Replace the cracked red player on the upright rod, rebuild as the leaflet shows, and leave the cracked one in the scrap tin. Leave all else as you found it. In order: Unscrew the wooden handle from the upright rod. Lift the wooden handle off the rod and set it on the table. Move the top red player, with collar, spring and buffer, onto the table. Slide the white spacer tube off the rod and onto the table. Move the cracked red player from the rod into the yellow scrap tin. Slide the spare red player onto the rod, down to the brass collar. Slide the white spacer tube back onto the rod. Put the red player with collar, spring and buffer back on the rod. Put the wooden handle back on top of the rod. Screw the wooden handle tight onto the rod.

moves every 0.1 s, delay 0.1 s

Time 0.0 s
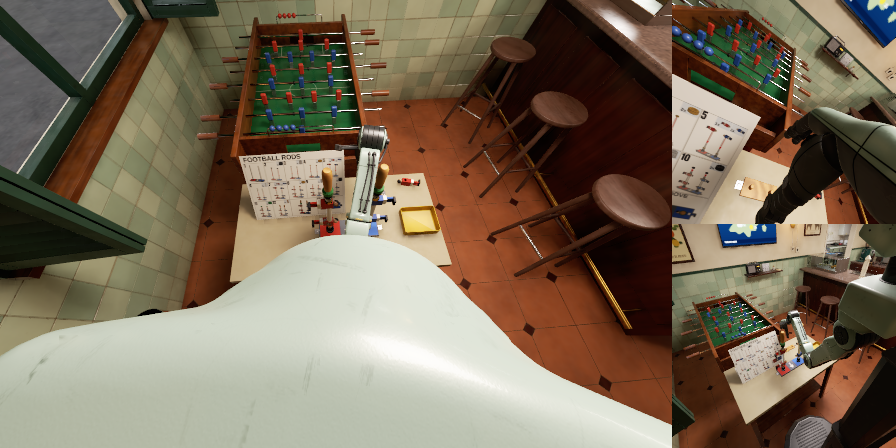C564 R524671400500600500515500599115t519487648i527625649m505626650r484626645e510649292

hold
R500496500t500503501i500496501m500496500r500496500
R500490500t500507501i500493501m500493500r500493500
R500479500t500510501i500491500m500490500r500490500
R500468500t500511500i500490500m500489500r500490500
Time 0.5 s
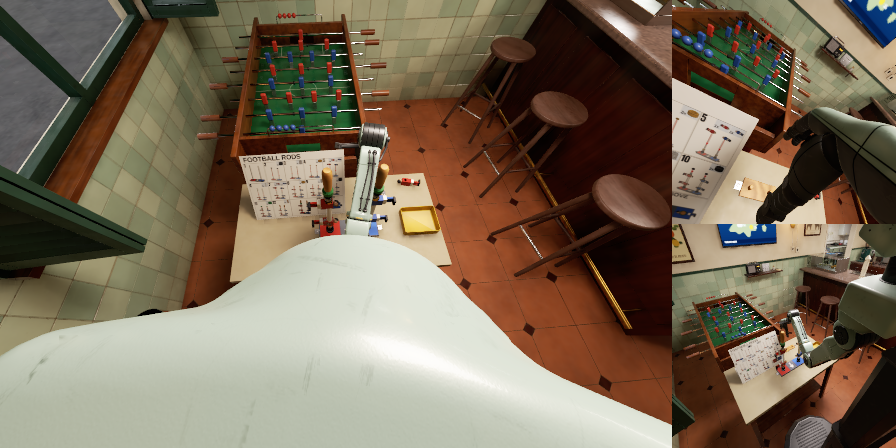C564 R524668400500600500515500599108t520492649i527619650m505620650r484621645e510649293

R500456500t500510500i500490500m500489500r500489500
R500447500t500510500i500490500m500489500r500489500
R500442500t500505500i500497500m500499500r500494500
R500441500t501519500i500491500m500495500r500495500
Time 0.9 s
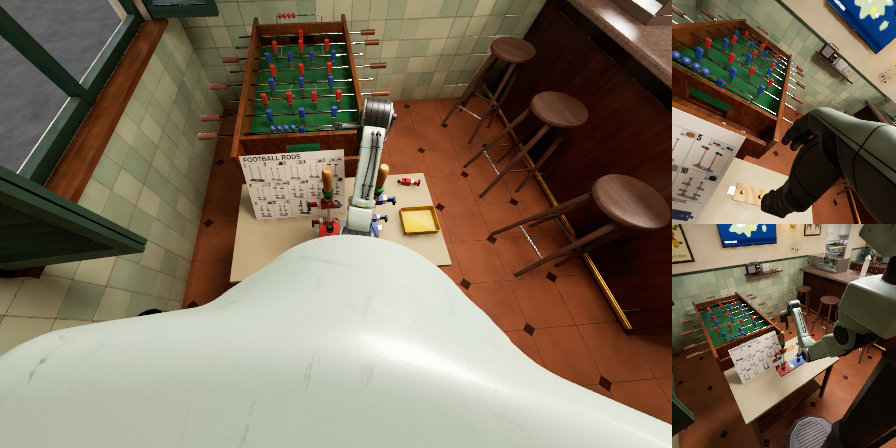C564 R524644400500600501515499599081t520506649i527606650m505607650r484606645e512642303

R500446500t500501500i500499500m500498500r500499500
R500453501t500503500i500497500r500498500
R500465501t499494500i500501500m500498500
R500477500
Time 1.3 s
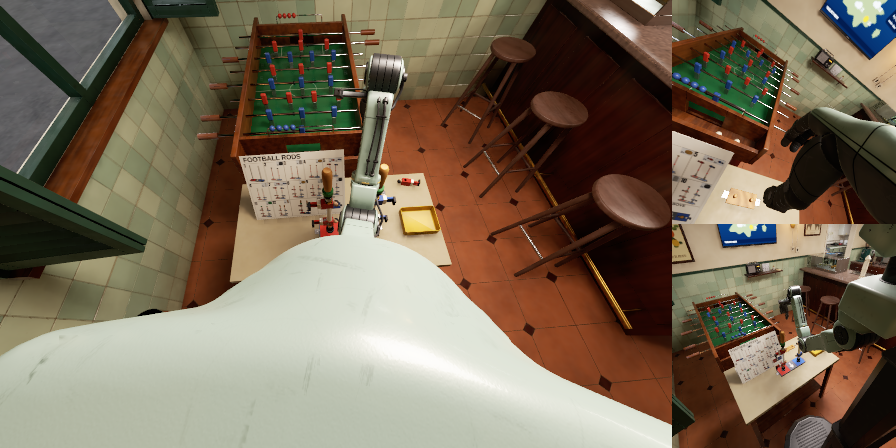C564 R524625400500600501515499599074t520511649i527603650m505605650r484604645e514634312

R500488500
hold
hold
hold
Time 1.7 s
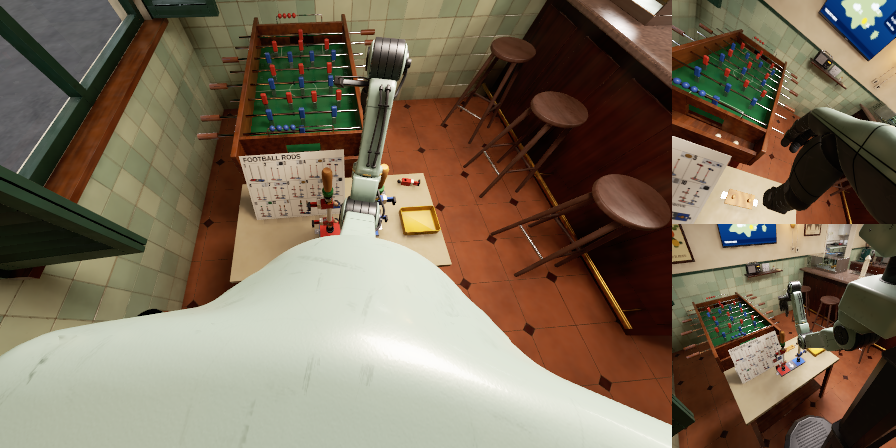C564 R524621400500600500515500599075t519509649i527603650m505603650r484604645e514630316

B498500497
B494500487
B489500475
R502499497 B483501463
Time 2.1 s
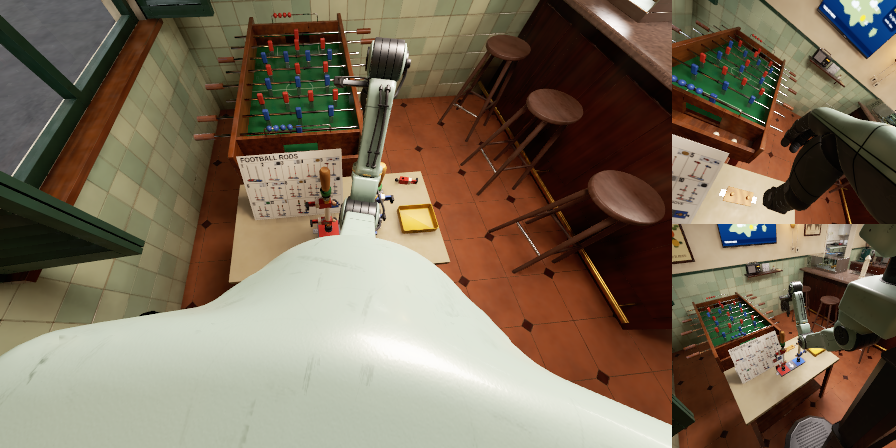C564 R524621400500600500515500599075t519509649i527603650m505603650r484604645e514630316

B478501454
B475501448
R500499499 B474501443
B473502440
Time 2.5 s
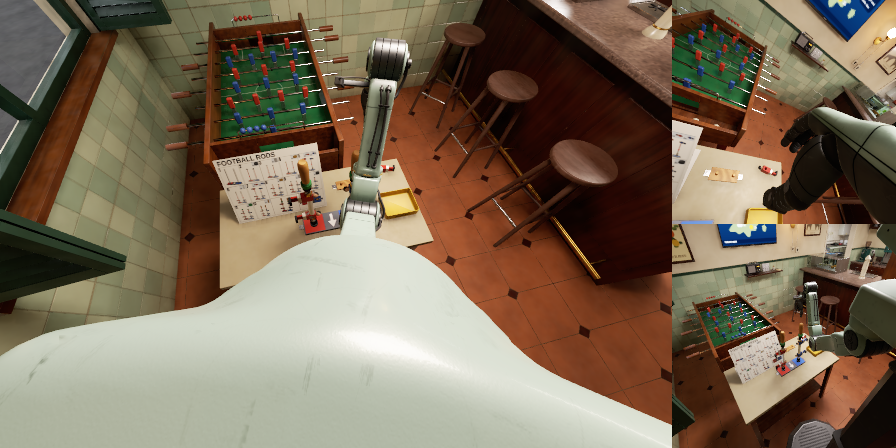C564 R524621400500600500515500599075t519509649i527603650m505603650r484604645e514630316

B473502442
B475501448
B478501455
B482501461
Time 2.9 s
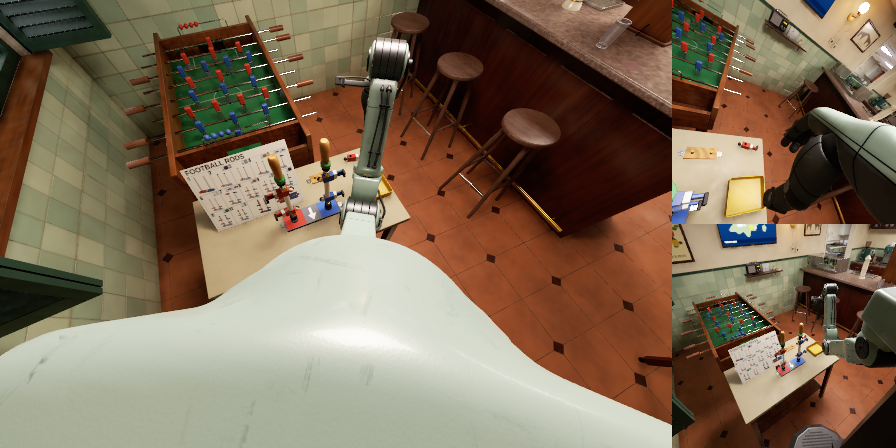C564 R524621400500600500515500599075t519509649i527603650m505603650r484604645e513630318

B487501472
R499501502 B493500485
R498501502
hold
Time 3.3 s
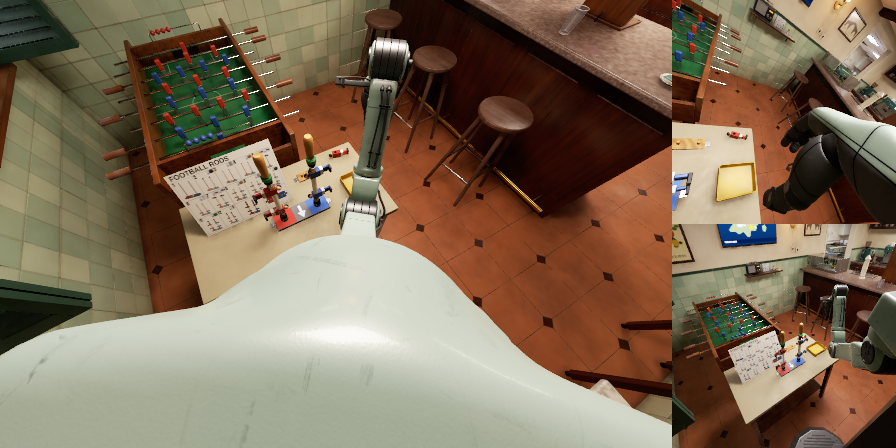C564 R524621400500600500515500599075t519509649i527603650m505603650r484604645e514630316

hold
hold
hold
hold
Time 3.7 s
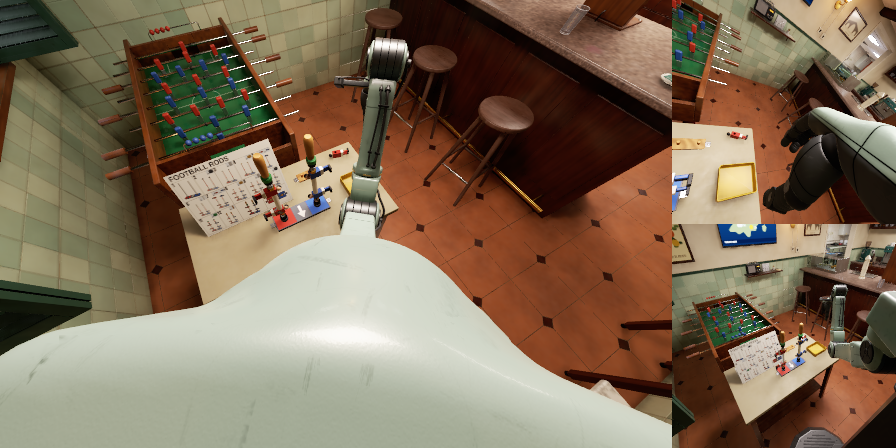C564 R524621400500600500515500599075t519509649i527603650m505603650r484604645e514630316

hold
hold
R493500500500500502500
R485499500501501505500
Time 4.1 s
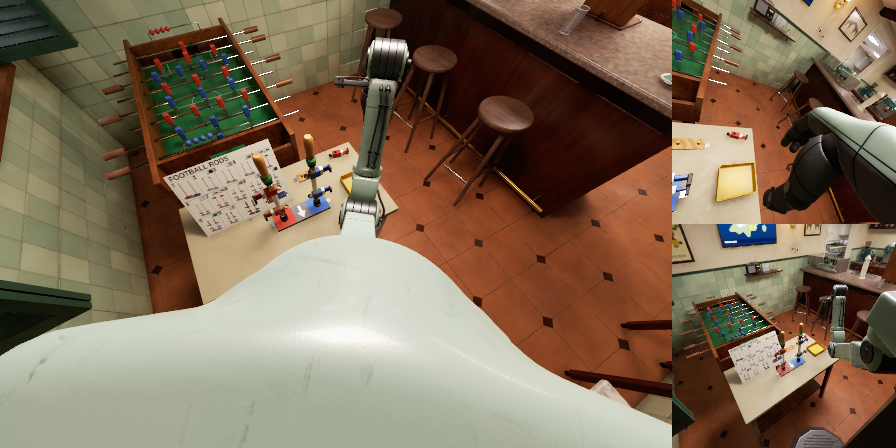C564 R523621400499600500515500599075t519509649i527603650m505603650r484604645e514630316

R471498499502502509500
R458498499502503513500
R447497498503504516500
R441497496504505517500
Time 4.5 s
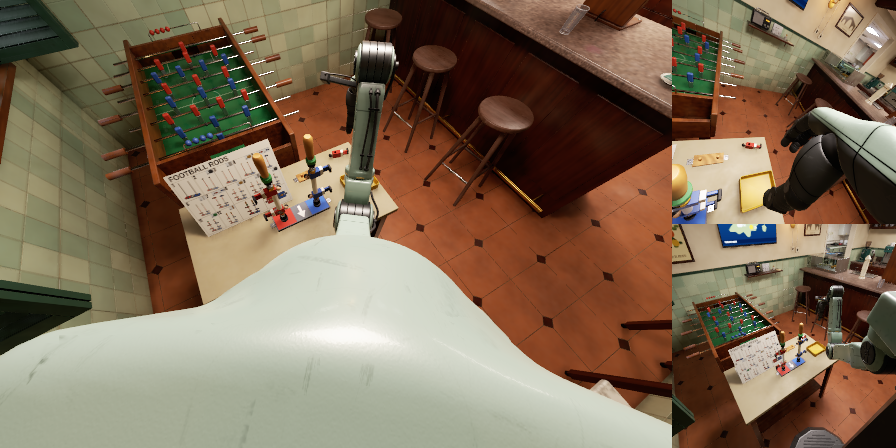C564 R505620400481598504520500598075t519509649i527603650m505603650r484604645e509633314

R438497492504505517500
R439497489504505517500
R440498484504505517500
R442499479504506517500
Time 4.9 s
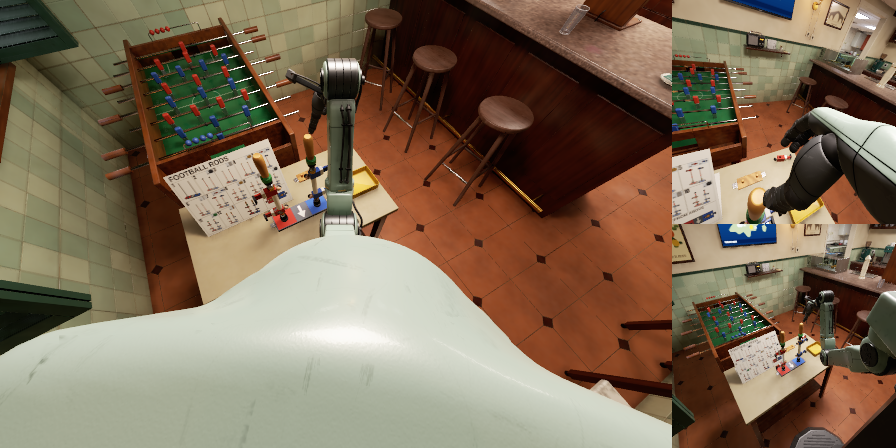C564 R477619395458590513528499596075t519509649i527603650m505603650r484604645e498639308

R446501471505508516500
R451502463505510514500
R461501455503512508500
R472500450501513503500
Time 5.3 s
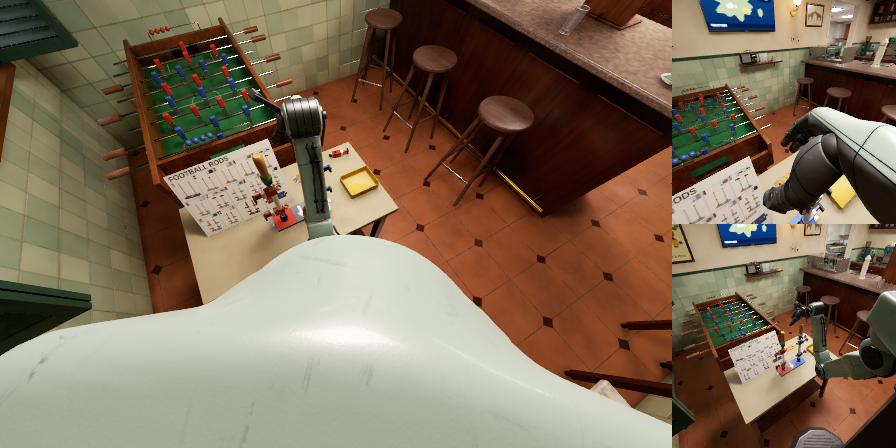C564 R457619383445579525540500591075t519509649i527603650m505603650r484604645e491647296

R480500452499513499500
R486502460497511497500
R489508475496507497500
R490513490497504497500
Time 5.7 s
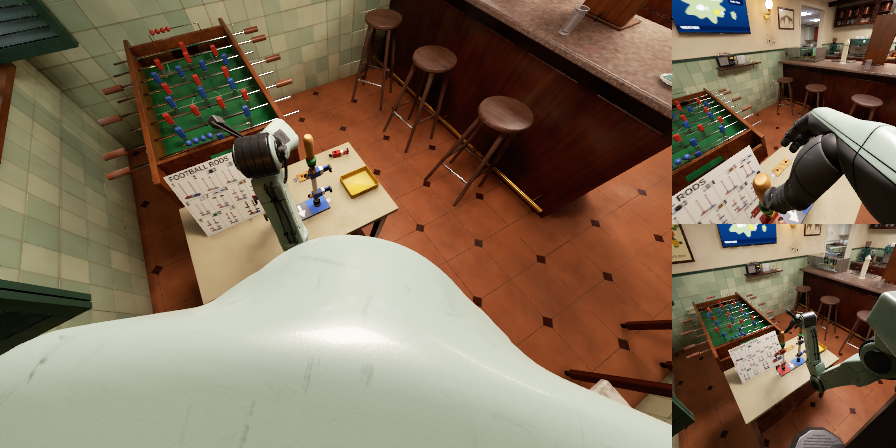C564 R449619364451580534557500582075t519509649i527603650m505603650r484604645e481652283

R493512499
R496508502
R498504502
hold
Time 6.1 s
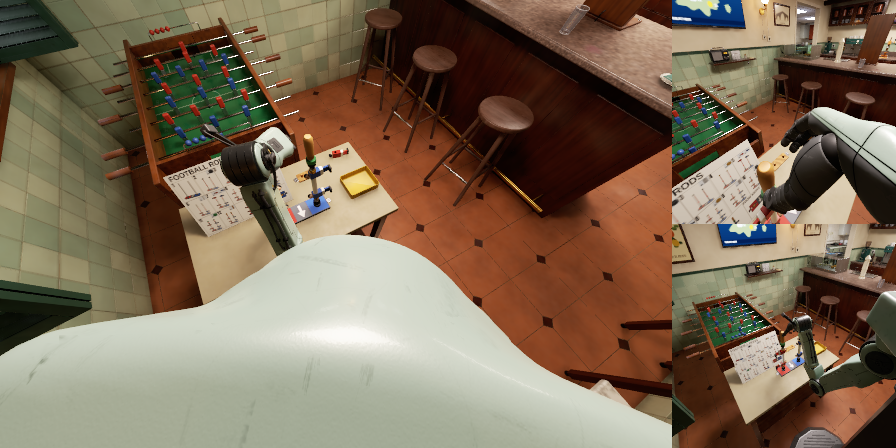C564 R446624363453582534559500581075t519509649i527603650m505603650r484604645e480653279

hold
hold
R497505503t500501500i500498500m500497500r500497500
R494510505t500503500i500496500m500495500r500495500
R491514506i500496500m500495500r500495500
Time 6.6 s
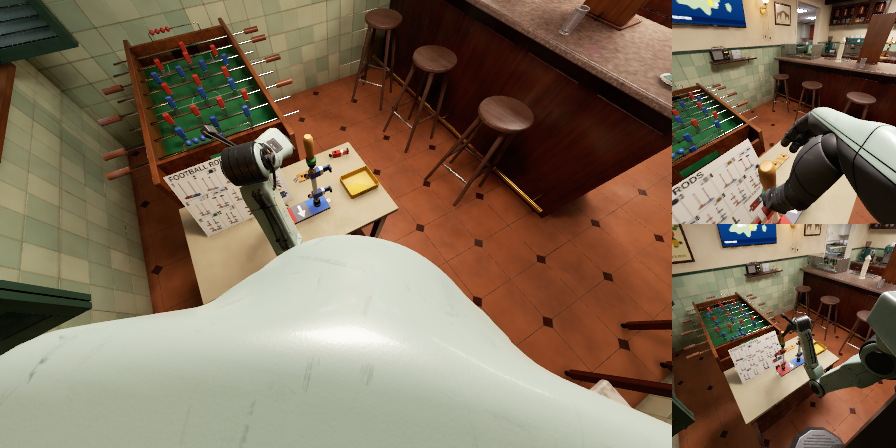C564 R445625364453582534559500581073t519509649i527602650m505602650r484602645e480653279

R489517507t500503500i500496500m500495500r500495500
R490516507t500503500i500495500m500495500r500495500
R493512506t500503500i500495500m500495500r500495500
R496506503t500503500i500495500m500495500r500495500
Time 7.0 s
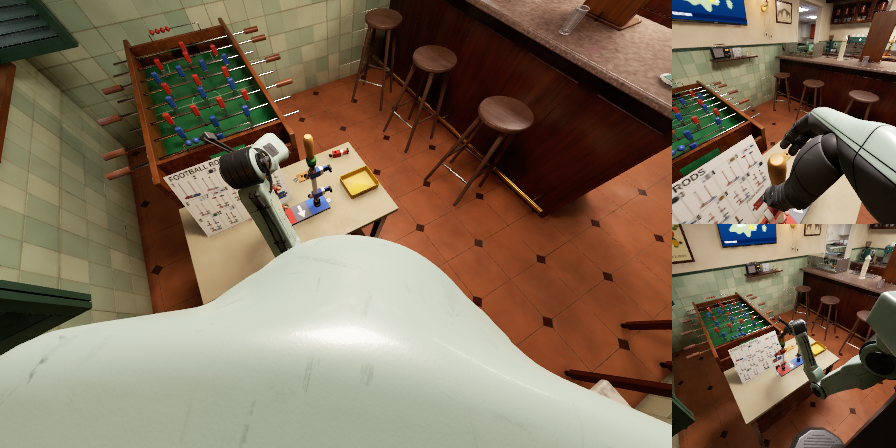C564 R440632367454582533559500581062t519514649i527595650m505594650r484595645e481655275

Rt500503500i500495500m500495500r500495500
Rt500504500i500495500m500495500r500495500
Rt500504500i500494500m500495500r500495500
Rt500505500i500494500m500495500r500495500
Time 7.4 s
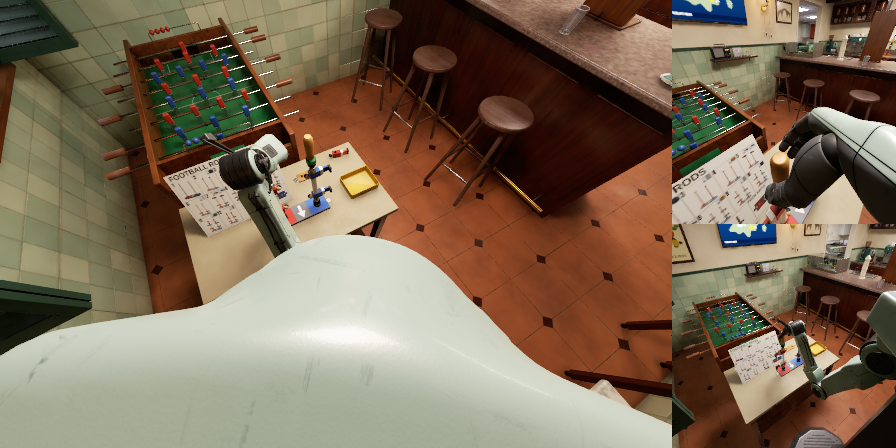C564 R440633367453582534559500581053t519517649i527590650m505589650r484590646e481655275

Rt500505500i500494500m500495500r500495500
Rt500505500i500494500m500495500r500495500
Rt500506500i500494500m500495500r500495500
Rt500506500i500494500m500495500r500495500
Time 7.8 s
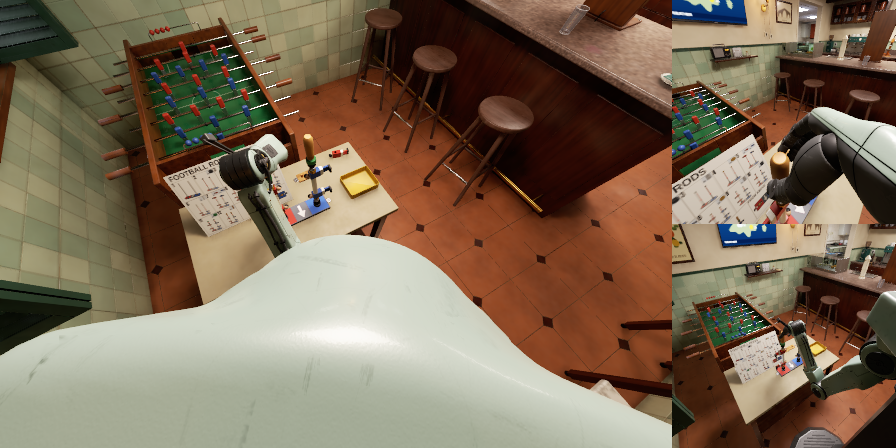C564 R440633367453582534559500581039t519524649i527581650m505582650r484582645e481655275

Rt500506500i500494500m500495500r500495500
Rt500506500i500494500m500495500r500495500
Rt500507500i500499500m500495500r500495500
Rt500507500m500495500r500495500
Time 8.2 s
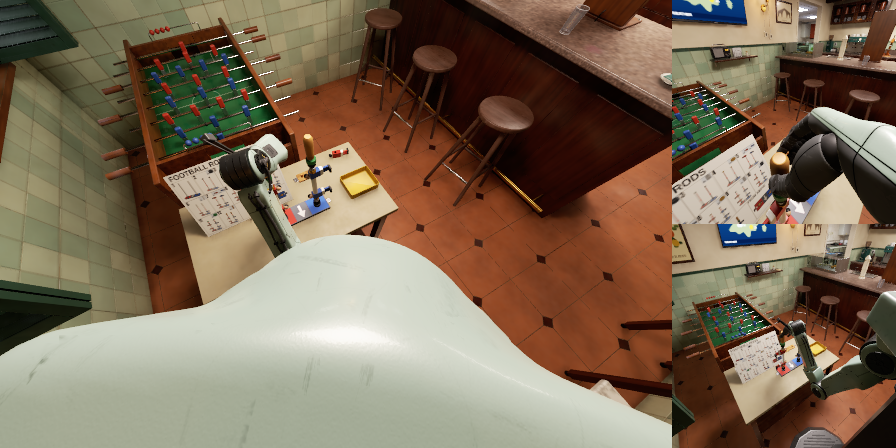C564 R440633367453582534559500581028t519529649i527577651m505576650r484577646e481655275

Rt500501499i500500499m500495500r500495500
Rt501516496i500488497m500496498r500495500
Rt503530490i500479494m500492496
Rt503531490m500492496
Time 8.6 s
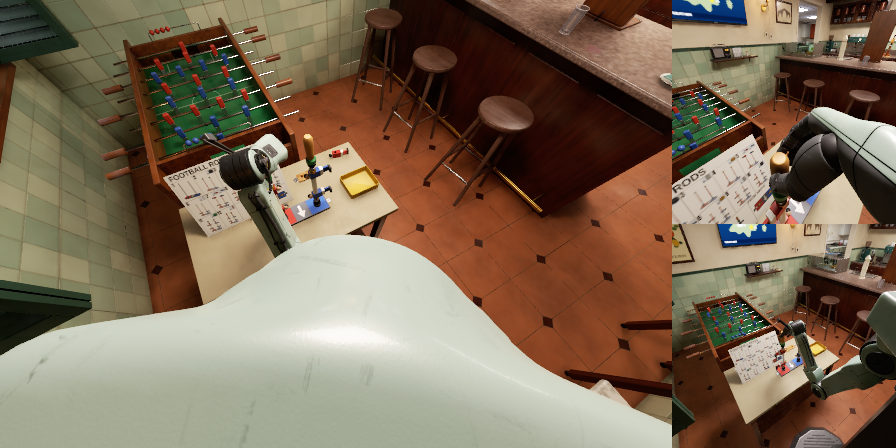C564 R440633367453582534559500581025t519531649i527577650m505575650r484571646e480655275

R500500500500497500500t503531490i499481494r500499500
R501500501500492500500t503534488i498478492m501491496r500499500
R501500503500484500500t504537486i498476491m501489495
R501500504500477500500t503541483i499474490m501489495
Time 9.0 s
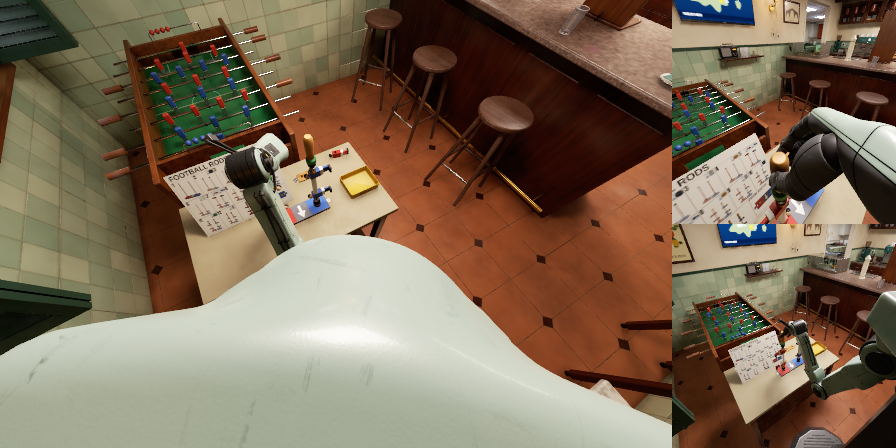C564 R440633368450582528548500588024t521532649i527576650m505574649r484569646e483655276

R501500504500473500500
R501500504500471501500
R501500505499469501500
R501500505499469500500
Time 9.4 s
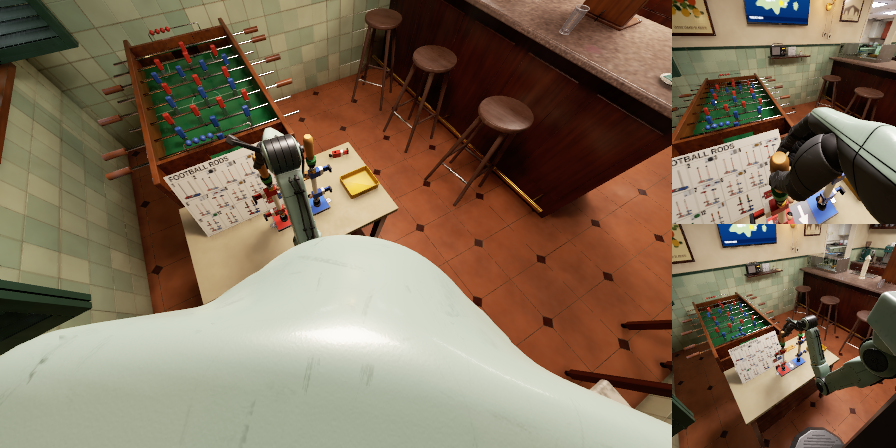C564 R440633368443582508513500599023t521533649i528576650m505574649r484569646e488655280

R500500505500469500500
R500500505500469501500
R499501505500472501500
R499500505500475500500
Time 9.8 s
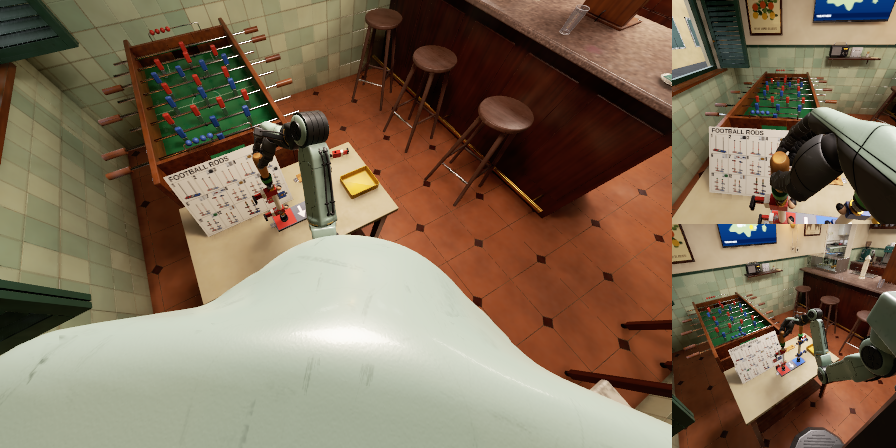C564 R440633369447582478462500592023t520533649i528577651m505575650r484569646e494648294

R500500503500482500500
R500500502500489500500
R501500502500495500500
R501500501
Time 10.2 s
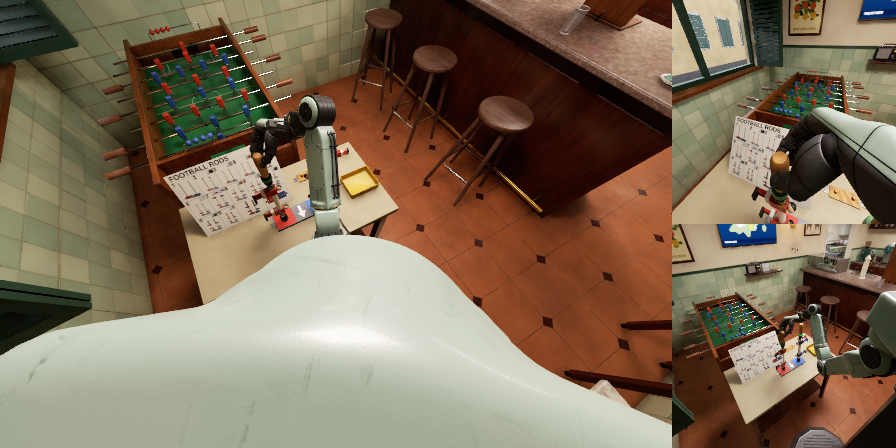C564 R440633369452582468444500583023t520534649i528577651m505575650r484569646e495645299

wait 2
Rt502521494i499486496m500493498
R501500501500500499500t500501500i500499500m500499500
Rt500499500i500501500m500501500r500501500
hold
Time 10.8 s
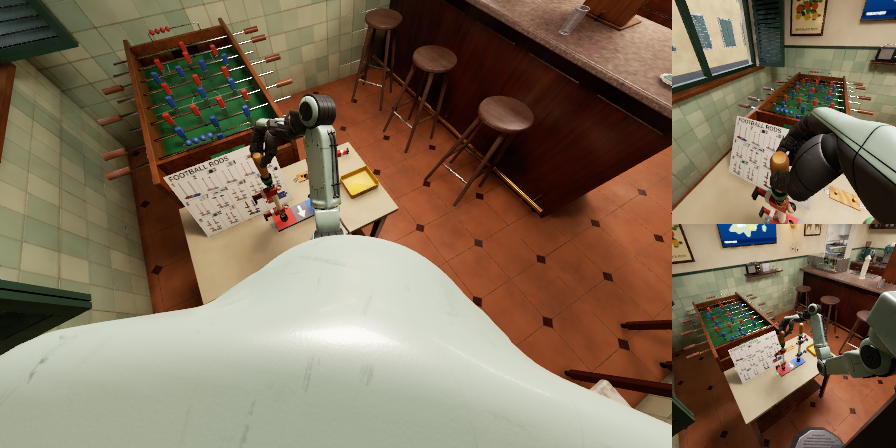C564 R440633369453582468444500583025t520532649i529578651m505575650r484569646e495645300

R501501501499501500500t500500499i500500499m500502500r500502500
Ri500501500r500502500
R500500500t500496500i500505500m500505500r500506500
Rt500494500i499508499m500508500r500511500
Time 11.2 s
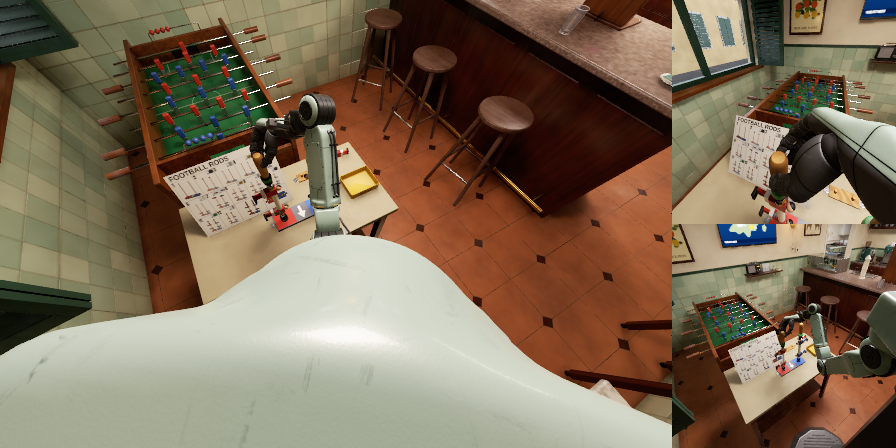C564 R440633369453582468444500583029t520531648i529580651m505577650r484571646e495645300

Rt500492500i499509499m500510500r500515500
Rt500495500i499506499m500508500r500512500
Ri499502500r500508500
hold
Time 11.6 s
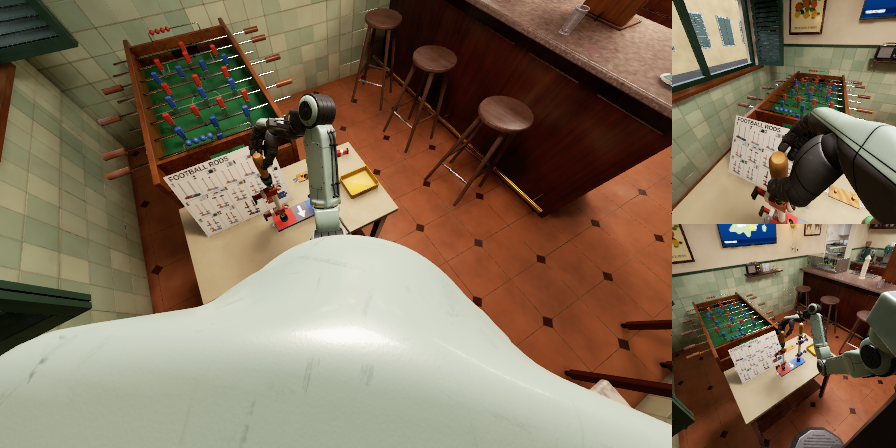C564 R440633369453582468444500583045t520523648i528589650m505587650r484585646e495645300

R501499500i499500500m500501500r500503500
R503495502t500497500i500504500m500504500r500505500
R506489504t500493500i500508500m500508500r500508500
R511482508t500490500i500510500m500510500r500510500
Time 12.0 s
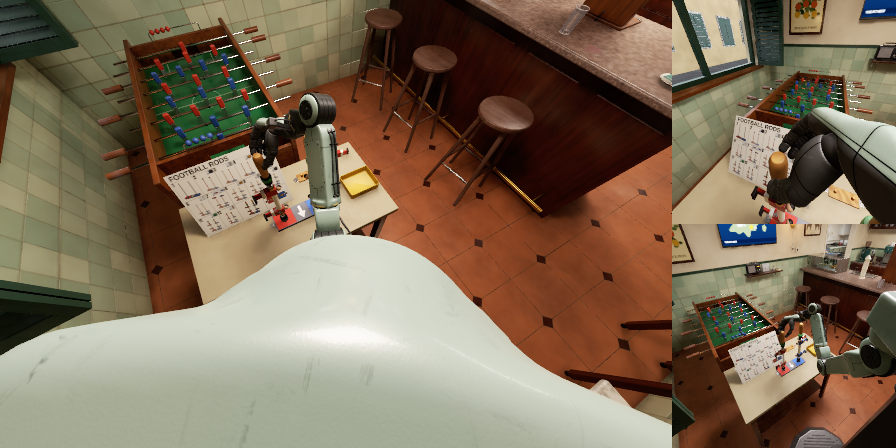C564 R441631370453582468444500583050t520521649i527591650m505591650r484592646e495643302

R515476509500500501500t500491500i500508500m500508500r500508500
R517477504498501503500t500495500
R517482497496504507500
R516491486493507512500
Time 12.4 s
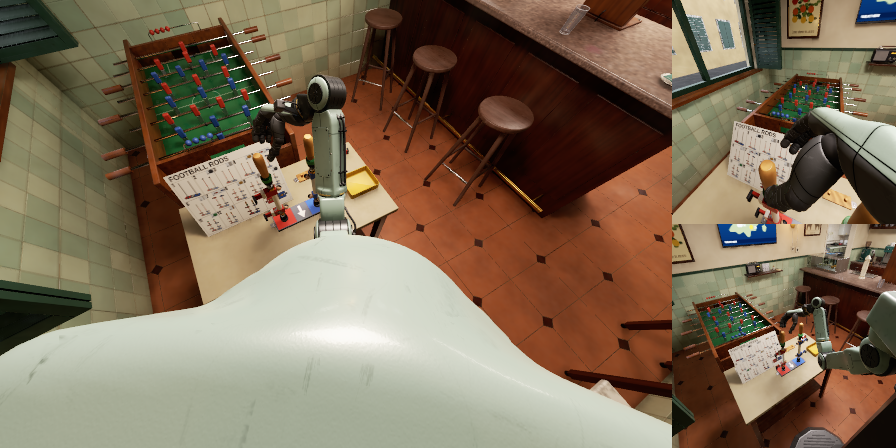C564 R446623372451581467445500584069t519512649i527600650m505600650r484601646e498640307

R516500476490509517500
R515507470489509520500
R513511467490509521500
R511513466490509521500
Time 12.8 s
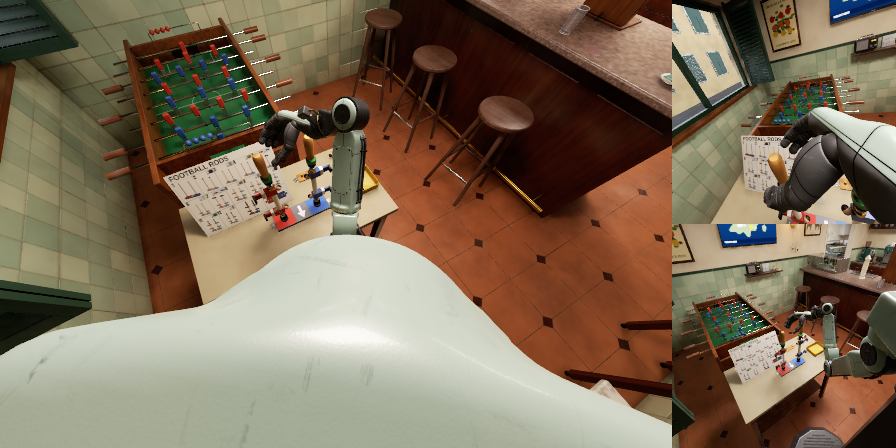C564 R453621361427559466458499591070t520512649i527601650m505600650r484601646e505651289

R508514466491507520500
R506515466492506520500
R504517466493506519500
R503519466494506519500
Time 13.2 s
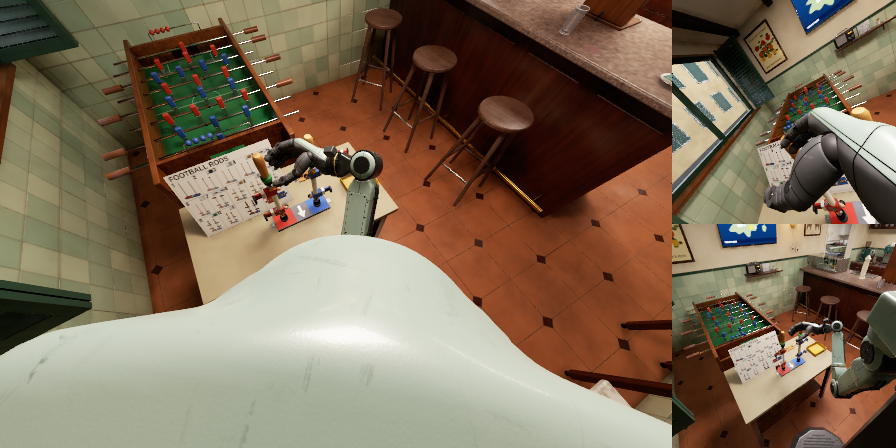C564 R456626347409530470469500595070t520512649i527601650m505600650r484601646e504661261

R499519470495505517500
R494516480495503514500
R491512492497502509500
R490507502499501505500
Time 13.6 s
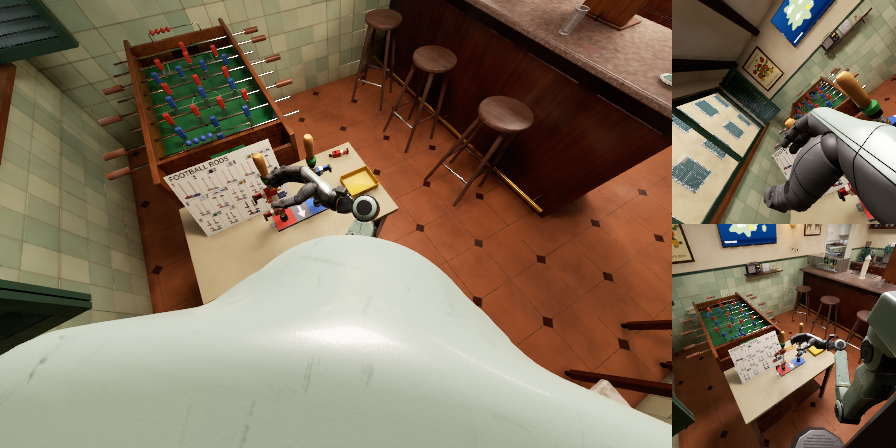C564 R455631337403508475475500597070t520512649i527601650m505600650r484601646e501662244

R492503505499500502500
hold
R500500501
hold
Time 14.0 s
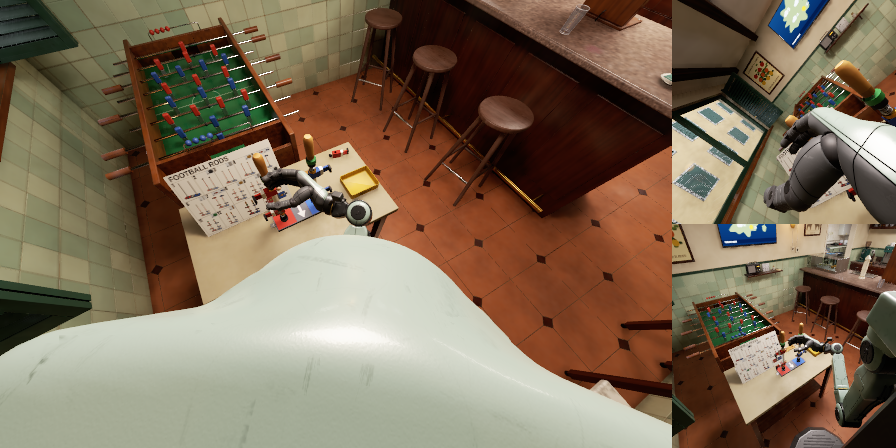C564 R452633337403503476476500597070t520512649i527601650m505600650r484601646e500662241

hold
Rt505503501i500504500m500501500
Rt535520499i502523497m500513501r500505500
Rt561548485i504544487m500541499r499518500
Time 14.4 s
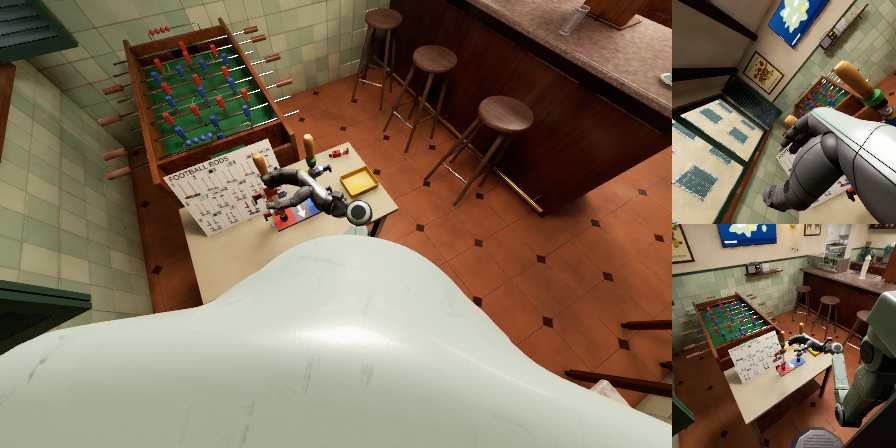C564 R452633338403504476476500597070t530516650i527608650m505604651r484602646e501662242

Rt560574463i506554476m501566484r496543492
Rt525584447i505541477m501560477r494560476
Rt489569453i503522484r495549474
Rt481539473i502511490m500514489r497527481
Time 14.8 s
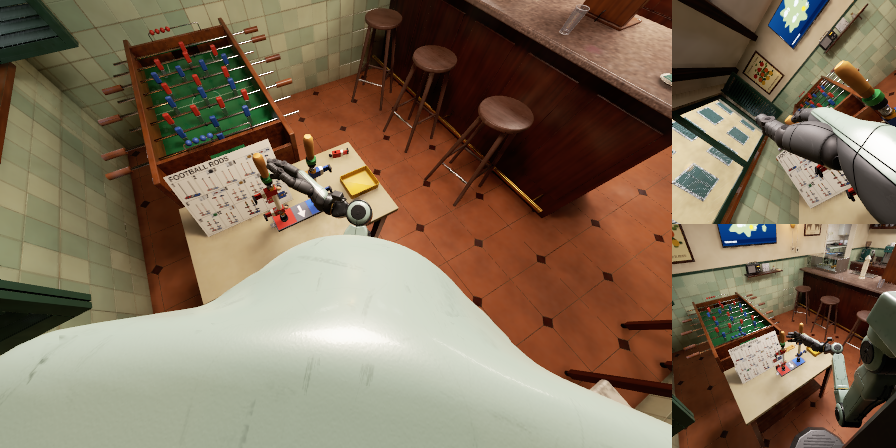C564 R452633338403504476476500597050t590598606i533662626m505671634r479656632e501662242

Rt490514489i501508491m500509491r499510490
Rt492504500m500507493
R497500502
R492499507t495502500
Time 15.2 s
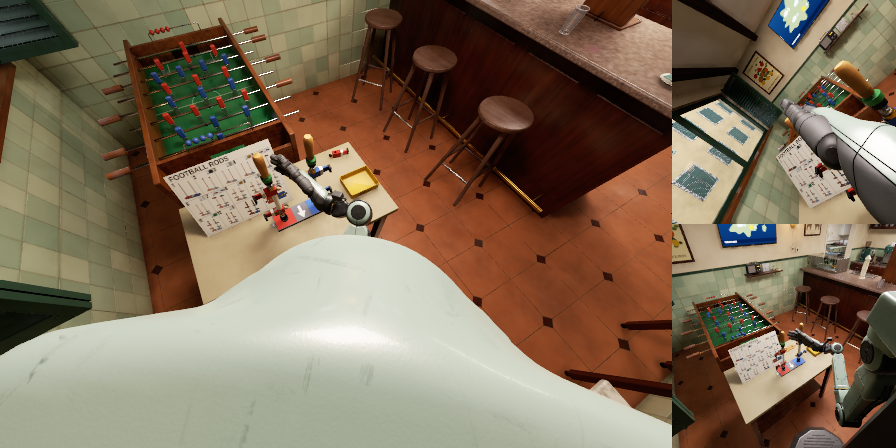C564 R452633338403504476476500597035t572623589i535671616m505683623r477673617e500662242

R488499511t500500499
R487500512t500500499
R485501504
R480500490t499501500
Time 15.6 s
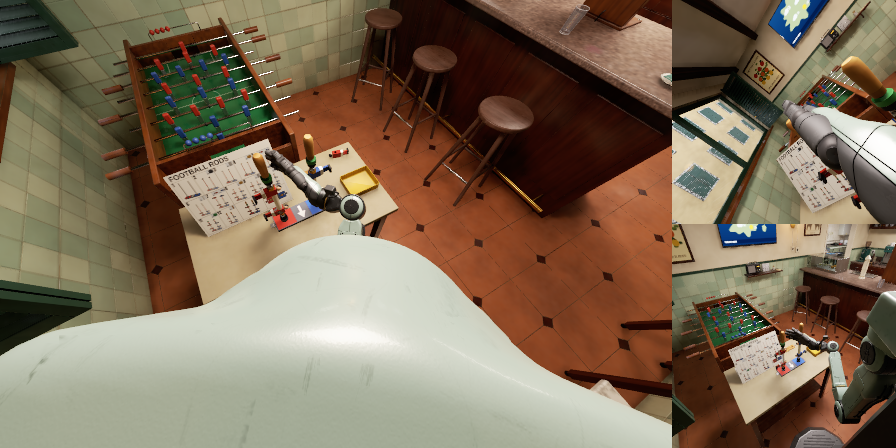C564 R446633341403504475475500597035t569624589i535671616m505684622r477673616e501662245

R478499488
R477499499m501500500r500499502
R474500507i500498503r501499502
R471501510t501500500m502497504
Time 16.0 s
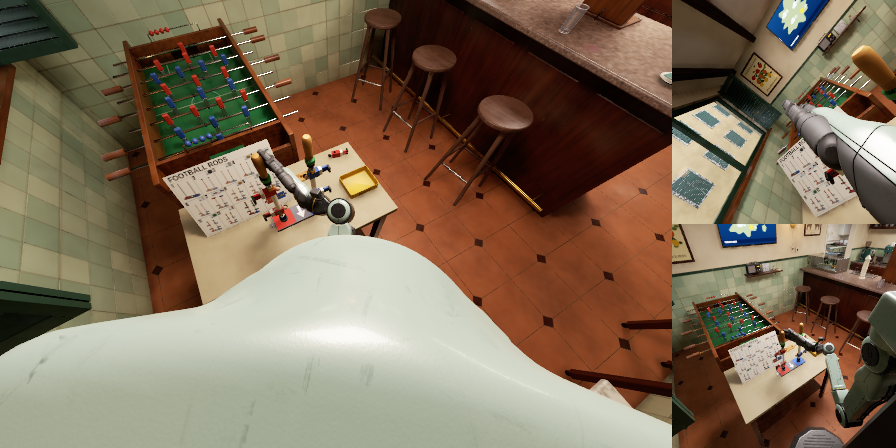C564 R438633342402504479479500598038t569624589i535675611m505688616r476677612e500662242

R471501511i499497504m502495506r502495506
R472500510t499500500i498496506m501494508
R473500510t498501500i497495506m501493509r501494507
R472500510i497495506m501492509r501495506
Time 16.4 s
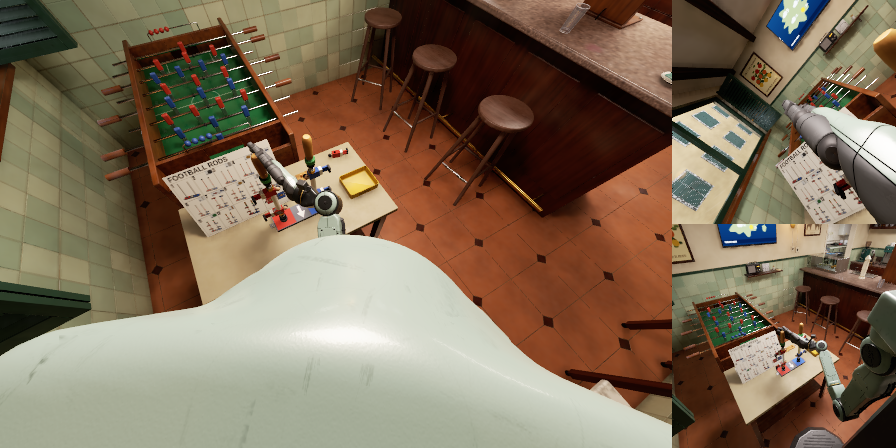C564 R430633348402504480480500598038t569624589i536675612m505688617r477674615e499662248

R470501511i497496505m502491509
R471501512t501500500i497496504
R473501513m501495505r500499502
R475501514t501499500m500499502r500500501
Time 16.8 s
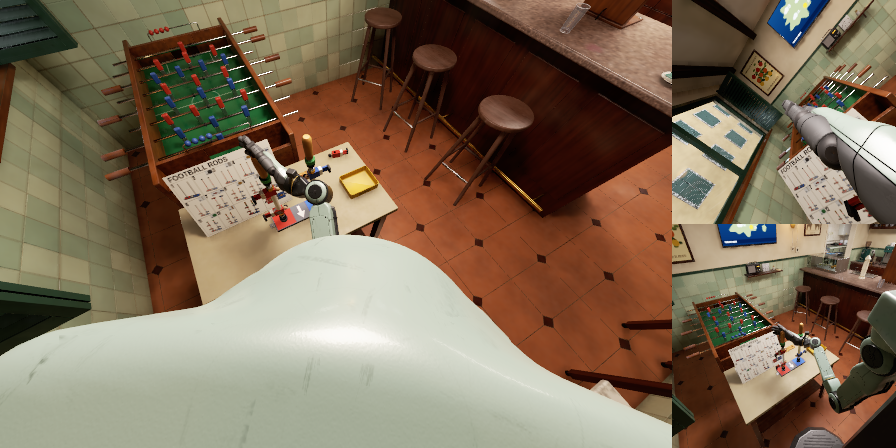C564 R422633356403504478478500598031t570624589i533670618m507679626r478671619e497661257

R487501517m500501500
R501501521t499500500i501503497m499504496r499502498
R515501513i502504496m499505495
R526501493r500501498
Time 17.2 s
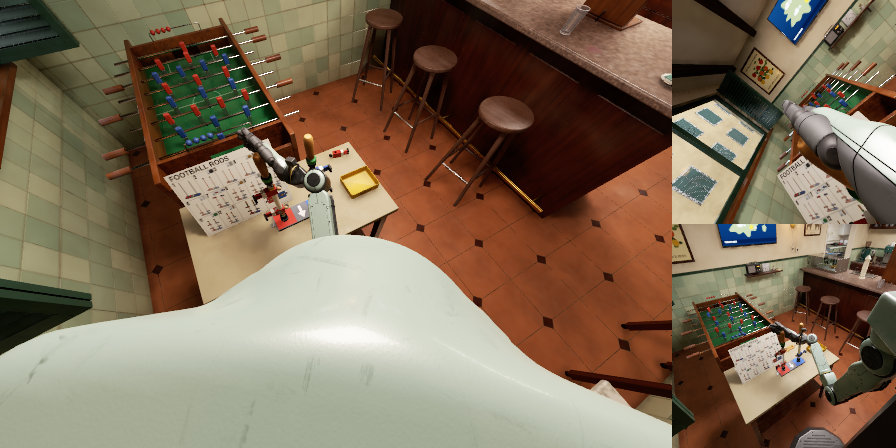C564 R423633365403504476476500597032t570624589i533670618m506680625r478672619e498659267

R531499477r500501499
R529498471r500500499
R525500472r500499500
R522501473r500501498
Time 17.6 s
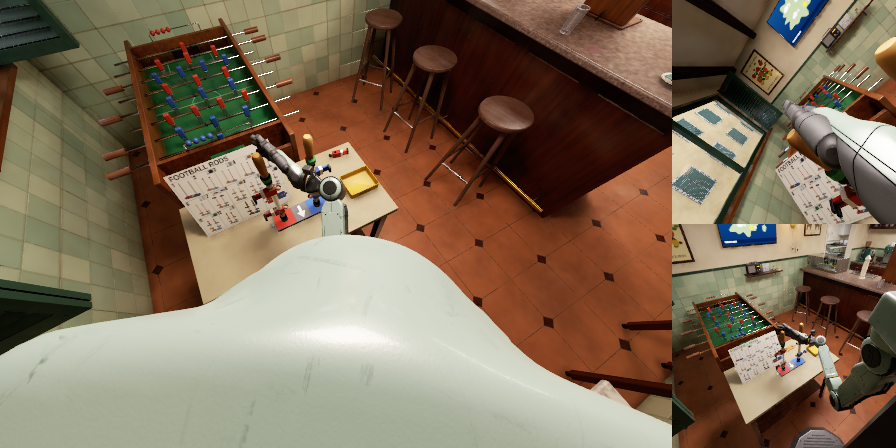C564 R436633355403504477477500597035t569624589i534672616m506684622r478672619e500661257

R523500473
R525500472
R515499472
R494500475
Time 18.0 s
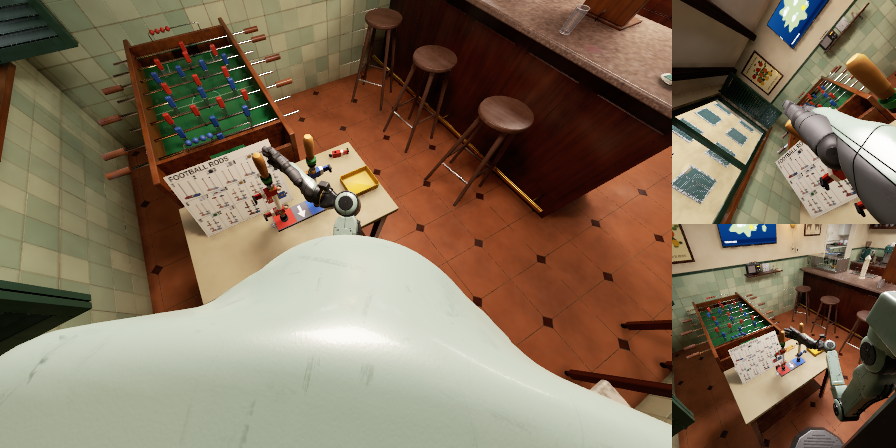C564 R445633344403504477477500597035t569624589i534672616m506684622r478673617e501662247

R479501487
R476501501m500499501
R473500509
R471500511i499496505m500497504
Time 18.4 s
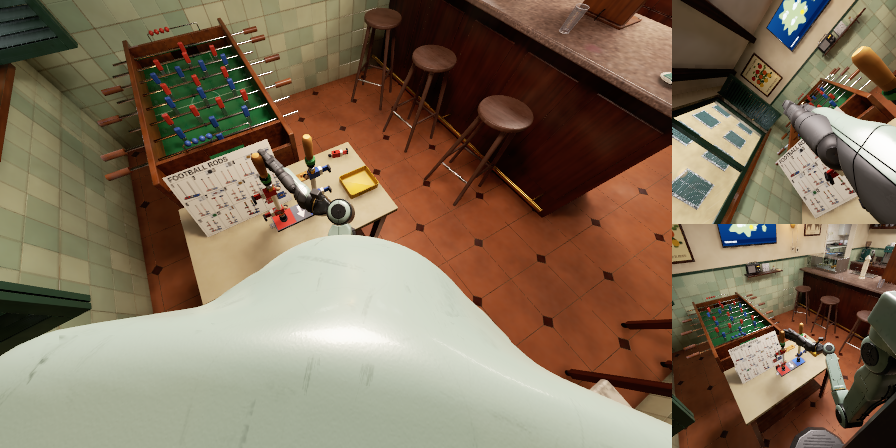C564 R438633341402504480480500598038t569624589i536675611m506688617r477677612e500662241

R471501511i498495506m500495506r500496505
R472501510m501494507r500495506
R472501510i497495506m501493508r500495506
R471501511i497495506m501493508r501495506
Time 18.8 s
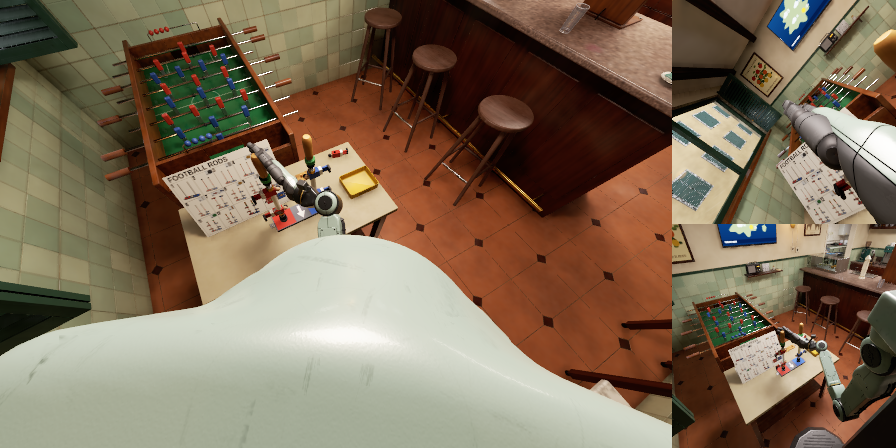C564 R430633348402504480480499598036t569624589i536673614m505686619r477675615e499662248

R471501512r501496505
R471501512m501494506
R472501513m501496505
R475502515m500497503r501500500
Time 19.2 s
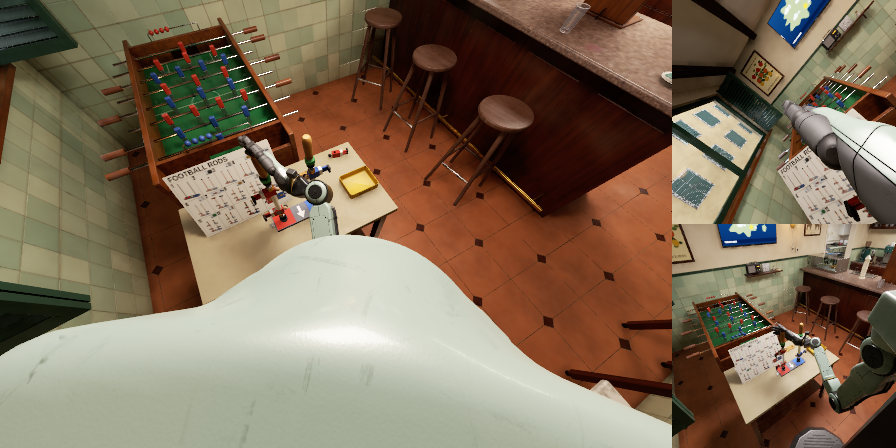C564 R422633357403504478478499598031t569624589i534669619m506679627r478670620e497661259

R487502518i499500500
R501502521i501502498m500504496r500503497
R514501513t499501500i501503497m500506494
R525501494r499502498
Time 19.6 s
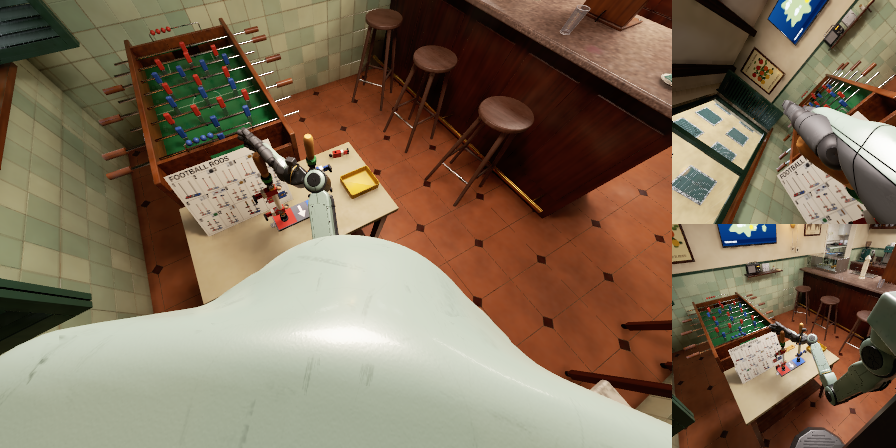C564 R423633365403504476476500597032t569624589i533670618m506680626r478672618e498659267

R530499478
R529498471t501500500i501501499
R525499471
R523501473t501499500
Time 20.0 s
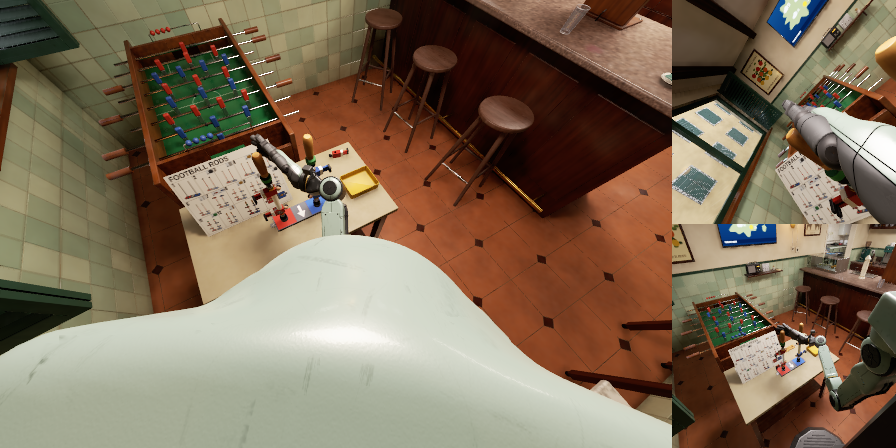C564 R436633355403504477477500597035t570624589i535672616m506683622r477674617e500661257

R523501474t499500500
R525500472
R520499477
R509499489
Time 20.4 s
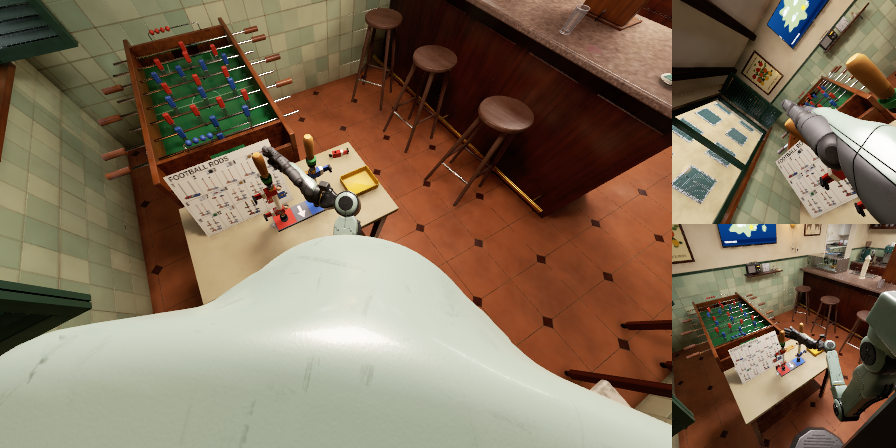C564 R446633343403504477477500597035t570624589i535672616m506683622r477674617e501662246

hold
Rt499500500
hold
hold
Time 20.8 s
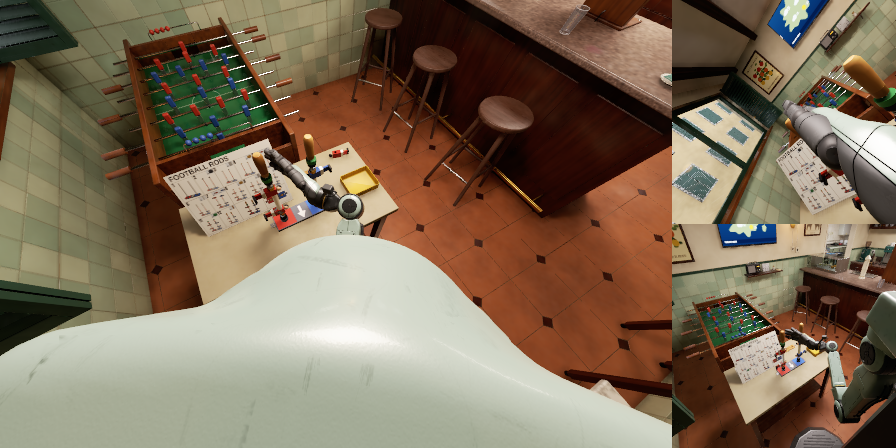C564 R446633342403504476476500597035t568624589i535672616m506683622r477674617e501662245

hold
R501500499
hold
hold
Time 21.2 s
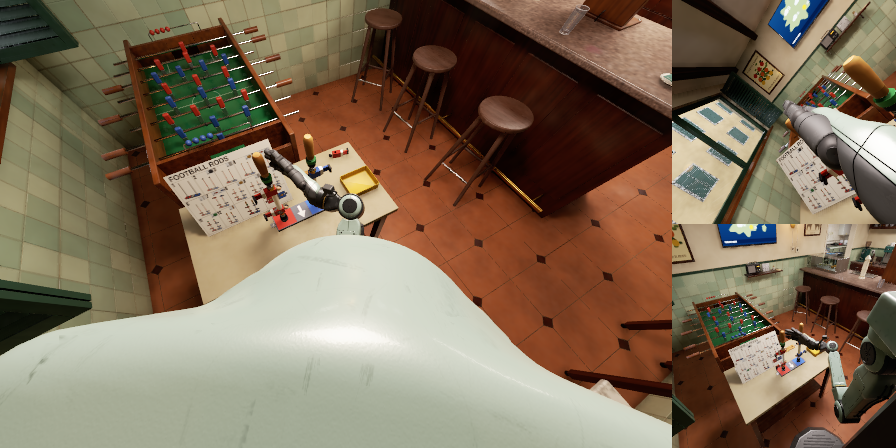C564 R447633342403504476476500597035t568624589i535672616m506683622r477674617e501662246

hold
R490499491
R480499484
R476500492
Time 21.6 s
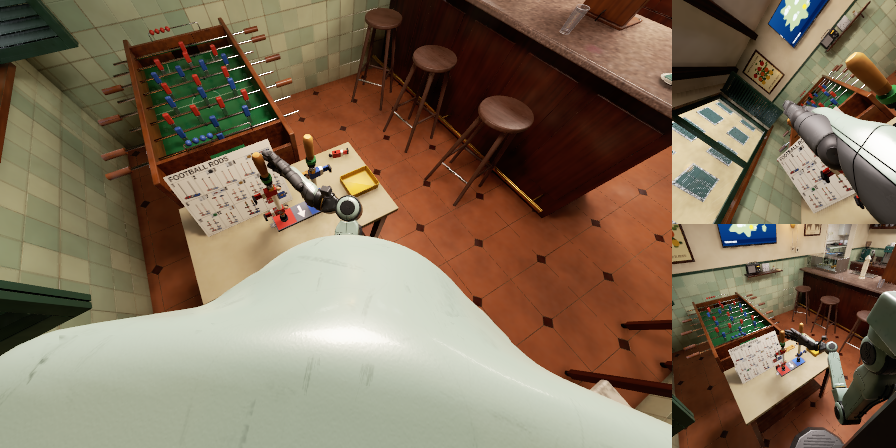C564 R444633340403504476476500597036t568624589i535673615m506685620r477674616e501662244

R475500504i500499501r501498502
R472500510
R470501511i498496505m500495506r501495505
R471501511i498495506r501495505
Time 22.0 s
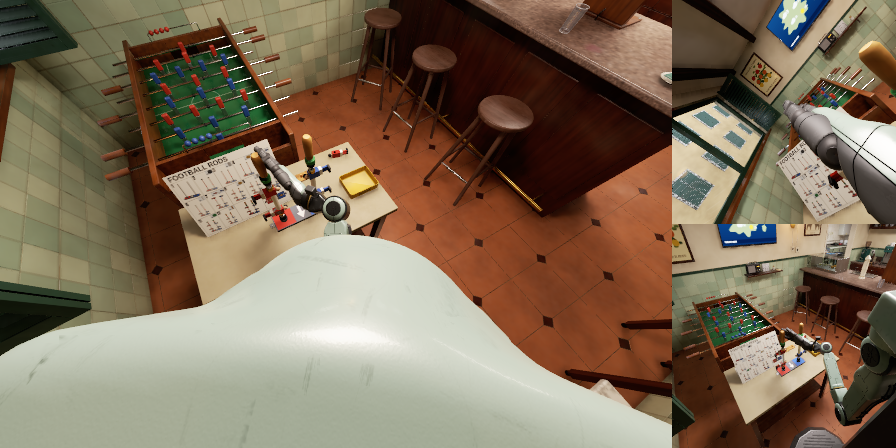C564 R435633344402504480480500598038t568624589i536676610m505687617r477677612e500662243

R472500510i497494507m500494507r501495505
R472501510i497494507m501495507r501497504
R471501511i497495506r501497504
R471501512i497495506m501494508r501497504
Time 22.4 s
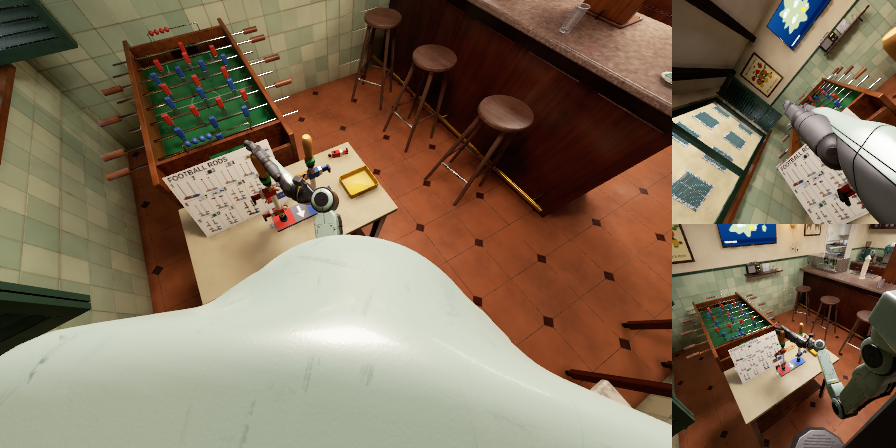C564 R427632351402504480480499598036t568624589i536672615m505686619r478672617e498662251

R471502512i497496505m501495506r501498503
R473502513m501496504r500500501
R479502515i499499501m501499501r500501499
R495502519m500500499r499502497
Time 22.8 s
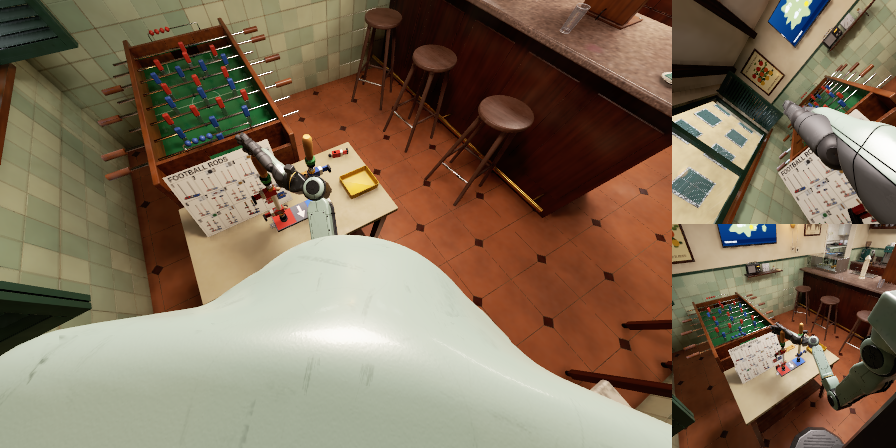C564 R421632361403503478478499597031t568624589i532667621m506680626r478671620e496660263

R508502521i502504496m499502497r499503497
R517501508i502504496m499503496
R524499488i502503496r500501499
R535499469
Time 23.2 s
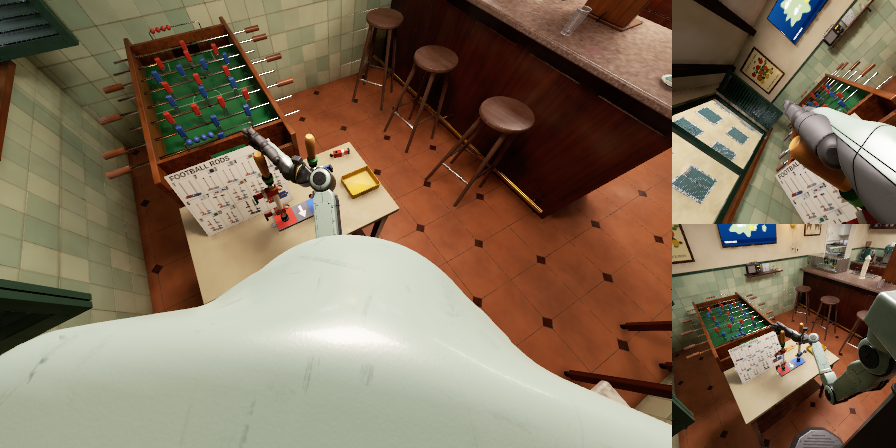C564 R429633362403504476476500597034t568624589i534671617m506683622r477674617e499660264

R542499457
R543500453
R540500455
R531500465
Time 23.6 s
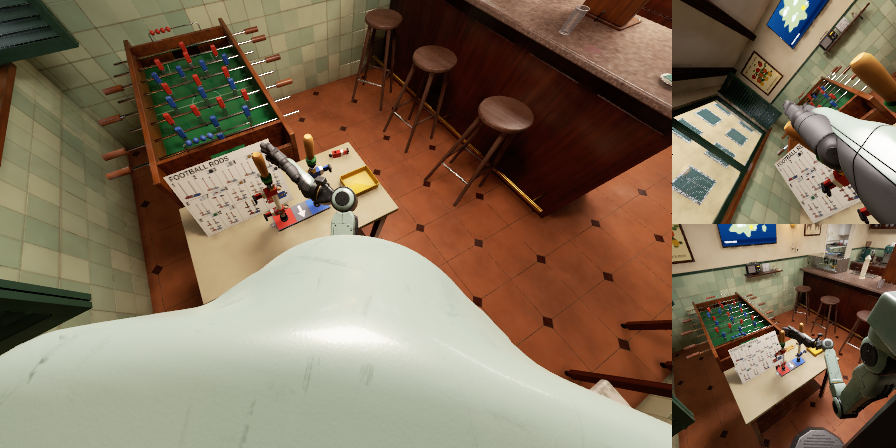C564 R444633346403504477477500597034t568624589i535671616m506683622r477674617e501662251

R521500476
R511500488
R503500497
hold
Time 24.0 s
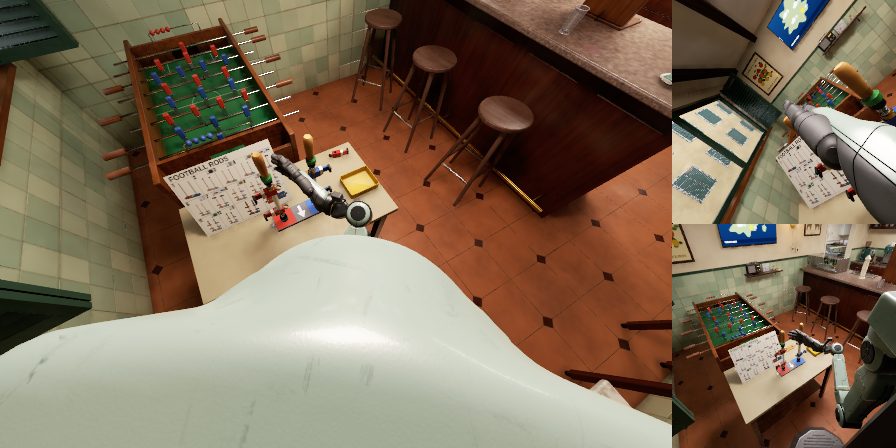C564 R452633337403504477477500597034t568624589i535671616m506683622r477674617e500662241

hold
hold
hold
Rt504498501i499498502m500499501
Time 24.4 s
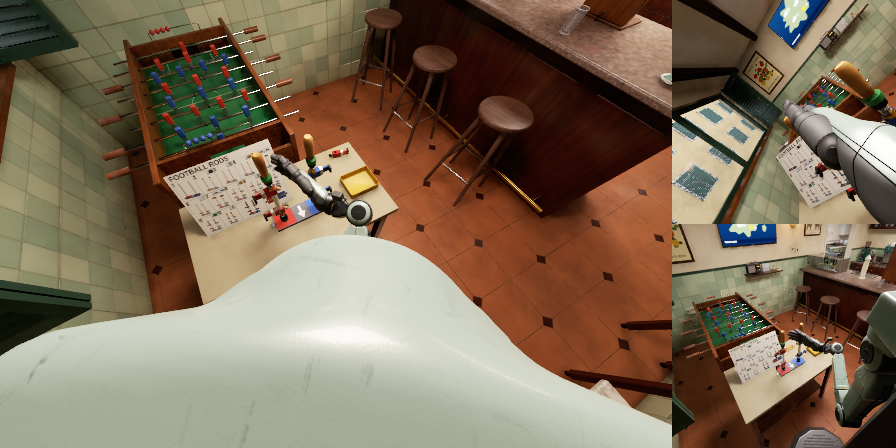C564 R452633337403504476476500597034t568624589i535671616m506683622r477674617e500662242

R500500500t522478514i494489513m499479516r500489510
Rt525444536i489475523m499416526r502445527
Rt500411553i488464527m501379489r506393507
Rt449395547i491465520m503399453r508393459
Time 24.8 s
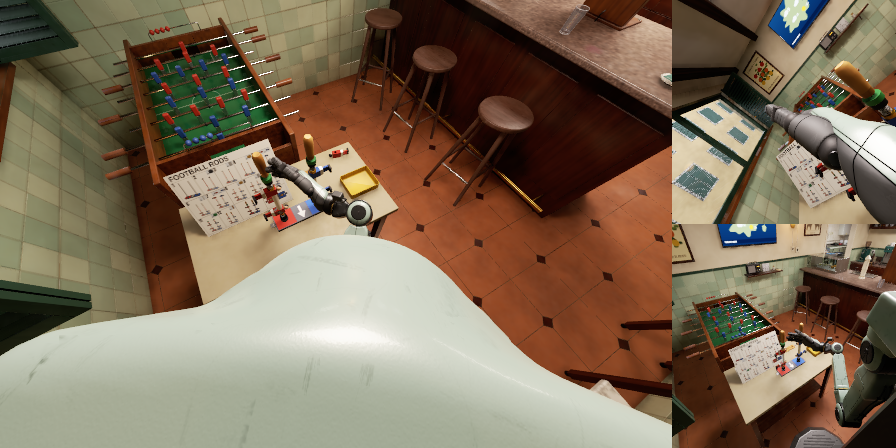C564 R452633337403504476476500597033t593589612i526655633m505627649r478638639e501662241

Rt429417526i495477511m502453448r507434441
Rt450450505
Rt479478496m501497492r501497488
Rt490492497m501500494r500500493
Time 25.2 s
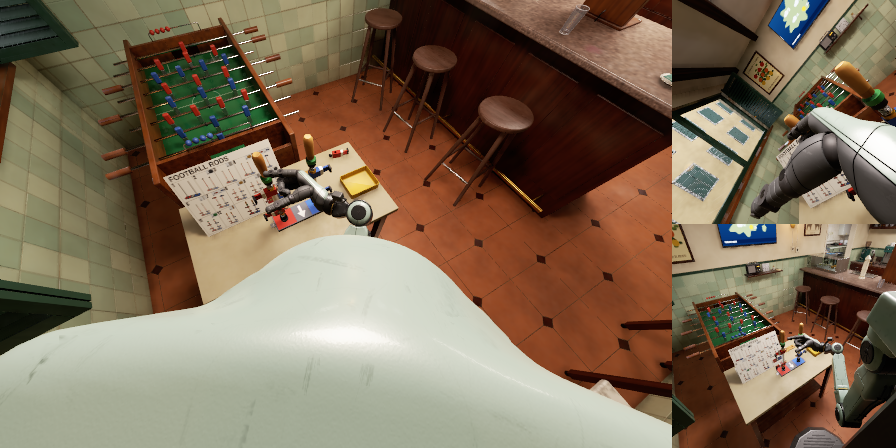C564 R452633337403504476476500597078t527492649i519625648m507552595r486548585e500662241

hold
Rm500501497
hold
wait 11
R500500502501503498500t500509502i500492502
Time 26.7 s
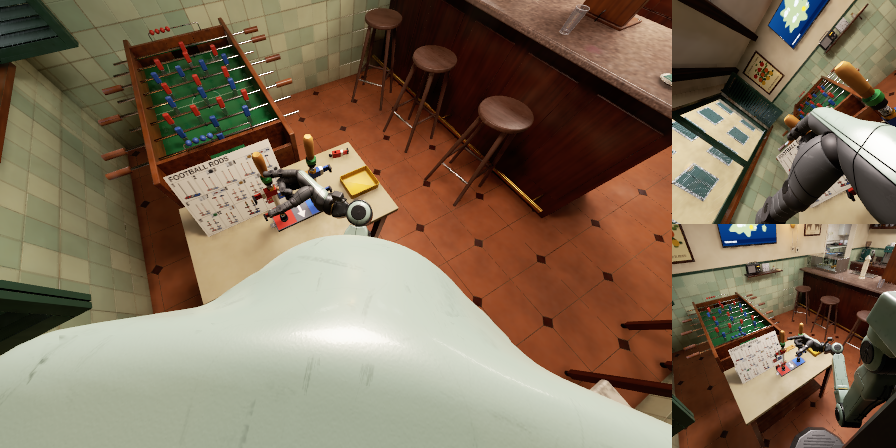C564 R452633337403504476476500597082t519487647i519625648m508553590r486549580e500662241

R500499504501507495500t500512502i500489502
R500498507501512492500t500514501i500487501
R499497511501517488500t500512500i500489500
R499497512501520487500t500510500i500490500
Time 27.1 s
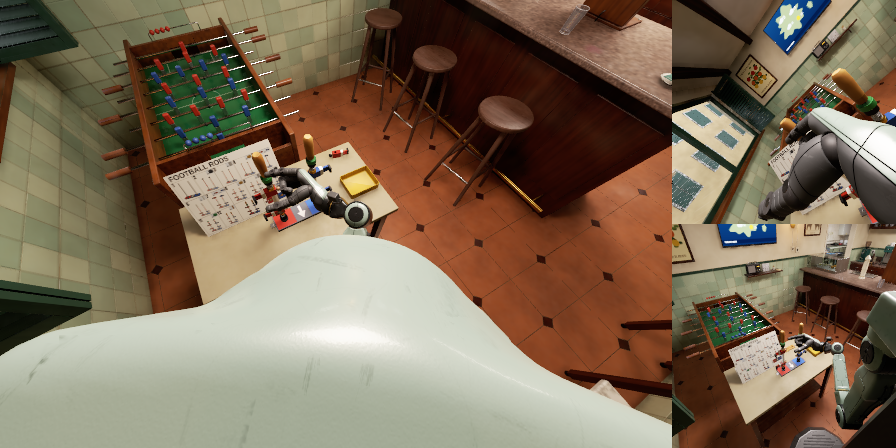C564 R452633340401513489489501599062t520501649i520611650m508553590r486549580e500662237

R498497511500520487500t500505500i500491500
R498498510499518489500t500505500i500496500
R498498509499516490500i500497500
R497499509498515491500t500503500
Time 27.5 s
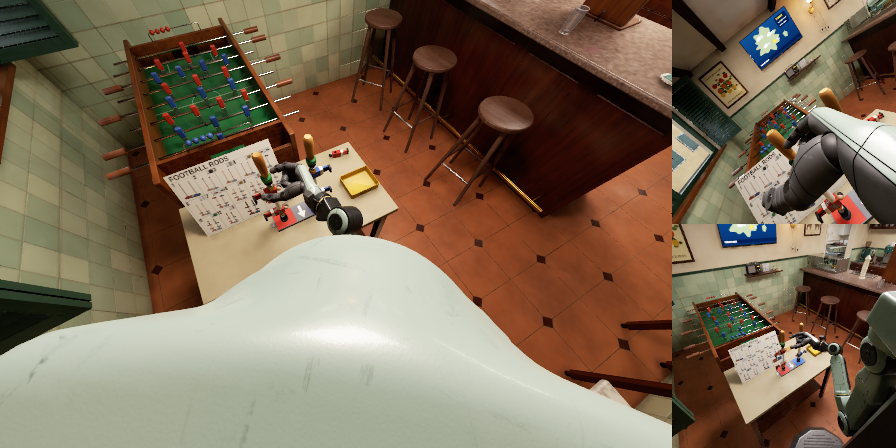C564 R452632346405529513514500599050t520508649i520602650m508553590r486549580e500662233

R497498508498514491500t500505500i500493500m500500499r500500499
R497498507498514492500t500499500i500501500m499500500r501500500
R496499507497514492500t500504500i500497500m500499500
R496499507497514492500t500499500i500503500m500500501
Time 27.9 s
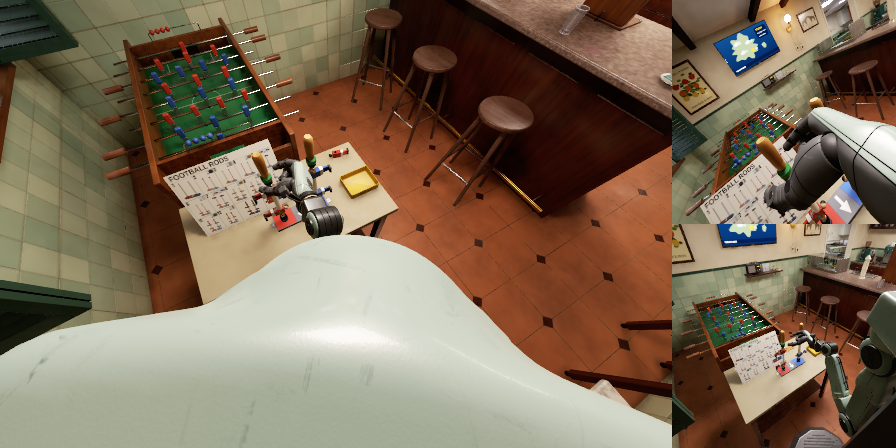C564 R451632351417543534538500593045t520512649i519599650m507553589r487549580e503662235

R496499508496515493500
R495499508495515493500r499500500
R494499507495516492500
R493499506494517492500
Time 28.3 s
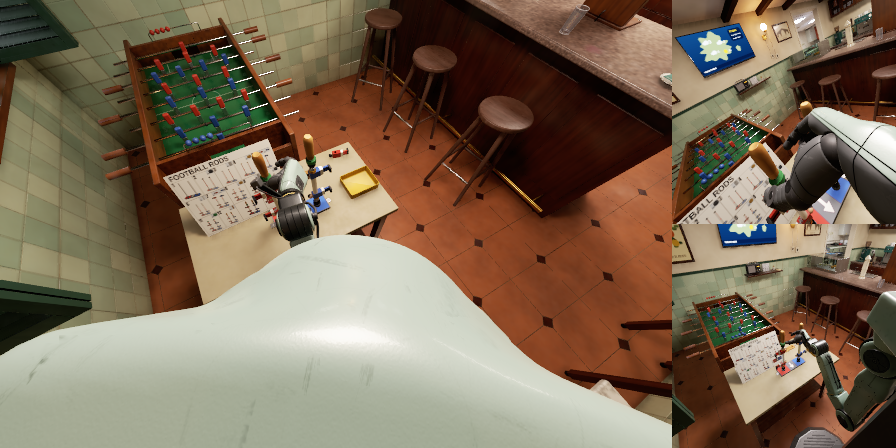C564 R449632354429553547555501583046t520512649i519601650m508553590r487549580e501662242

R491499505493519492500
R490499505491521491500
R488499504489523491500
R487500504489524492500
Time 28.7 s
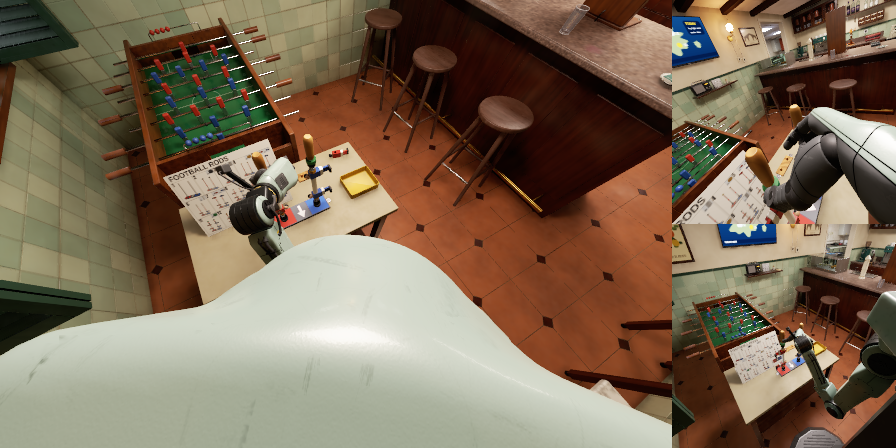C564 R447632357455567559580500560046t520512649i520601650m508553590r486548580e485660261

R487503505489522494500
R489506506491516496500
R493508507494509497500
R497507505497504498500
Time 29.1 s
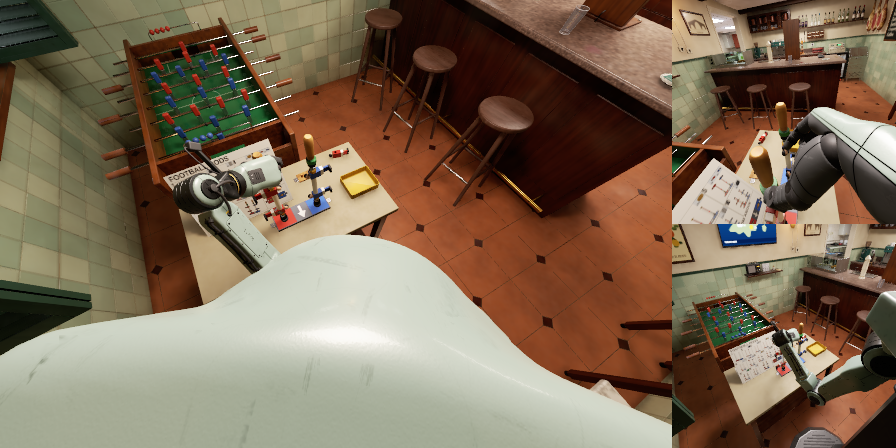C564 R443634359478577559594500535046t520512649i520601650m508553590r486548580e471654271

hold
R500501501
hold
hold
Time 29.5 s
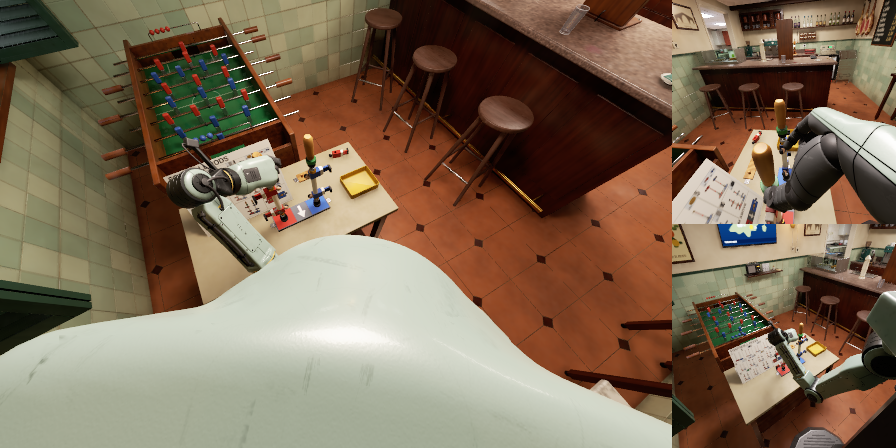C564 R442636360480579558595500533046t520512649i520601650m508553590r486548580e470654271

hold
hold
R499500500
R499500501
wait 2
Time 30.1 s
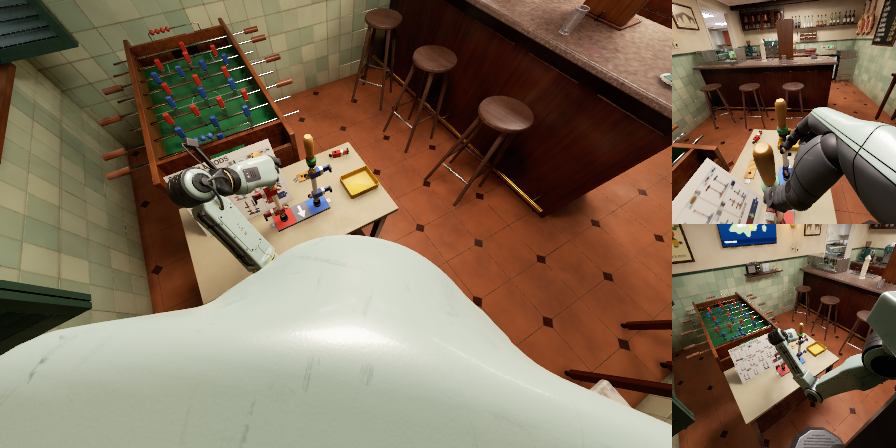C564 R442636361480579558594500533046t520512649i520601650m508553590r486548580e470653271

hold
R499505503t500502500
R498510507t500505500i500497500
R497515510
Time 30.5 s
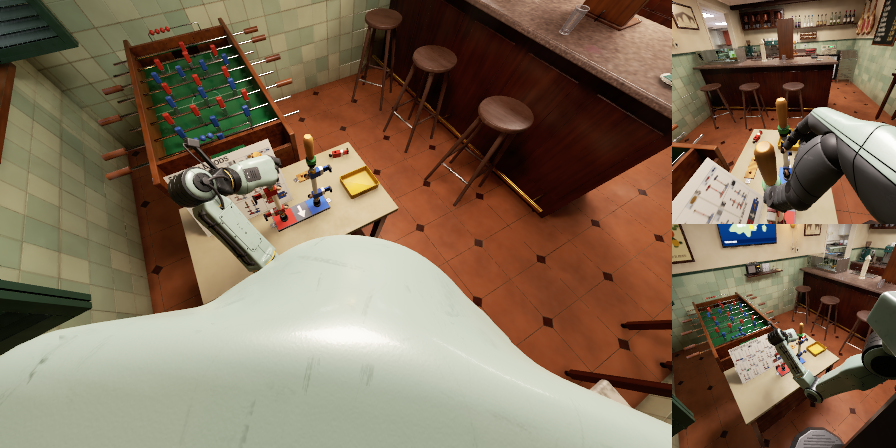C564 R441638362480579558594500533045t520512649i520601650m508553590r486548580e470653272

R496516512t500505500i500497500
R497515511t500504500i500496500
R497511508t500504500i500496500
R499506504t500504500i500495500
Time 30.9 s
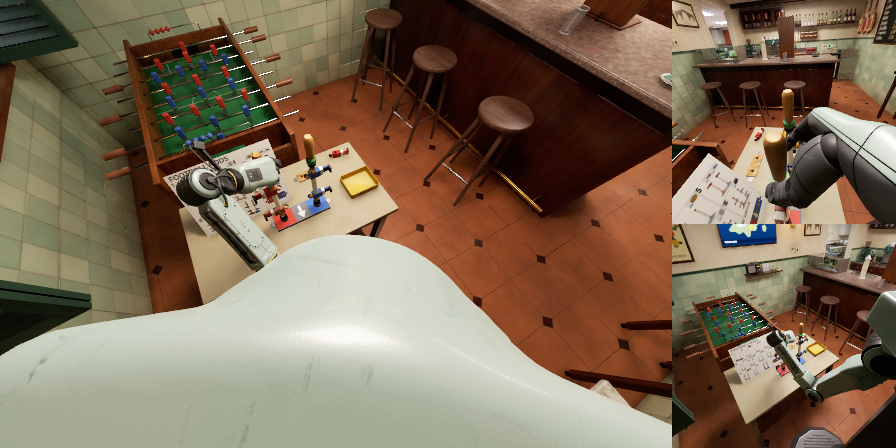C564 R440644366480579558595500533037t520518649i520596650m508553590r486548580e472654271

Rt500504500i500495500
Ri500494500
Rt500504500i500494500
Rt500504500i500494500
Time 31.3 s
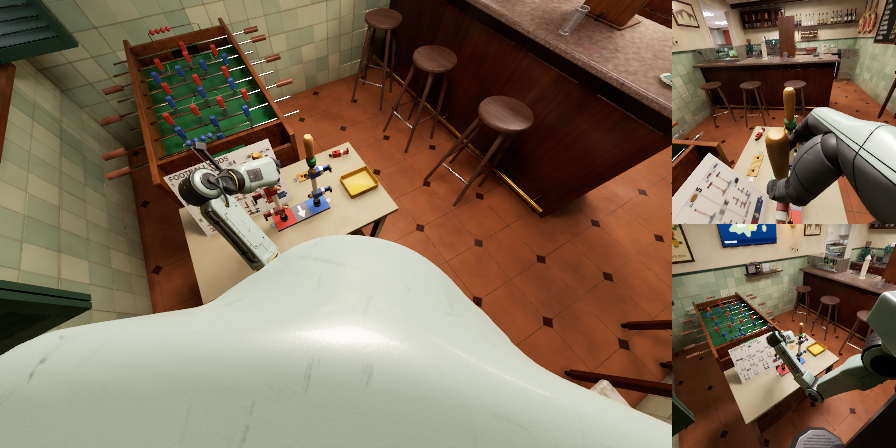C564 R440645367480579558594500533030t520522649i520590650m508553590r486548580e472654272

Rt500504500i500493500
Rt500504500i500493500
Rt500505500i501493500
Rt500505500i501493500
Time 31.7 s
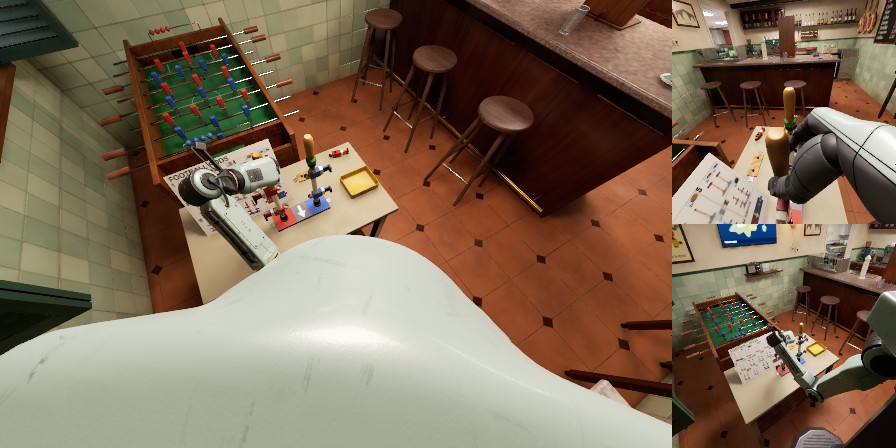C564 R440645367480579558594500533021t520527649i520582651m508553590r486548580e472654271

Rt500505500i501493500
Rt500505500i501493500
R500500500t500500499i501493500
Rt500504499i500496499m500500499
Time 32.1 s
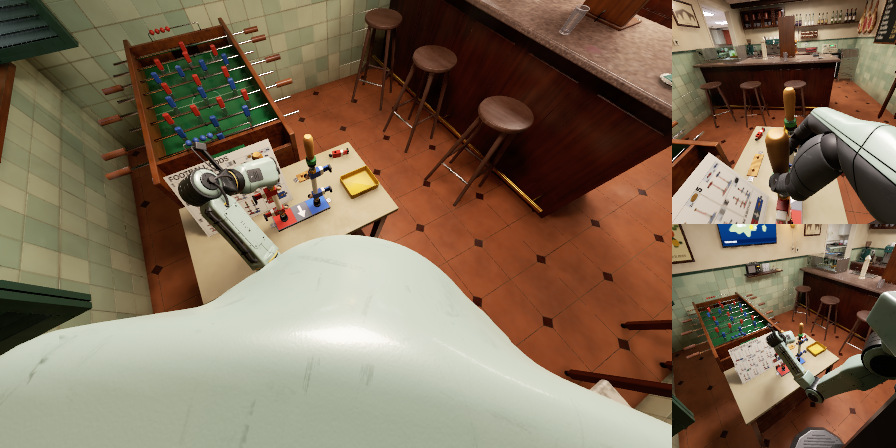C564 R440645367480579558594500533014t520531649i521575651m508553590r486548580e472654272

Rt500510498i501491497m500500497r500500498
Rt501516497i502486495m500499496r500500496
Rt501517496i502485495m500500496
Rt501518496i502483495m500500496r500500496
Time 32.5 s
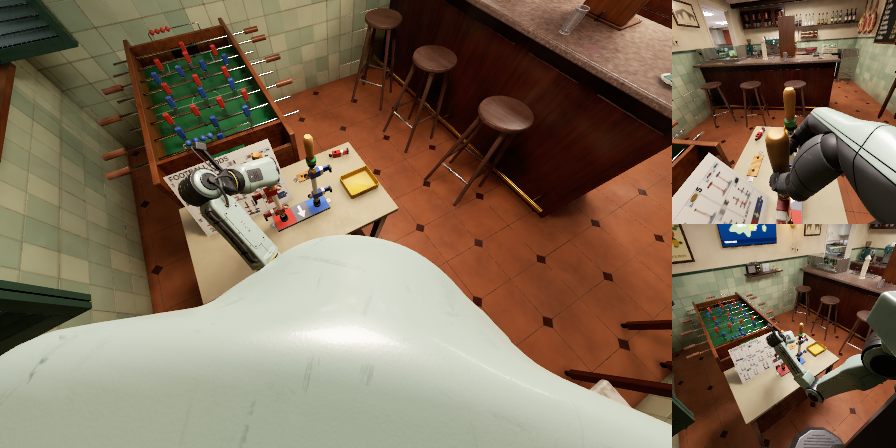C564 R440645367480579558594500533012t520532649i521574650m508552587r486549577e472654271

R501500500499497500500t501517496m500500496r500500497
R501500500499492500500m500500496r500500497
R502500501500484500500m500500496r500501497
R503500502500476500500
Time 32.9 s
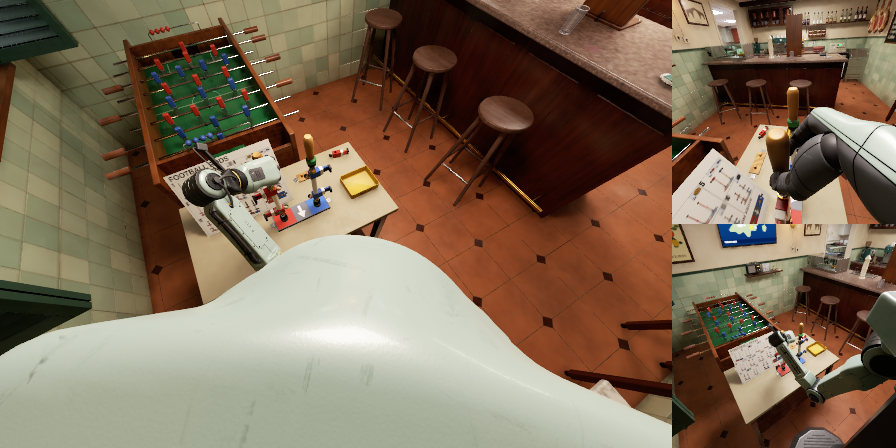C564 R440645367473579555589500545011t520533649i521574651m508553581r486549573e476655270

R503501502500472501500i503483494m500500496r500501497
R503501503500470501500
R503500503501469500500m500500497r500501497
R502500503501470500500m500501498
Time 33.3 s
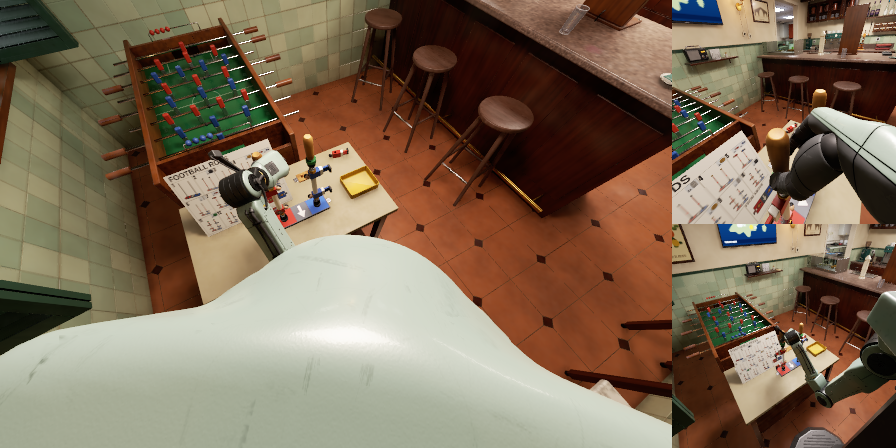C564 R440645368454579540566501575012t520532649i521574650m508553578r486550570e484658266

R502500503500471501500
R502500503500471501500m500501499r500501499
R501500504500471500500
R501500504500471500500
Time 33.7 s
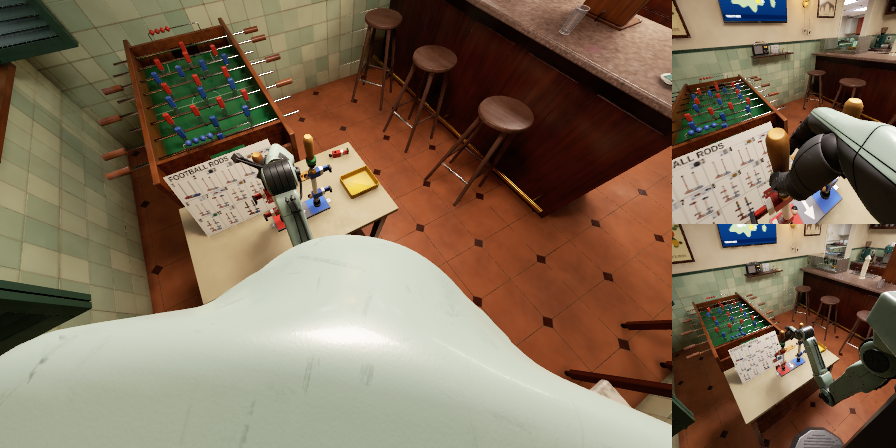C564 R440645368440579513522501598012t520533649i521574650m508554576r486551568e492659269

R500500504500470501500
R500500504500469501500
R500500504500469500500
R499500504500468500500
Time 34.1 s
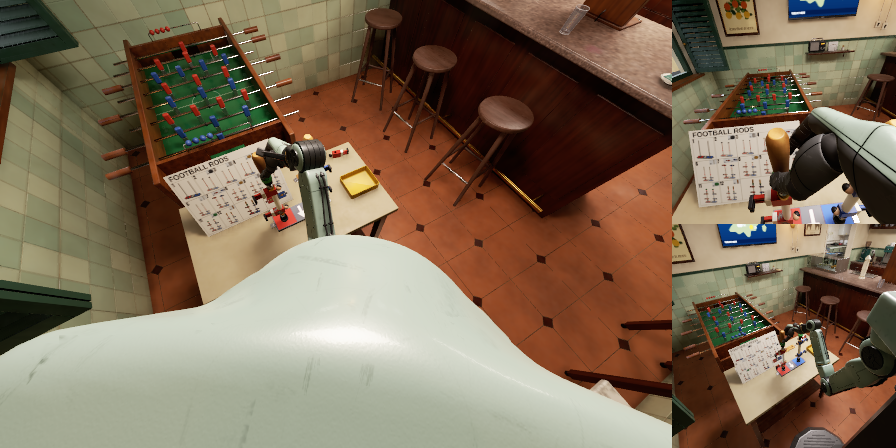C564 R439645369441579485476500597012t520533649i521574650m508554576r486551568e495655281

R499500504500468500500
R498500503500468500500
R498500503500470500500
R498500503500473500500
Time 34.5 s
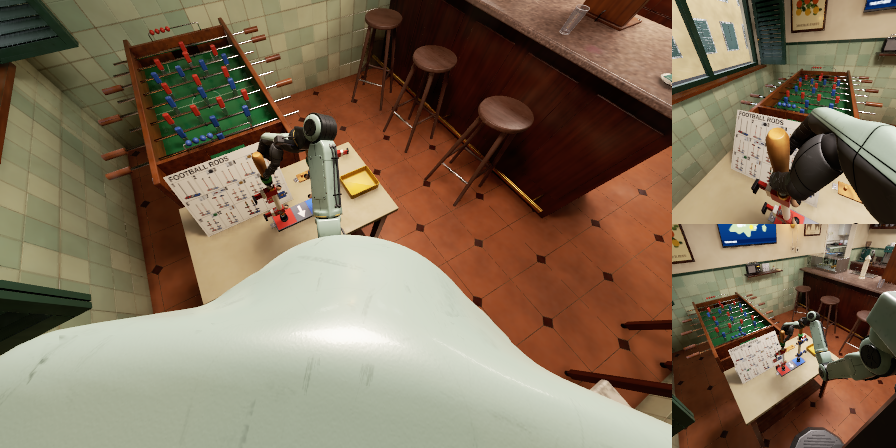C564 R439645369452579462438500579012t520533649i521574650m508554576r486551568e496648294

R499500502499480500500
R499499501499487500500
R500498501500493500500
R501497500
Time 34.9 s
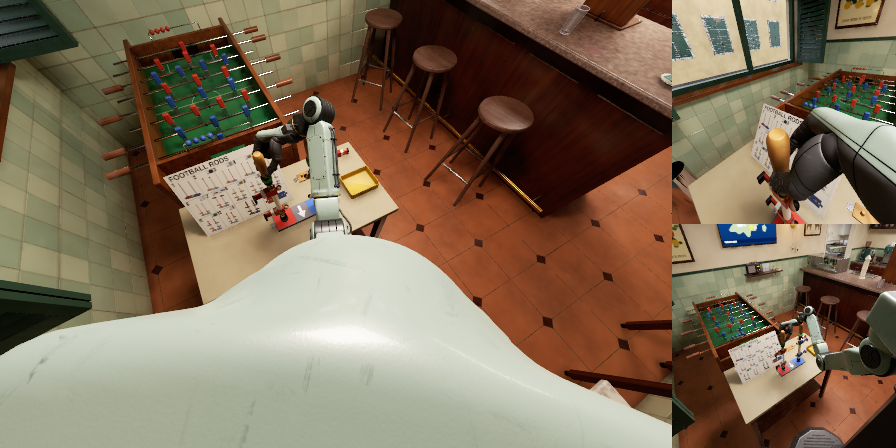C564 R439645369464579450419500559012t520533649i521574650m508554576r486551568e495641305

R501497500
R501496500
hold
hold
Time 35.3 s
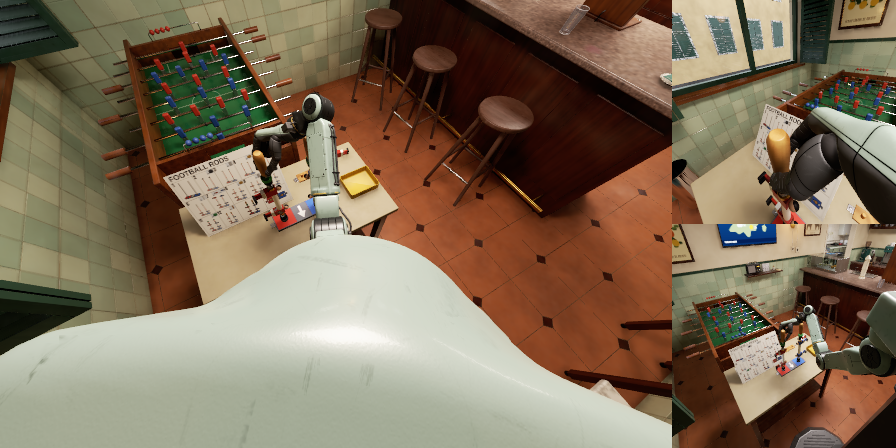C564 R439644369464579450419500559012t519533649i521574650m508554576r486551568e495640307

hold
R500493500
R501488499500501500500
R506487494500502500500
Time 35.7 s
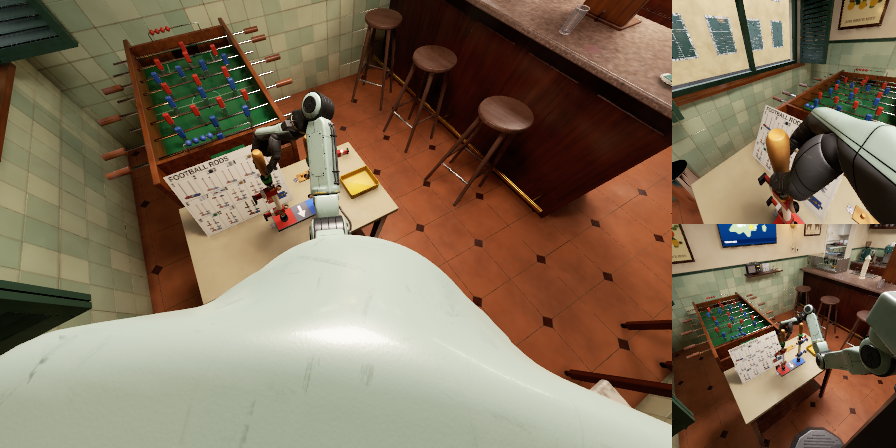C564 R439642369464579450419500559012t519533649i521574650m508554576r486551568e494639307

R512492488500504500500
R521502481500508500500
R530513474500511500500
R537525472499513500500
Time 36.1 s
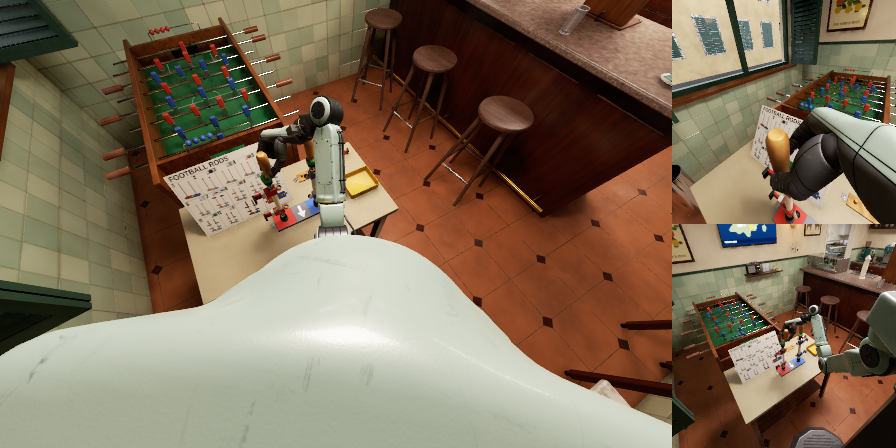C564 R446641363459579454425500566012t519533649i521574650m508554576r486551568e497643302

R541534475499515500500
R543540483499515500500
R543543490500514500500
R542546498500513500500
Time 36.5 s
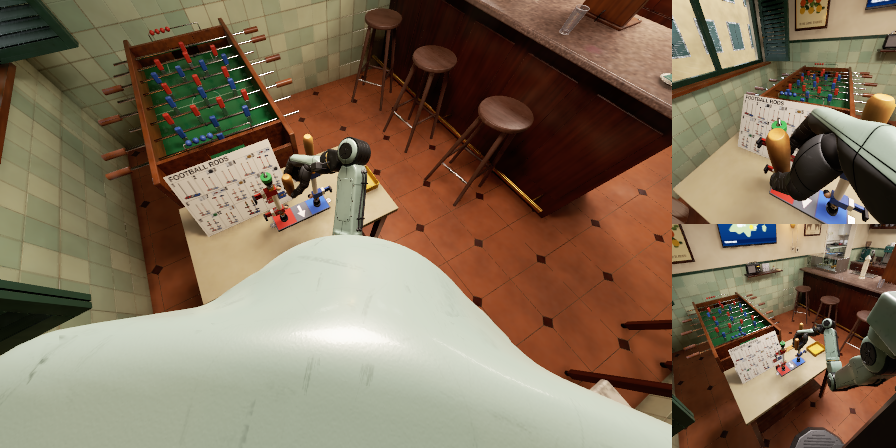C564 R466658354449579466444500583012t519533649i521573650m508554576r486551568e505657276

R541547504499512500500
R540547509499512499500t503517496i502484495
R538547513500512499500
R536548515500512499500
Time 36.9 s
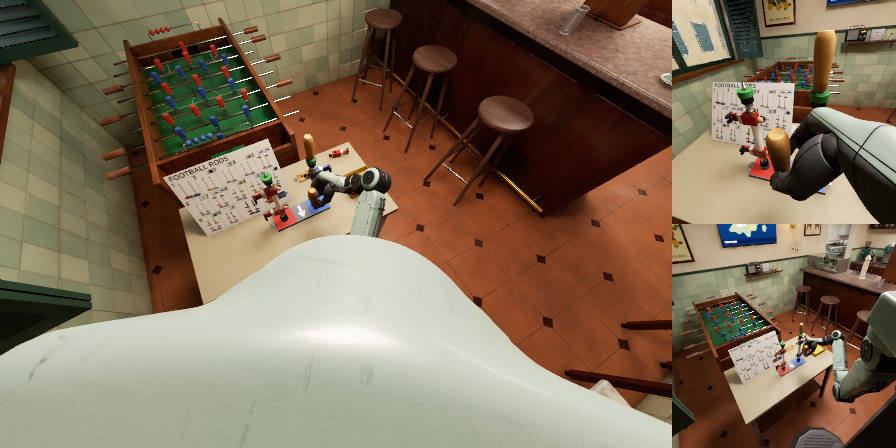C564 R481676357444578474459500591012t519533649i521573650m508554576r486551568e507659267

R535548517500512499500
R534548519501512499500
R532549520501512499500
R530550520500512498500
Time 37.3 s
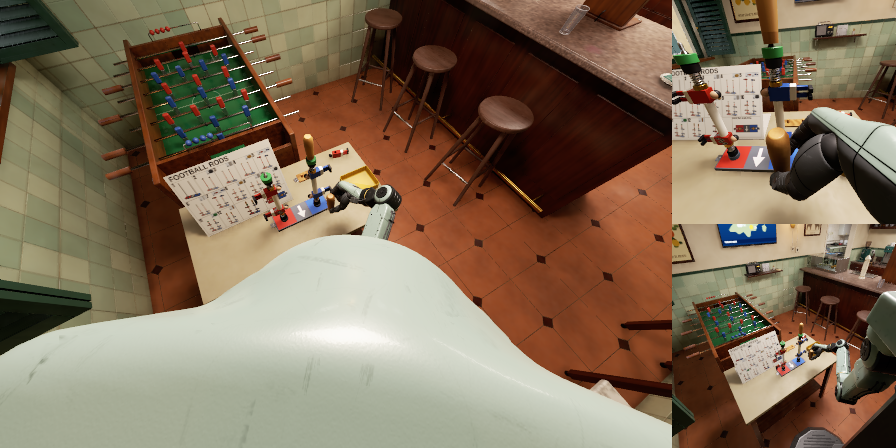C564 R496697365439578484475500597012t520533649i521574650m508554576r486551568e510659266

R528549519500511498500
R523546516501509498500
R518540513501508498500
R510529508
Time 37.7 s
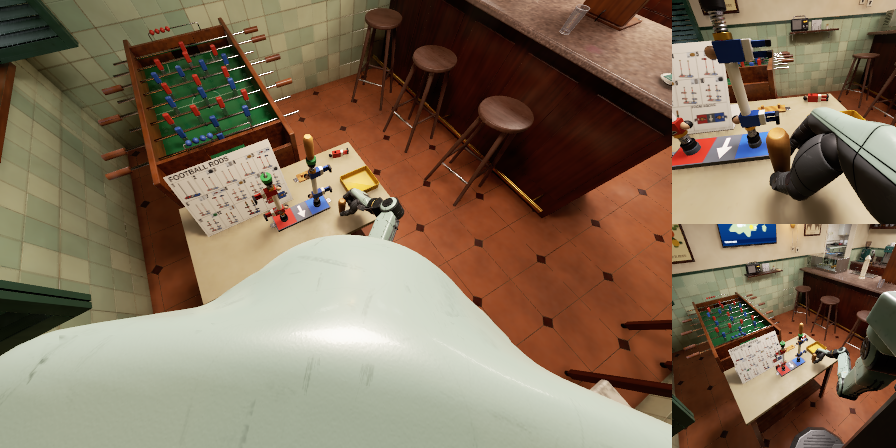C564 R507718372438578493489501599012t520533649i521574650m508554576r486551568e513658270

R504518504501503499500
R501509502
hold
R500500500500500499500
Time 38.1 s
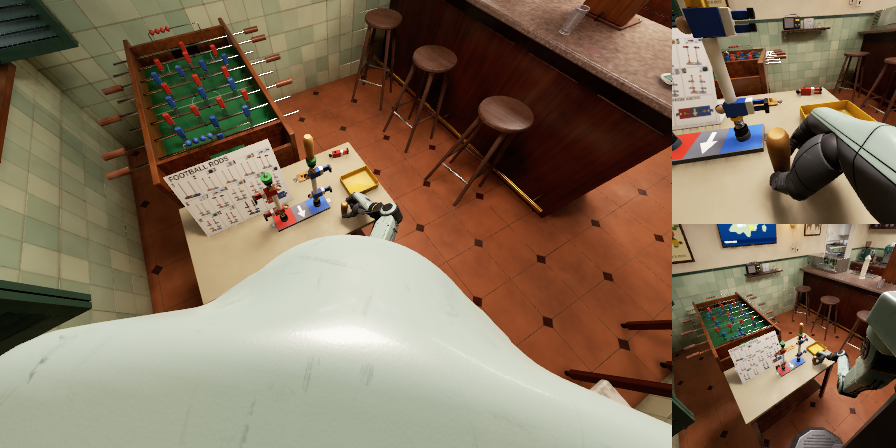C564 R509725374438579496493500600012t520533649i521574650m508554576r486551568e515657273

R500500500
hold
R499503501
R499507500500500501500
R499510500
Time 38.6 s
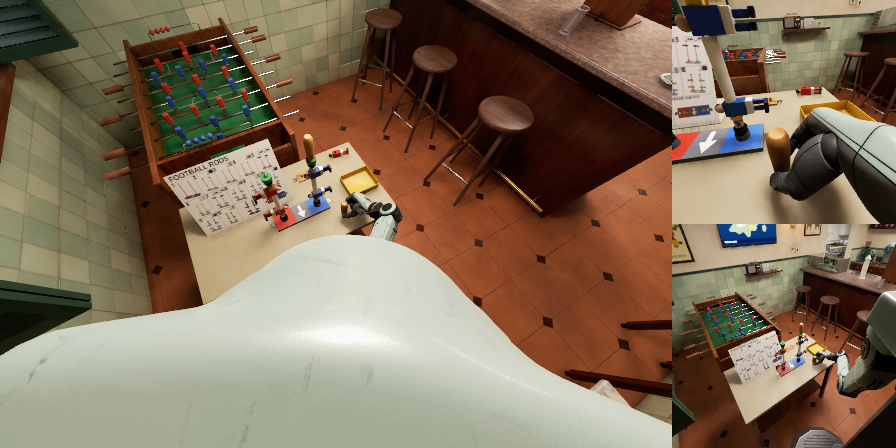C564 R509725374439579496493500600012t520533649i521574650m508554576r486551568e515657273

R499511501500500501500
R499508500
R500504500
R500501500
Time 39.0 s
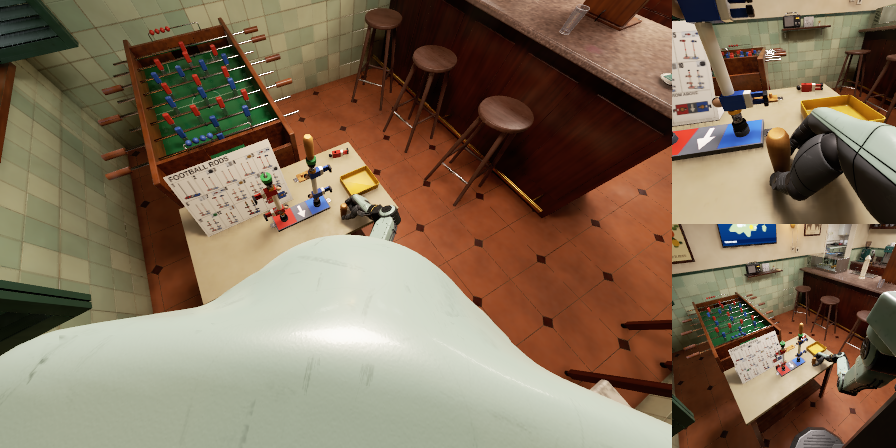C564 R508729374438578495493500600012t520533649i521574650m508554576r486551568e516656275

hold
hold
R500501500500500501500t501508498i501492498
Rt500501500i500500501
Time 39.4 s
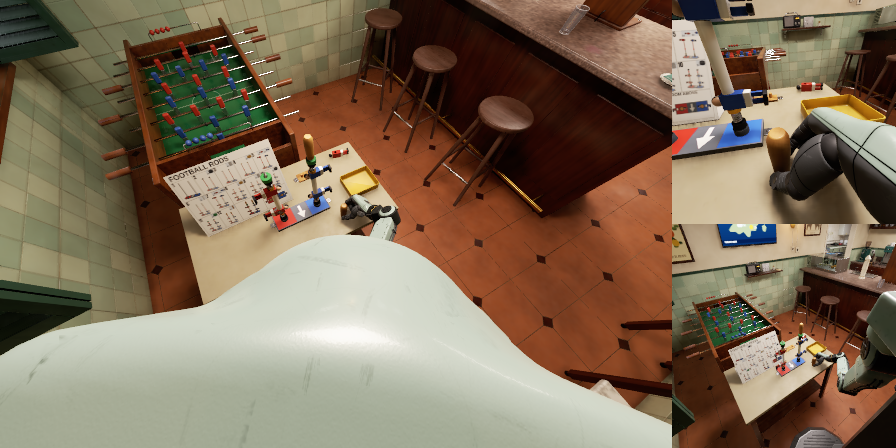C564 R508730375437578496493500600012t520533649i521574650m508554576r486551568e516656275

Rt500499500i500501500
hold
R500500500500500499500t500499500i500500499
R500500500t500499500i500501500
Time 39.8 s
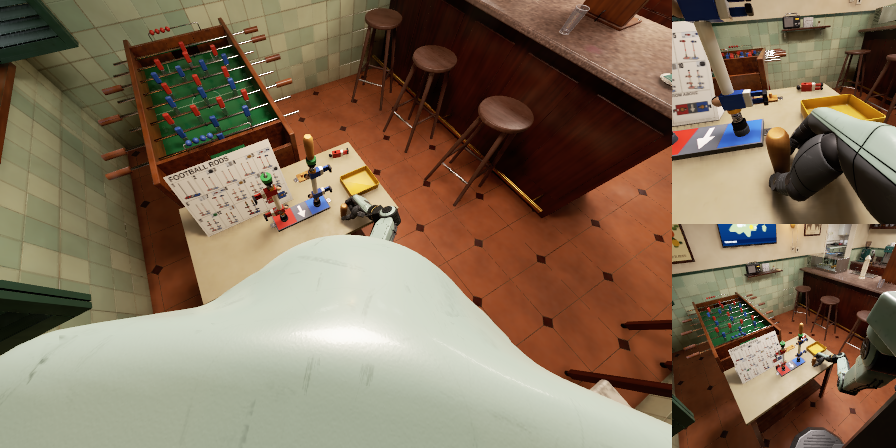C564 R508730375437578496493500600014t520531649i521575651m508554576r486551568e516656275

Rt500495500i499505500m500500501r500500501
Rt500493499i498511499m500500502r500498505
Rm500499508r500499506
Rt500498500m500499505r500499506
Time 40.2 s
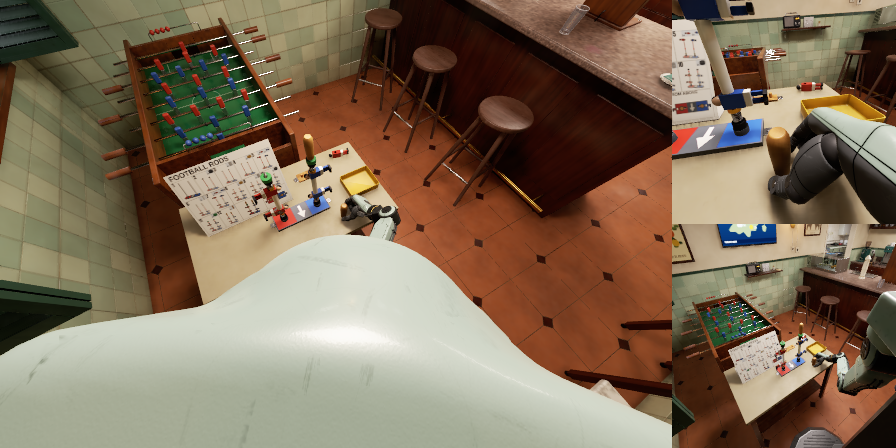C564 R508730374438578496493500600025t520525648i520585650m508554579r486550572e516656275

Rt500501500m500498509r500499506
Rm500500506r500499505
R500499500t500502500i500499500m500500507r500499505
R504495500t500504500i501498500m500501503r500499502
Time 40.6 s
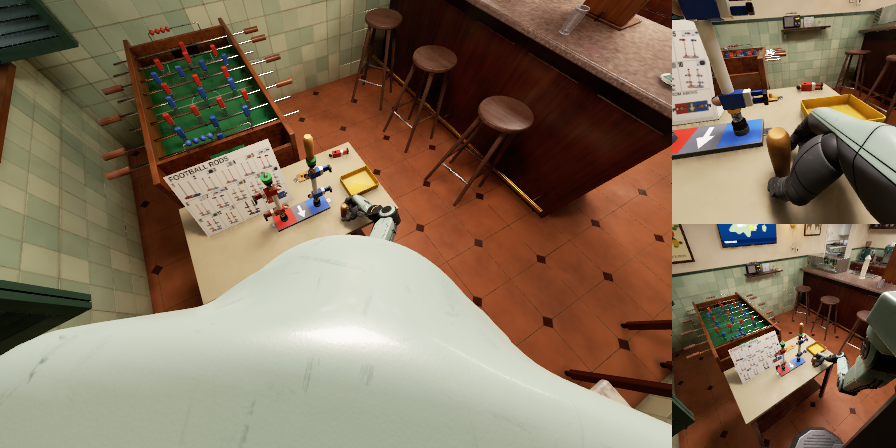C564 R508730375438578496493500600025t520526648i519587650m508552587r486549578e516656275

R508489500t500508499i501493499m500500499r500500499
R515481500t499500500i500501500m500500501r501500500
R519474498i499501500r500500501
R517468492500502499500
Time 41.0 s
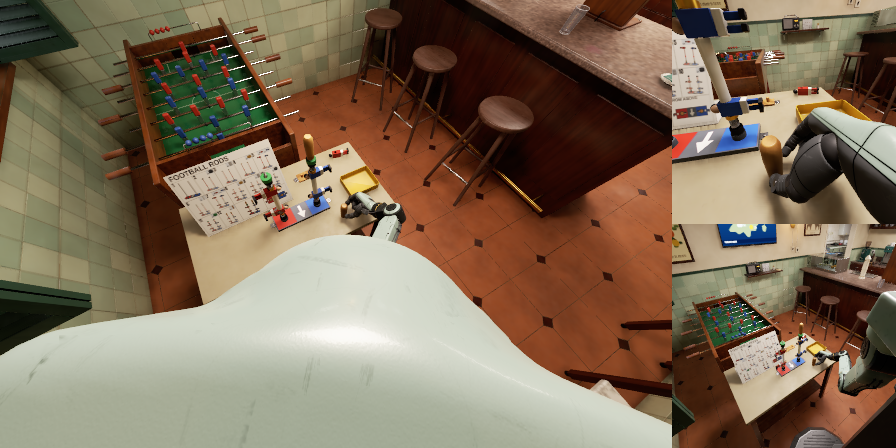C564 R514722374438578496493500600021t519529648i520586649m508552589r487548579e517656274

R512466484500504499500t500498500
R504466479500504499500
R497466478499504499500
R488467478499504498500
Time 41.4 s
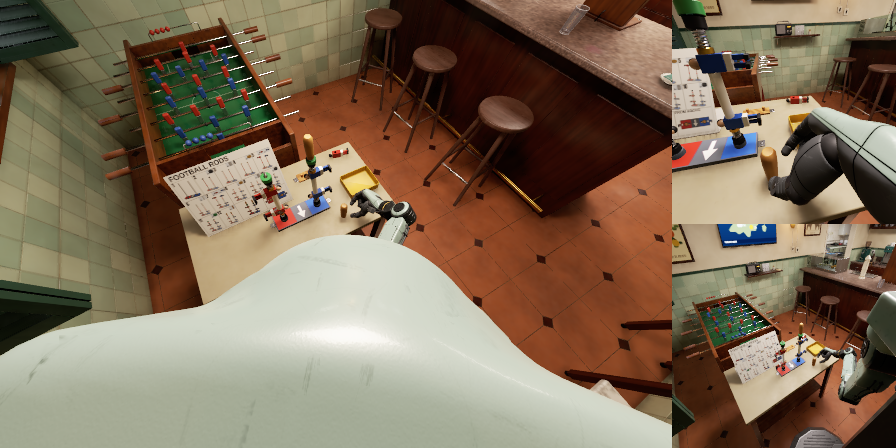C564 R517708368439580500499500600023t519527648i520586649m508552590r486548580e514659265

R479467478500504498500
R468466477500504498500
R460466478499505499500
R453467480499504499500
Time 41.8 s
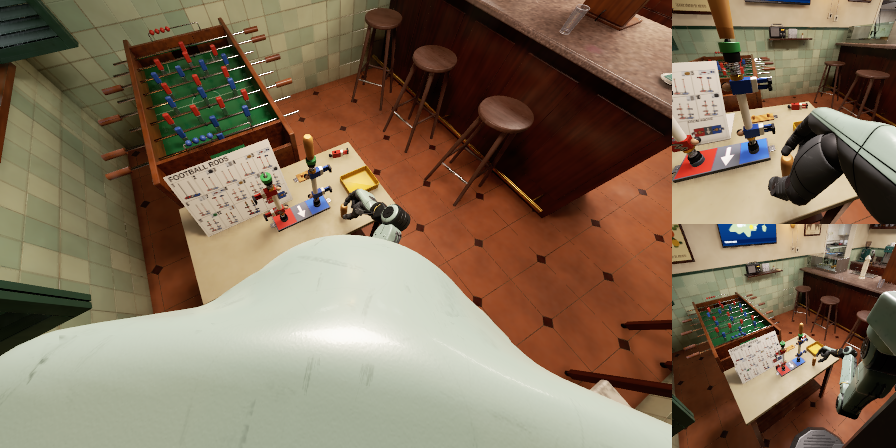C564 R507694358443582504507500600023t519527648i520586649m508552590r486548580e505662251

R449468483500503499500
R447469488500502499500
R446471493500500500500
R446472501500495501500
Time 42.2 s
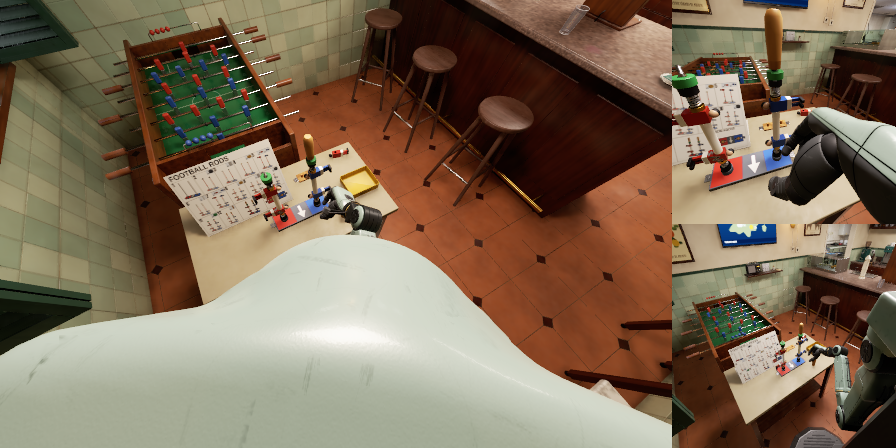C564 R485680352446584507512500599023t519527648i520586649m508552590r486548580e500662238

R447474510500490501500
R450477520500484502500
R454481528499479504500
R458484533499476505500
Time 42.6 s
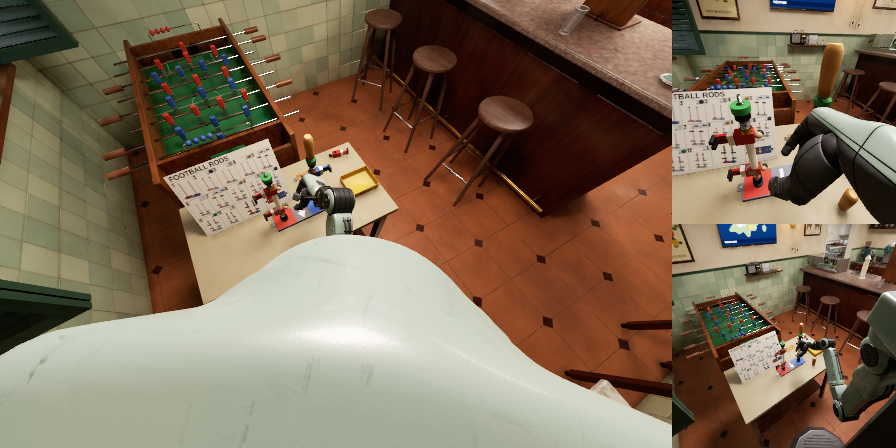C564 R462669357444583497494500600023t519527648i520586649m508552590r486548580e501662248

R463489535499475504500
R468494530500477504500
R474501521500482504500
R480509511500489502500
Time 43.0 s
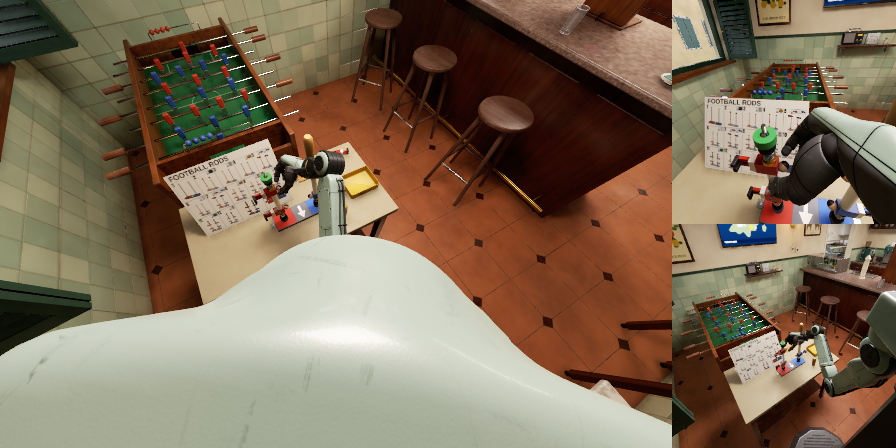C564 R445666369445579474458501591023t519527648i520586649m508552590r486548580e498656279

R485514501500495501500
R489515496
R491514495
R494510497
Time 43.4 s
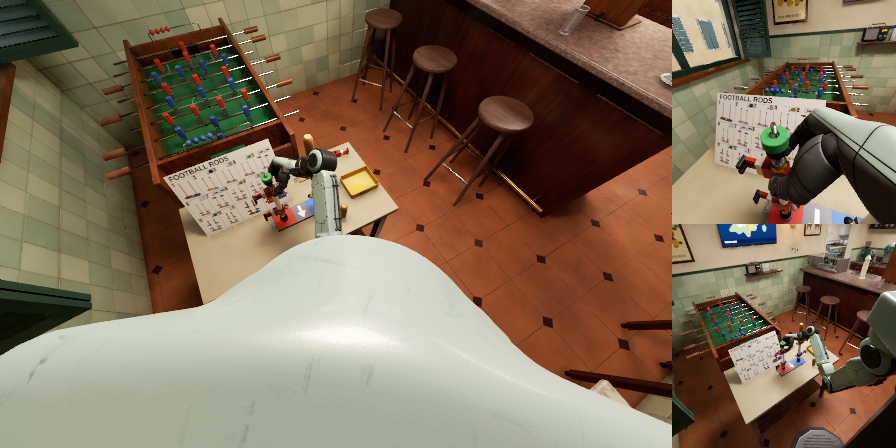C564 R440671369446579471454501589023t519527648i520586649m508552590r486548580e497655280

hold
R500501500
hold
hold
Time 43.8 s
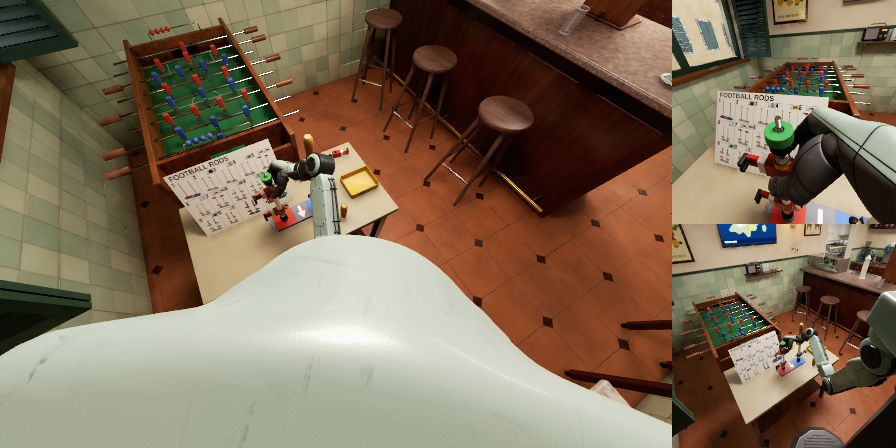C564 R438673368446579471454500589023t519527648i520586649m508552590r486548580e497656278

R500500500500500501500t500503500i500499500
Rt500505500i500497500
hold
R500499500500500499500t500504500i500497500
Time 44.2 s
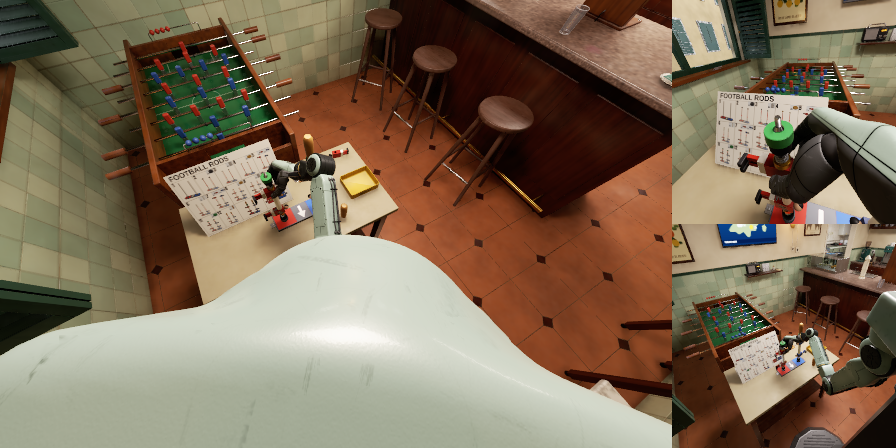C564 R438673368445578471454500589019t519530648i520584650m508552590r486548580e497656278

Rt500503500i500497500
Rt500503500i500497500
Rt500503500i500497500
Rt500503500i500497500
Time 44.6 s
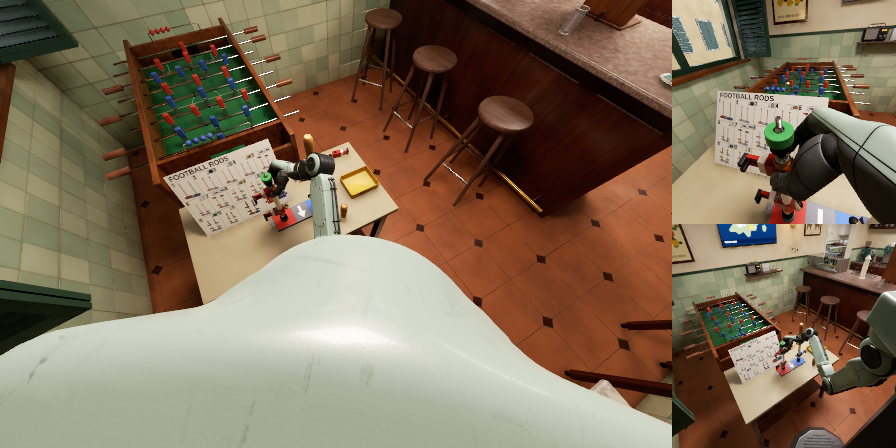C564 R438673368446579471454500589014t519534648i520581650m508552590r486548580e497656278

Rt500499500i500497500
Ri500497500
Ri500496500
hold
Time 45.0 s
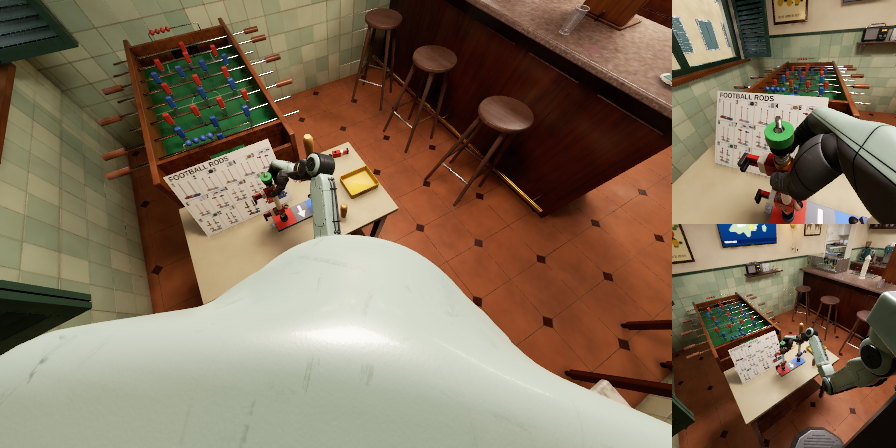C564 R438673368446579471454500589013t519533649i520578650m508552590r486548580e497656278

Ri500496500
Ri500496500
Ri500496500
R500500500500500501500t500502500i500499500
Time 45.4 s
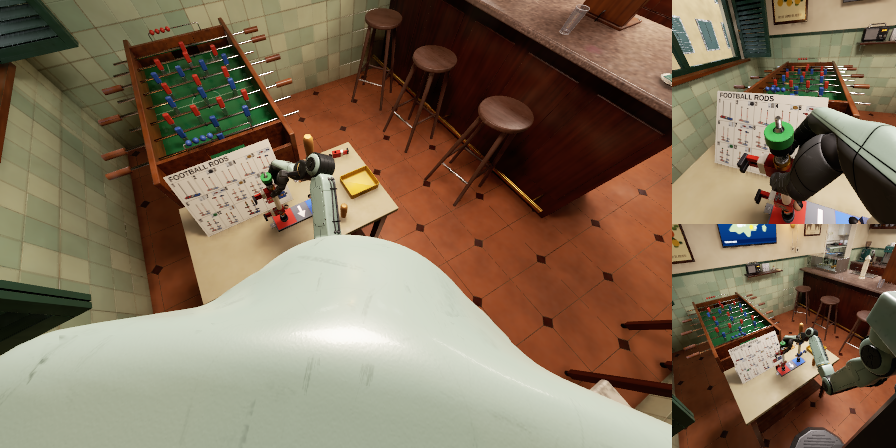C564 R438673368446579471454500589011t519533649i521574650m508552590r486548580e497656278

Rt501507499i501495498m500500498r500500498
Rt501512497i502490496m500499496r500500496
Rt501512497i502489496
R500500500500500499500t501512497i502488497m500500496r500500496
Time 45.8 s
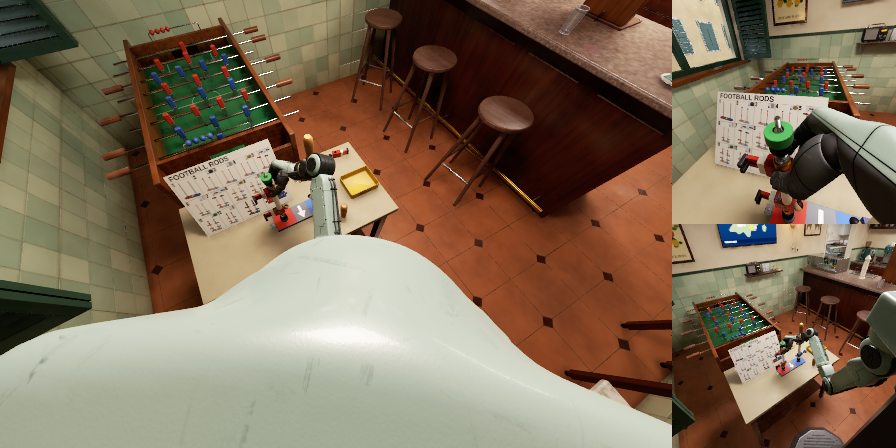C564 R438673368445579471454500589008t520535648i521573649m508552587r486548577e497656278

Rm500500496r500500497
Rm500500496r500500497
Rm500500496r500501497
hold
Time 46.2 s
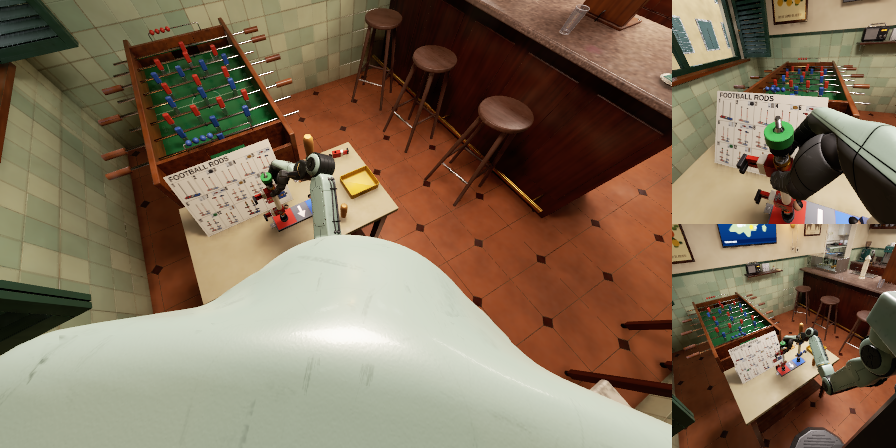C564 R438673368446579471454500589008t520535648i522573650m508552583r486548573e497656278

Rm500500496r500501497
R500499500
R500495500m500500497r500501497
R500489500
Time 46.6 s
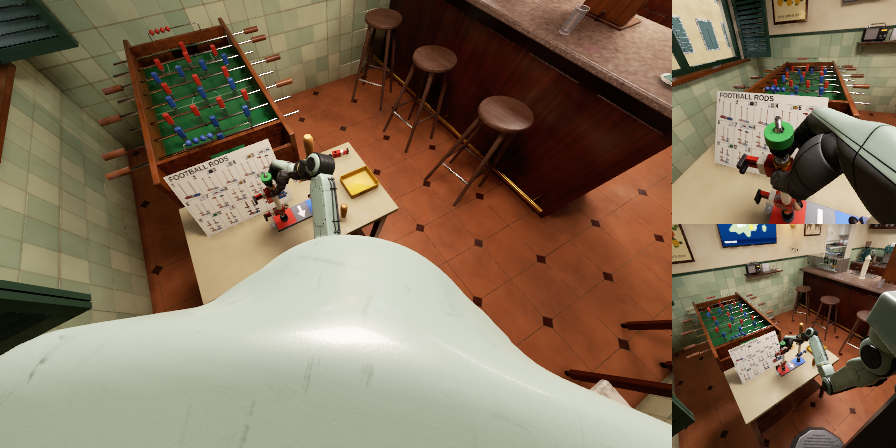C564 R439672368446579471454501589008t519535648i522573650m508552578r486550570e497656278

R500481500i501489496m500501498r500501498
R500474500
R500471500
R501472500
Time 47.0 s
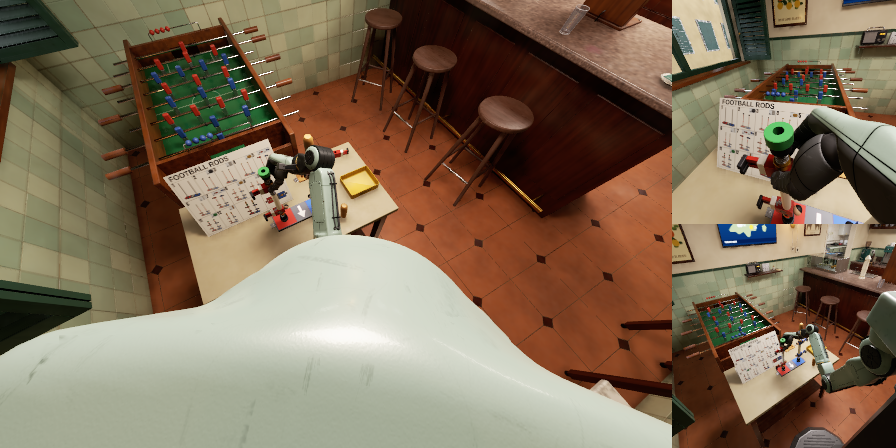C564 R438662368446579472454500589009t519535648i521573650m509553576r486551568e496655281

R501472500
R500472500
R500472500
R500471500
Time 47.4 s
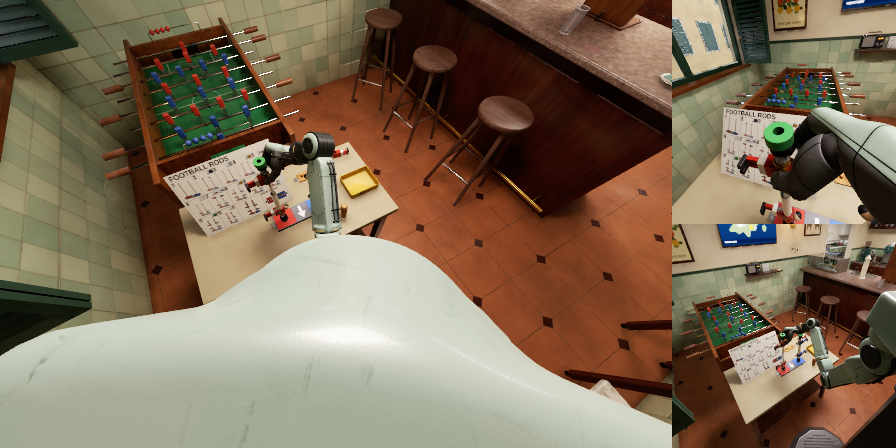C564 R438650368446579472454500589009t519535648i521573650m509553576r486551568e496652287

R501472500
R501474500
R505481497
R509489494
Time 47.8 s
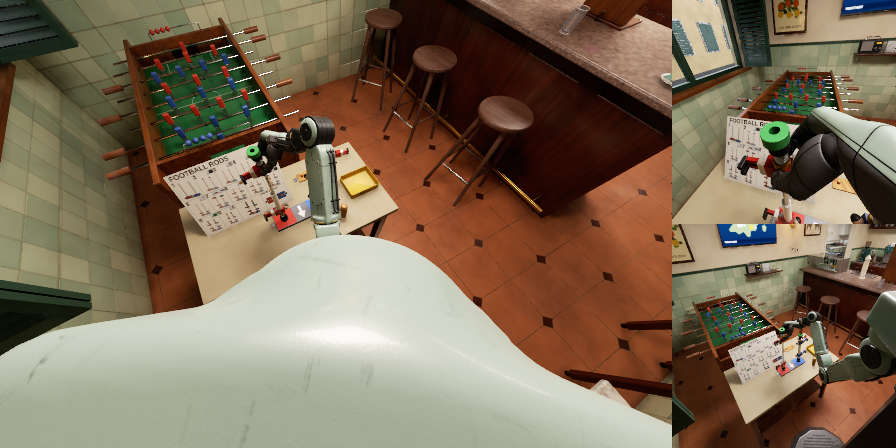C564 R439640368446579472454500589009t519535648i521573650m509553576r486551568e495650291

R515502491
R520513487
R524525485
R525534484t503512497m500501500r500501500
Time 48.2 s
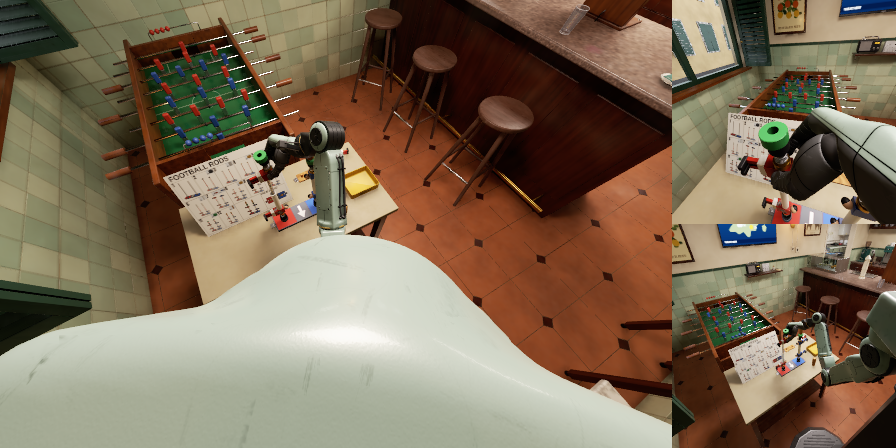C564 R446643363446579472454500589009t519535648i521573650m509553576r486551568e498652288

R523540484
R520543486
R518546489
R516547491500501500500
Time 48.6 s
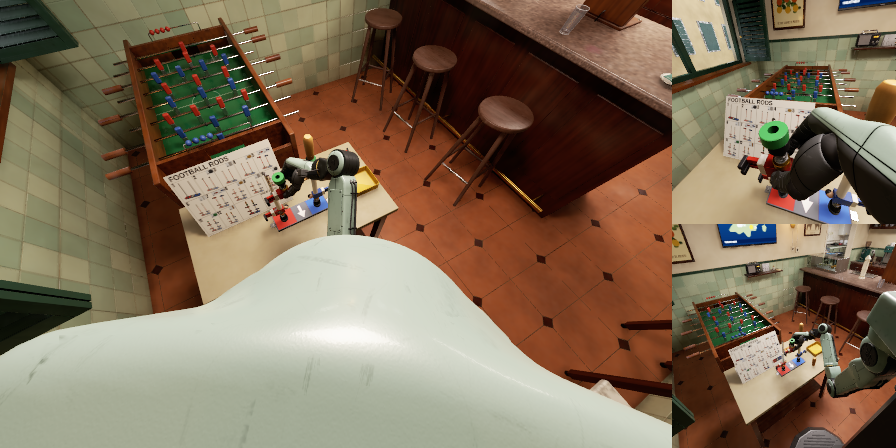C564 R457664357445579472454500589009t520535648i521573650m509554576r486552568e502658271

R513547493
R512548494500501500500
R511548495500502499500
R511548495500502499500
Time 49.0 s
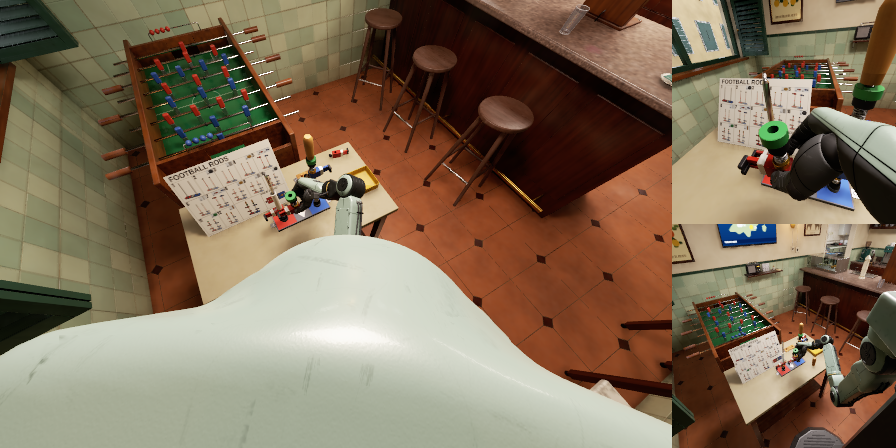C564 R462685354445579472456500590009t520535648i521573650m509554576r486552568e503661261

R510548495
R510549496500502500500
R509548496
R508547495501502499500
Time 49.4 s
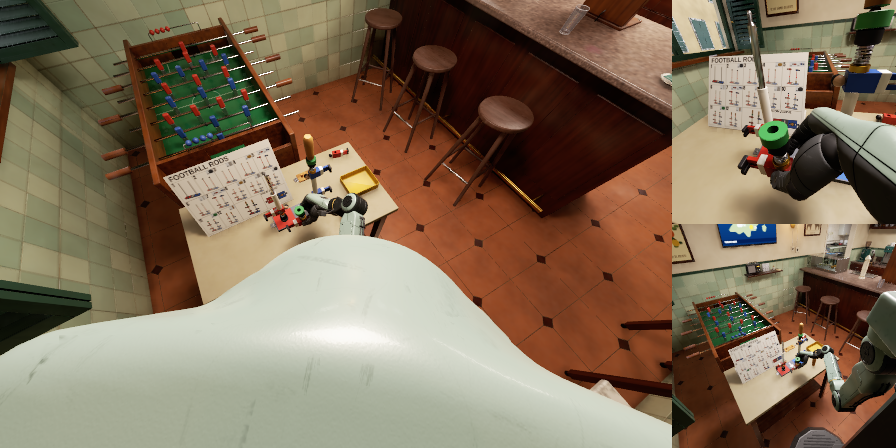C564 R466707352444578473457501590009t520535648i521573650m509554576r486552568e503661257

R506542496501502499500
R504535497500502499500
R503523499
R502513500
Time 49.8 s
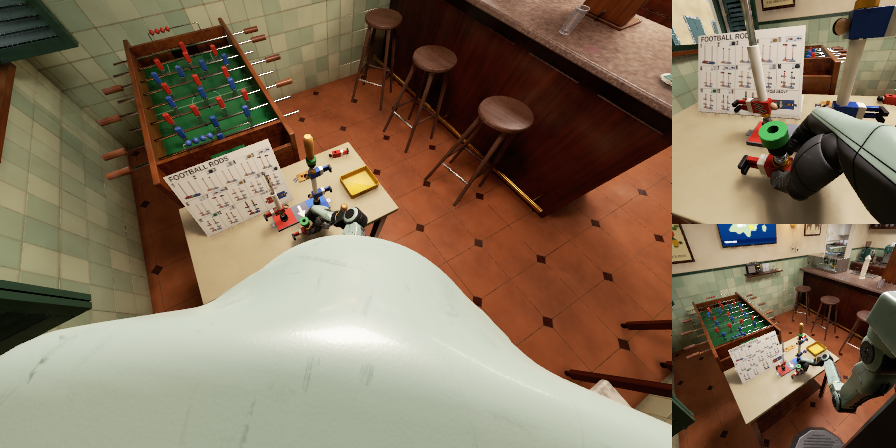C564 R468722351444579474459501591009t520535648i521573650m509554576r486552568e503661257

R501506500
hold
R500499500
hold
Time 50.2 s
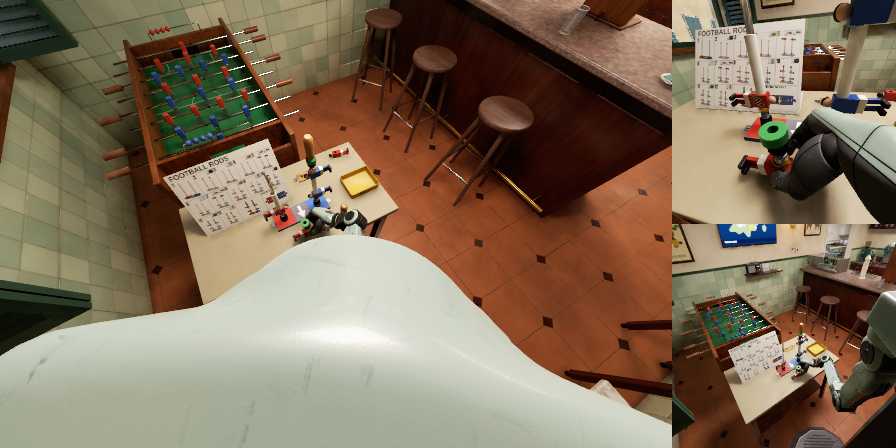C564 R469724351444579475459501591009t520535648i521573650m509554576r486552568e503661257

R500500500
R500503500499500502500
R500506501498500504500
R501510502497500505500
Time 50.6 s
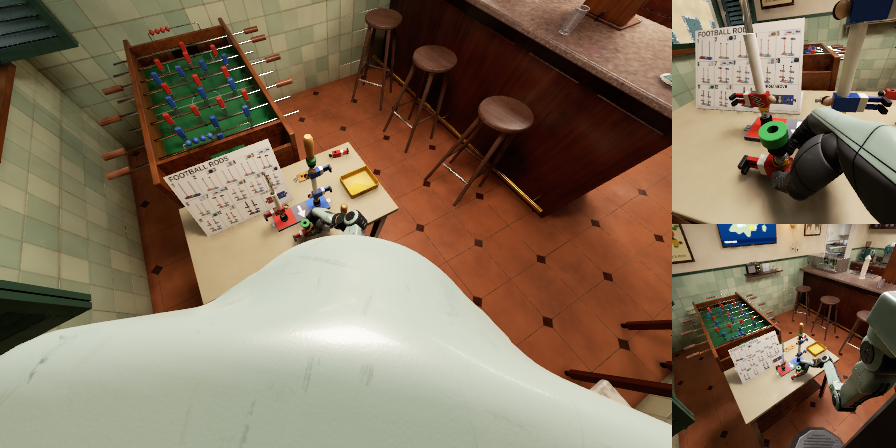C564 R468725351443578474459501591009t520535648i521573650m509554576r486552568e503661258

R501511501497500505500
R501508500498500503500
R501504500
hold
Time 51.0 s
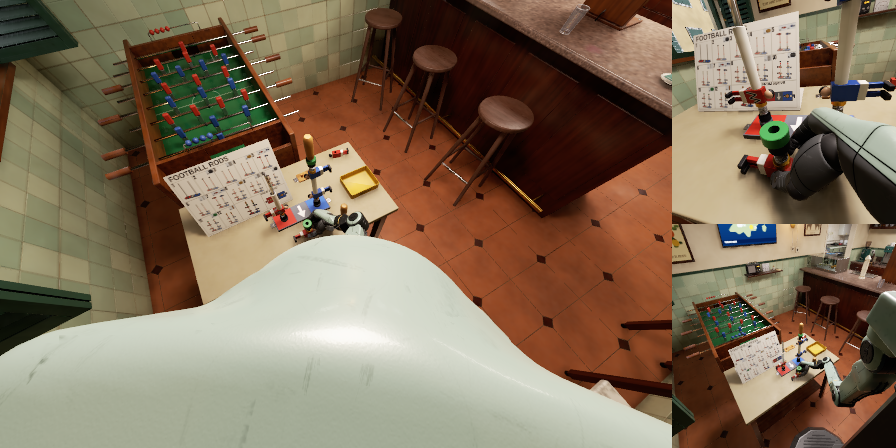C564 R468729351438573471459502591009t520535648i521573650m509554576r486552568e504660262

R500500500
hold
hold
R500500500500500499500t501506499i501495499
Rt499500500i500500501
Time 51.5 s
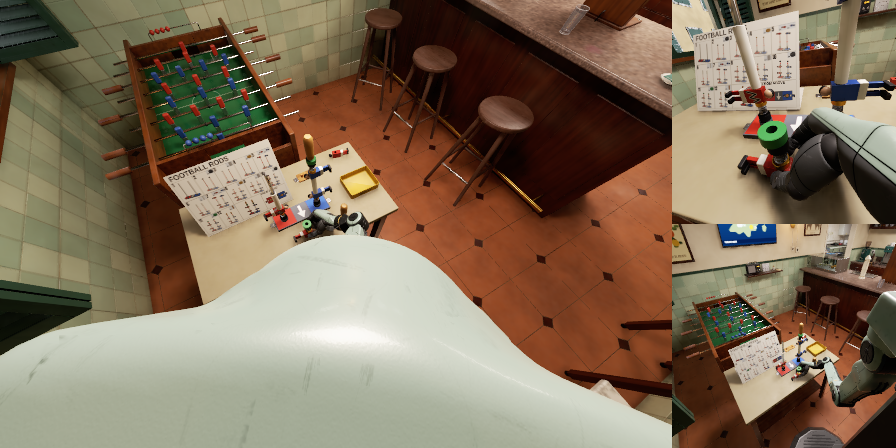C564 R468729351439573471459502591009t520535648i521573650m509554576r486552568e504660262

Rt500499500i500501500
R500501500500500501500
Rt500499500i500501499
hold
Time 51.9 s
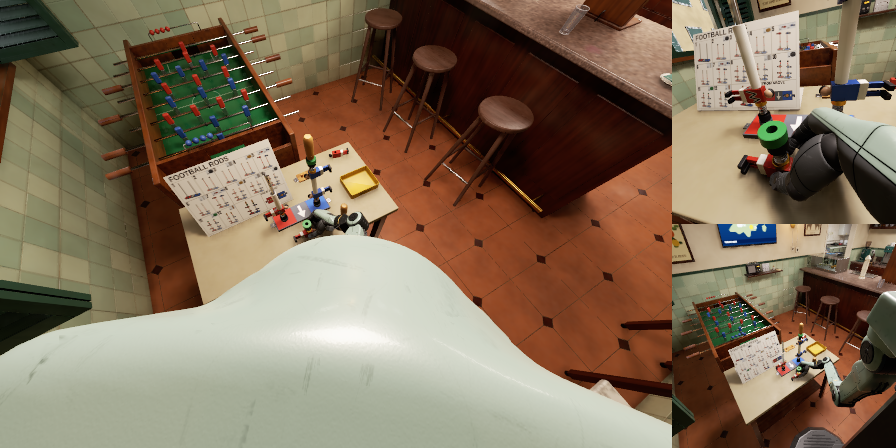C564 R468730351438573471459502591012t520533649i521574650m509554576r486552568e505660262

Rt500495500i499505500m500500501r500500501
Rt500494500i499508500m500501504r500498505
Rt500495500i499508500m500500506r500497508
Rt500499500m500496507r500497508
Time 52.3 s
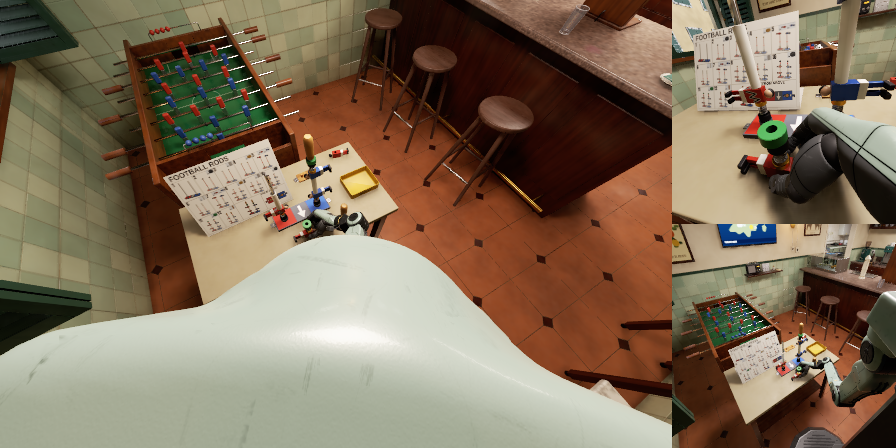C564 R469730351438573471459502591020t520528649i520580650m509554578r486550571e505660263

R500499500m499498507r500499506
R503495501i500501500m499501504r500500504
R508491503m499502504
R515485506m500500503
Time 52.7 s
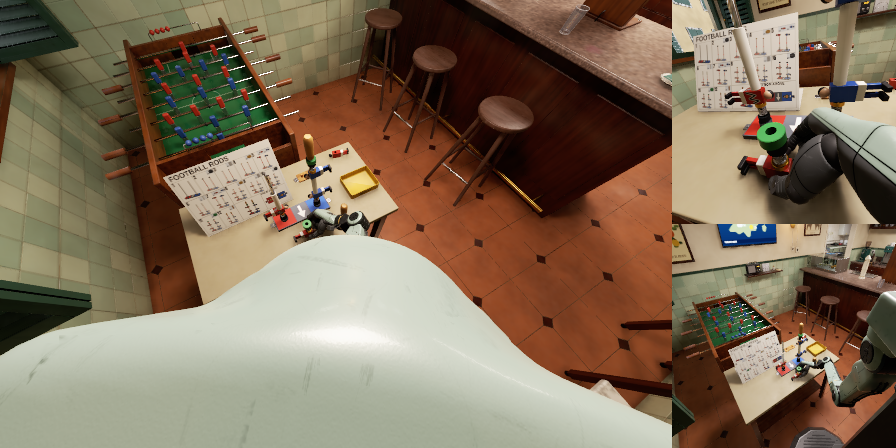C564 R469728352438573471459502591022t520528649i520584650m508553586r486549579e505660262

R520481505500501499500m500500502r500500501
R523483496501504497500m500500502
R525488483502506495500
R523490471502506494500
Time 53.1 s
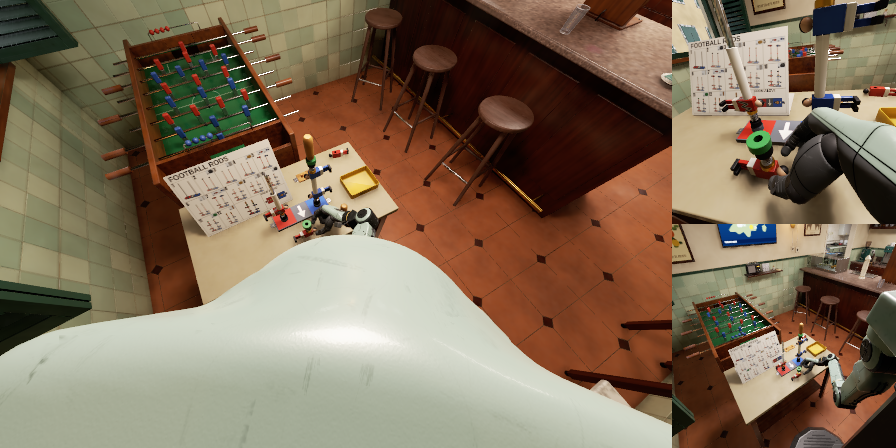C564 R480721350440576476465501594022t520528649i520585650m508552589r486549580e505661256

R518488466502506495500
R508483467501504497500
R498477471500502499500
R486472478499501502500
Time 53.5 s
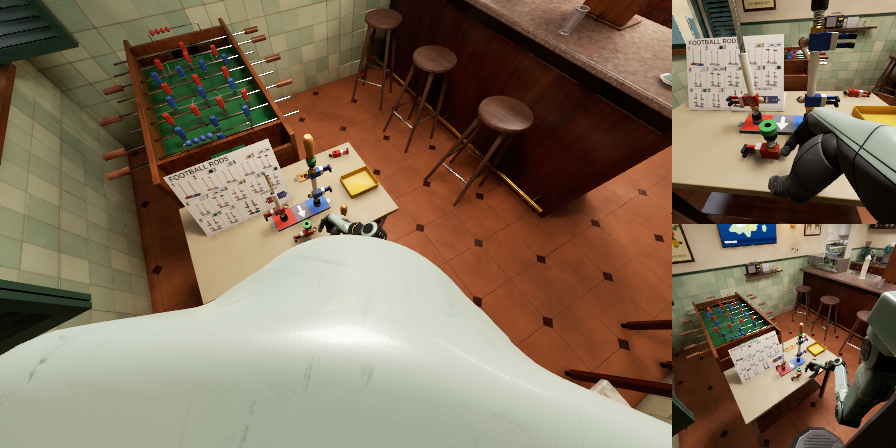C564 R485714338443580482471501596022t520528649i520585650m508552589r486549580e501662243

R476469485499501504500
R469471496499502503500
R464475508499505503500
R462479523500507502500
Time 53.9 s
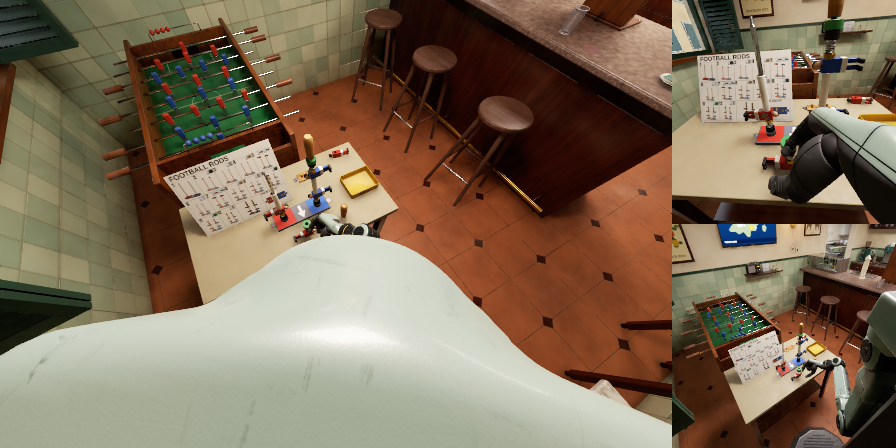C564 R472700335439578484476501597022t520528649i520585650m508552589r486549580e498662232

R463481535501508501500
R465483544501508500500
R467485548501507500500
R469488549501506500500
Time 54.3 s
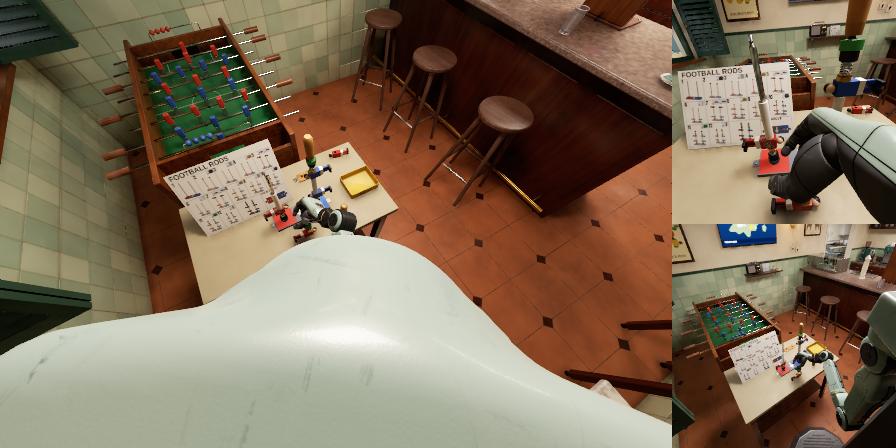C564 R456693353438578491487501599022t520528649i520585650m508552589r486549580e501662243

R472493545501505499500
R476500534501504499500
R479506522501503499500
R483512510501502500500
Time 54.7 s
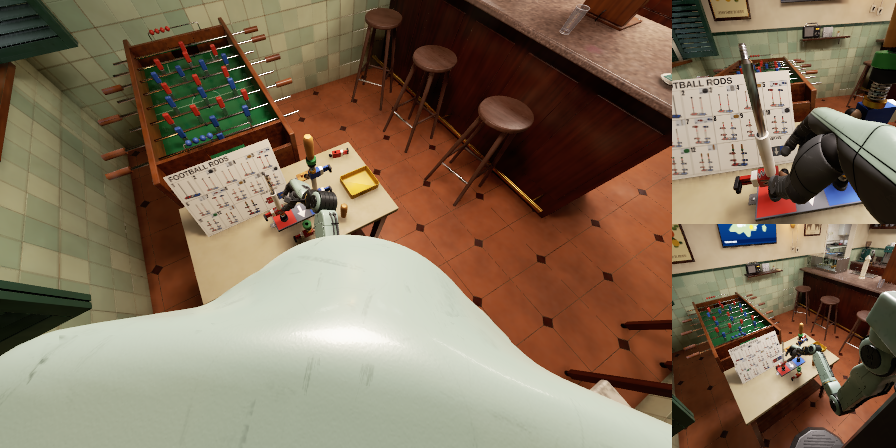C564 R445692368439579495492501600022t520528649i520585650m508552589r486549580e499661256

R486516502
R489515500
R492512500
R496507500
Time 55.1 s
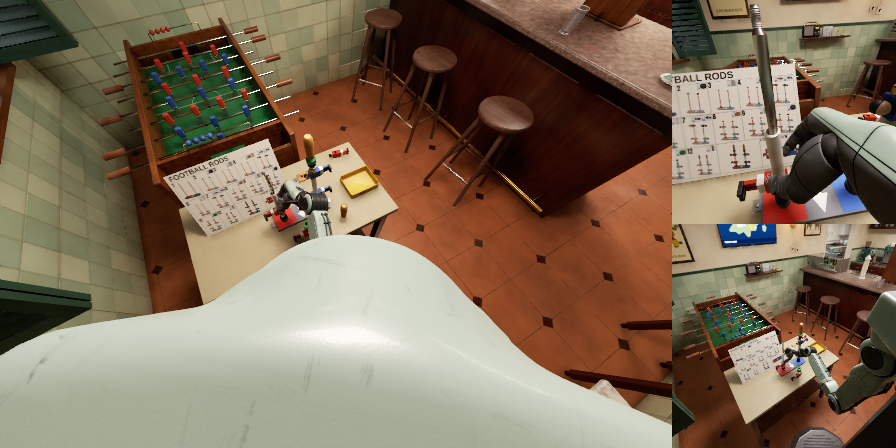C564 R440698369439579495493500600022t520528649i520585650m508552589r486549580e498661257

hold
hold
R500500500500500499500t500502500
Rt500505500i500497500
hold
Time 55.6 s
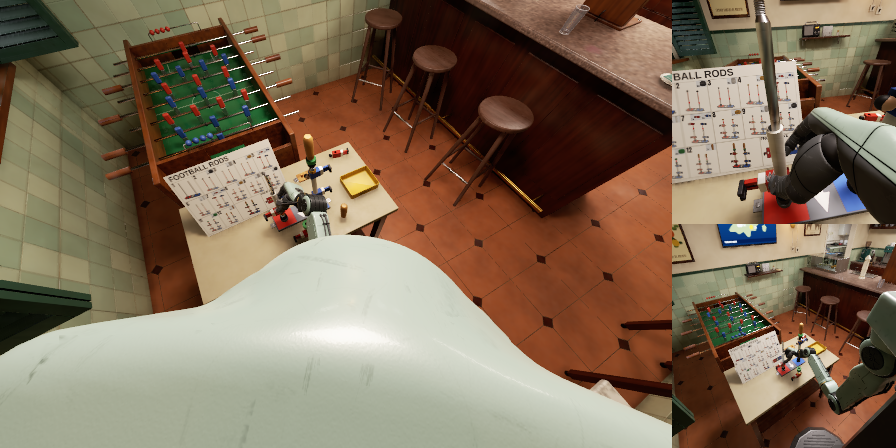C564 R440699369439579496493500600021t520528649i520585650m508552589r486549580e498661257

R500500500500500501500t500504500i500497500
Rt500504500i500497500
Rt500504500i500497500
Rt500504500i500497500
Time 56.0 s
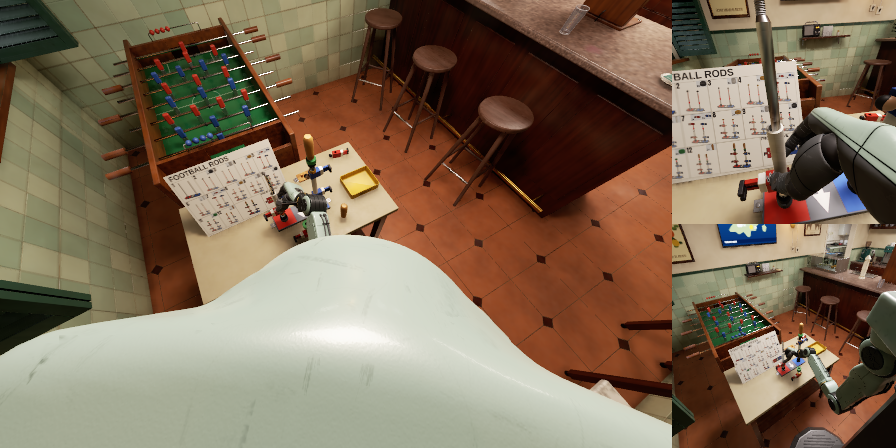C564 R440699369439579496493500600013t520534649i520581650m508552589r486549580e498661257

Rt500499500i500496500
hold
Ri500496501
Ri500496500
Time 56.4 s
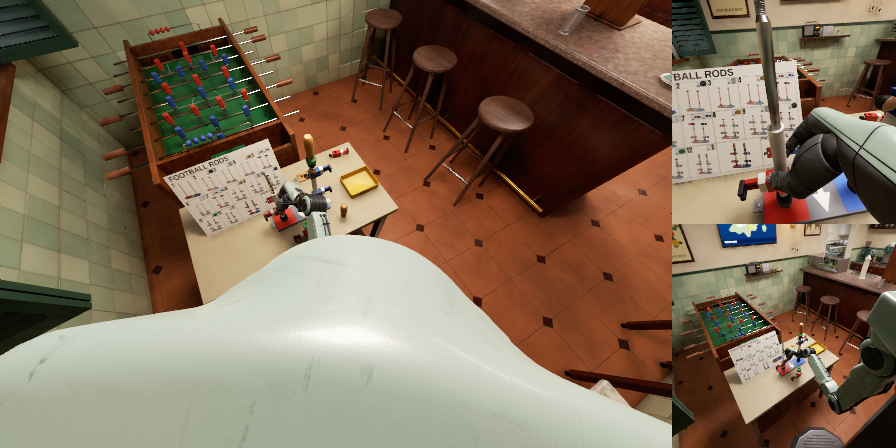C564 R440699369439579496493500600012t520534649i521578650m508553589r486549580e498661257

Ri501495500
Ri501494500
R500500500500500501500
Rt500502499i500499499
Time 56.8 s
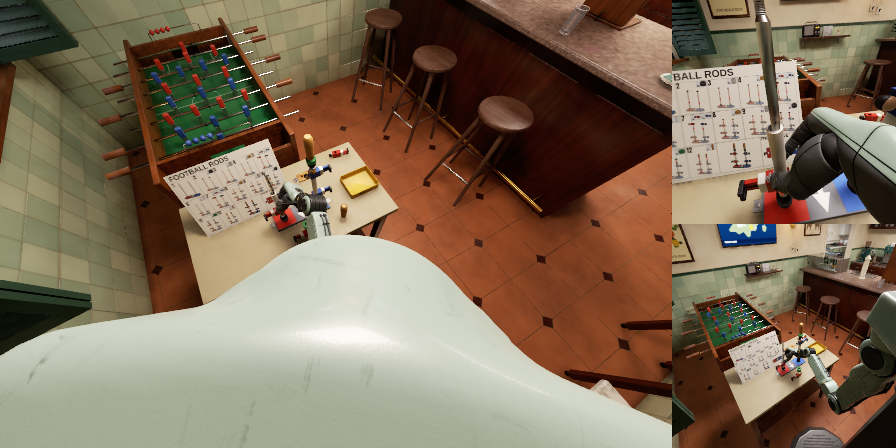C564 R440699369438579496493500600010t520533649i521572651m508553589r486549580e498661257

R500500499500500499500t500507499i500496498m500500499r500500499
Rt501511498i501493497m500500496r500500496
R500499500t501511497i502491497
Ri502490497m500500496r500500496
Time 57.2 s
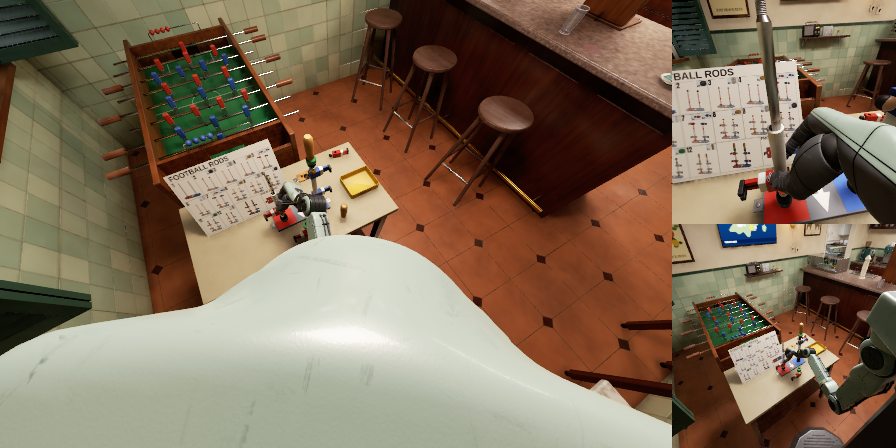C564 R440699368439579496493500600008t520535649i521572650m508553588r486549578e498661257

Rm500500496r500500497
Rt501510498m500500496r500500497
R500500500m500500496r500501497
Rm500500496r500501497
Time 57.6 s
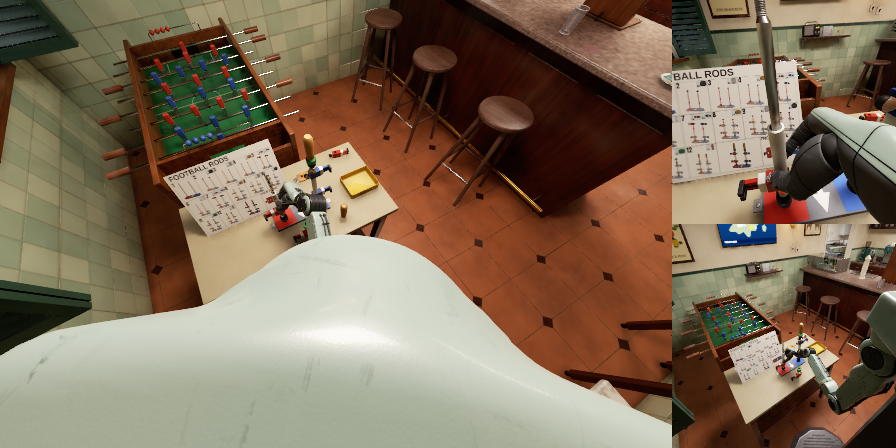C564 R440699368439579496493500600007t520536648i522572650m508553582r486549573e498661257

hold
R500498500m500500497r500501497
R500493500m500500497r500501497
R500485500
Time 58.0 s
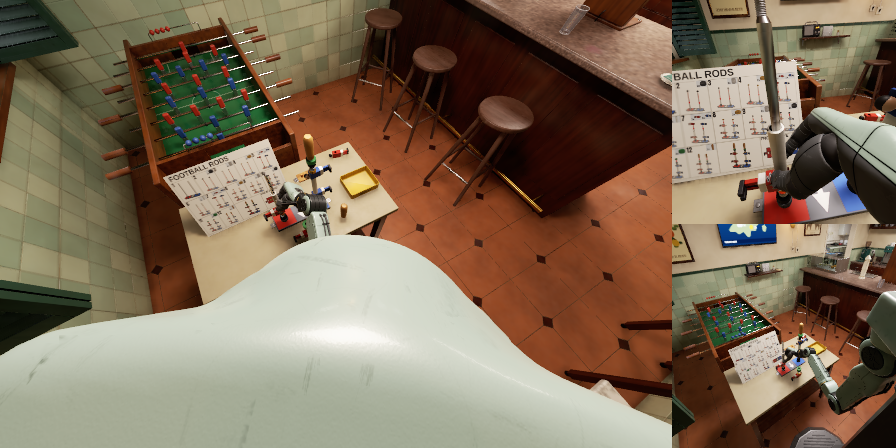C564 R440699368439579496493500600007t520536648i522572650m508553579r486550570e498661257

R500473500m500501498r500501498
R500464500
R500458500
R500456500
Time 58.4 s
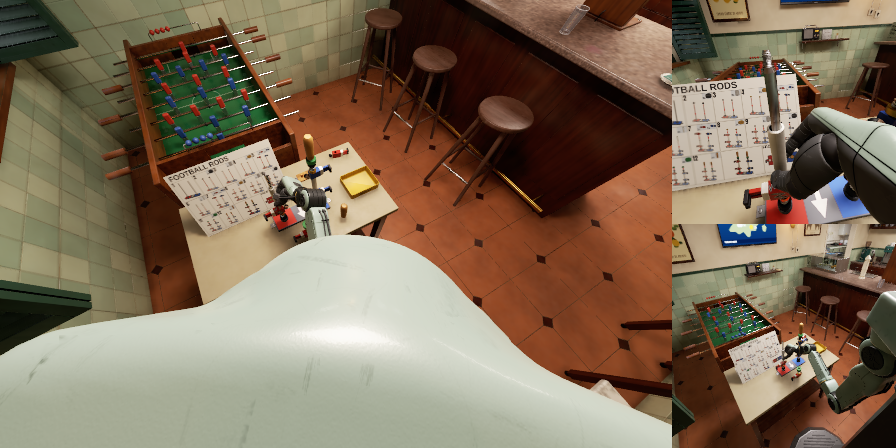C564 R440688369439579496493499600008t520536648i522572650m508554576r486551567e498661258

R500456500
R500456500
R500456500
R500456501
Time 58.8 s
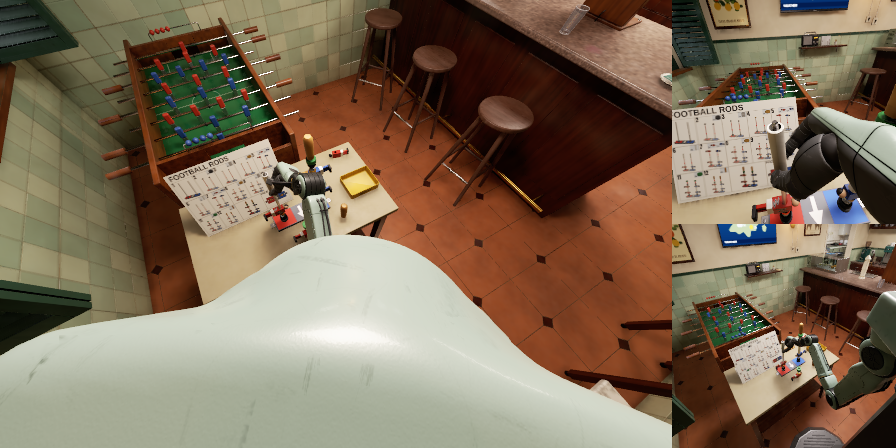C564 R440668368439579496493499600008t520536648i522572650m508554576r486551567e497660263

R500456500
R500457500
R500459501
R499462499
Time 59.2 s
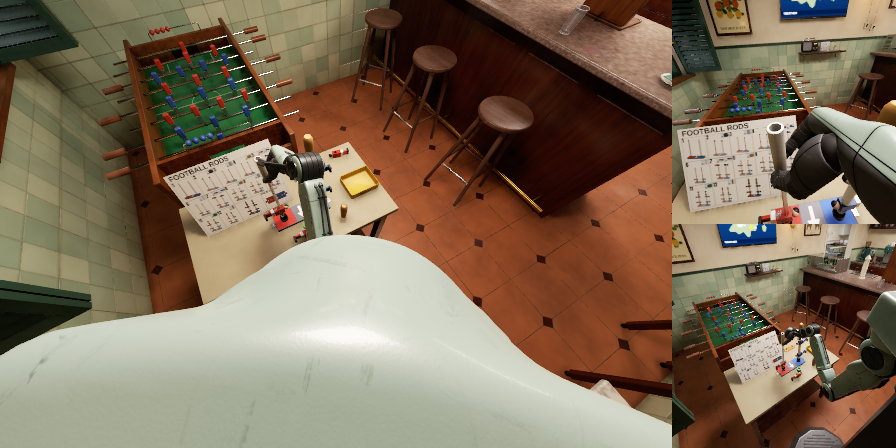C564 R440649368439579496493499600008t520536648i522572650m508554576r486551567e495658273

R497473495500500500500
R495487488500501500500
R490502479499502500500
R486516471499503500500
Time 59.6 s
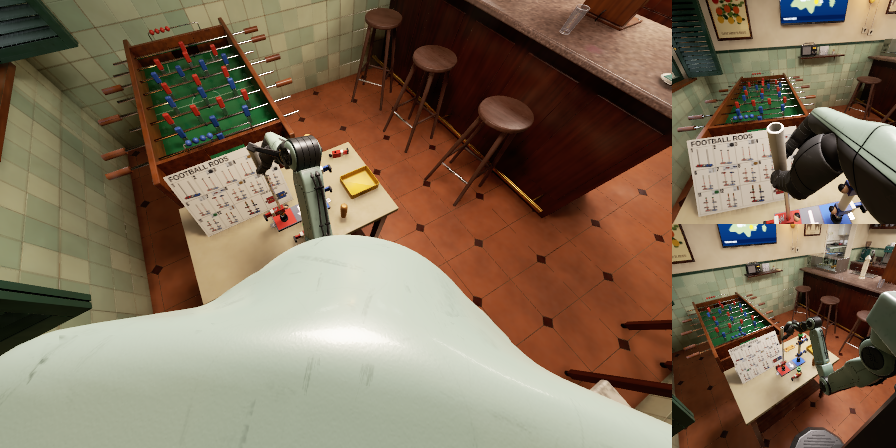C564 R438638365439579497495500600008t520536648i522572650m508554576r486551567e492656276

R482529465500503501500
R479539463500503501500
R477545466500502500500
R477548470500501500500
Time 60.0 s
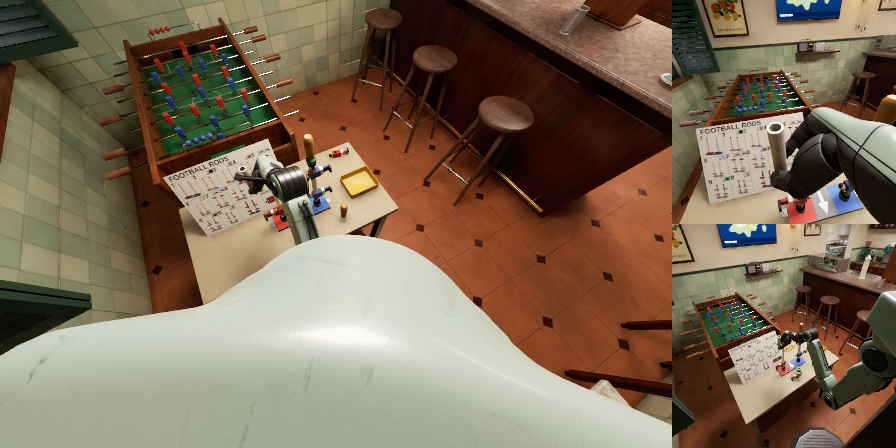C564 R431649352438579499499500600008t520536648i522572650m508554576r486551567e494661260

R477550475
R477553479
R477554482
R478555485500499501500
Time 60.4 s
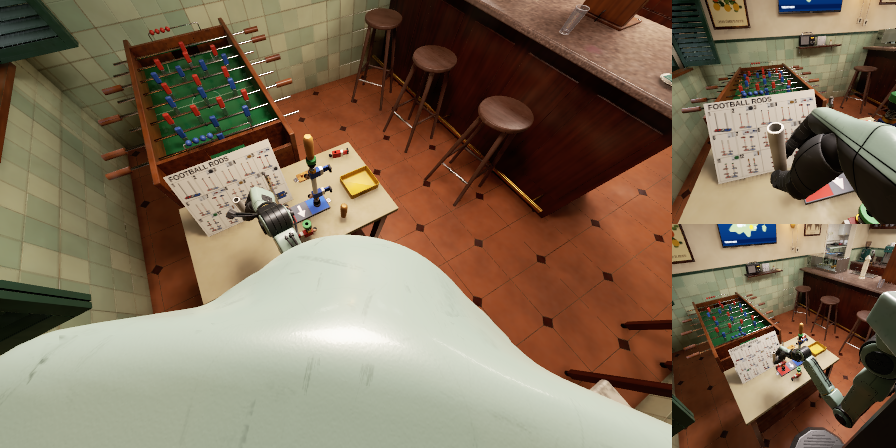C564 R420674339439579500500500600008t520536648i522572650m508554576r486551567e502662241

R478556489500498501500
R478557492500498500500
R479557495501498500500
R480556497501498501500
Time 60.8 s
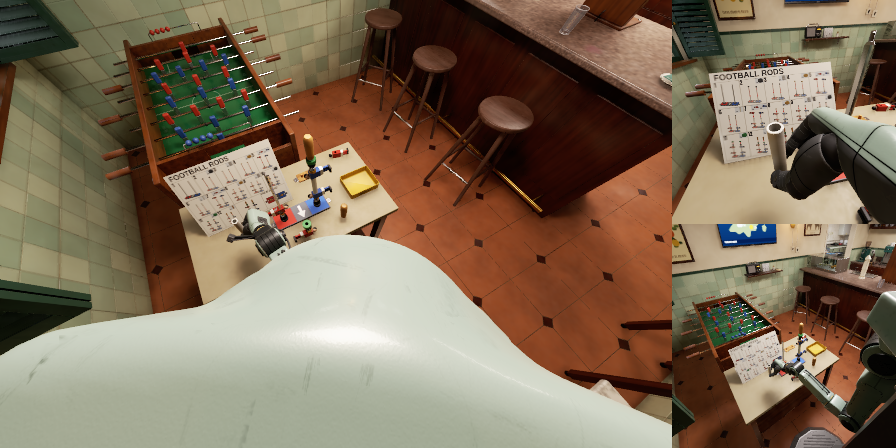C564 R411696335439579498497500600008t520536648i522572650m508554576r486551567e504662239

R484550499500498501500
R489542500500498500500
R494530501
R498518502
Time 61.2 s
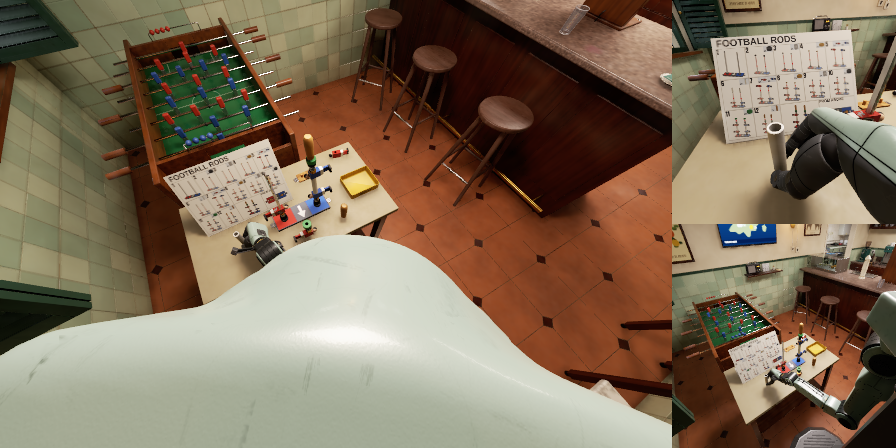C564 R403720333439579496493500600008t520536648i522572650m508554576r486551567e501662243

R500507501
hold
hold
R500500501
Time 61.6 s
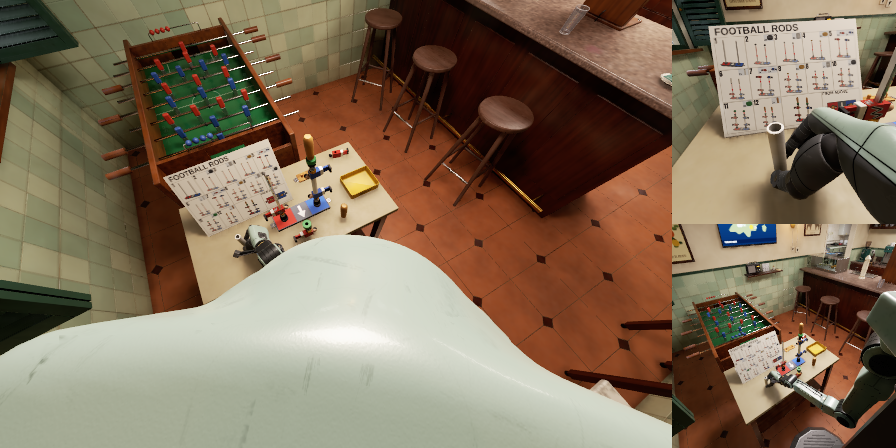C564 R403723334439579496493500600008t520536648i522572650m508554576r486551567e500662243

R500501501
R500504501
R500508500
R500510500
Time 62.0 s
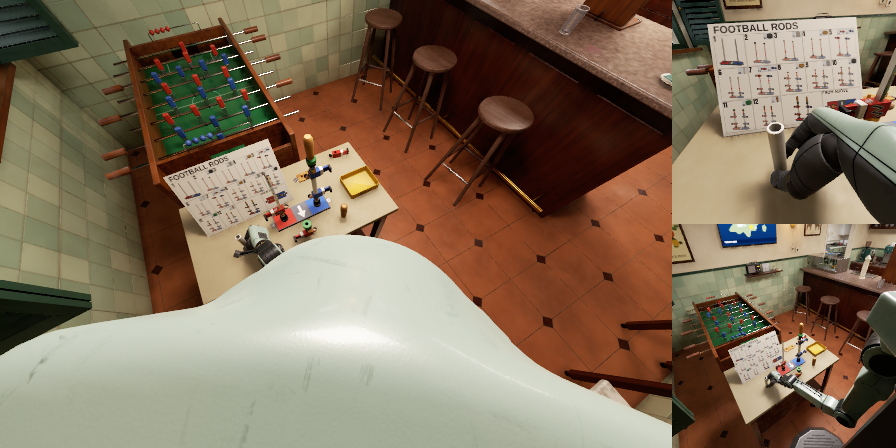C564 R403725334439579496493500600008t520536648i522572650m508554576r486551567e500662244

R501510500t503510497
R501507501
R500505500
hold
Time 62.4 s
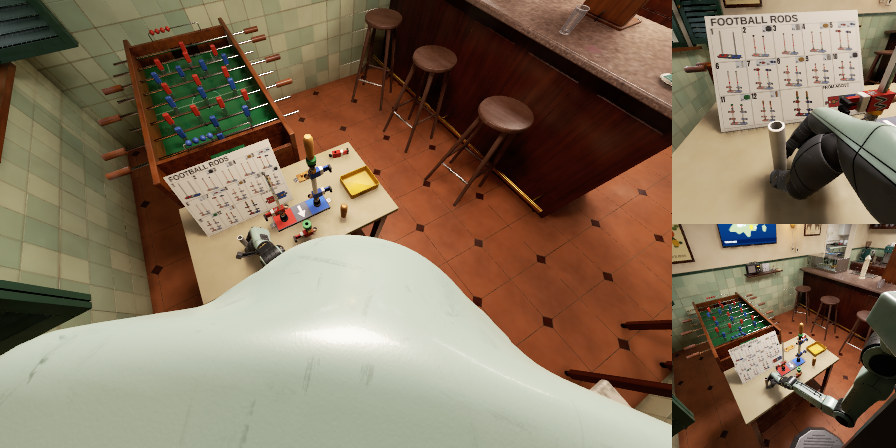C564 R403728334439579496493500600008t521536648i522572650m508554576r486551567e499662244

Rt500510498i501490497
hold
hold
R500500500499500501500t500507498i500493498
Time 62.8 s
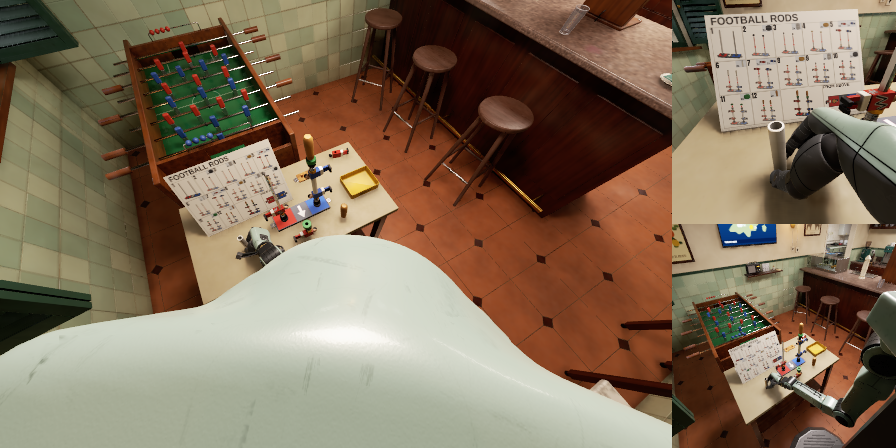C564 R403728334439579496493500600008t521536648i522572650m508554576r486551567e499662245

Rt500502500i500498500
Rt501500500i501500500
Rt500499500i500501500
hold
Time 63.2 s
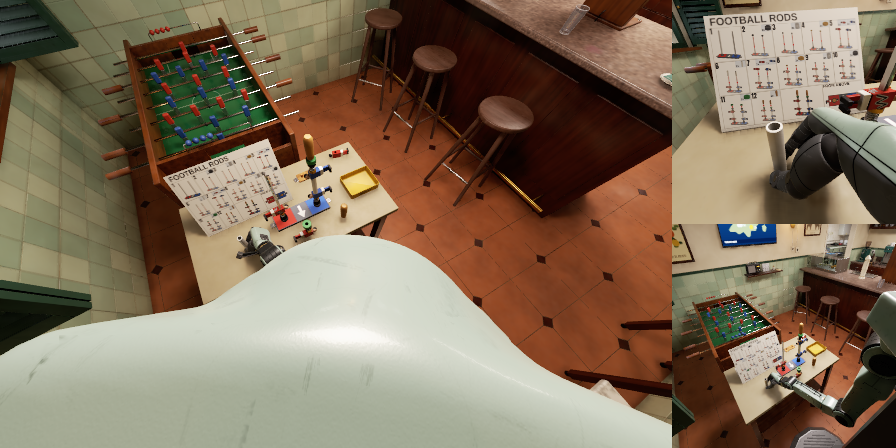C564 R403728334438578496493500600010t521534649i522573650m508554576r486551567e499662245

Rt500499500i500501500
Rt501497500i500503500
Rt500492500i499510500m500500502r500498504
Rt499494500i498509500m500499508r500497507
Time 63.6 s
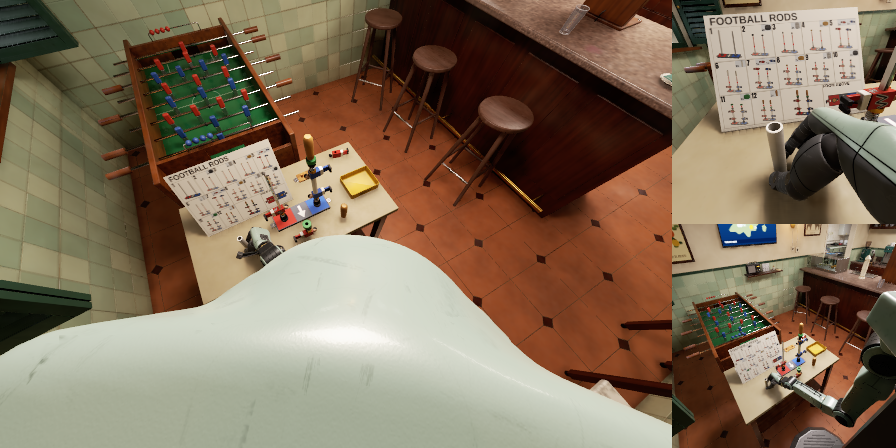C564 R403728334438578496493500600016t521531649i521577650m508554576r486551568e499662245

Rt499497500m500499506r501497508
R501499500t499502500i500501500m500499508r500499507
R504495500t499499500i500502500m500500506r500500505
R508489501m500500506r500500504
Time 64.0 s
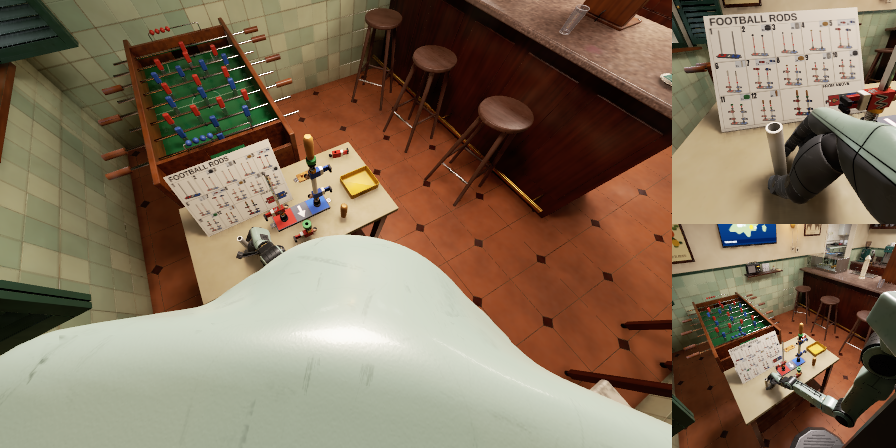C564 R404727334438578496493500600020t520528649i520584650m508552586r486548577e500662244

R515481501500499499500m500500503r500500502
R522475501m500500502
R532470501500498499500
R541467502501497498500
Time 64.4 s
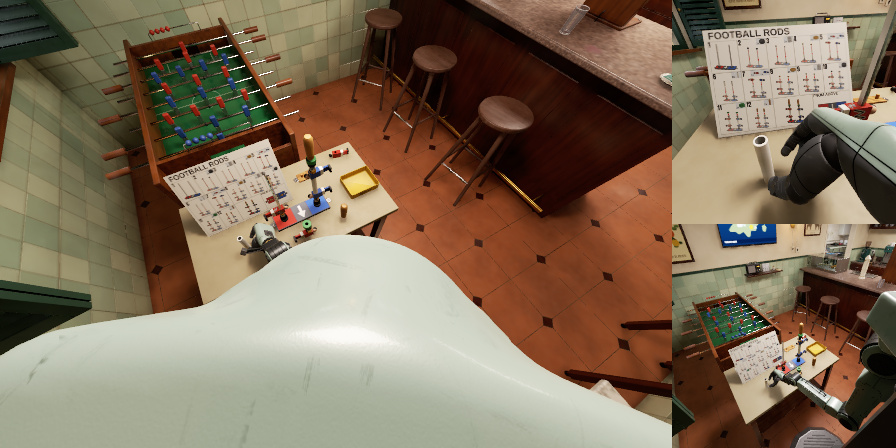C564 R414717334439579495492500600023t520527649i520585650m508552589r487548579e504662238

R547468506501497498500
R549472512500497497500
R549477521500499497500
R547481528500501497500
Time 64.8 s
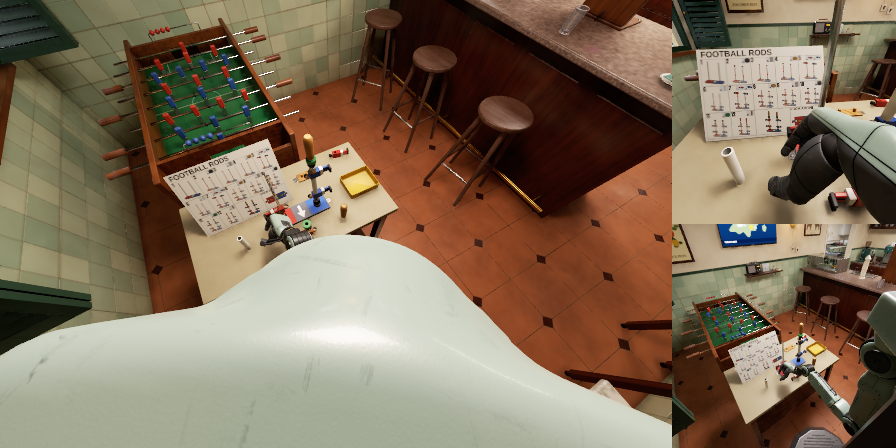C564 R432705338442581494488500599023t520527649i520585650m508552589r486548579e505662233

R541485533500501497500
R534489536500499497500
R520492538500494498500
R505494540500487498500
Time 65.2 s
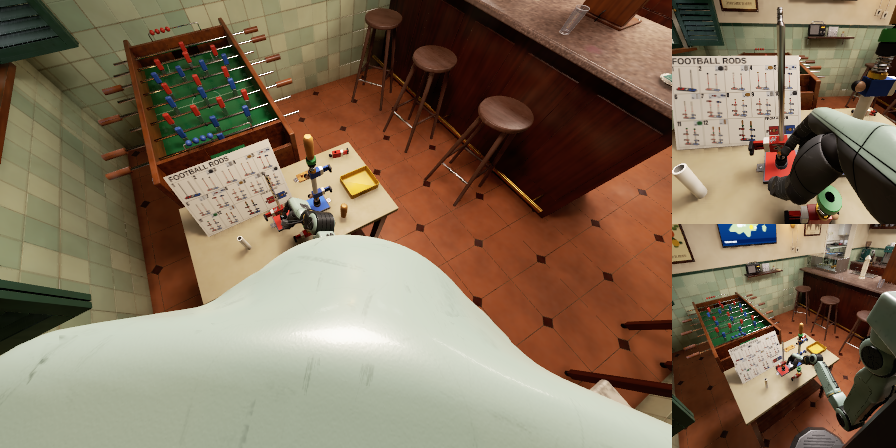C564 R449699354445583492485500599023t520527649i520585650m508552589r486548579e500662245

R493497539500482499500
R486501536500480500500
R483506526500484500500
R482511515500489500500
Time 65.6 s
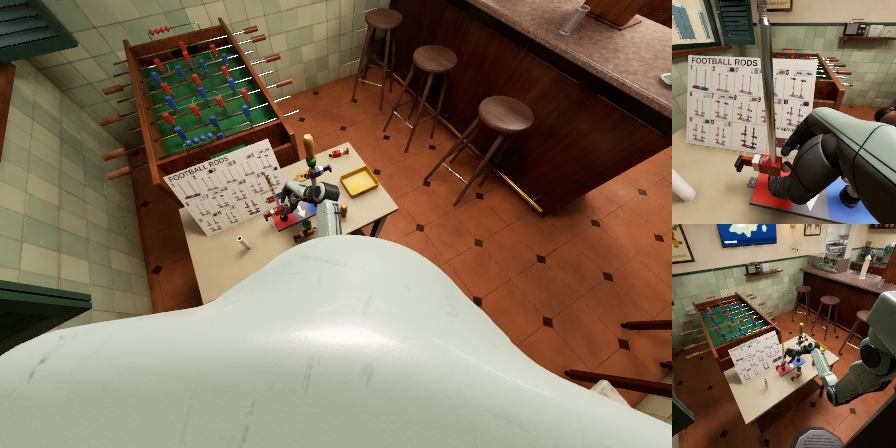C564 R445699367449583479461500592023t520527649i520585650m508552589r486548579e499660265

R484515503500494500500
R487517496
R490516494
R493513495
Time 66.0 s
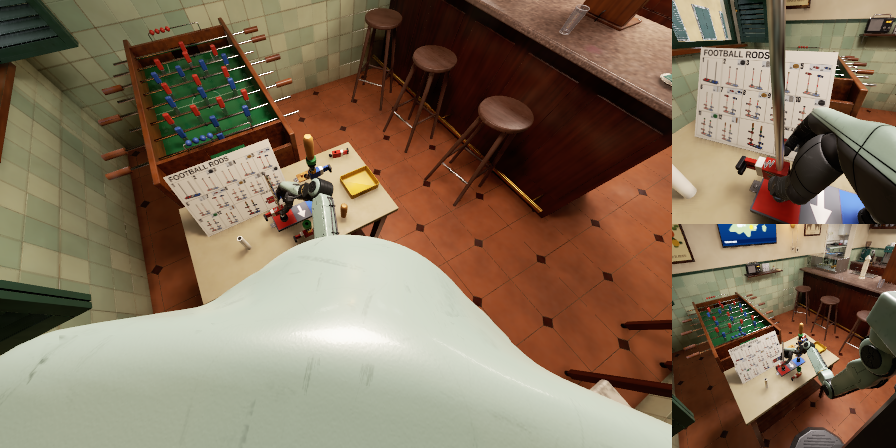C564 R439706369451583474454500589023t520527649i520585650m508552589r486548579e497657274

R496508498
R499503499500500500500
R500500500
hold
Rt500502500i500498500
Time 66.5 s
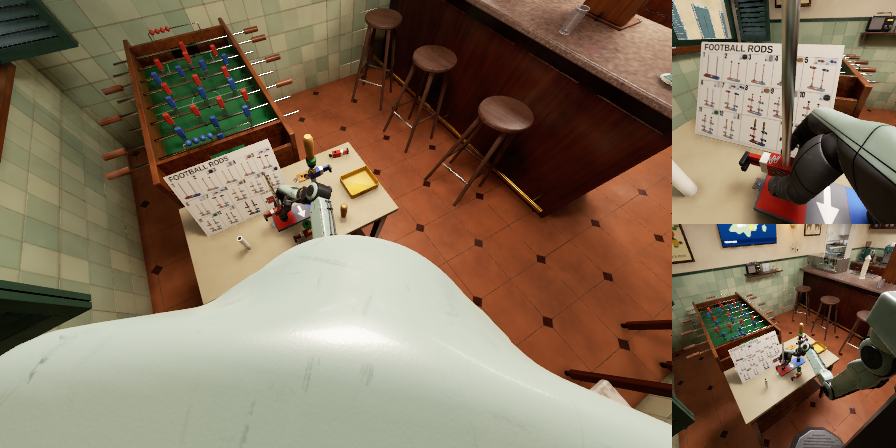C564 R437709368450583474454500589023t520527649i520585650m508552589r486548579e496658273

Rt500505500i500494500
R500499500501500499500t500505500i500494500
Rt500505500i501494500
R500500500500500501500t500504500i501493500
Rt500504500i501494500
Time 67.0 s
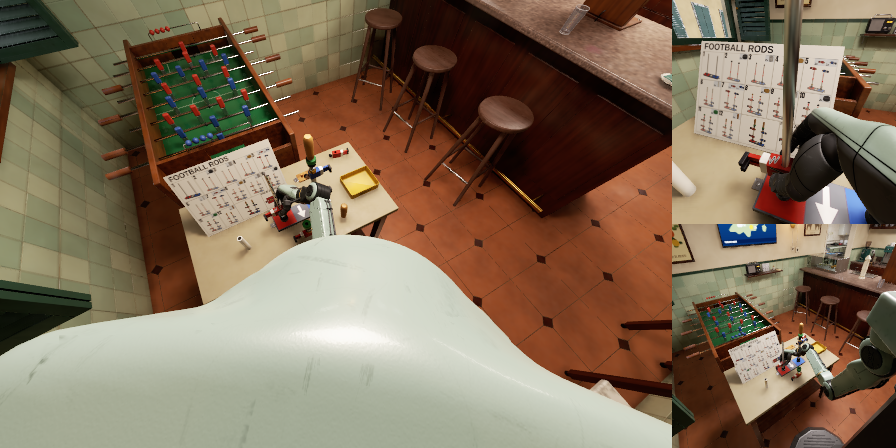C564 R438708368451584475454500589014t520532649i521579650m508552589r486548579e496658272

Rt499504500i500494500
Rt499500500
Rt500504499i500495498
Rt501509498i502490497m500500497r500501497
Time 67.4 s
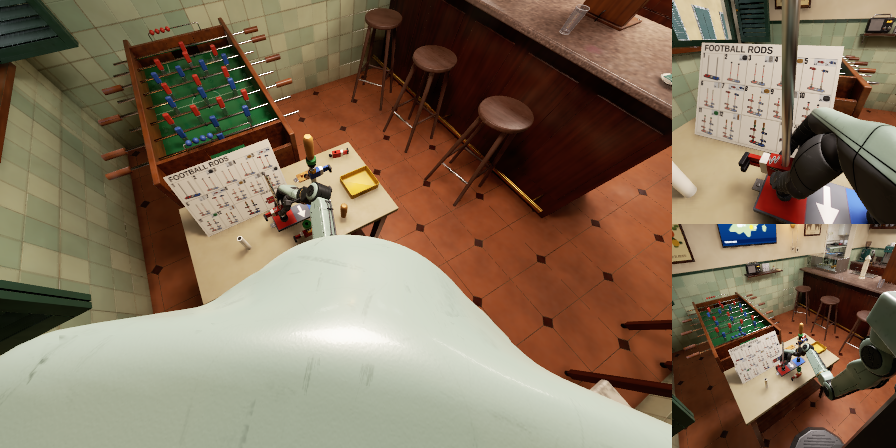C564 R437708368450583475454500589011t519533649i521574651m508553589r486548579e496658273

Rt501514496i502488496m500500496r500500496
hold
Rt501514496i502487496m500500496r500500497
Rm500500496r500500497
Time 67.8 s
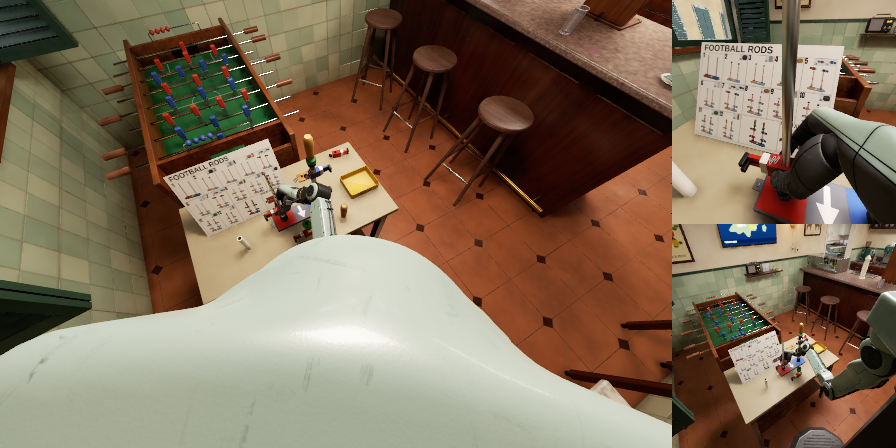C564 R437709368450583475454500589008t520535648i521573650m508553585r487548576e496658272

Rt501513497m500500496r500500497
R500499500m500500496r500501497
R500494500m500500496r500501497
R500487500
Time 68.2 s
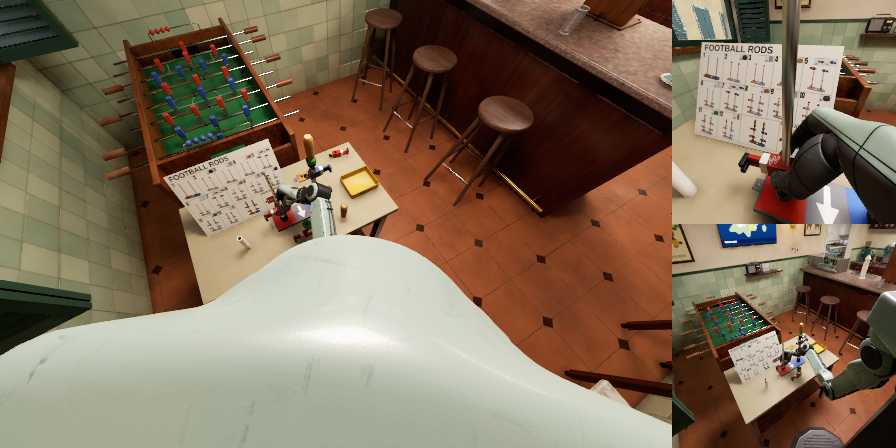C564 R437708368450583475454500589009t520535649i522573650m508553581r486549572e496658272

R500475500m500500497r500501497
R500464500
R500457500m500501498r500501498
R500455500
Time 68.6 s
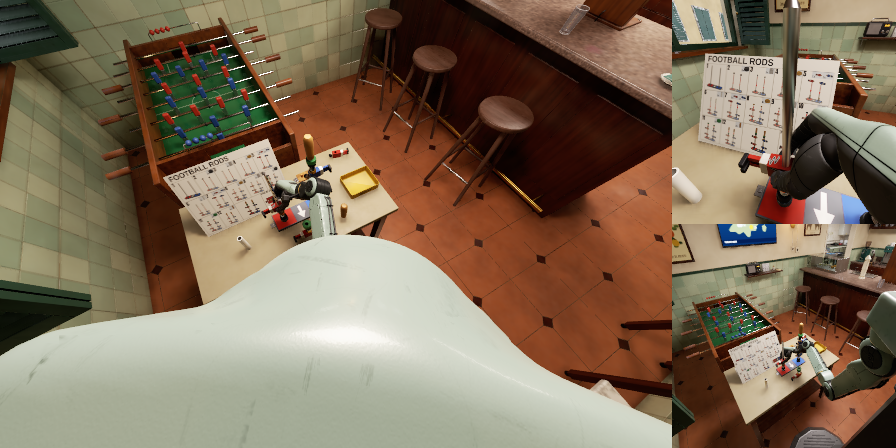C564 R437698368450583475454499589009t519535649i522573650m508553577r486550569e496658272

R500454501
R500454501
R500454500
R500454500
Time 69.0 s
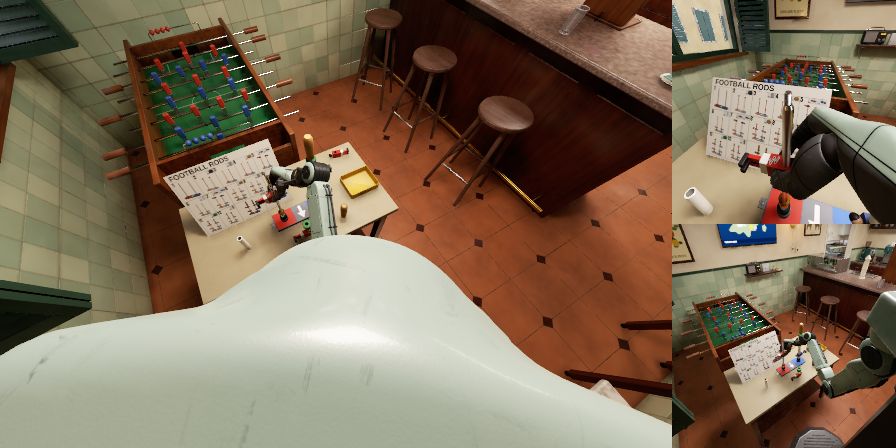C564 R437676368450583475455499589009t519535649i522573650m508554576r486551568e496657276

R500454501
R500454501
R500454500
R500454500
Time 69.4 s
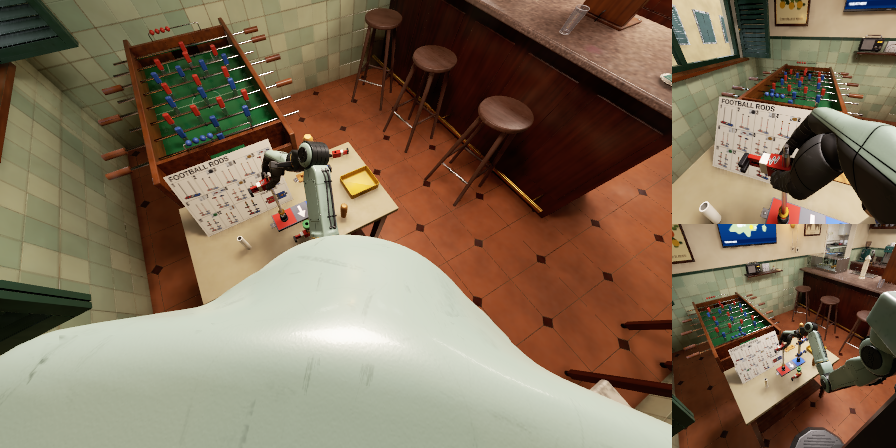C564 R437656368450583475455499589009t519535649i522573650m508554576r486551568e495653284

R501459500t503514496r500501499
R503466499499500500500
R510480495499503500500
R518494490499505500500
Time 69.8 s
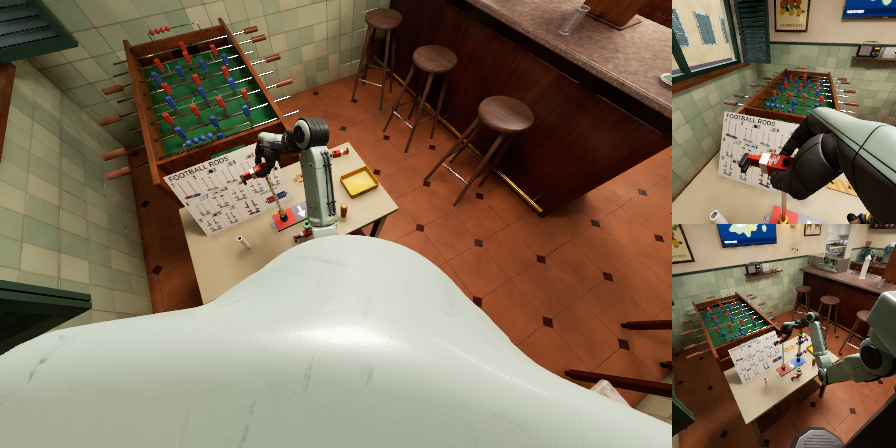C564 R439640367450583475455500589009t520535648i522573650m508554576r486552567e494650290

R530510485500508500500
R541521482500511500500
R548530485500512501500
R550535491500512500500
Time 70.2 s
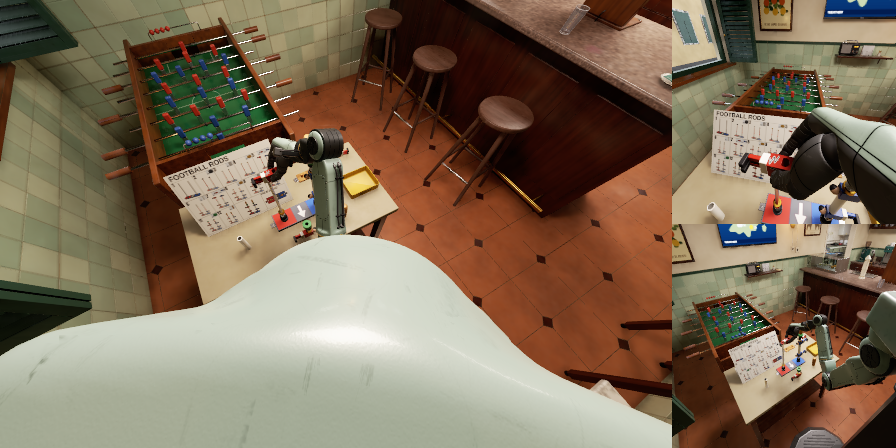C564 R451644362448583481466500594009t520535648i522573650m508554576r486552567e499655280

R550538498499512500500
R550538505499512500500
R550538512500512499500
R548537517500511499500
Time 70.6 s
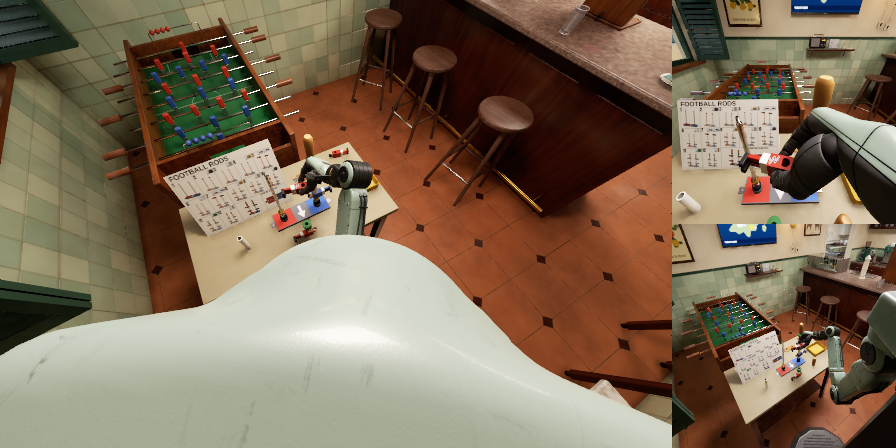C564 R475662362444582492487500599009t520535648i522573650m508554576r486552567e504660262

R546537522500511499500
R545537526500511499500
R543535531500511499500
R541534534500511499500
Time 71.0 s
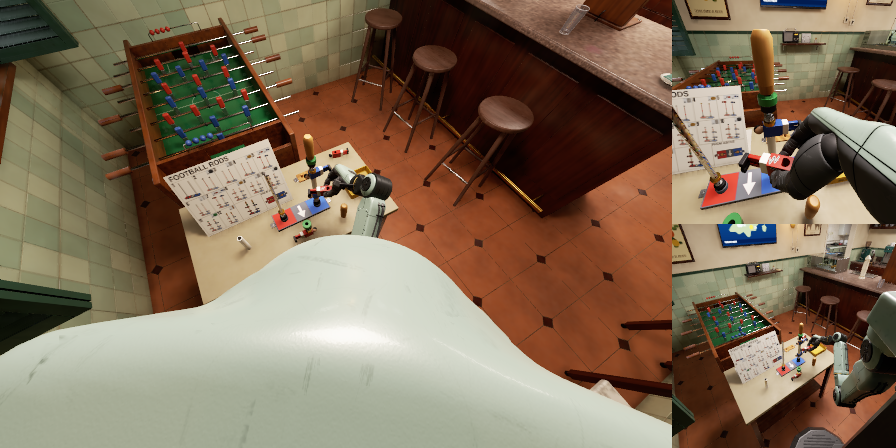C564 R493676370443582500500501600009t520535648i522573650m508554576r486552567e506660263

R538534537501512499500
R536533540501513499500
R534532543501513498500
R532531544501513498500
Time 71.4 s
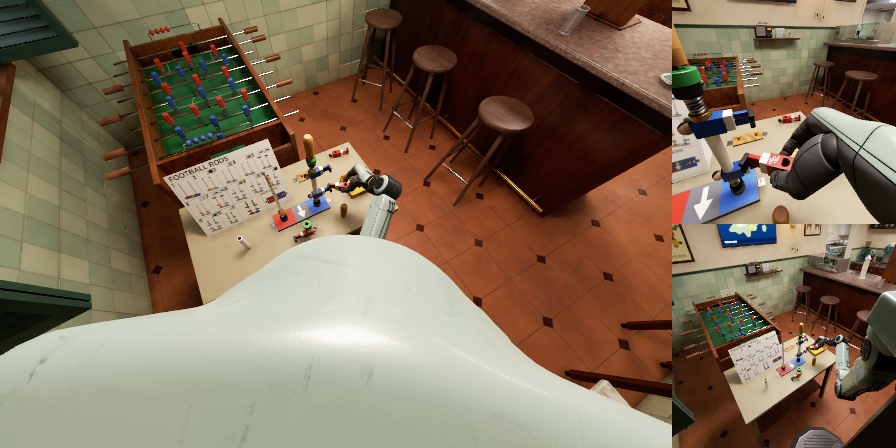C564 R512693389444582510520501598009t520535648i522573650m508554576r486552567e512657274

R529529543500513499500
R525527540500512499500
R521526536501510498500
R517527531501509498500
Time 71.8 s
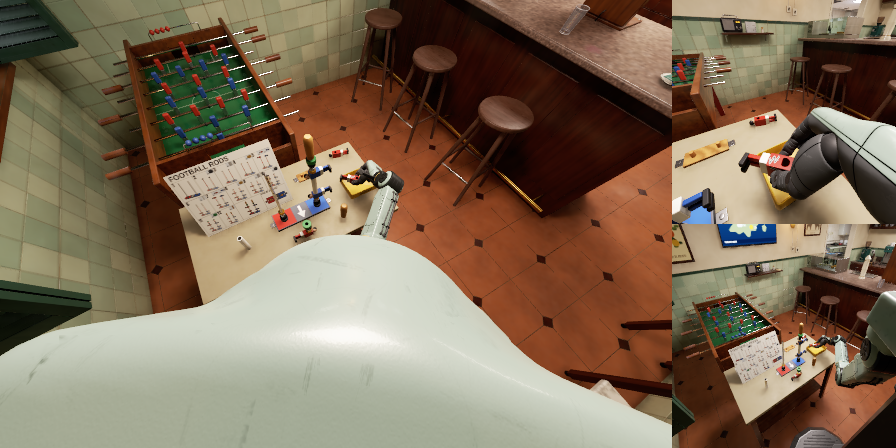C564 R524706407447582519536502593009t520535648i522573650m508554576r486552567e518650288

R512524523501507499500
R506518513501505499500
R502511506
hold
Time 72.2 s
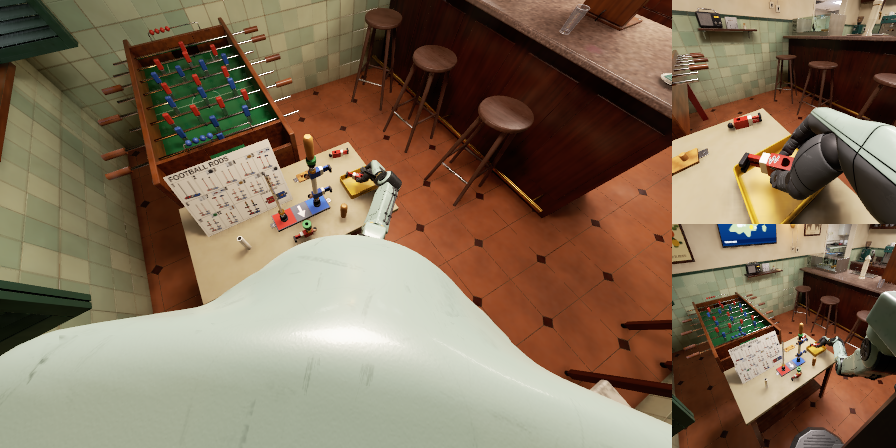C564 R528715415449582523543501590009t520535648i522573650m508554576r486552567e520646295

hold
hold
R500500500
R500503500
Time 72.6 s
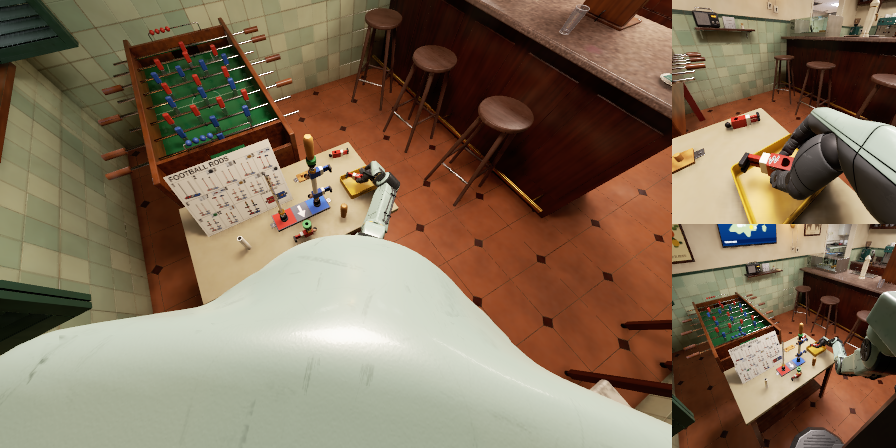C564 R528716416450583524544500590009t520535648i522573650m508554576r486552567e520645296

R500508500
R500513500501500501500
R500519500502500501500
R501522500502500501500
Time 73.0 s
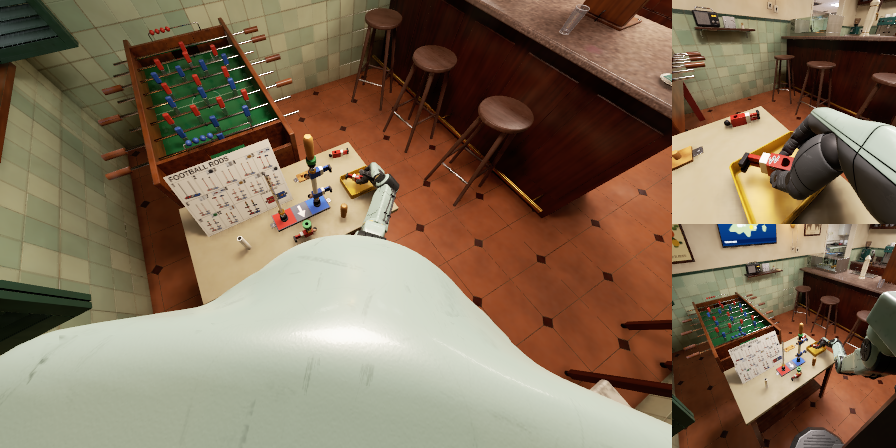C564 R528721416449582525544500590009t520535648i522573650m508554576r486552567e521643299

R501520500502500501500
R501514499501501501500
R501508499
R500504500
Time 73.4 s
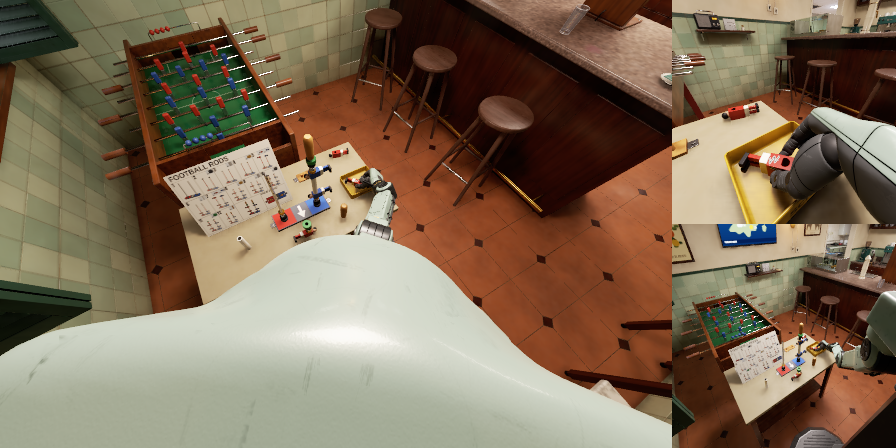C564 R528728416448581527544499590009t520535648i522573650m508554576r486552567e523640303

R500502499
R500501499
hold
hold
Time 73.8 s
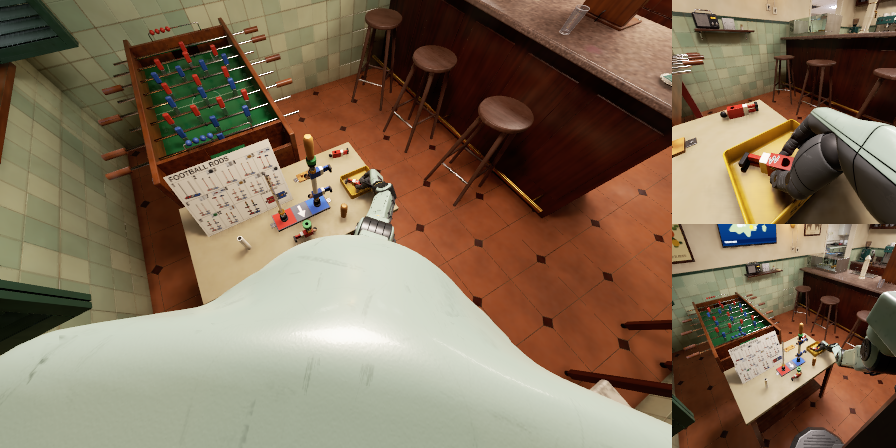C564 R529729416448581527544499590009t520535648i522573650m508554576r486552567e524639304

R500501499500500501500t501507498i501493498
Rt499500500i500499500
Rt500499500i500501500
hold
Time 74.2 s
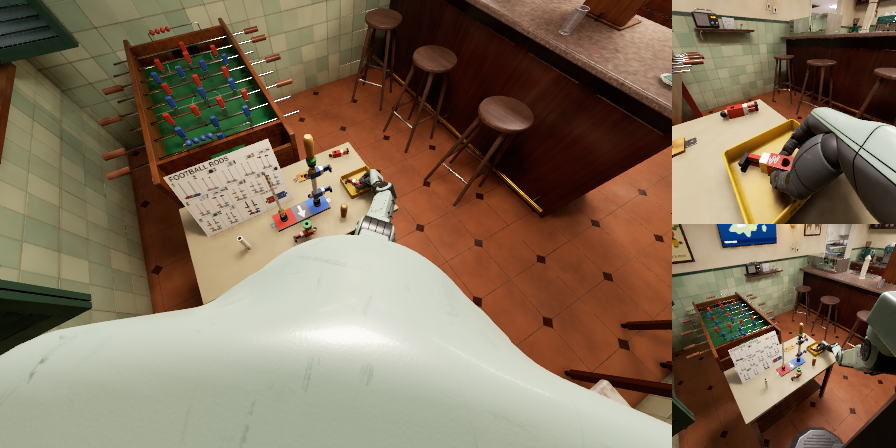C564 R529729416448581527544499590012t520533649i521575651m508554576r487552566e524638305

Rt500499500i500501500
Ri500501500
Rt500495500i499505500m500500501r500500501
Rt500492500i499510499m500501504r500499505
Rt500494500i499508499m500500506r500496508
Rt500498500i499505500m500499509r500498510
R499501499m500498509r500499509
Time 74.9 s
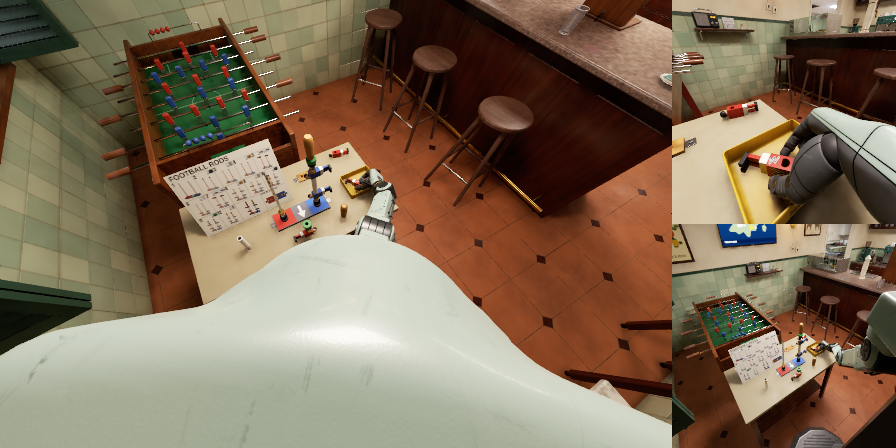C564 R529728417448581527544499590023t520526649i520584650m508554581r487549571e524638305

R499497499t499497500i499504500m500498505r500499509
R499490498t500493500i500507500m500500503r499500510
R499480499t500490500i500510500m500500502r499500509
R499471500t500489500i500511500r500501500
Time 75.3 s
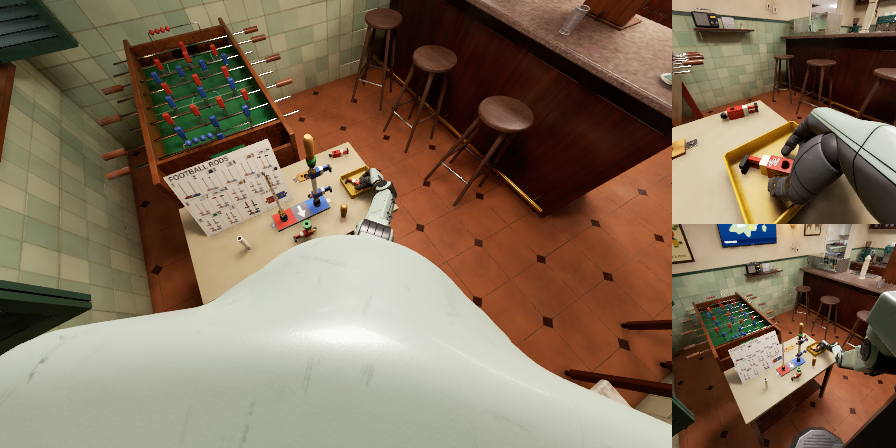C564 R529726416448581526544499590027t519524649i520588650m508552588r487548581e522641302

R497464504500497499500t500493500r500500496
R493459509499493498500
R486455519498489495500
R479452527497484492500r500500499
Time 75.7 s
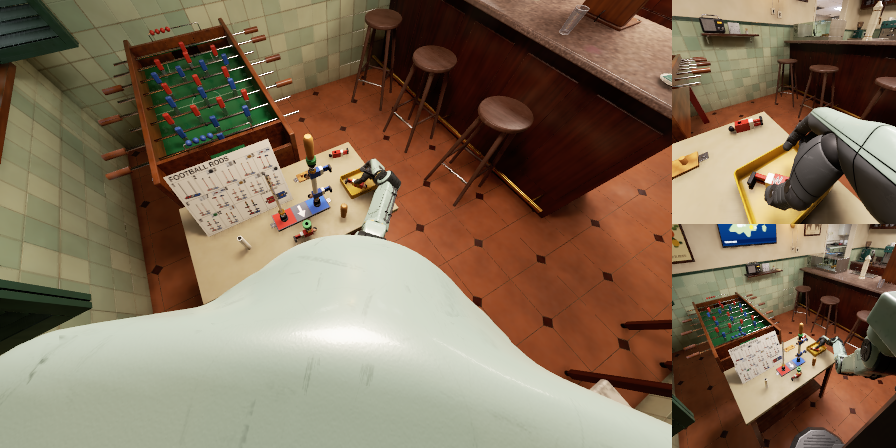C564 R527709419449583522538499592042t519514649i520598650m508552589r486548581e520643299

R475450529496482490500
R474450527497482490500
R473449525498483489500
R473448525499483488500
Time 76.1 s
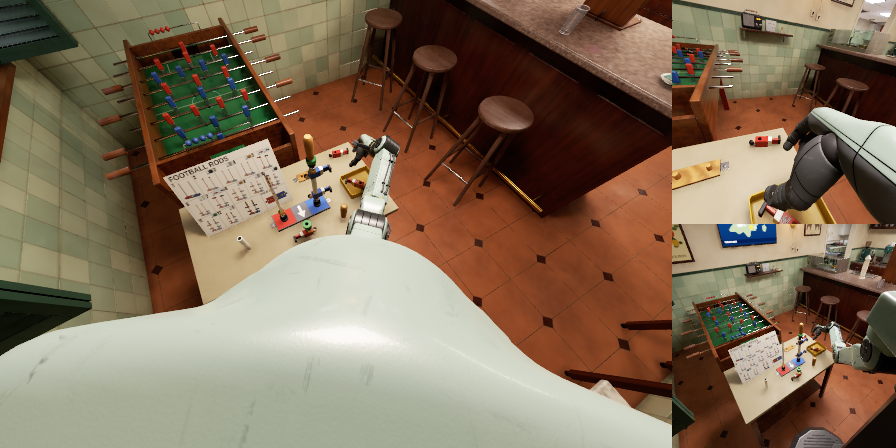C564 R517691429456590508516499599043t520514649i520599650m508552589r486548580e519634311

R472449523499484489500
R472450522500484489500
R475456520500486489500
R479462516501488491500
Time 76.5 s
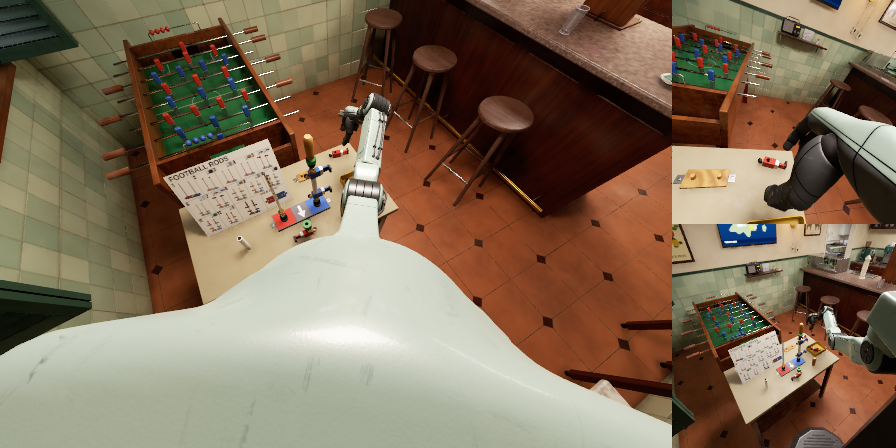C564 R506669438472596498491499600043t520514649i520599650m508552589r486548580e515619325

R485472511501491494500
R491483507501495497500
R496492503501498499500
R499498501
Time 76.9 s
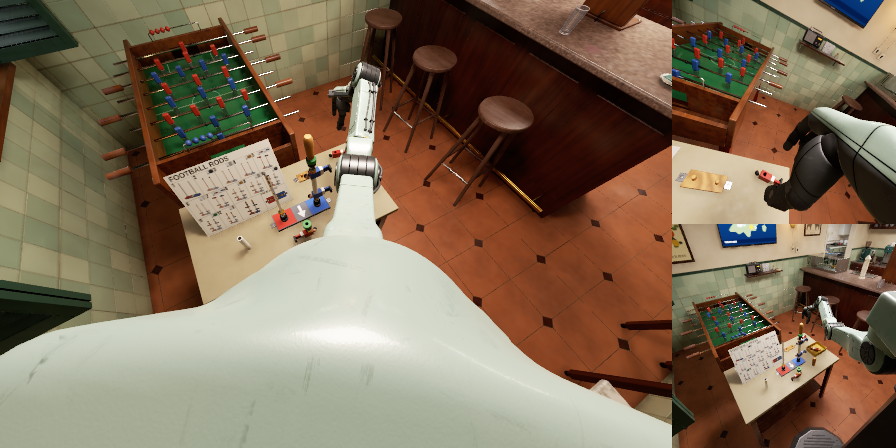C564 R499656444483598496478500597043t520514649i520599650m508552589r486548580e511608333

R500500500500500500500
hold
hold
B507500500
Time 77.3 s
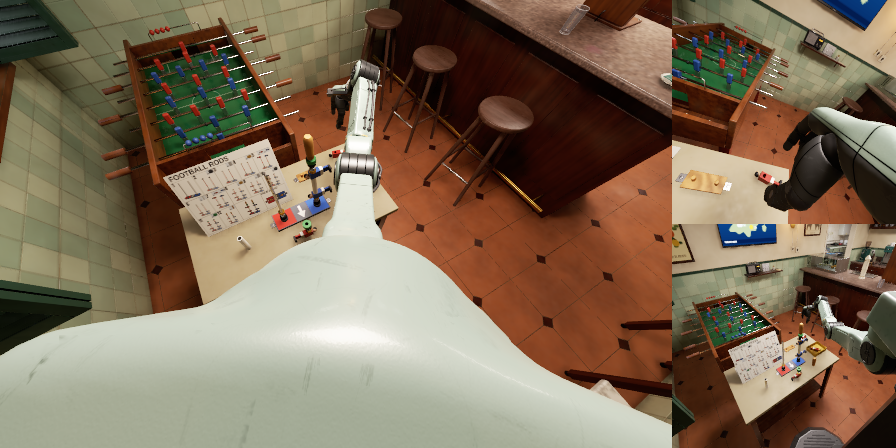C564 R499656444483598496477500597043t520514649i520599650m508552589r486548580e511608333

B521500500
B534500501
B542500502
B544500502
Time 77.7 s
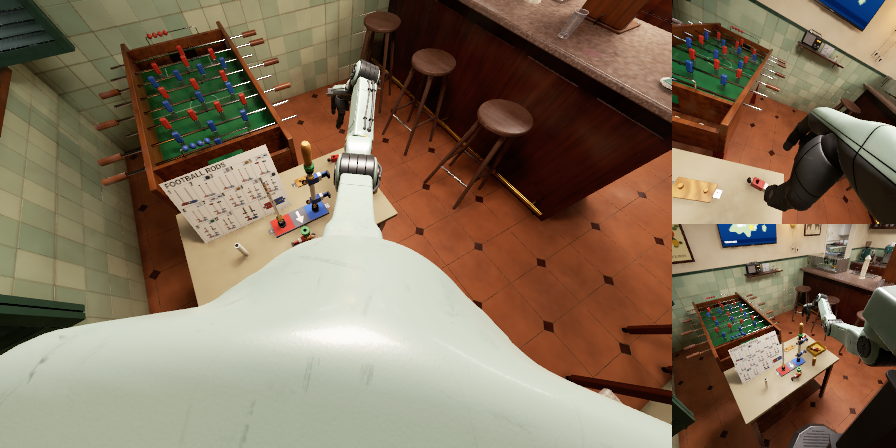C564 R499655444483599497477499597043t520514649i520599650m508552589r486548580e511608331

B539500502
B527500501
B512500501
hold
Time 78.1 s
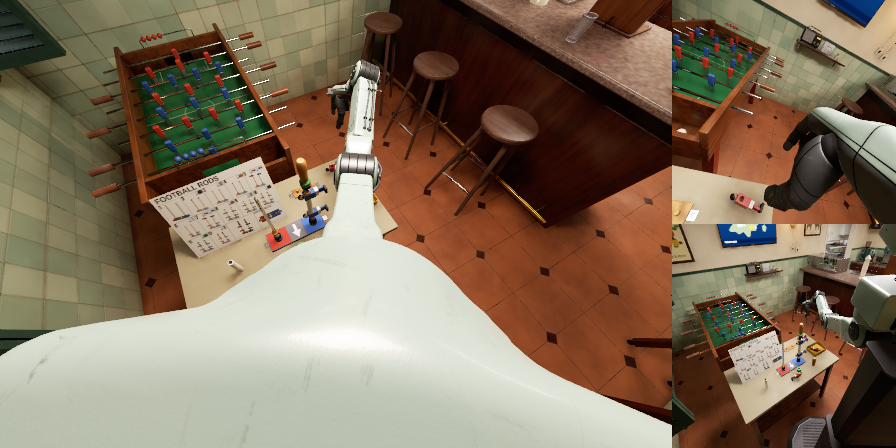C564 R499656444483598496477500597043t520514649i520599650m508552589r486548580e511608331

hold
hold
hold
hold
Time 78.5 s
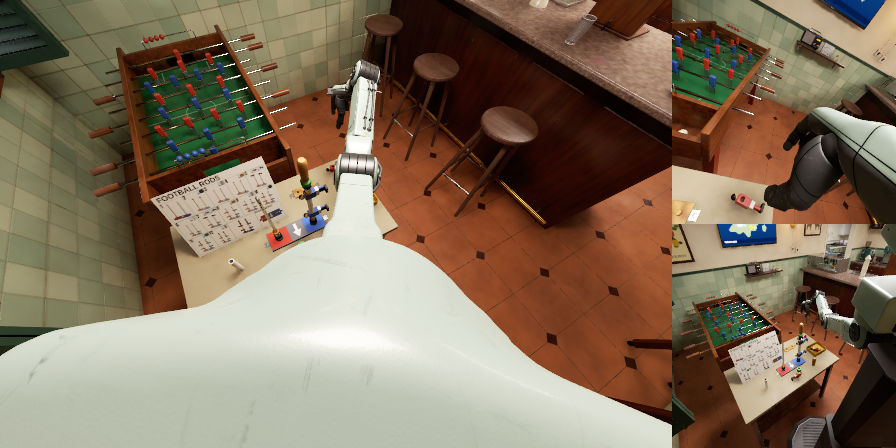C564 R499655444483598496477500597043t520514649i520599650m508552589r486548580e511608333

hold
hold
hold
hold
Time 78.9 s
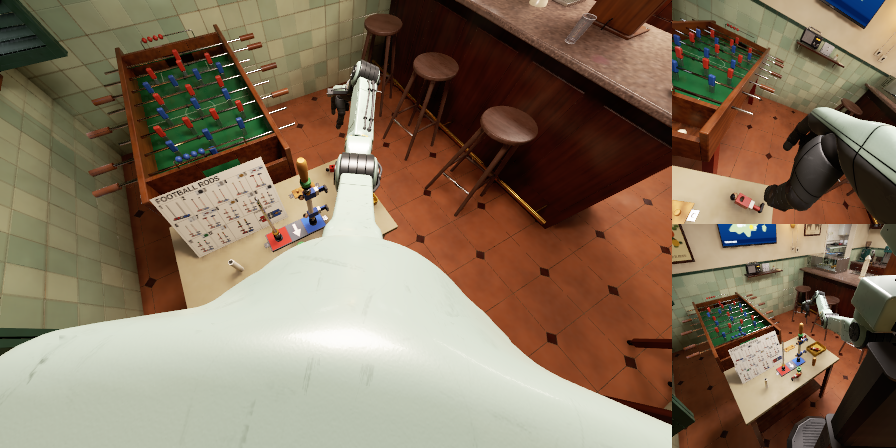C564 R499655444483598496477500597043t520514649i520599650m508552589r486548580e511608333

hold
R500503500
R500506500e500506500
R500510500e500512500
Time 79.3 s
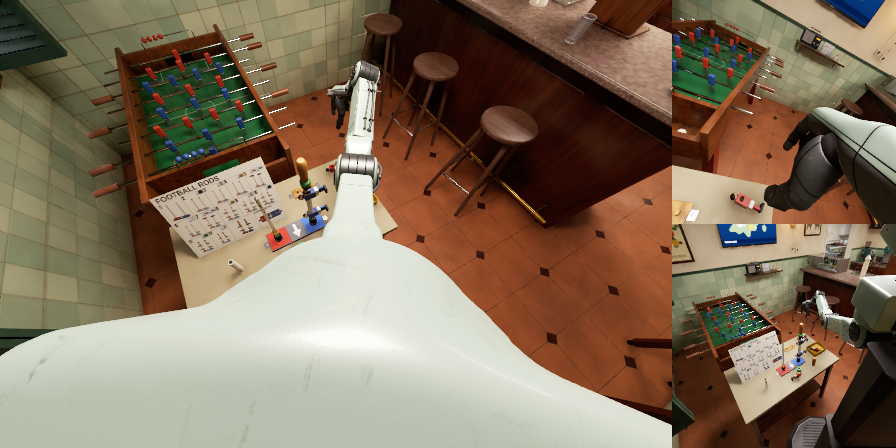C564 R499656444483598496477500597043t520514649i520599650m508552589r486548580e511608332

R500515500e500517500
R500520500e500519500
R500524500e500520499
R500524500e500520500
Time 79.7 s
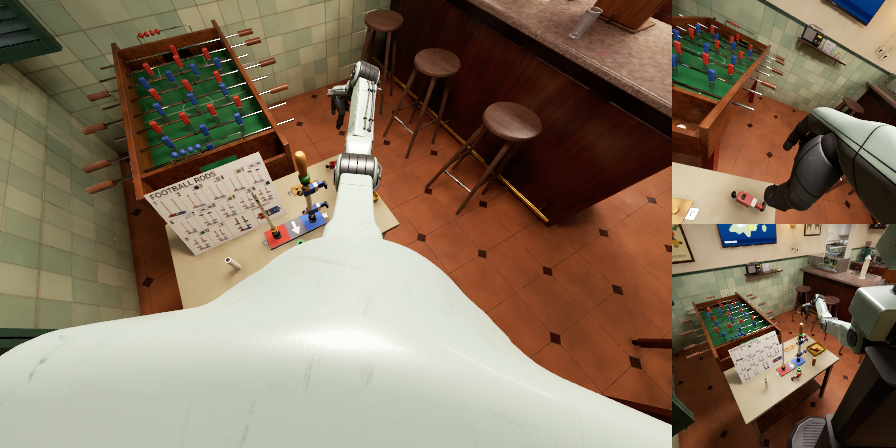C564 R499656444483598496477500597043t520514649i520599650m508552589r486548580e511607333

R500521500e500520500
R500519500e500520500
R500519500e500520500
R500521500e500520500
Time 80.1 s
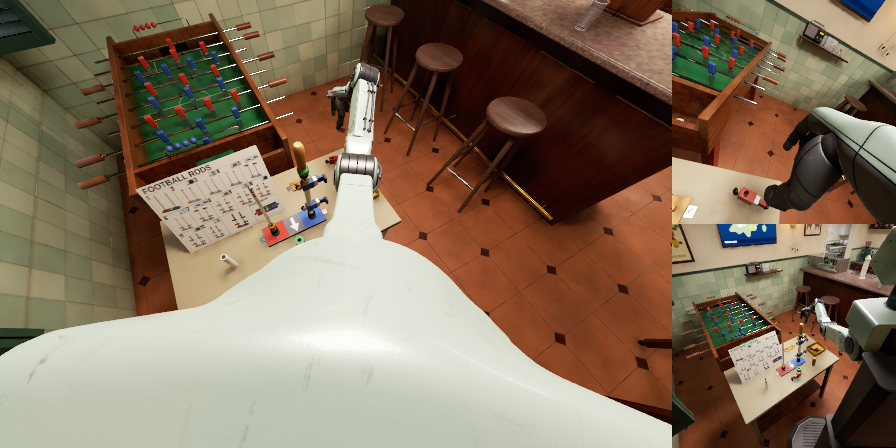C564 R499657444483598496477500597043t520514649i520599650m508552589r486548580e511607333

R500520500e500520500
R500519500e500520500
R500519500e500520500
R500520500e500520500
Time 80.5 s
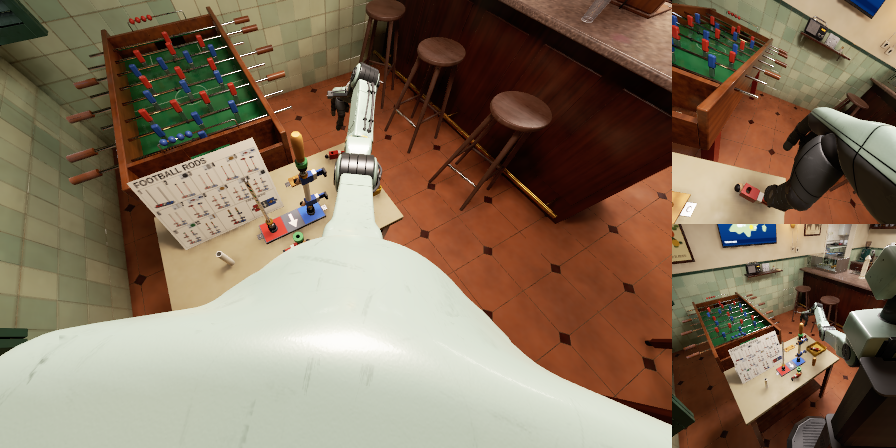C564 R499657444483598496477500597043t520514649i520599650m508552589r486548580e511607333

R500520500e500520500
R500520500e500520500
R500519500e500520500
R500520500e500521500
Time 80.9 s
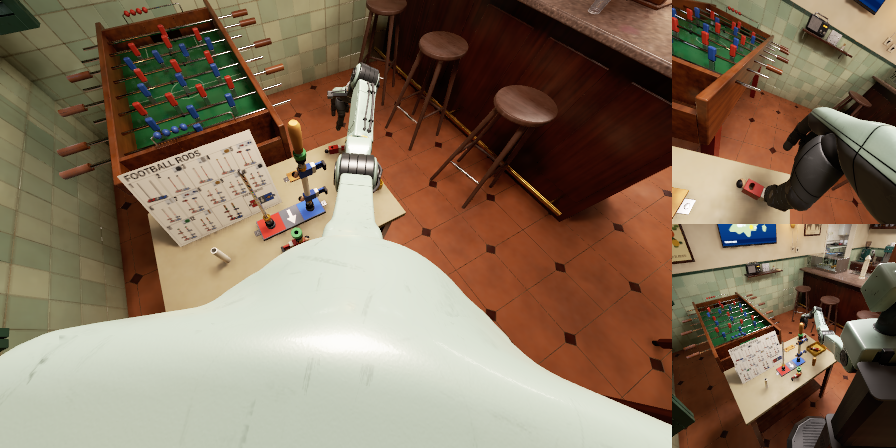C564 R499657444483598496477500597043t520514649i520599650m508552589r486548580e511607333

R500520500e500521500
R500520500e500521500
R500520500e500521500
R500521500e500521500
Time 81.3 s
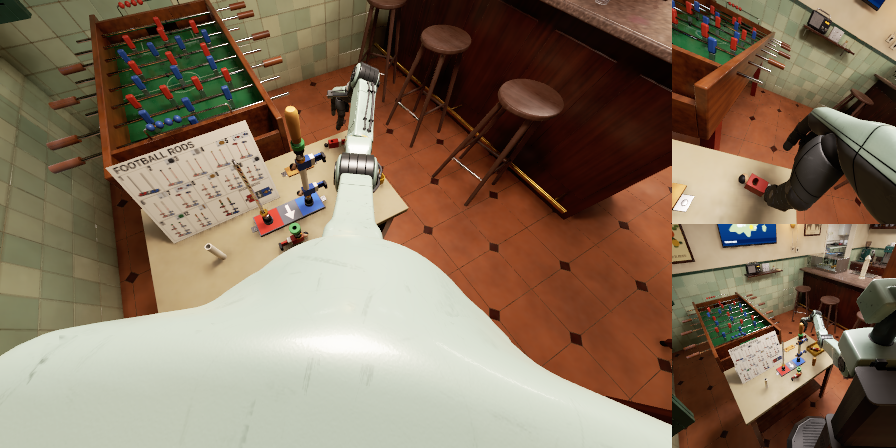C564 R499657444483598496477500597043t520514649i520599650m508552589r486548580e511607333

R500521500e500521500
R500521500e500521500
R500521500e500521500
R500518499e500521500
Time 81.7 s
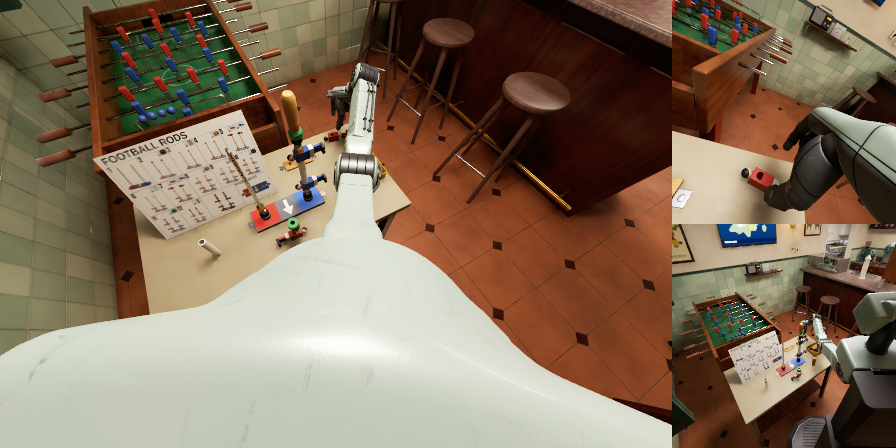C564 R499657444483598496477500597043t520514649i520599650m508552589r486548580e511607333

R500513499e500520500
R500509500e500513500
Re500505501
hold
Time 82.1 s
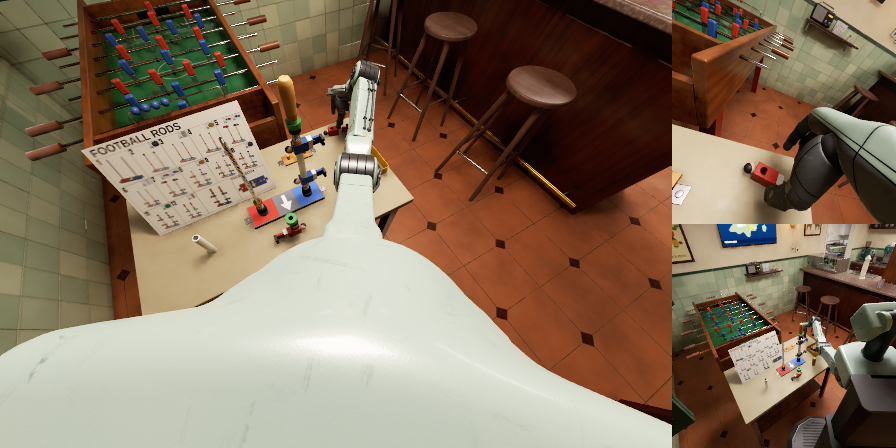C564 R499655444483598496477500597043t520514649i520599650m508552589r486548580e511608333

hold
R499508499t500501500i500499500
R498517499500499500500t500505500i500496500
R496524499i500495500
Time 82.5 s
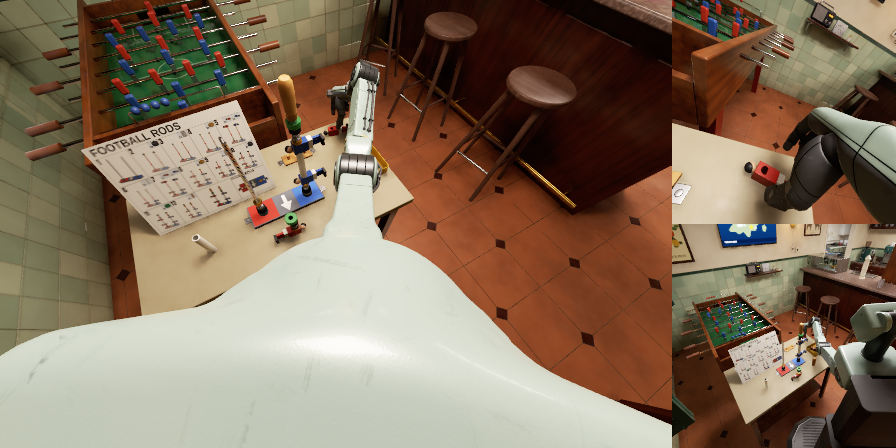C564 R499658444483598496477500597042t520514649i520598650m508552589r486548580e511608333

R496527499500499500500t500505500i500495500
R496524499t500504500i500495500
R497517499t500504500i500495500
R499508500t500504500i500495500
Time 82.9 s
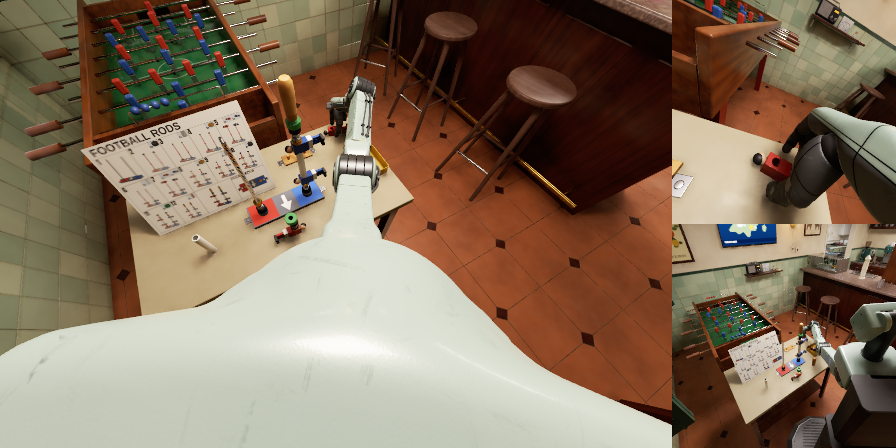C564 R497668443483598496475500597033t520520649i520592650m508552589r486548580e510609332

R500503500t500504500i500495500
R500500500t500504500i500495500
Rt500504500i500495500
Rt500504500i500495500
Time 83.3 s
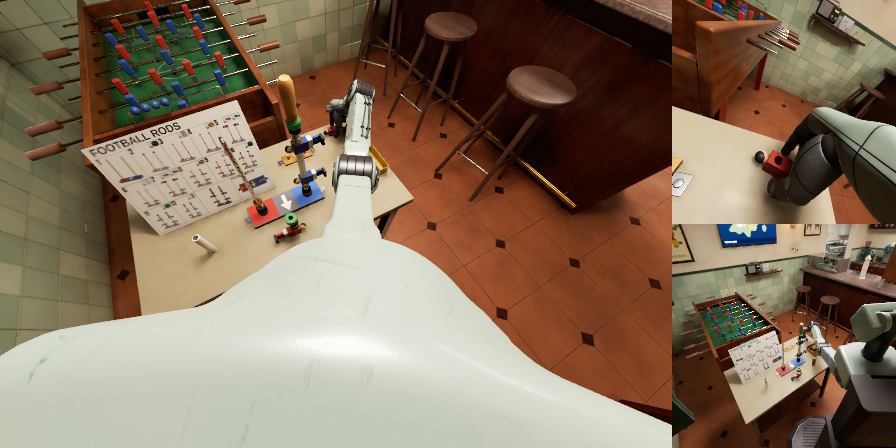C564 R497669444483598496476500597025t520525649i520586650m508552589r486548580e510609332

Rt500504500i500495500
Rt500504500i501495500
Rt500504500i501495500
Rt500505500i501495500
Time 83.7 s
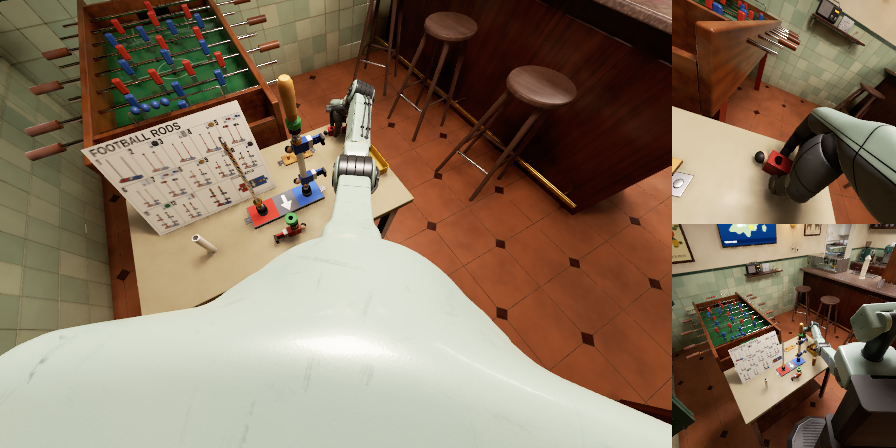C564 R497669443483598496476500597018t520529649i520580650m508552589r486548580e510609332

Rt500505500i500495500
Rt500505500i500495500
Rt499501500i500495500
Rt500501500i500499500
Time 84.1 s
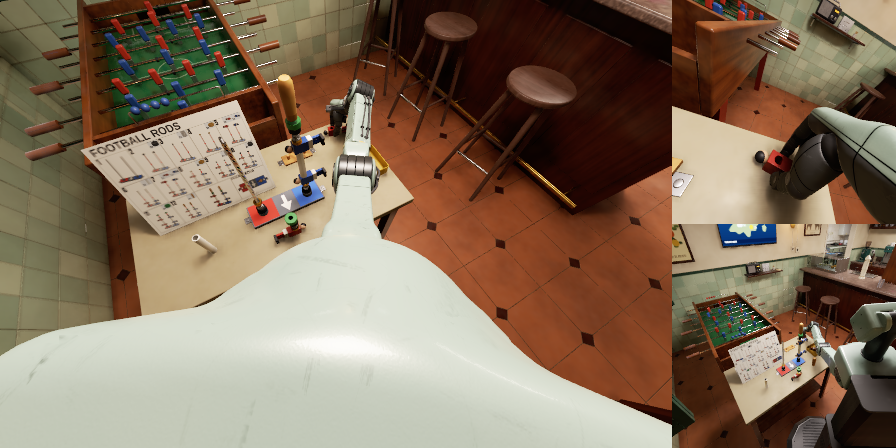C564 R497669444483598496476500597010t520534649i521574651m508552589r486548580e510609332

Rt500506498i501495498m500500499r500500499
Rt501511497i502491497m500500496r500500496
Rt501514496i502488496
Rm500500496r500500496
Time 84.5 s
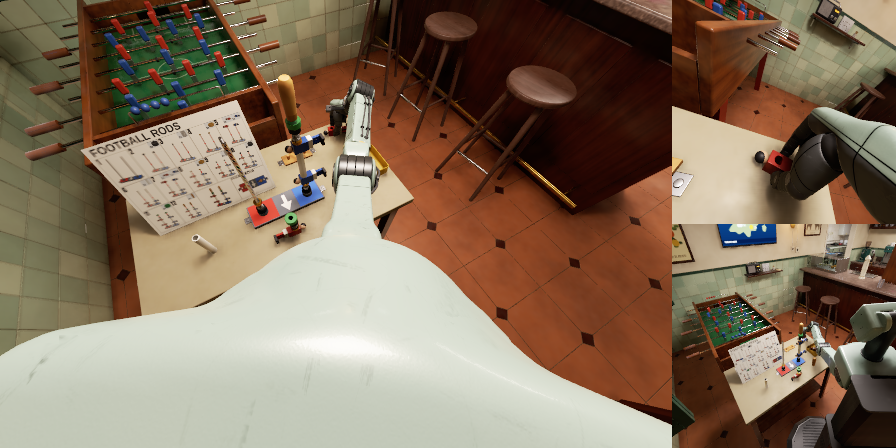C564 R497669443483598496476500597009t520535648i521573650m508552587r486548578e510609332

R500497500t501512497i501488496m500500496r500500497e500496501
R500493500m500500496r500500497e500491501
R500487500m500500496r500501497e500487501
R500483500m500500496r500501497e500483500
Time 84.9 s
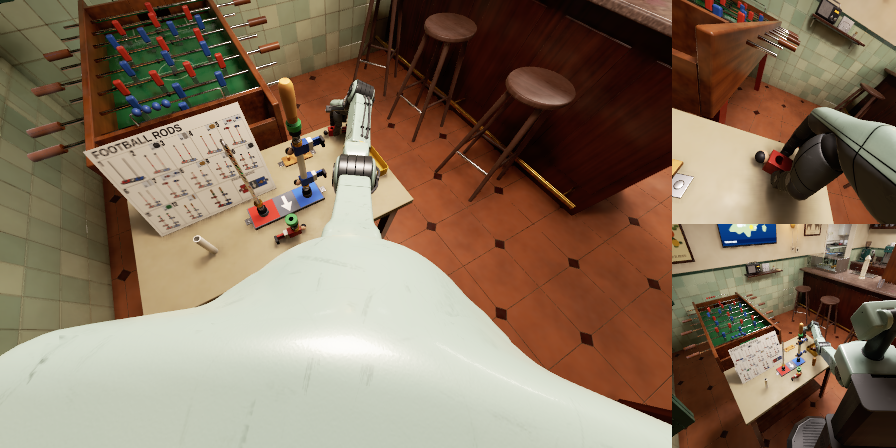C564 R497670443483598496476500597008t519535648i521573650m509552582r486549573e510610332

R500479500e500480500
R500475500m500500496r500501497e500479500
R500473499e500479500
R500475499e500478500
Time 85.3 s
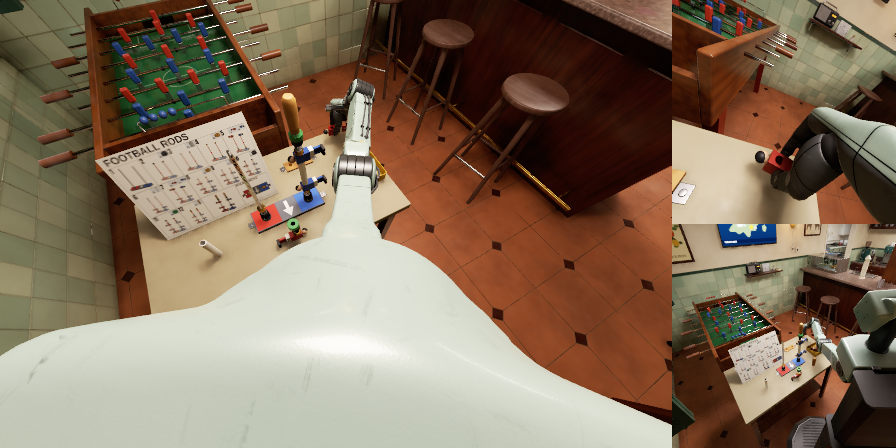C564 R497668443483598496476500597008t519535648i521573650m509552577r486550569e510609332

R500476500t502512497m500502499r500501498e500477501
R500478500e500478501
R500478500e500478500
R500478499e500478500
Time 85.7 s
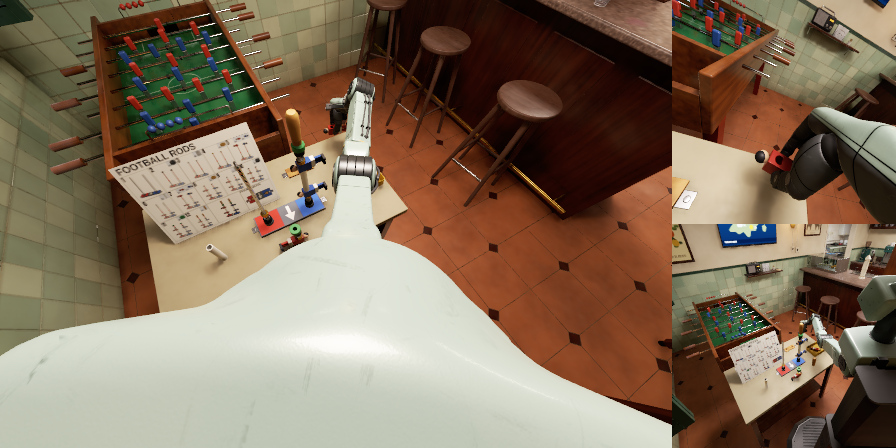C564 R497668443483598496476500597009t520535648i521573650m509554576r486551568e510609332

R500478500e500477501
R500478500e500478501
R500478500e500479500
R500478500e500479500
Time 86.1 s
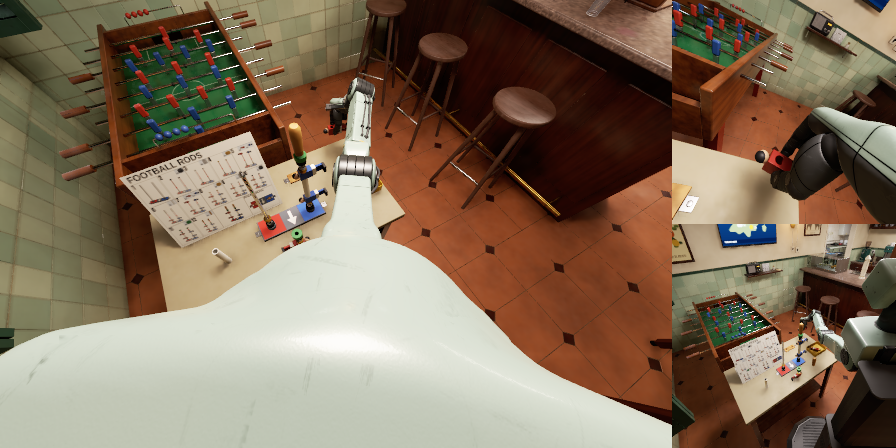C564 R497668443483598496476500597009t520535648i521573650m509554576r486551568e510609332

R500478500e500478500
R500478499e500478500
R500477499e500478500
R500478500e500477501
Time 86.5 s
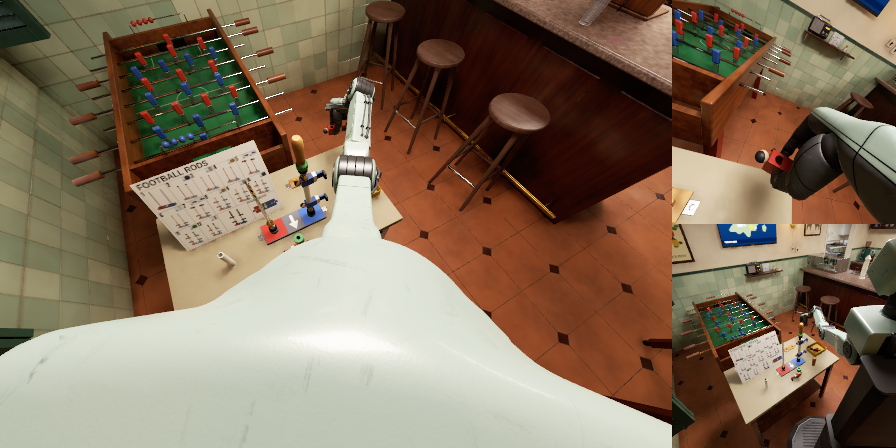C564 R497668443483598496476500597009t520535648i521573650m509554576r486551568e510610332

R500477500e500477501
R500477500e500478501
R500479500e500479501
R500479500e500479500
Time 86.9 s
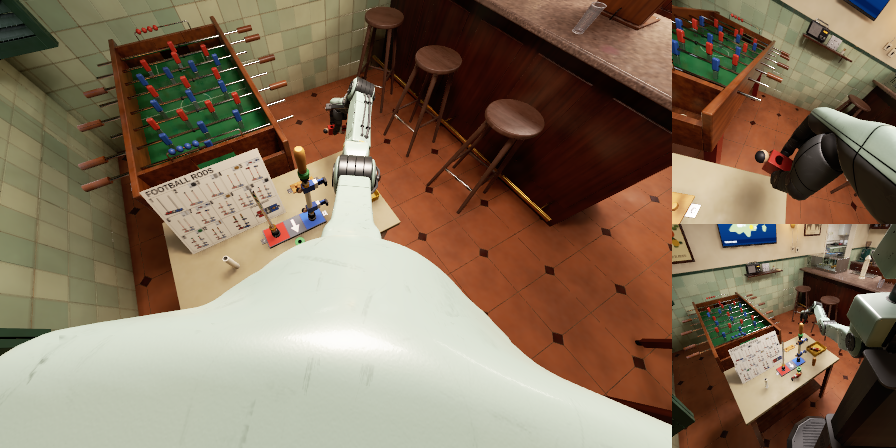C564 R497668443483598496476500597009t520535648i521573650m509554576r486551568e510610332

R500479500e500478500
R500483499e500477501
R500488499e500482501
R500493500
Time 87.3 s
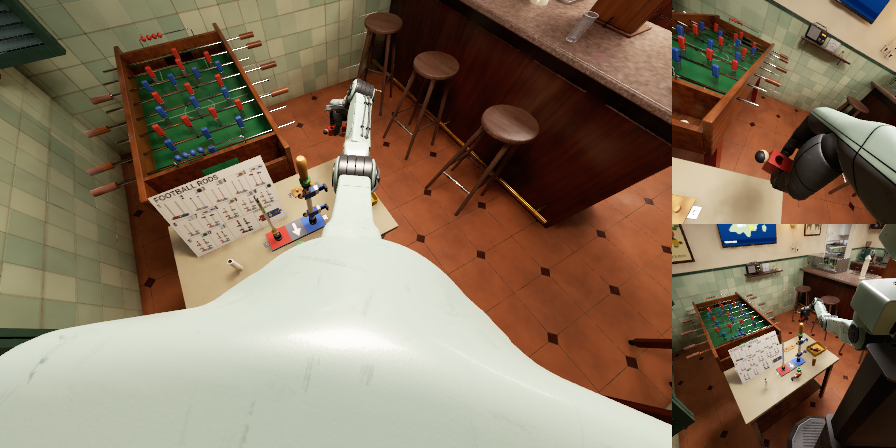C564 R497670443483598496475500597009t520535648i521573650m509554576r486551568e510609332

hold
hold
hold
hold
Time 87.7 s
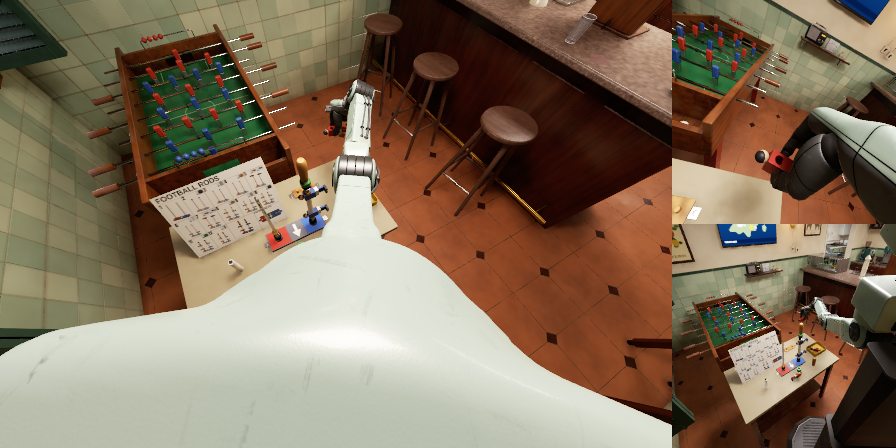C564 R497669443483598496476500597009t520535648i521573650m509554576r486551568e510609332

B498500500
B488500500
B474500500
B462500500
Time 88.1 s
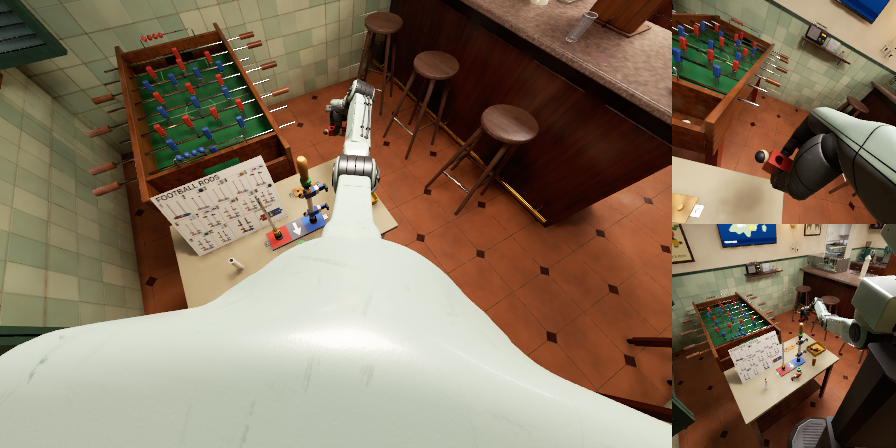C564 R497671442483598495476501597009t520535648i521573650m509554576r486551568e510609330

B456500500
B457500500
B465500500
B478500500
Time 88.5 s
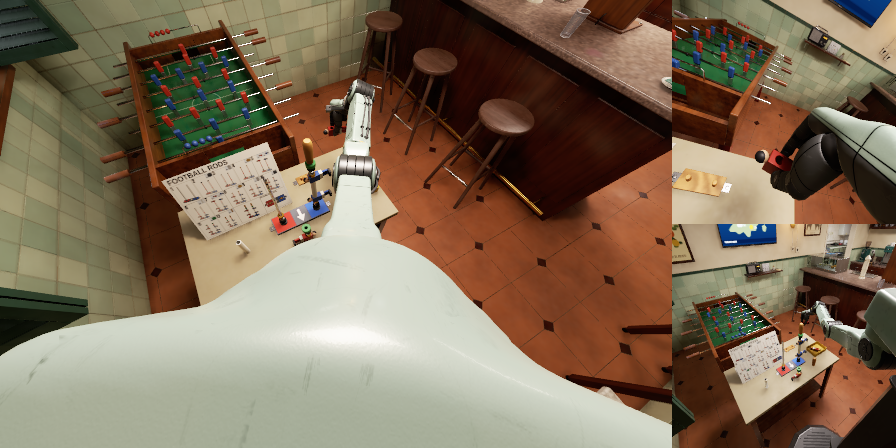C563 R497668444483599496476499597009t520535648i521573650m509554576r486551568e511609336

hold
hold
hold
hold
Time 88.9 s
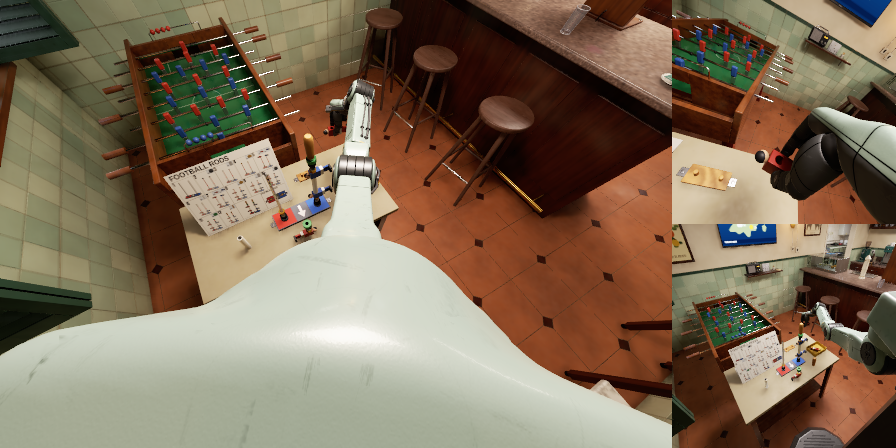C564 R497670443483598496476500597009t520535648i521573650m509554576r486551568e510609331

hold
hold
hold
hold
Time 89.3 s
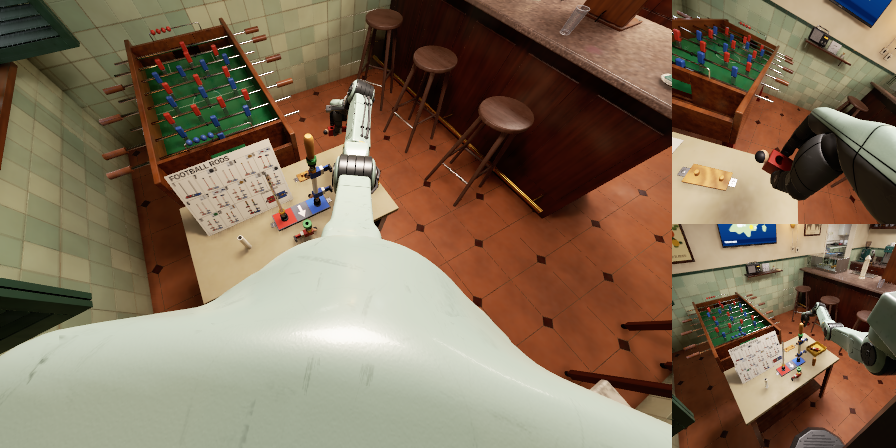C564 R497669444483598496476500597009t520535648i521573650m509554576r486551568e510609332

R494498497500498500500
R486495492500496500500
R473492485500493500500
R462490480500490500500
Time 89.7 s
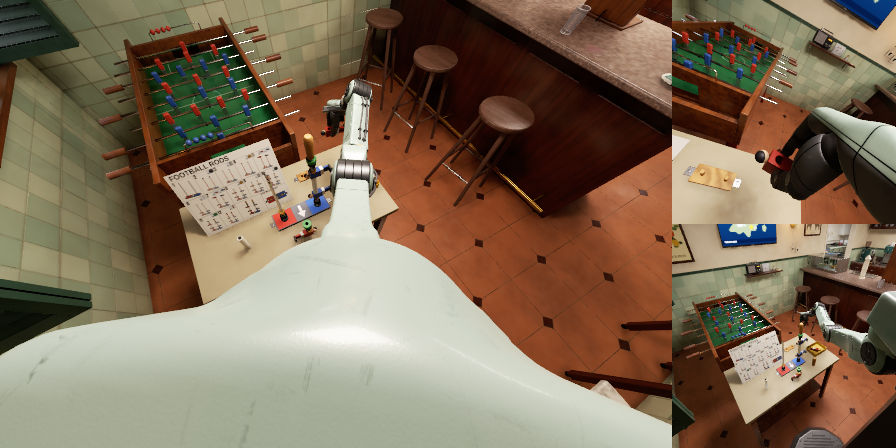C564 R490667440483598495470500595009t520535648i521573650m509554576r486551568e507613330

R453490475500488500500
R447489471499486500500
R445490467499484500500
R445490466499484501500
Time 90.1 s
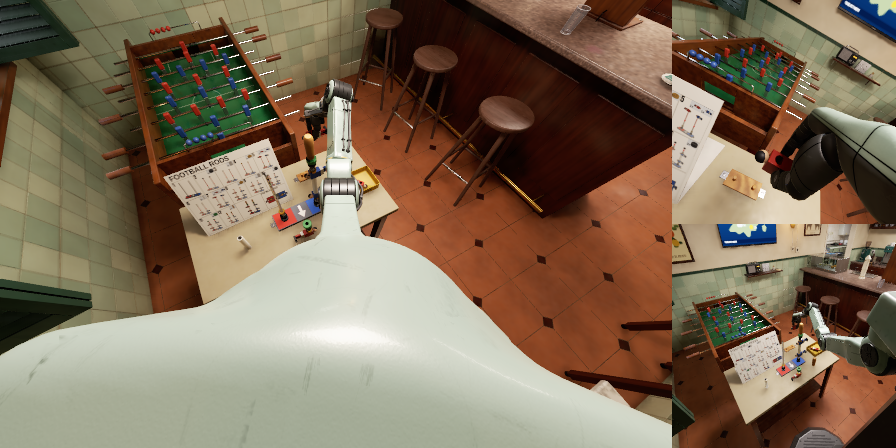C564 R472664430485599493454500589009t520535648i521573650m509554576r486551568e501621325

R446492465499484501500
R447495464499483500500
R448498462499483500500
R450499460499483501500
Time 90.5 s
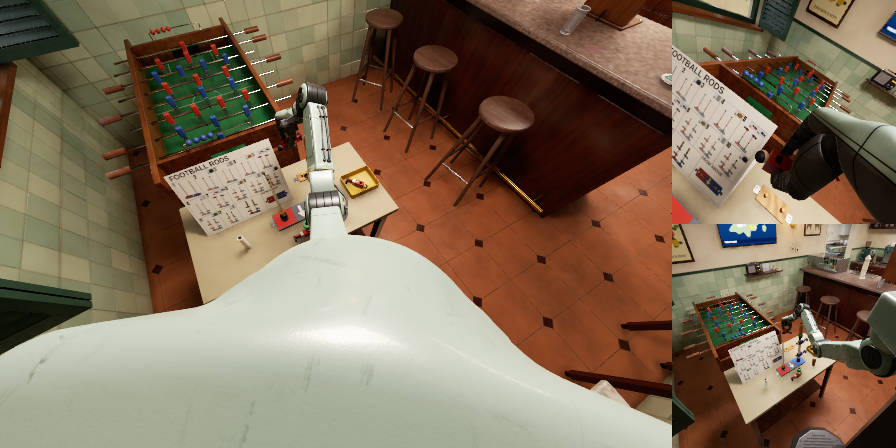C564 R448661414488599489434500575009t520535648i521573650m509554576r486551568e492627319

R451502458499482501500
R453505457499482500500
R455509455499482500500
R457513453499481501500
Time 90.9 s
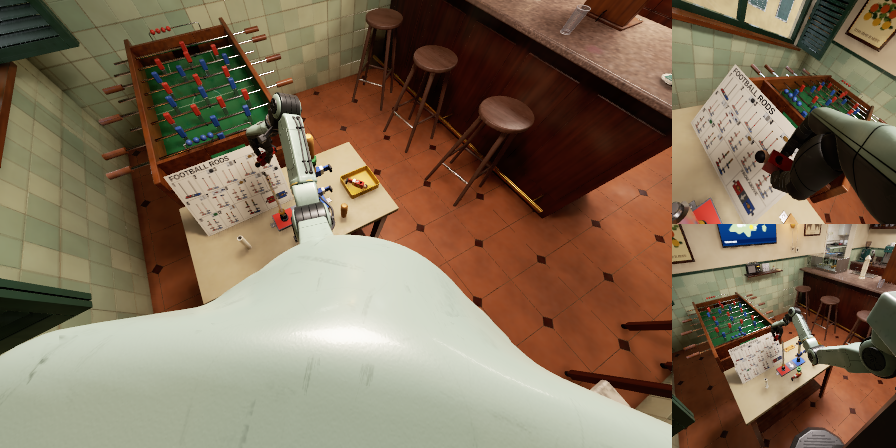C564 R427662395491599486416500555009t520535648i521573650m509554576r486551568e483633313

R460516453499481501500
R462518451499481500500
R464520451499481500500
R466523451499480501500
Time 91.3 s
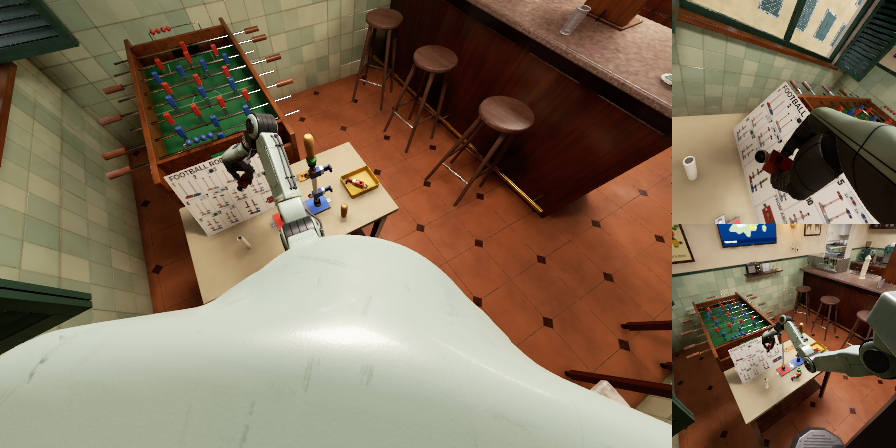C564 R410670374496599484404500529009t520535648i521573650m509554576r486551568e476638304

R469527450499480501500
R472529450499480500500
R476532450499480500500
R479533451500480501500
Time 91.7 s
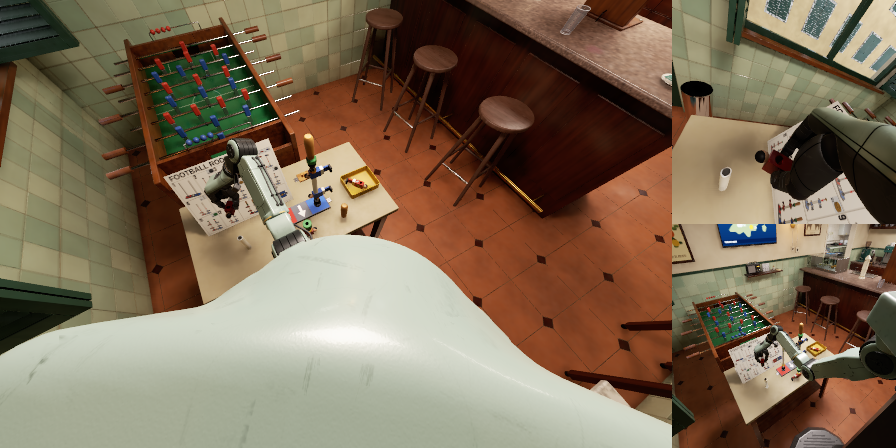C564 R396684349502599483400501495009t520535648i521573650m509554576r486551568e470643294

R482537451500480501500
R485538453499480500500
R489541453499480500500
R491542455500481501500
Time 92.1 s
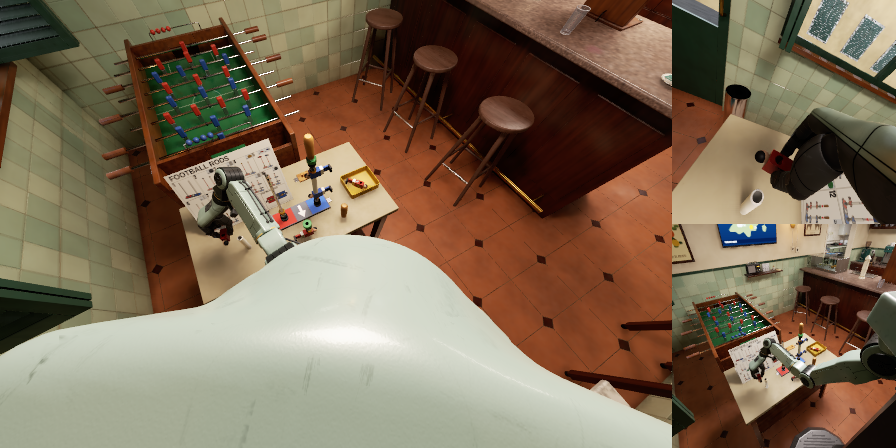C564 R389702328507598484407501464009t520535648i521573650m509554576r486551568e466646286

R493543459500484501500
R495542465500486500500
R497534477500491500500
R499525489500495501500
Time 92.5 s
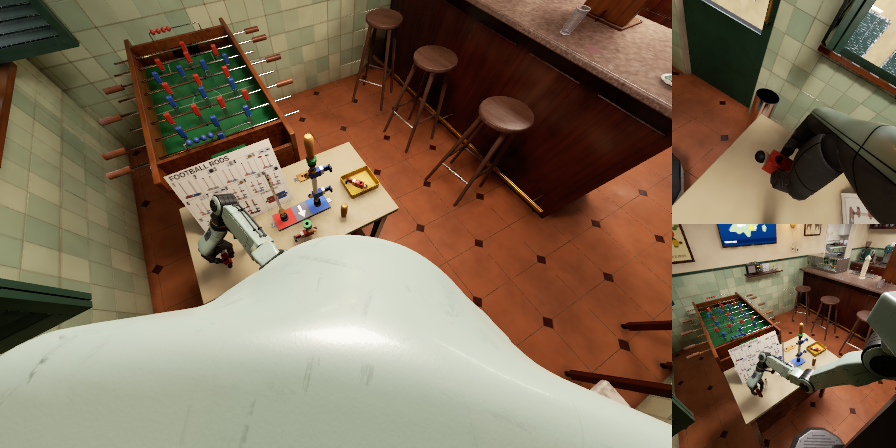C564 R387718314510598486416501446009t520535648i521573650m509554576r486551568e464647282

R500516496t503512497r500501500
R500509499
hold
hold
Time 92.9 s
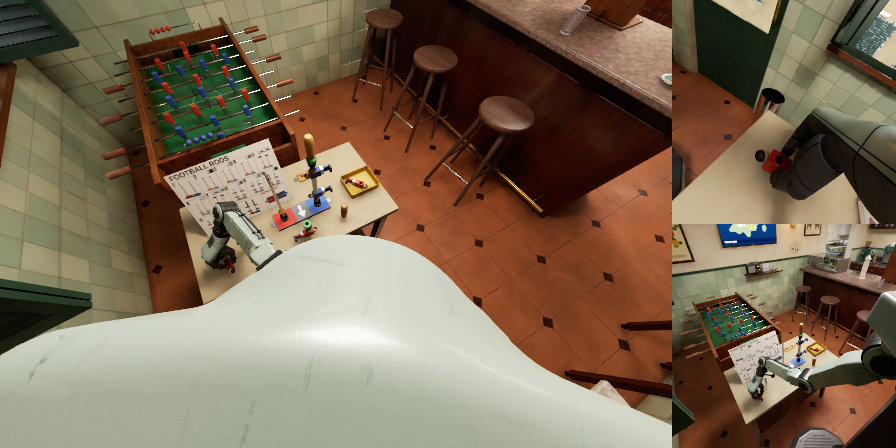C564 R387725312510599486417500444009t521535648i521573650m509554576r486552567e462646282

hold
R501500500
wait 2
R500506500499500501500
R500513500
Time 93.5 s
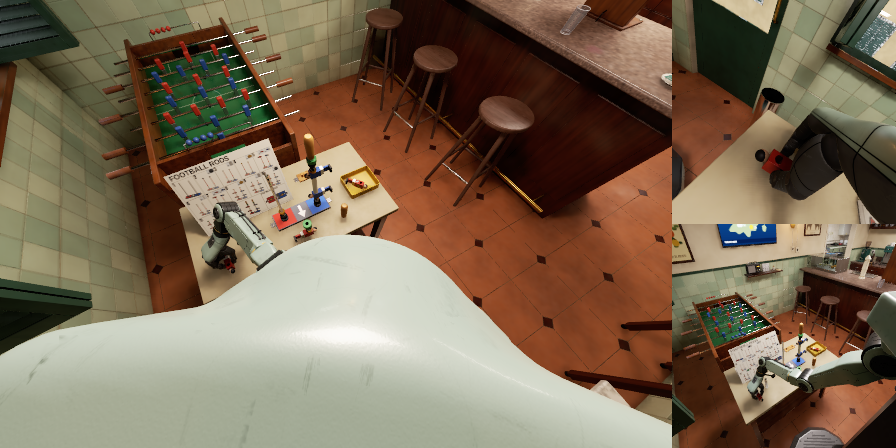C564 R387725312509599486417500444009t521535648i521573650m509554576r486552568e462646282

R500512500499500501500
R499507500
R500503500
Rt500512497
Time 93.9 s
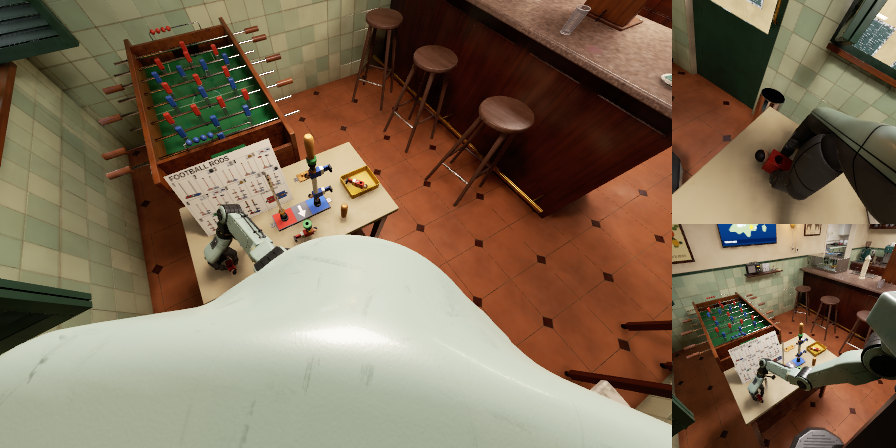C564 R387729312508598484417498444009t521535648i521573650m509554576r486552568e461644285

hold
hold
R500501500501500501500t500506499i501494499
Rt501500500i500499500
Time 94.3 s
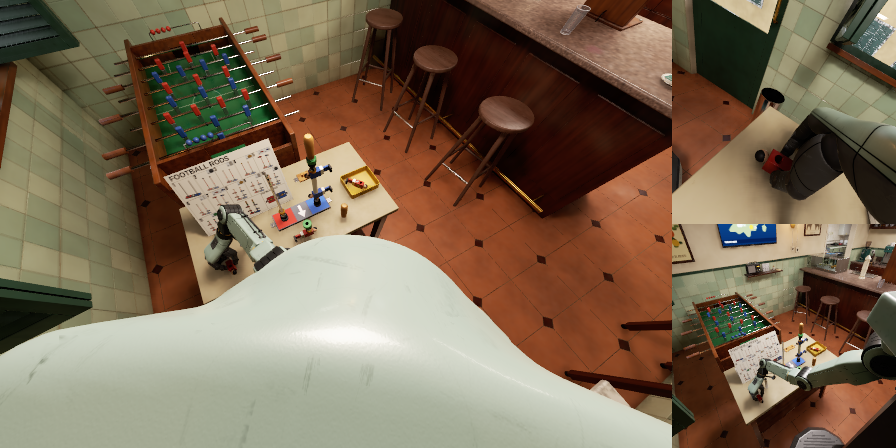C564 R387729312508598485417498444009t521535648i521573650m509554576r486552568e461645284

R501500500500500500500t500499500i500501500
R500501500
Rt500499500i500501500
R500500500499500500500t500499500i500501500
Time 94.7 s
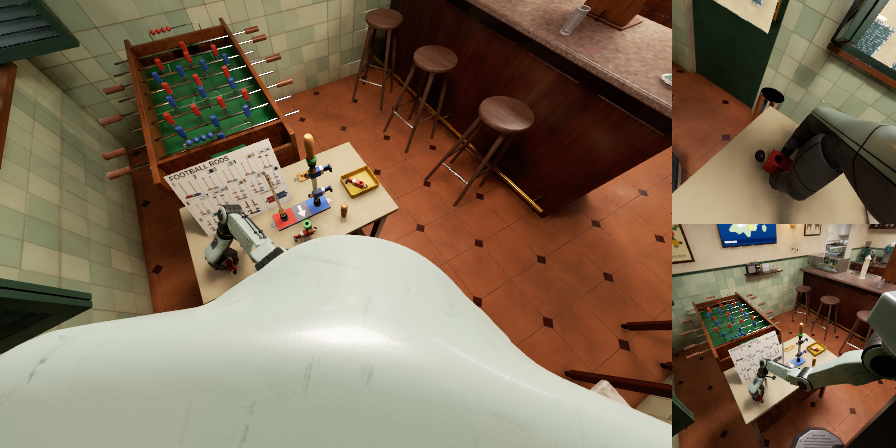C564 R387730312508599485417498444012t521533649i521575650m509554576r486552568e461645284

Rt500495500i499505500m500500501r500500501
Rt500493500i499508500m500501504r500498505
Rt499495500m499498508r500499506
Rt499499500m500496507r500499506
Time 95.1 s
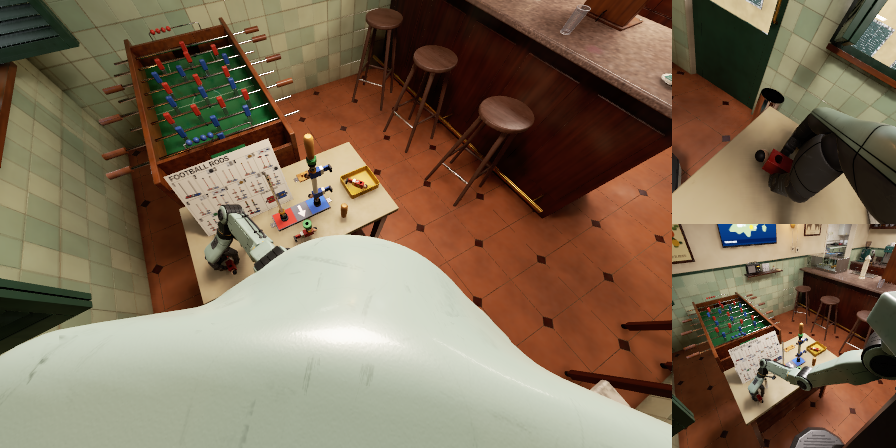C564 R387730312507598484417497444021t521528649i520581650m509555579r486551571e461644285

R500499500m499498507r500499506
R500494501t499498500i499504500m500500506r500498505
R499487502t499494500i499507500r500498504
R499481502500502500500t500490500i500510500
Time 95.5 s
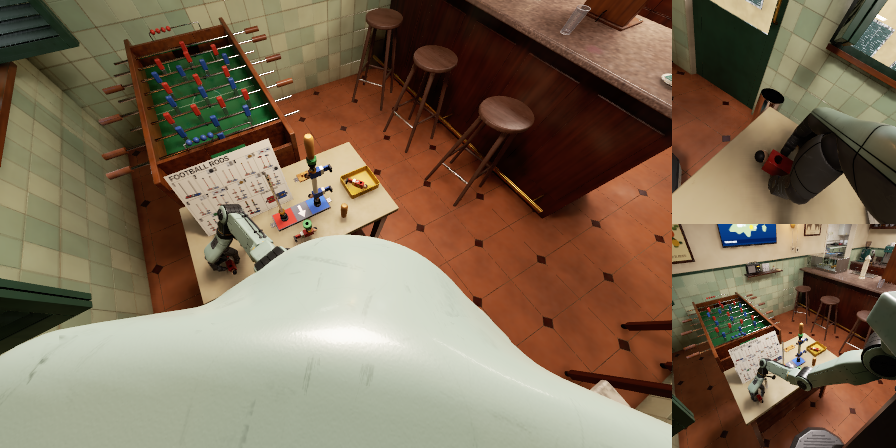C564 R387728312507598484417497444023t520527649i520586650m508552588r486549578e461645284

R499478502500506499500t500489500i500510500
R499483502499514499500t500491500i500508500r500500501
R500490500498521499500
R501494498497528499500
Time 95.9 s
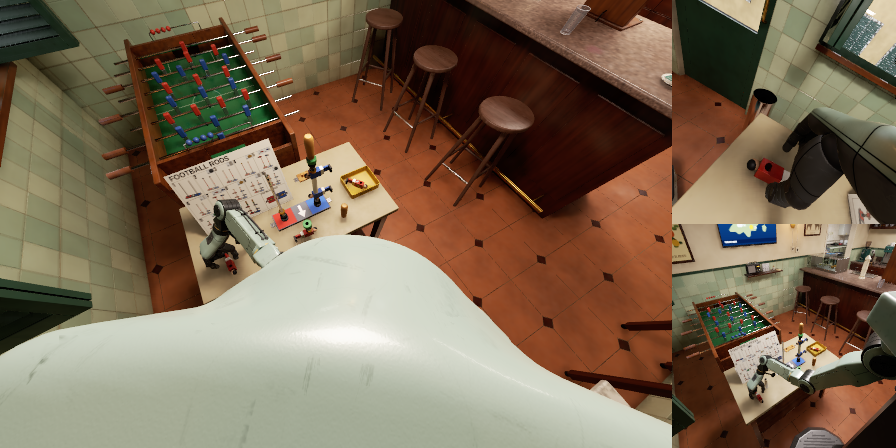C564 R386720313507598483411498454039t519516649i519596650m508552589r486548579e465648281

R502495497497533499500
R502497497497534500500
R502497496497534500500
R503497496497533500500
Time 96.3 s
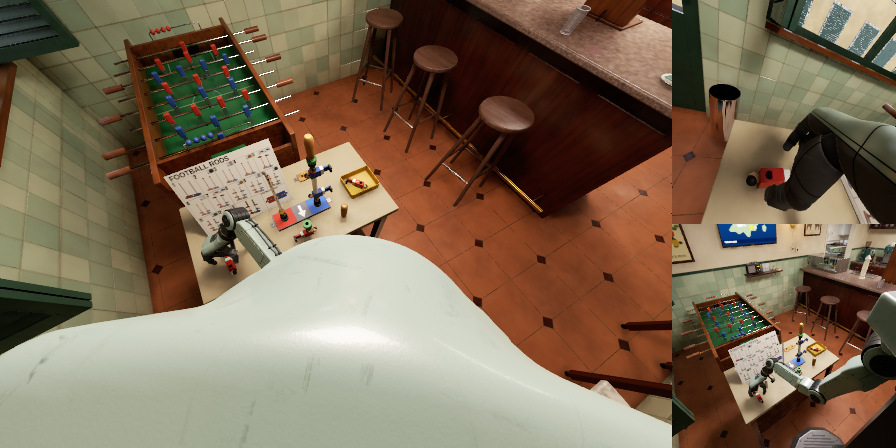C564 R386718312499597477400498499042t519514649i519598650m508552589r486548580e476656269

R503498497498531501500
R503499497498529501500
R503499497498528501500
R502499497499526502500
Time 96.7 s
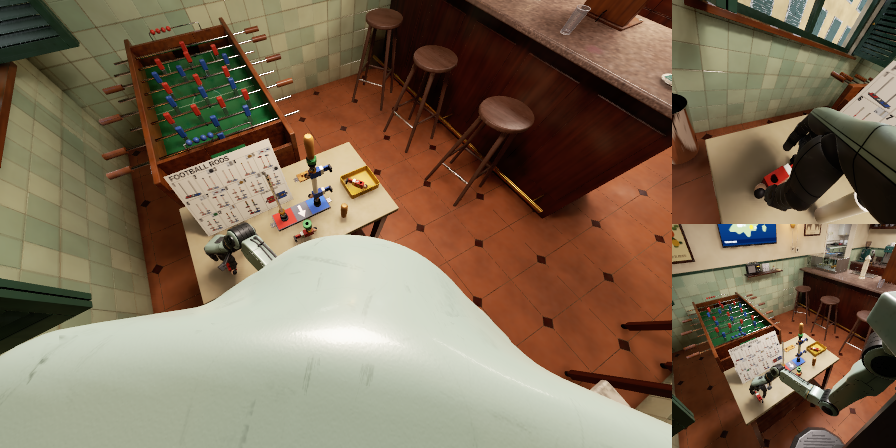C564 R387716311485596477413499550042t519514649i519598650m508552589r486548580e489661254

R502499497499524502500
R503499496498523502500
R503499496498523502500
R503500497499522501500
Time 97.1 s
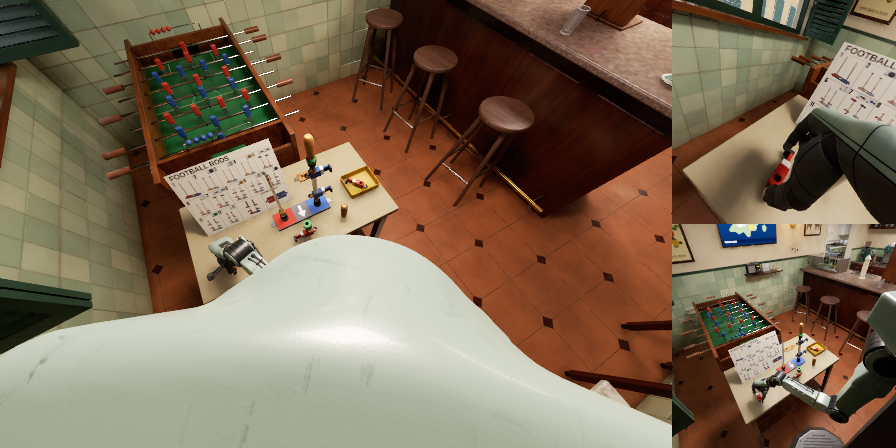C564 R388716309475595481437499578042t519514649i519598650m508552589r486548580e495662247

R502500497499521502500
R502499497499521502500
R502500497499521502500
R502500497499521503500
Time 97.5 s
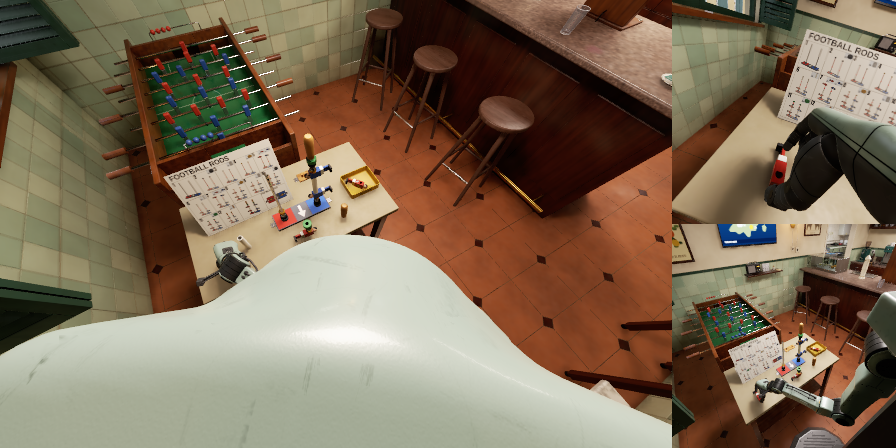C564 R389715309467594489466499594042t519514649i519598650m508552589r486548580e497662245

R503500496499522503500
R503500496499523503500
R502501495500524503500
R502501495500525503500
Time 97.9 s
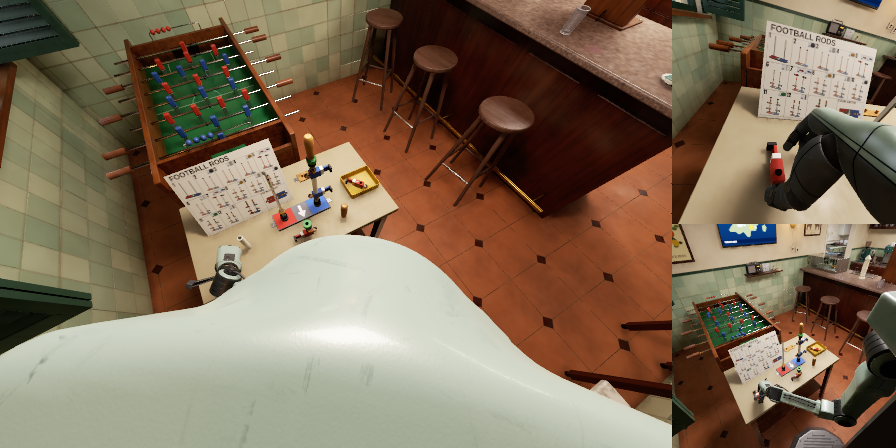C564 R390715308461592501500499600042t519514649i519598650m508552589r486548580e496662245

R502501495500527504500
R503501495501529504500
R502501494501530504500
R502502494502531505500
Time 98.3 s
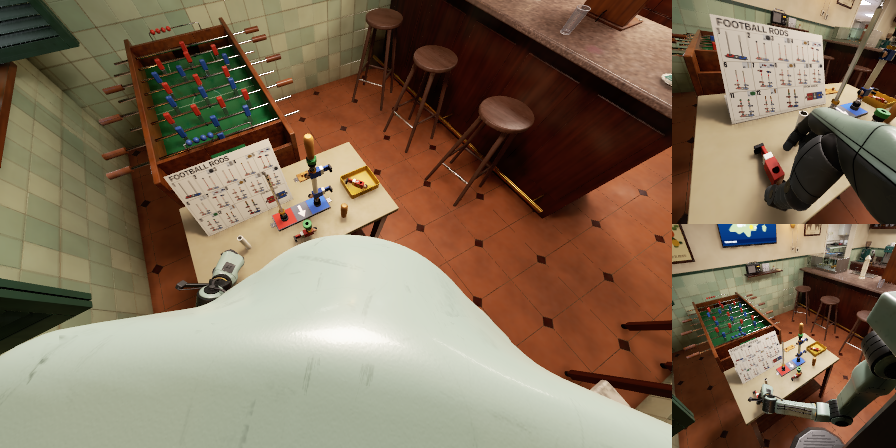C564 R391715306458589517536499593042t519514649i519598650m508552589r486548580e491662245

R501503494503532504500
R501504494503531504500
R500505496503528503500
R499507499502522502500
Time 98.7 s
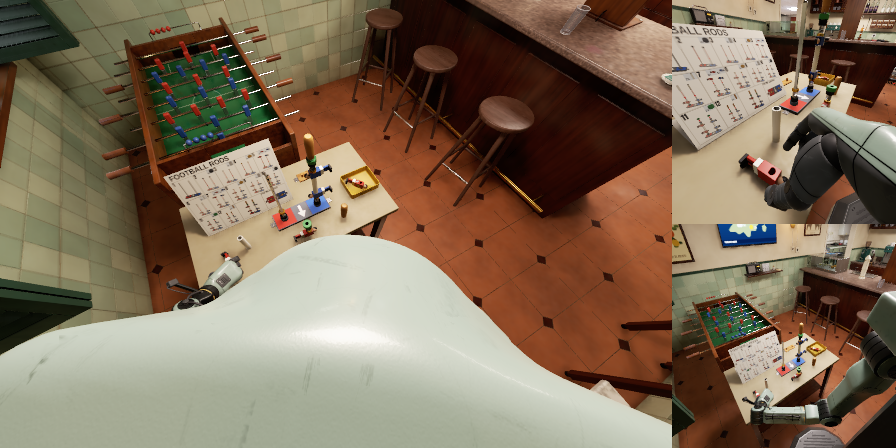C564 R392716305466584542578500563042t519514649i519598650m508552589r486548580e472658247

R498508501501514501500
R499508503500507500500
R499506503
R499503502
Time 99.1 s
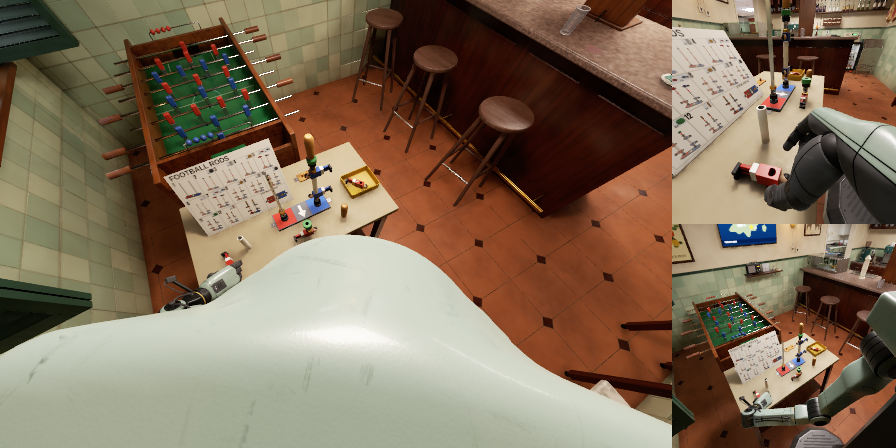C564 R392719305473582550588500548042t519514649i519598650m508552589r486548580e465656248

hold
hold
R499505502499499500500t500503500i500499500
R497510506499498500500t500507500i500495500
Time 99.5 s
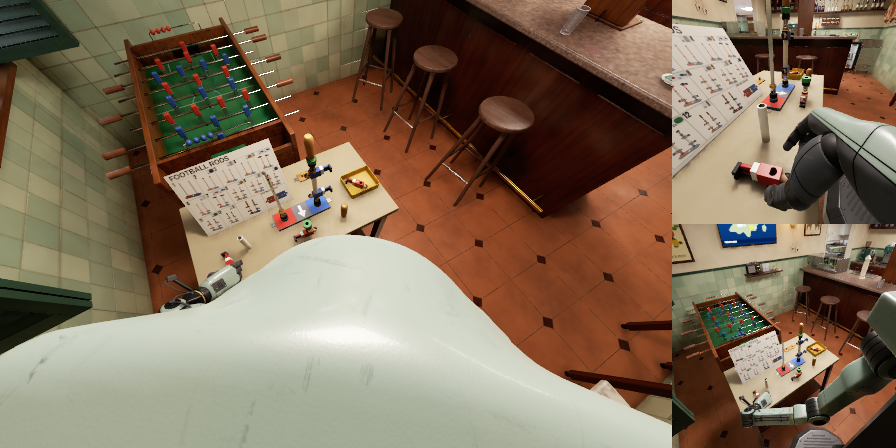C564 R392720306473583550588500548042t519514649i519598650m508552589r486548580e464655248

R495515510500497500500t500506500
R495518511t500505500i500495500
R495516509500499500500t500504500i500495500
R496511506i500494500
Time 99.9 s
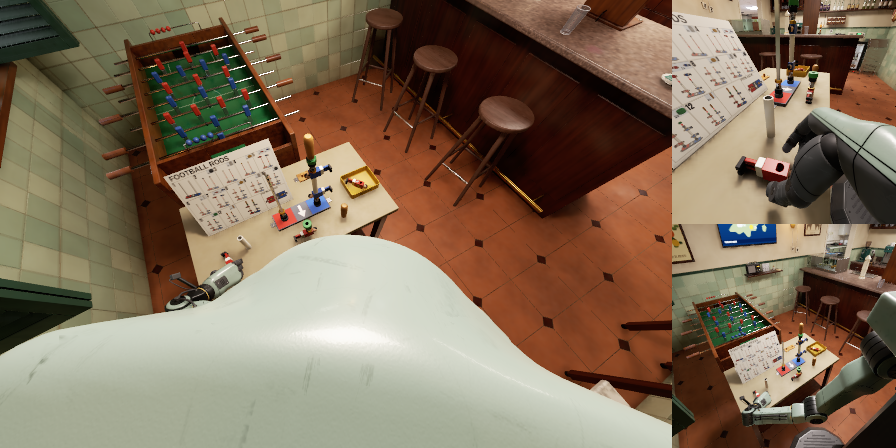C564 R389727310472583549587500550033t519520649i519593650m508552589r486548580e460653250

R499505503t500503500i500494500
R500501501t500504500i500494500
Ri500494500
Rt500504500i500493500m500500501
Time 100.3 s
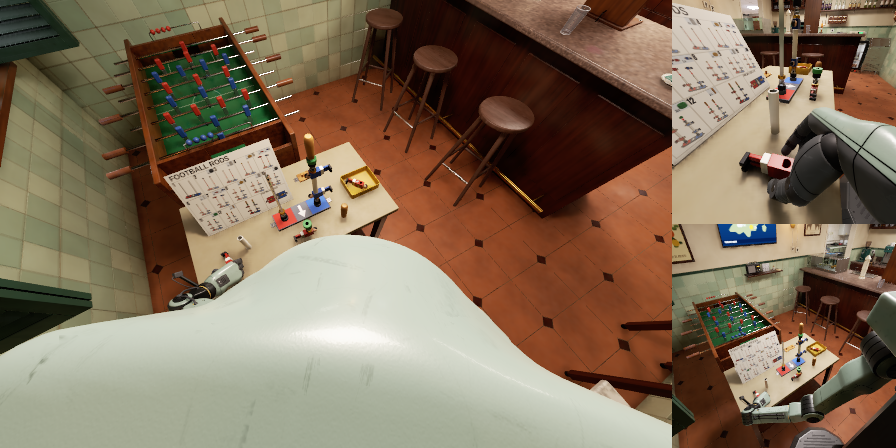C564 R389729311472583548586500550025t519524649i520586650m508552589r486548580e459653251

Rt500504500i501493500
Rt500504500i501493500
Rt500505500i501493500
Rt500505500i501494500
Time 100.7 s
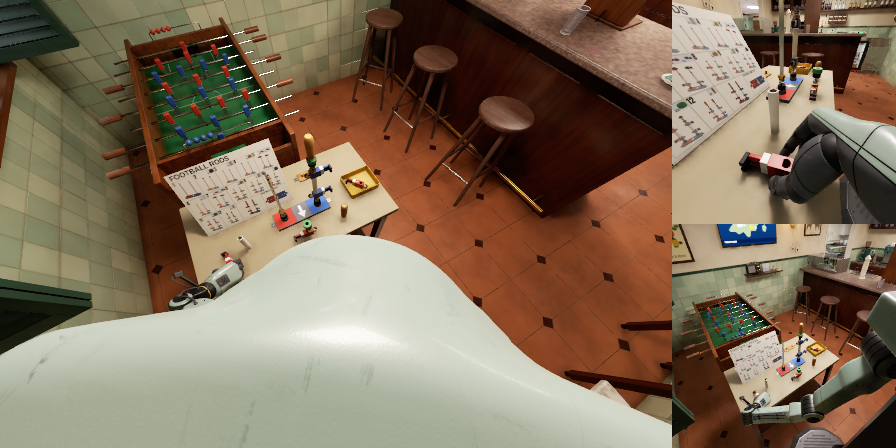C564 R389729311472583548586500550017t519529649i521577650m508552590r486548580e459653251

Rt500505500i501494500
Rt500505500i501494500
Rt500501499i500497499
Rt501506498i501493497m500500498r500500499
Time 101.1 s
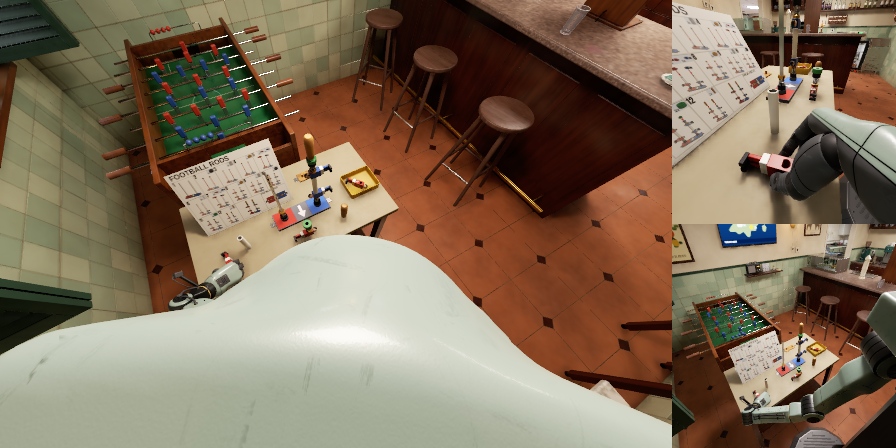C564 R389729311472583548586500550010t519533649i521573651m508552590r486548580e459653251

Rt501511497i502489496m500499496r500500496
Rt501514497i502487496
Rm500500496r500500496
Rm500500496r500500497
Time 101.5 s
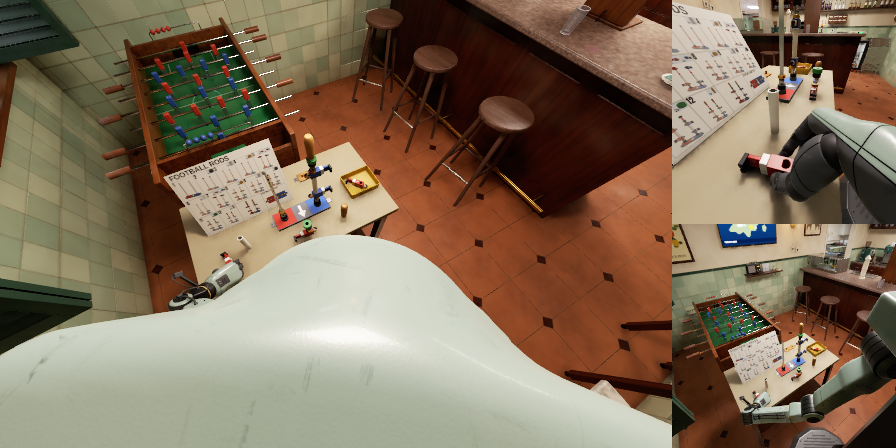C564 R389730311472583548586500550009t519533648i522571650m508552587r486548577e459653251

R500498500m500500496r500500497
R500493500m500500496r500501497
R500486500t502513497m500500496r500501497
R501474501500498500500
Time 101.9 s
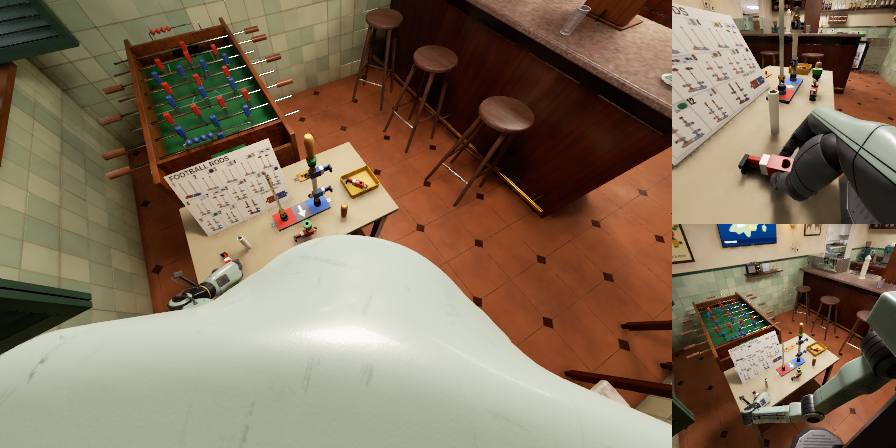C564 R389727311472583548586500550009t519534648i521571650m508552581r486549572e460654250

R502463504500497500500m500500496r500501497
R505459509500494500500
R507459514500491500500
R510459518501488500500m500502499r500501498
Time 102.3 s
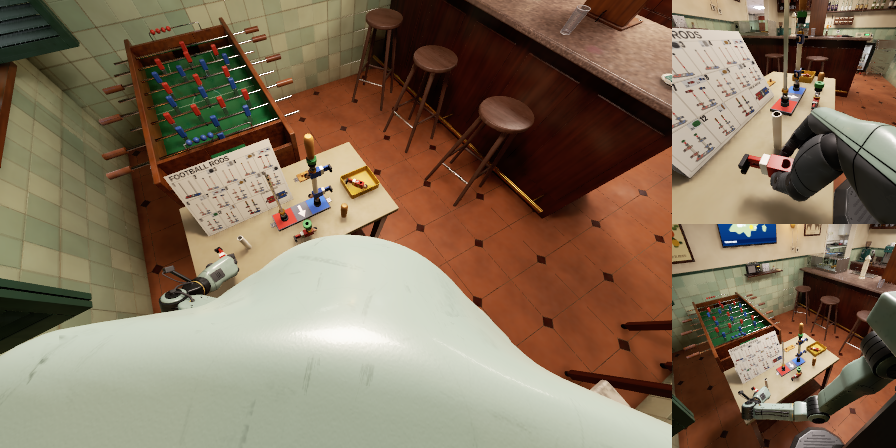C564 R390712314469583545582500557009t519534648i521571650m508552577r486550569e470657250

R512457521501486500500
R514456523501485500500
R516454525501483501500
R518453527501482501500
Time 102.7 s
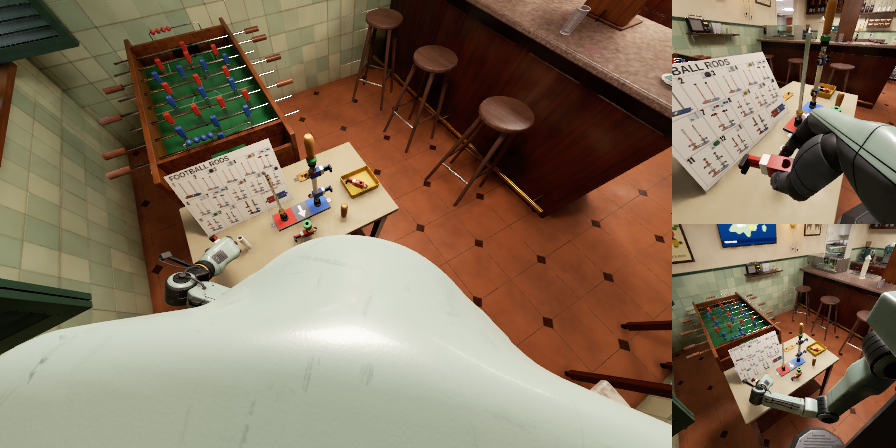C564 R395693323459584537568501573010t519534648i521571650m508554576r486551567e482660250

R519452528501481500500
R520454528501481500500
R522456528501481500500
R522459527501482500500
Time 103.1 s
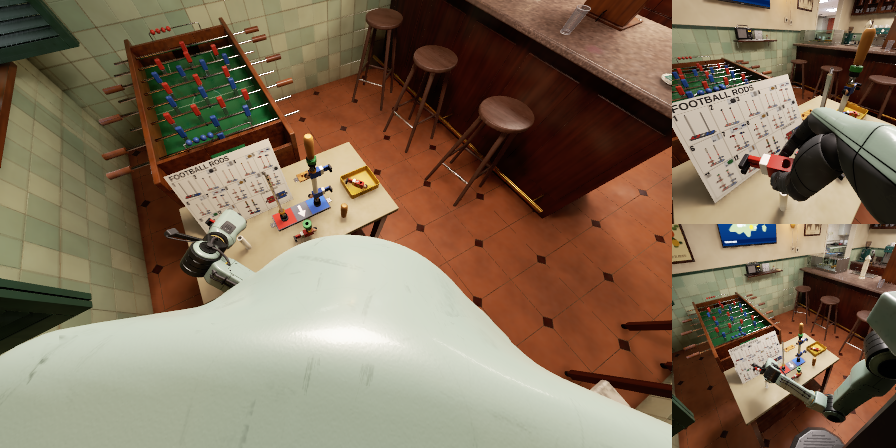C564 R402674333451583525547501588010t519534648i521571650m508554576r486551567e488661250

R522462526501482501500
R523465526501482501500
R524468526501482500500
R523470526501482500500
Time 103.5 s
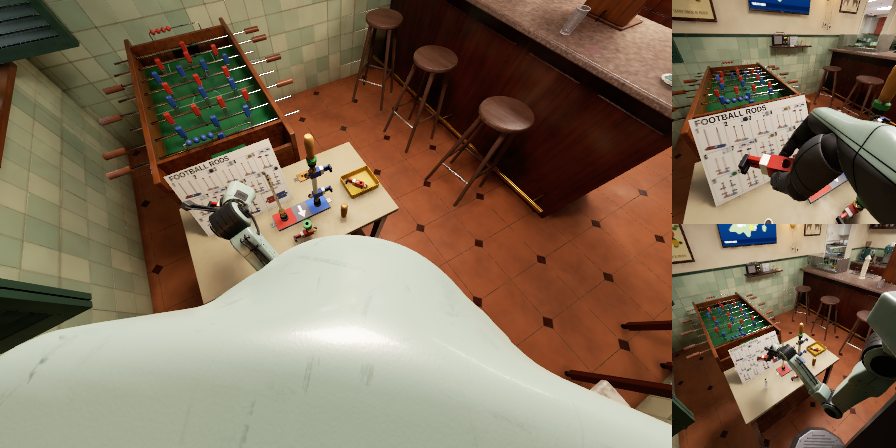C564 R412658344445583511520501598010t519534648i521571650m508554576r486551567e489661256

R524472525500481500500
R525472526500481500500
R527473527500480500500
R529475528500478500500
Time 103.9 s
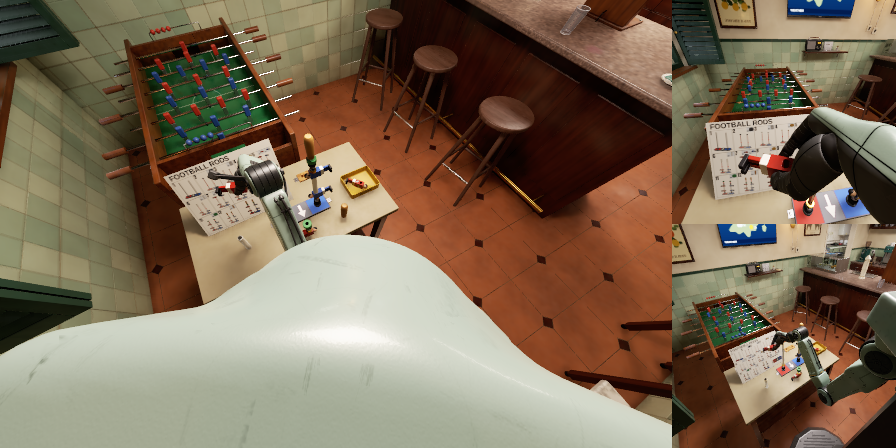C564 R424643356445583493488500599010t519534648i521571650m508554576r486551567e488656276

R529480527500479500500
R526488524500481500500
R518499516500486500500
R510508509500493500500t504513497r500501500
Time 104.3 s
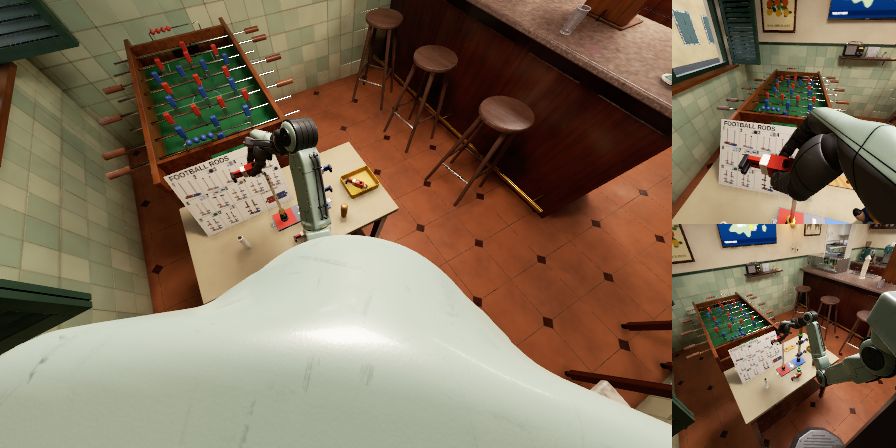C564 R436637366449583477458500591010t519534648i521571650m508554576r486551567e492649292

R504511503500498500500
R501508500
R500505500
R500502500500500500500
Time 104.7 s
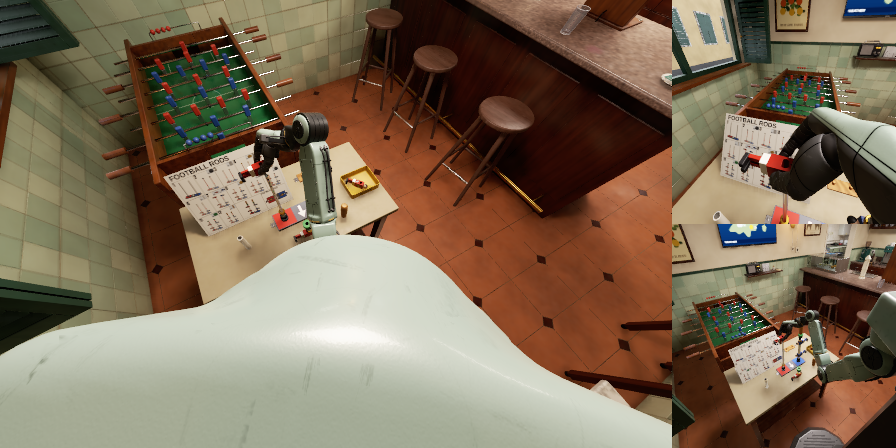C564 R437640368450583474454500589010t521534649i521571650m508554576r486552567e494650292

hold
Rt501513497
hold
hold
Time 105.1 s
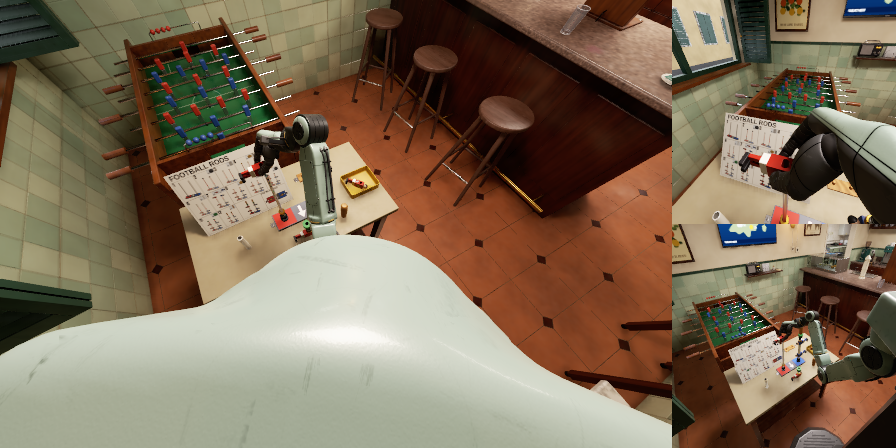C564 R437641368450583474454500589010t521534649i521571650m508554576r486552567e493650291

R500503501500499501500
R500506502499498502500
R501506501
R501505500
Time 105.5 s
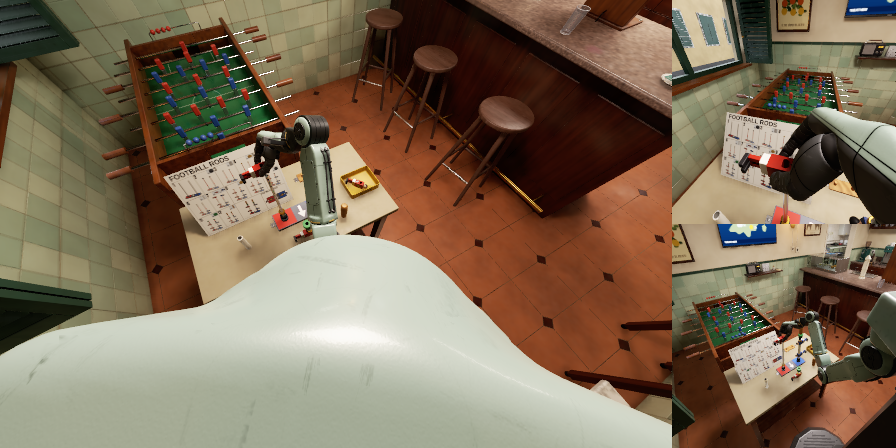C564 R437642368450582473453500588010t520534649i521571650m508554576r486552567e494650291

R500504500
R500503500
R500502500
hold
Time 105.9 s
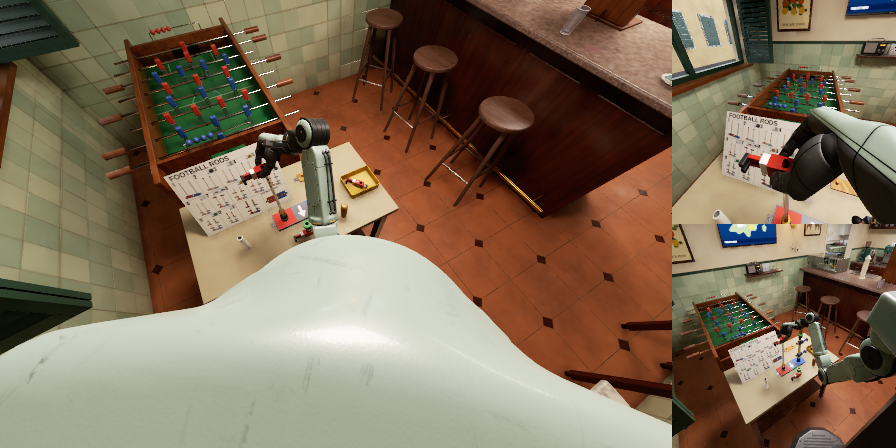C564 R437644368449582473453500588010t520534649i521571650m508554576r486552567e494650290

hold
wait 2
R500502500
R500505500
R500507500
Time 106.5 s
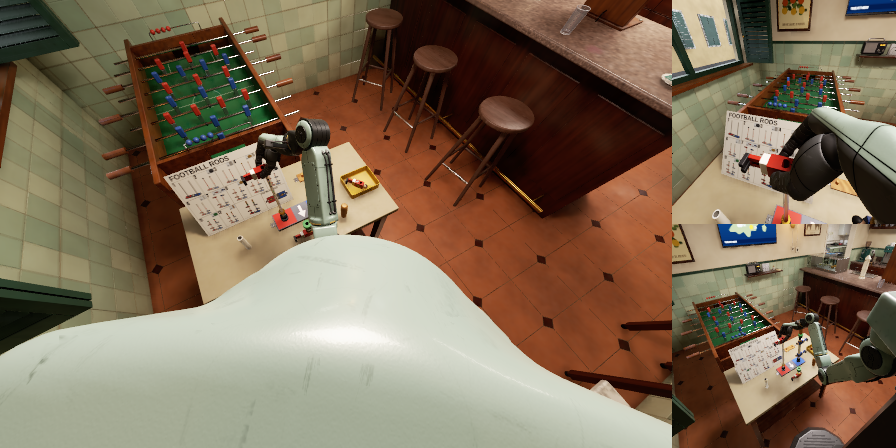C564 R437645368450582473453500588010t520534649i521571650m508554576r486552567e494651290

R500509500
R500516499
R500523499
R500530500
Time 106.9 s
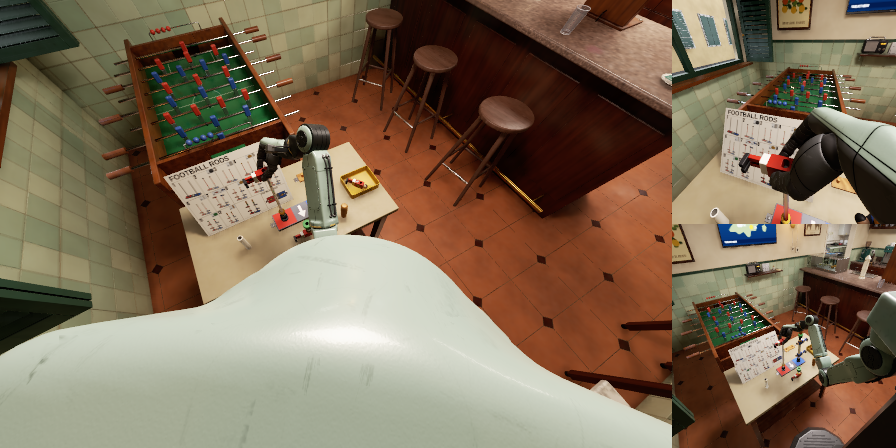C564 R437650368450582473453500588010t520534649i521571650m508554576r486552567e494652288

R500534500
R500536500
R500536500
R500536499
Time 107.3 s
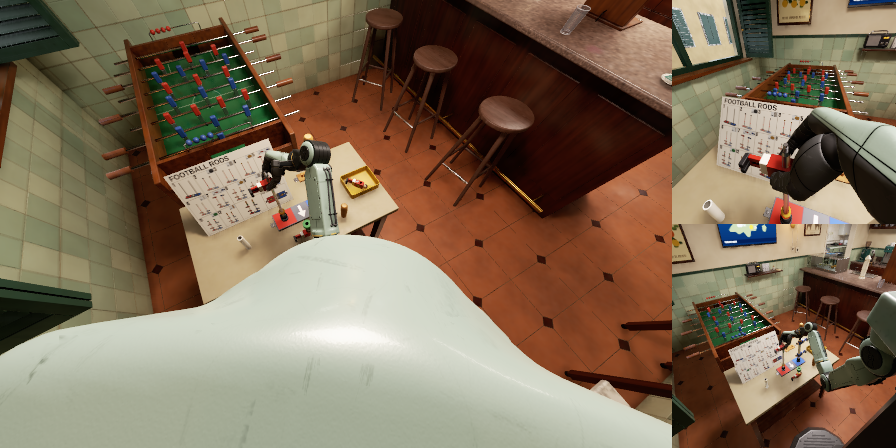C564 R437666368449582472453501588010t520534649i521571650m508554576r486552567e495655280

R500536499
R500536500
R500536500
R500536500
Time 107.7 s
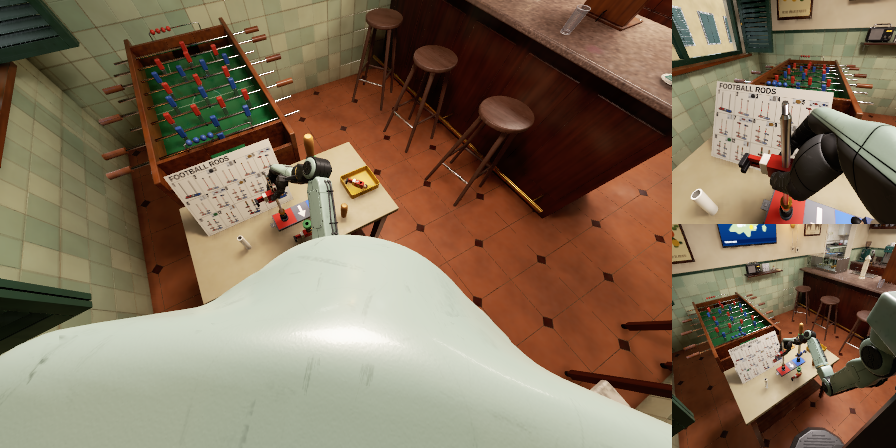C564 R437682368449582472452500588010t520534649i521571650m508554576r486552567e496657276

R500536500
R500536500
R500535500
R500531499
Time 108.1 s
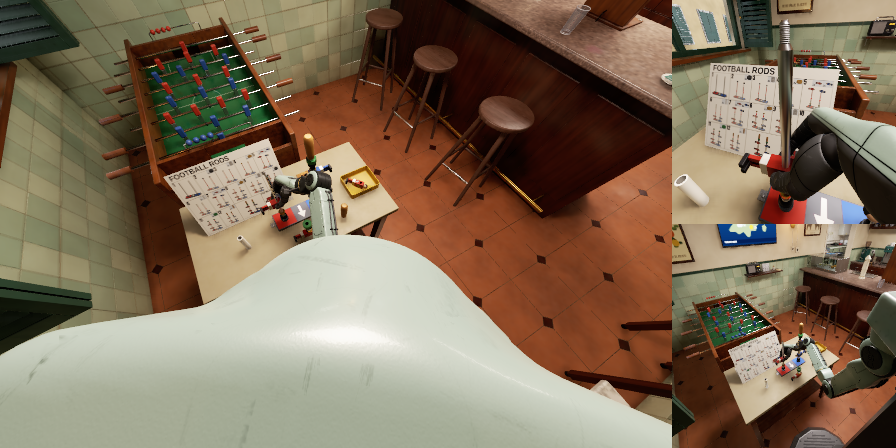C564 R437699368449582472452500588010t520534649i521571650m508554576r486552567e496657275

R500525499
R500516500
R500509500
R500504500
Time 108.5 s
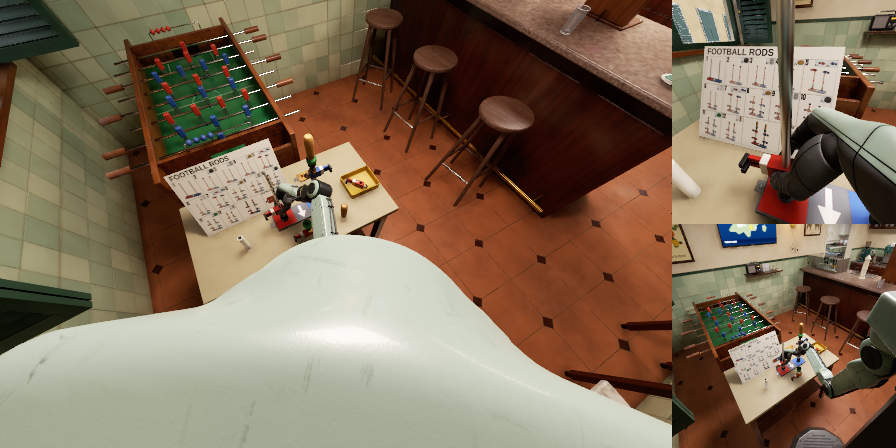C564 R437708368449582472453500588010t519534649i521571650m508554576r486552567e496657274

hold
hold
R500501500500500501500t501506499i501494498
Rt499500500i500499500
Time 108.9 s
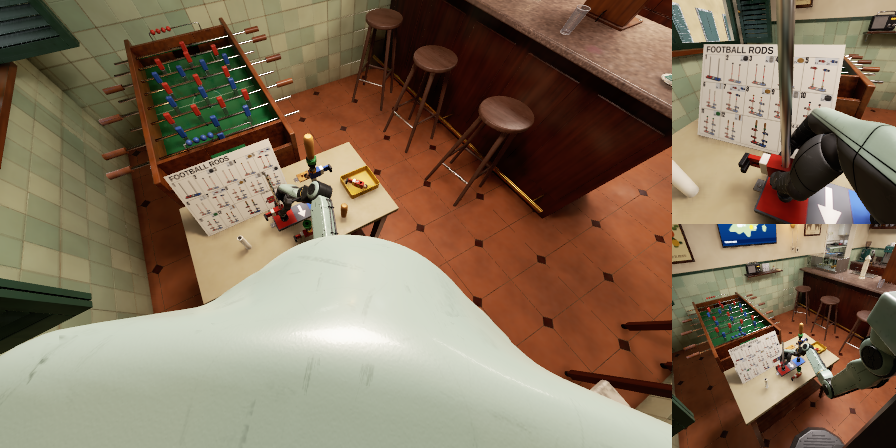C564 R437709369449582473453500588010t520534649i521571650m508554576r486552567e496657275

Rt500499500i500501500
R499501499500500499500
Rt500499500i500501500
R500500500i500501500
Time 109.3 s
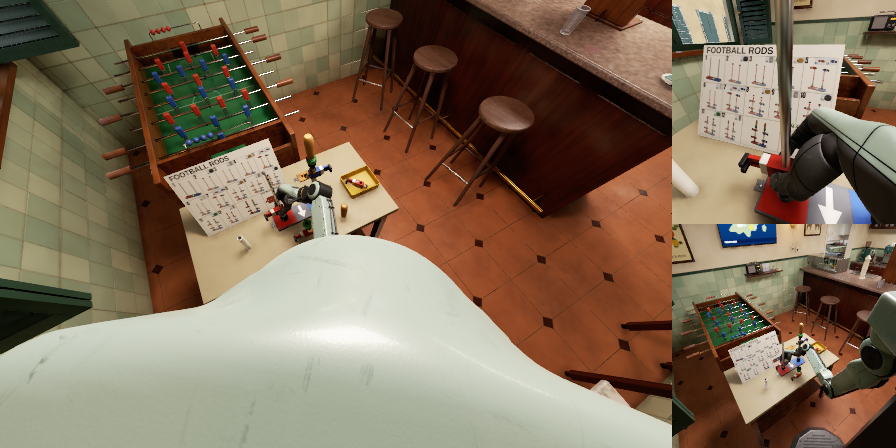C564 R437709368449582473453500588012t520532649i521573651m508554576r486552567e496657274

Rt500495500i499505500m500500501r500500501
Rt500494500i498510499m500501504r500498505
Rt500496500i499508500m500499508r500499506
Rt500500499m500499505r500499506
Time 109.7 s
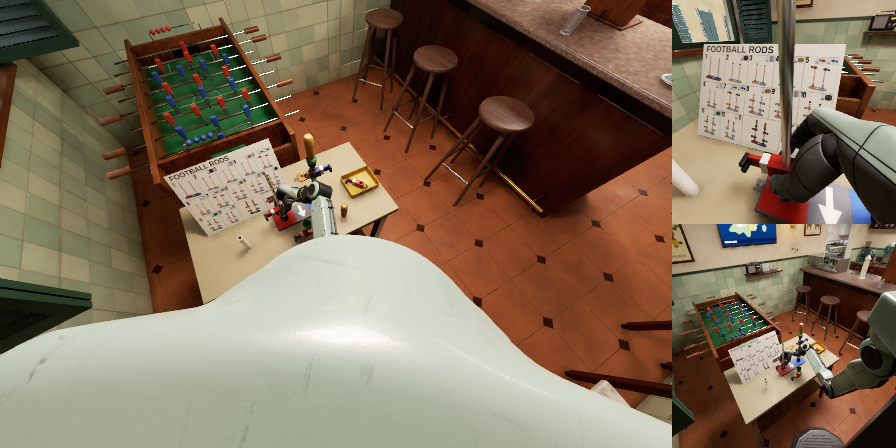C564 R437709368449582473453500588019t519528649i521578650m508554578r486551569e496657274

R501499500t500501500i500502500m499499508r500499506
R503494502t500497500i499504499r500498505
R507489503t500493500i499507499m500499504r500498504
R512482504500501500500t500490500i499510500m500500502
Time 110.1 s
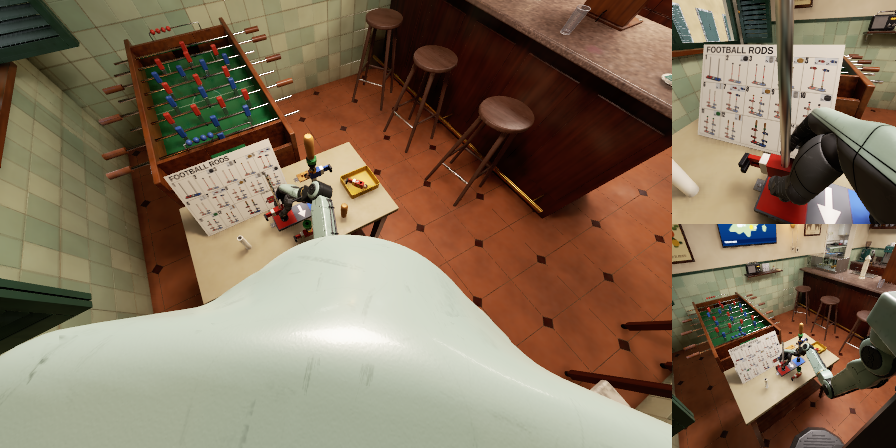C564 R438707369449582473453500588024t519526649i520585650m508553588r486549578e497657275

R516478503500503500500t500489500i500511500m500500502r500500502
R518481493500509499500
R518487480501515498500t500497500i500504500
R515493469501519498500
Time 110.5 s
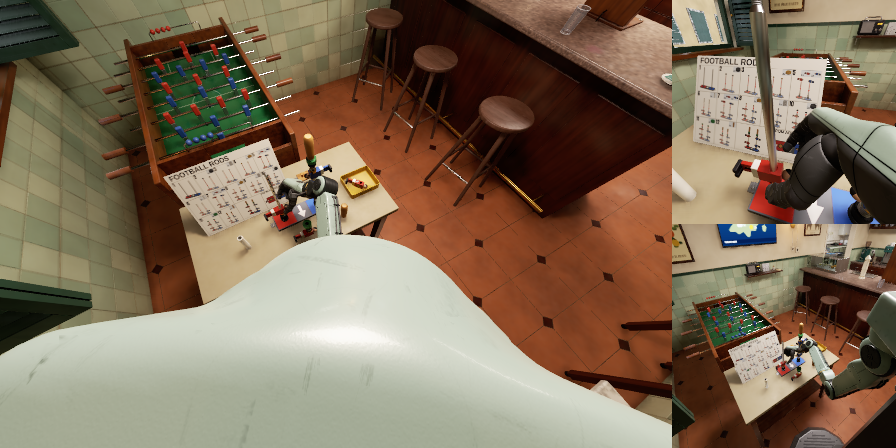C564 R444700369448582477459500591040t519515649i520596650m508553590r486549580e498658270

R510497463500521498500
R501499461500518499500
R490500461500513500500
R475505462500506501500
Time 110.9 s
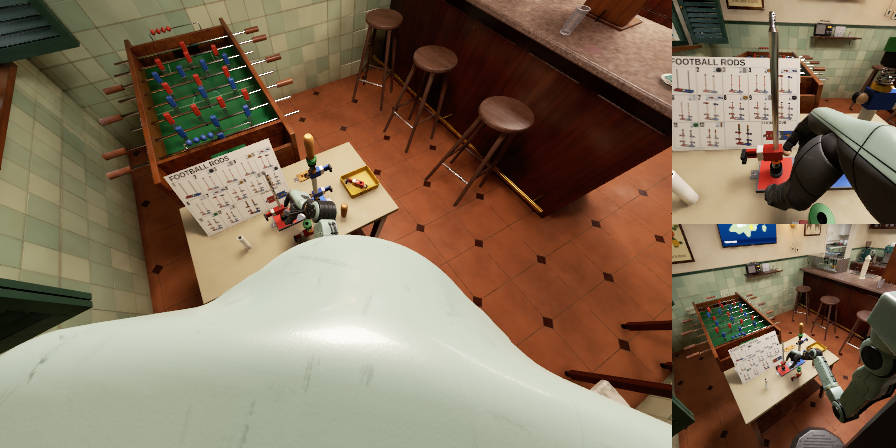C564 R448698353446584494489500599041t519515649i519598650m508553590r486549580e501662240

R462510463500499502500
R454516468499497503500
R450523475499498504500
R451529484499500505500
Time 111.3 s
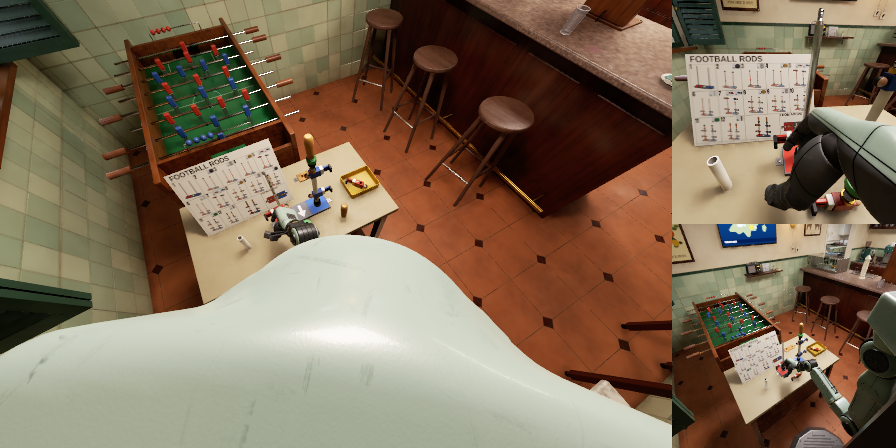C564 R434702339444583495491500600041t519515649i519598650m508553590r486549580e505662233

R455532493500502505500
R465529497
R476523499500501502500
R486515500
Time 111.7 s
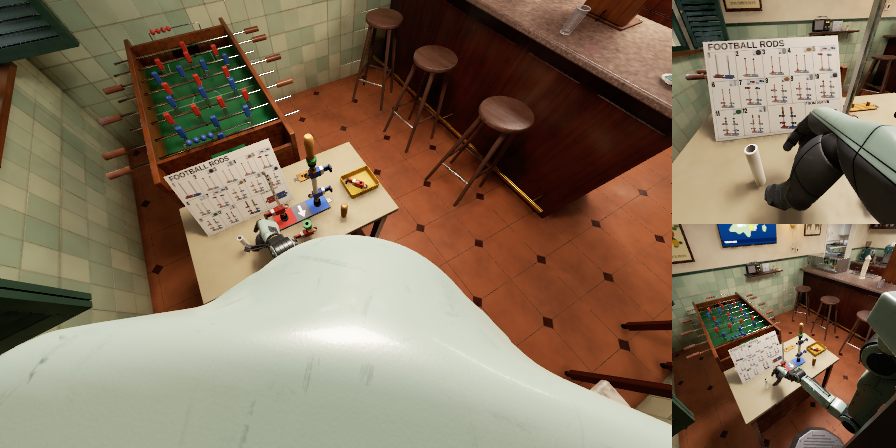C564 R415714334440580495492500600041t519515649i519598650m508553590r486549580e505662237

R493509500
R497504500
hold
hold
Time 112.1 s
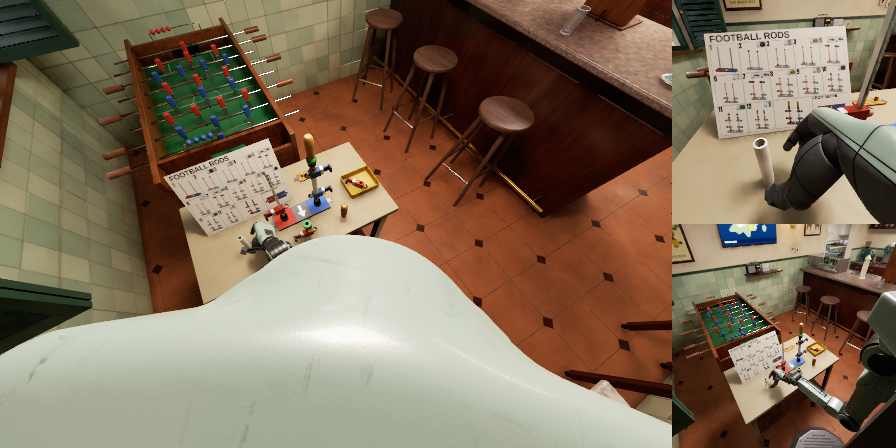C564 R410719334439579496493500600041t519515649i519598650m508553590r486549580e503662240

R497505500t500502500i500499500
R493510499t500505500i500496500
R488515498t500506500i500495500
R486517499i500495500
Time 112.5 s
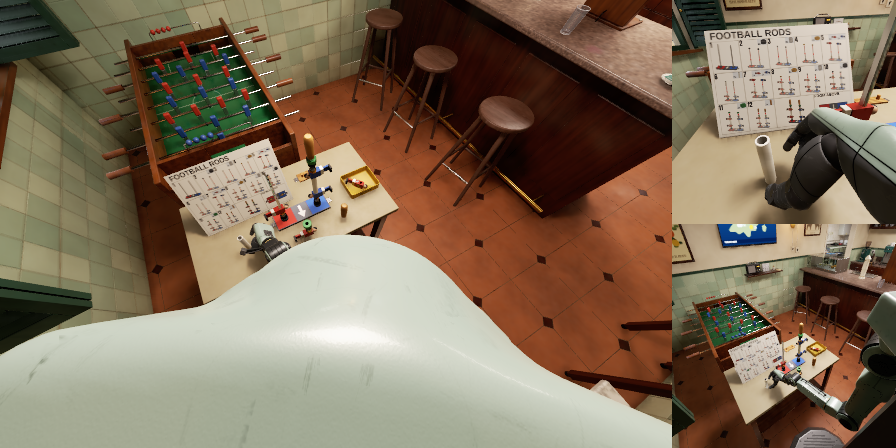C564 R408722334439579495493500600037t519518649i519595650m508553590r486549580e502662242

R487515499t500504500i500495500
R492511499t500503500i500495500
R496505499t500503500i500495500
Rt500503500i500495500
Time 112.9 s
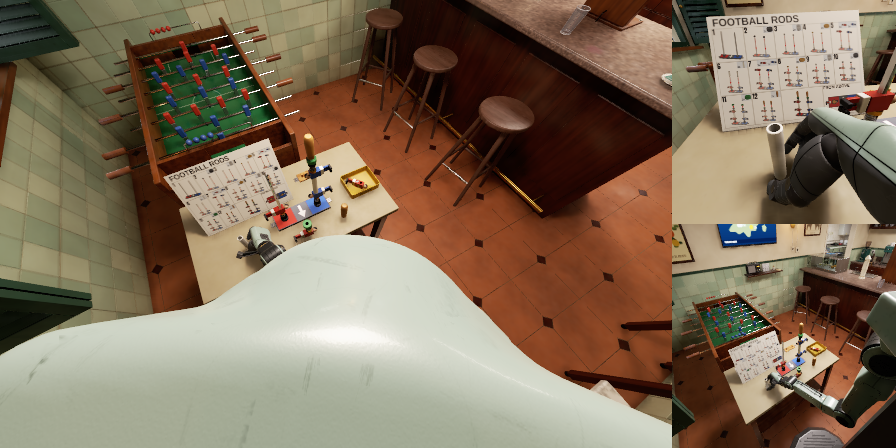C564 R404728334439579496493500600030t519522649i520590650m508553590r486549580e500662244

Rt500504500i500495500
Rt500504500i500495500
Rt500504500i500495500
Rt500504500i500495500
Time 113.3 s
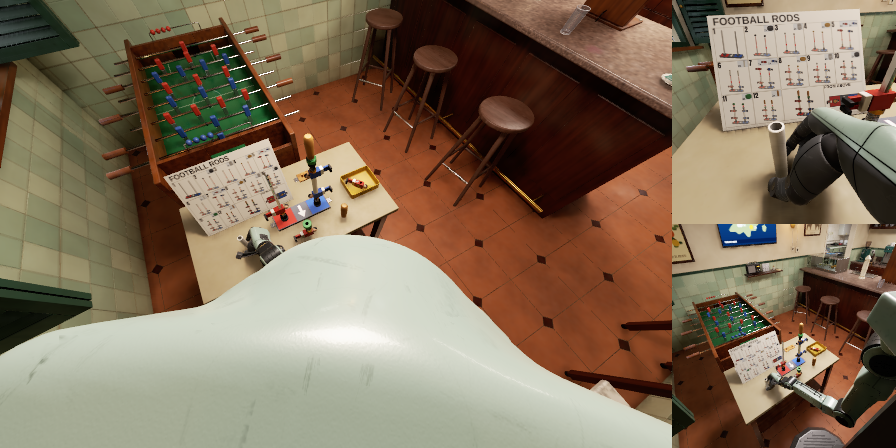C564 R403728334439579496493500600023t519527649i520584650m508553590r486549580e499662245

Rt500504500i500495500
Rt500504500i501495500
Rt500504500i501495500
Rt500504500i501495500
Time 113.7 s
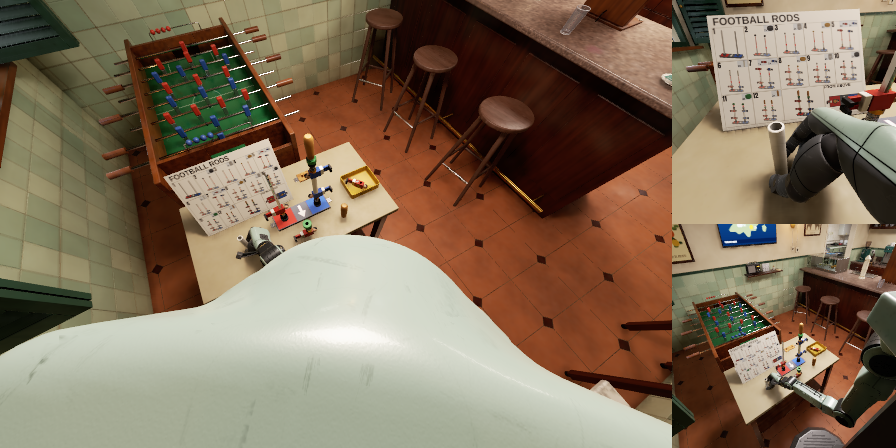C564 R403728334439579496493500600016t519530649i520579650m508553590r486549580e499662245

Rt500505500i500495500
Rt500505500i500495500
Rt500505500i500495500
Rt500502499i500497499r500500499
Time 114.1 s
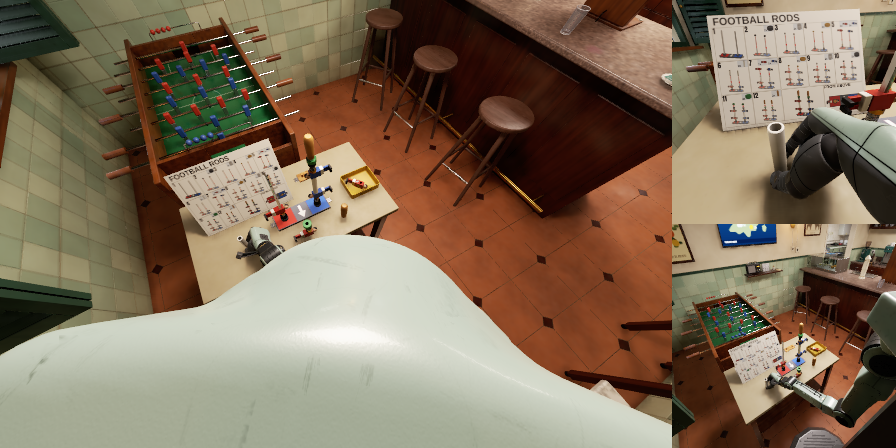C564 R403728334439579496493500600009t520535649i521573651m508553590r486549580e499662245

Rt500506498i501494498m500500497r500500498
Rt501510497i502490496m500499496r500500496
R500499500
R500494500t501511497i502490497m500500496r500500496
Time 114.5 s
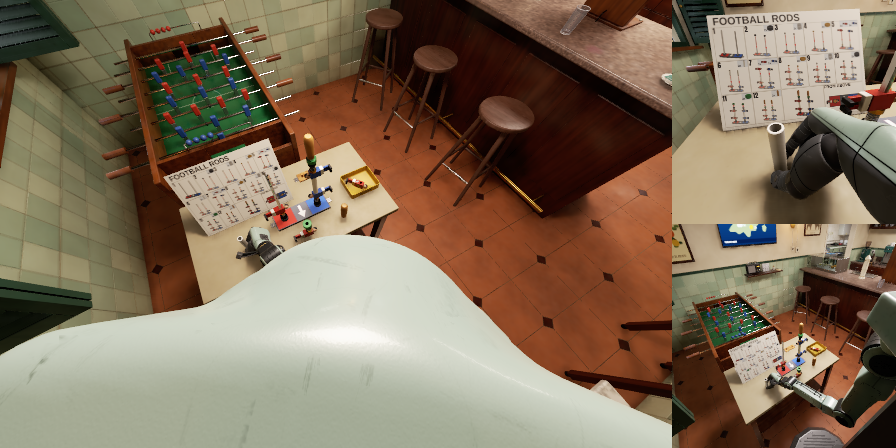C564 R403728334439579496493500600007t520536649i521572650m508552587r486549577e499662244

R500486501m500500496r500500497
R501474501m500500496r500500497
R502461501t501510498i501490497m500500496r500501497
R506450502
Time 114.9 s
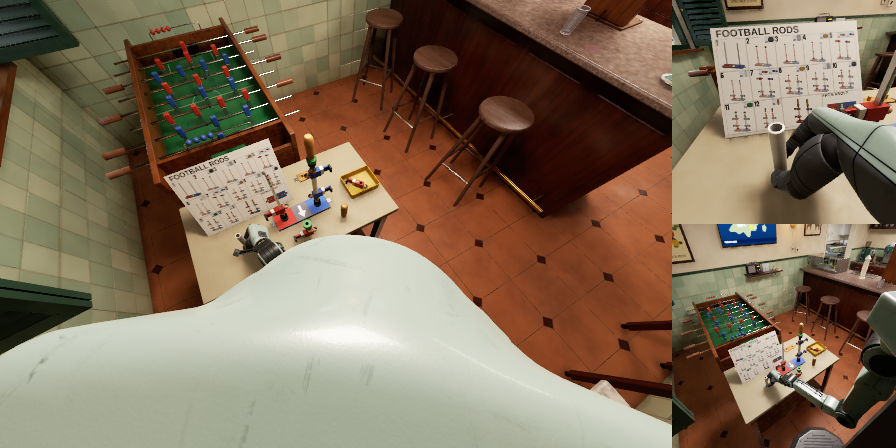C564 R404719334439579496493500600007t520536648i522572650m508552582r486549573e500662243

R509444504m500500496r500501497
R512441505499501500500
R515441507m500501497r500501497
R516442508500501500500
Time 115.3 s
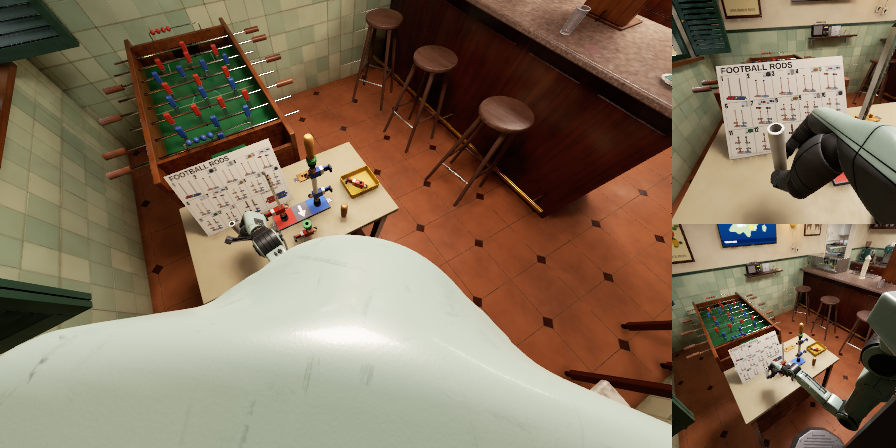C564 R408694336439579496494500600007t520536649i521572650m508552578r486550570e502662241

R518442510500502500500
R520443512500502500500m500501499r500501499
R522445515500502500500
R523447519500502500500
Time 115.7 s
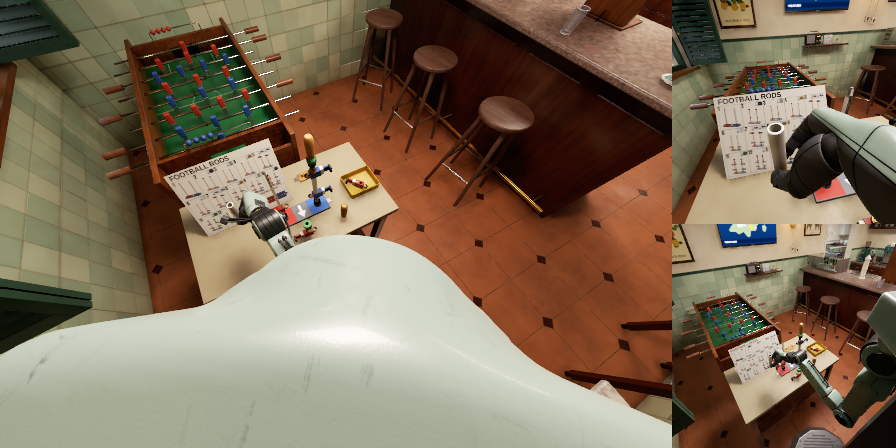C564 R417669340438579499497500600008t520536649i521572650m508554576r486551568e500662244

R525449522499502499500
R526452527
R527455531
R527459536500498500500
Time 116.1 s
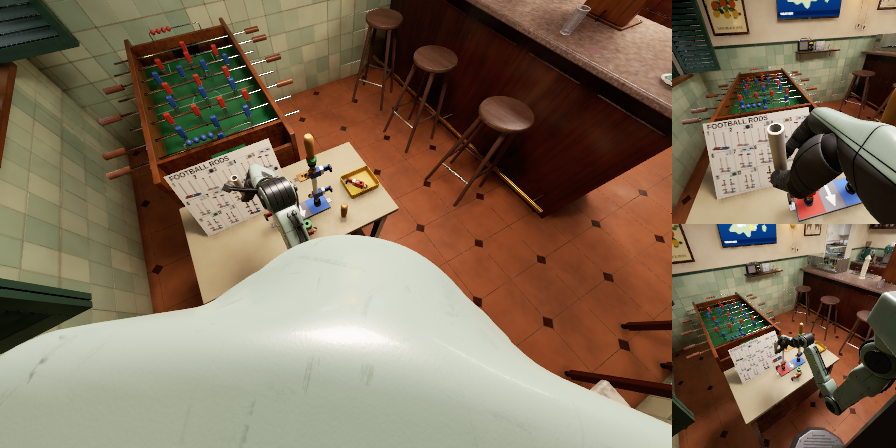C564 R428648351439579500500500600008t520536649i521572650m508554576r486552568e494661258

R526465537500496500500
R522477533500496500500
R517489526500497499500
R510501516501498499500
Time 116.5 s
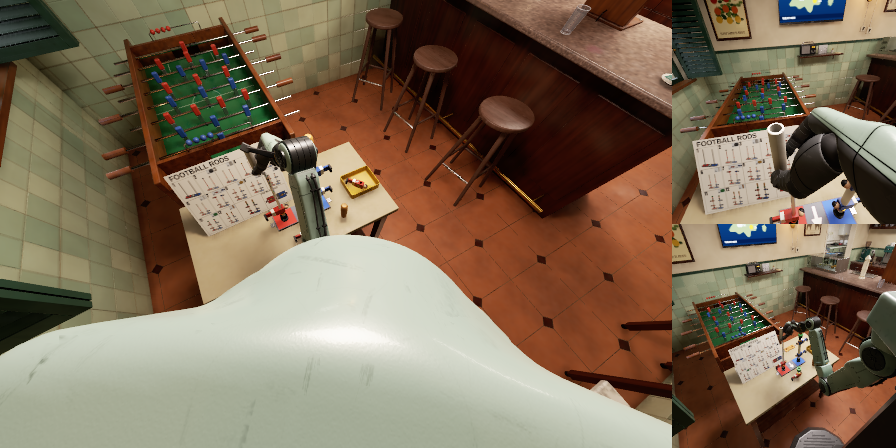C564 R439635366439579496494501600008t520536649i521572650m508554576r486552568e492655281

R505509508501499500500
R502511503
R501508501
R500505500
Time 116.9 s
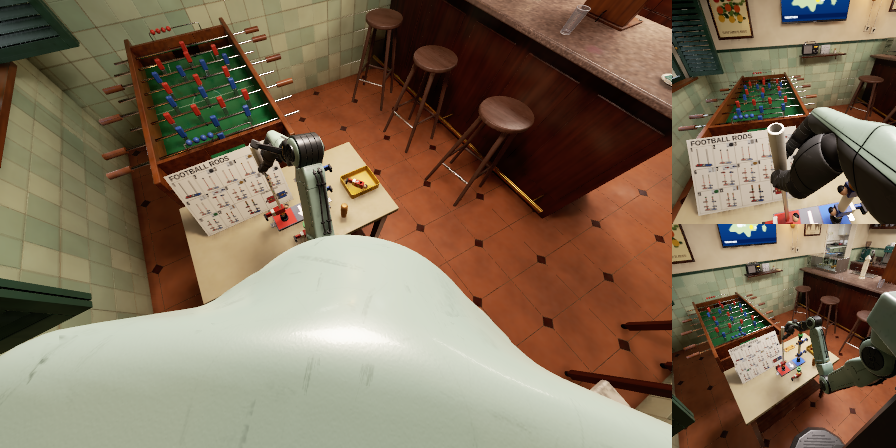C564 R440639369439579496493500600008t520536649i521572650m508554576r486552568e493655280

hold
R500500500
hold
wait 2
R500503500499500500500
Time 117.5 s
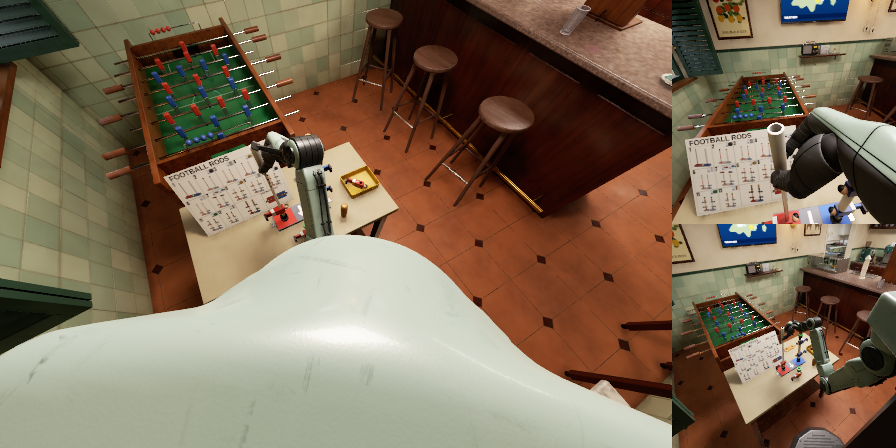C564 R440639369439579496493500600008t520536649i521572650m508554576r486552568e493655279

R499506501498500499500
R499507501498500499500
R500506500
R501505499
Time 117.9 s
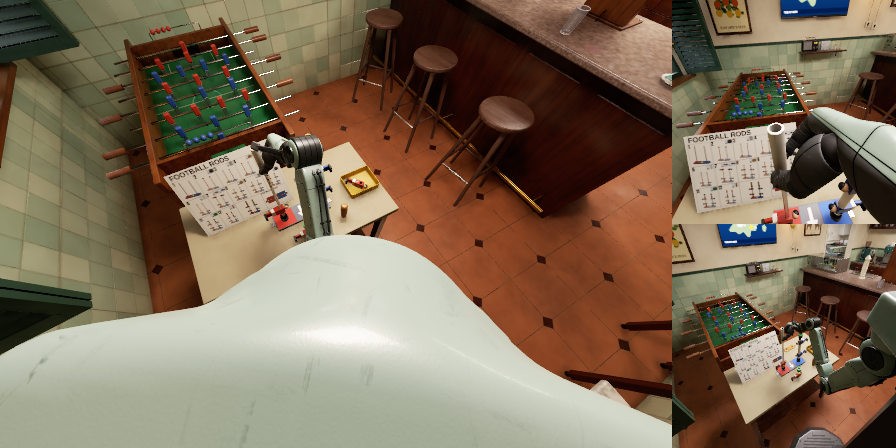C564 R440642369440579494493502600008t520536649i521572650m508554576r486552568e493655280

R500503500
R500501500
hold
hold
R500502500
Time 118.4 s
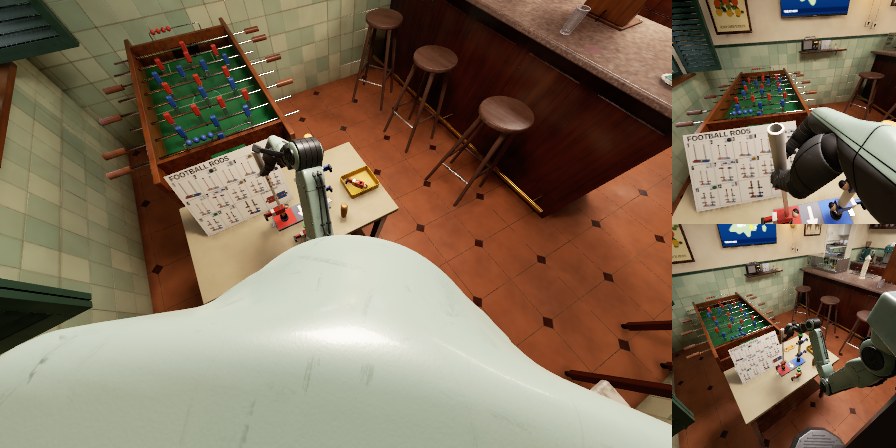C564 R440643369440579494493502600008t520536649i521572650m508554576r486552568e494656278

R500505500
R500507500
R500509500
R500517500
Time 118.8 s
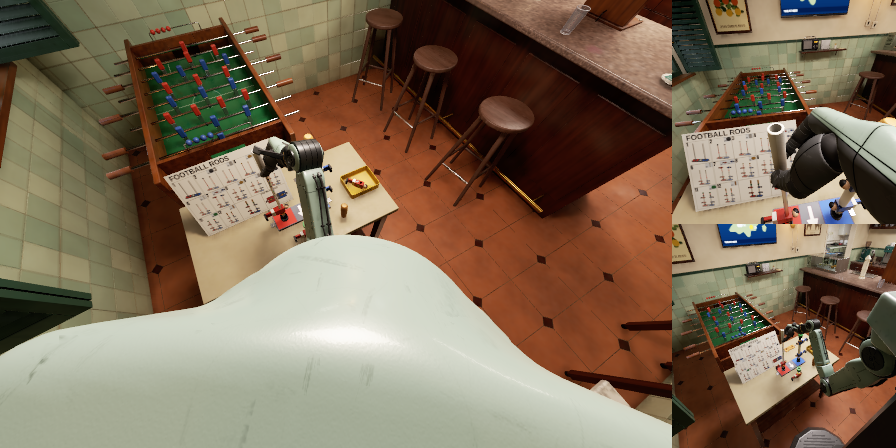C564 R440645369440579494493502600008t520536649i521572650m508554576r486552568e494656277

R500524500
R500530499
R500534499
R500536500
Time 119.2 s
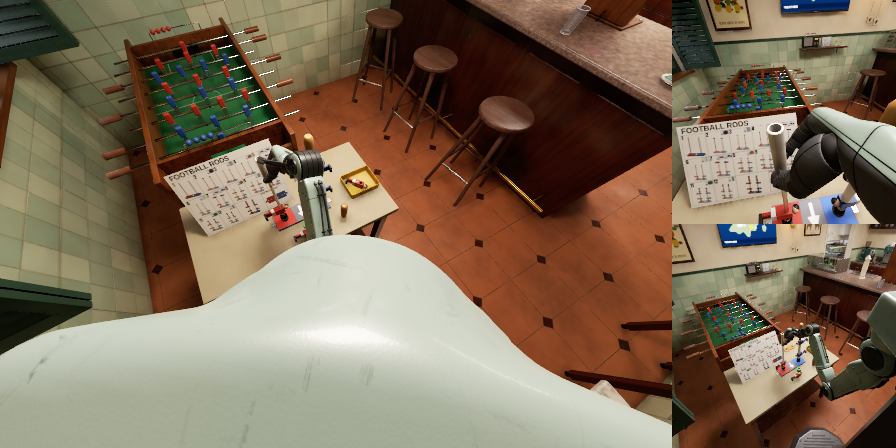C564 R440657369440579494493502600008t520536649i521572650m508554576r486552568e495659270

R501536500
R501537500t502511497
R500536500
R500536499
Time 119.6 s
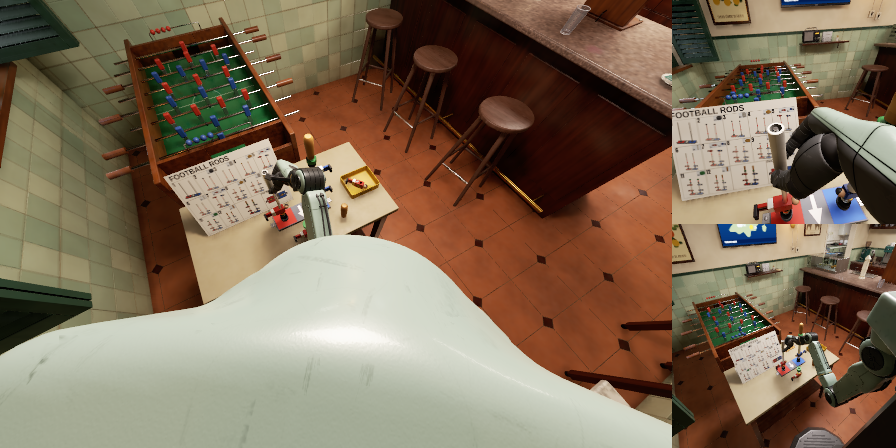C564 R440671369440579494493502600008t520536649i521572650m508554576r486552568e496660264

R500536500
R500536500
R501535500
R501531500
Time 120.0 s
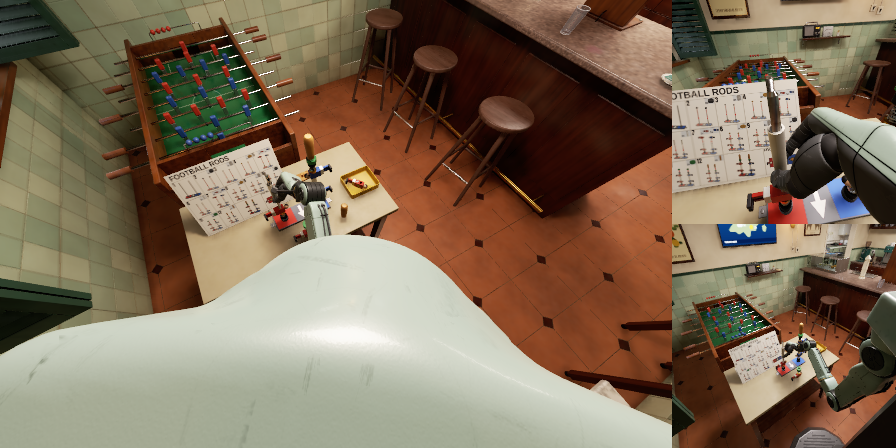C564 R440689369439579494493502600008t520536649i521572650m508554576r486552568e497661259

R500526500
R500517499
R500510499
hold
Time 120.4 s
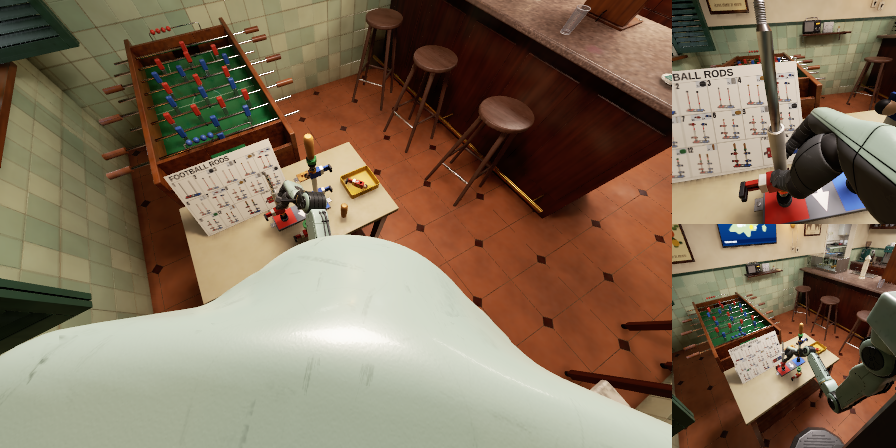C564 R440699369439579494493502600008t520536649i521572650m508554576r486552568e498661258

hold
hold
R500501500500500501500t501508498i501493498
Rt500503499i500498499
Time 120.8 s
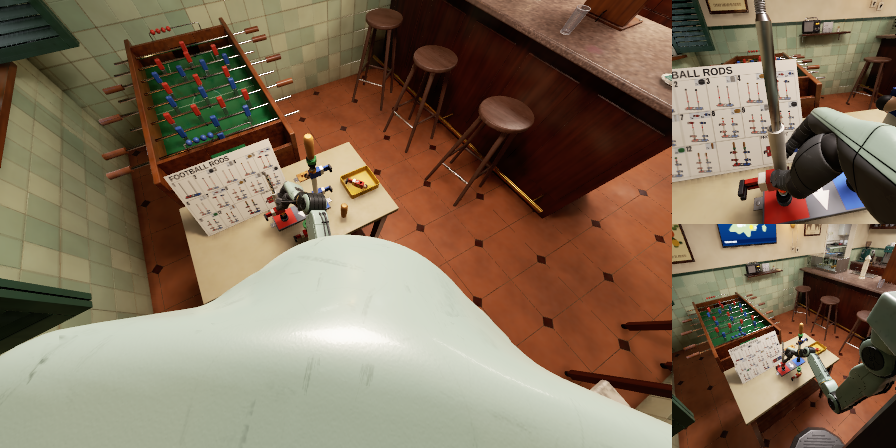C564 R440699369439579494493502600008t520536649i521572650m508554576r486552568e498661258

R500500500t500499500i500501500
R500500500500500499500
Rt500499500i500501500
Rt500499500
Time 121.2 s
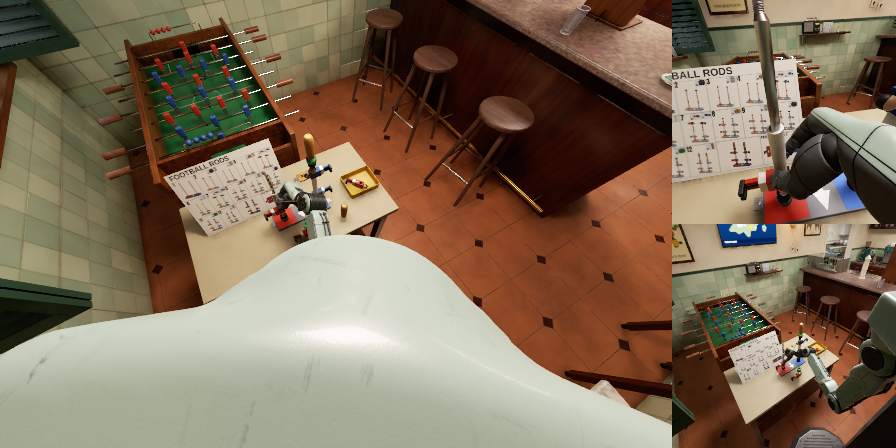C564 R440699369439579494493502600010t520535649i521574650m508554576r486552568e498661258

Rt500497500i499503500
Rt500494500i499507500m500499503r500499503
Rt500496500m500499504r500499506
R501499500t499500500i500502500m500499509r500499506
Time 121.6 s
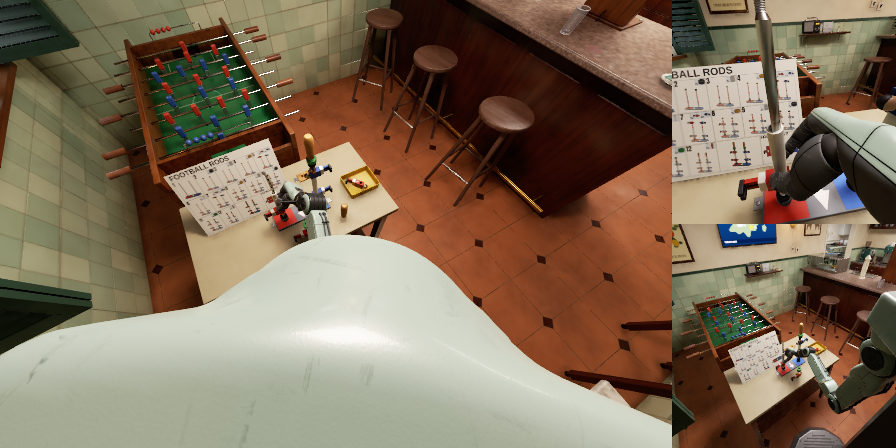C564 R440699369439579494493502600016t520531649i521579650m508554578r486551569e498661258

R504494501t499499500i499503500m500500505r500499507
R509489501t500495500i499506500m500500503r500499506
R513483500t500491500i499509500m500500503r500498505
R516482496t500489500i499511500
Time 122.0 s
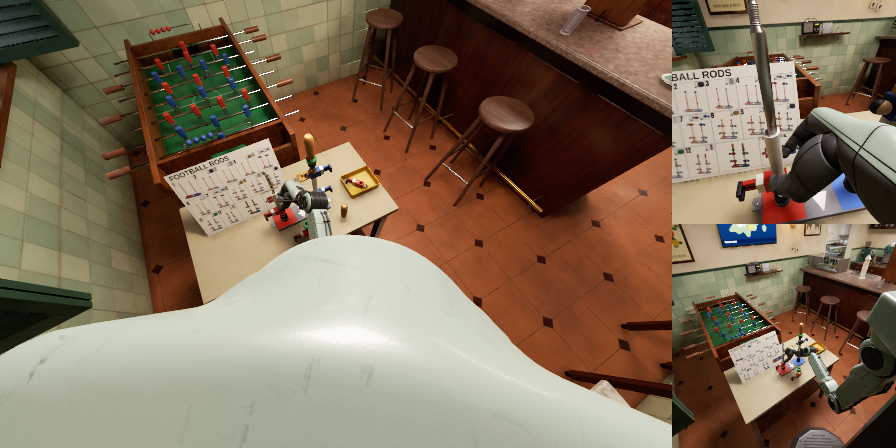C564 R443696369439579495493502600022t519528649i520584650m508553584r486549578e498661258

R516489486500502501500t500489500i500511500
R515499476500503501500t500491500i500509500m500500503
R517509466500503501500m500500503
R520513463500502502500
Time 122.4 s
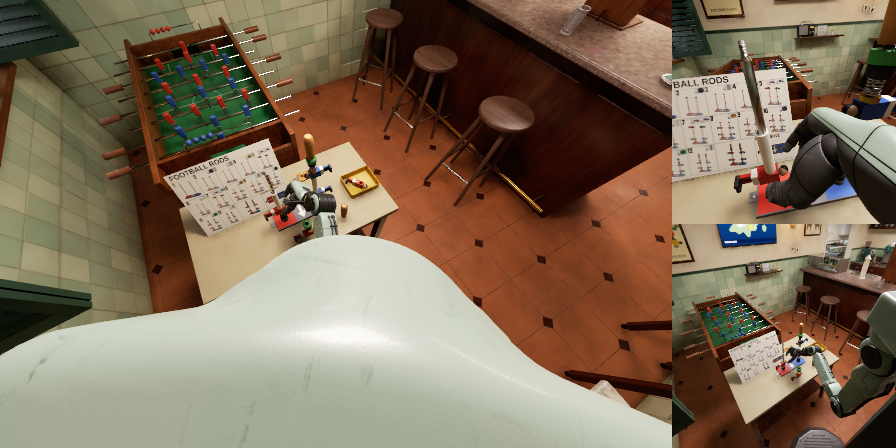C564 R449692363439579496496502600039t519516649i519596650m508553587r486548580e500662251

R526511471500499501500
R532507483500496501500
R539505497500492500500
R544504506499489499500
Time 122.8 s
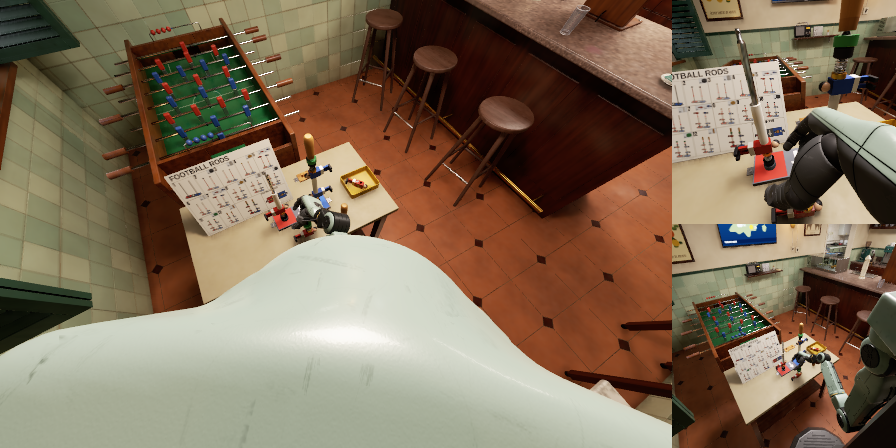C564 R462697351437578496494501600042t519514649i519598650m508553589r486548580e500662239

R545509511499488499500
R544517513500486500500
R534523512500486500500
R518525510500488499500
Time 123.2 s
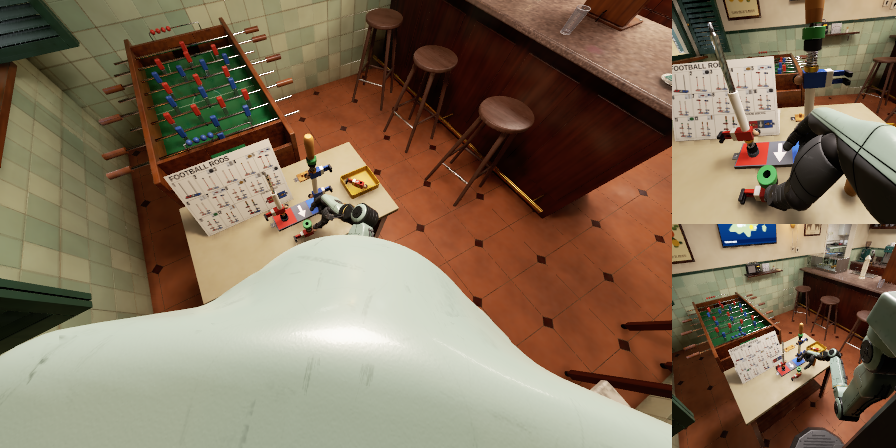C564 R481702355439578484475500597043t519514649i519598650m508553589r486548580e504662255

R499527505500490498500
R484529500501491498500
R479526497501494499500
R482521496500497499500
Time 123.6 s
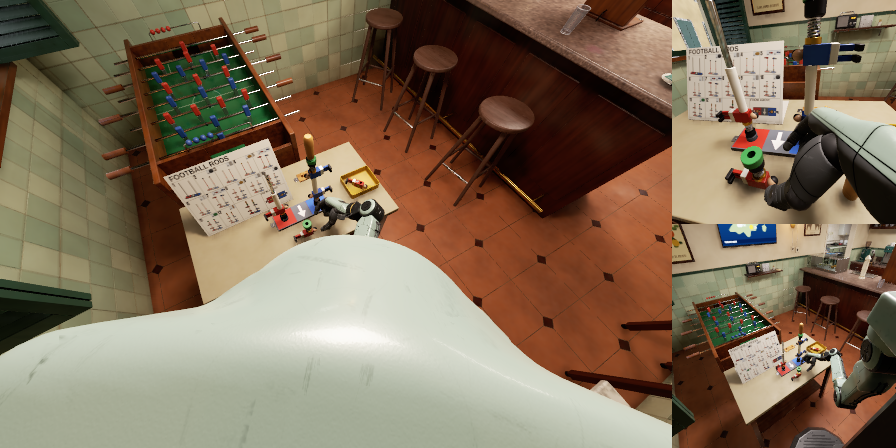C564 R481713356443578476462500592043t519514649i519598650m508553589r486548580e506661261

R489514496
R494508497
R497504498
hold
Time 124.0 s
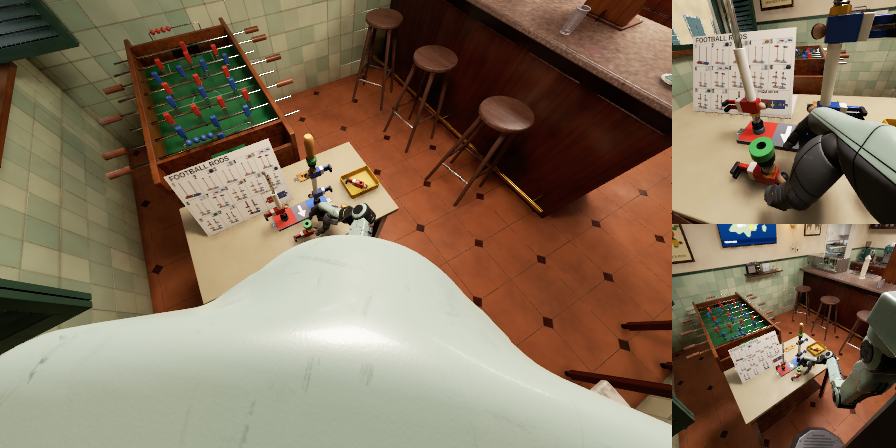C564 R475720354444579474459501591043t519514649i519598650m508553589r486548580e505661261

R499500500
hold
hold
R497504498t500502500
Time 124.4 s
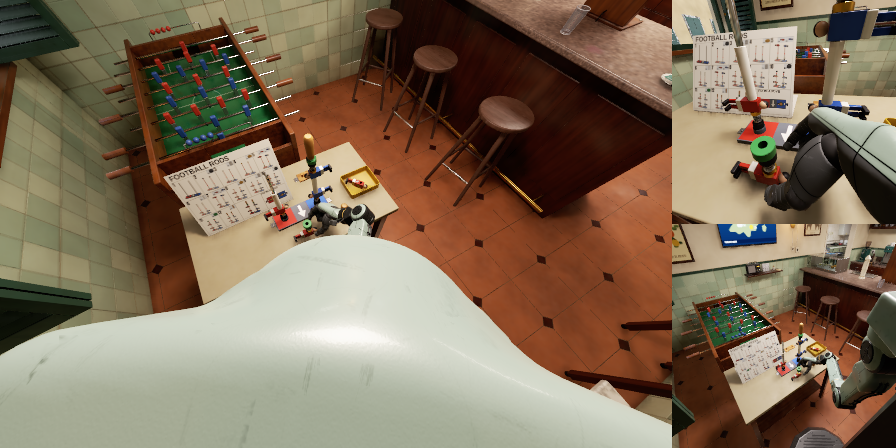C564 R475720354444579474459501591043t519514649i519598650m508553589r486548580e505661260

R493510497t500506500i500496500
R488515495501501500500t500506500i500495500
R487517494t500505500
R489515494500501500500t500504500i500495500
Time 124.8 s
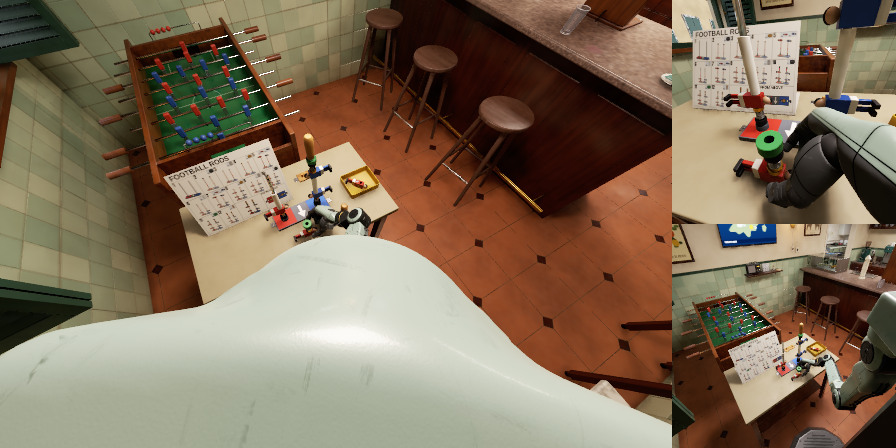C564 R471725352444579475460500592035t519519649i519594650m508553589r486548580e504661259

R492511496t500504500i500495500
R496506498i500495500
Rt500504500i500494500
Rt500504500i500494500
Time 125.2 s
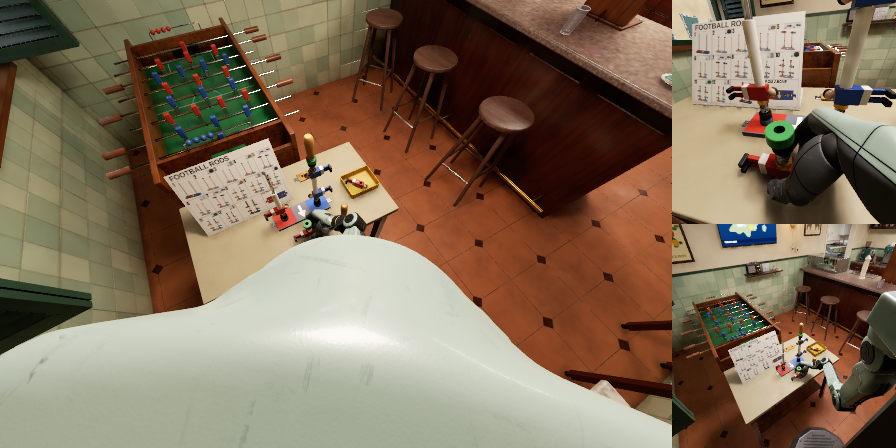C564 R468729351444579475460500592029t519523649i520589650m508553589r486548580e503661258

Rt500504500i500494500
Rt500504500i500494500
Rt500504500i501494500
Rt500504500i501494500
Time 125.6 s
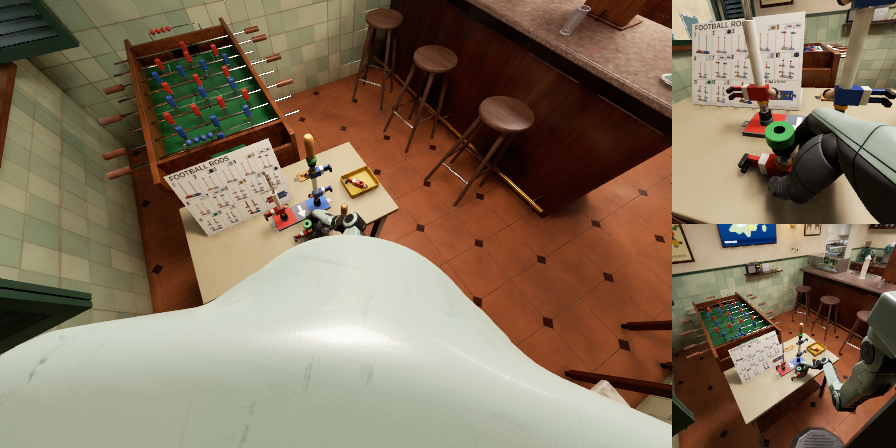C564 R468729351444579476460500592020t519528649i520582650m508553589r486548580e503661258

Rt500505500i501494500
Rt500505500i500494500
Rt500505500i500494500
Rt500505500i501494500
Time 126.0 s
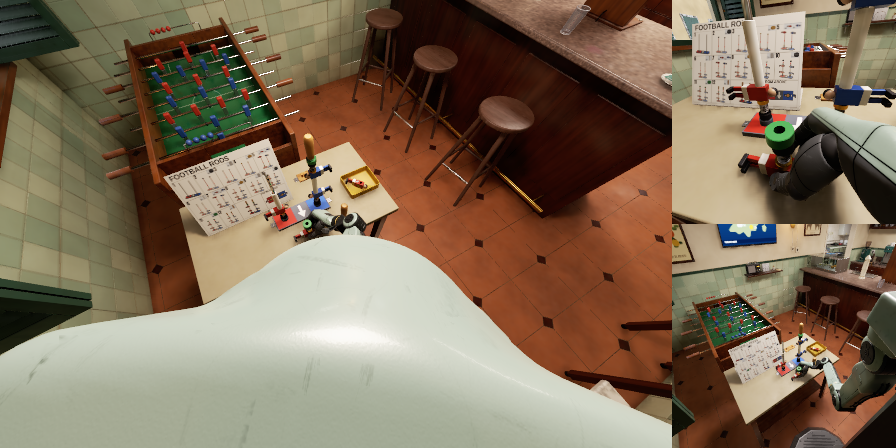C564 R468729351444579476460500592011t520533649i521575651m508553589r486548580e503661258

Rt500502499i500497499
Rt500507498i501493497m500500498r500500498
Rt501511497i502488496m500500496r500500496
Rt501513497i502487496
Rt501513497i502487496m500500496r500500496
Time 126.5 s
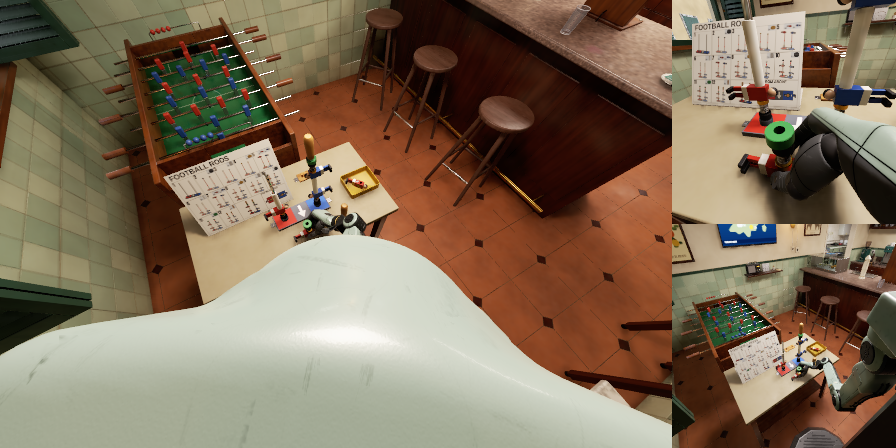C564 R468729351444579476460500592009t519534649i521573650m508553587r486548577e503661258

R500499500m500500496r500500497
R500495500m500500496r500501497
R500490500m500500496r500501497
R500480500
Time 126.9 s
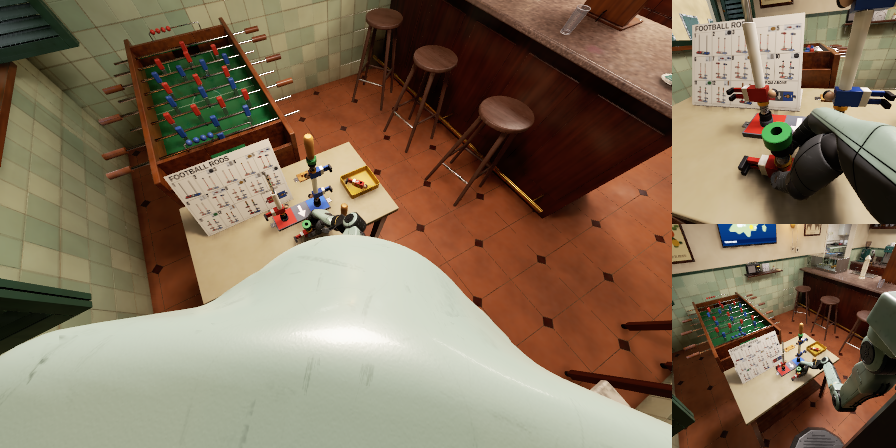C564 R468727351444579476461500592009t519535649i521572650m508553581r486549572e503661257

R499471500t502513497m500500496r500501497
R497462500500499500500
R495456500t503513497m500500497r500501497
R493454501500498501500
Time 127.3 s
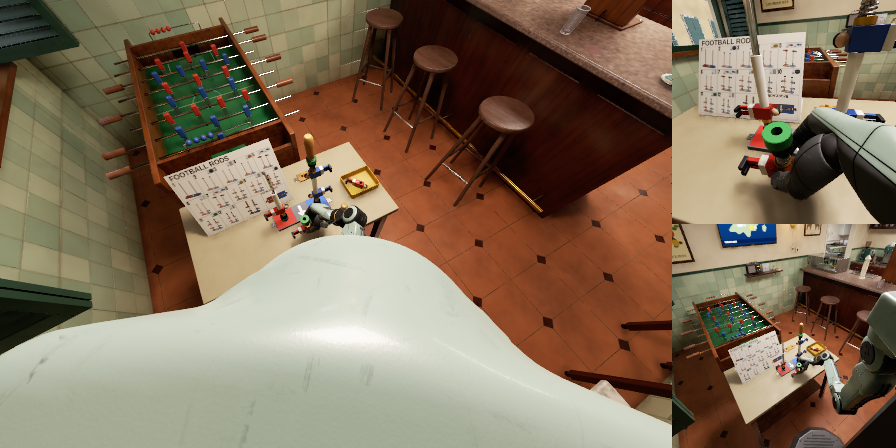C564 R467711351444579476460500592009t519535649i521572650m508553577r486550569e502662254

R492453502
R491453502499498501500m500501499r500501499
R491453502499497500500
R491453502
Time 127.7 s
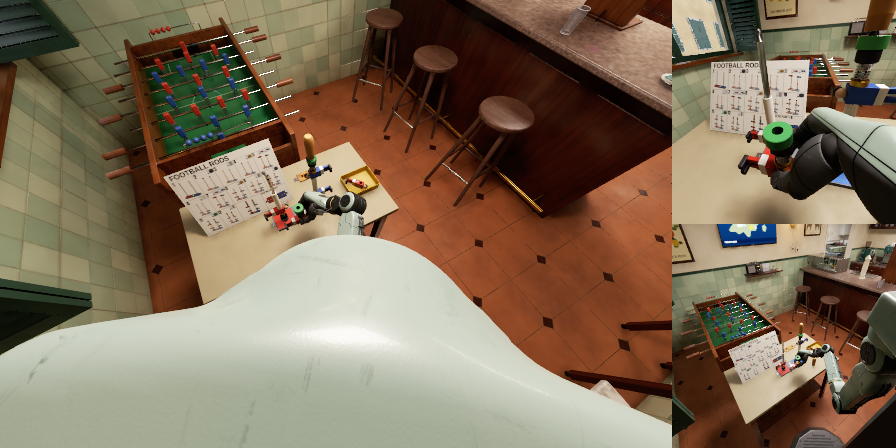C564 R463691352445579474457500590009t519535649i521572650m508554576r486551567e502661256

R491454503500498501500
R491454504500497501500
R491453505
R491454507499498501500
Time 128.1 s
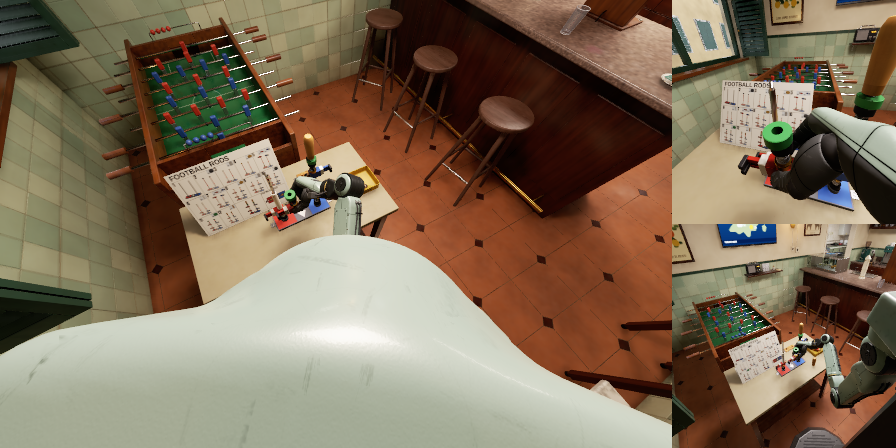C564 R460673353446579473455500589009t519535649i521572650m509554576r486551567e502661262

R490454508499498501500
R488455510500498500500
R485456512500498500500
R481458514
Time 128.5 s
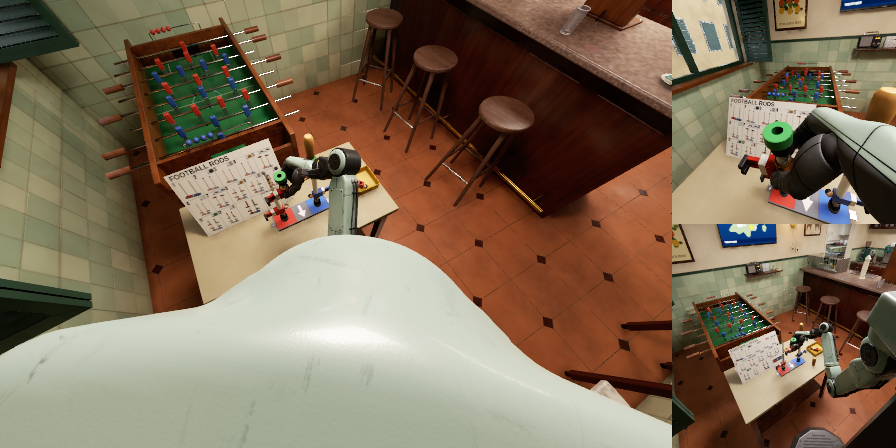C564 R454651357446579471453500588009t519535649i521572650m509554576r486551567e501656278

R479462516
R477469518500501500500
R476476518
R479487515500502501500
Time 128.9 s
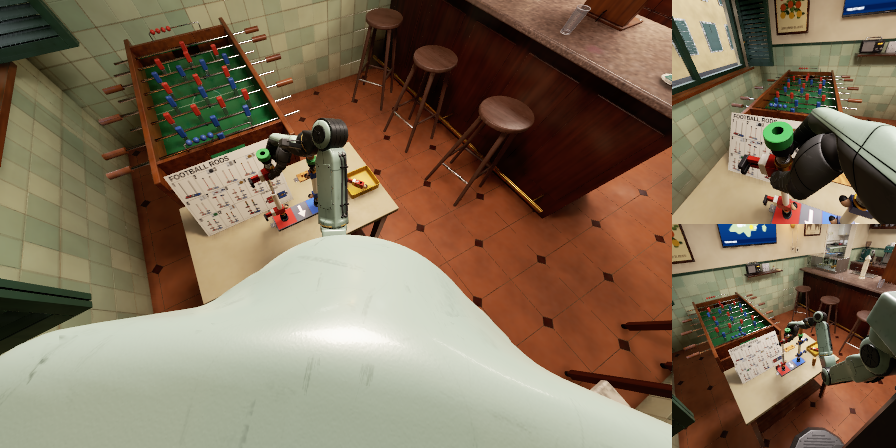C564 R444637365447579471453501588009t519535649i521572650m509554576r486551567e497650291

R484496511
R491505507
R496510504
R499510501
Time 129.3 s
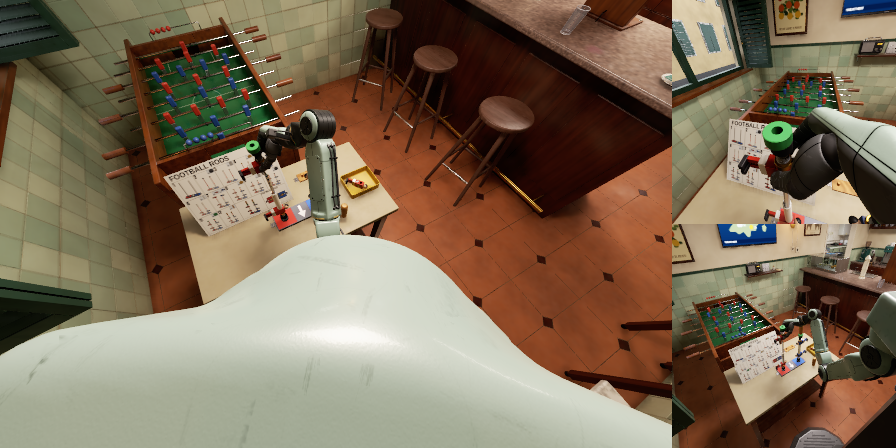C564 R439638369446579471454500589009t519535649i521572650m509554576r486551567e495649293

R500507500
R500504499
hold
hold
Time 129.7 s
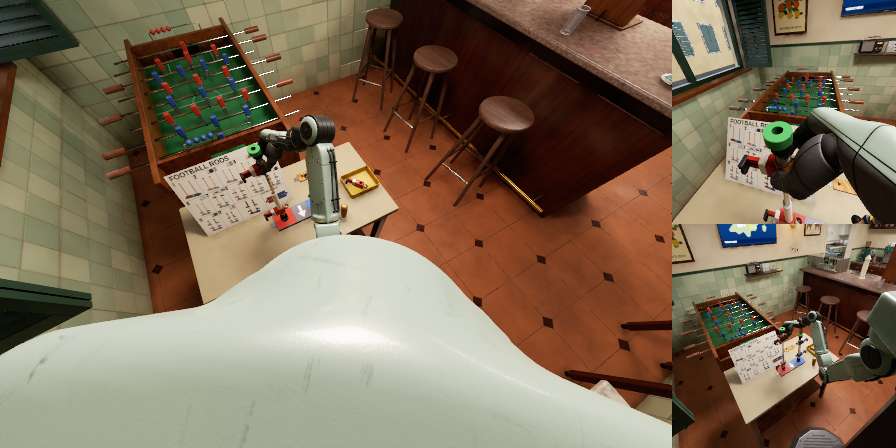C564 R439641368445579472454500589009t519535649i521572650m509554576r486551567e495650291

hold
R500502500499502500500
R499505500498503501500
R499506500
R499505500
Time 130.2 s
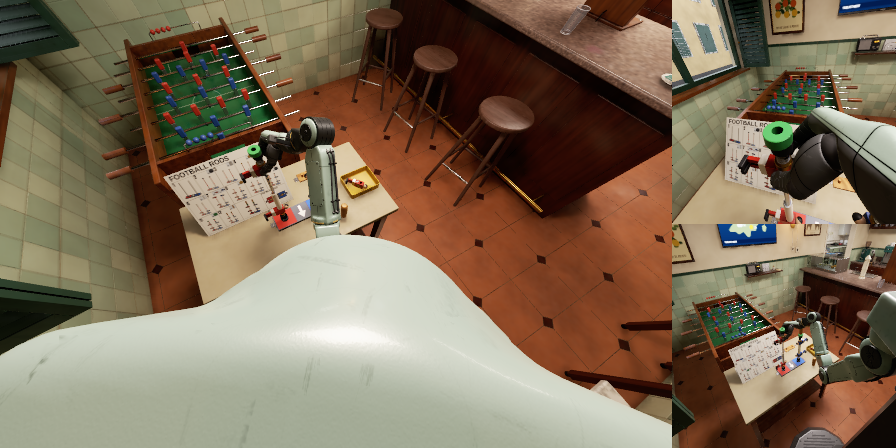C564 R438642368444578472456501590009t519535649i521572650m509554576r486551567e495650290

R500504500
R500504500
hold
hold
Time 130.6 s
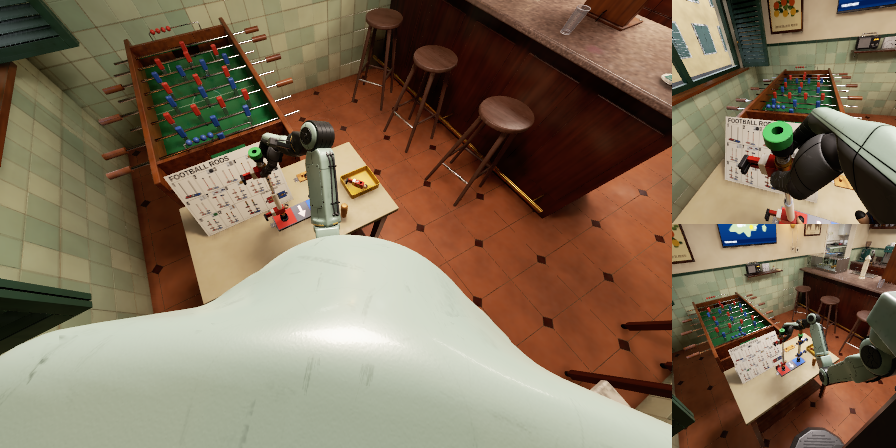C564 R438644369444578472456501590009t519535649i521572650m509554576r486551567e495651289

hold
hold
R501502499
R501505499
R500507500
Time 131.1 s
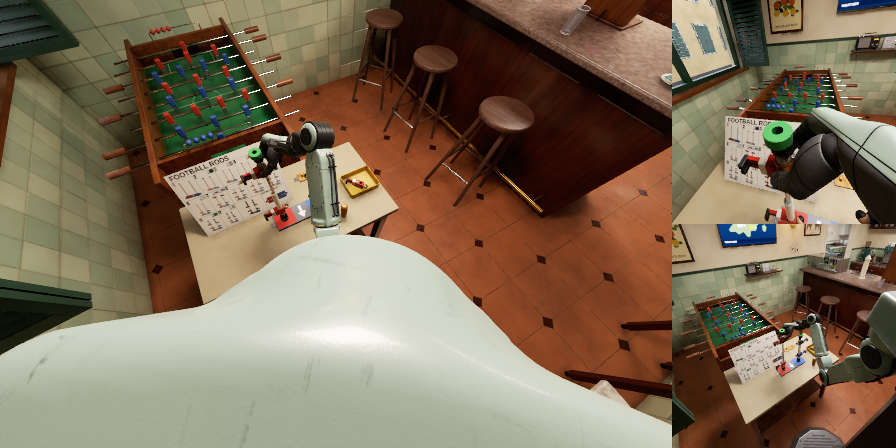C564 R438645368444578472456501590009t519535649i521572650m509554576r486551567e495651289

R500507500
R500509500
R501511501
R501513500t504513496i502488496
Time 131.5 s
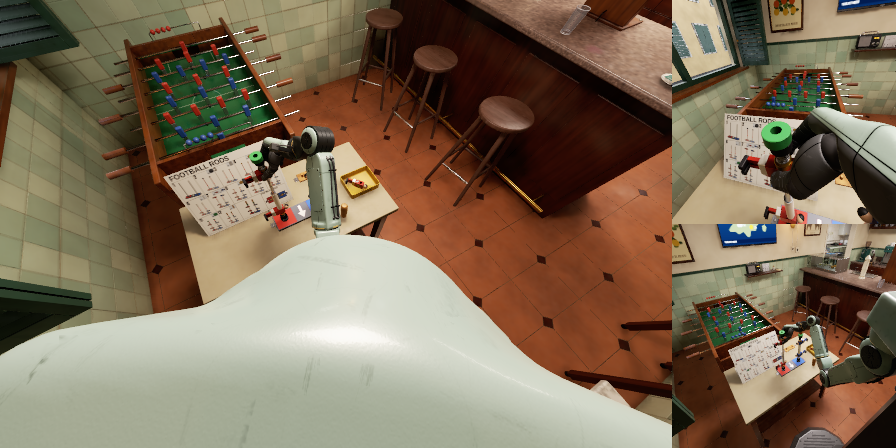C564 R438648368444578472456501590009t519535649i521572650m509554576r486551567e496652287

R501513500
R500513500
R500512500
R500513500t501513497
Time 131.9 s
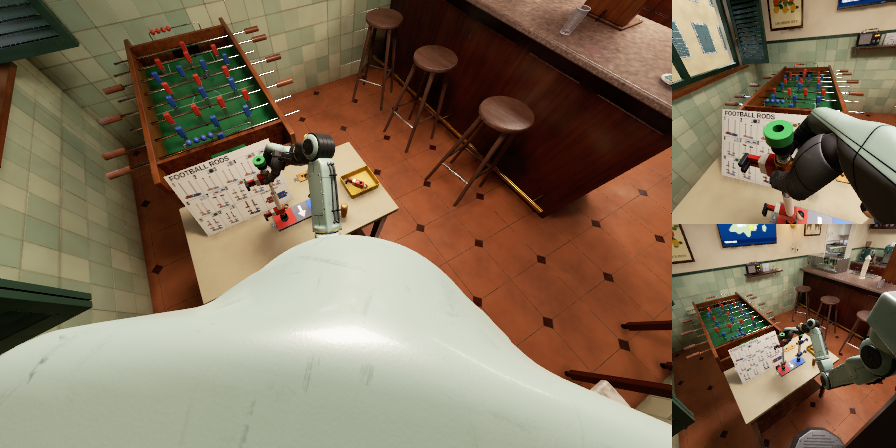C564 R438655369444578472456501590009t521535648i521572650m509554576r486551567e496654284

R501513501
R501512500
R500511500
R500510500
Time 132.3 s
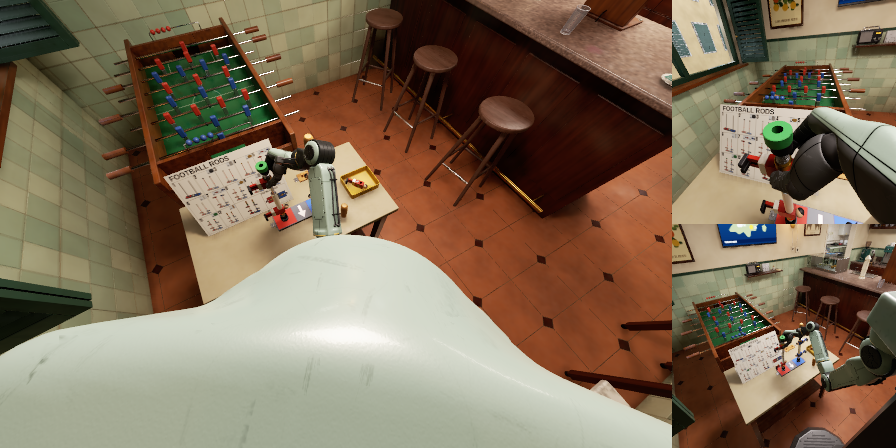C564 R438661369444578472456501590010t520534648i521572650m509554576r486551567e496655281

R500510500
R500510500
R500511500
R501511500
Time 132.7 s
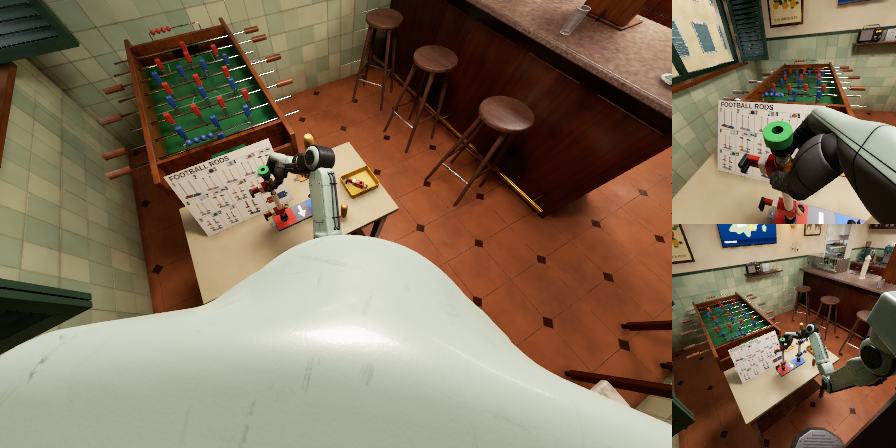C564 R438666369444578472456501590010t520534649i521572650m509554576r486551567e496655280

R501511500
R500510500
R500509500
R500508500
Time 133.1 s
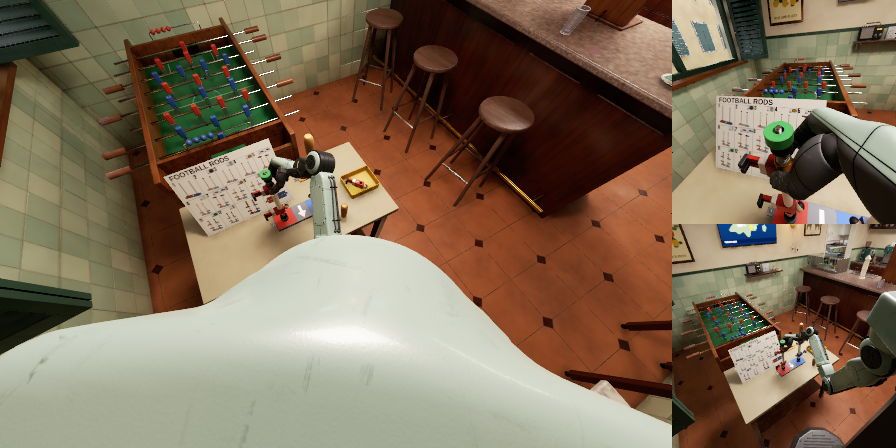C564 R438670369444578472456501590010t520534649i521572650m509554576r486551567e497656278

R500507500
R500504500
hold
hold
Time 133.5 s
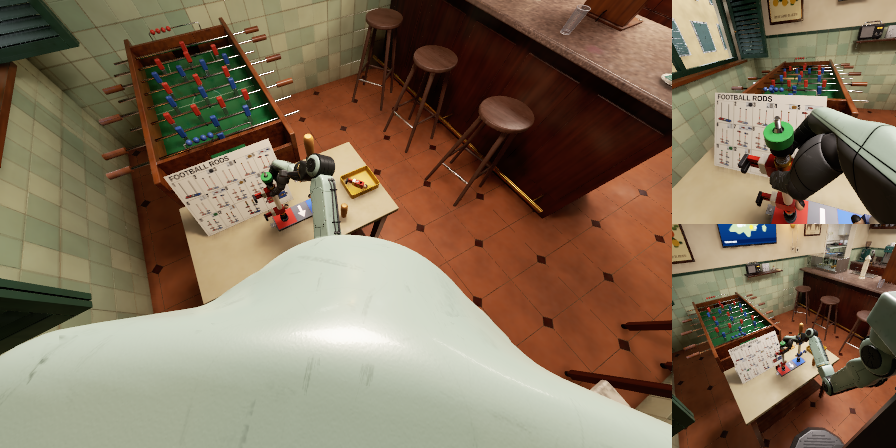C564 R438673369444578472456501590010t520534649i521572650m509554576r486551567e497656278

R500500500499500501500t501507499i501494499
Rt500499500i500499500
Ri500501500
R500501500500500499500
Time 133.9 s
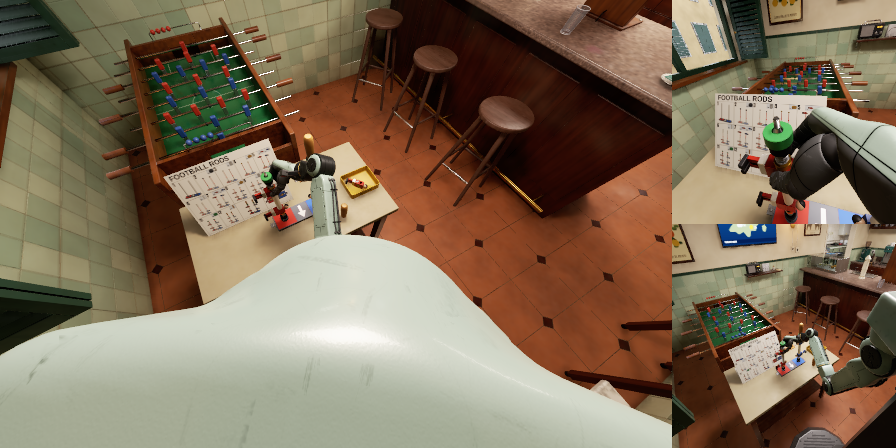C564 R438673369443577471456501590011t520533649i521573650m509554576r486551567e497656278

Rt500500499i500501500
Rt500499500i500501500
Rt500495500i499505500m500500501r500500501
Rt500495500i499509499m500501504r500498506
Rt500497500i499507500m500498508r500499506
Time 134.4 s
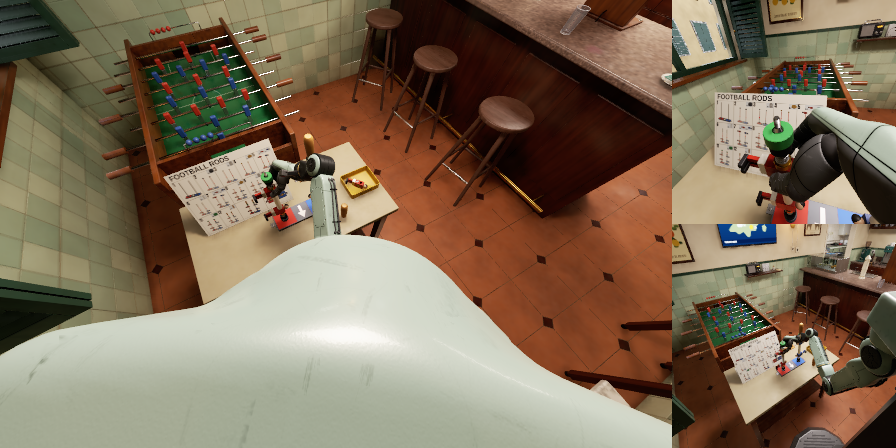C564 R438673369444578471456502590016t520530649i521577650m509554576r486551568e497656278

R501499500t499501500i499503500m500496507r500499506
R504494501t499499500i499503500m499499507r500499506
R508489503t499495500i499506500m499502504r500499506
R513483505500502500500t500491500i500509500m499502504r500499504
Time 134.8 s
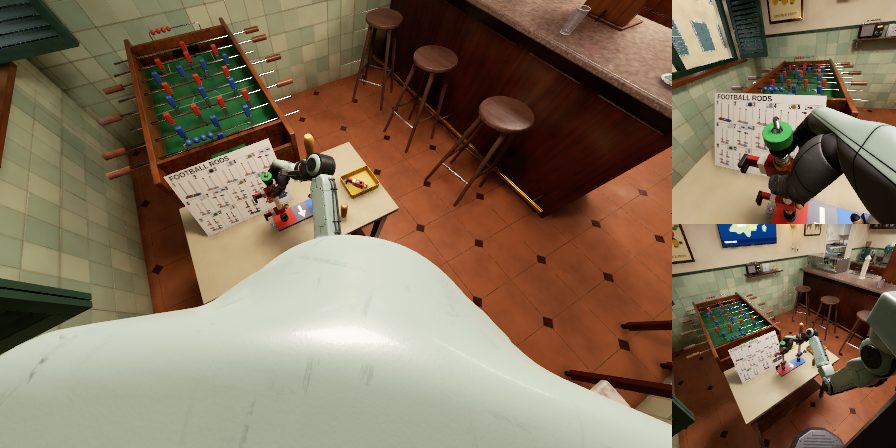C564 R439672369444578471456502590019t520529649i520583650m508551584r486549575e497656278

R518480503501504500500t500489500i500510500m500500503
R522486493501511499500t500488500i500510500
R526494482500519499500t500490500i499509500
R527500474500524499500t500495500i500506500m500500501
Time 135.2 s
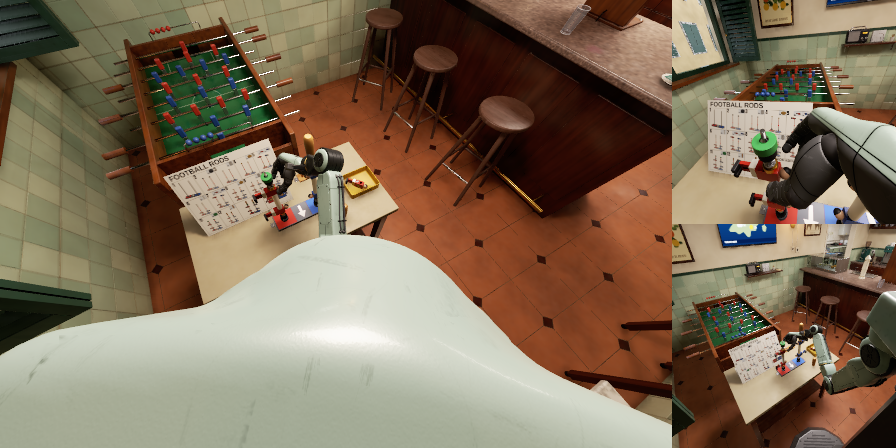C564 R448665368441578480468501595040t519515649i520596650m508553589r486548579e499658271

R529505471500526499500
R535509471500527499500
R544514473500527499500
R552518481500522499500
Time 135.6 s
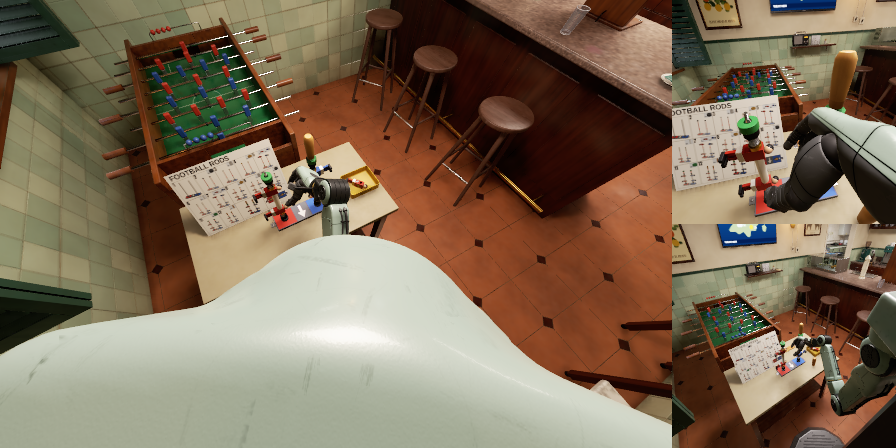C564 R460667359439579501503501600045t519512649i520600650m508553590r486548579e501662251

R557520493500513500500
R558523505
R556526515500499501500
R553527520500495500500
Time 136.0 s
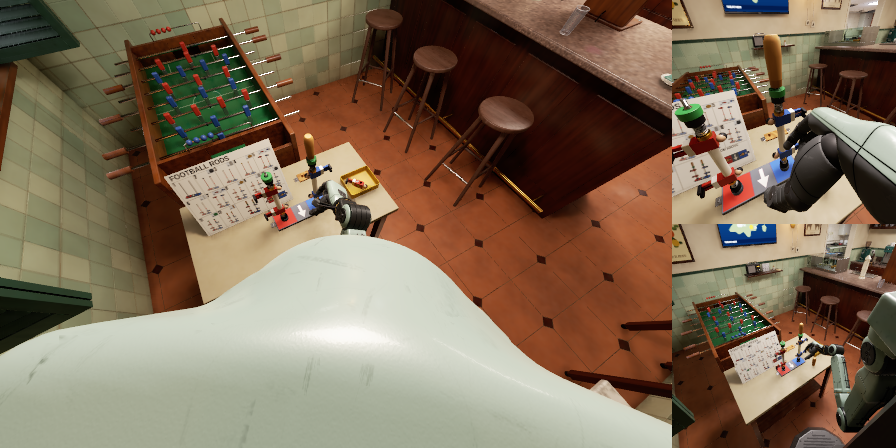C564 R484675356440579514524501597045t519512649i520600650m508553590r486548579e500662238

R551530523500493500500
R547533523500493500500
R540534522500492499500
R532535520500492498500
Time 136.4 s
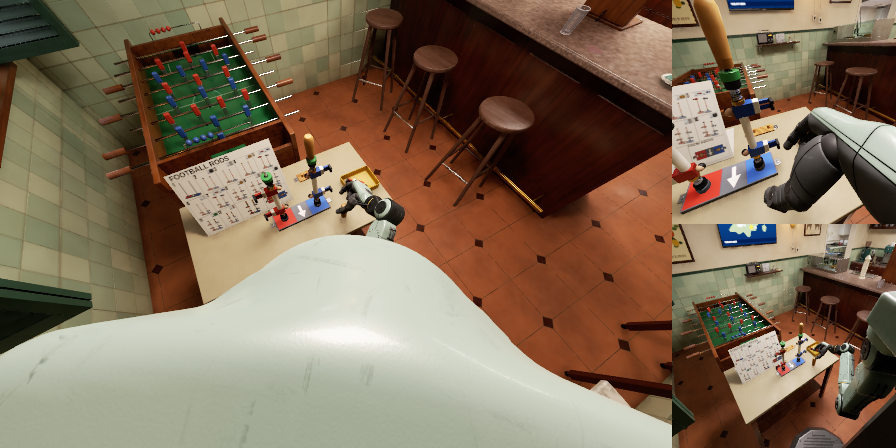C564 R506688365437577509514501599045t519512649i520600650m508553590r486548579e505662253

R525537518500492498500
R518538516501492498500
R511539513501492499500
R505538509500494499500
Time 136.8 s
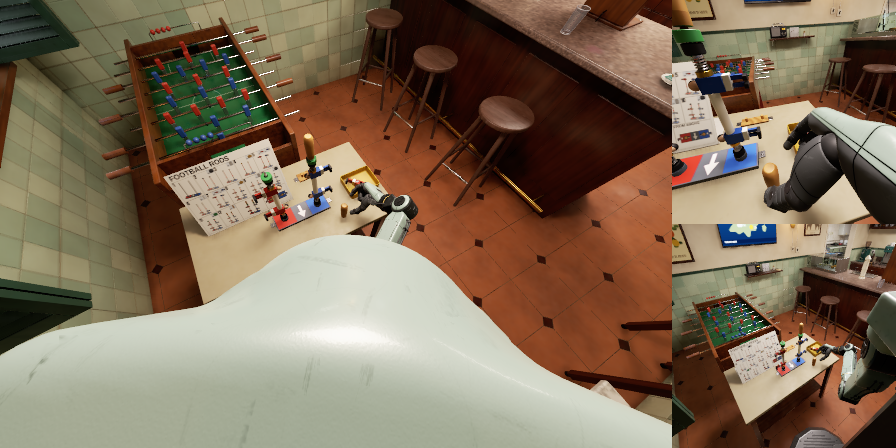C564 R518704373438578500501500600045t519512649i520600650m508553590r486548579e515658267

R498532506500496498500
R493524503
R493514500
R495507499500500499500
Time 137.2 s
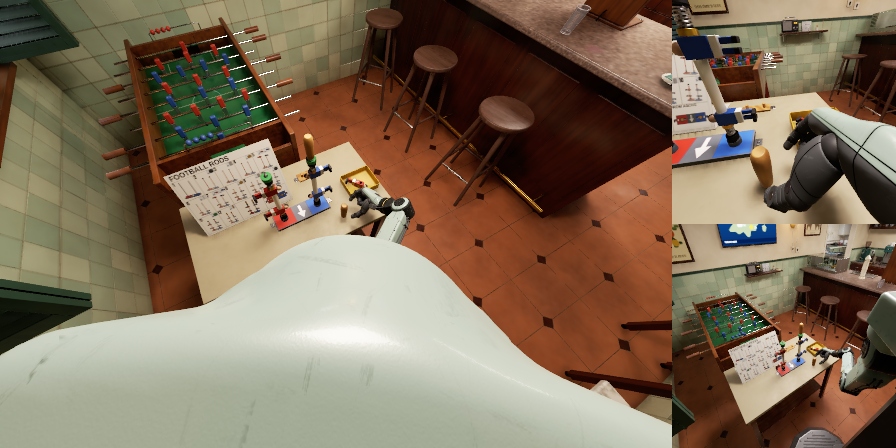C564 R517719375438579496493500600045t519512649i520600650m508553590r486548579e518656275

R497503499
hold
hold
R499501500t500502500
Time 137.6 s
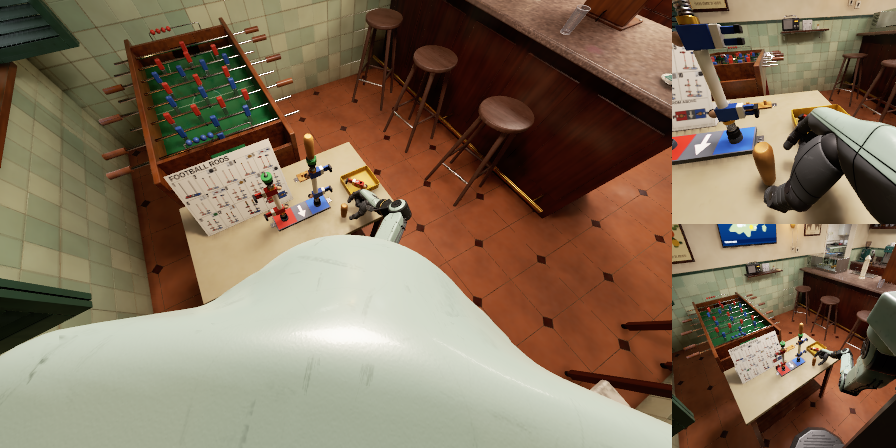C564 R516720375439579496493500600045t519512649i520600650m508553590r486548579e518656275

R497504500t500506500i500496500
R493509499t500506500i500495500
R489514499t500505500i500495500
R487518499t500504500i500495500
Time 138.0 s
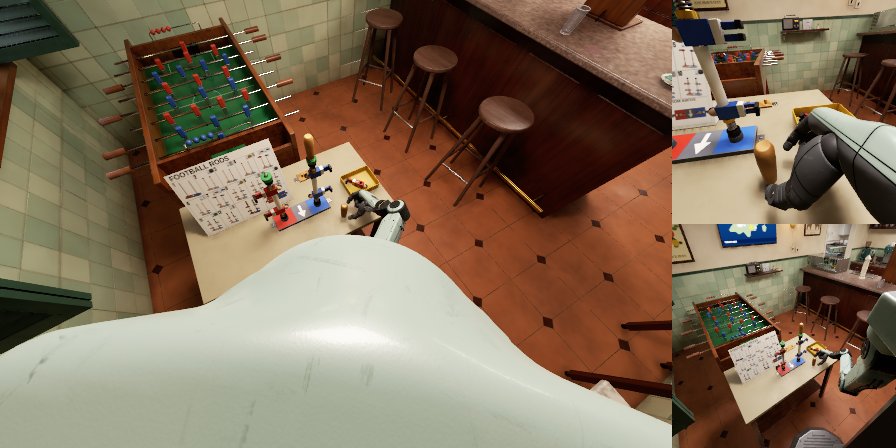C564 R514723375439579495493500600038t519517649i520596650m508553590r486548579e517656275

R488516499t500504500i500495500
R491510499i500495500
R496505499t501503500i500495500
Rt501503500i500495500
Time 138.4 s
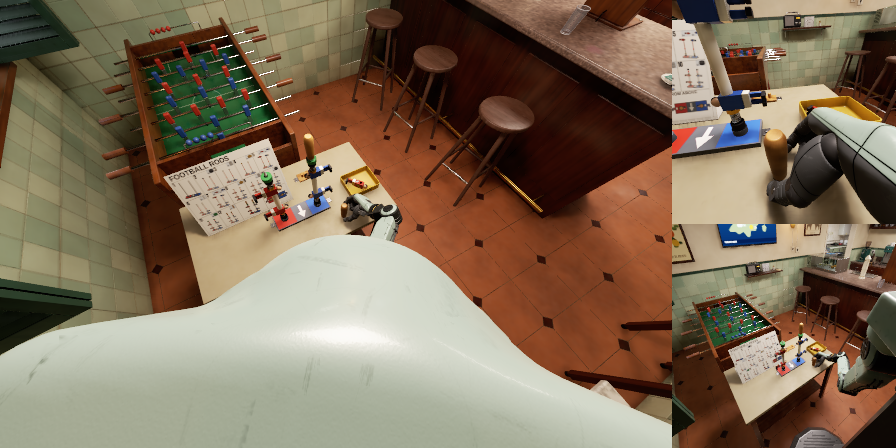C564 R510729375439579495493500600032t519521649i520592650m508553590r486548579e516656275

R500500500t500504500i500495500
Rt500504500i500495500
Rt500504500i500495500
Rt500504500i500494500
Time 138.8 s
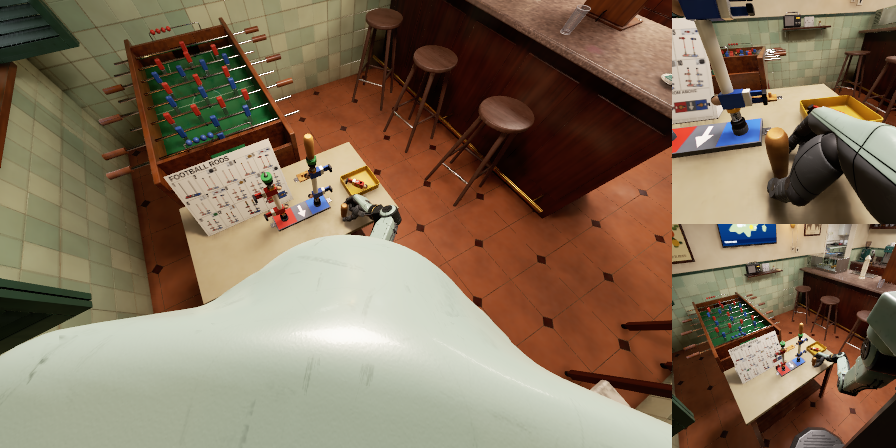C564 R509729375439579496493500600025t520525649i520586650m508553590r486548579e516656275

Rt499504500i500494500
Rt500504500i501494500
Rt500504500i501494500
Rt500504500i500494500
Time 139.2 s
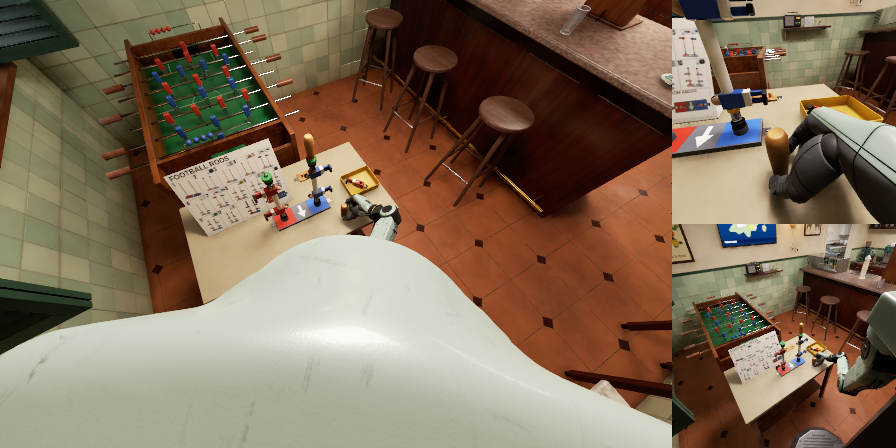C564 R509729375439579496493500600017t519529649i520579650m508553590r486548579e516656275

Rt500504500i500494500
Rt500502499i500497499
Rt500508498i501492497m500500498r500500498
Rt501514496i502487495m500499496r500500496
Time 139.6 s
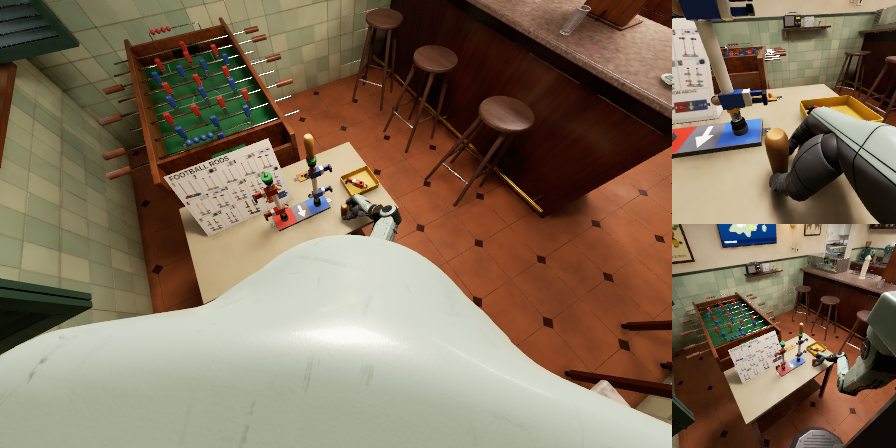C564 R509729375439579496493500600014t519531649i521575651m508553590r486548579e516656275

Rt501516496i502485495
Rm500500496r500500497
R500499500m500500496r500500497
R500494500i502486496m500500496r500501497
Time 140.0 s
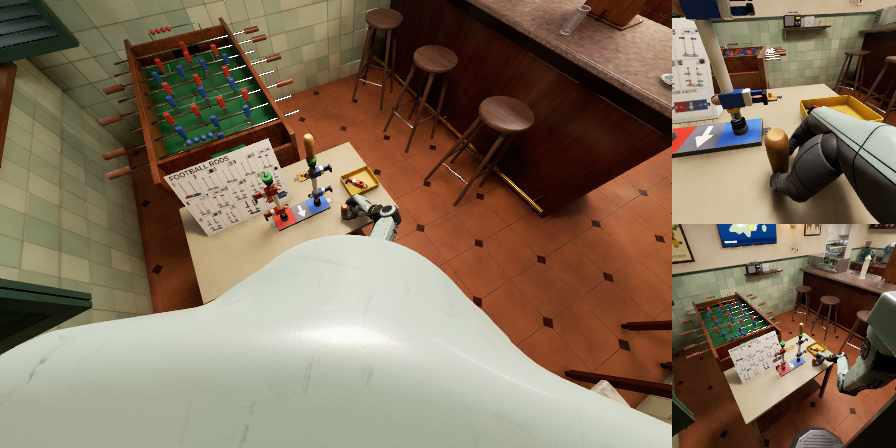C564 R509729375439579496493500600012t519532648i521574650m508552586r486549575e516656275

R500486500m500500496r500501497
R498474499m500500496r500501497
R495464497
R489458493500498500500m500500497r500501497
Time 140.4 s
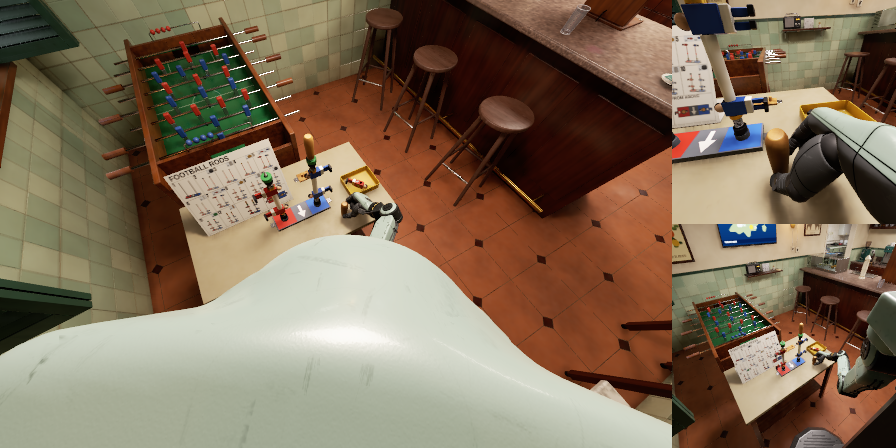C564 R509721374439579496493500600012t519532648i521574650m508552580r486550571e514658270

R481455488500496501500
R475452485500495501500m500501497r500501498
R471451483500494501500
R468451482499493501500
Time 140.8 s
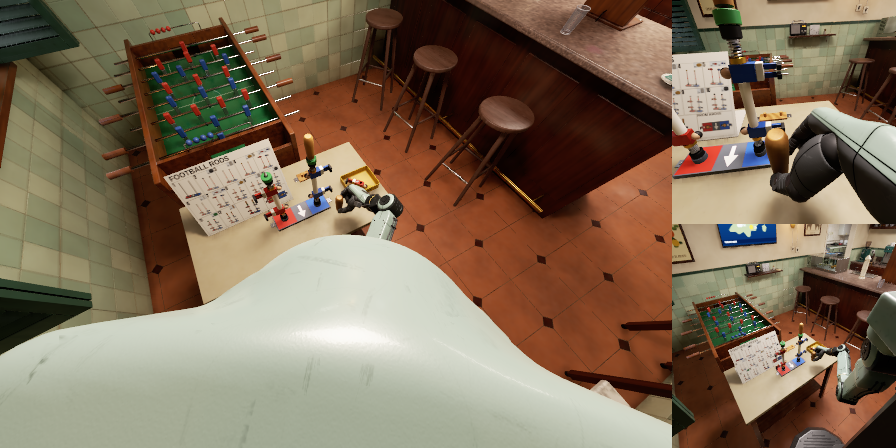C564 R500701369440579493488500599012t519532648i521574650m508553577r486551568e509660263

R467452482499492501500
R465452483500491501500
R464453484500490501500
R463453486499488501500
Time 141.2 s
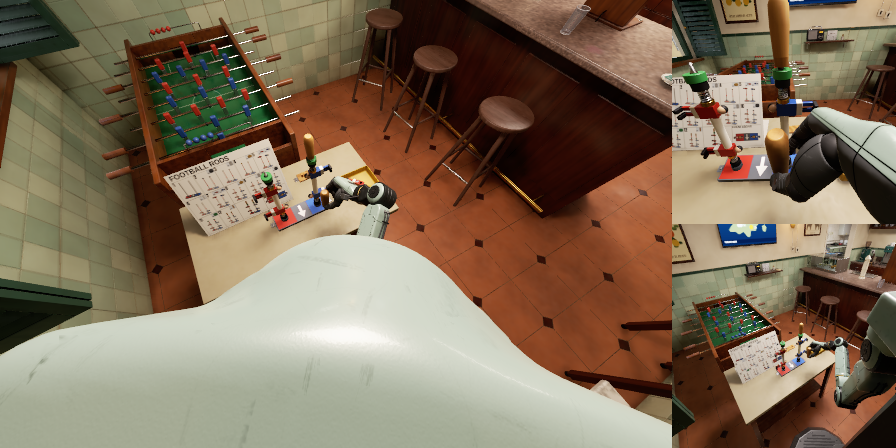C564 R488682361441580488479500598012t519532648i521574650m508553576r486551568e506661260

R462453489499487501500
R460454493499485501500
R458454498499483502500
R457455505499481501500
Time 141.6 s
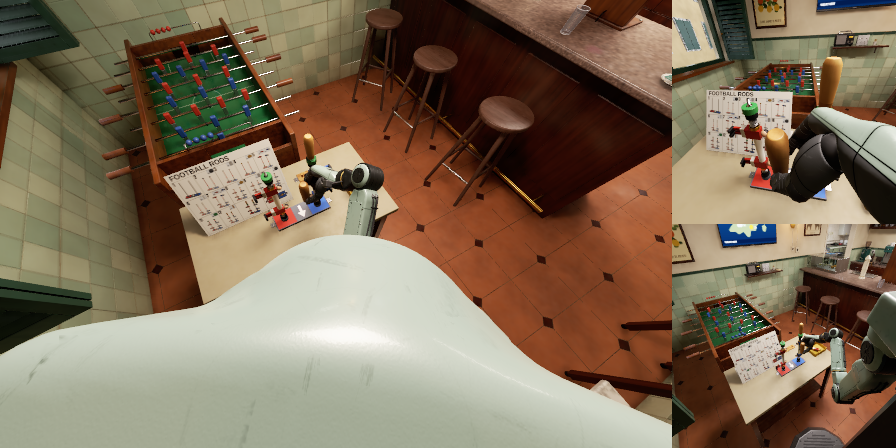C564 R471662356445580477461500592012t519532648i521574650m508553576r486551568e505659268

R456457511500480501500
R457462519500480501500
R459466525499480501500
R465475526499482501500
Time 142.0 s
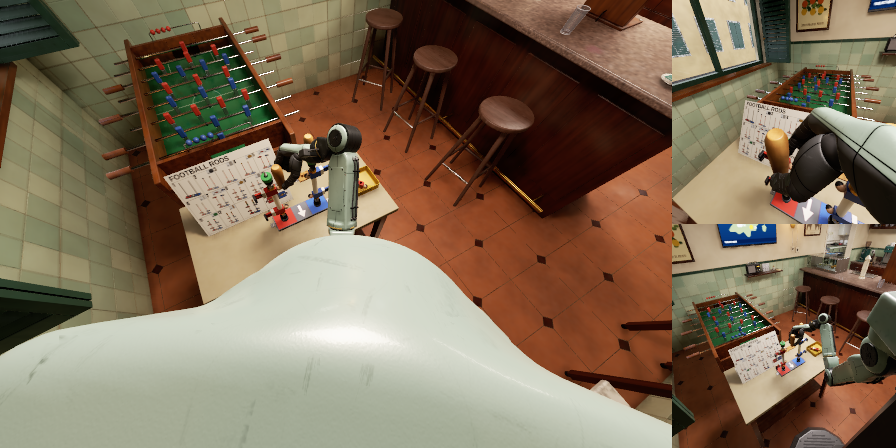C564 R453644359453580461437500577012t519532648i521574650m508553576r486551568e501651290

R471484524500484501500
R480496518501489501500
R489506510501494501500
R496510504
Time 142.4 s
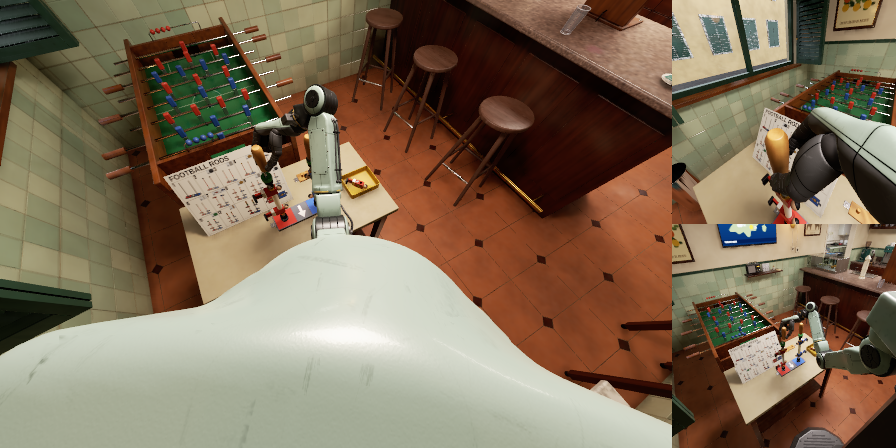C564 R440638369464579450420501559012t519532648i521574650m508553576r486551568e495638308

R499508502t502515497m500501500r500501499
R500505501
hold
hold
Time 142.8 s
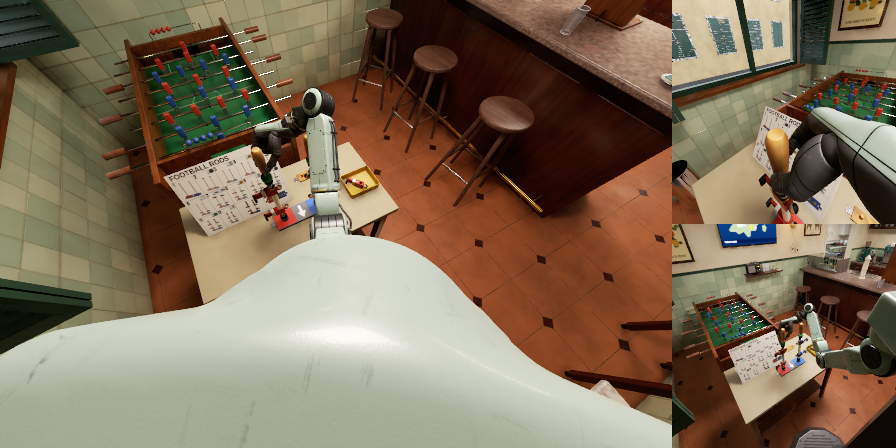C564 R439641370464579450419500559012t519533649i521574650m508554576r486552567e494639308

R499503500500500498500
R499507500499500497500
R499507500499500498500
R500505500
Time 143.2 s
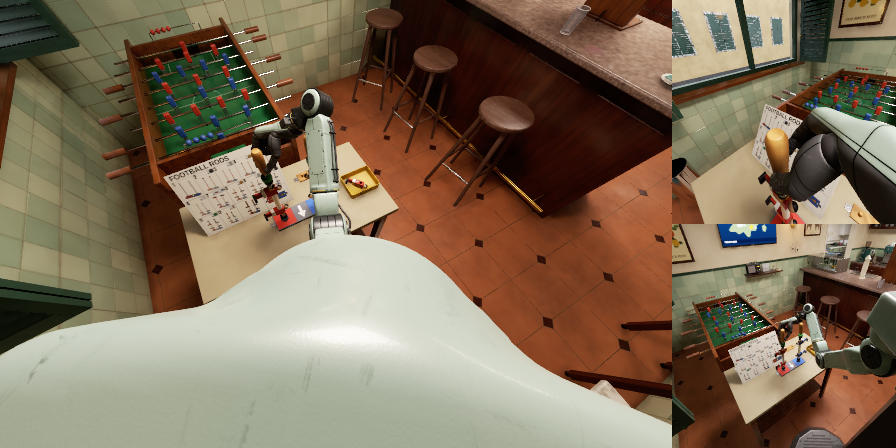C564 R439643370466579450419503559012t519533649i521574650m508554576r486552567e494639308

R500503500
hold
hold
R500502500
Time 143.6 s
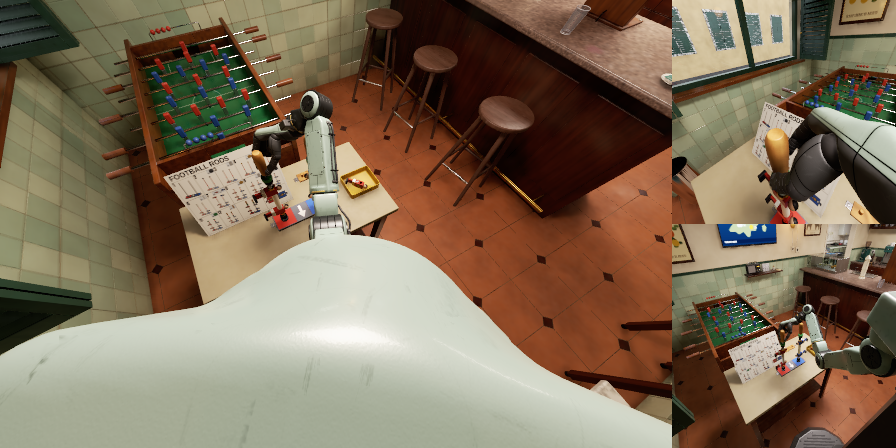C564 R439644370466579450419503559012t519533649i521574650m508554576r486552567e494639308

R500505500
R501504500500504500500
R502502499500509500500
R503501499500517500500
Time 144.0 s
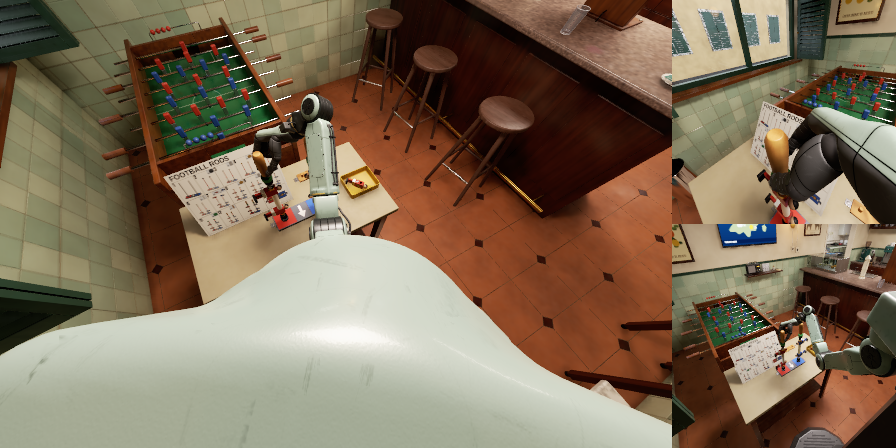C564 R439645370463579452423503564012t520532649i521574650m508554576r486552567e494641305

R503501498500524500500
R503501497500529500500
R503502497500531500500
R503502496500531500500
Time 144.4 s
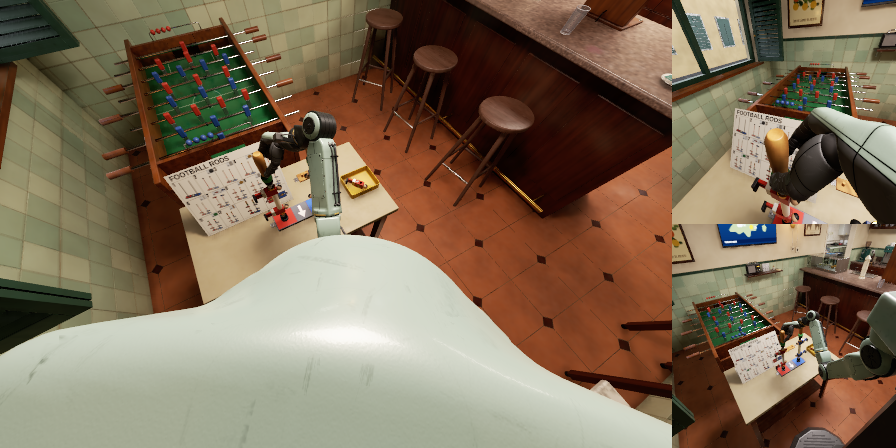C564 R440645370449579468450503586013t520532649i521574650m508554576r486552567e495648295

R502501496500531500500
R501501496499531500500
R501502496499531500500
R500502496500531500500
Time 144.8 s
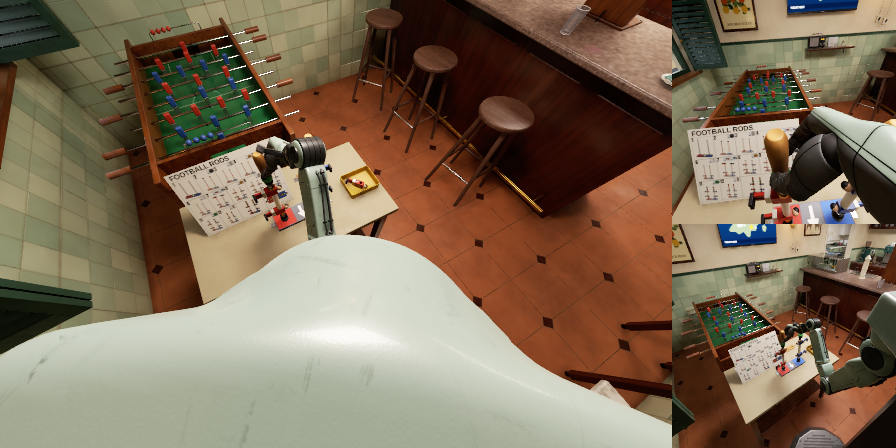C564 R440645369439579497500504600013t520532649i521574650m508554576r486552567e493657276

R500501496500531499500
R500501496500531499500
R499501496500531500500
R498501496500531500500
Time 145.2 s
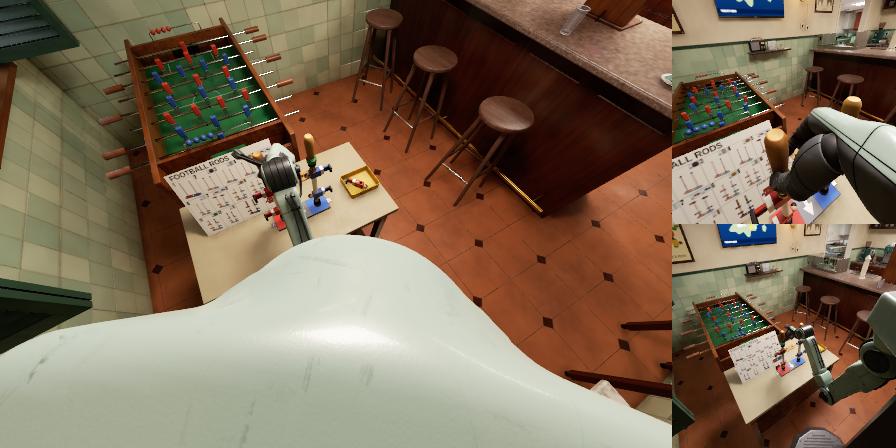C564 R441645368444579525545503589013t520532649i521574650m508554576r486552567e489659267

R498501496500531500500
R497501497500531499500
R497501497500530499500
R497501498499528500500
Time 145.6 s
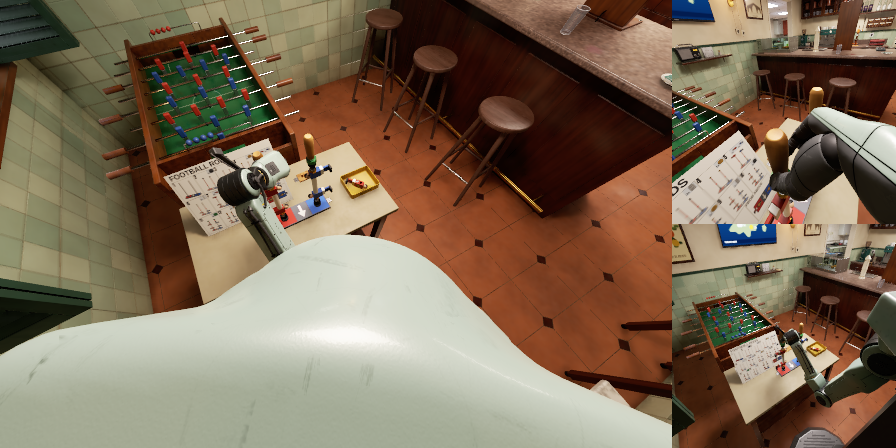C564 R440645368459579546577503564013t520532649i521574650m508554576r486552567e483658267

R497501498499526500500
R498501499499519500500
R498501500499512499500
R499500500
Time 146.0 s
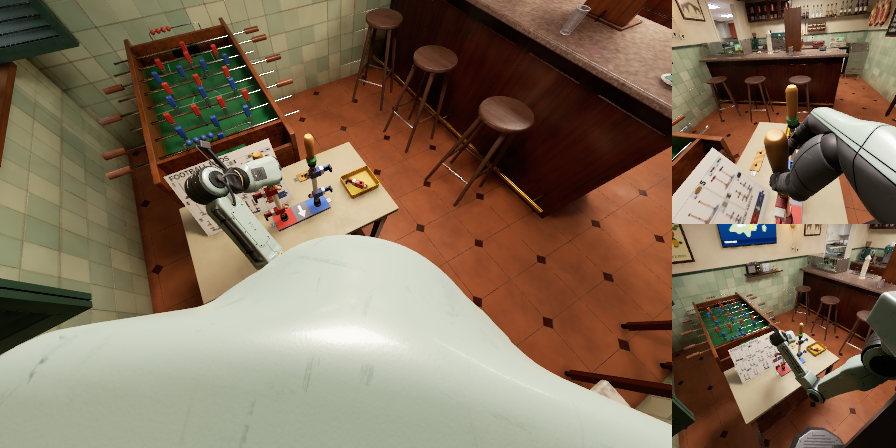C564 R440645367476579556594503535013t520532649i521574650m508554576r486552567e474654271

R500498501500501500500
R500497501
R500496500
hold
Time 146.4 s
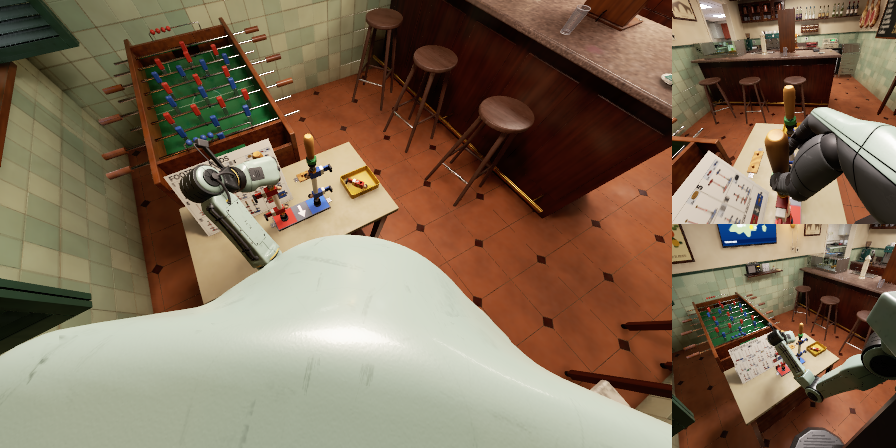C564 R440645367478579556594503533013t519532649i521574650m508554576r486552567e472654272

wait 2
R500499500t502508498i501493498
R500500500501500501500t501500500i500499500
Rt500499500i500501500
R501500500499500500500
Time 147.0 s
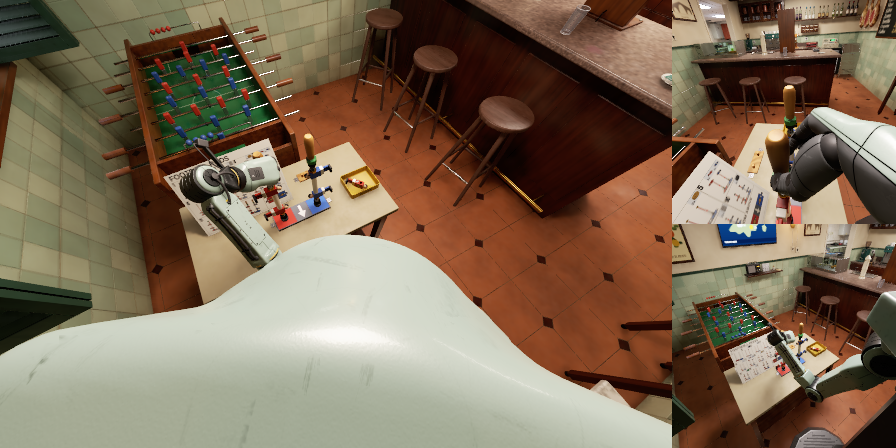C564 R440645367477579557594503533014t518532649i521575650m508554576r486552567e472654272

R500501500499500499500t501499500i500501500
hold
Rt501495500i499505500m500500501r500500501
Ri499508500m500501504r500498505
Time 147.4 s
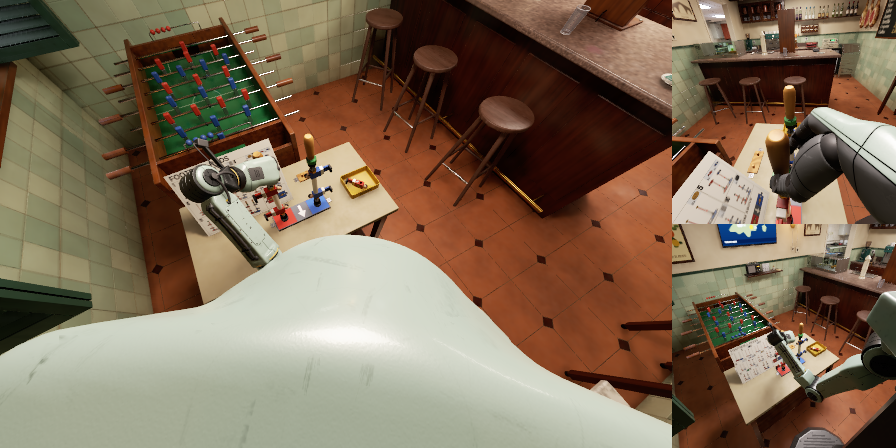C564 R440645367478579557595503533016t519530649i521577650m508554576r486552567e472654273

Rt500497500m500498508r500499506
Rt501501500m500498509r500499506
R501499499m500499507r500499506
R502494496t501498500i500503500m500501504r500499506
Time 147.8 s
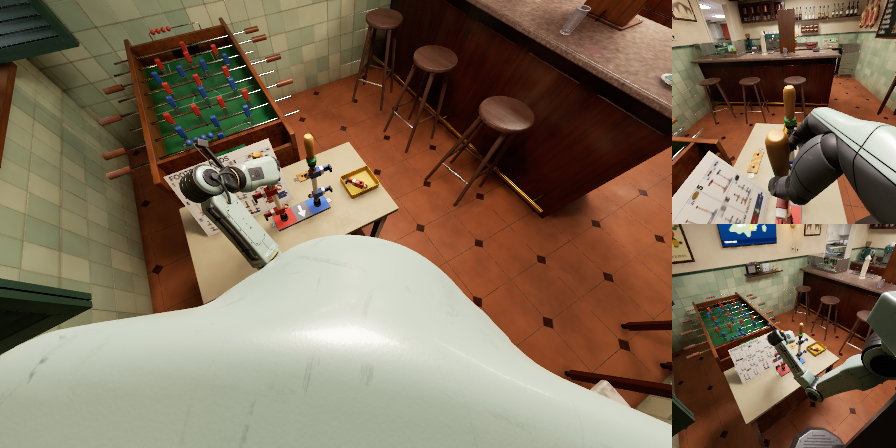C564 R440645367478579557594503533022t519527649i520585650m508552585r486550574e472654272

R503488492t500494500i500506500m500500503r500498505
R506481486500499500500t500491500i500509500
R508477482501497501500t500489500i500510500m500500502
R509483484504490502500t500490500i500510500
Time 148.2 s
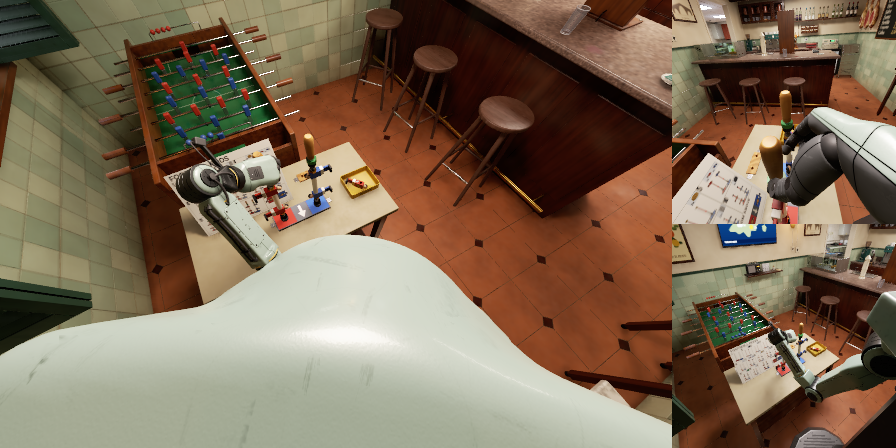C564 R442640364477579557594503533030t519522649i520590651m508552588r486548579e472654272

R510492488508483503500t500493500
R512498491510478505500
R512501492510475506500
R511502492510476507500
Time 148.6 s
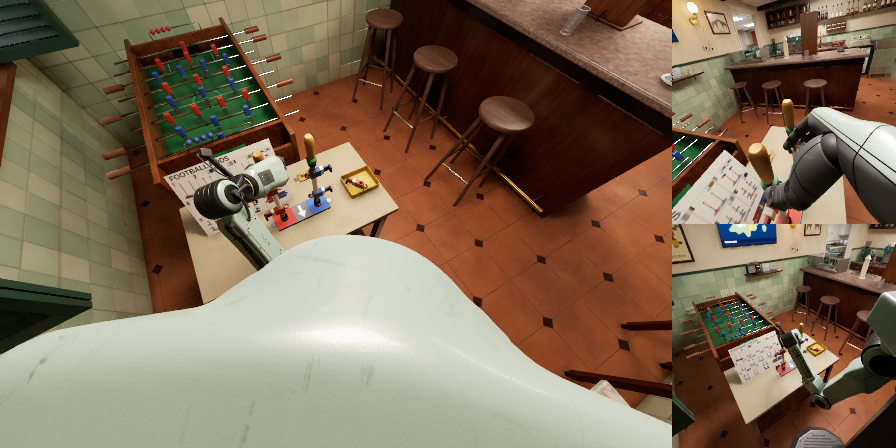C564 R445635358461572557584503554045t519512649i520600651m508553589r486548580e483659263

R510503492509478508500
R508503492508480508500
R507502493506482508500
R507501493505484508500
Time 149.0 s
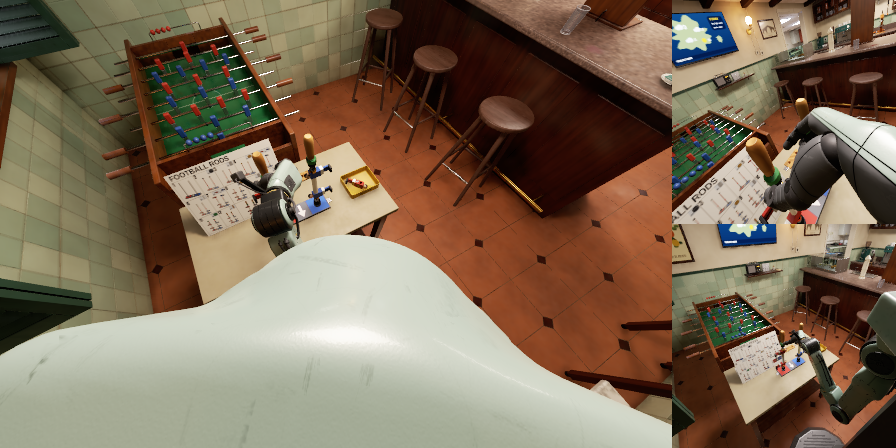C564 R448635354433559546557502582045t519512649i520600651m508553589r486548580e501662243

R506502493505485508500
R506502493505486509500
R506501492504487509500
R506501491503487508500
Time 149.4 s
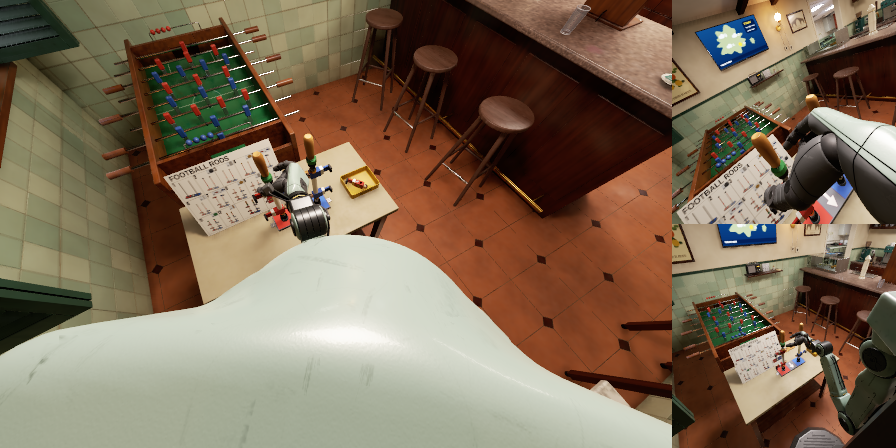C564 R450635350419548534539502592045t519512649i520600651m508553589r486548580e503662235

R505500491503486508500
R505500492502486509500
R506500491502486510500
R506500489502484511500
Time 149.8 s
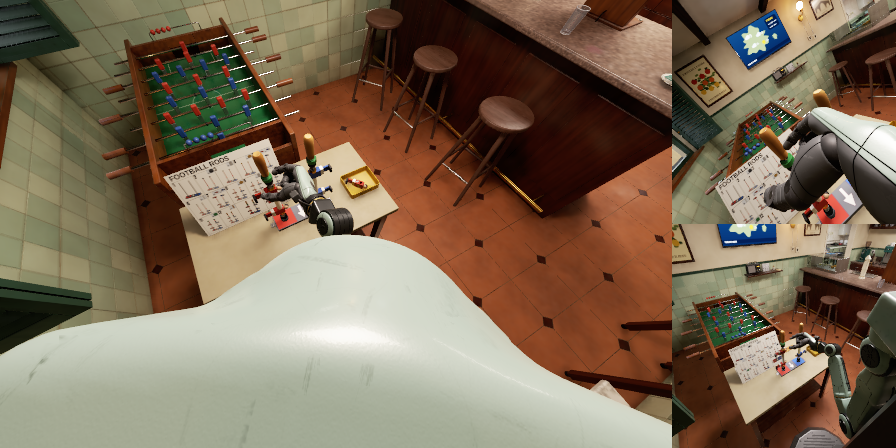C564 R452635345407534515517501599045t519512649i520600651m508553589r486548580e500662232

R505499487501483513500
R505499486500482514500
R504499487499482514500
R501498491499483512500
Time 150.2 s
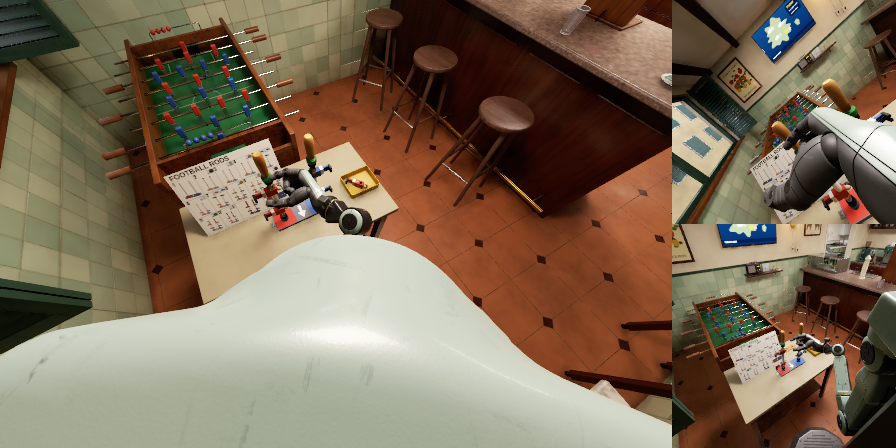C564 R454634338402515491491500600046t519512649i520600651m508553589r486548580e499662236

R497498498499488509500
R493500505498493505500
R493500505
hold
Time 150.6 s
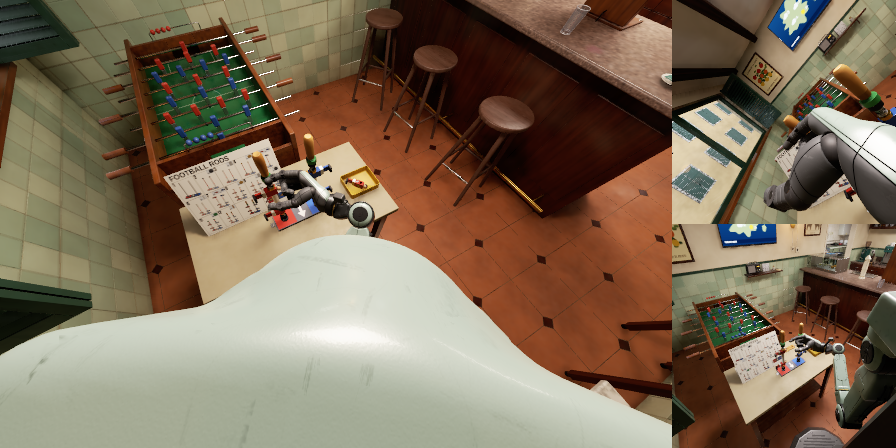C564 R453633337403504476476500597046t519512649i520600651m508553589r486548580e501662242

R499500500500500500500
hold
R500500500
Rt511506501i500509499m499499504
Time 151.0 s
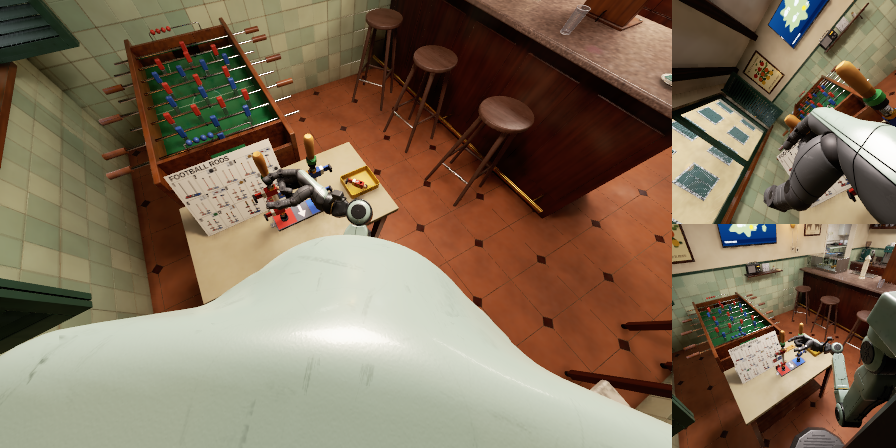C564 R452633338403504476476500597046t519512649i520600651m508553589r486548580e501662242

Rt546530495i503531494m498507530r500500515
Rt565558478i507553481m497552559r497521550
Rt552580456i510553474m497615538r493579560
Rt508584444i511539473m497620500r492615526
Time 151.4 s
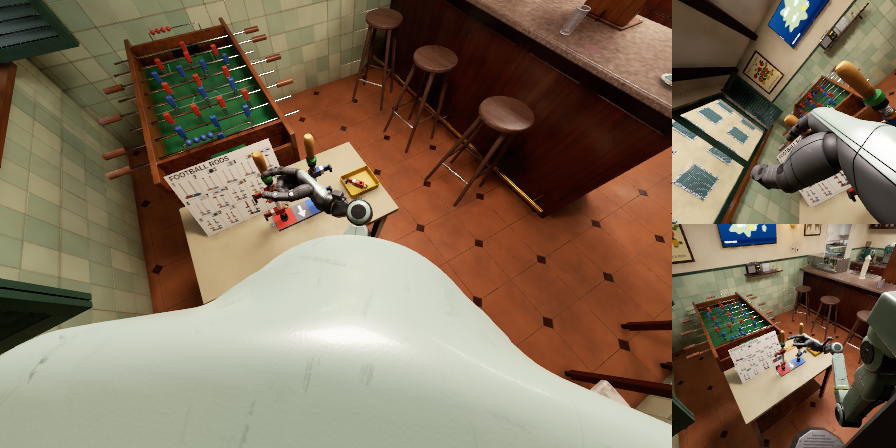C564 R452633338403504476476500597040t577551638i524642640m504578640r485555616e501662242

Rt485558459i508520483m502578473r494603485
Rt480529479
Rt491509494i502503496m502507493r500515487
Rt495503499i501502497r500504496
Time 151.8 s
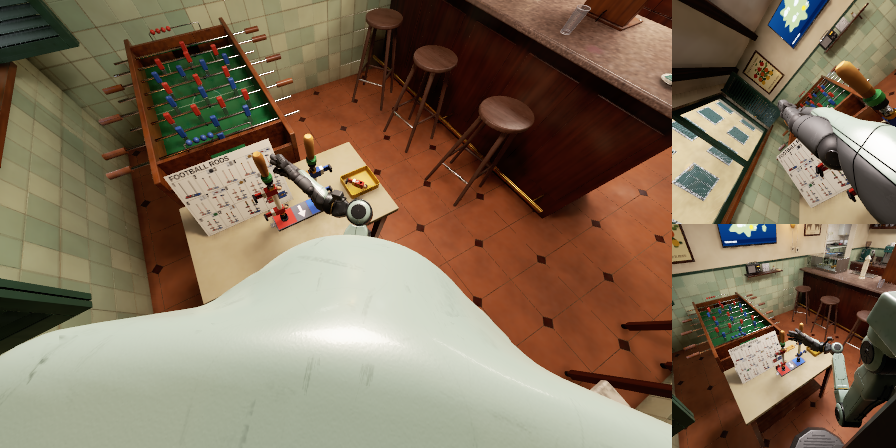C564 R452633338403504476476500597035t572622589i534671617m505682624r477672619e501662242

R495500505
R488500513i500503497
R478500524
R469501535
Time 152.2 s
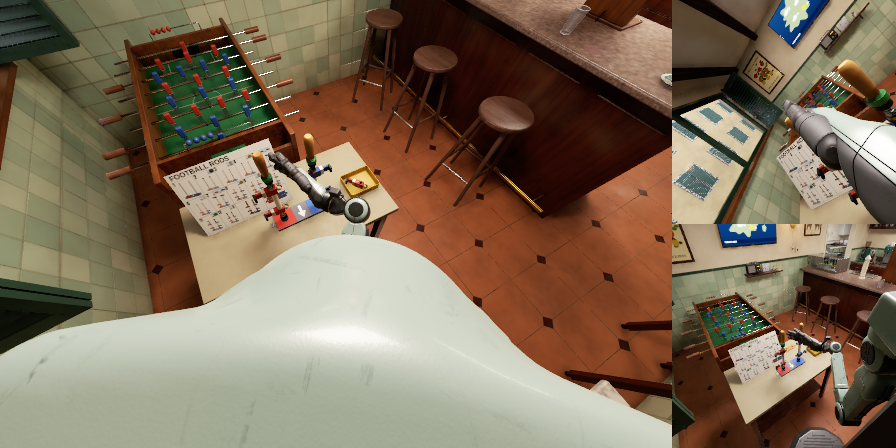C564 R448632342403503476476500597034t569624589i534672617m505684622r477674617e501662247

R463500540i500501498
R461500542i500500499
R462500541i500499500
R463500540i500499501
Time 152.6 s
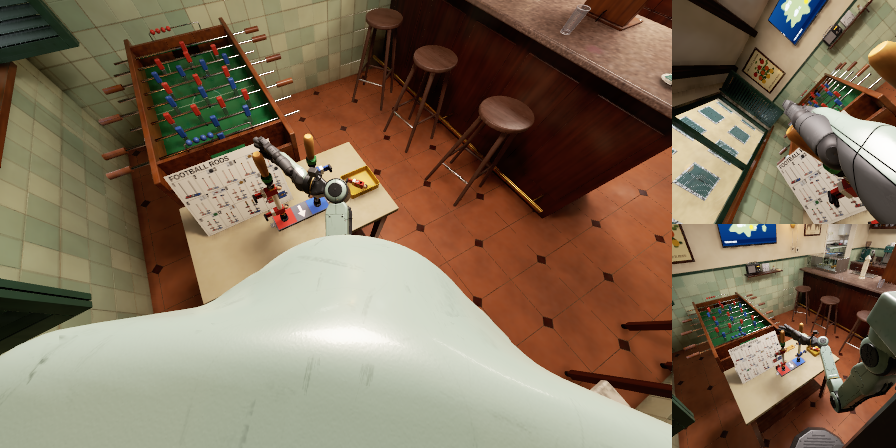C564 R434632357403503475475500597035t569624589i534673615m506684622r477674617e500661260

R470500532
R480500521
R483501504
R481500488
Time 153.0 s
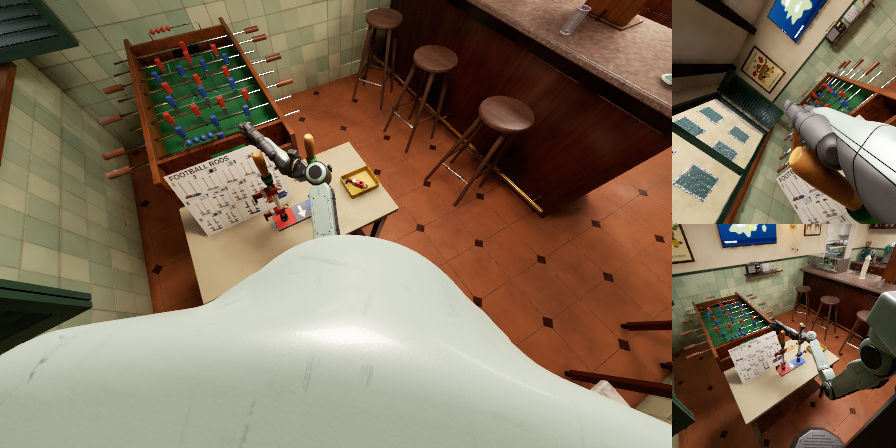C564 R421633371403503475475500597034t569624589i534672616m506684622r477674617e496658273

R490500476
R499501468
R503502463
R506504463t498500501
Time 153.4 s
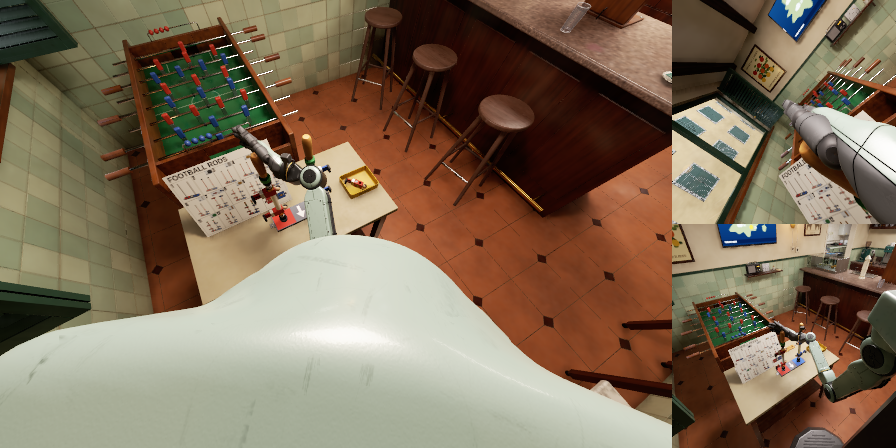C564 R418632363404504474474501597035t570624588i534672616m506684622r477674617e495659267

R508503464
R510502467
R513501467r500500499
R514501467
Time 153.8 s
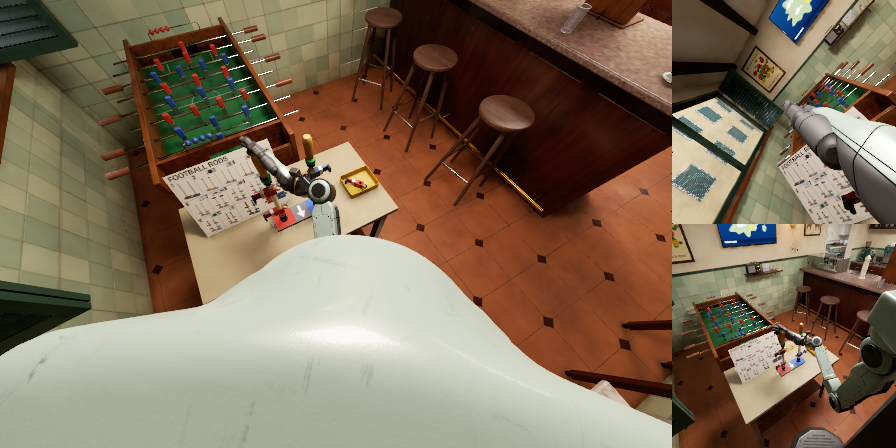C564 R426632352403505476476500597036t568624589i535673614m505685620r477675615e498661255

R515501468m500497504r500498502
R518501470m501496505
R520501472499498501500i498497504m501495506r500498503
R520500474m501494508
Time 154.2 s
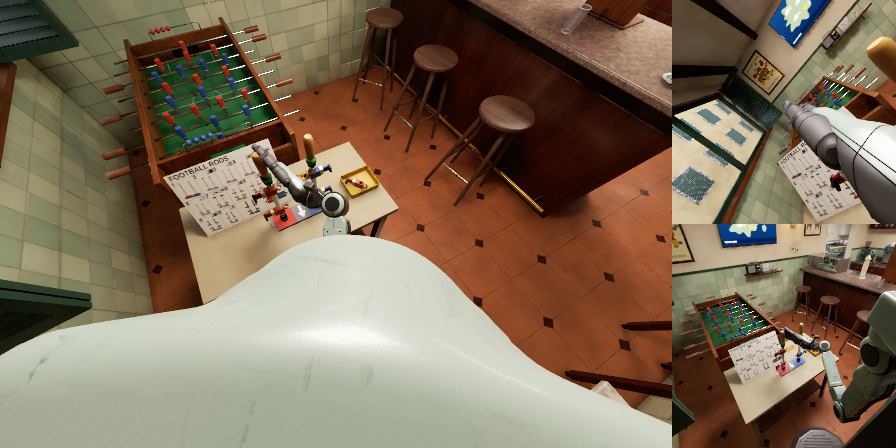C564 R437632343403505478478499598039t568624589i536675611m505688616r477677612e500662245

R520500487i497496506m501494508
R518500504i497495507m501492509r501495506
R503500521m501491510r501497504
R483501532i501500500r500499501
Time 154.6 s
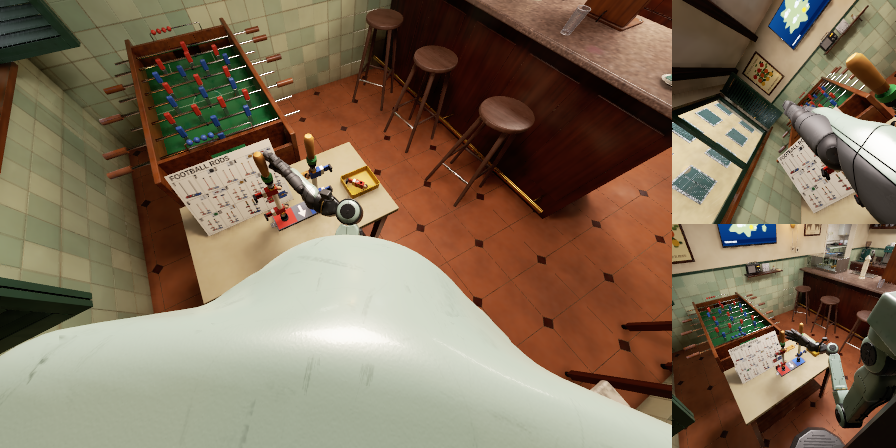C564 R447632342403504477477500597033t568624589i534671617m506682624r477673616e501662247

R472501536m500502498
R469500535i501501498m500504496r500501499
R469499534
R469500534m500502498
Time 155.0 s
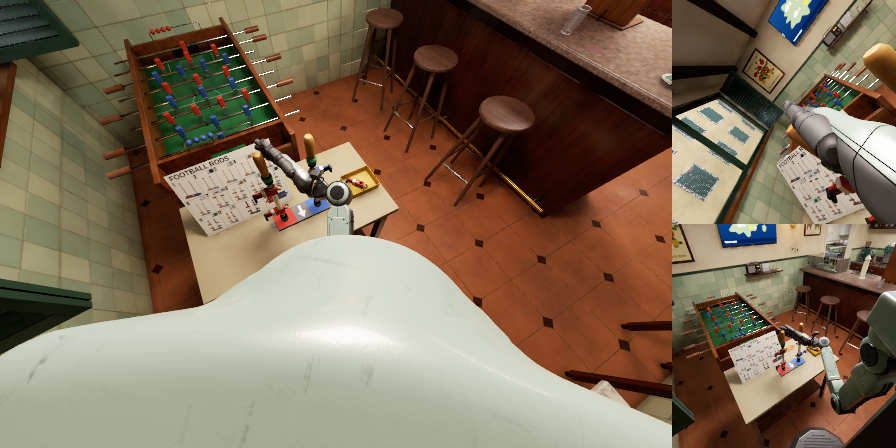C564 R435633356403503475475500597034t568624589i535672616m506683623r477674617e500661261

R469500534
R469500533
R472500516
R476500493
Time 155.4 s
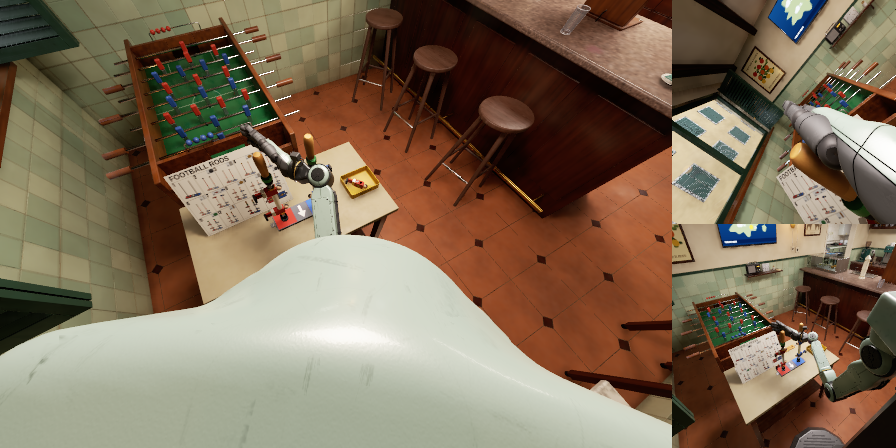C564 R422632369403503475475500597035t568624589i535672616m506684622r477674617e497658272

R490500476
R501501467t501500500
R504502463
R507503465t499501500
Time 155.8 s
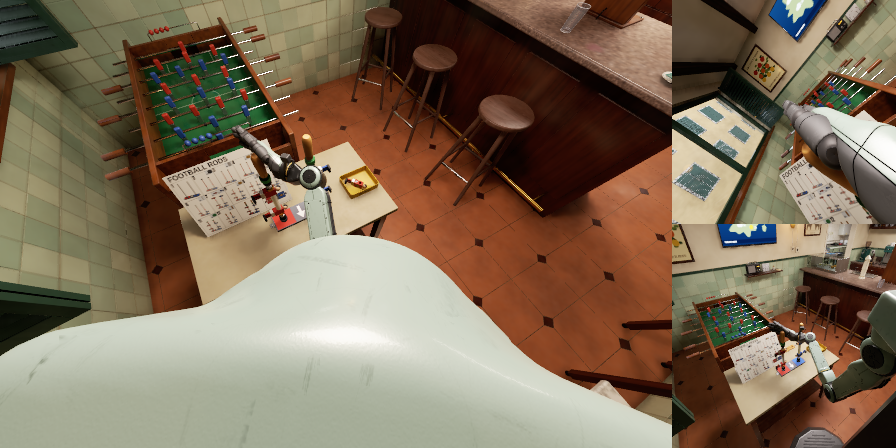C564 R418632363404504474474500597035t569624589i535672616m506684622r478674617e495659267

R509503464
R511502466
R513501467t501500500m499499501
R514501467
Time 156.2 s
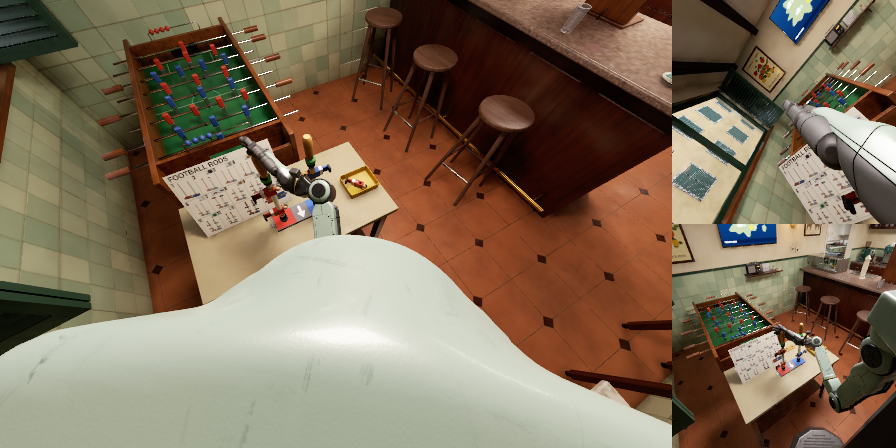C564 R428632351403505476476500597036t569624589i535673614m506687619r477675615e499662252

R515500468t499500500i499499502m500496505r500498503
R518500470t496501500i499498503r500497504
R520500472i498496505m500495506r500496505
R520500473t494503500i498496505m501494508r501495506
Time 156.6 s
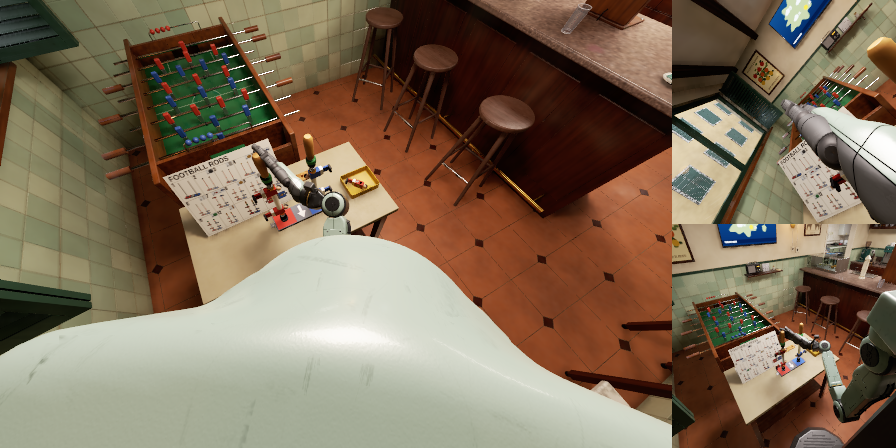C564 R437632343403505478478499598039t571623589i536675611m505688617r476678611e500662245

R520500486t497502500i497496505m501493509r501495506
R518501504t498501500i497495506m501492509r501494507
R502501521t501500500i499498502m501494507
R483500532t499500500i501500499m500495505r500500499
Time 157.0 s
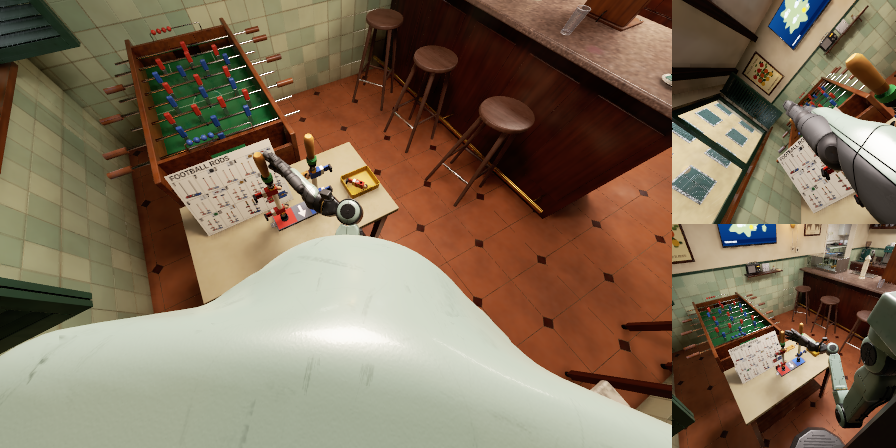C564 R447633342403504477477500597032t567625589i533670618m506682624r477672618e501662246

R472500536t501499500i501502498m500501498
R469500535t497501500m500503497r500502498
R469500533t495502500
R470500533t497501500m500502498
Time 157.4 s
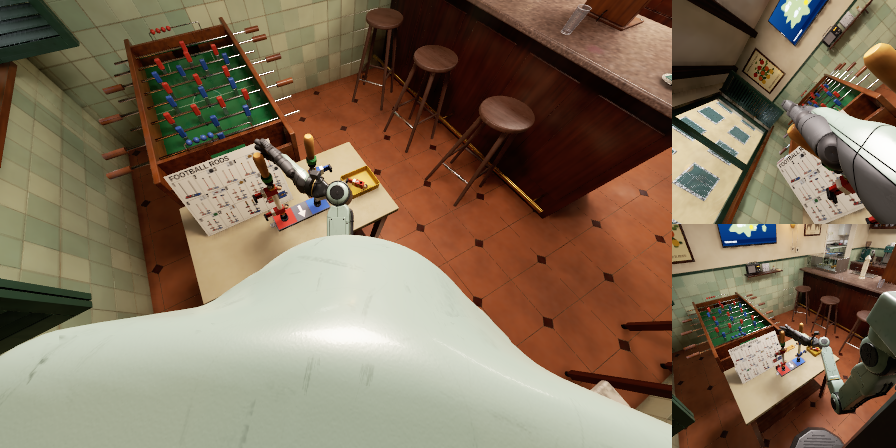C564 R436633354403503475475500597034t569624589i534672616m506682624r477673617e501661257

R469500534t502499500
R470500534
R480500523
R493500509
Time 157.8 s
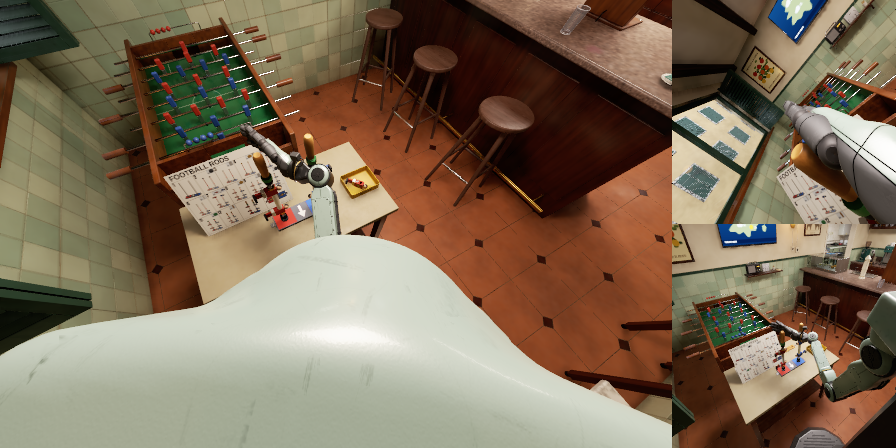C564 R423633369403503474474500597034t568624589i534672616m506684622r477674616e497658272

R500500500
hold
hold
hold
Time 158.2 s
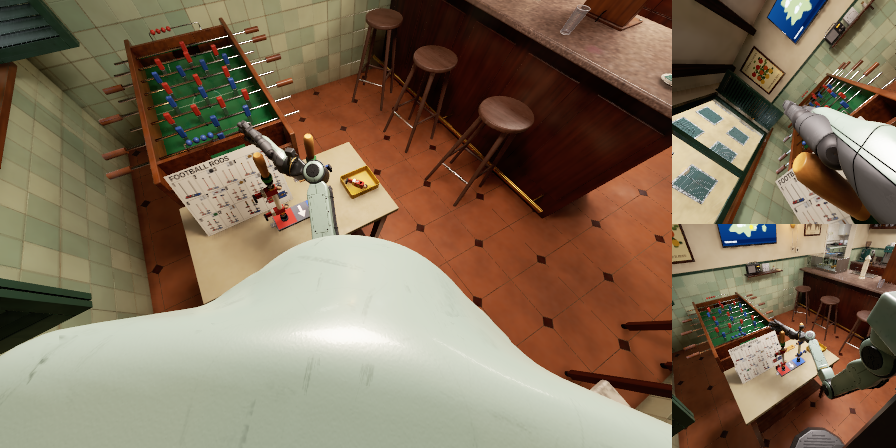C564 R421632371403504476476500597034t568624589i534672616m506684622r477674616e496657274

hold
R500500501
hold
hold
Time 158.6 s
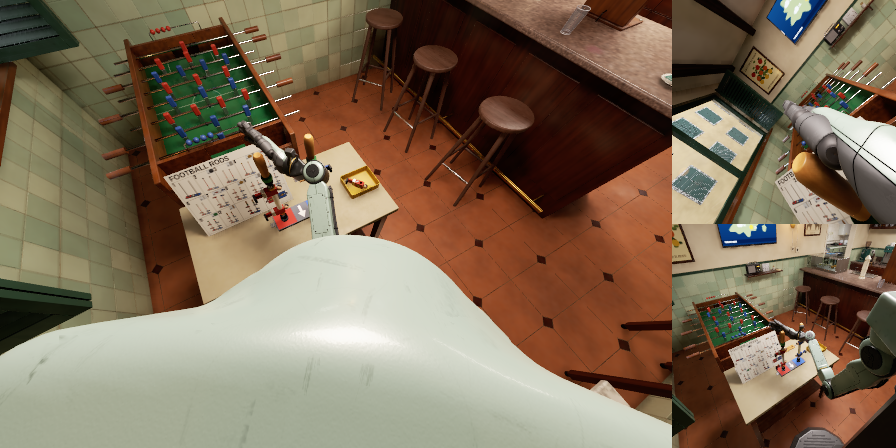C564 R421633372403504476476500597034t568624589i534672616m506684622r477674616e496657274

hold
R491500491
R483500481
R491500474
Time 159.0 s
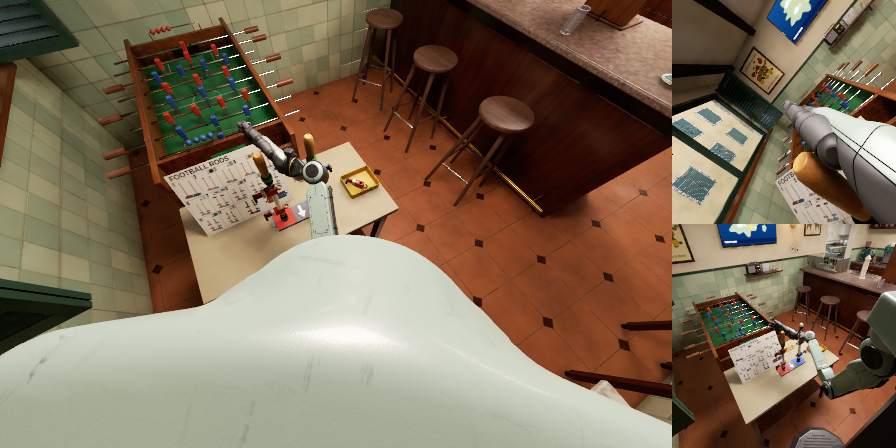C564 R419633370403504476476500597035t568624589i534672616m506684622r477674616e496658273

R501501467
R505503464t499501500
R509502466
R509502464
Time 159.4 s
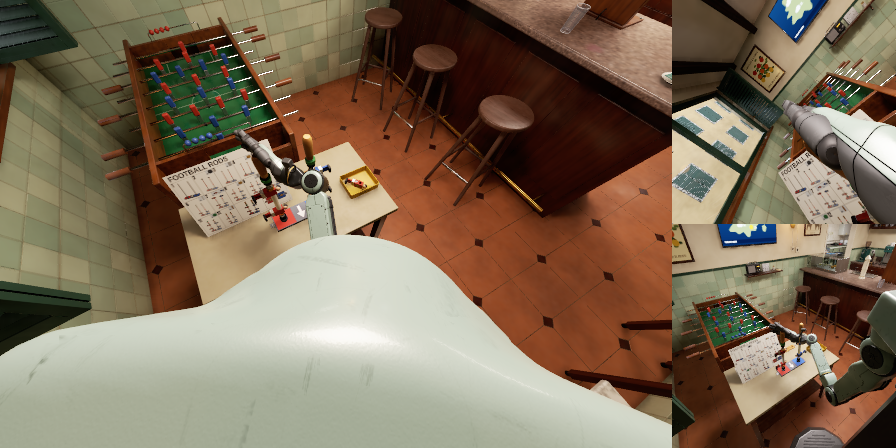C564 R422632358404505474474500597034t569624589i534672616m506684622r477674616e497661260

R512501467t500499500i500501499
R513501468t501500500
R514501468i499500500m500498503
R516501468i499499501m500497504r500498502
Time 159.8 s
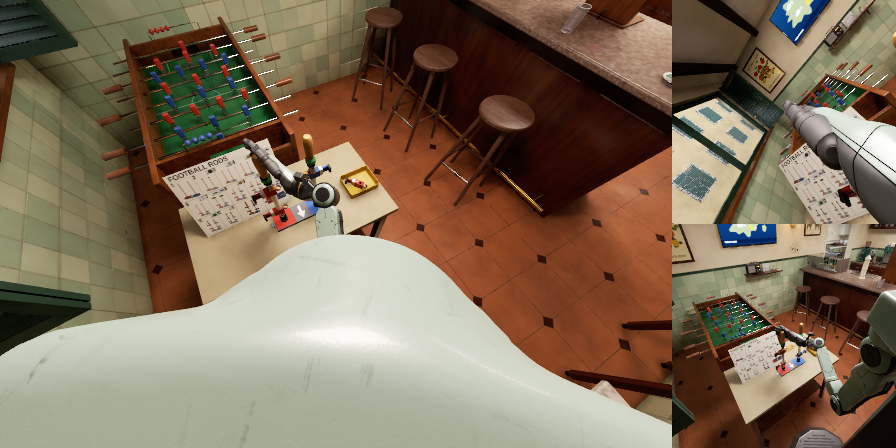C564 R431633348403505476476499597038t569624589i536675612m506686619r477675615e500662249

R519500469t499500500i498497503m500496505r500497503
R521500471i498496504m500494507r500496505
R521500475i498495506r501497505
R520501490i498496505m500493508r501493509
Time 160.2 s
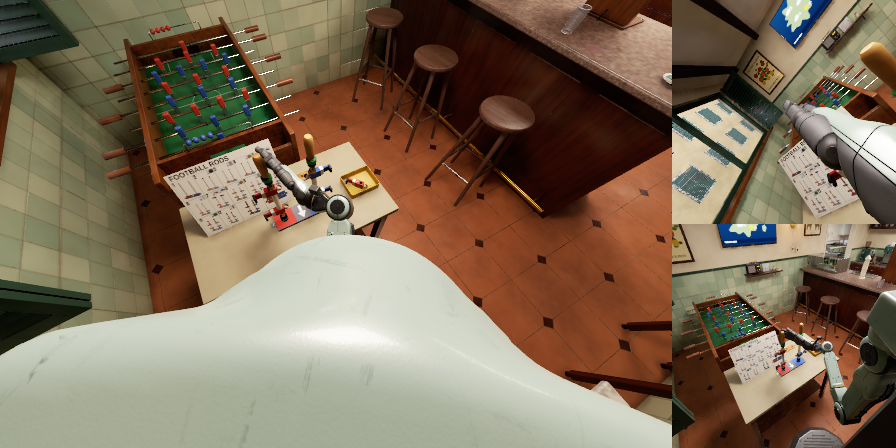C564 R440633341403504477477499597038t568624589i536675611m506688616r477678611e501662242

R519500504i497494507m500493509r501494508
R516500505i499498502m500493508r500497503
R513501499i500501500m500497504r500501498
R511501494i501502498m500501499
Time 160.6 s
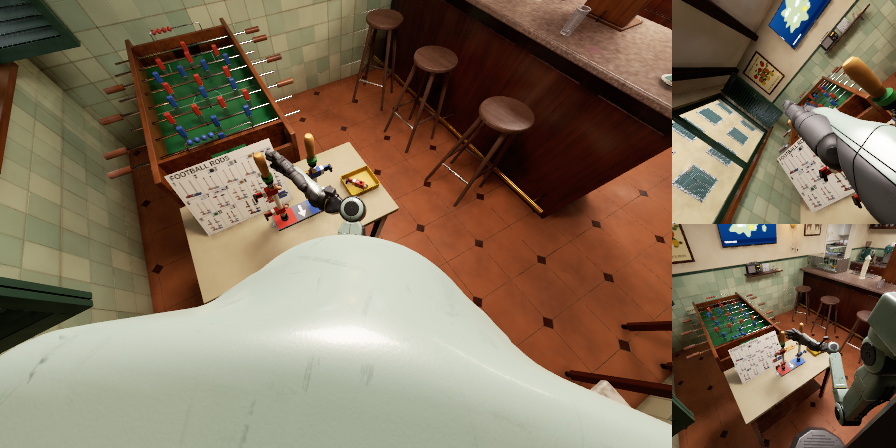C564 R449633341403504476476500597032t568624589i533669618m506681625r478672619e501662244

R509499492m500503497r500502498
R505499494m500503497r500501499
R501500498
hold
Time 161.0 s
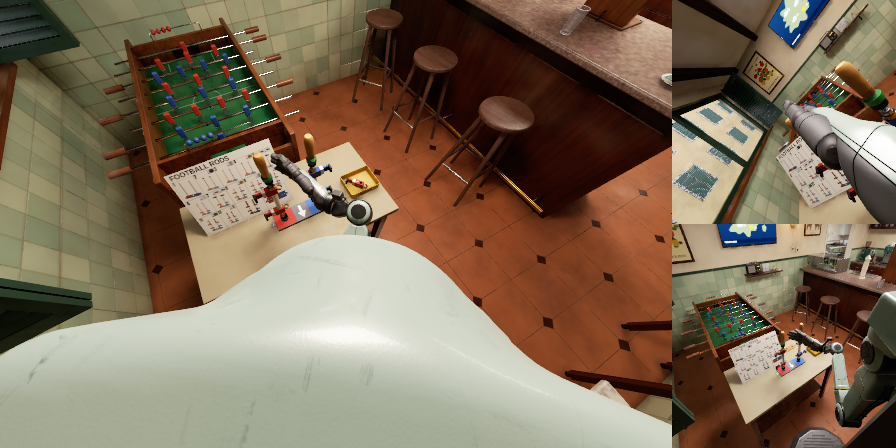C564 R452633338403504476476500597034t568624589i534671616m506684622r477673617e500662242

hold
hold
hold
R500499499
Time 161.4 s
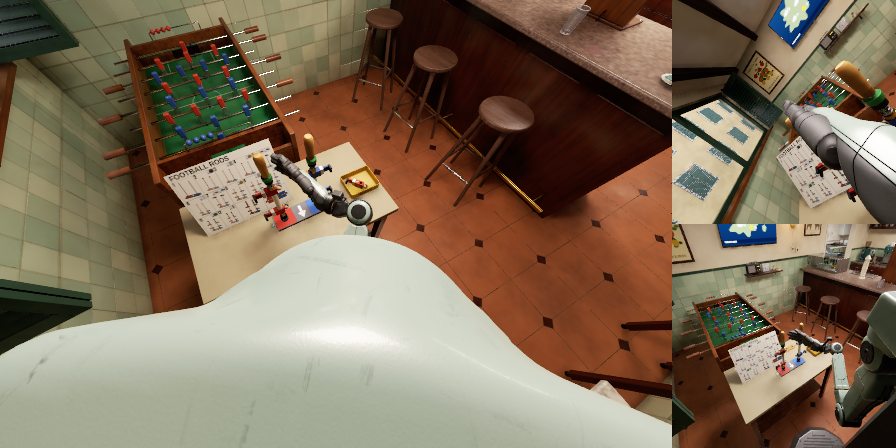C564 R452633338403504476476500597034t568624589i534671616m506684622r477673617e501662242

hold
R501500500
hold
hold
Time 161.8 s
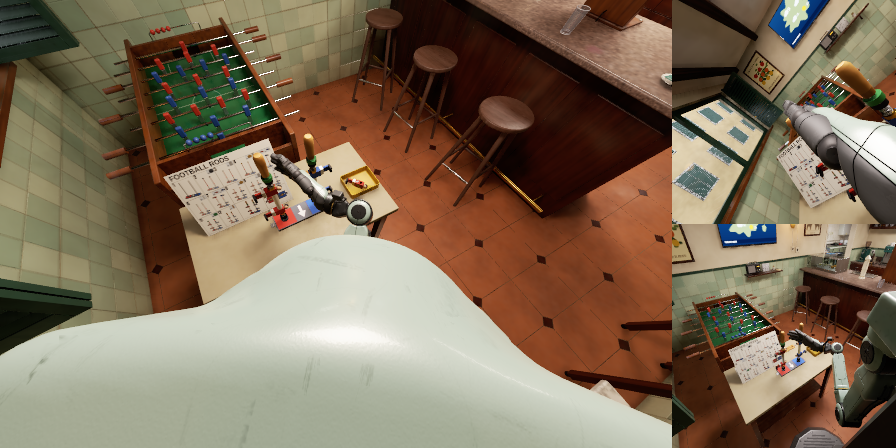C564 R452633337403504476476500597034t568624589i534671616m506684622r477673617e501662242

hold
Rt504498501i500498502m500499500
Rt522478514i498489513m500492508r500498503
Rt525444536i495473524m500474519r502487513
Rt500411553i494463527m499456524r504478518
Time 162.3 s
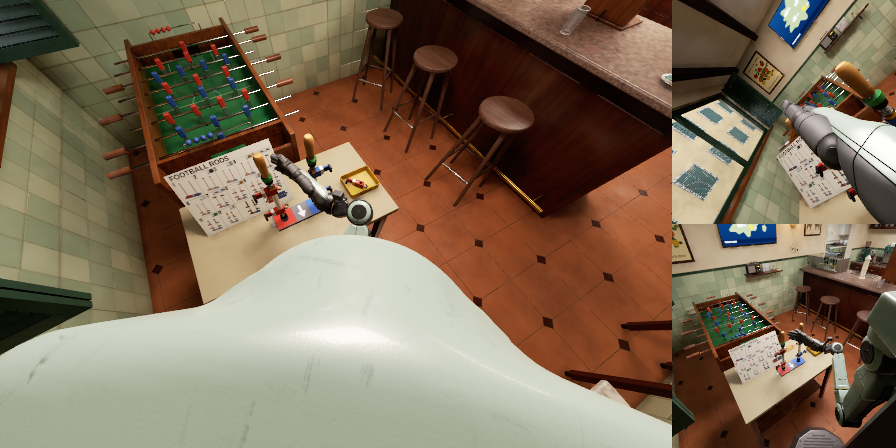C564 R452633338403504476476500597036t575620591i534669619m506681624r477673617e501662242

Rt449395547i495465520m499458517r505463522
Rt433416526m500472509r504467516
Rt450450505m500485502r503477509
Rt478478497m500492501
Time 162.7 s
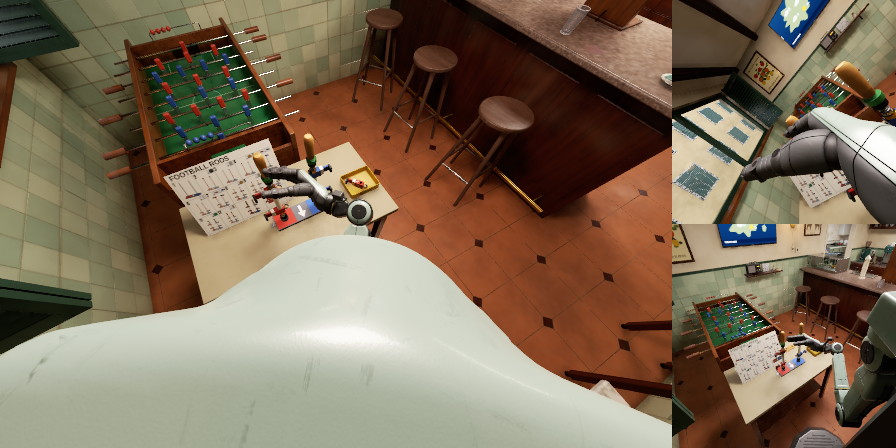C564 R452633338403504476476500597107t537500651i527622650m505631650r483632643e501662242

Rt488492498i500504499m500496500
R500497501500500499500t492504500i500499499m500496500r500495501
R502492504501500496500t495510501i500496500m500493500r500492501
R504484510502500492500t499512501i500492500m500490500r500490500
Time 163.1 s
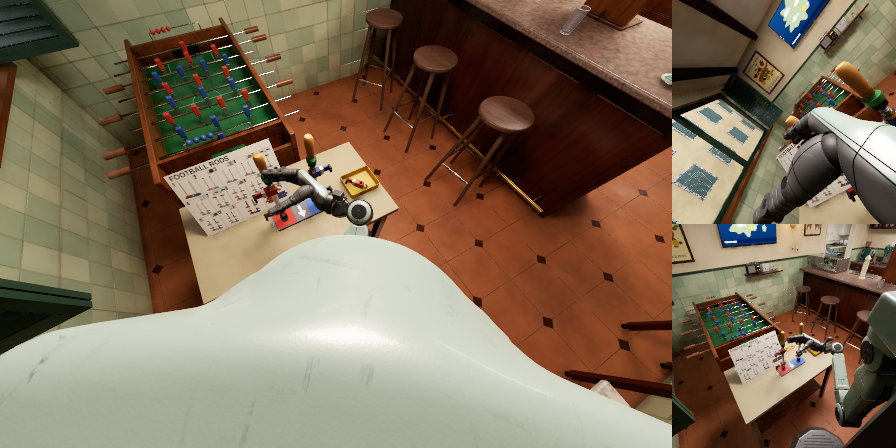C564 R452632338403504476476500597115t521489648i527621650m505625650r484626645e501662242

R506474517504500486500t500511500i500495498m500489500r500490500
R505470524505500482500t500510500m500489500r500490500
R503472528505499480500t500509500i500496499m500489500r500489500
R500476530505498479500t500504500i500495500m500495500r500495500
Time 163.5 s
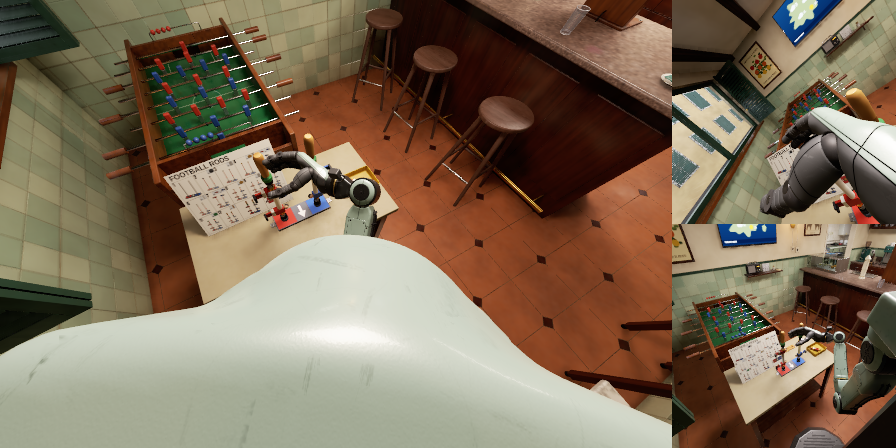C564 R455623345406524477476500597088t520504649i527611650m505612650r484613645e504661258

R495483533506497478500t500503500i500495500m500495500r500495500
R491489535507496477500i500496500m500497500r500496500
R488495534508494476500t500499500i501500500m500499500
R486501533509492475500t500504500i500497500m500499500
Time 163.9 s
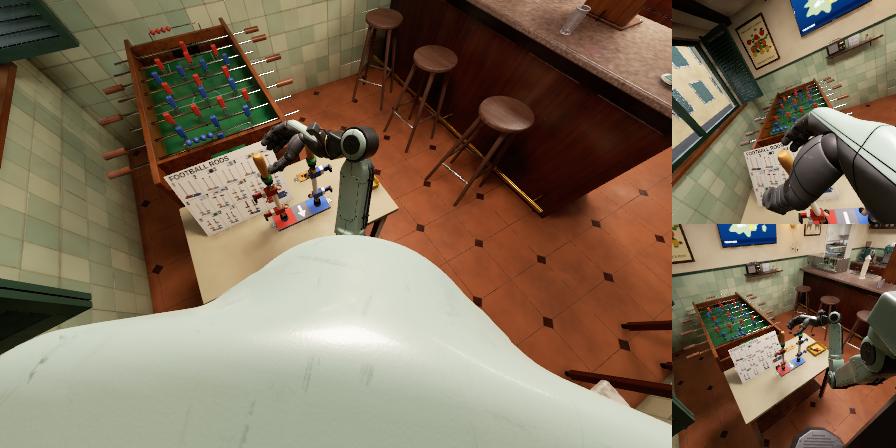C564 R453617359420555476471500596077t520509649i527606650m505604650r484605645e505652287

R485507526508492479500t499500500i500498500m500499500
R484512517507494484500t500502500
R487514508505497490500t500498500r500501500
R491512501503499496500t500499500i500499500r499500500
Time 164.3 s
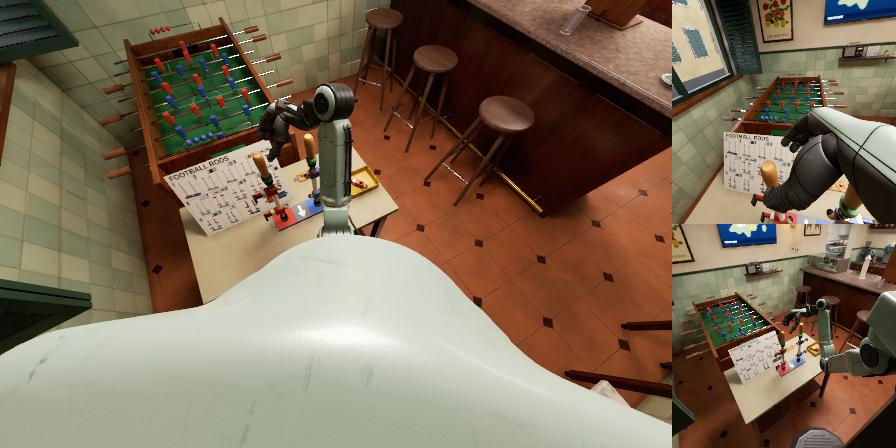C564 R448621370444579475460501592074t519510649i527604650m505603650r484603645e498643302

R495508498
hold
R500501500500500500500
hold
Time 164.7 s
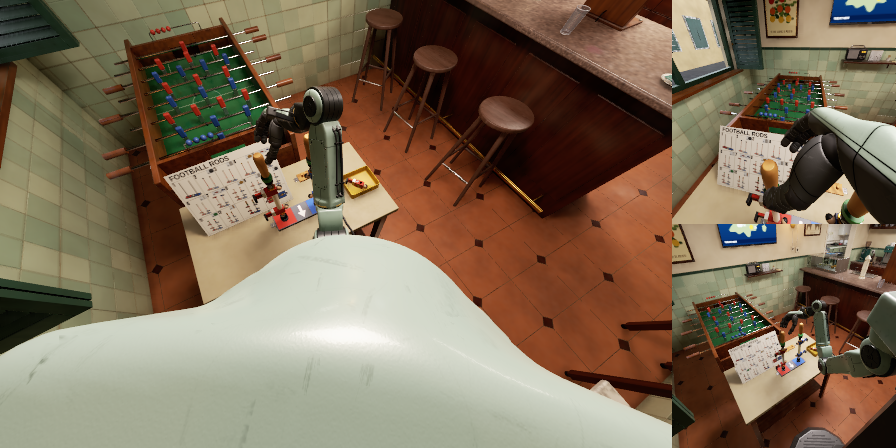C564 R445624371447582477459500591074t519510649i527603650m505603650r483603645e496644301

R500500500
hold
R499501499t500501500i500498500m500498500r501497500
R496506498t500503500i500495500m500495500r501495500
R493511497m500495500r500495500
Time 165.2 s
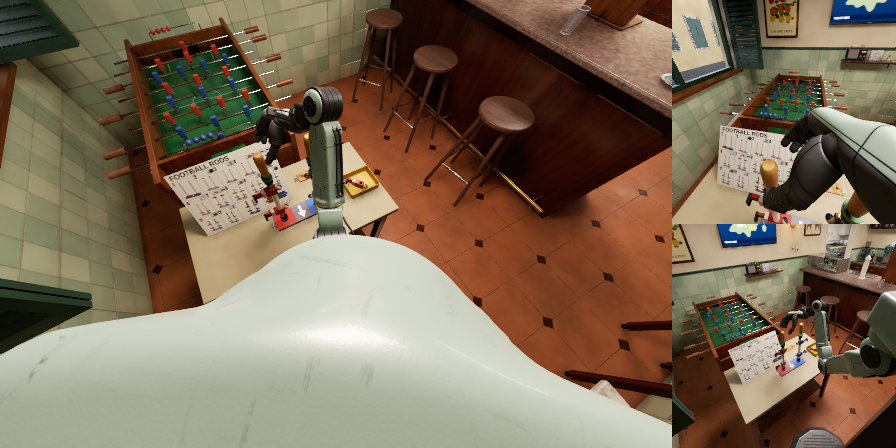C564 R445625371447582477459500591073t520510649i527602650m505602650r484602645e496645300

R490515496t500504500i500495500m500495500r500495500
R489516496t500503500i500495500m500495500r500495500
R491515496t500504500i500495500m500495500r500495500
R493511497t500504500i500495500m500495500r500495500
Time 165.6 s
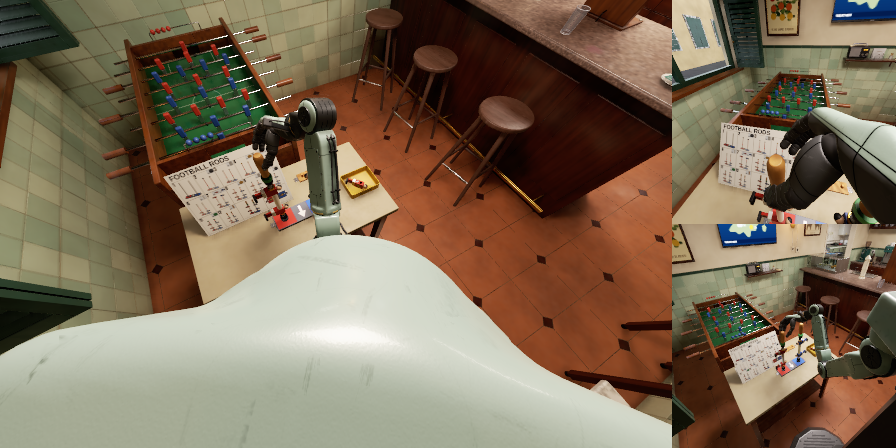C564 R441631369448582476459500591062t520514649i527595650m505596650r484595645e494648295

R496505498t500504500i500495500m500495500r500495500
Rt500504500i500495500m500495500r500495500
Rt500504500i500495500m500495500r500495500
R501500500t500505500i500495500m500495500r500495500
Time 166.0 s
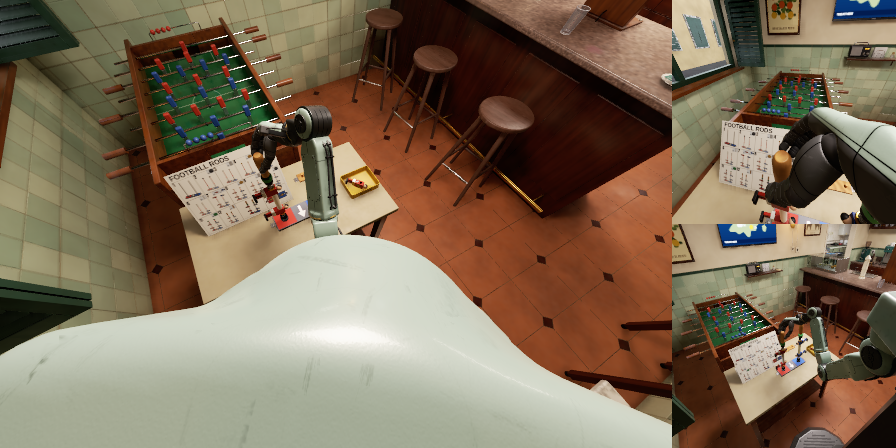C564 R439633368448582476459500591053t520518649i527590650m505590650r484590645e494648294

Rt500505500i500495500m500495500r500495500
Rt500505500i500495500m500495500r500495500
Rt500505500i500495500m500495500r500495500
Rt500506500i500495500m500495500r500495500
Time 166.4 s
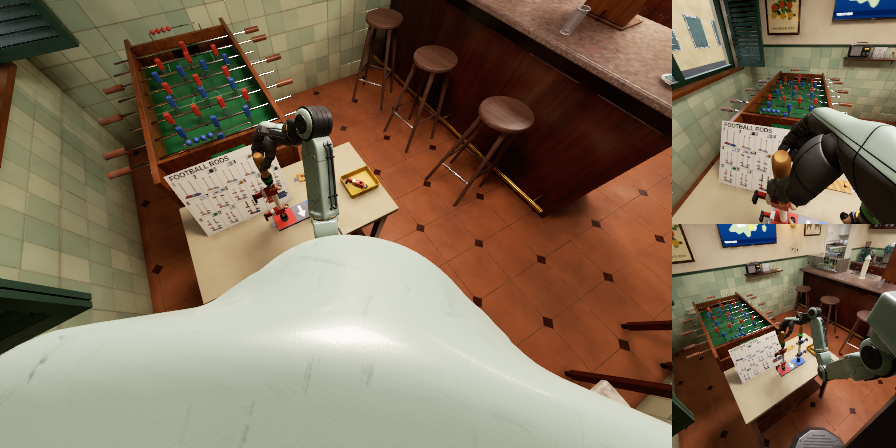C564 R440633368447582477459500591041t520524649i527583650m505584650r484584645e494648294

Rt500506500i500495500m500495500r500495500
Rt500506500i500495500m500495500r500495500
Rt500506500i501500500m500499500r500495500
Rt500506500m500501500r500495500
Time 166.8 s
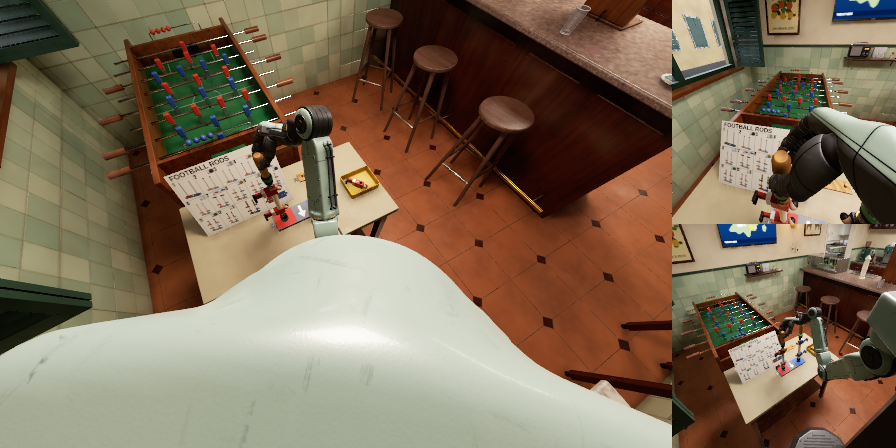C564 R440633369447582477459500591029t520530649i527579650m505578650r484577645e494648294

Rt500511497i500493498m500496498r500496500
Rt502523492i499483495m500491497
Rt503535486i499476492m500487495
Rt504535486m501487495
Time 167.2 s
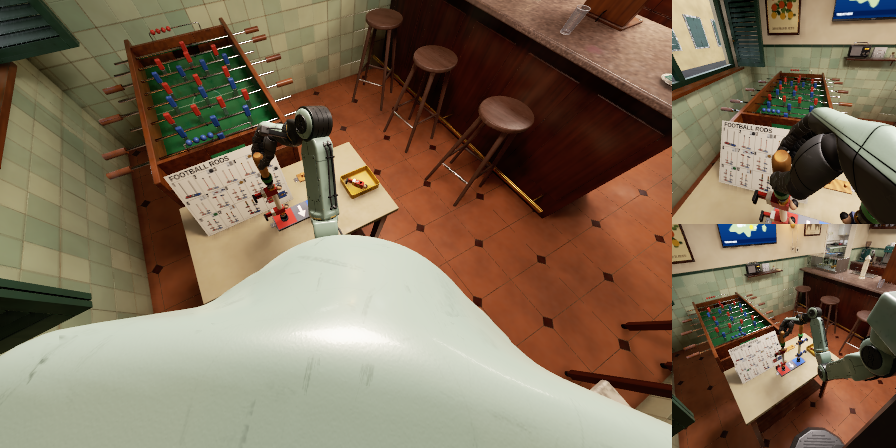C564 R440634368447582477459500591025t520534649i527578650m505578650r484572645e494648294

R500500500500501500500t504536486i499477492r500499500
R500500500500505500500
R500500499500509500500
R501500499500515500500
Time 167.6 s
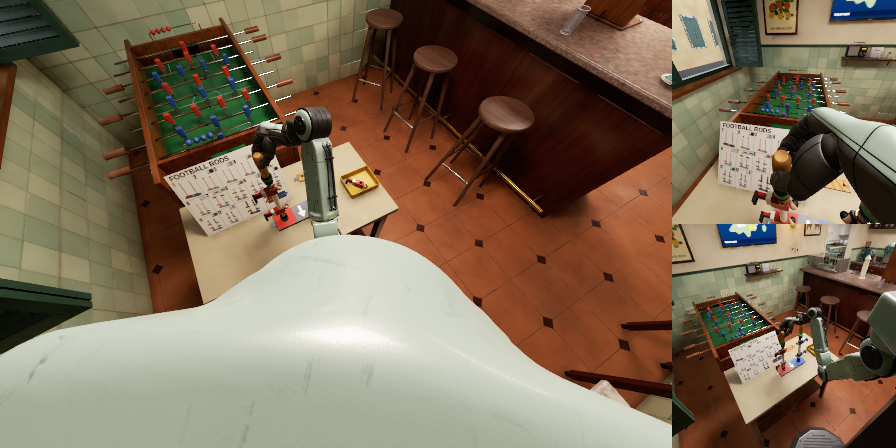C564 R440634368446582479464500593024t519535648i528578650m505578650r484571645e493650292

R501500498500520500500
R500500498500522500500
R501500499500522500500
R501501499501522500500t508534487i499476491m500485494
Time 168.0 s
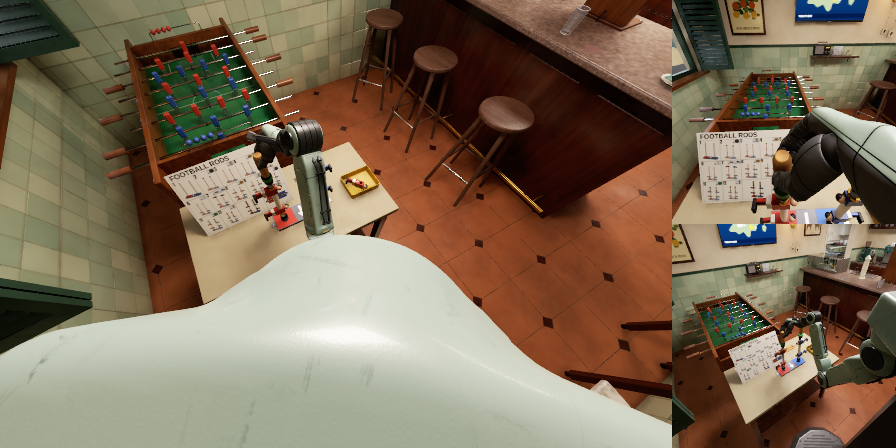C564 R440633368443582493488500599024t517535648i528578650m505579650r484571645e492652286

R501501499501523499500
R500501499500523500500
R500501500500521500500
R502500500500516500500t512534487m501484494
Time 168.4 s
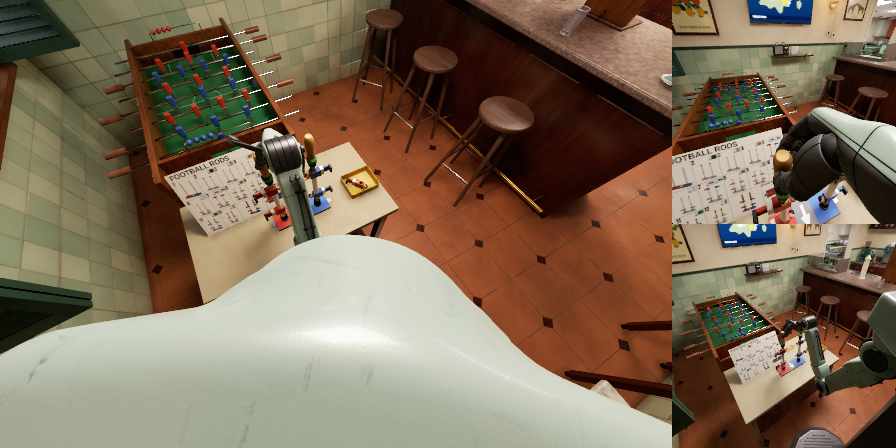C564 R439633368444582512521500598023t515536648i529577650m505580650r484571645e488655279

R503501500500511500500
R503501501501507500500t515533487m501482493
hold
Rt516534487
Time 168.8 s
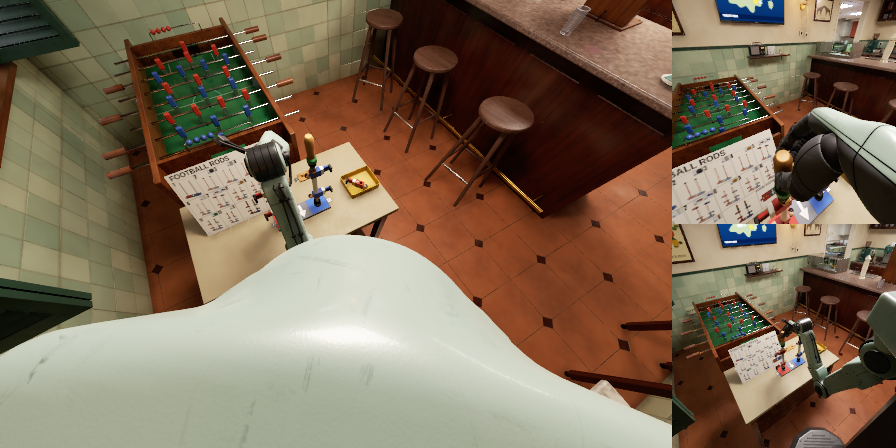C564 R439633368446582521536500593023t513536647i529577650m505580651r484571645e486655277

hold
Rt511523493i498484495m501489496
R502501501500501499500t503505499i499496499m500498499
Rt499500500i500501500m500501500
Rt499500500r500501500
R501501501500501501500t499501499m500502500r500502500
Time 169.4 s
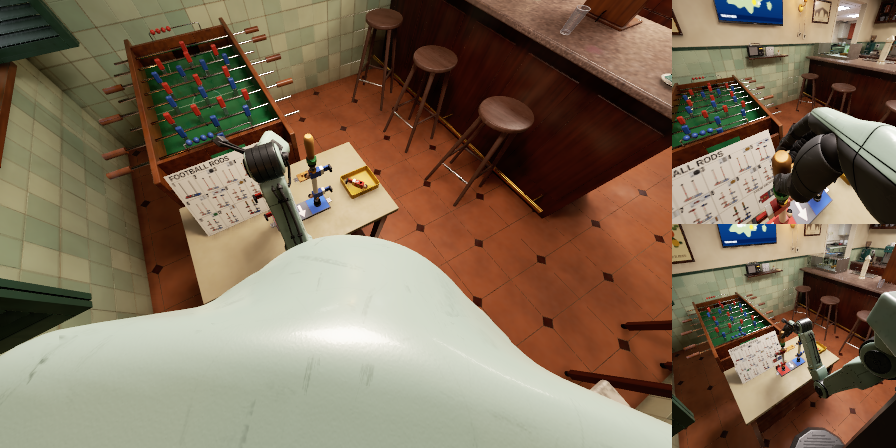C564 R440633368447582521537499593027t514533648i529578651m505580650r484571645e485655277

Rt500501499i500501500m500502500
Rt500498499i500504500m500504500r500504500
Rt502494500i499508499m500506500r500510500
Rt505490501i499510500m500508500r500511500
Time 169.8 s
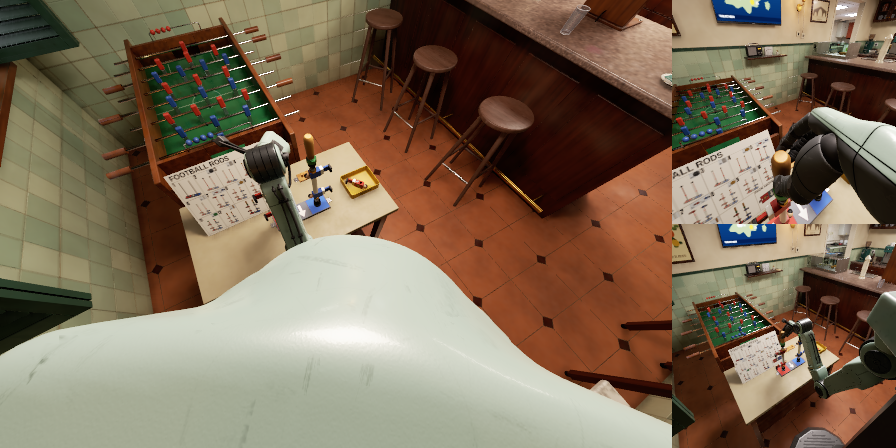C564 R440634368447582522537500593034t514530647i529582650m505584651r484576645e485655276

Rt505492501i498506499m500505499r500512500
Rt503496501i499503500r500508500
Rt501500501i499500500r500505500
hold
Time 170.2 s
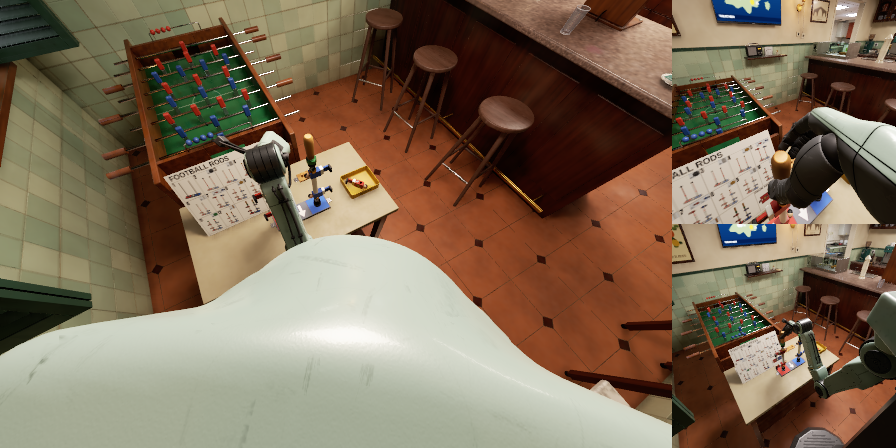C564 R440634368447582522537500593047t519523649i527589650m505589650r484589646e485655276

R501498499t501499500i500502500m500502500r500503500
R504493498t501495500i500506500m500506500r500506500
R508487496t501491500i500509500m500509500r500509500
R514479494t500489500i500511500m500510500r500511500
R519476493499501499500t500489500i500511500m500511500r500511500
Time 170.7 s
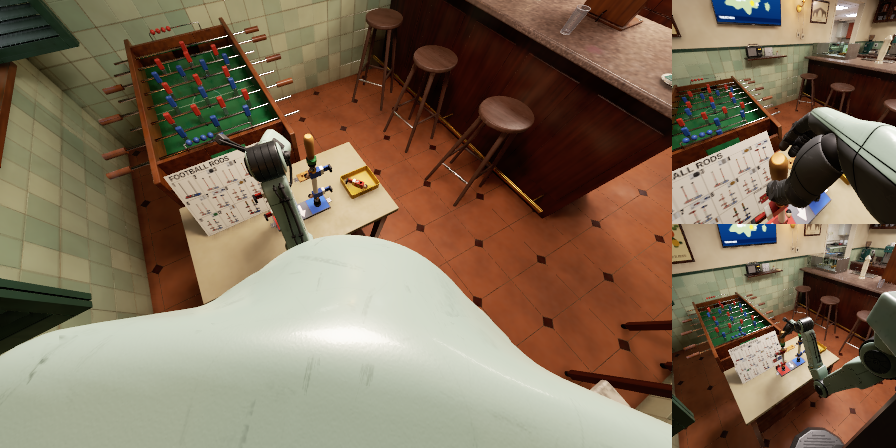C564 R442630367447582522537500593060t520517649i527596650m505596650r484596646e485654279

R522483493499502498500t500489500i500511500m500511500r500511500
R525496492499504497500t500489500i500511500m500511500r500511500
R531512490498508496500t500488500i500511500m500511500r500511500
R537525489496512494500t500488500i500511500m500511500r500511500
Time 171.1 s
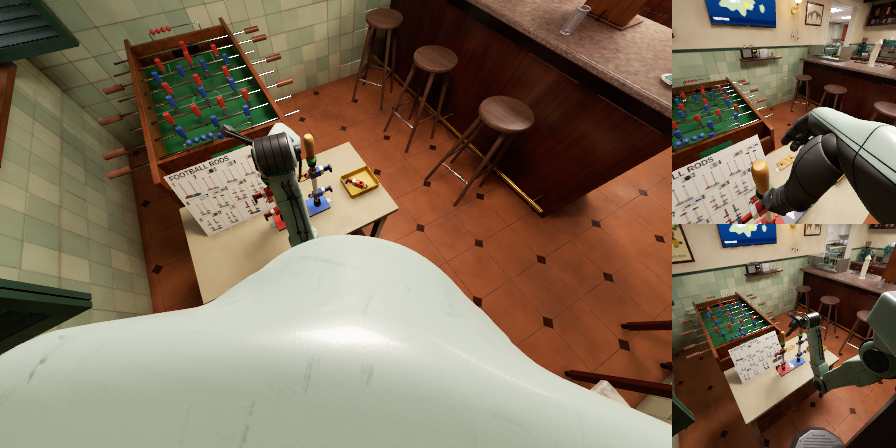C564 R453625363450583524542499591088t519503649i528610650m505610650r484611646e488655279

R542533488495514493500t500491500i500508500m500509500r500509500
R545537487495515492500
R546539487495515492500
R546539488494515492500
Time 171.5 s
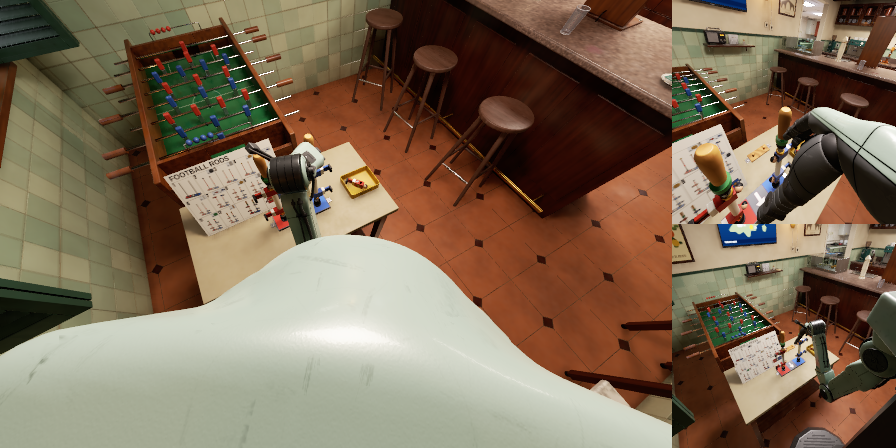C564 R470637359462589526558500581109t519492649i528620650m505620650r484621646e492658269

R546540488493516492500
R544539488494515493500
R540535489494514494500
R533528491495511495500
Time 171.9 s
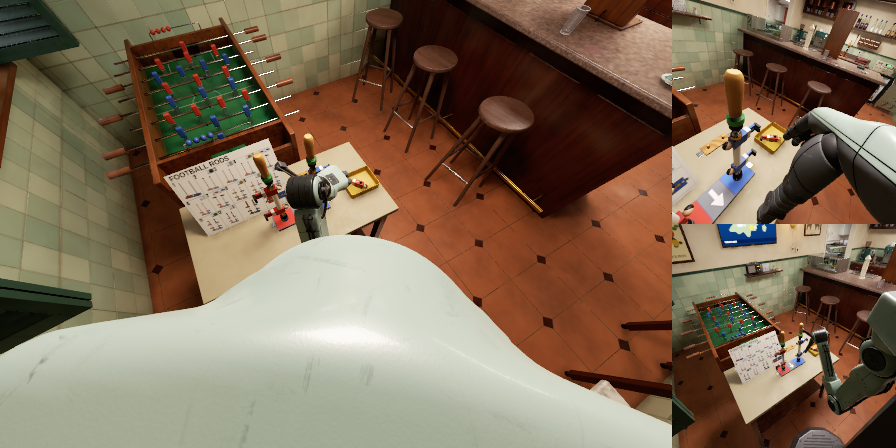C564 R493657352479595524576501564109t519492649i528620650m505621650r484621646e499662253

R522519494497508497500
R513512497498505498500
R506505499
hold
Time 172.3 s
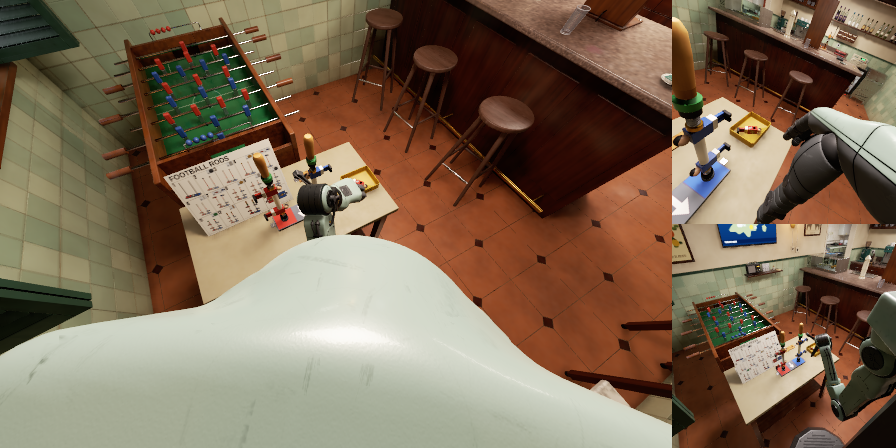C564 R502664350485596522583500556109t519492649i528620650m505621650r484621646e499662250

R500500500
hold
hold
hold
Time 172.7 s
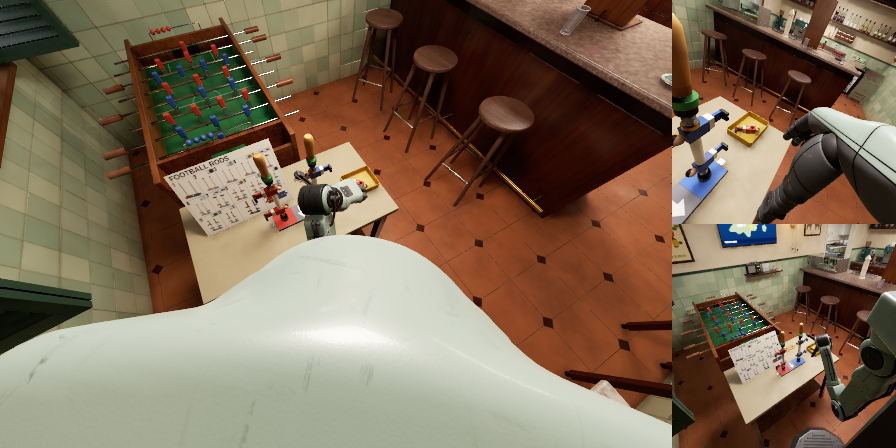C564 R502664350485597522583500556109t519492649i528620650m505621650r484621646e500662250

hold
hold
hold
hold
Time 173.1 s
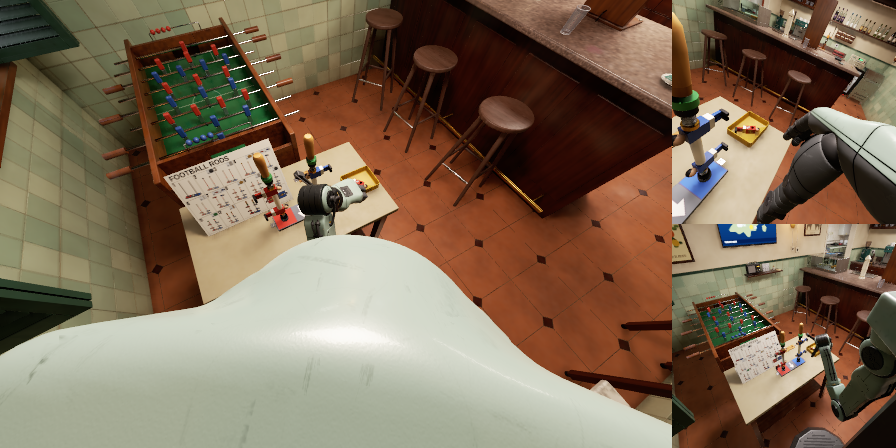C564 R502664350485597522583500556109t519492649i528620650m505621650r484621646e500662250

done
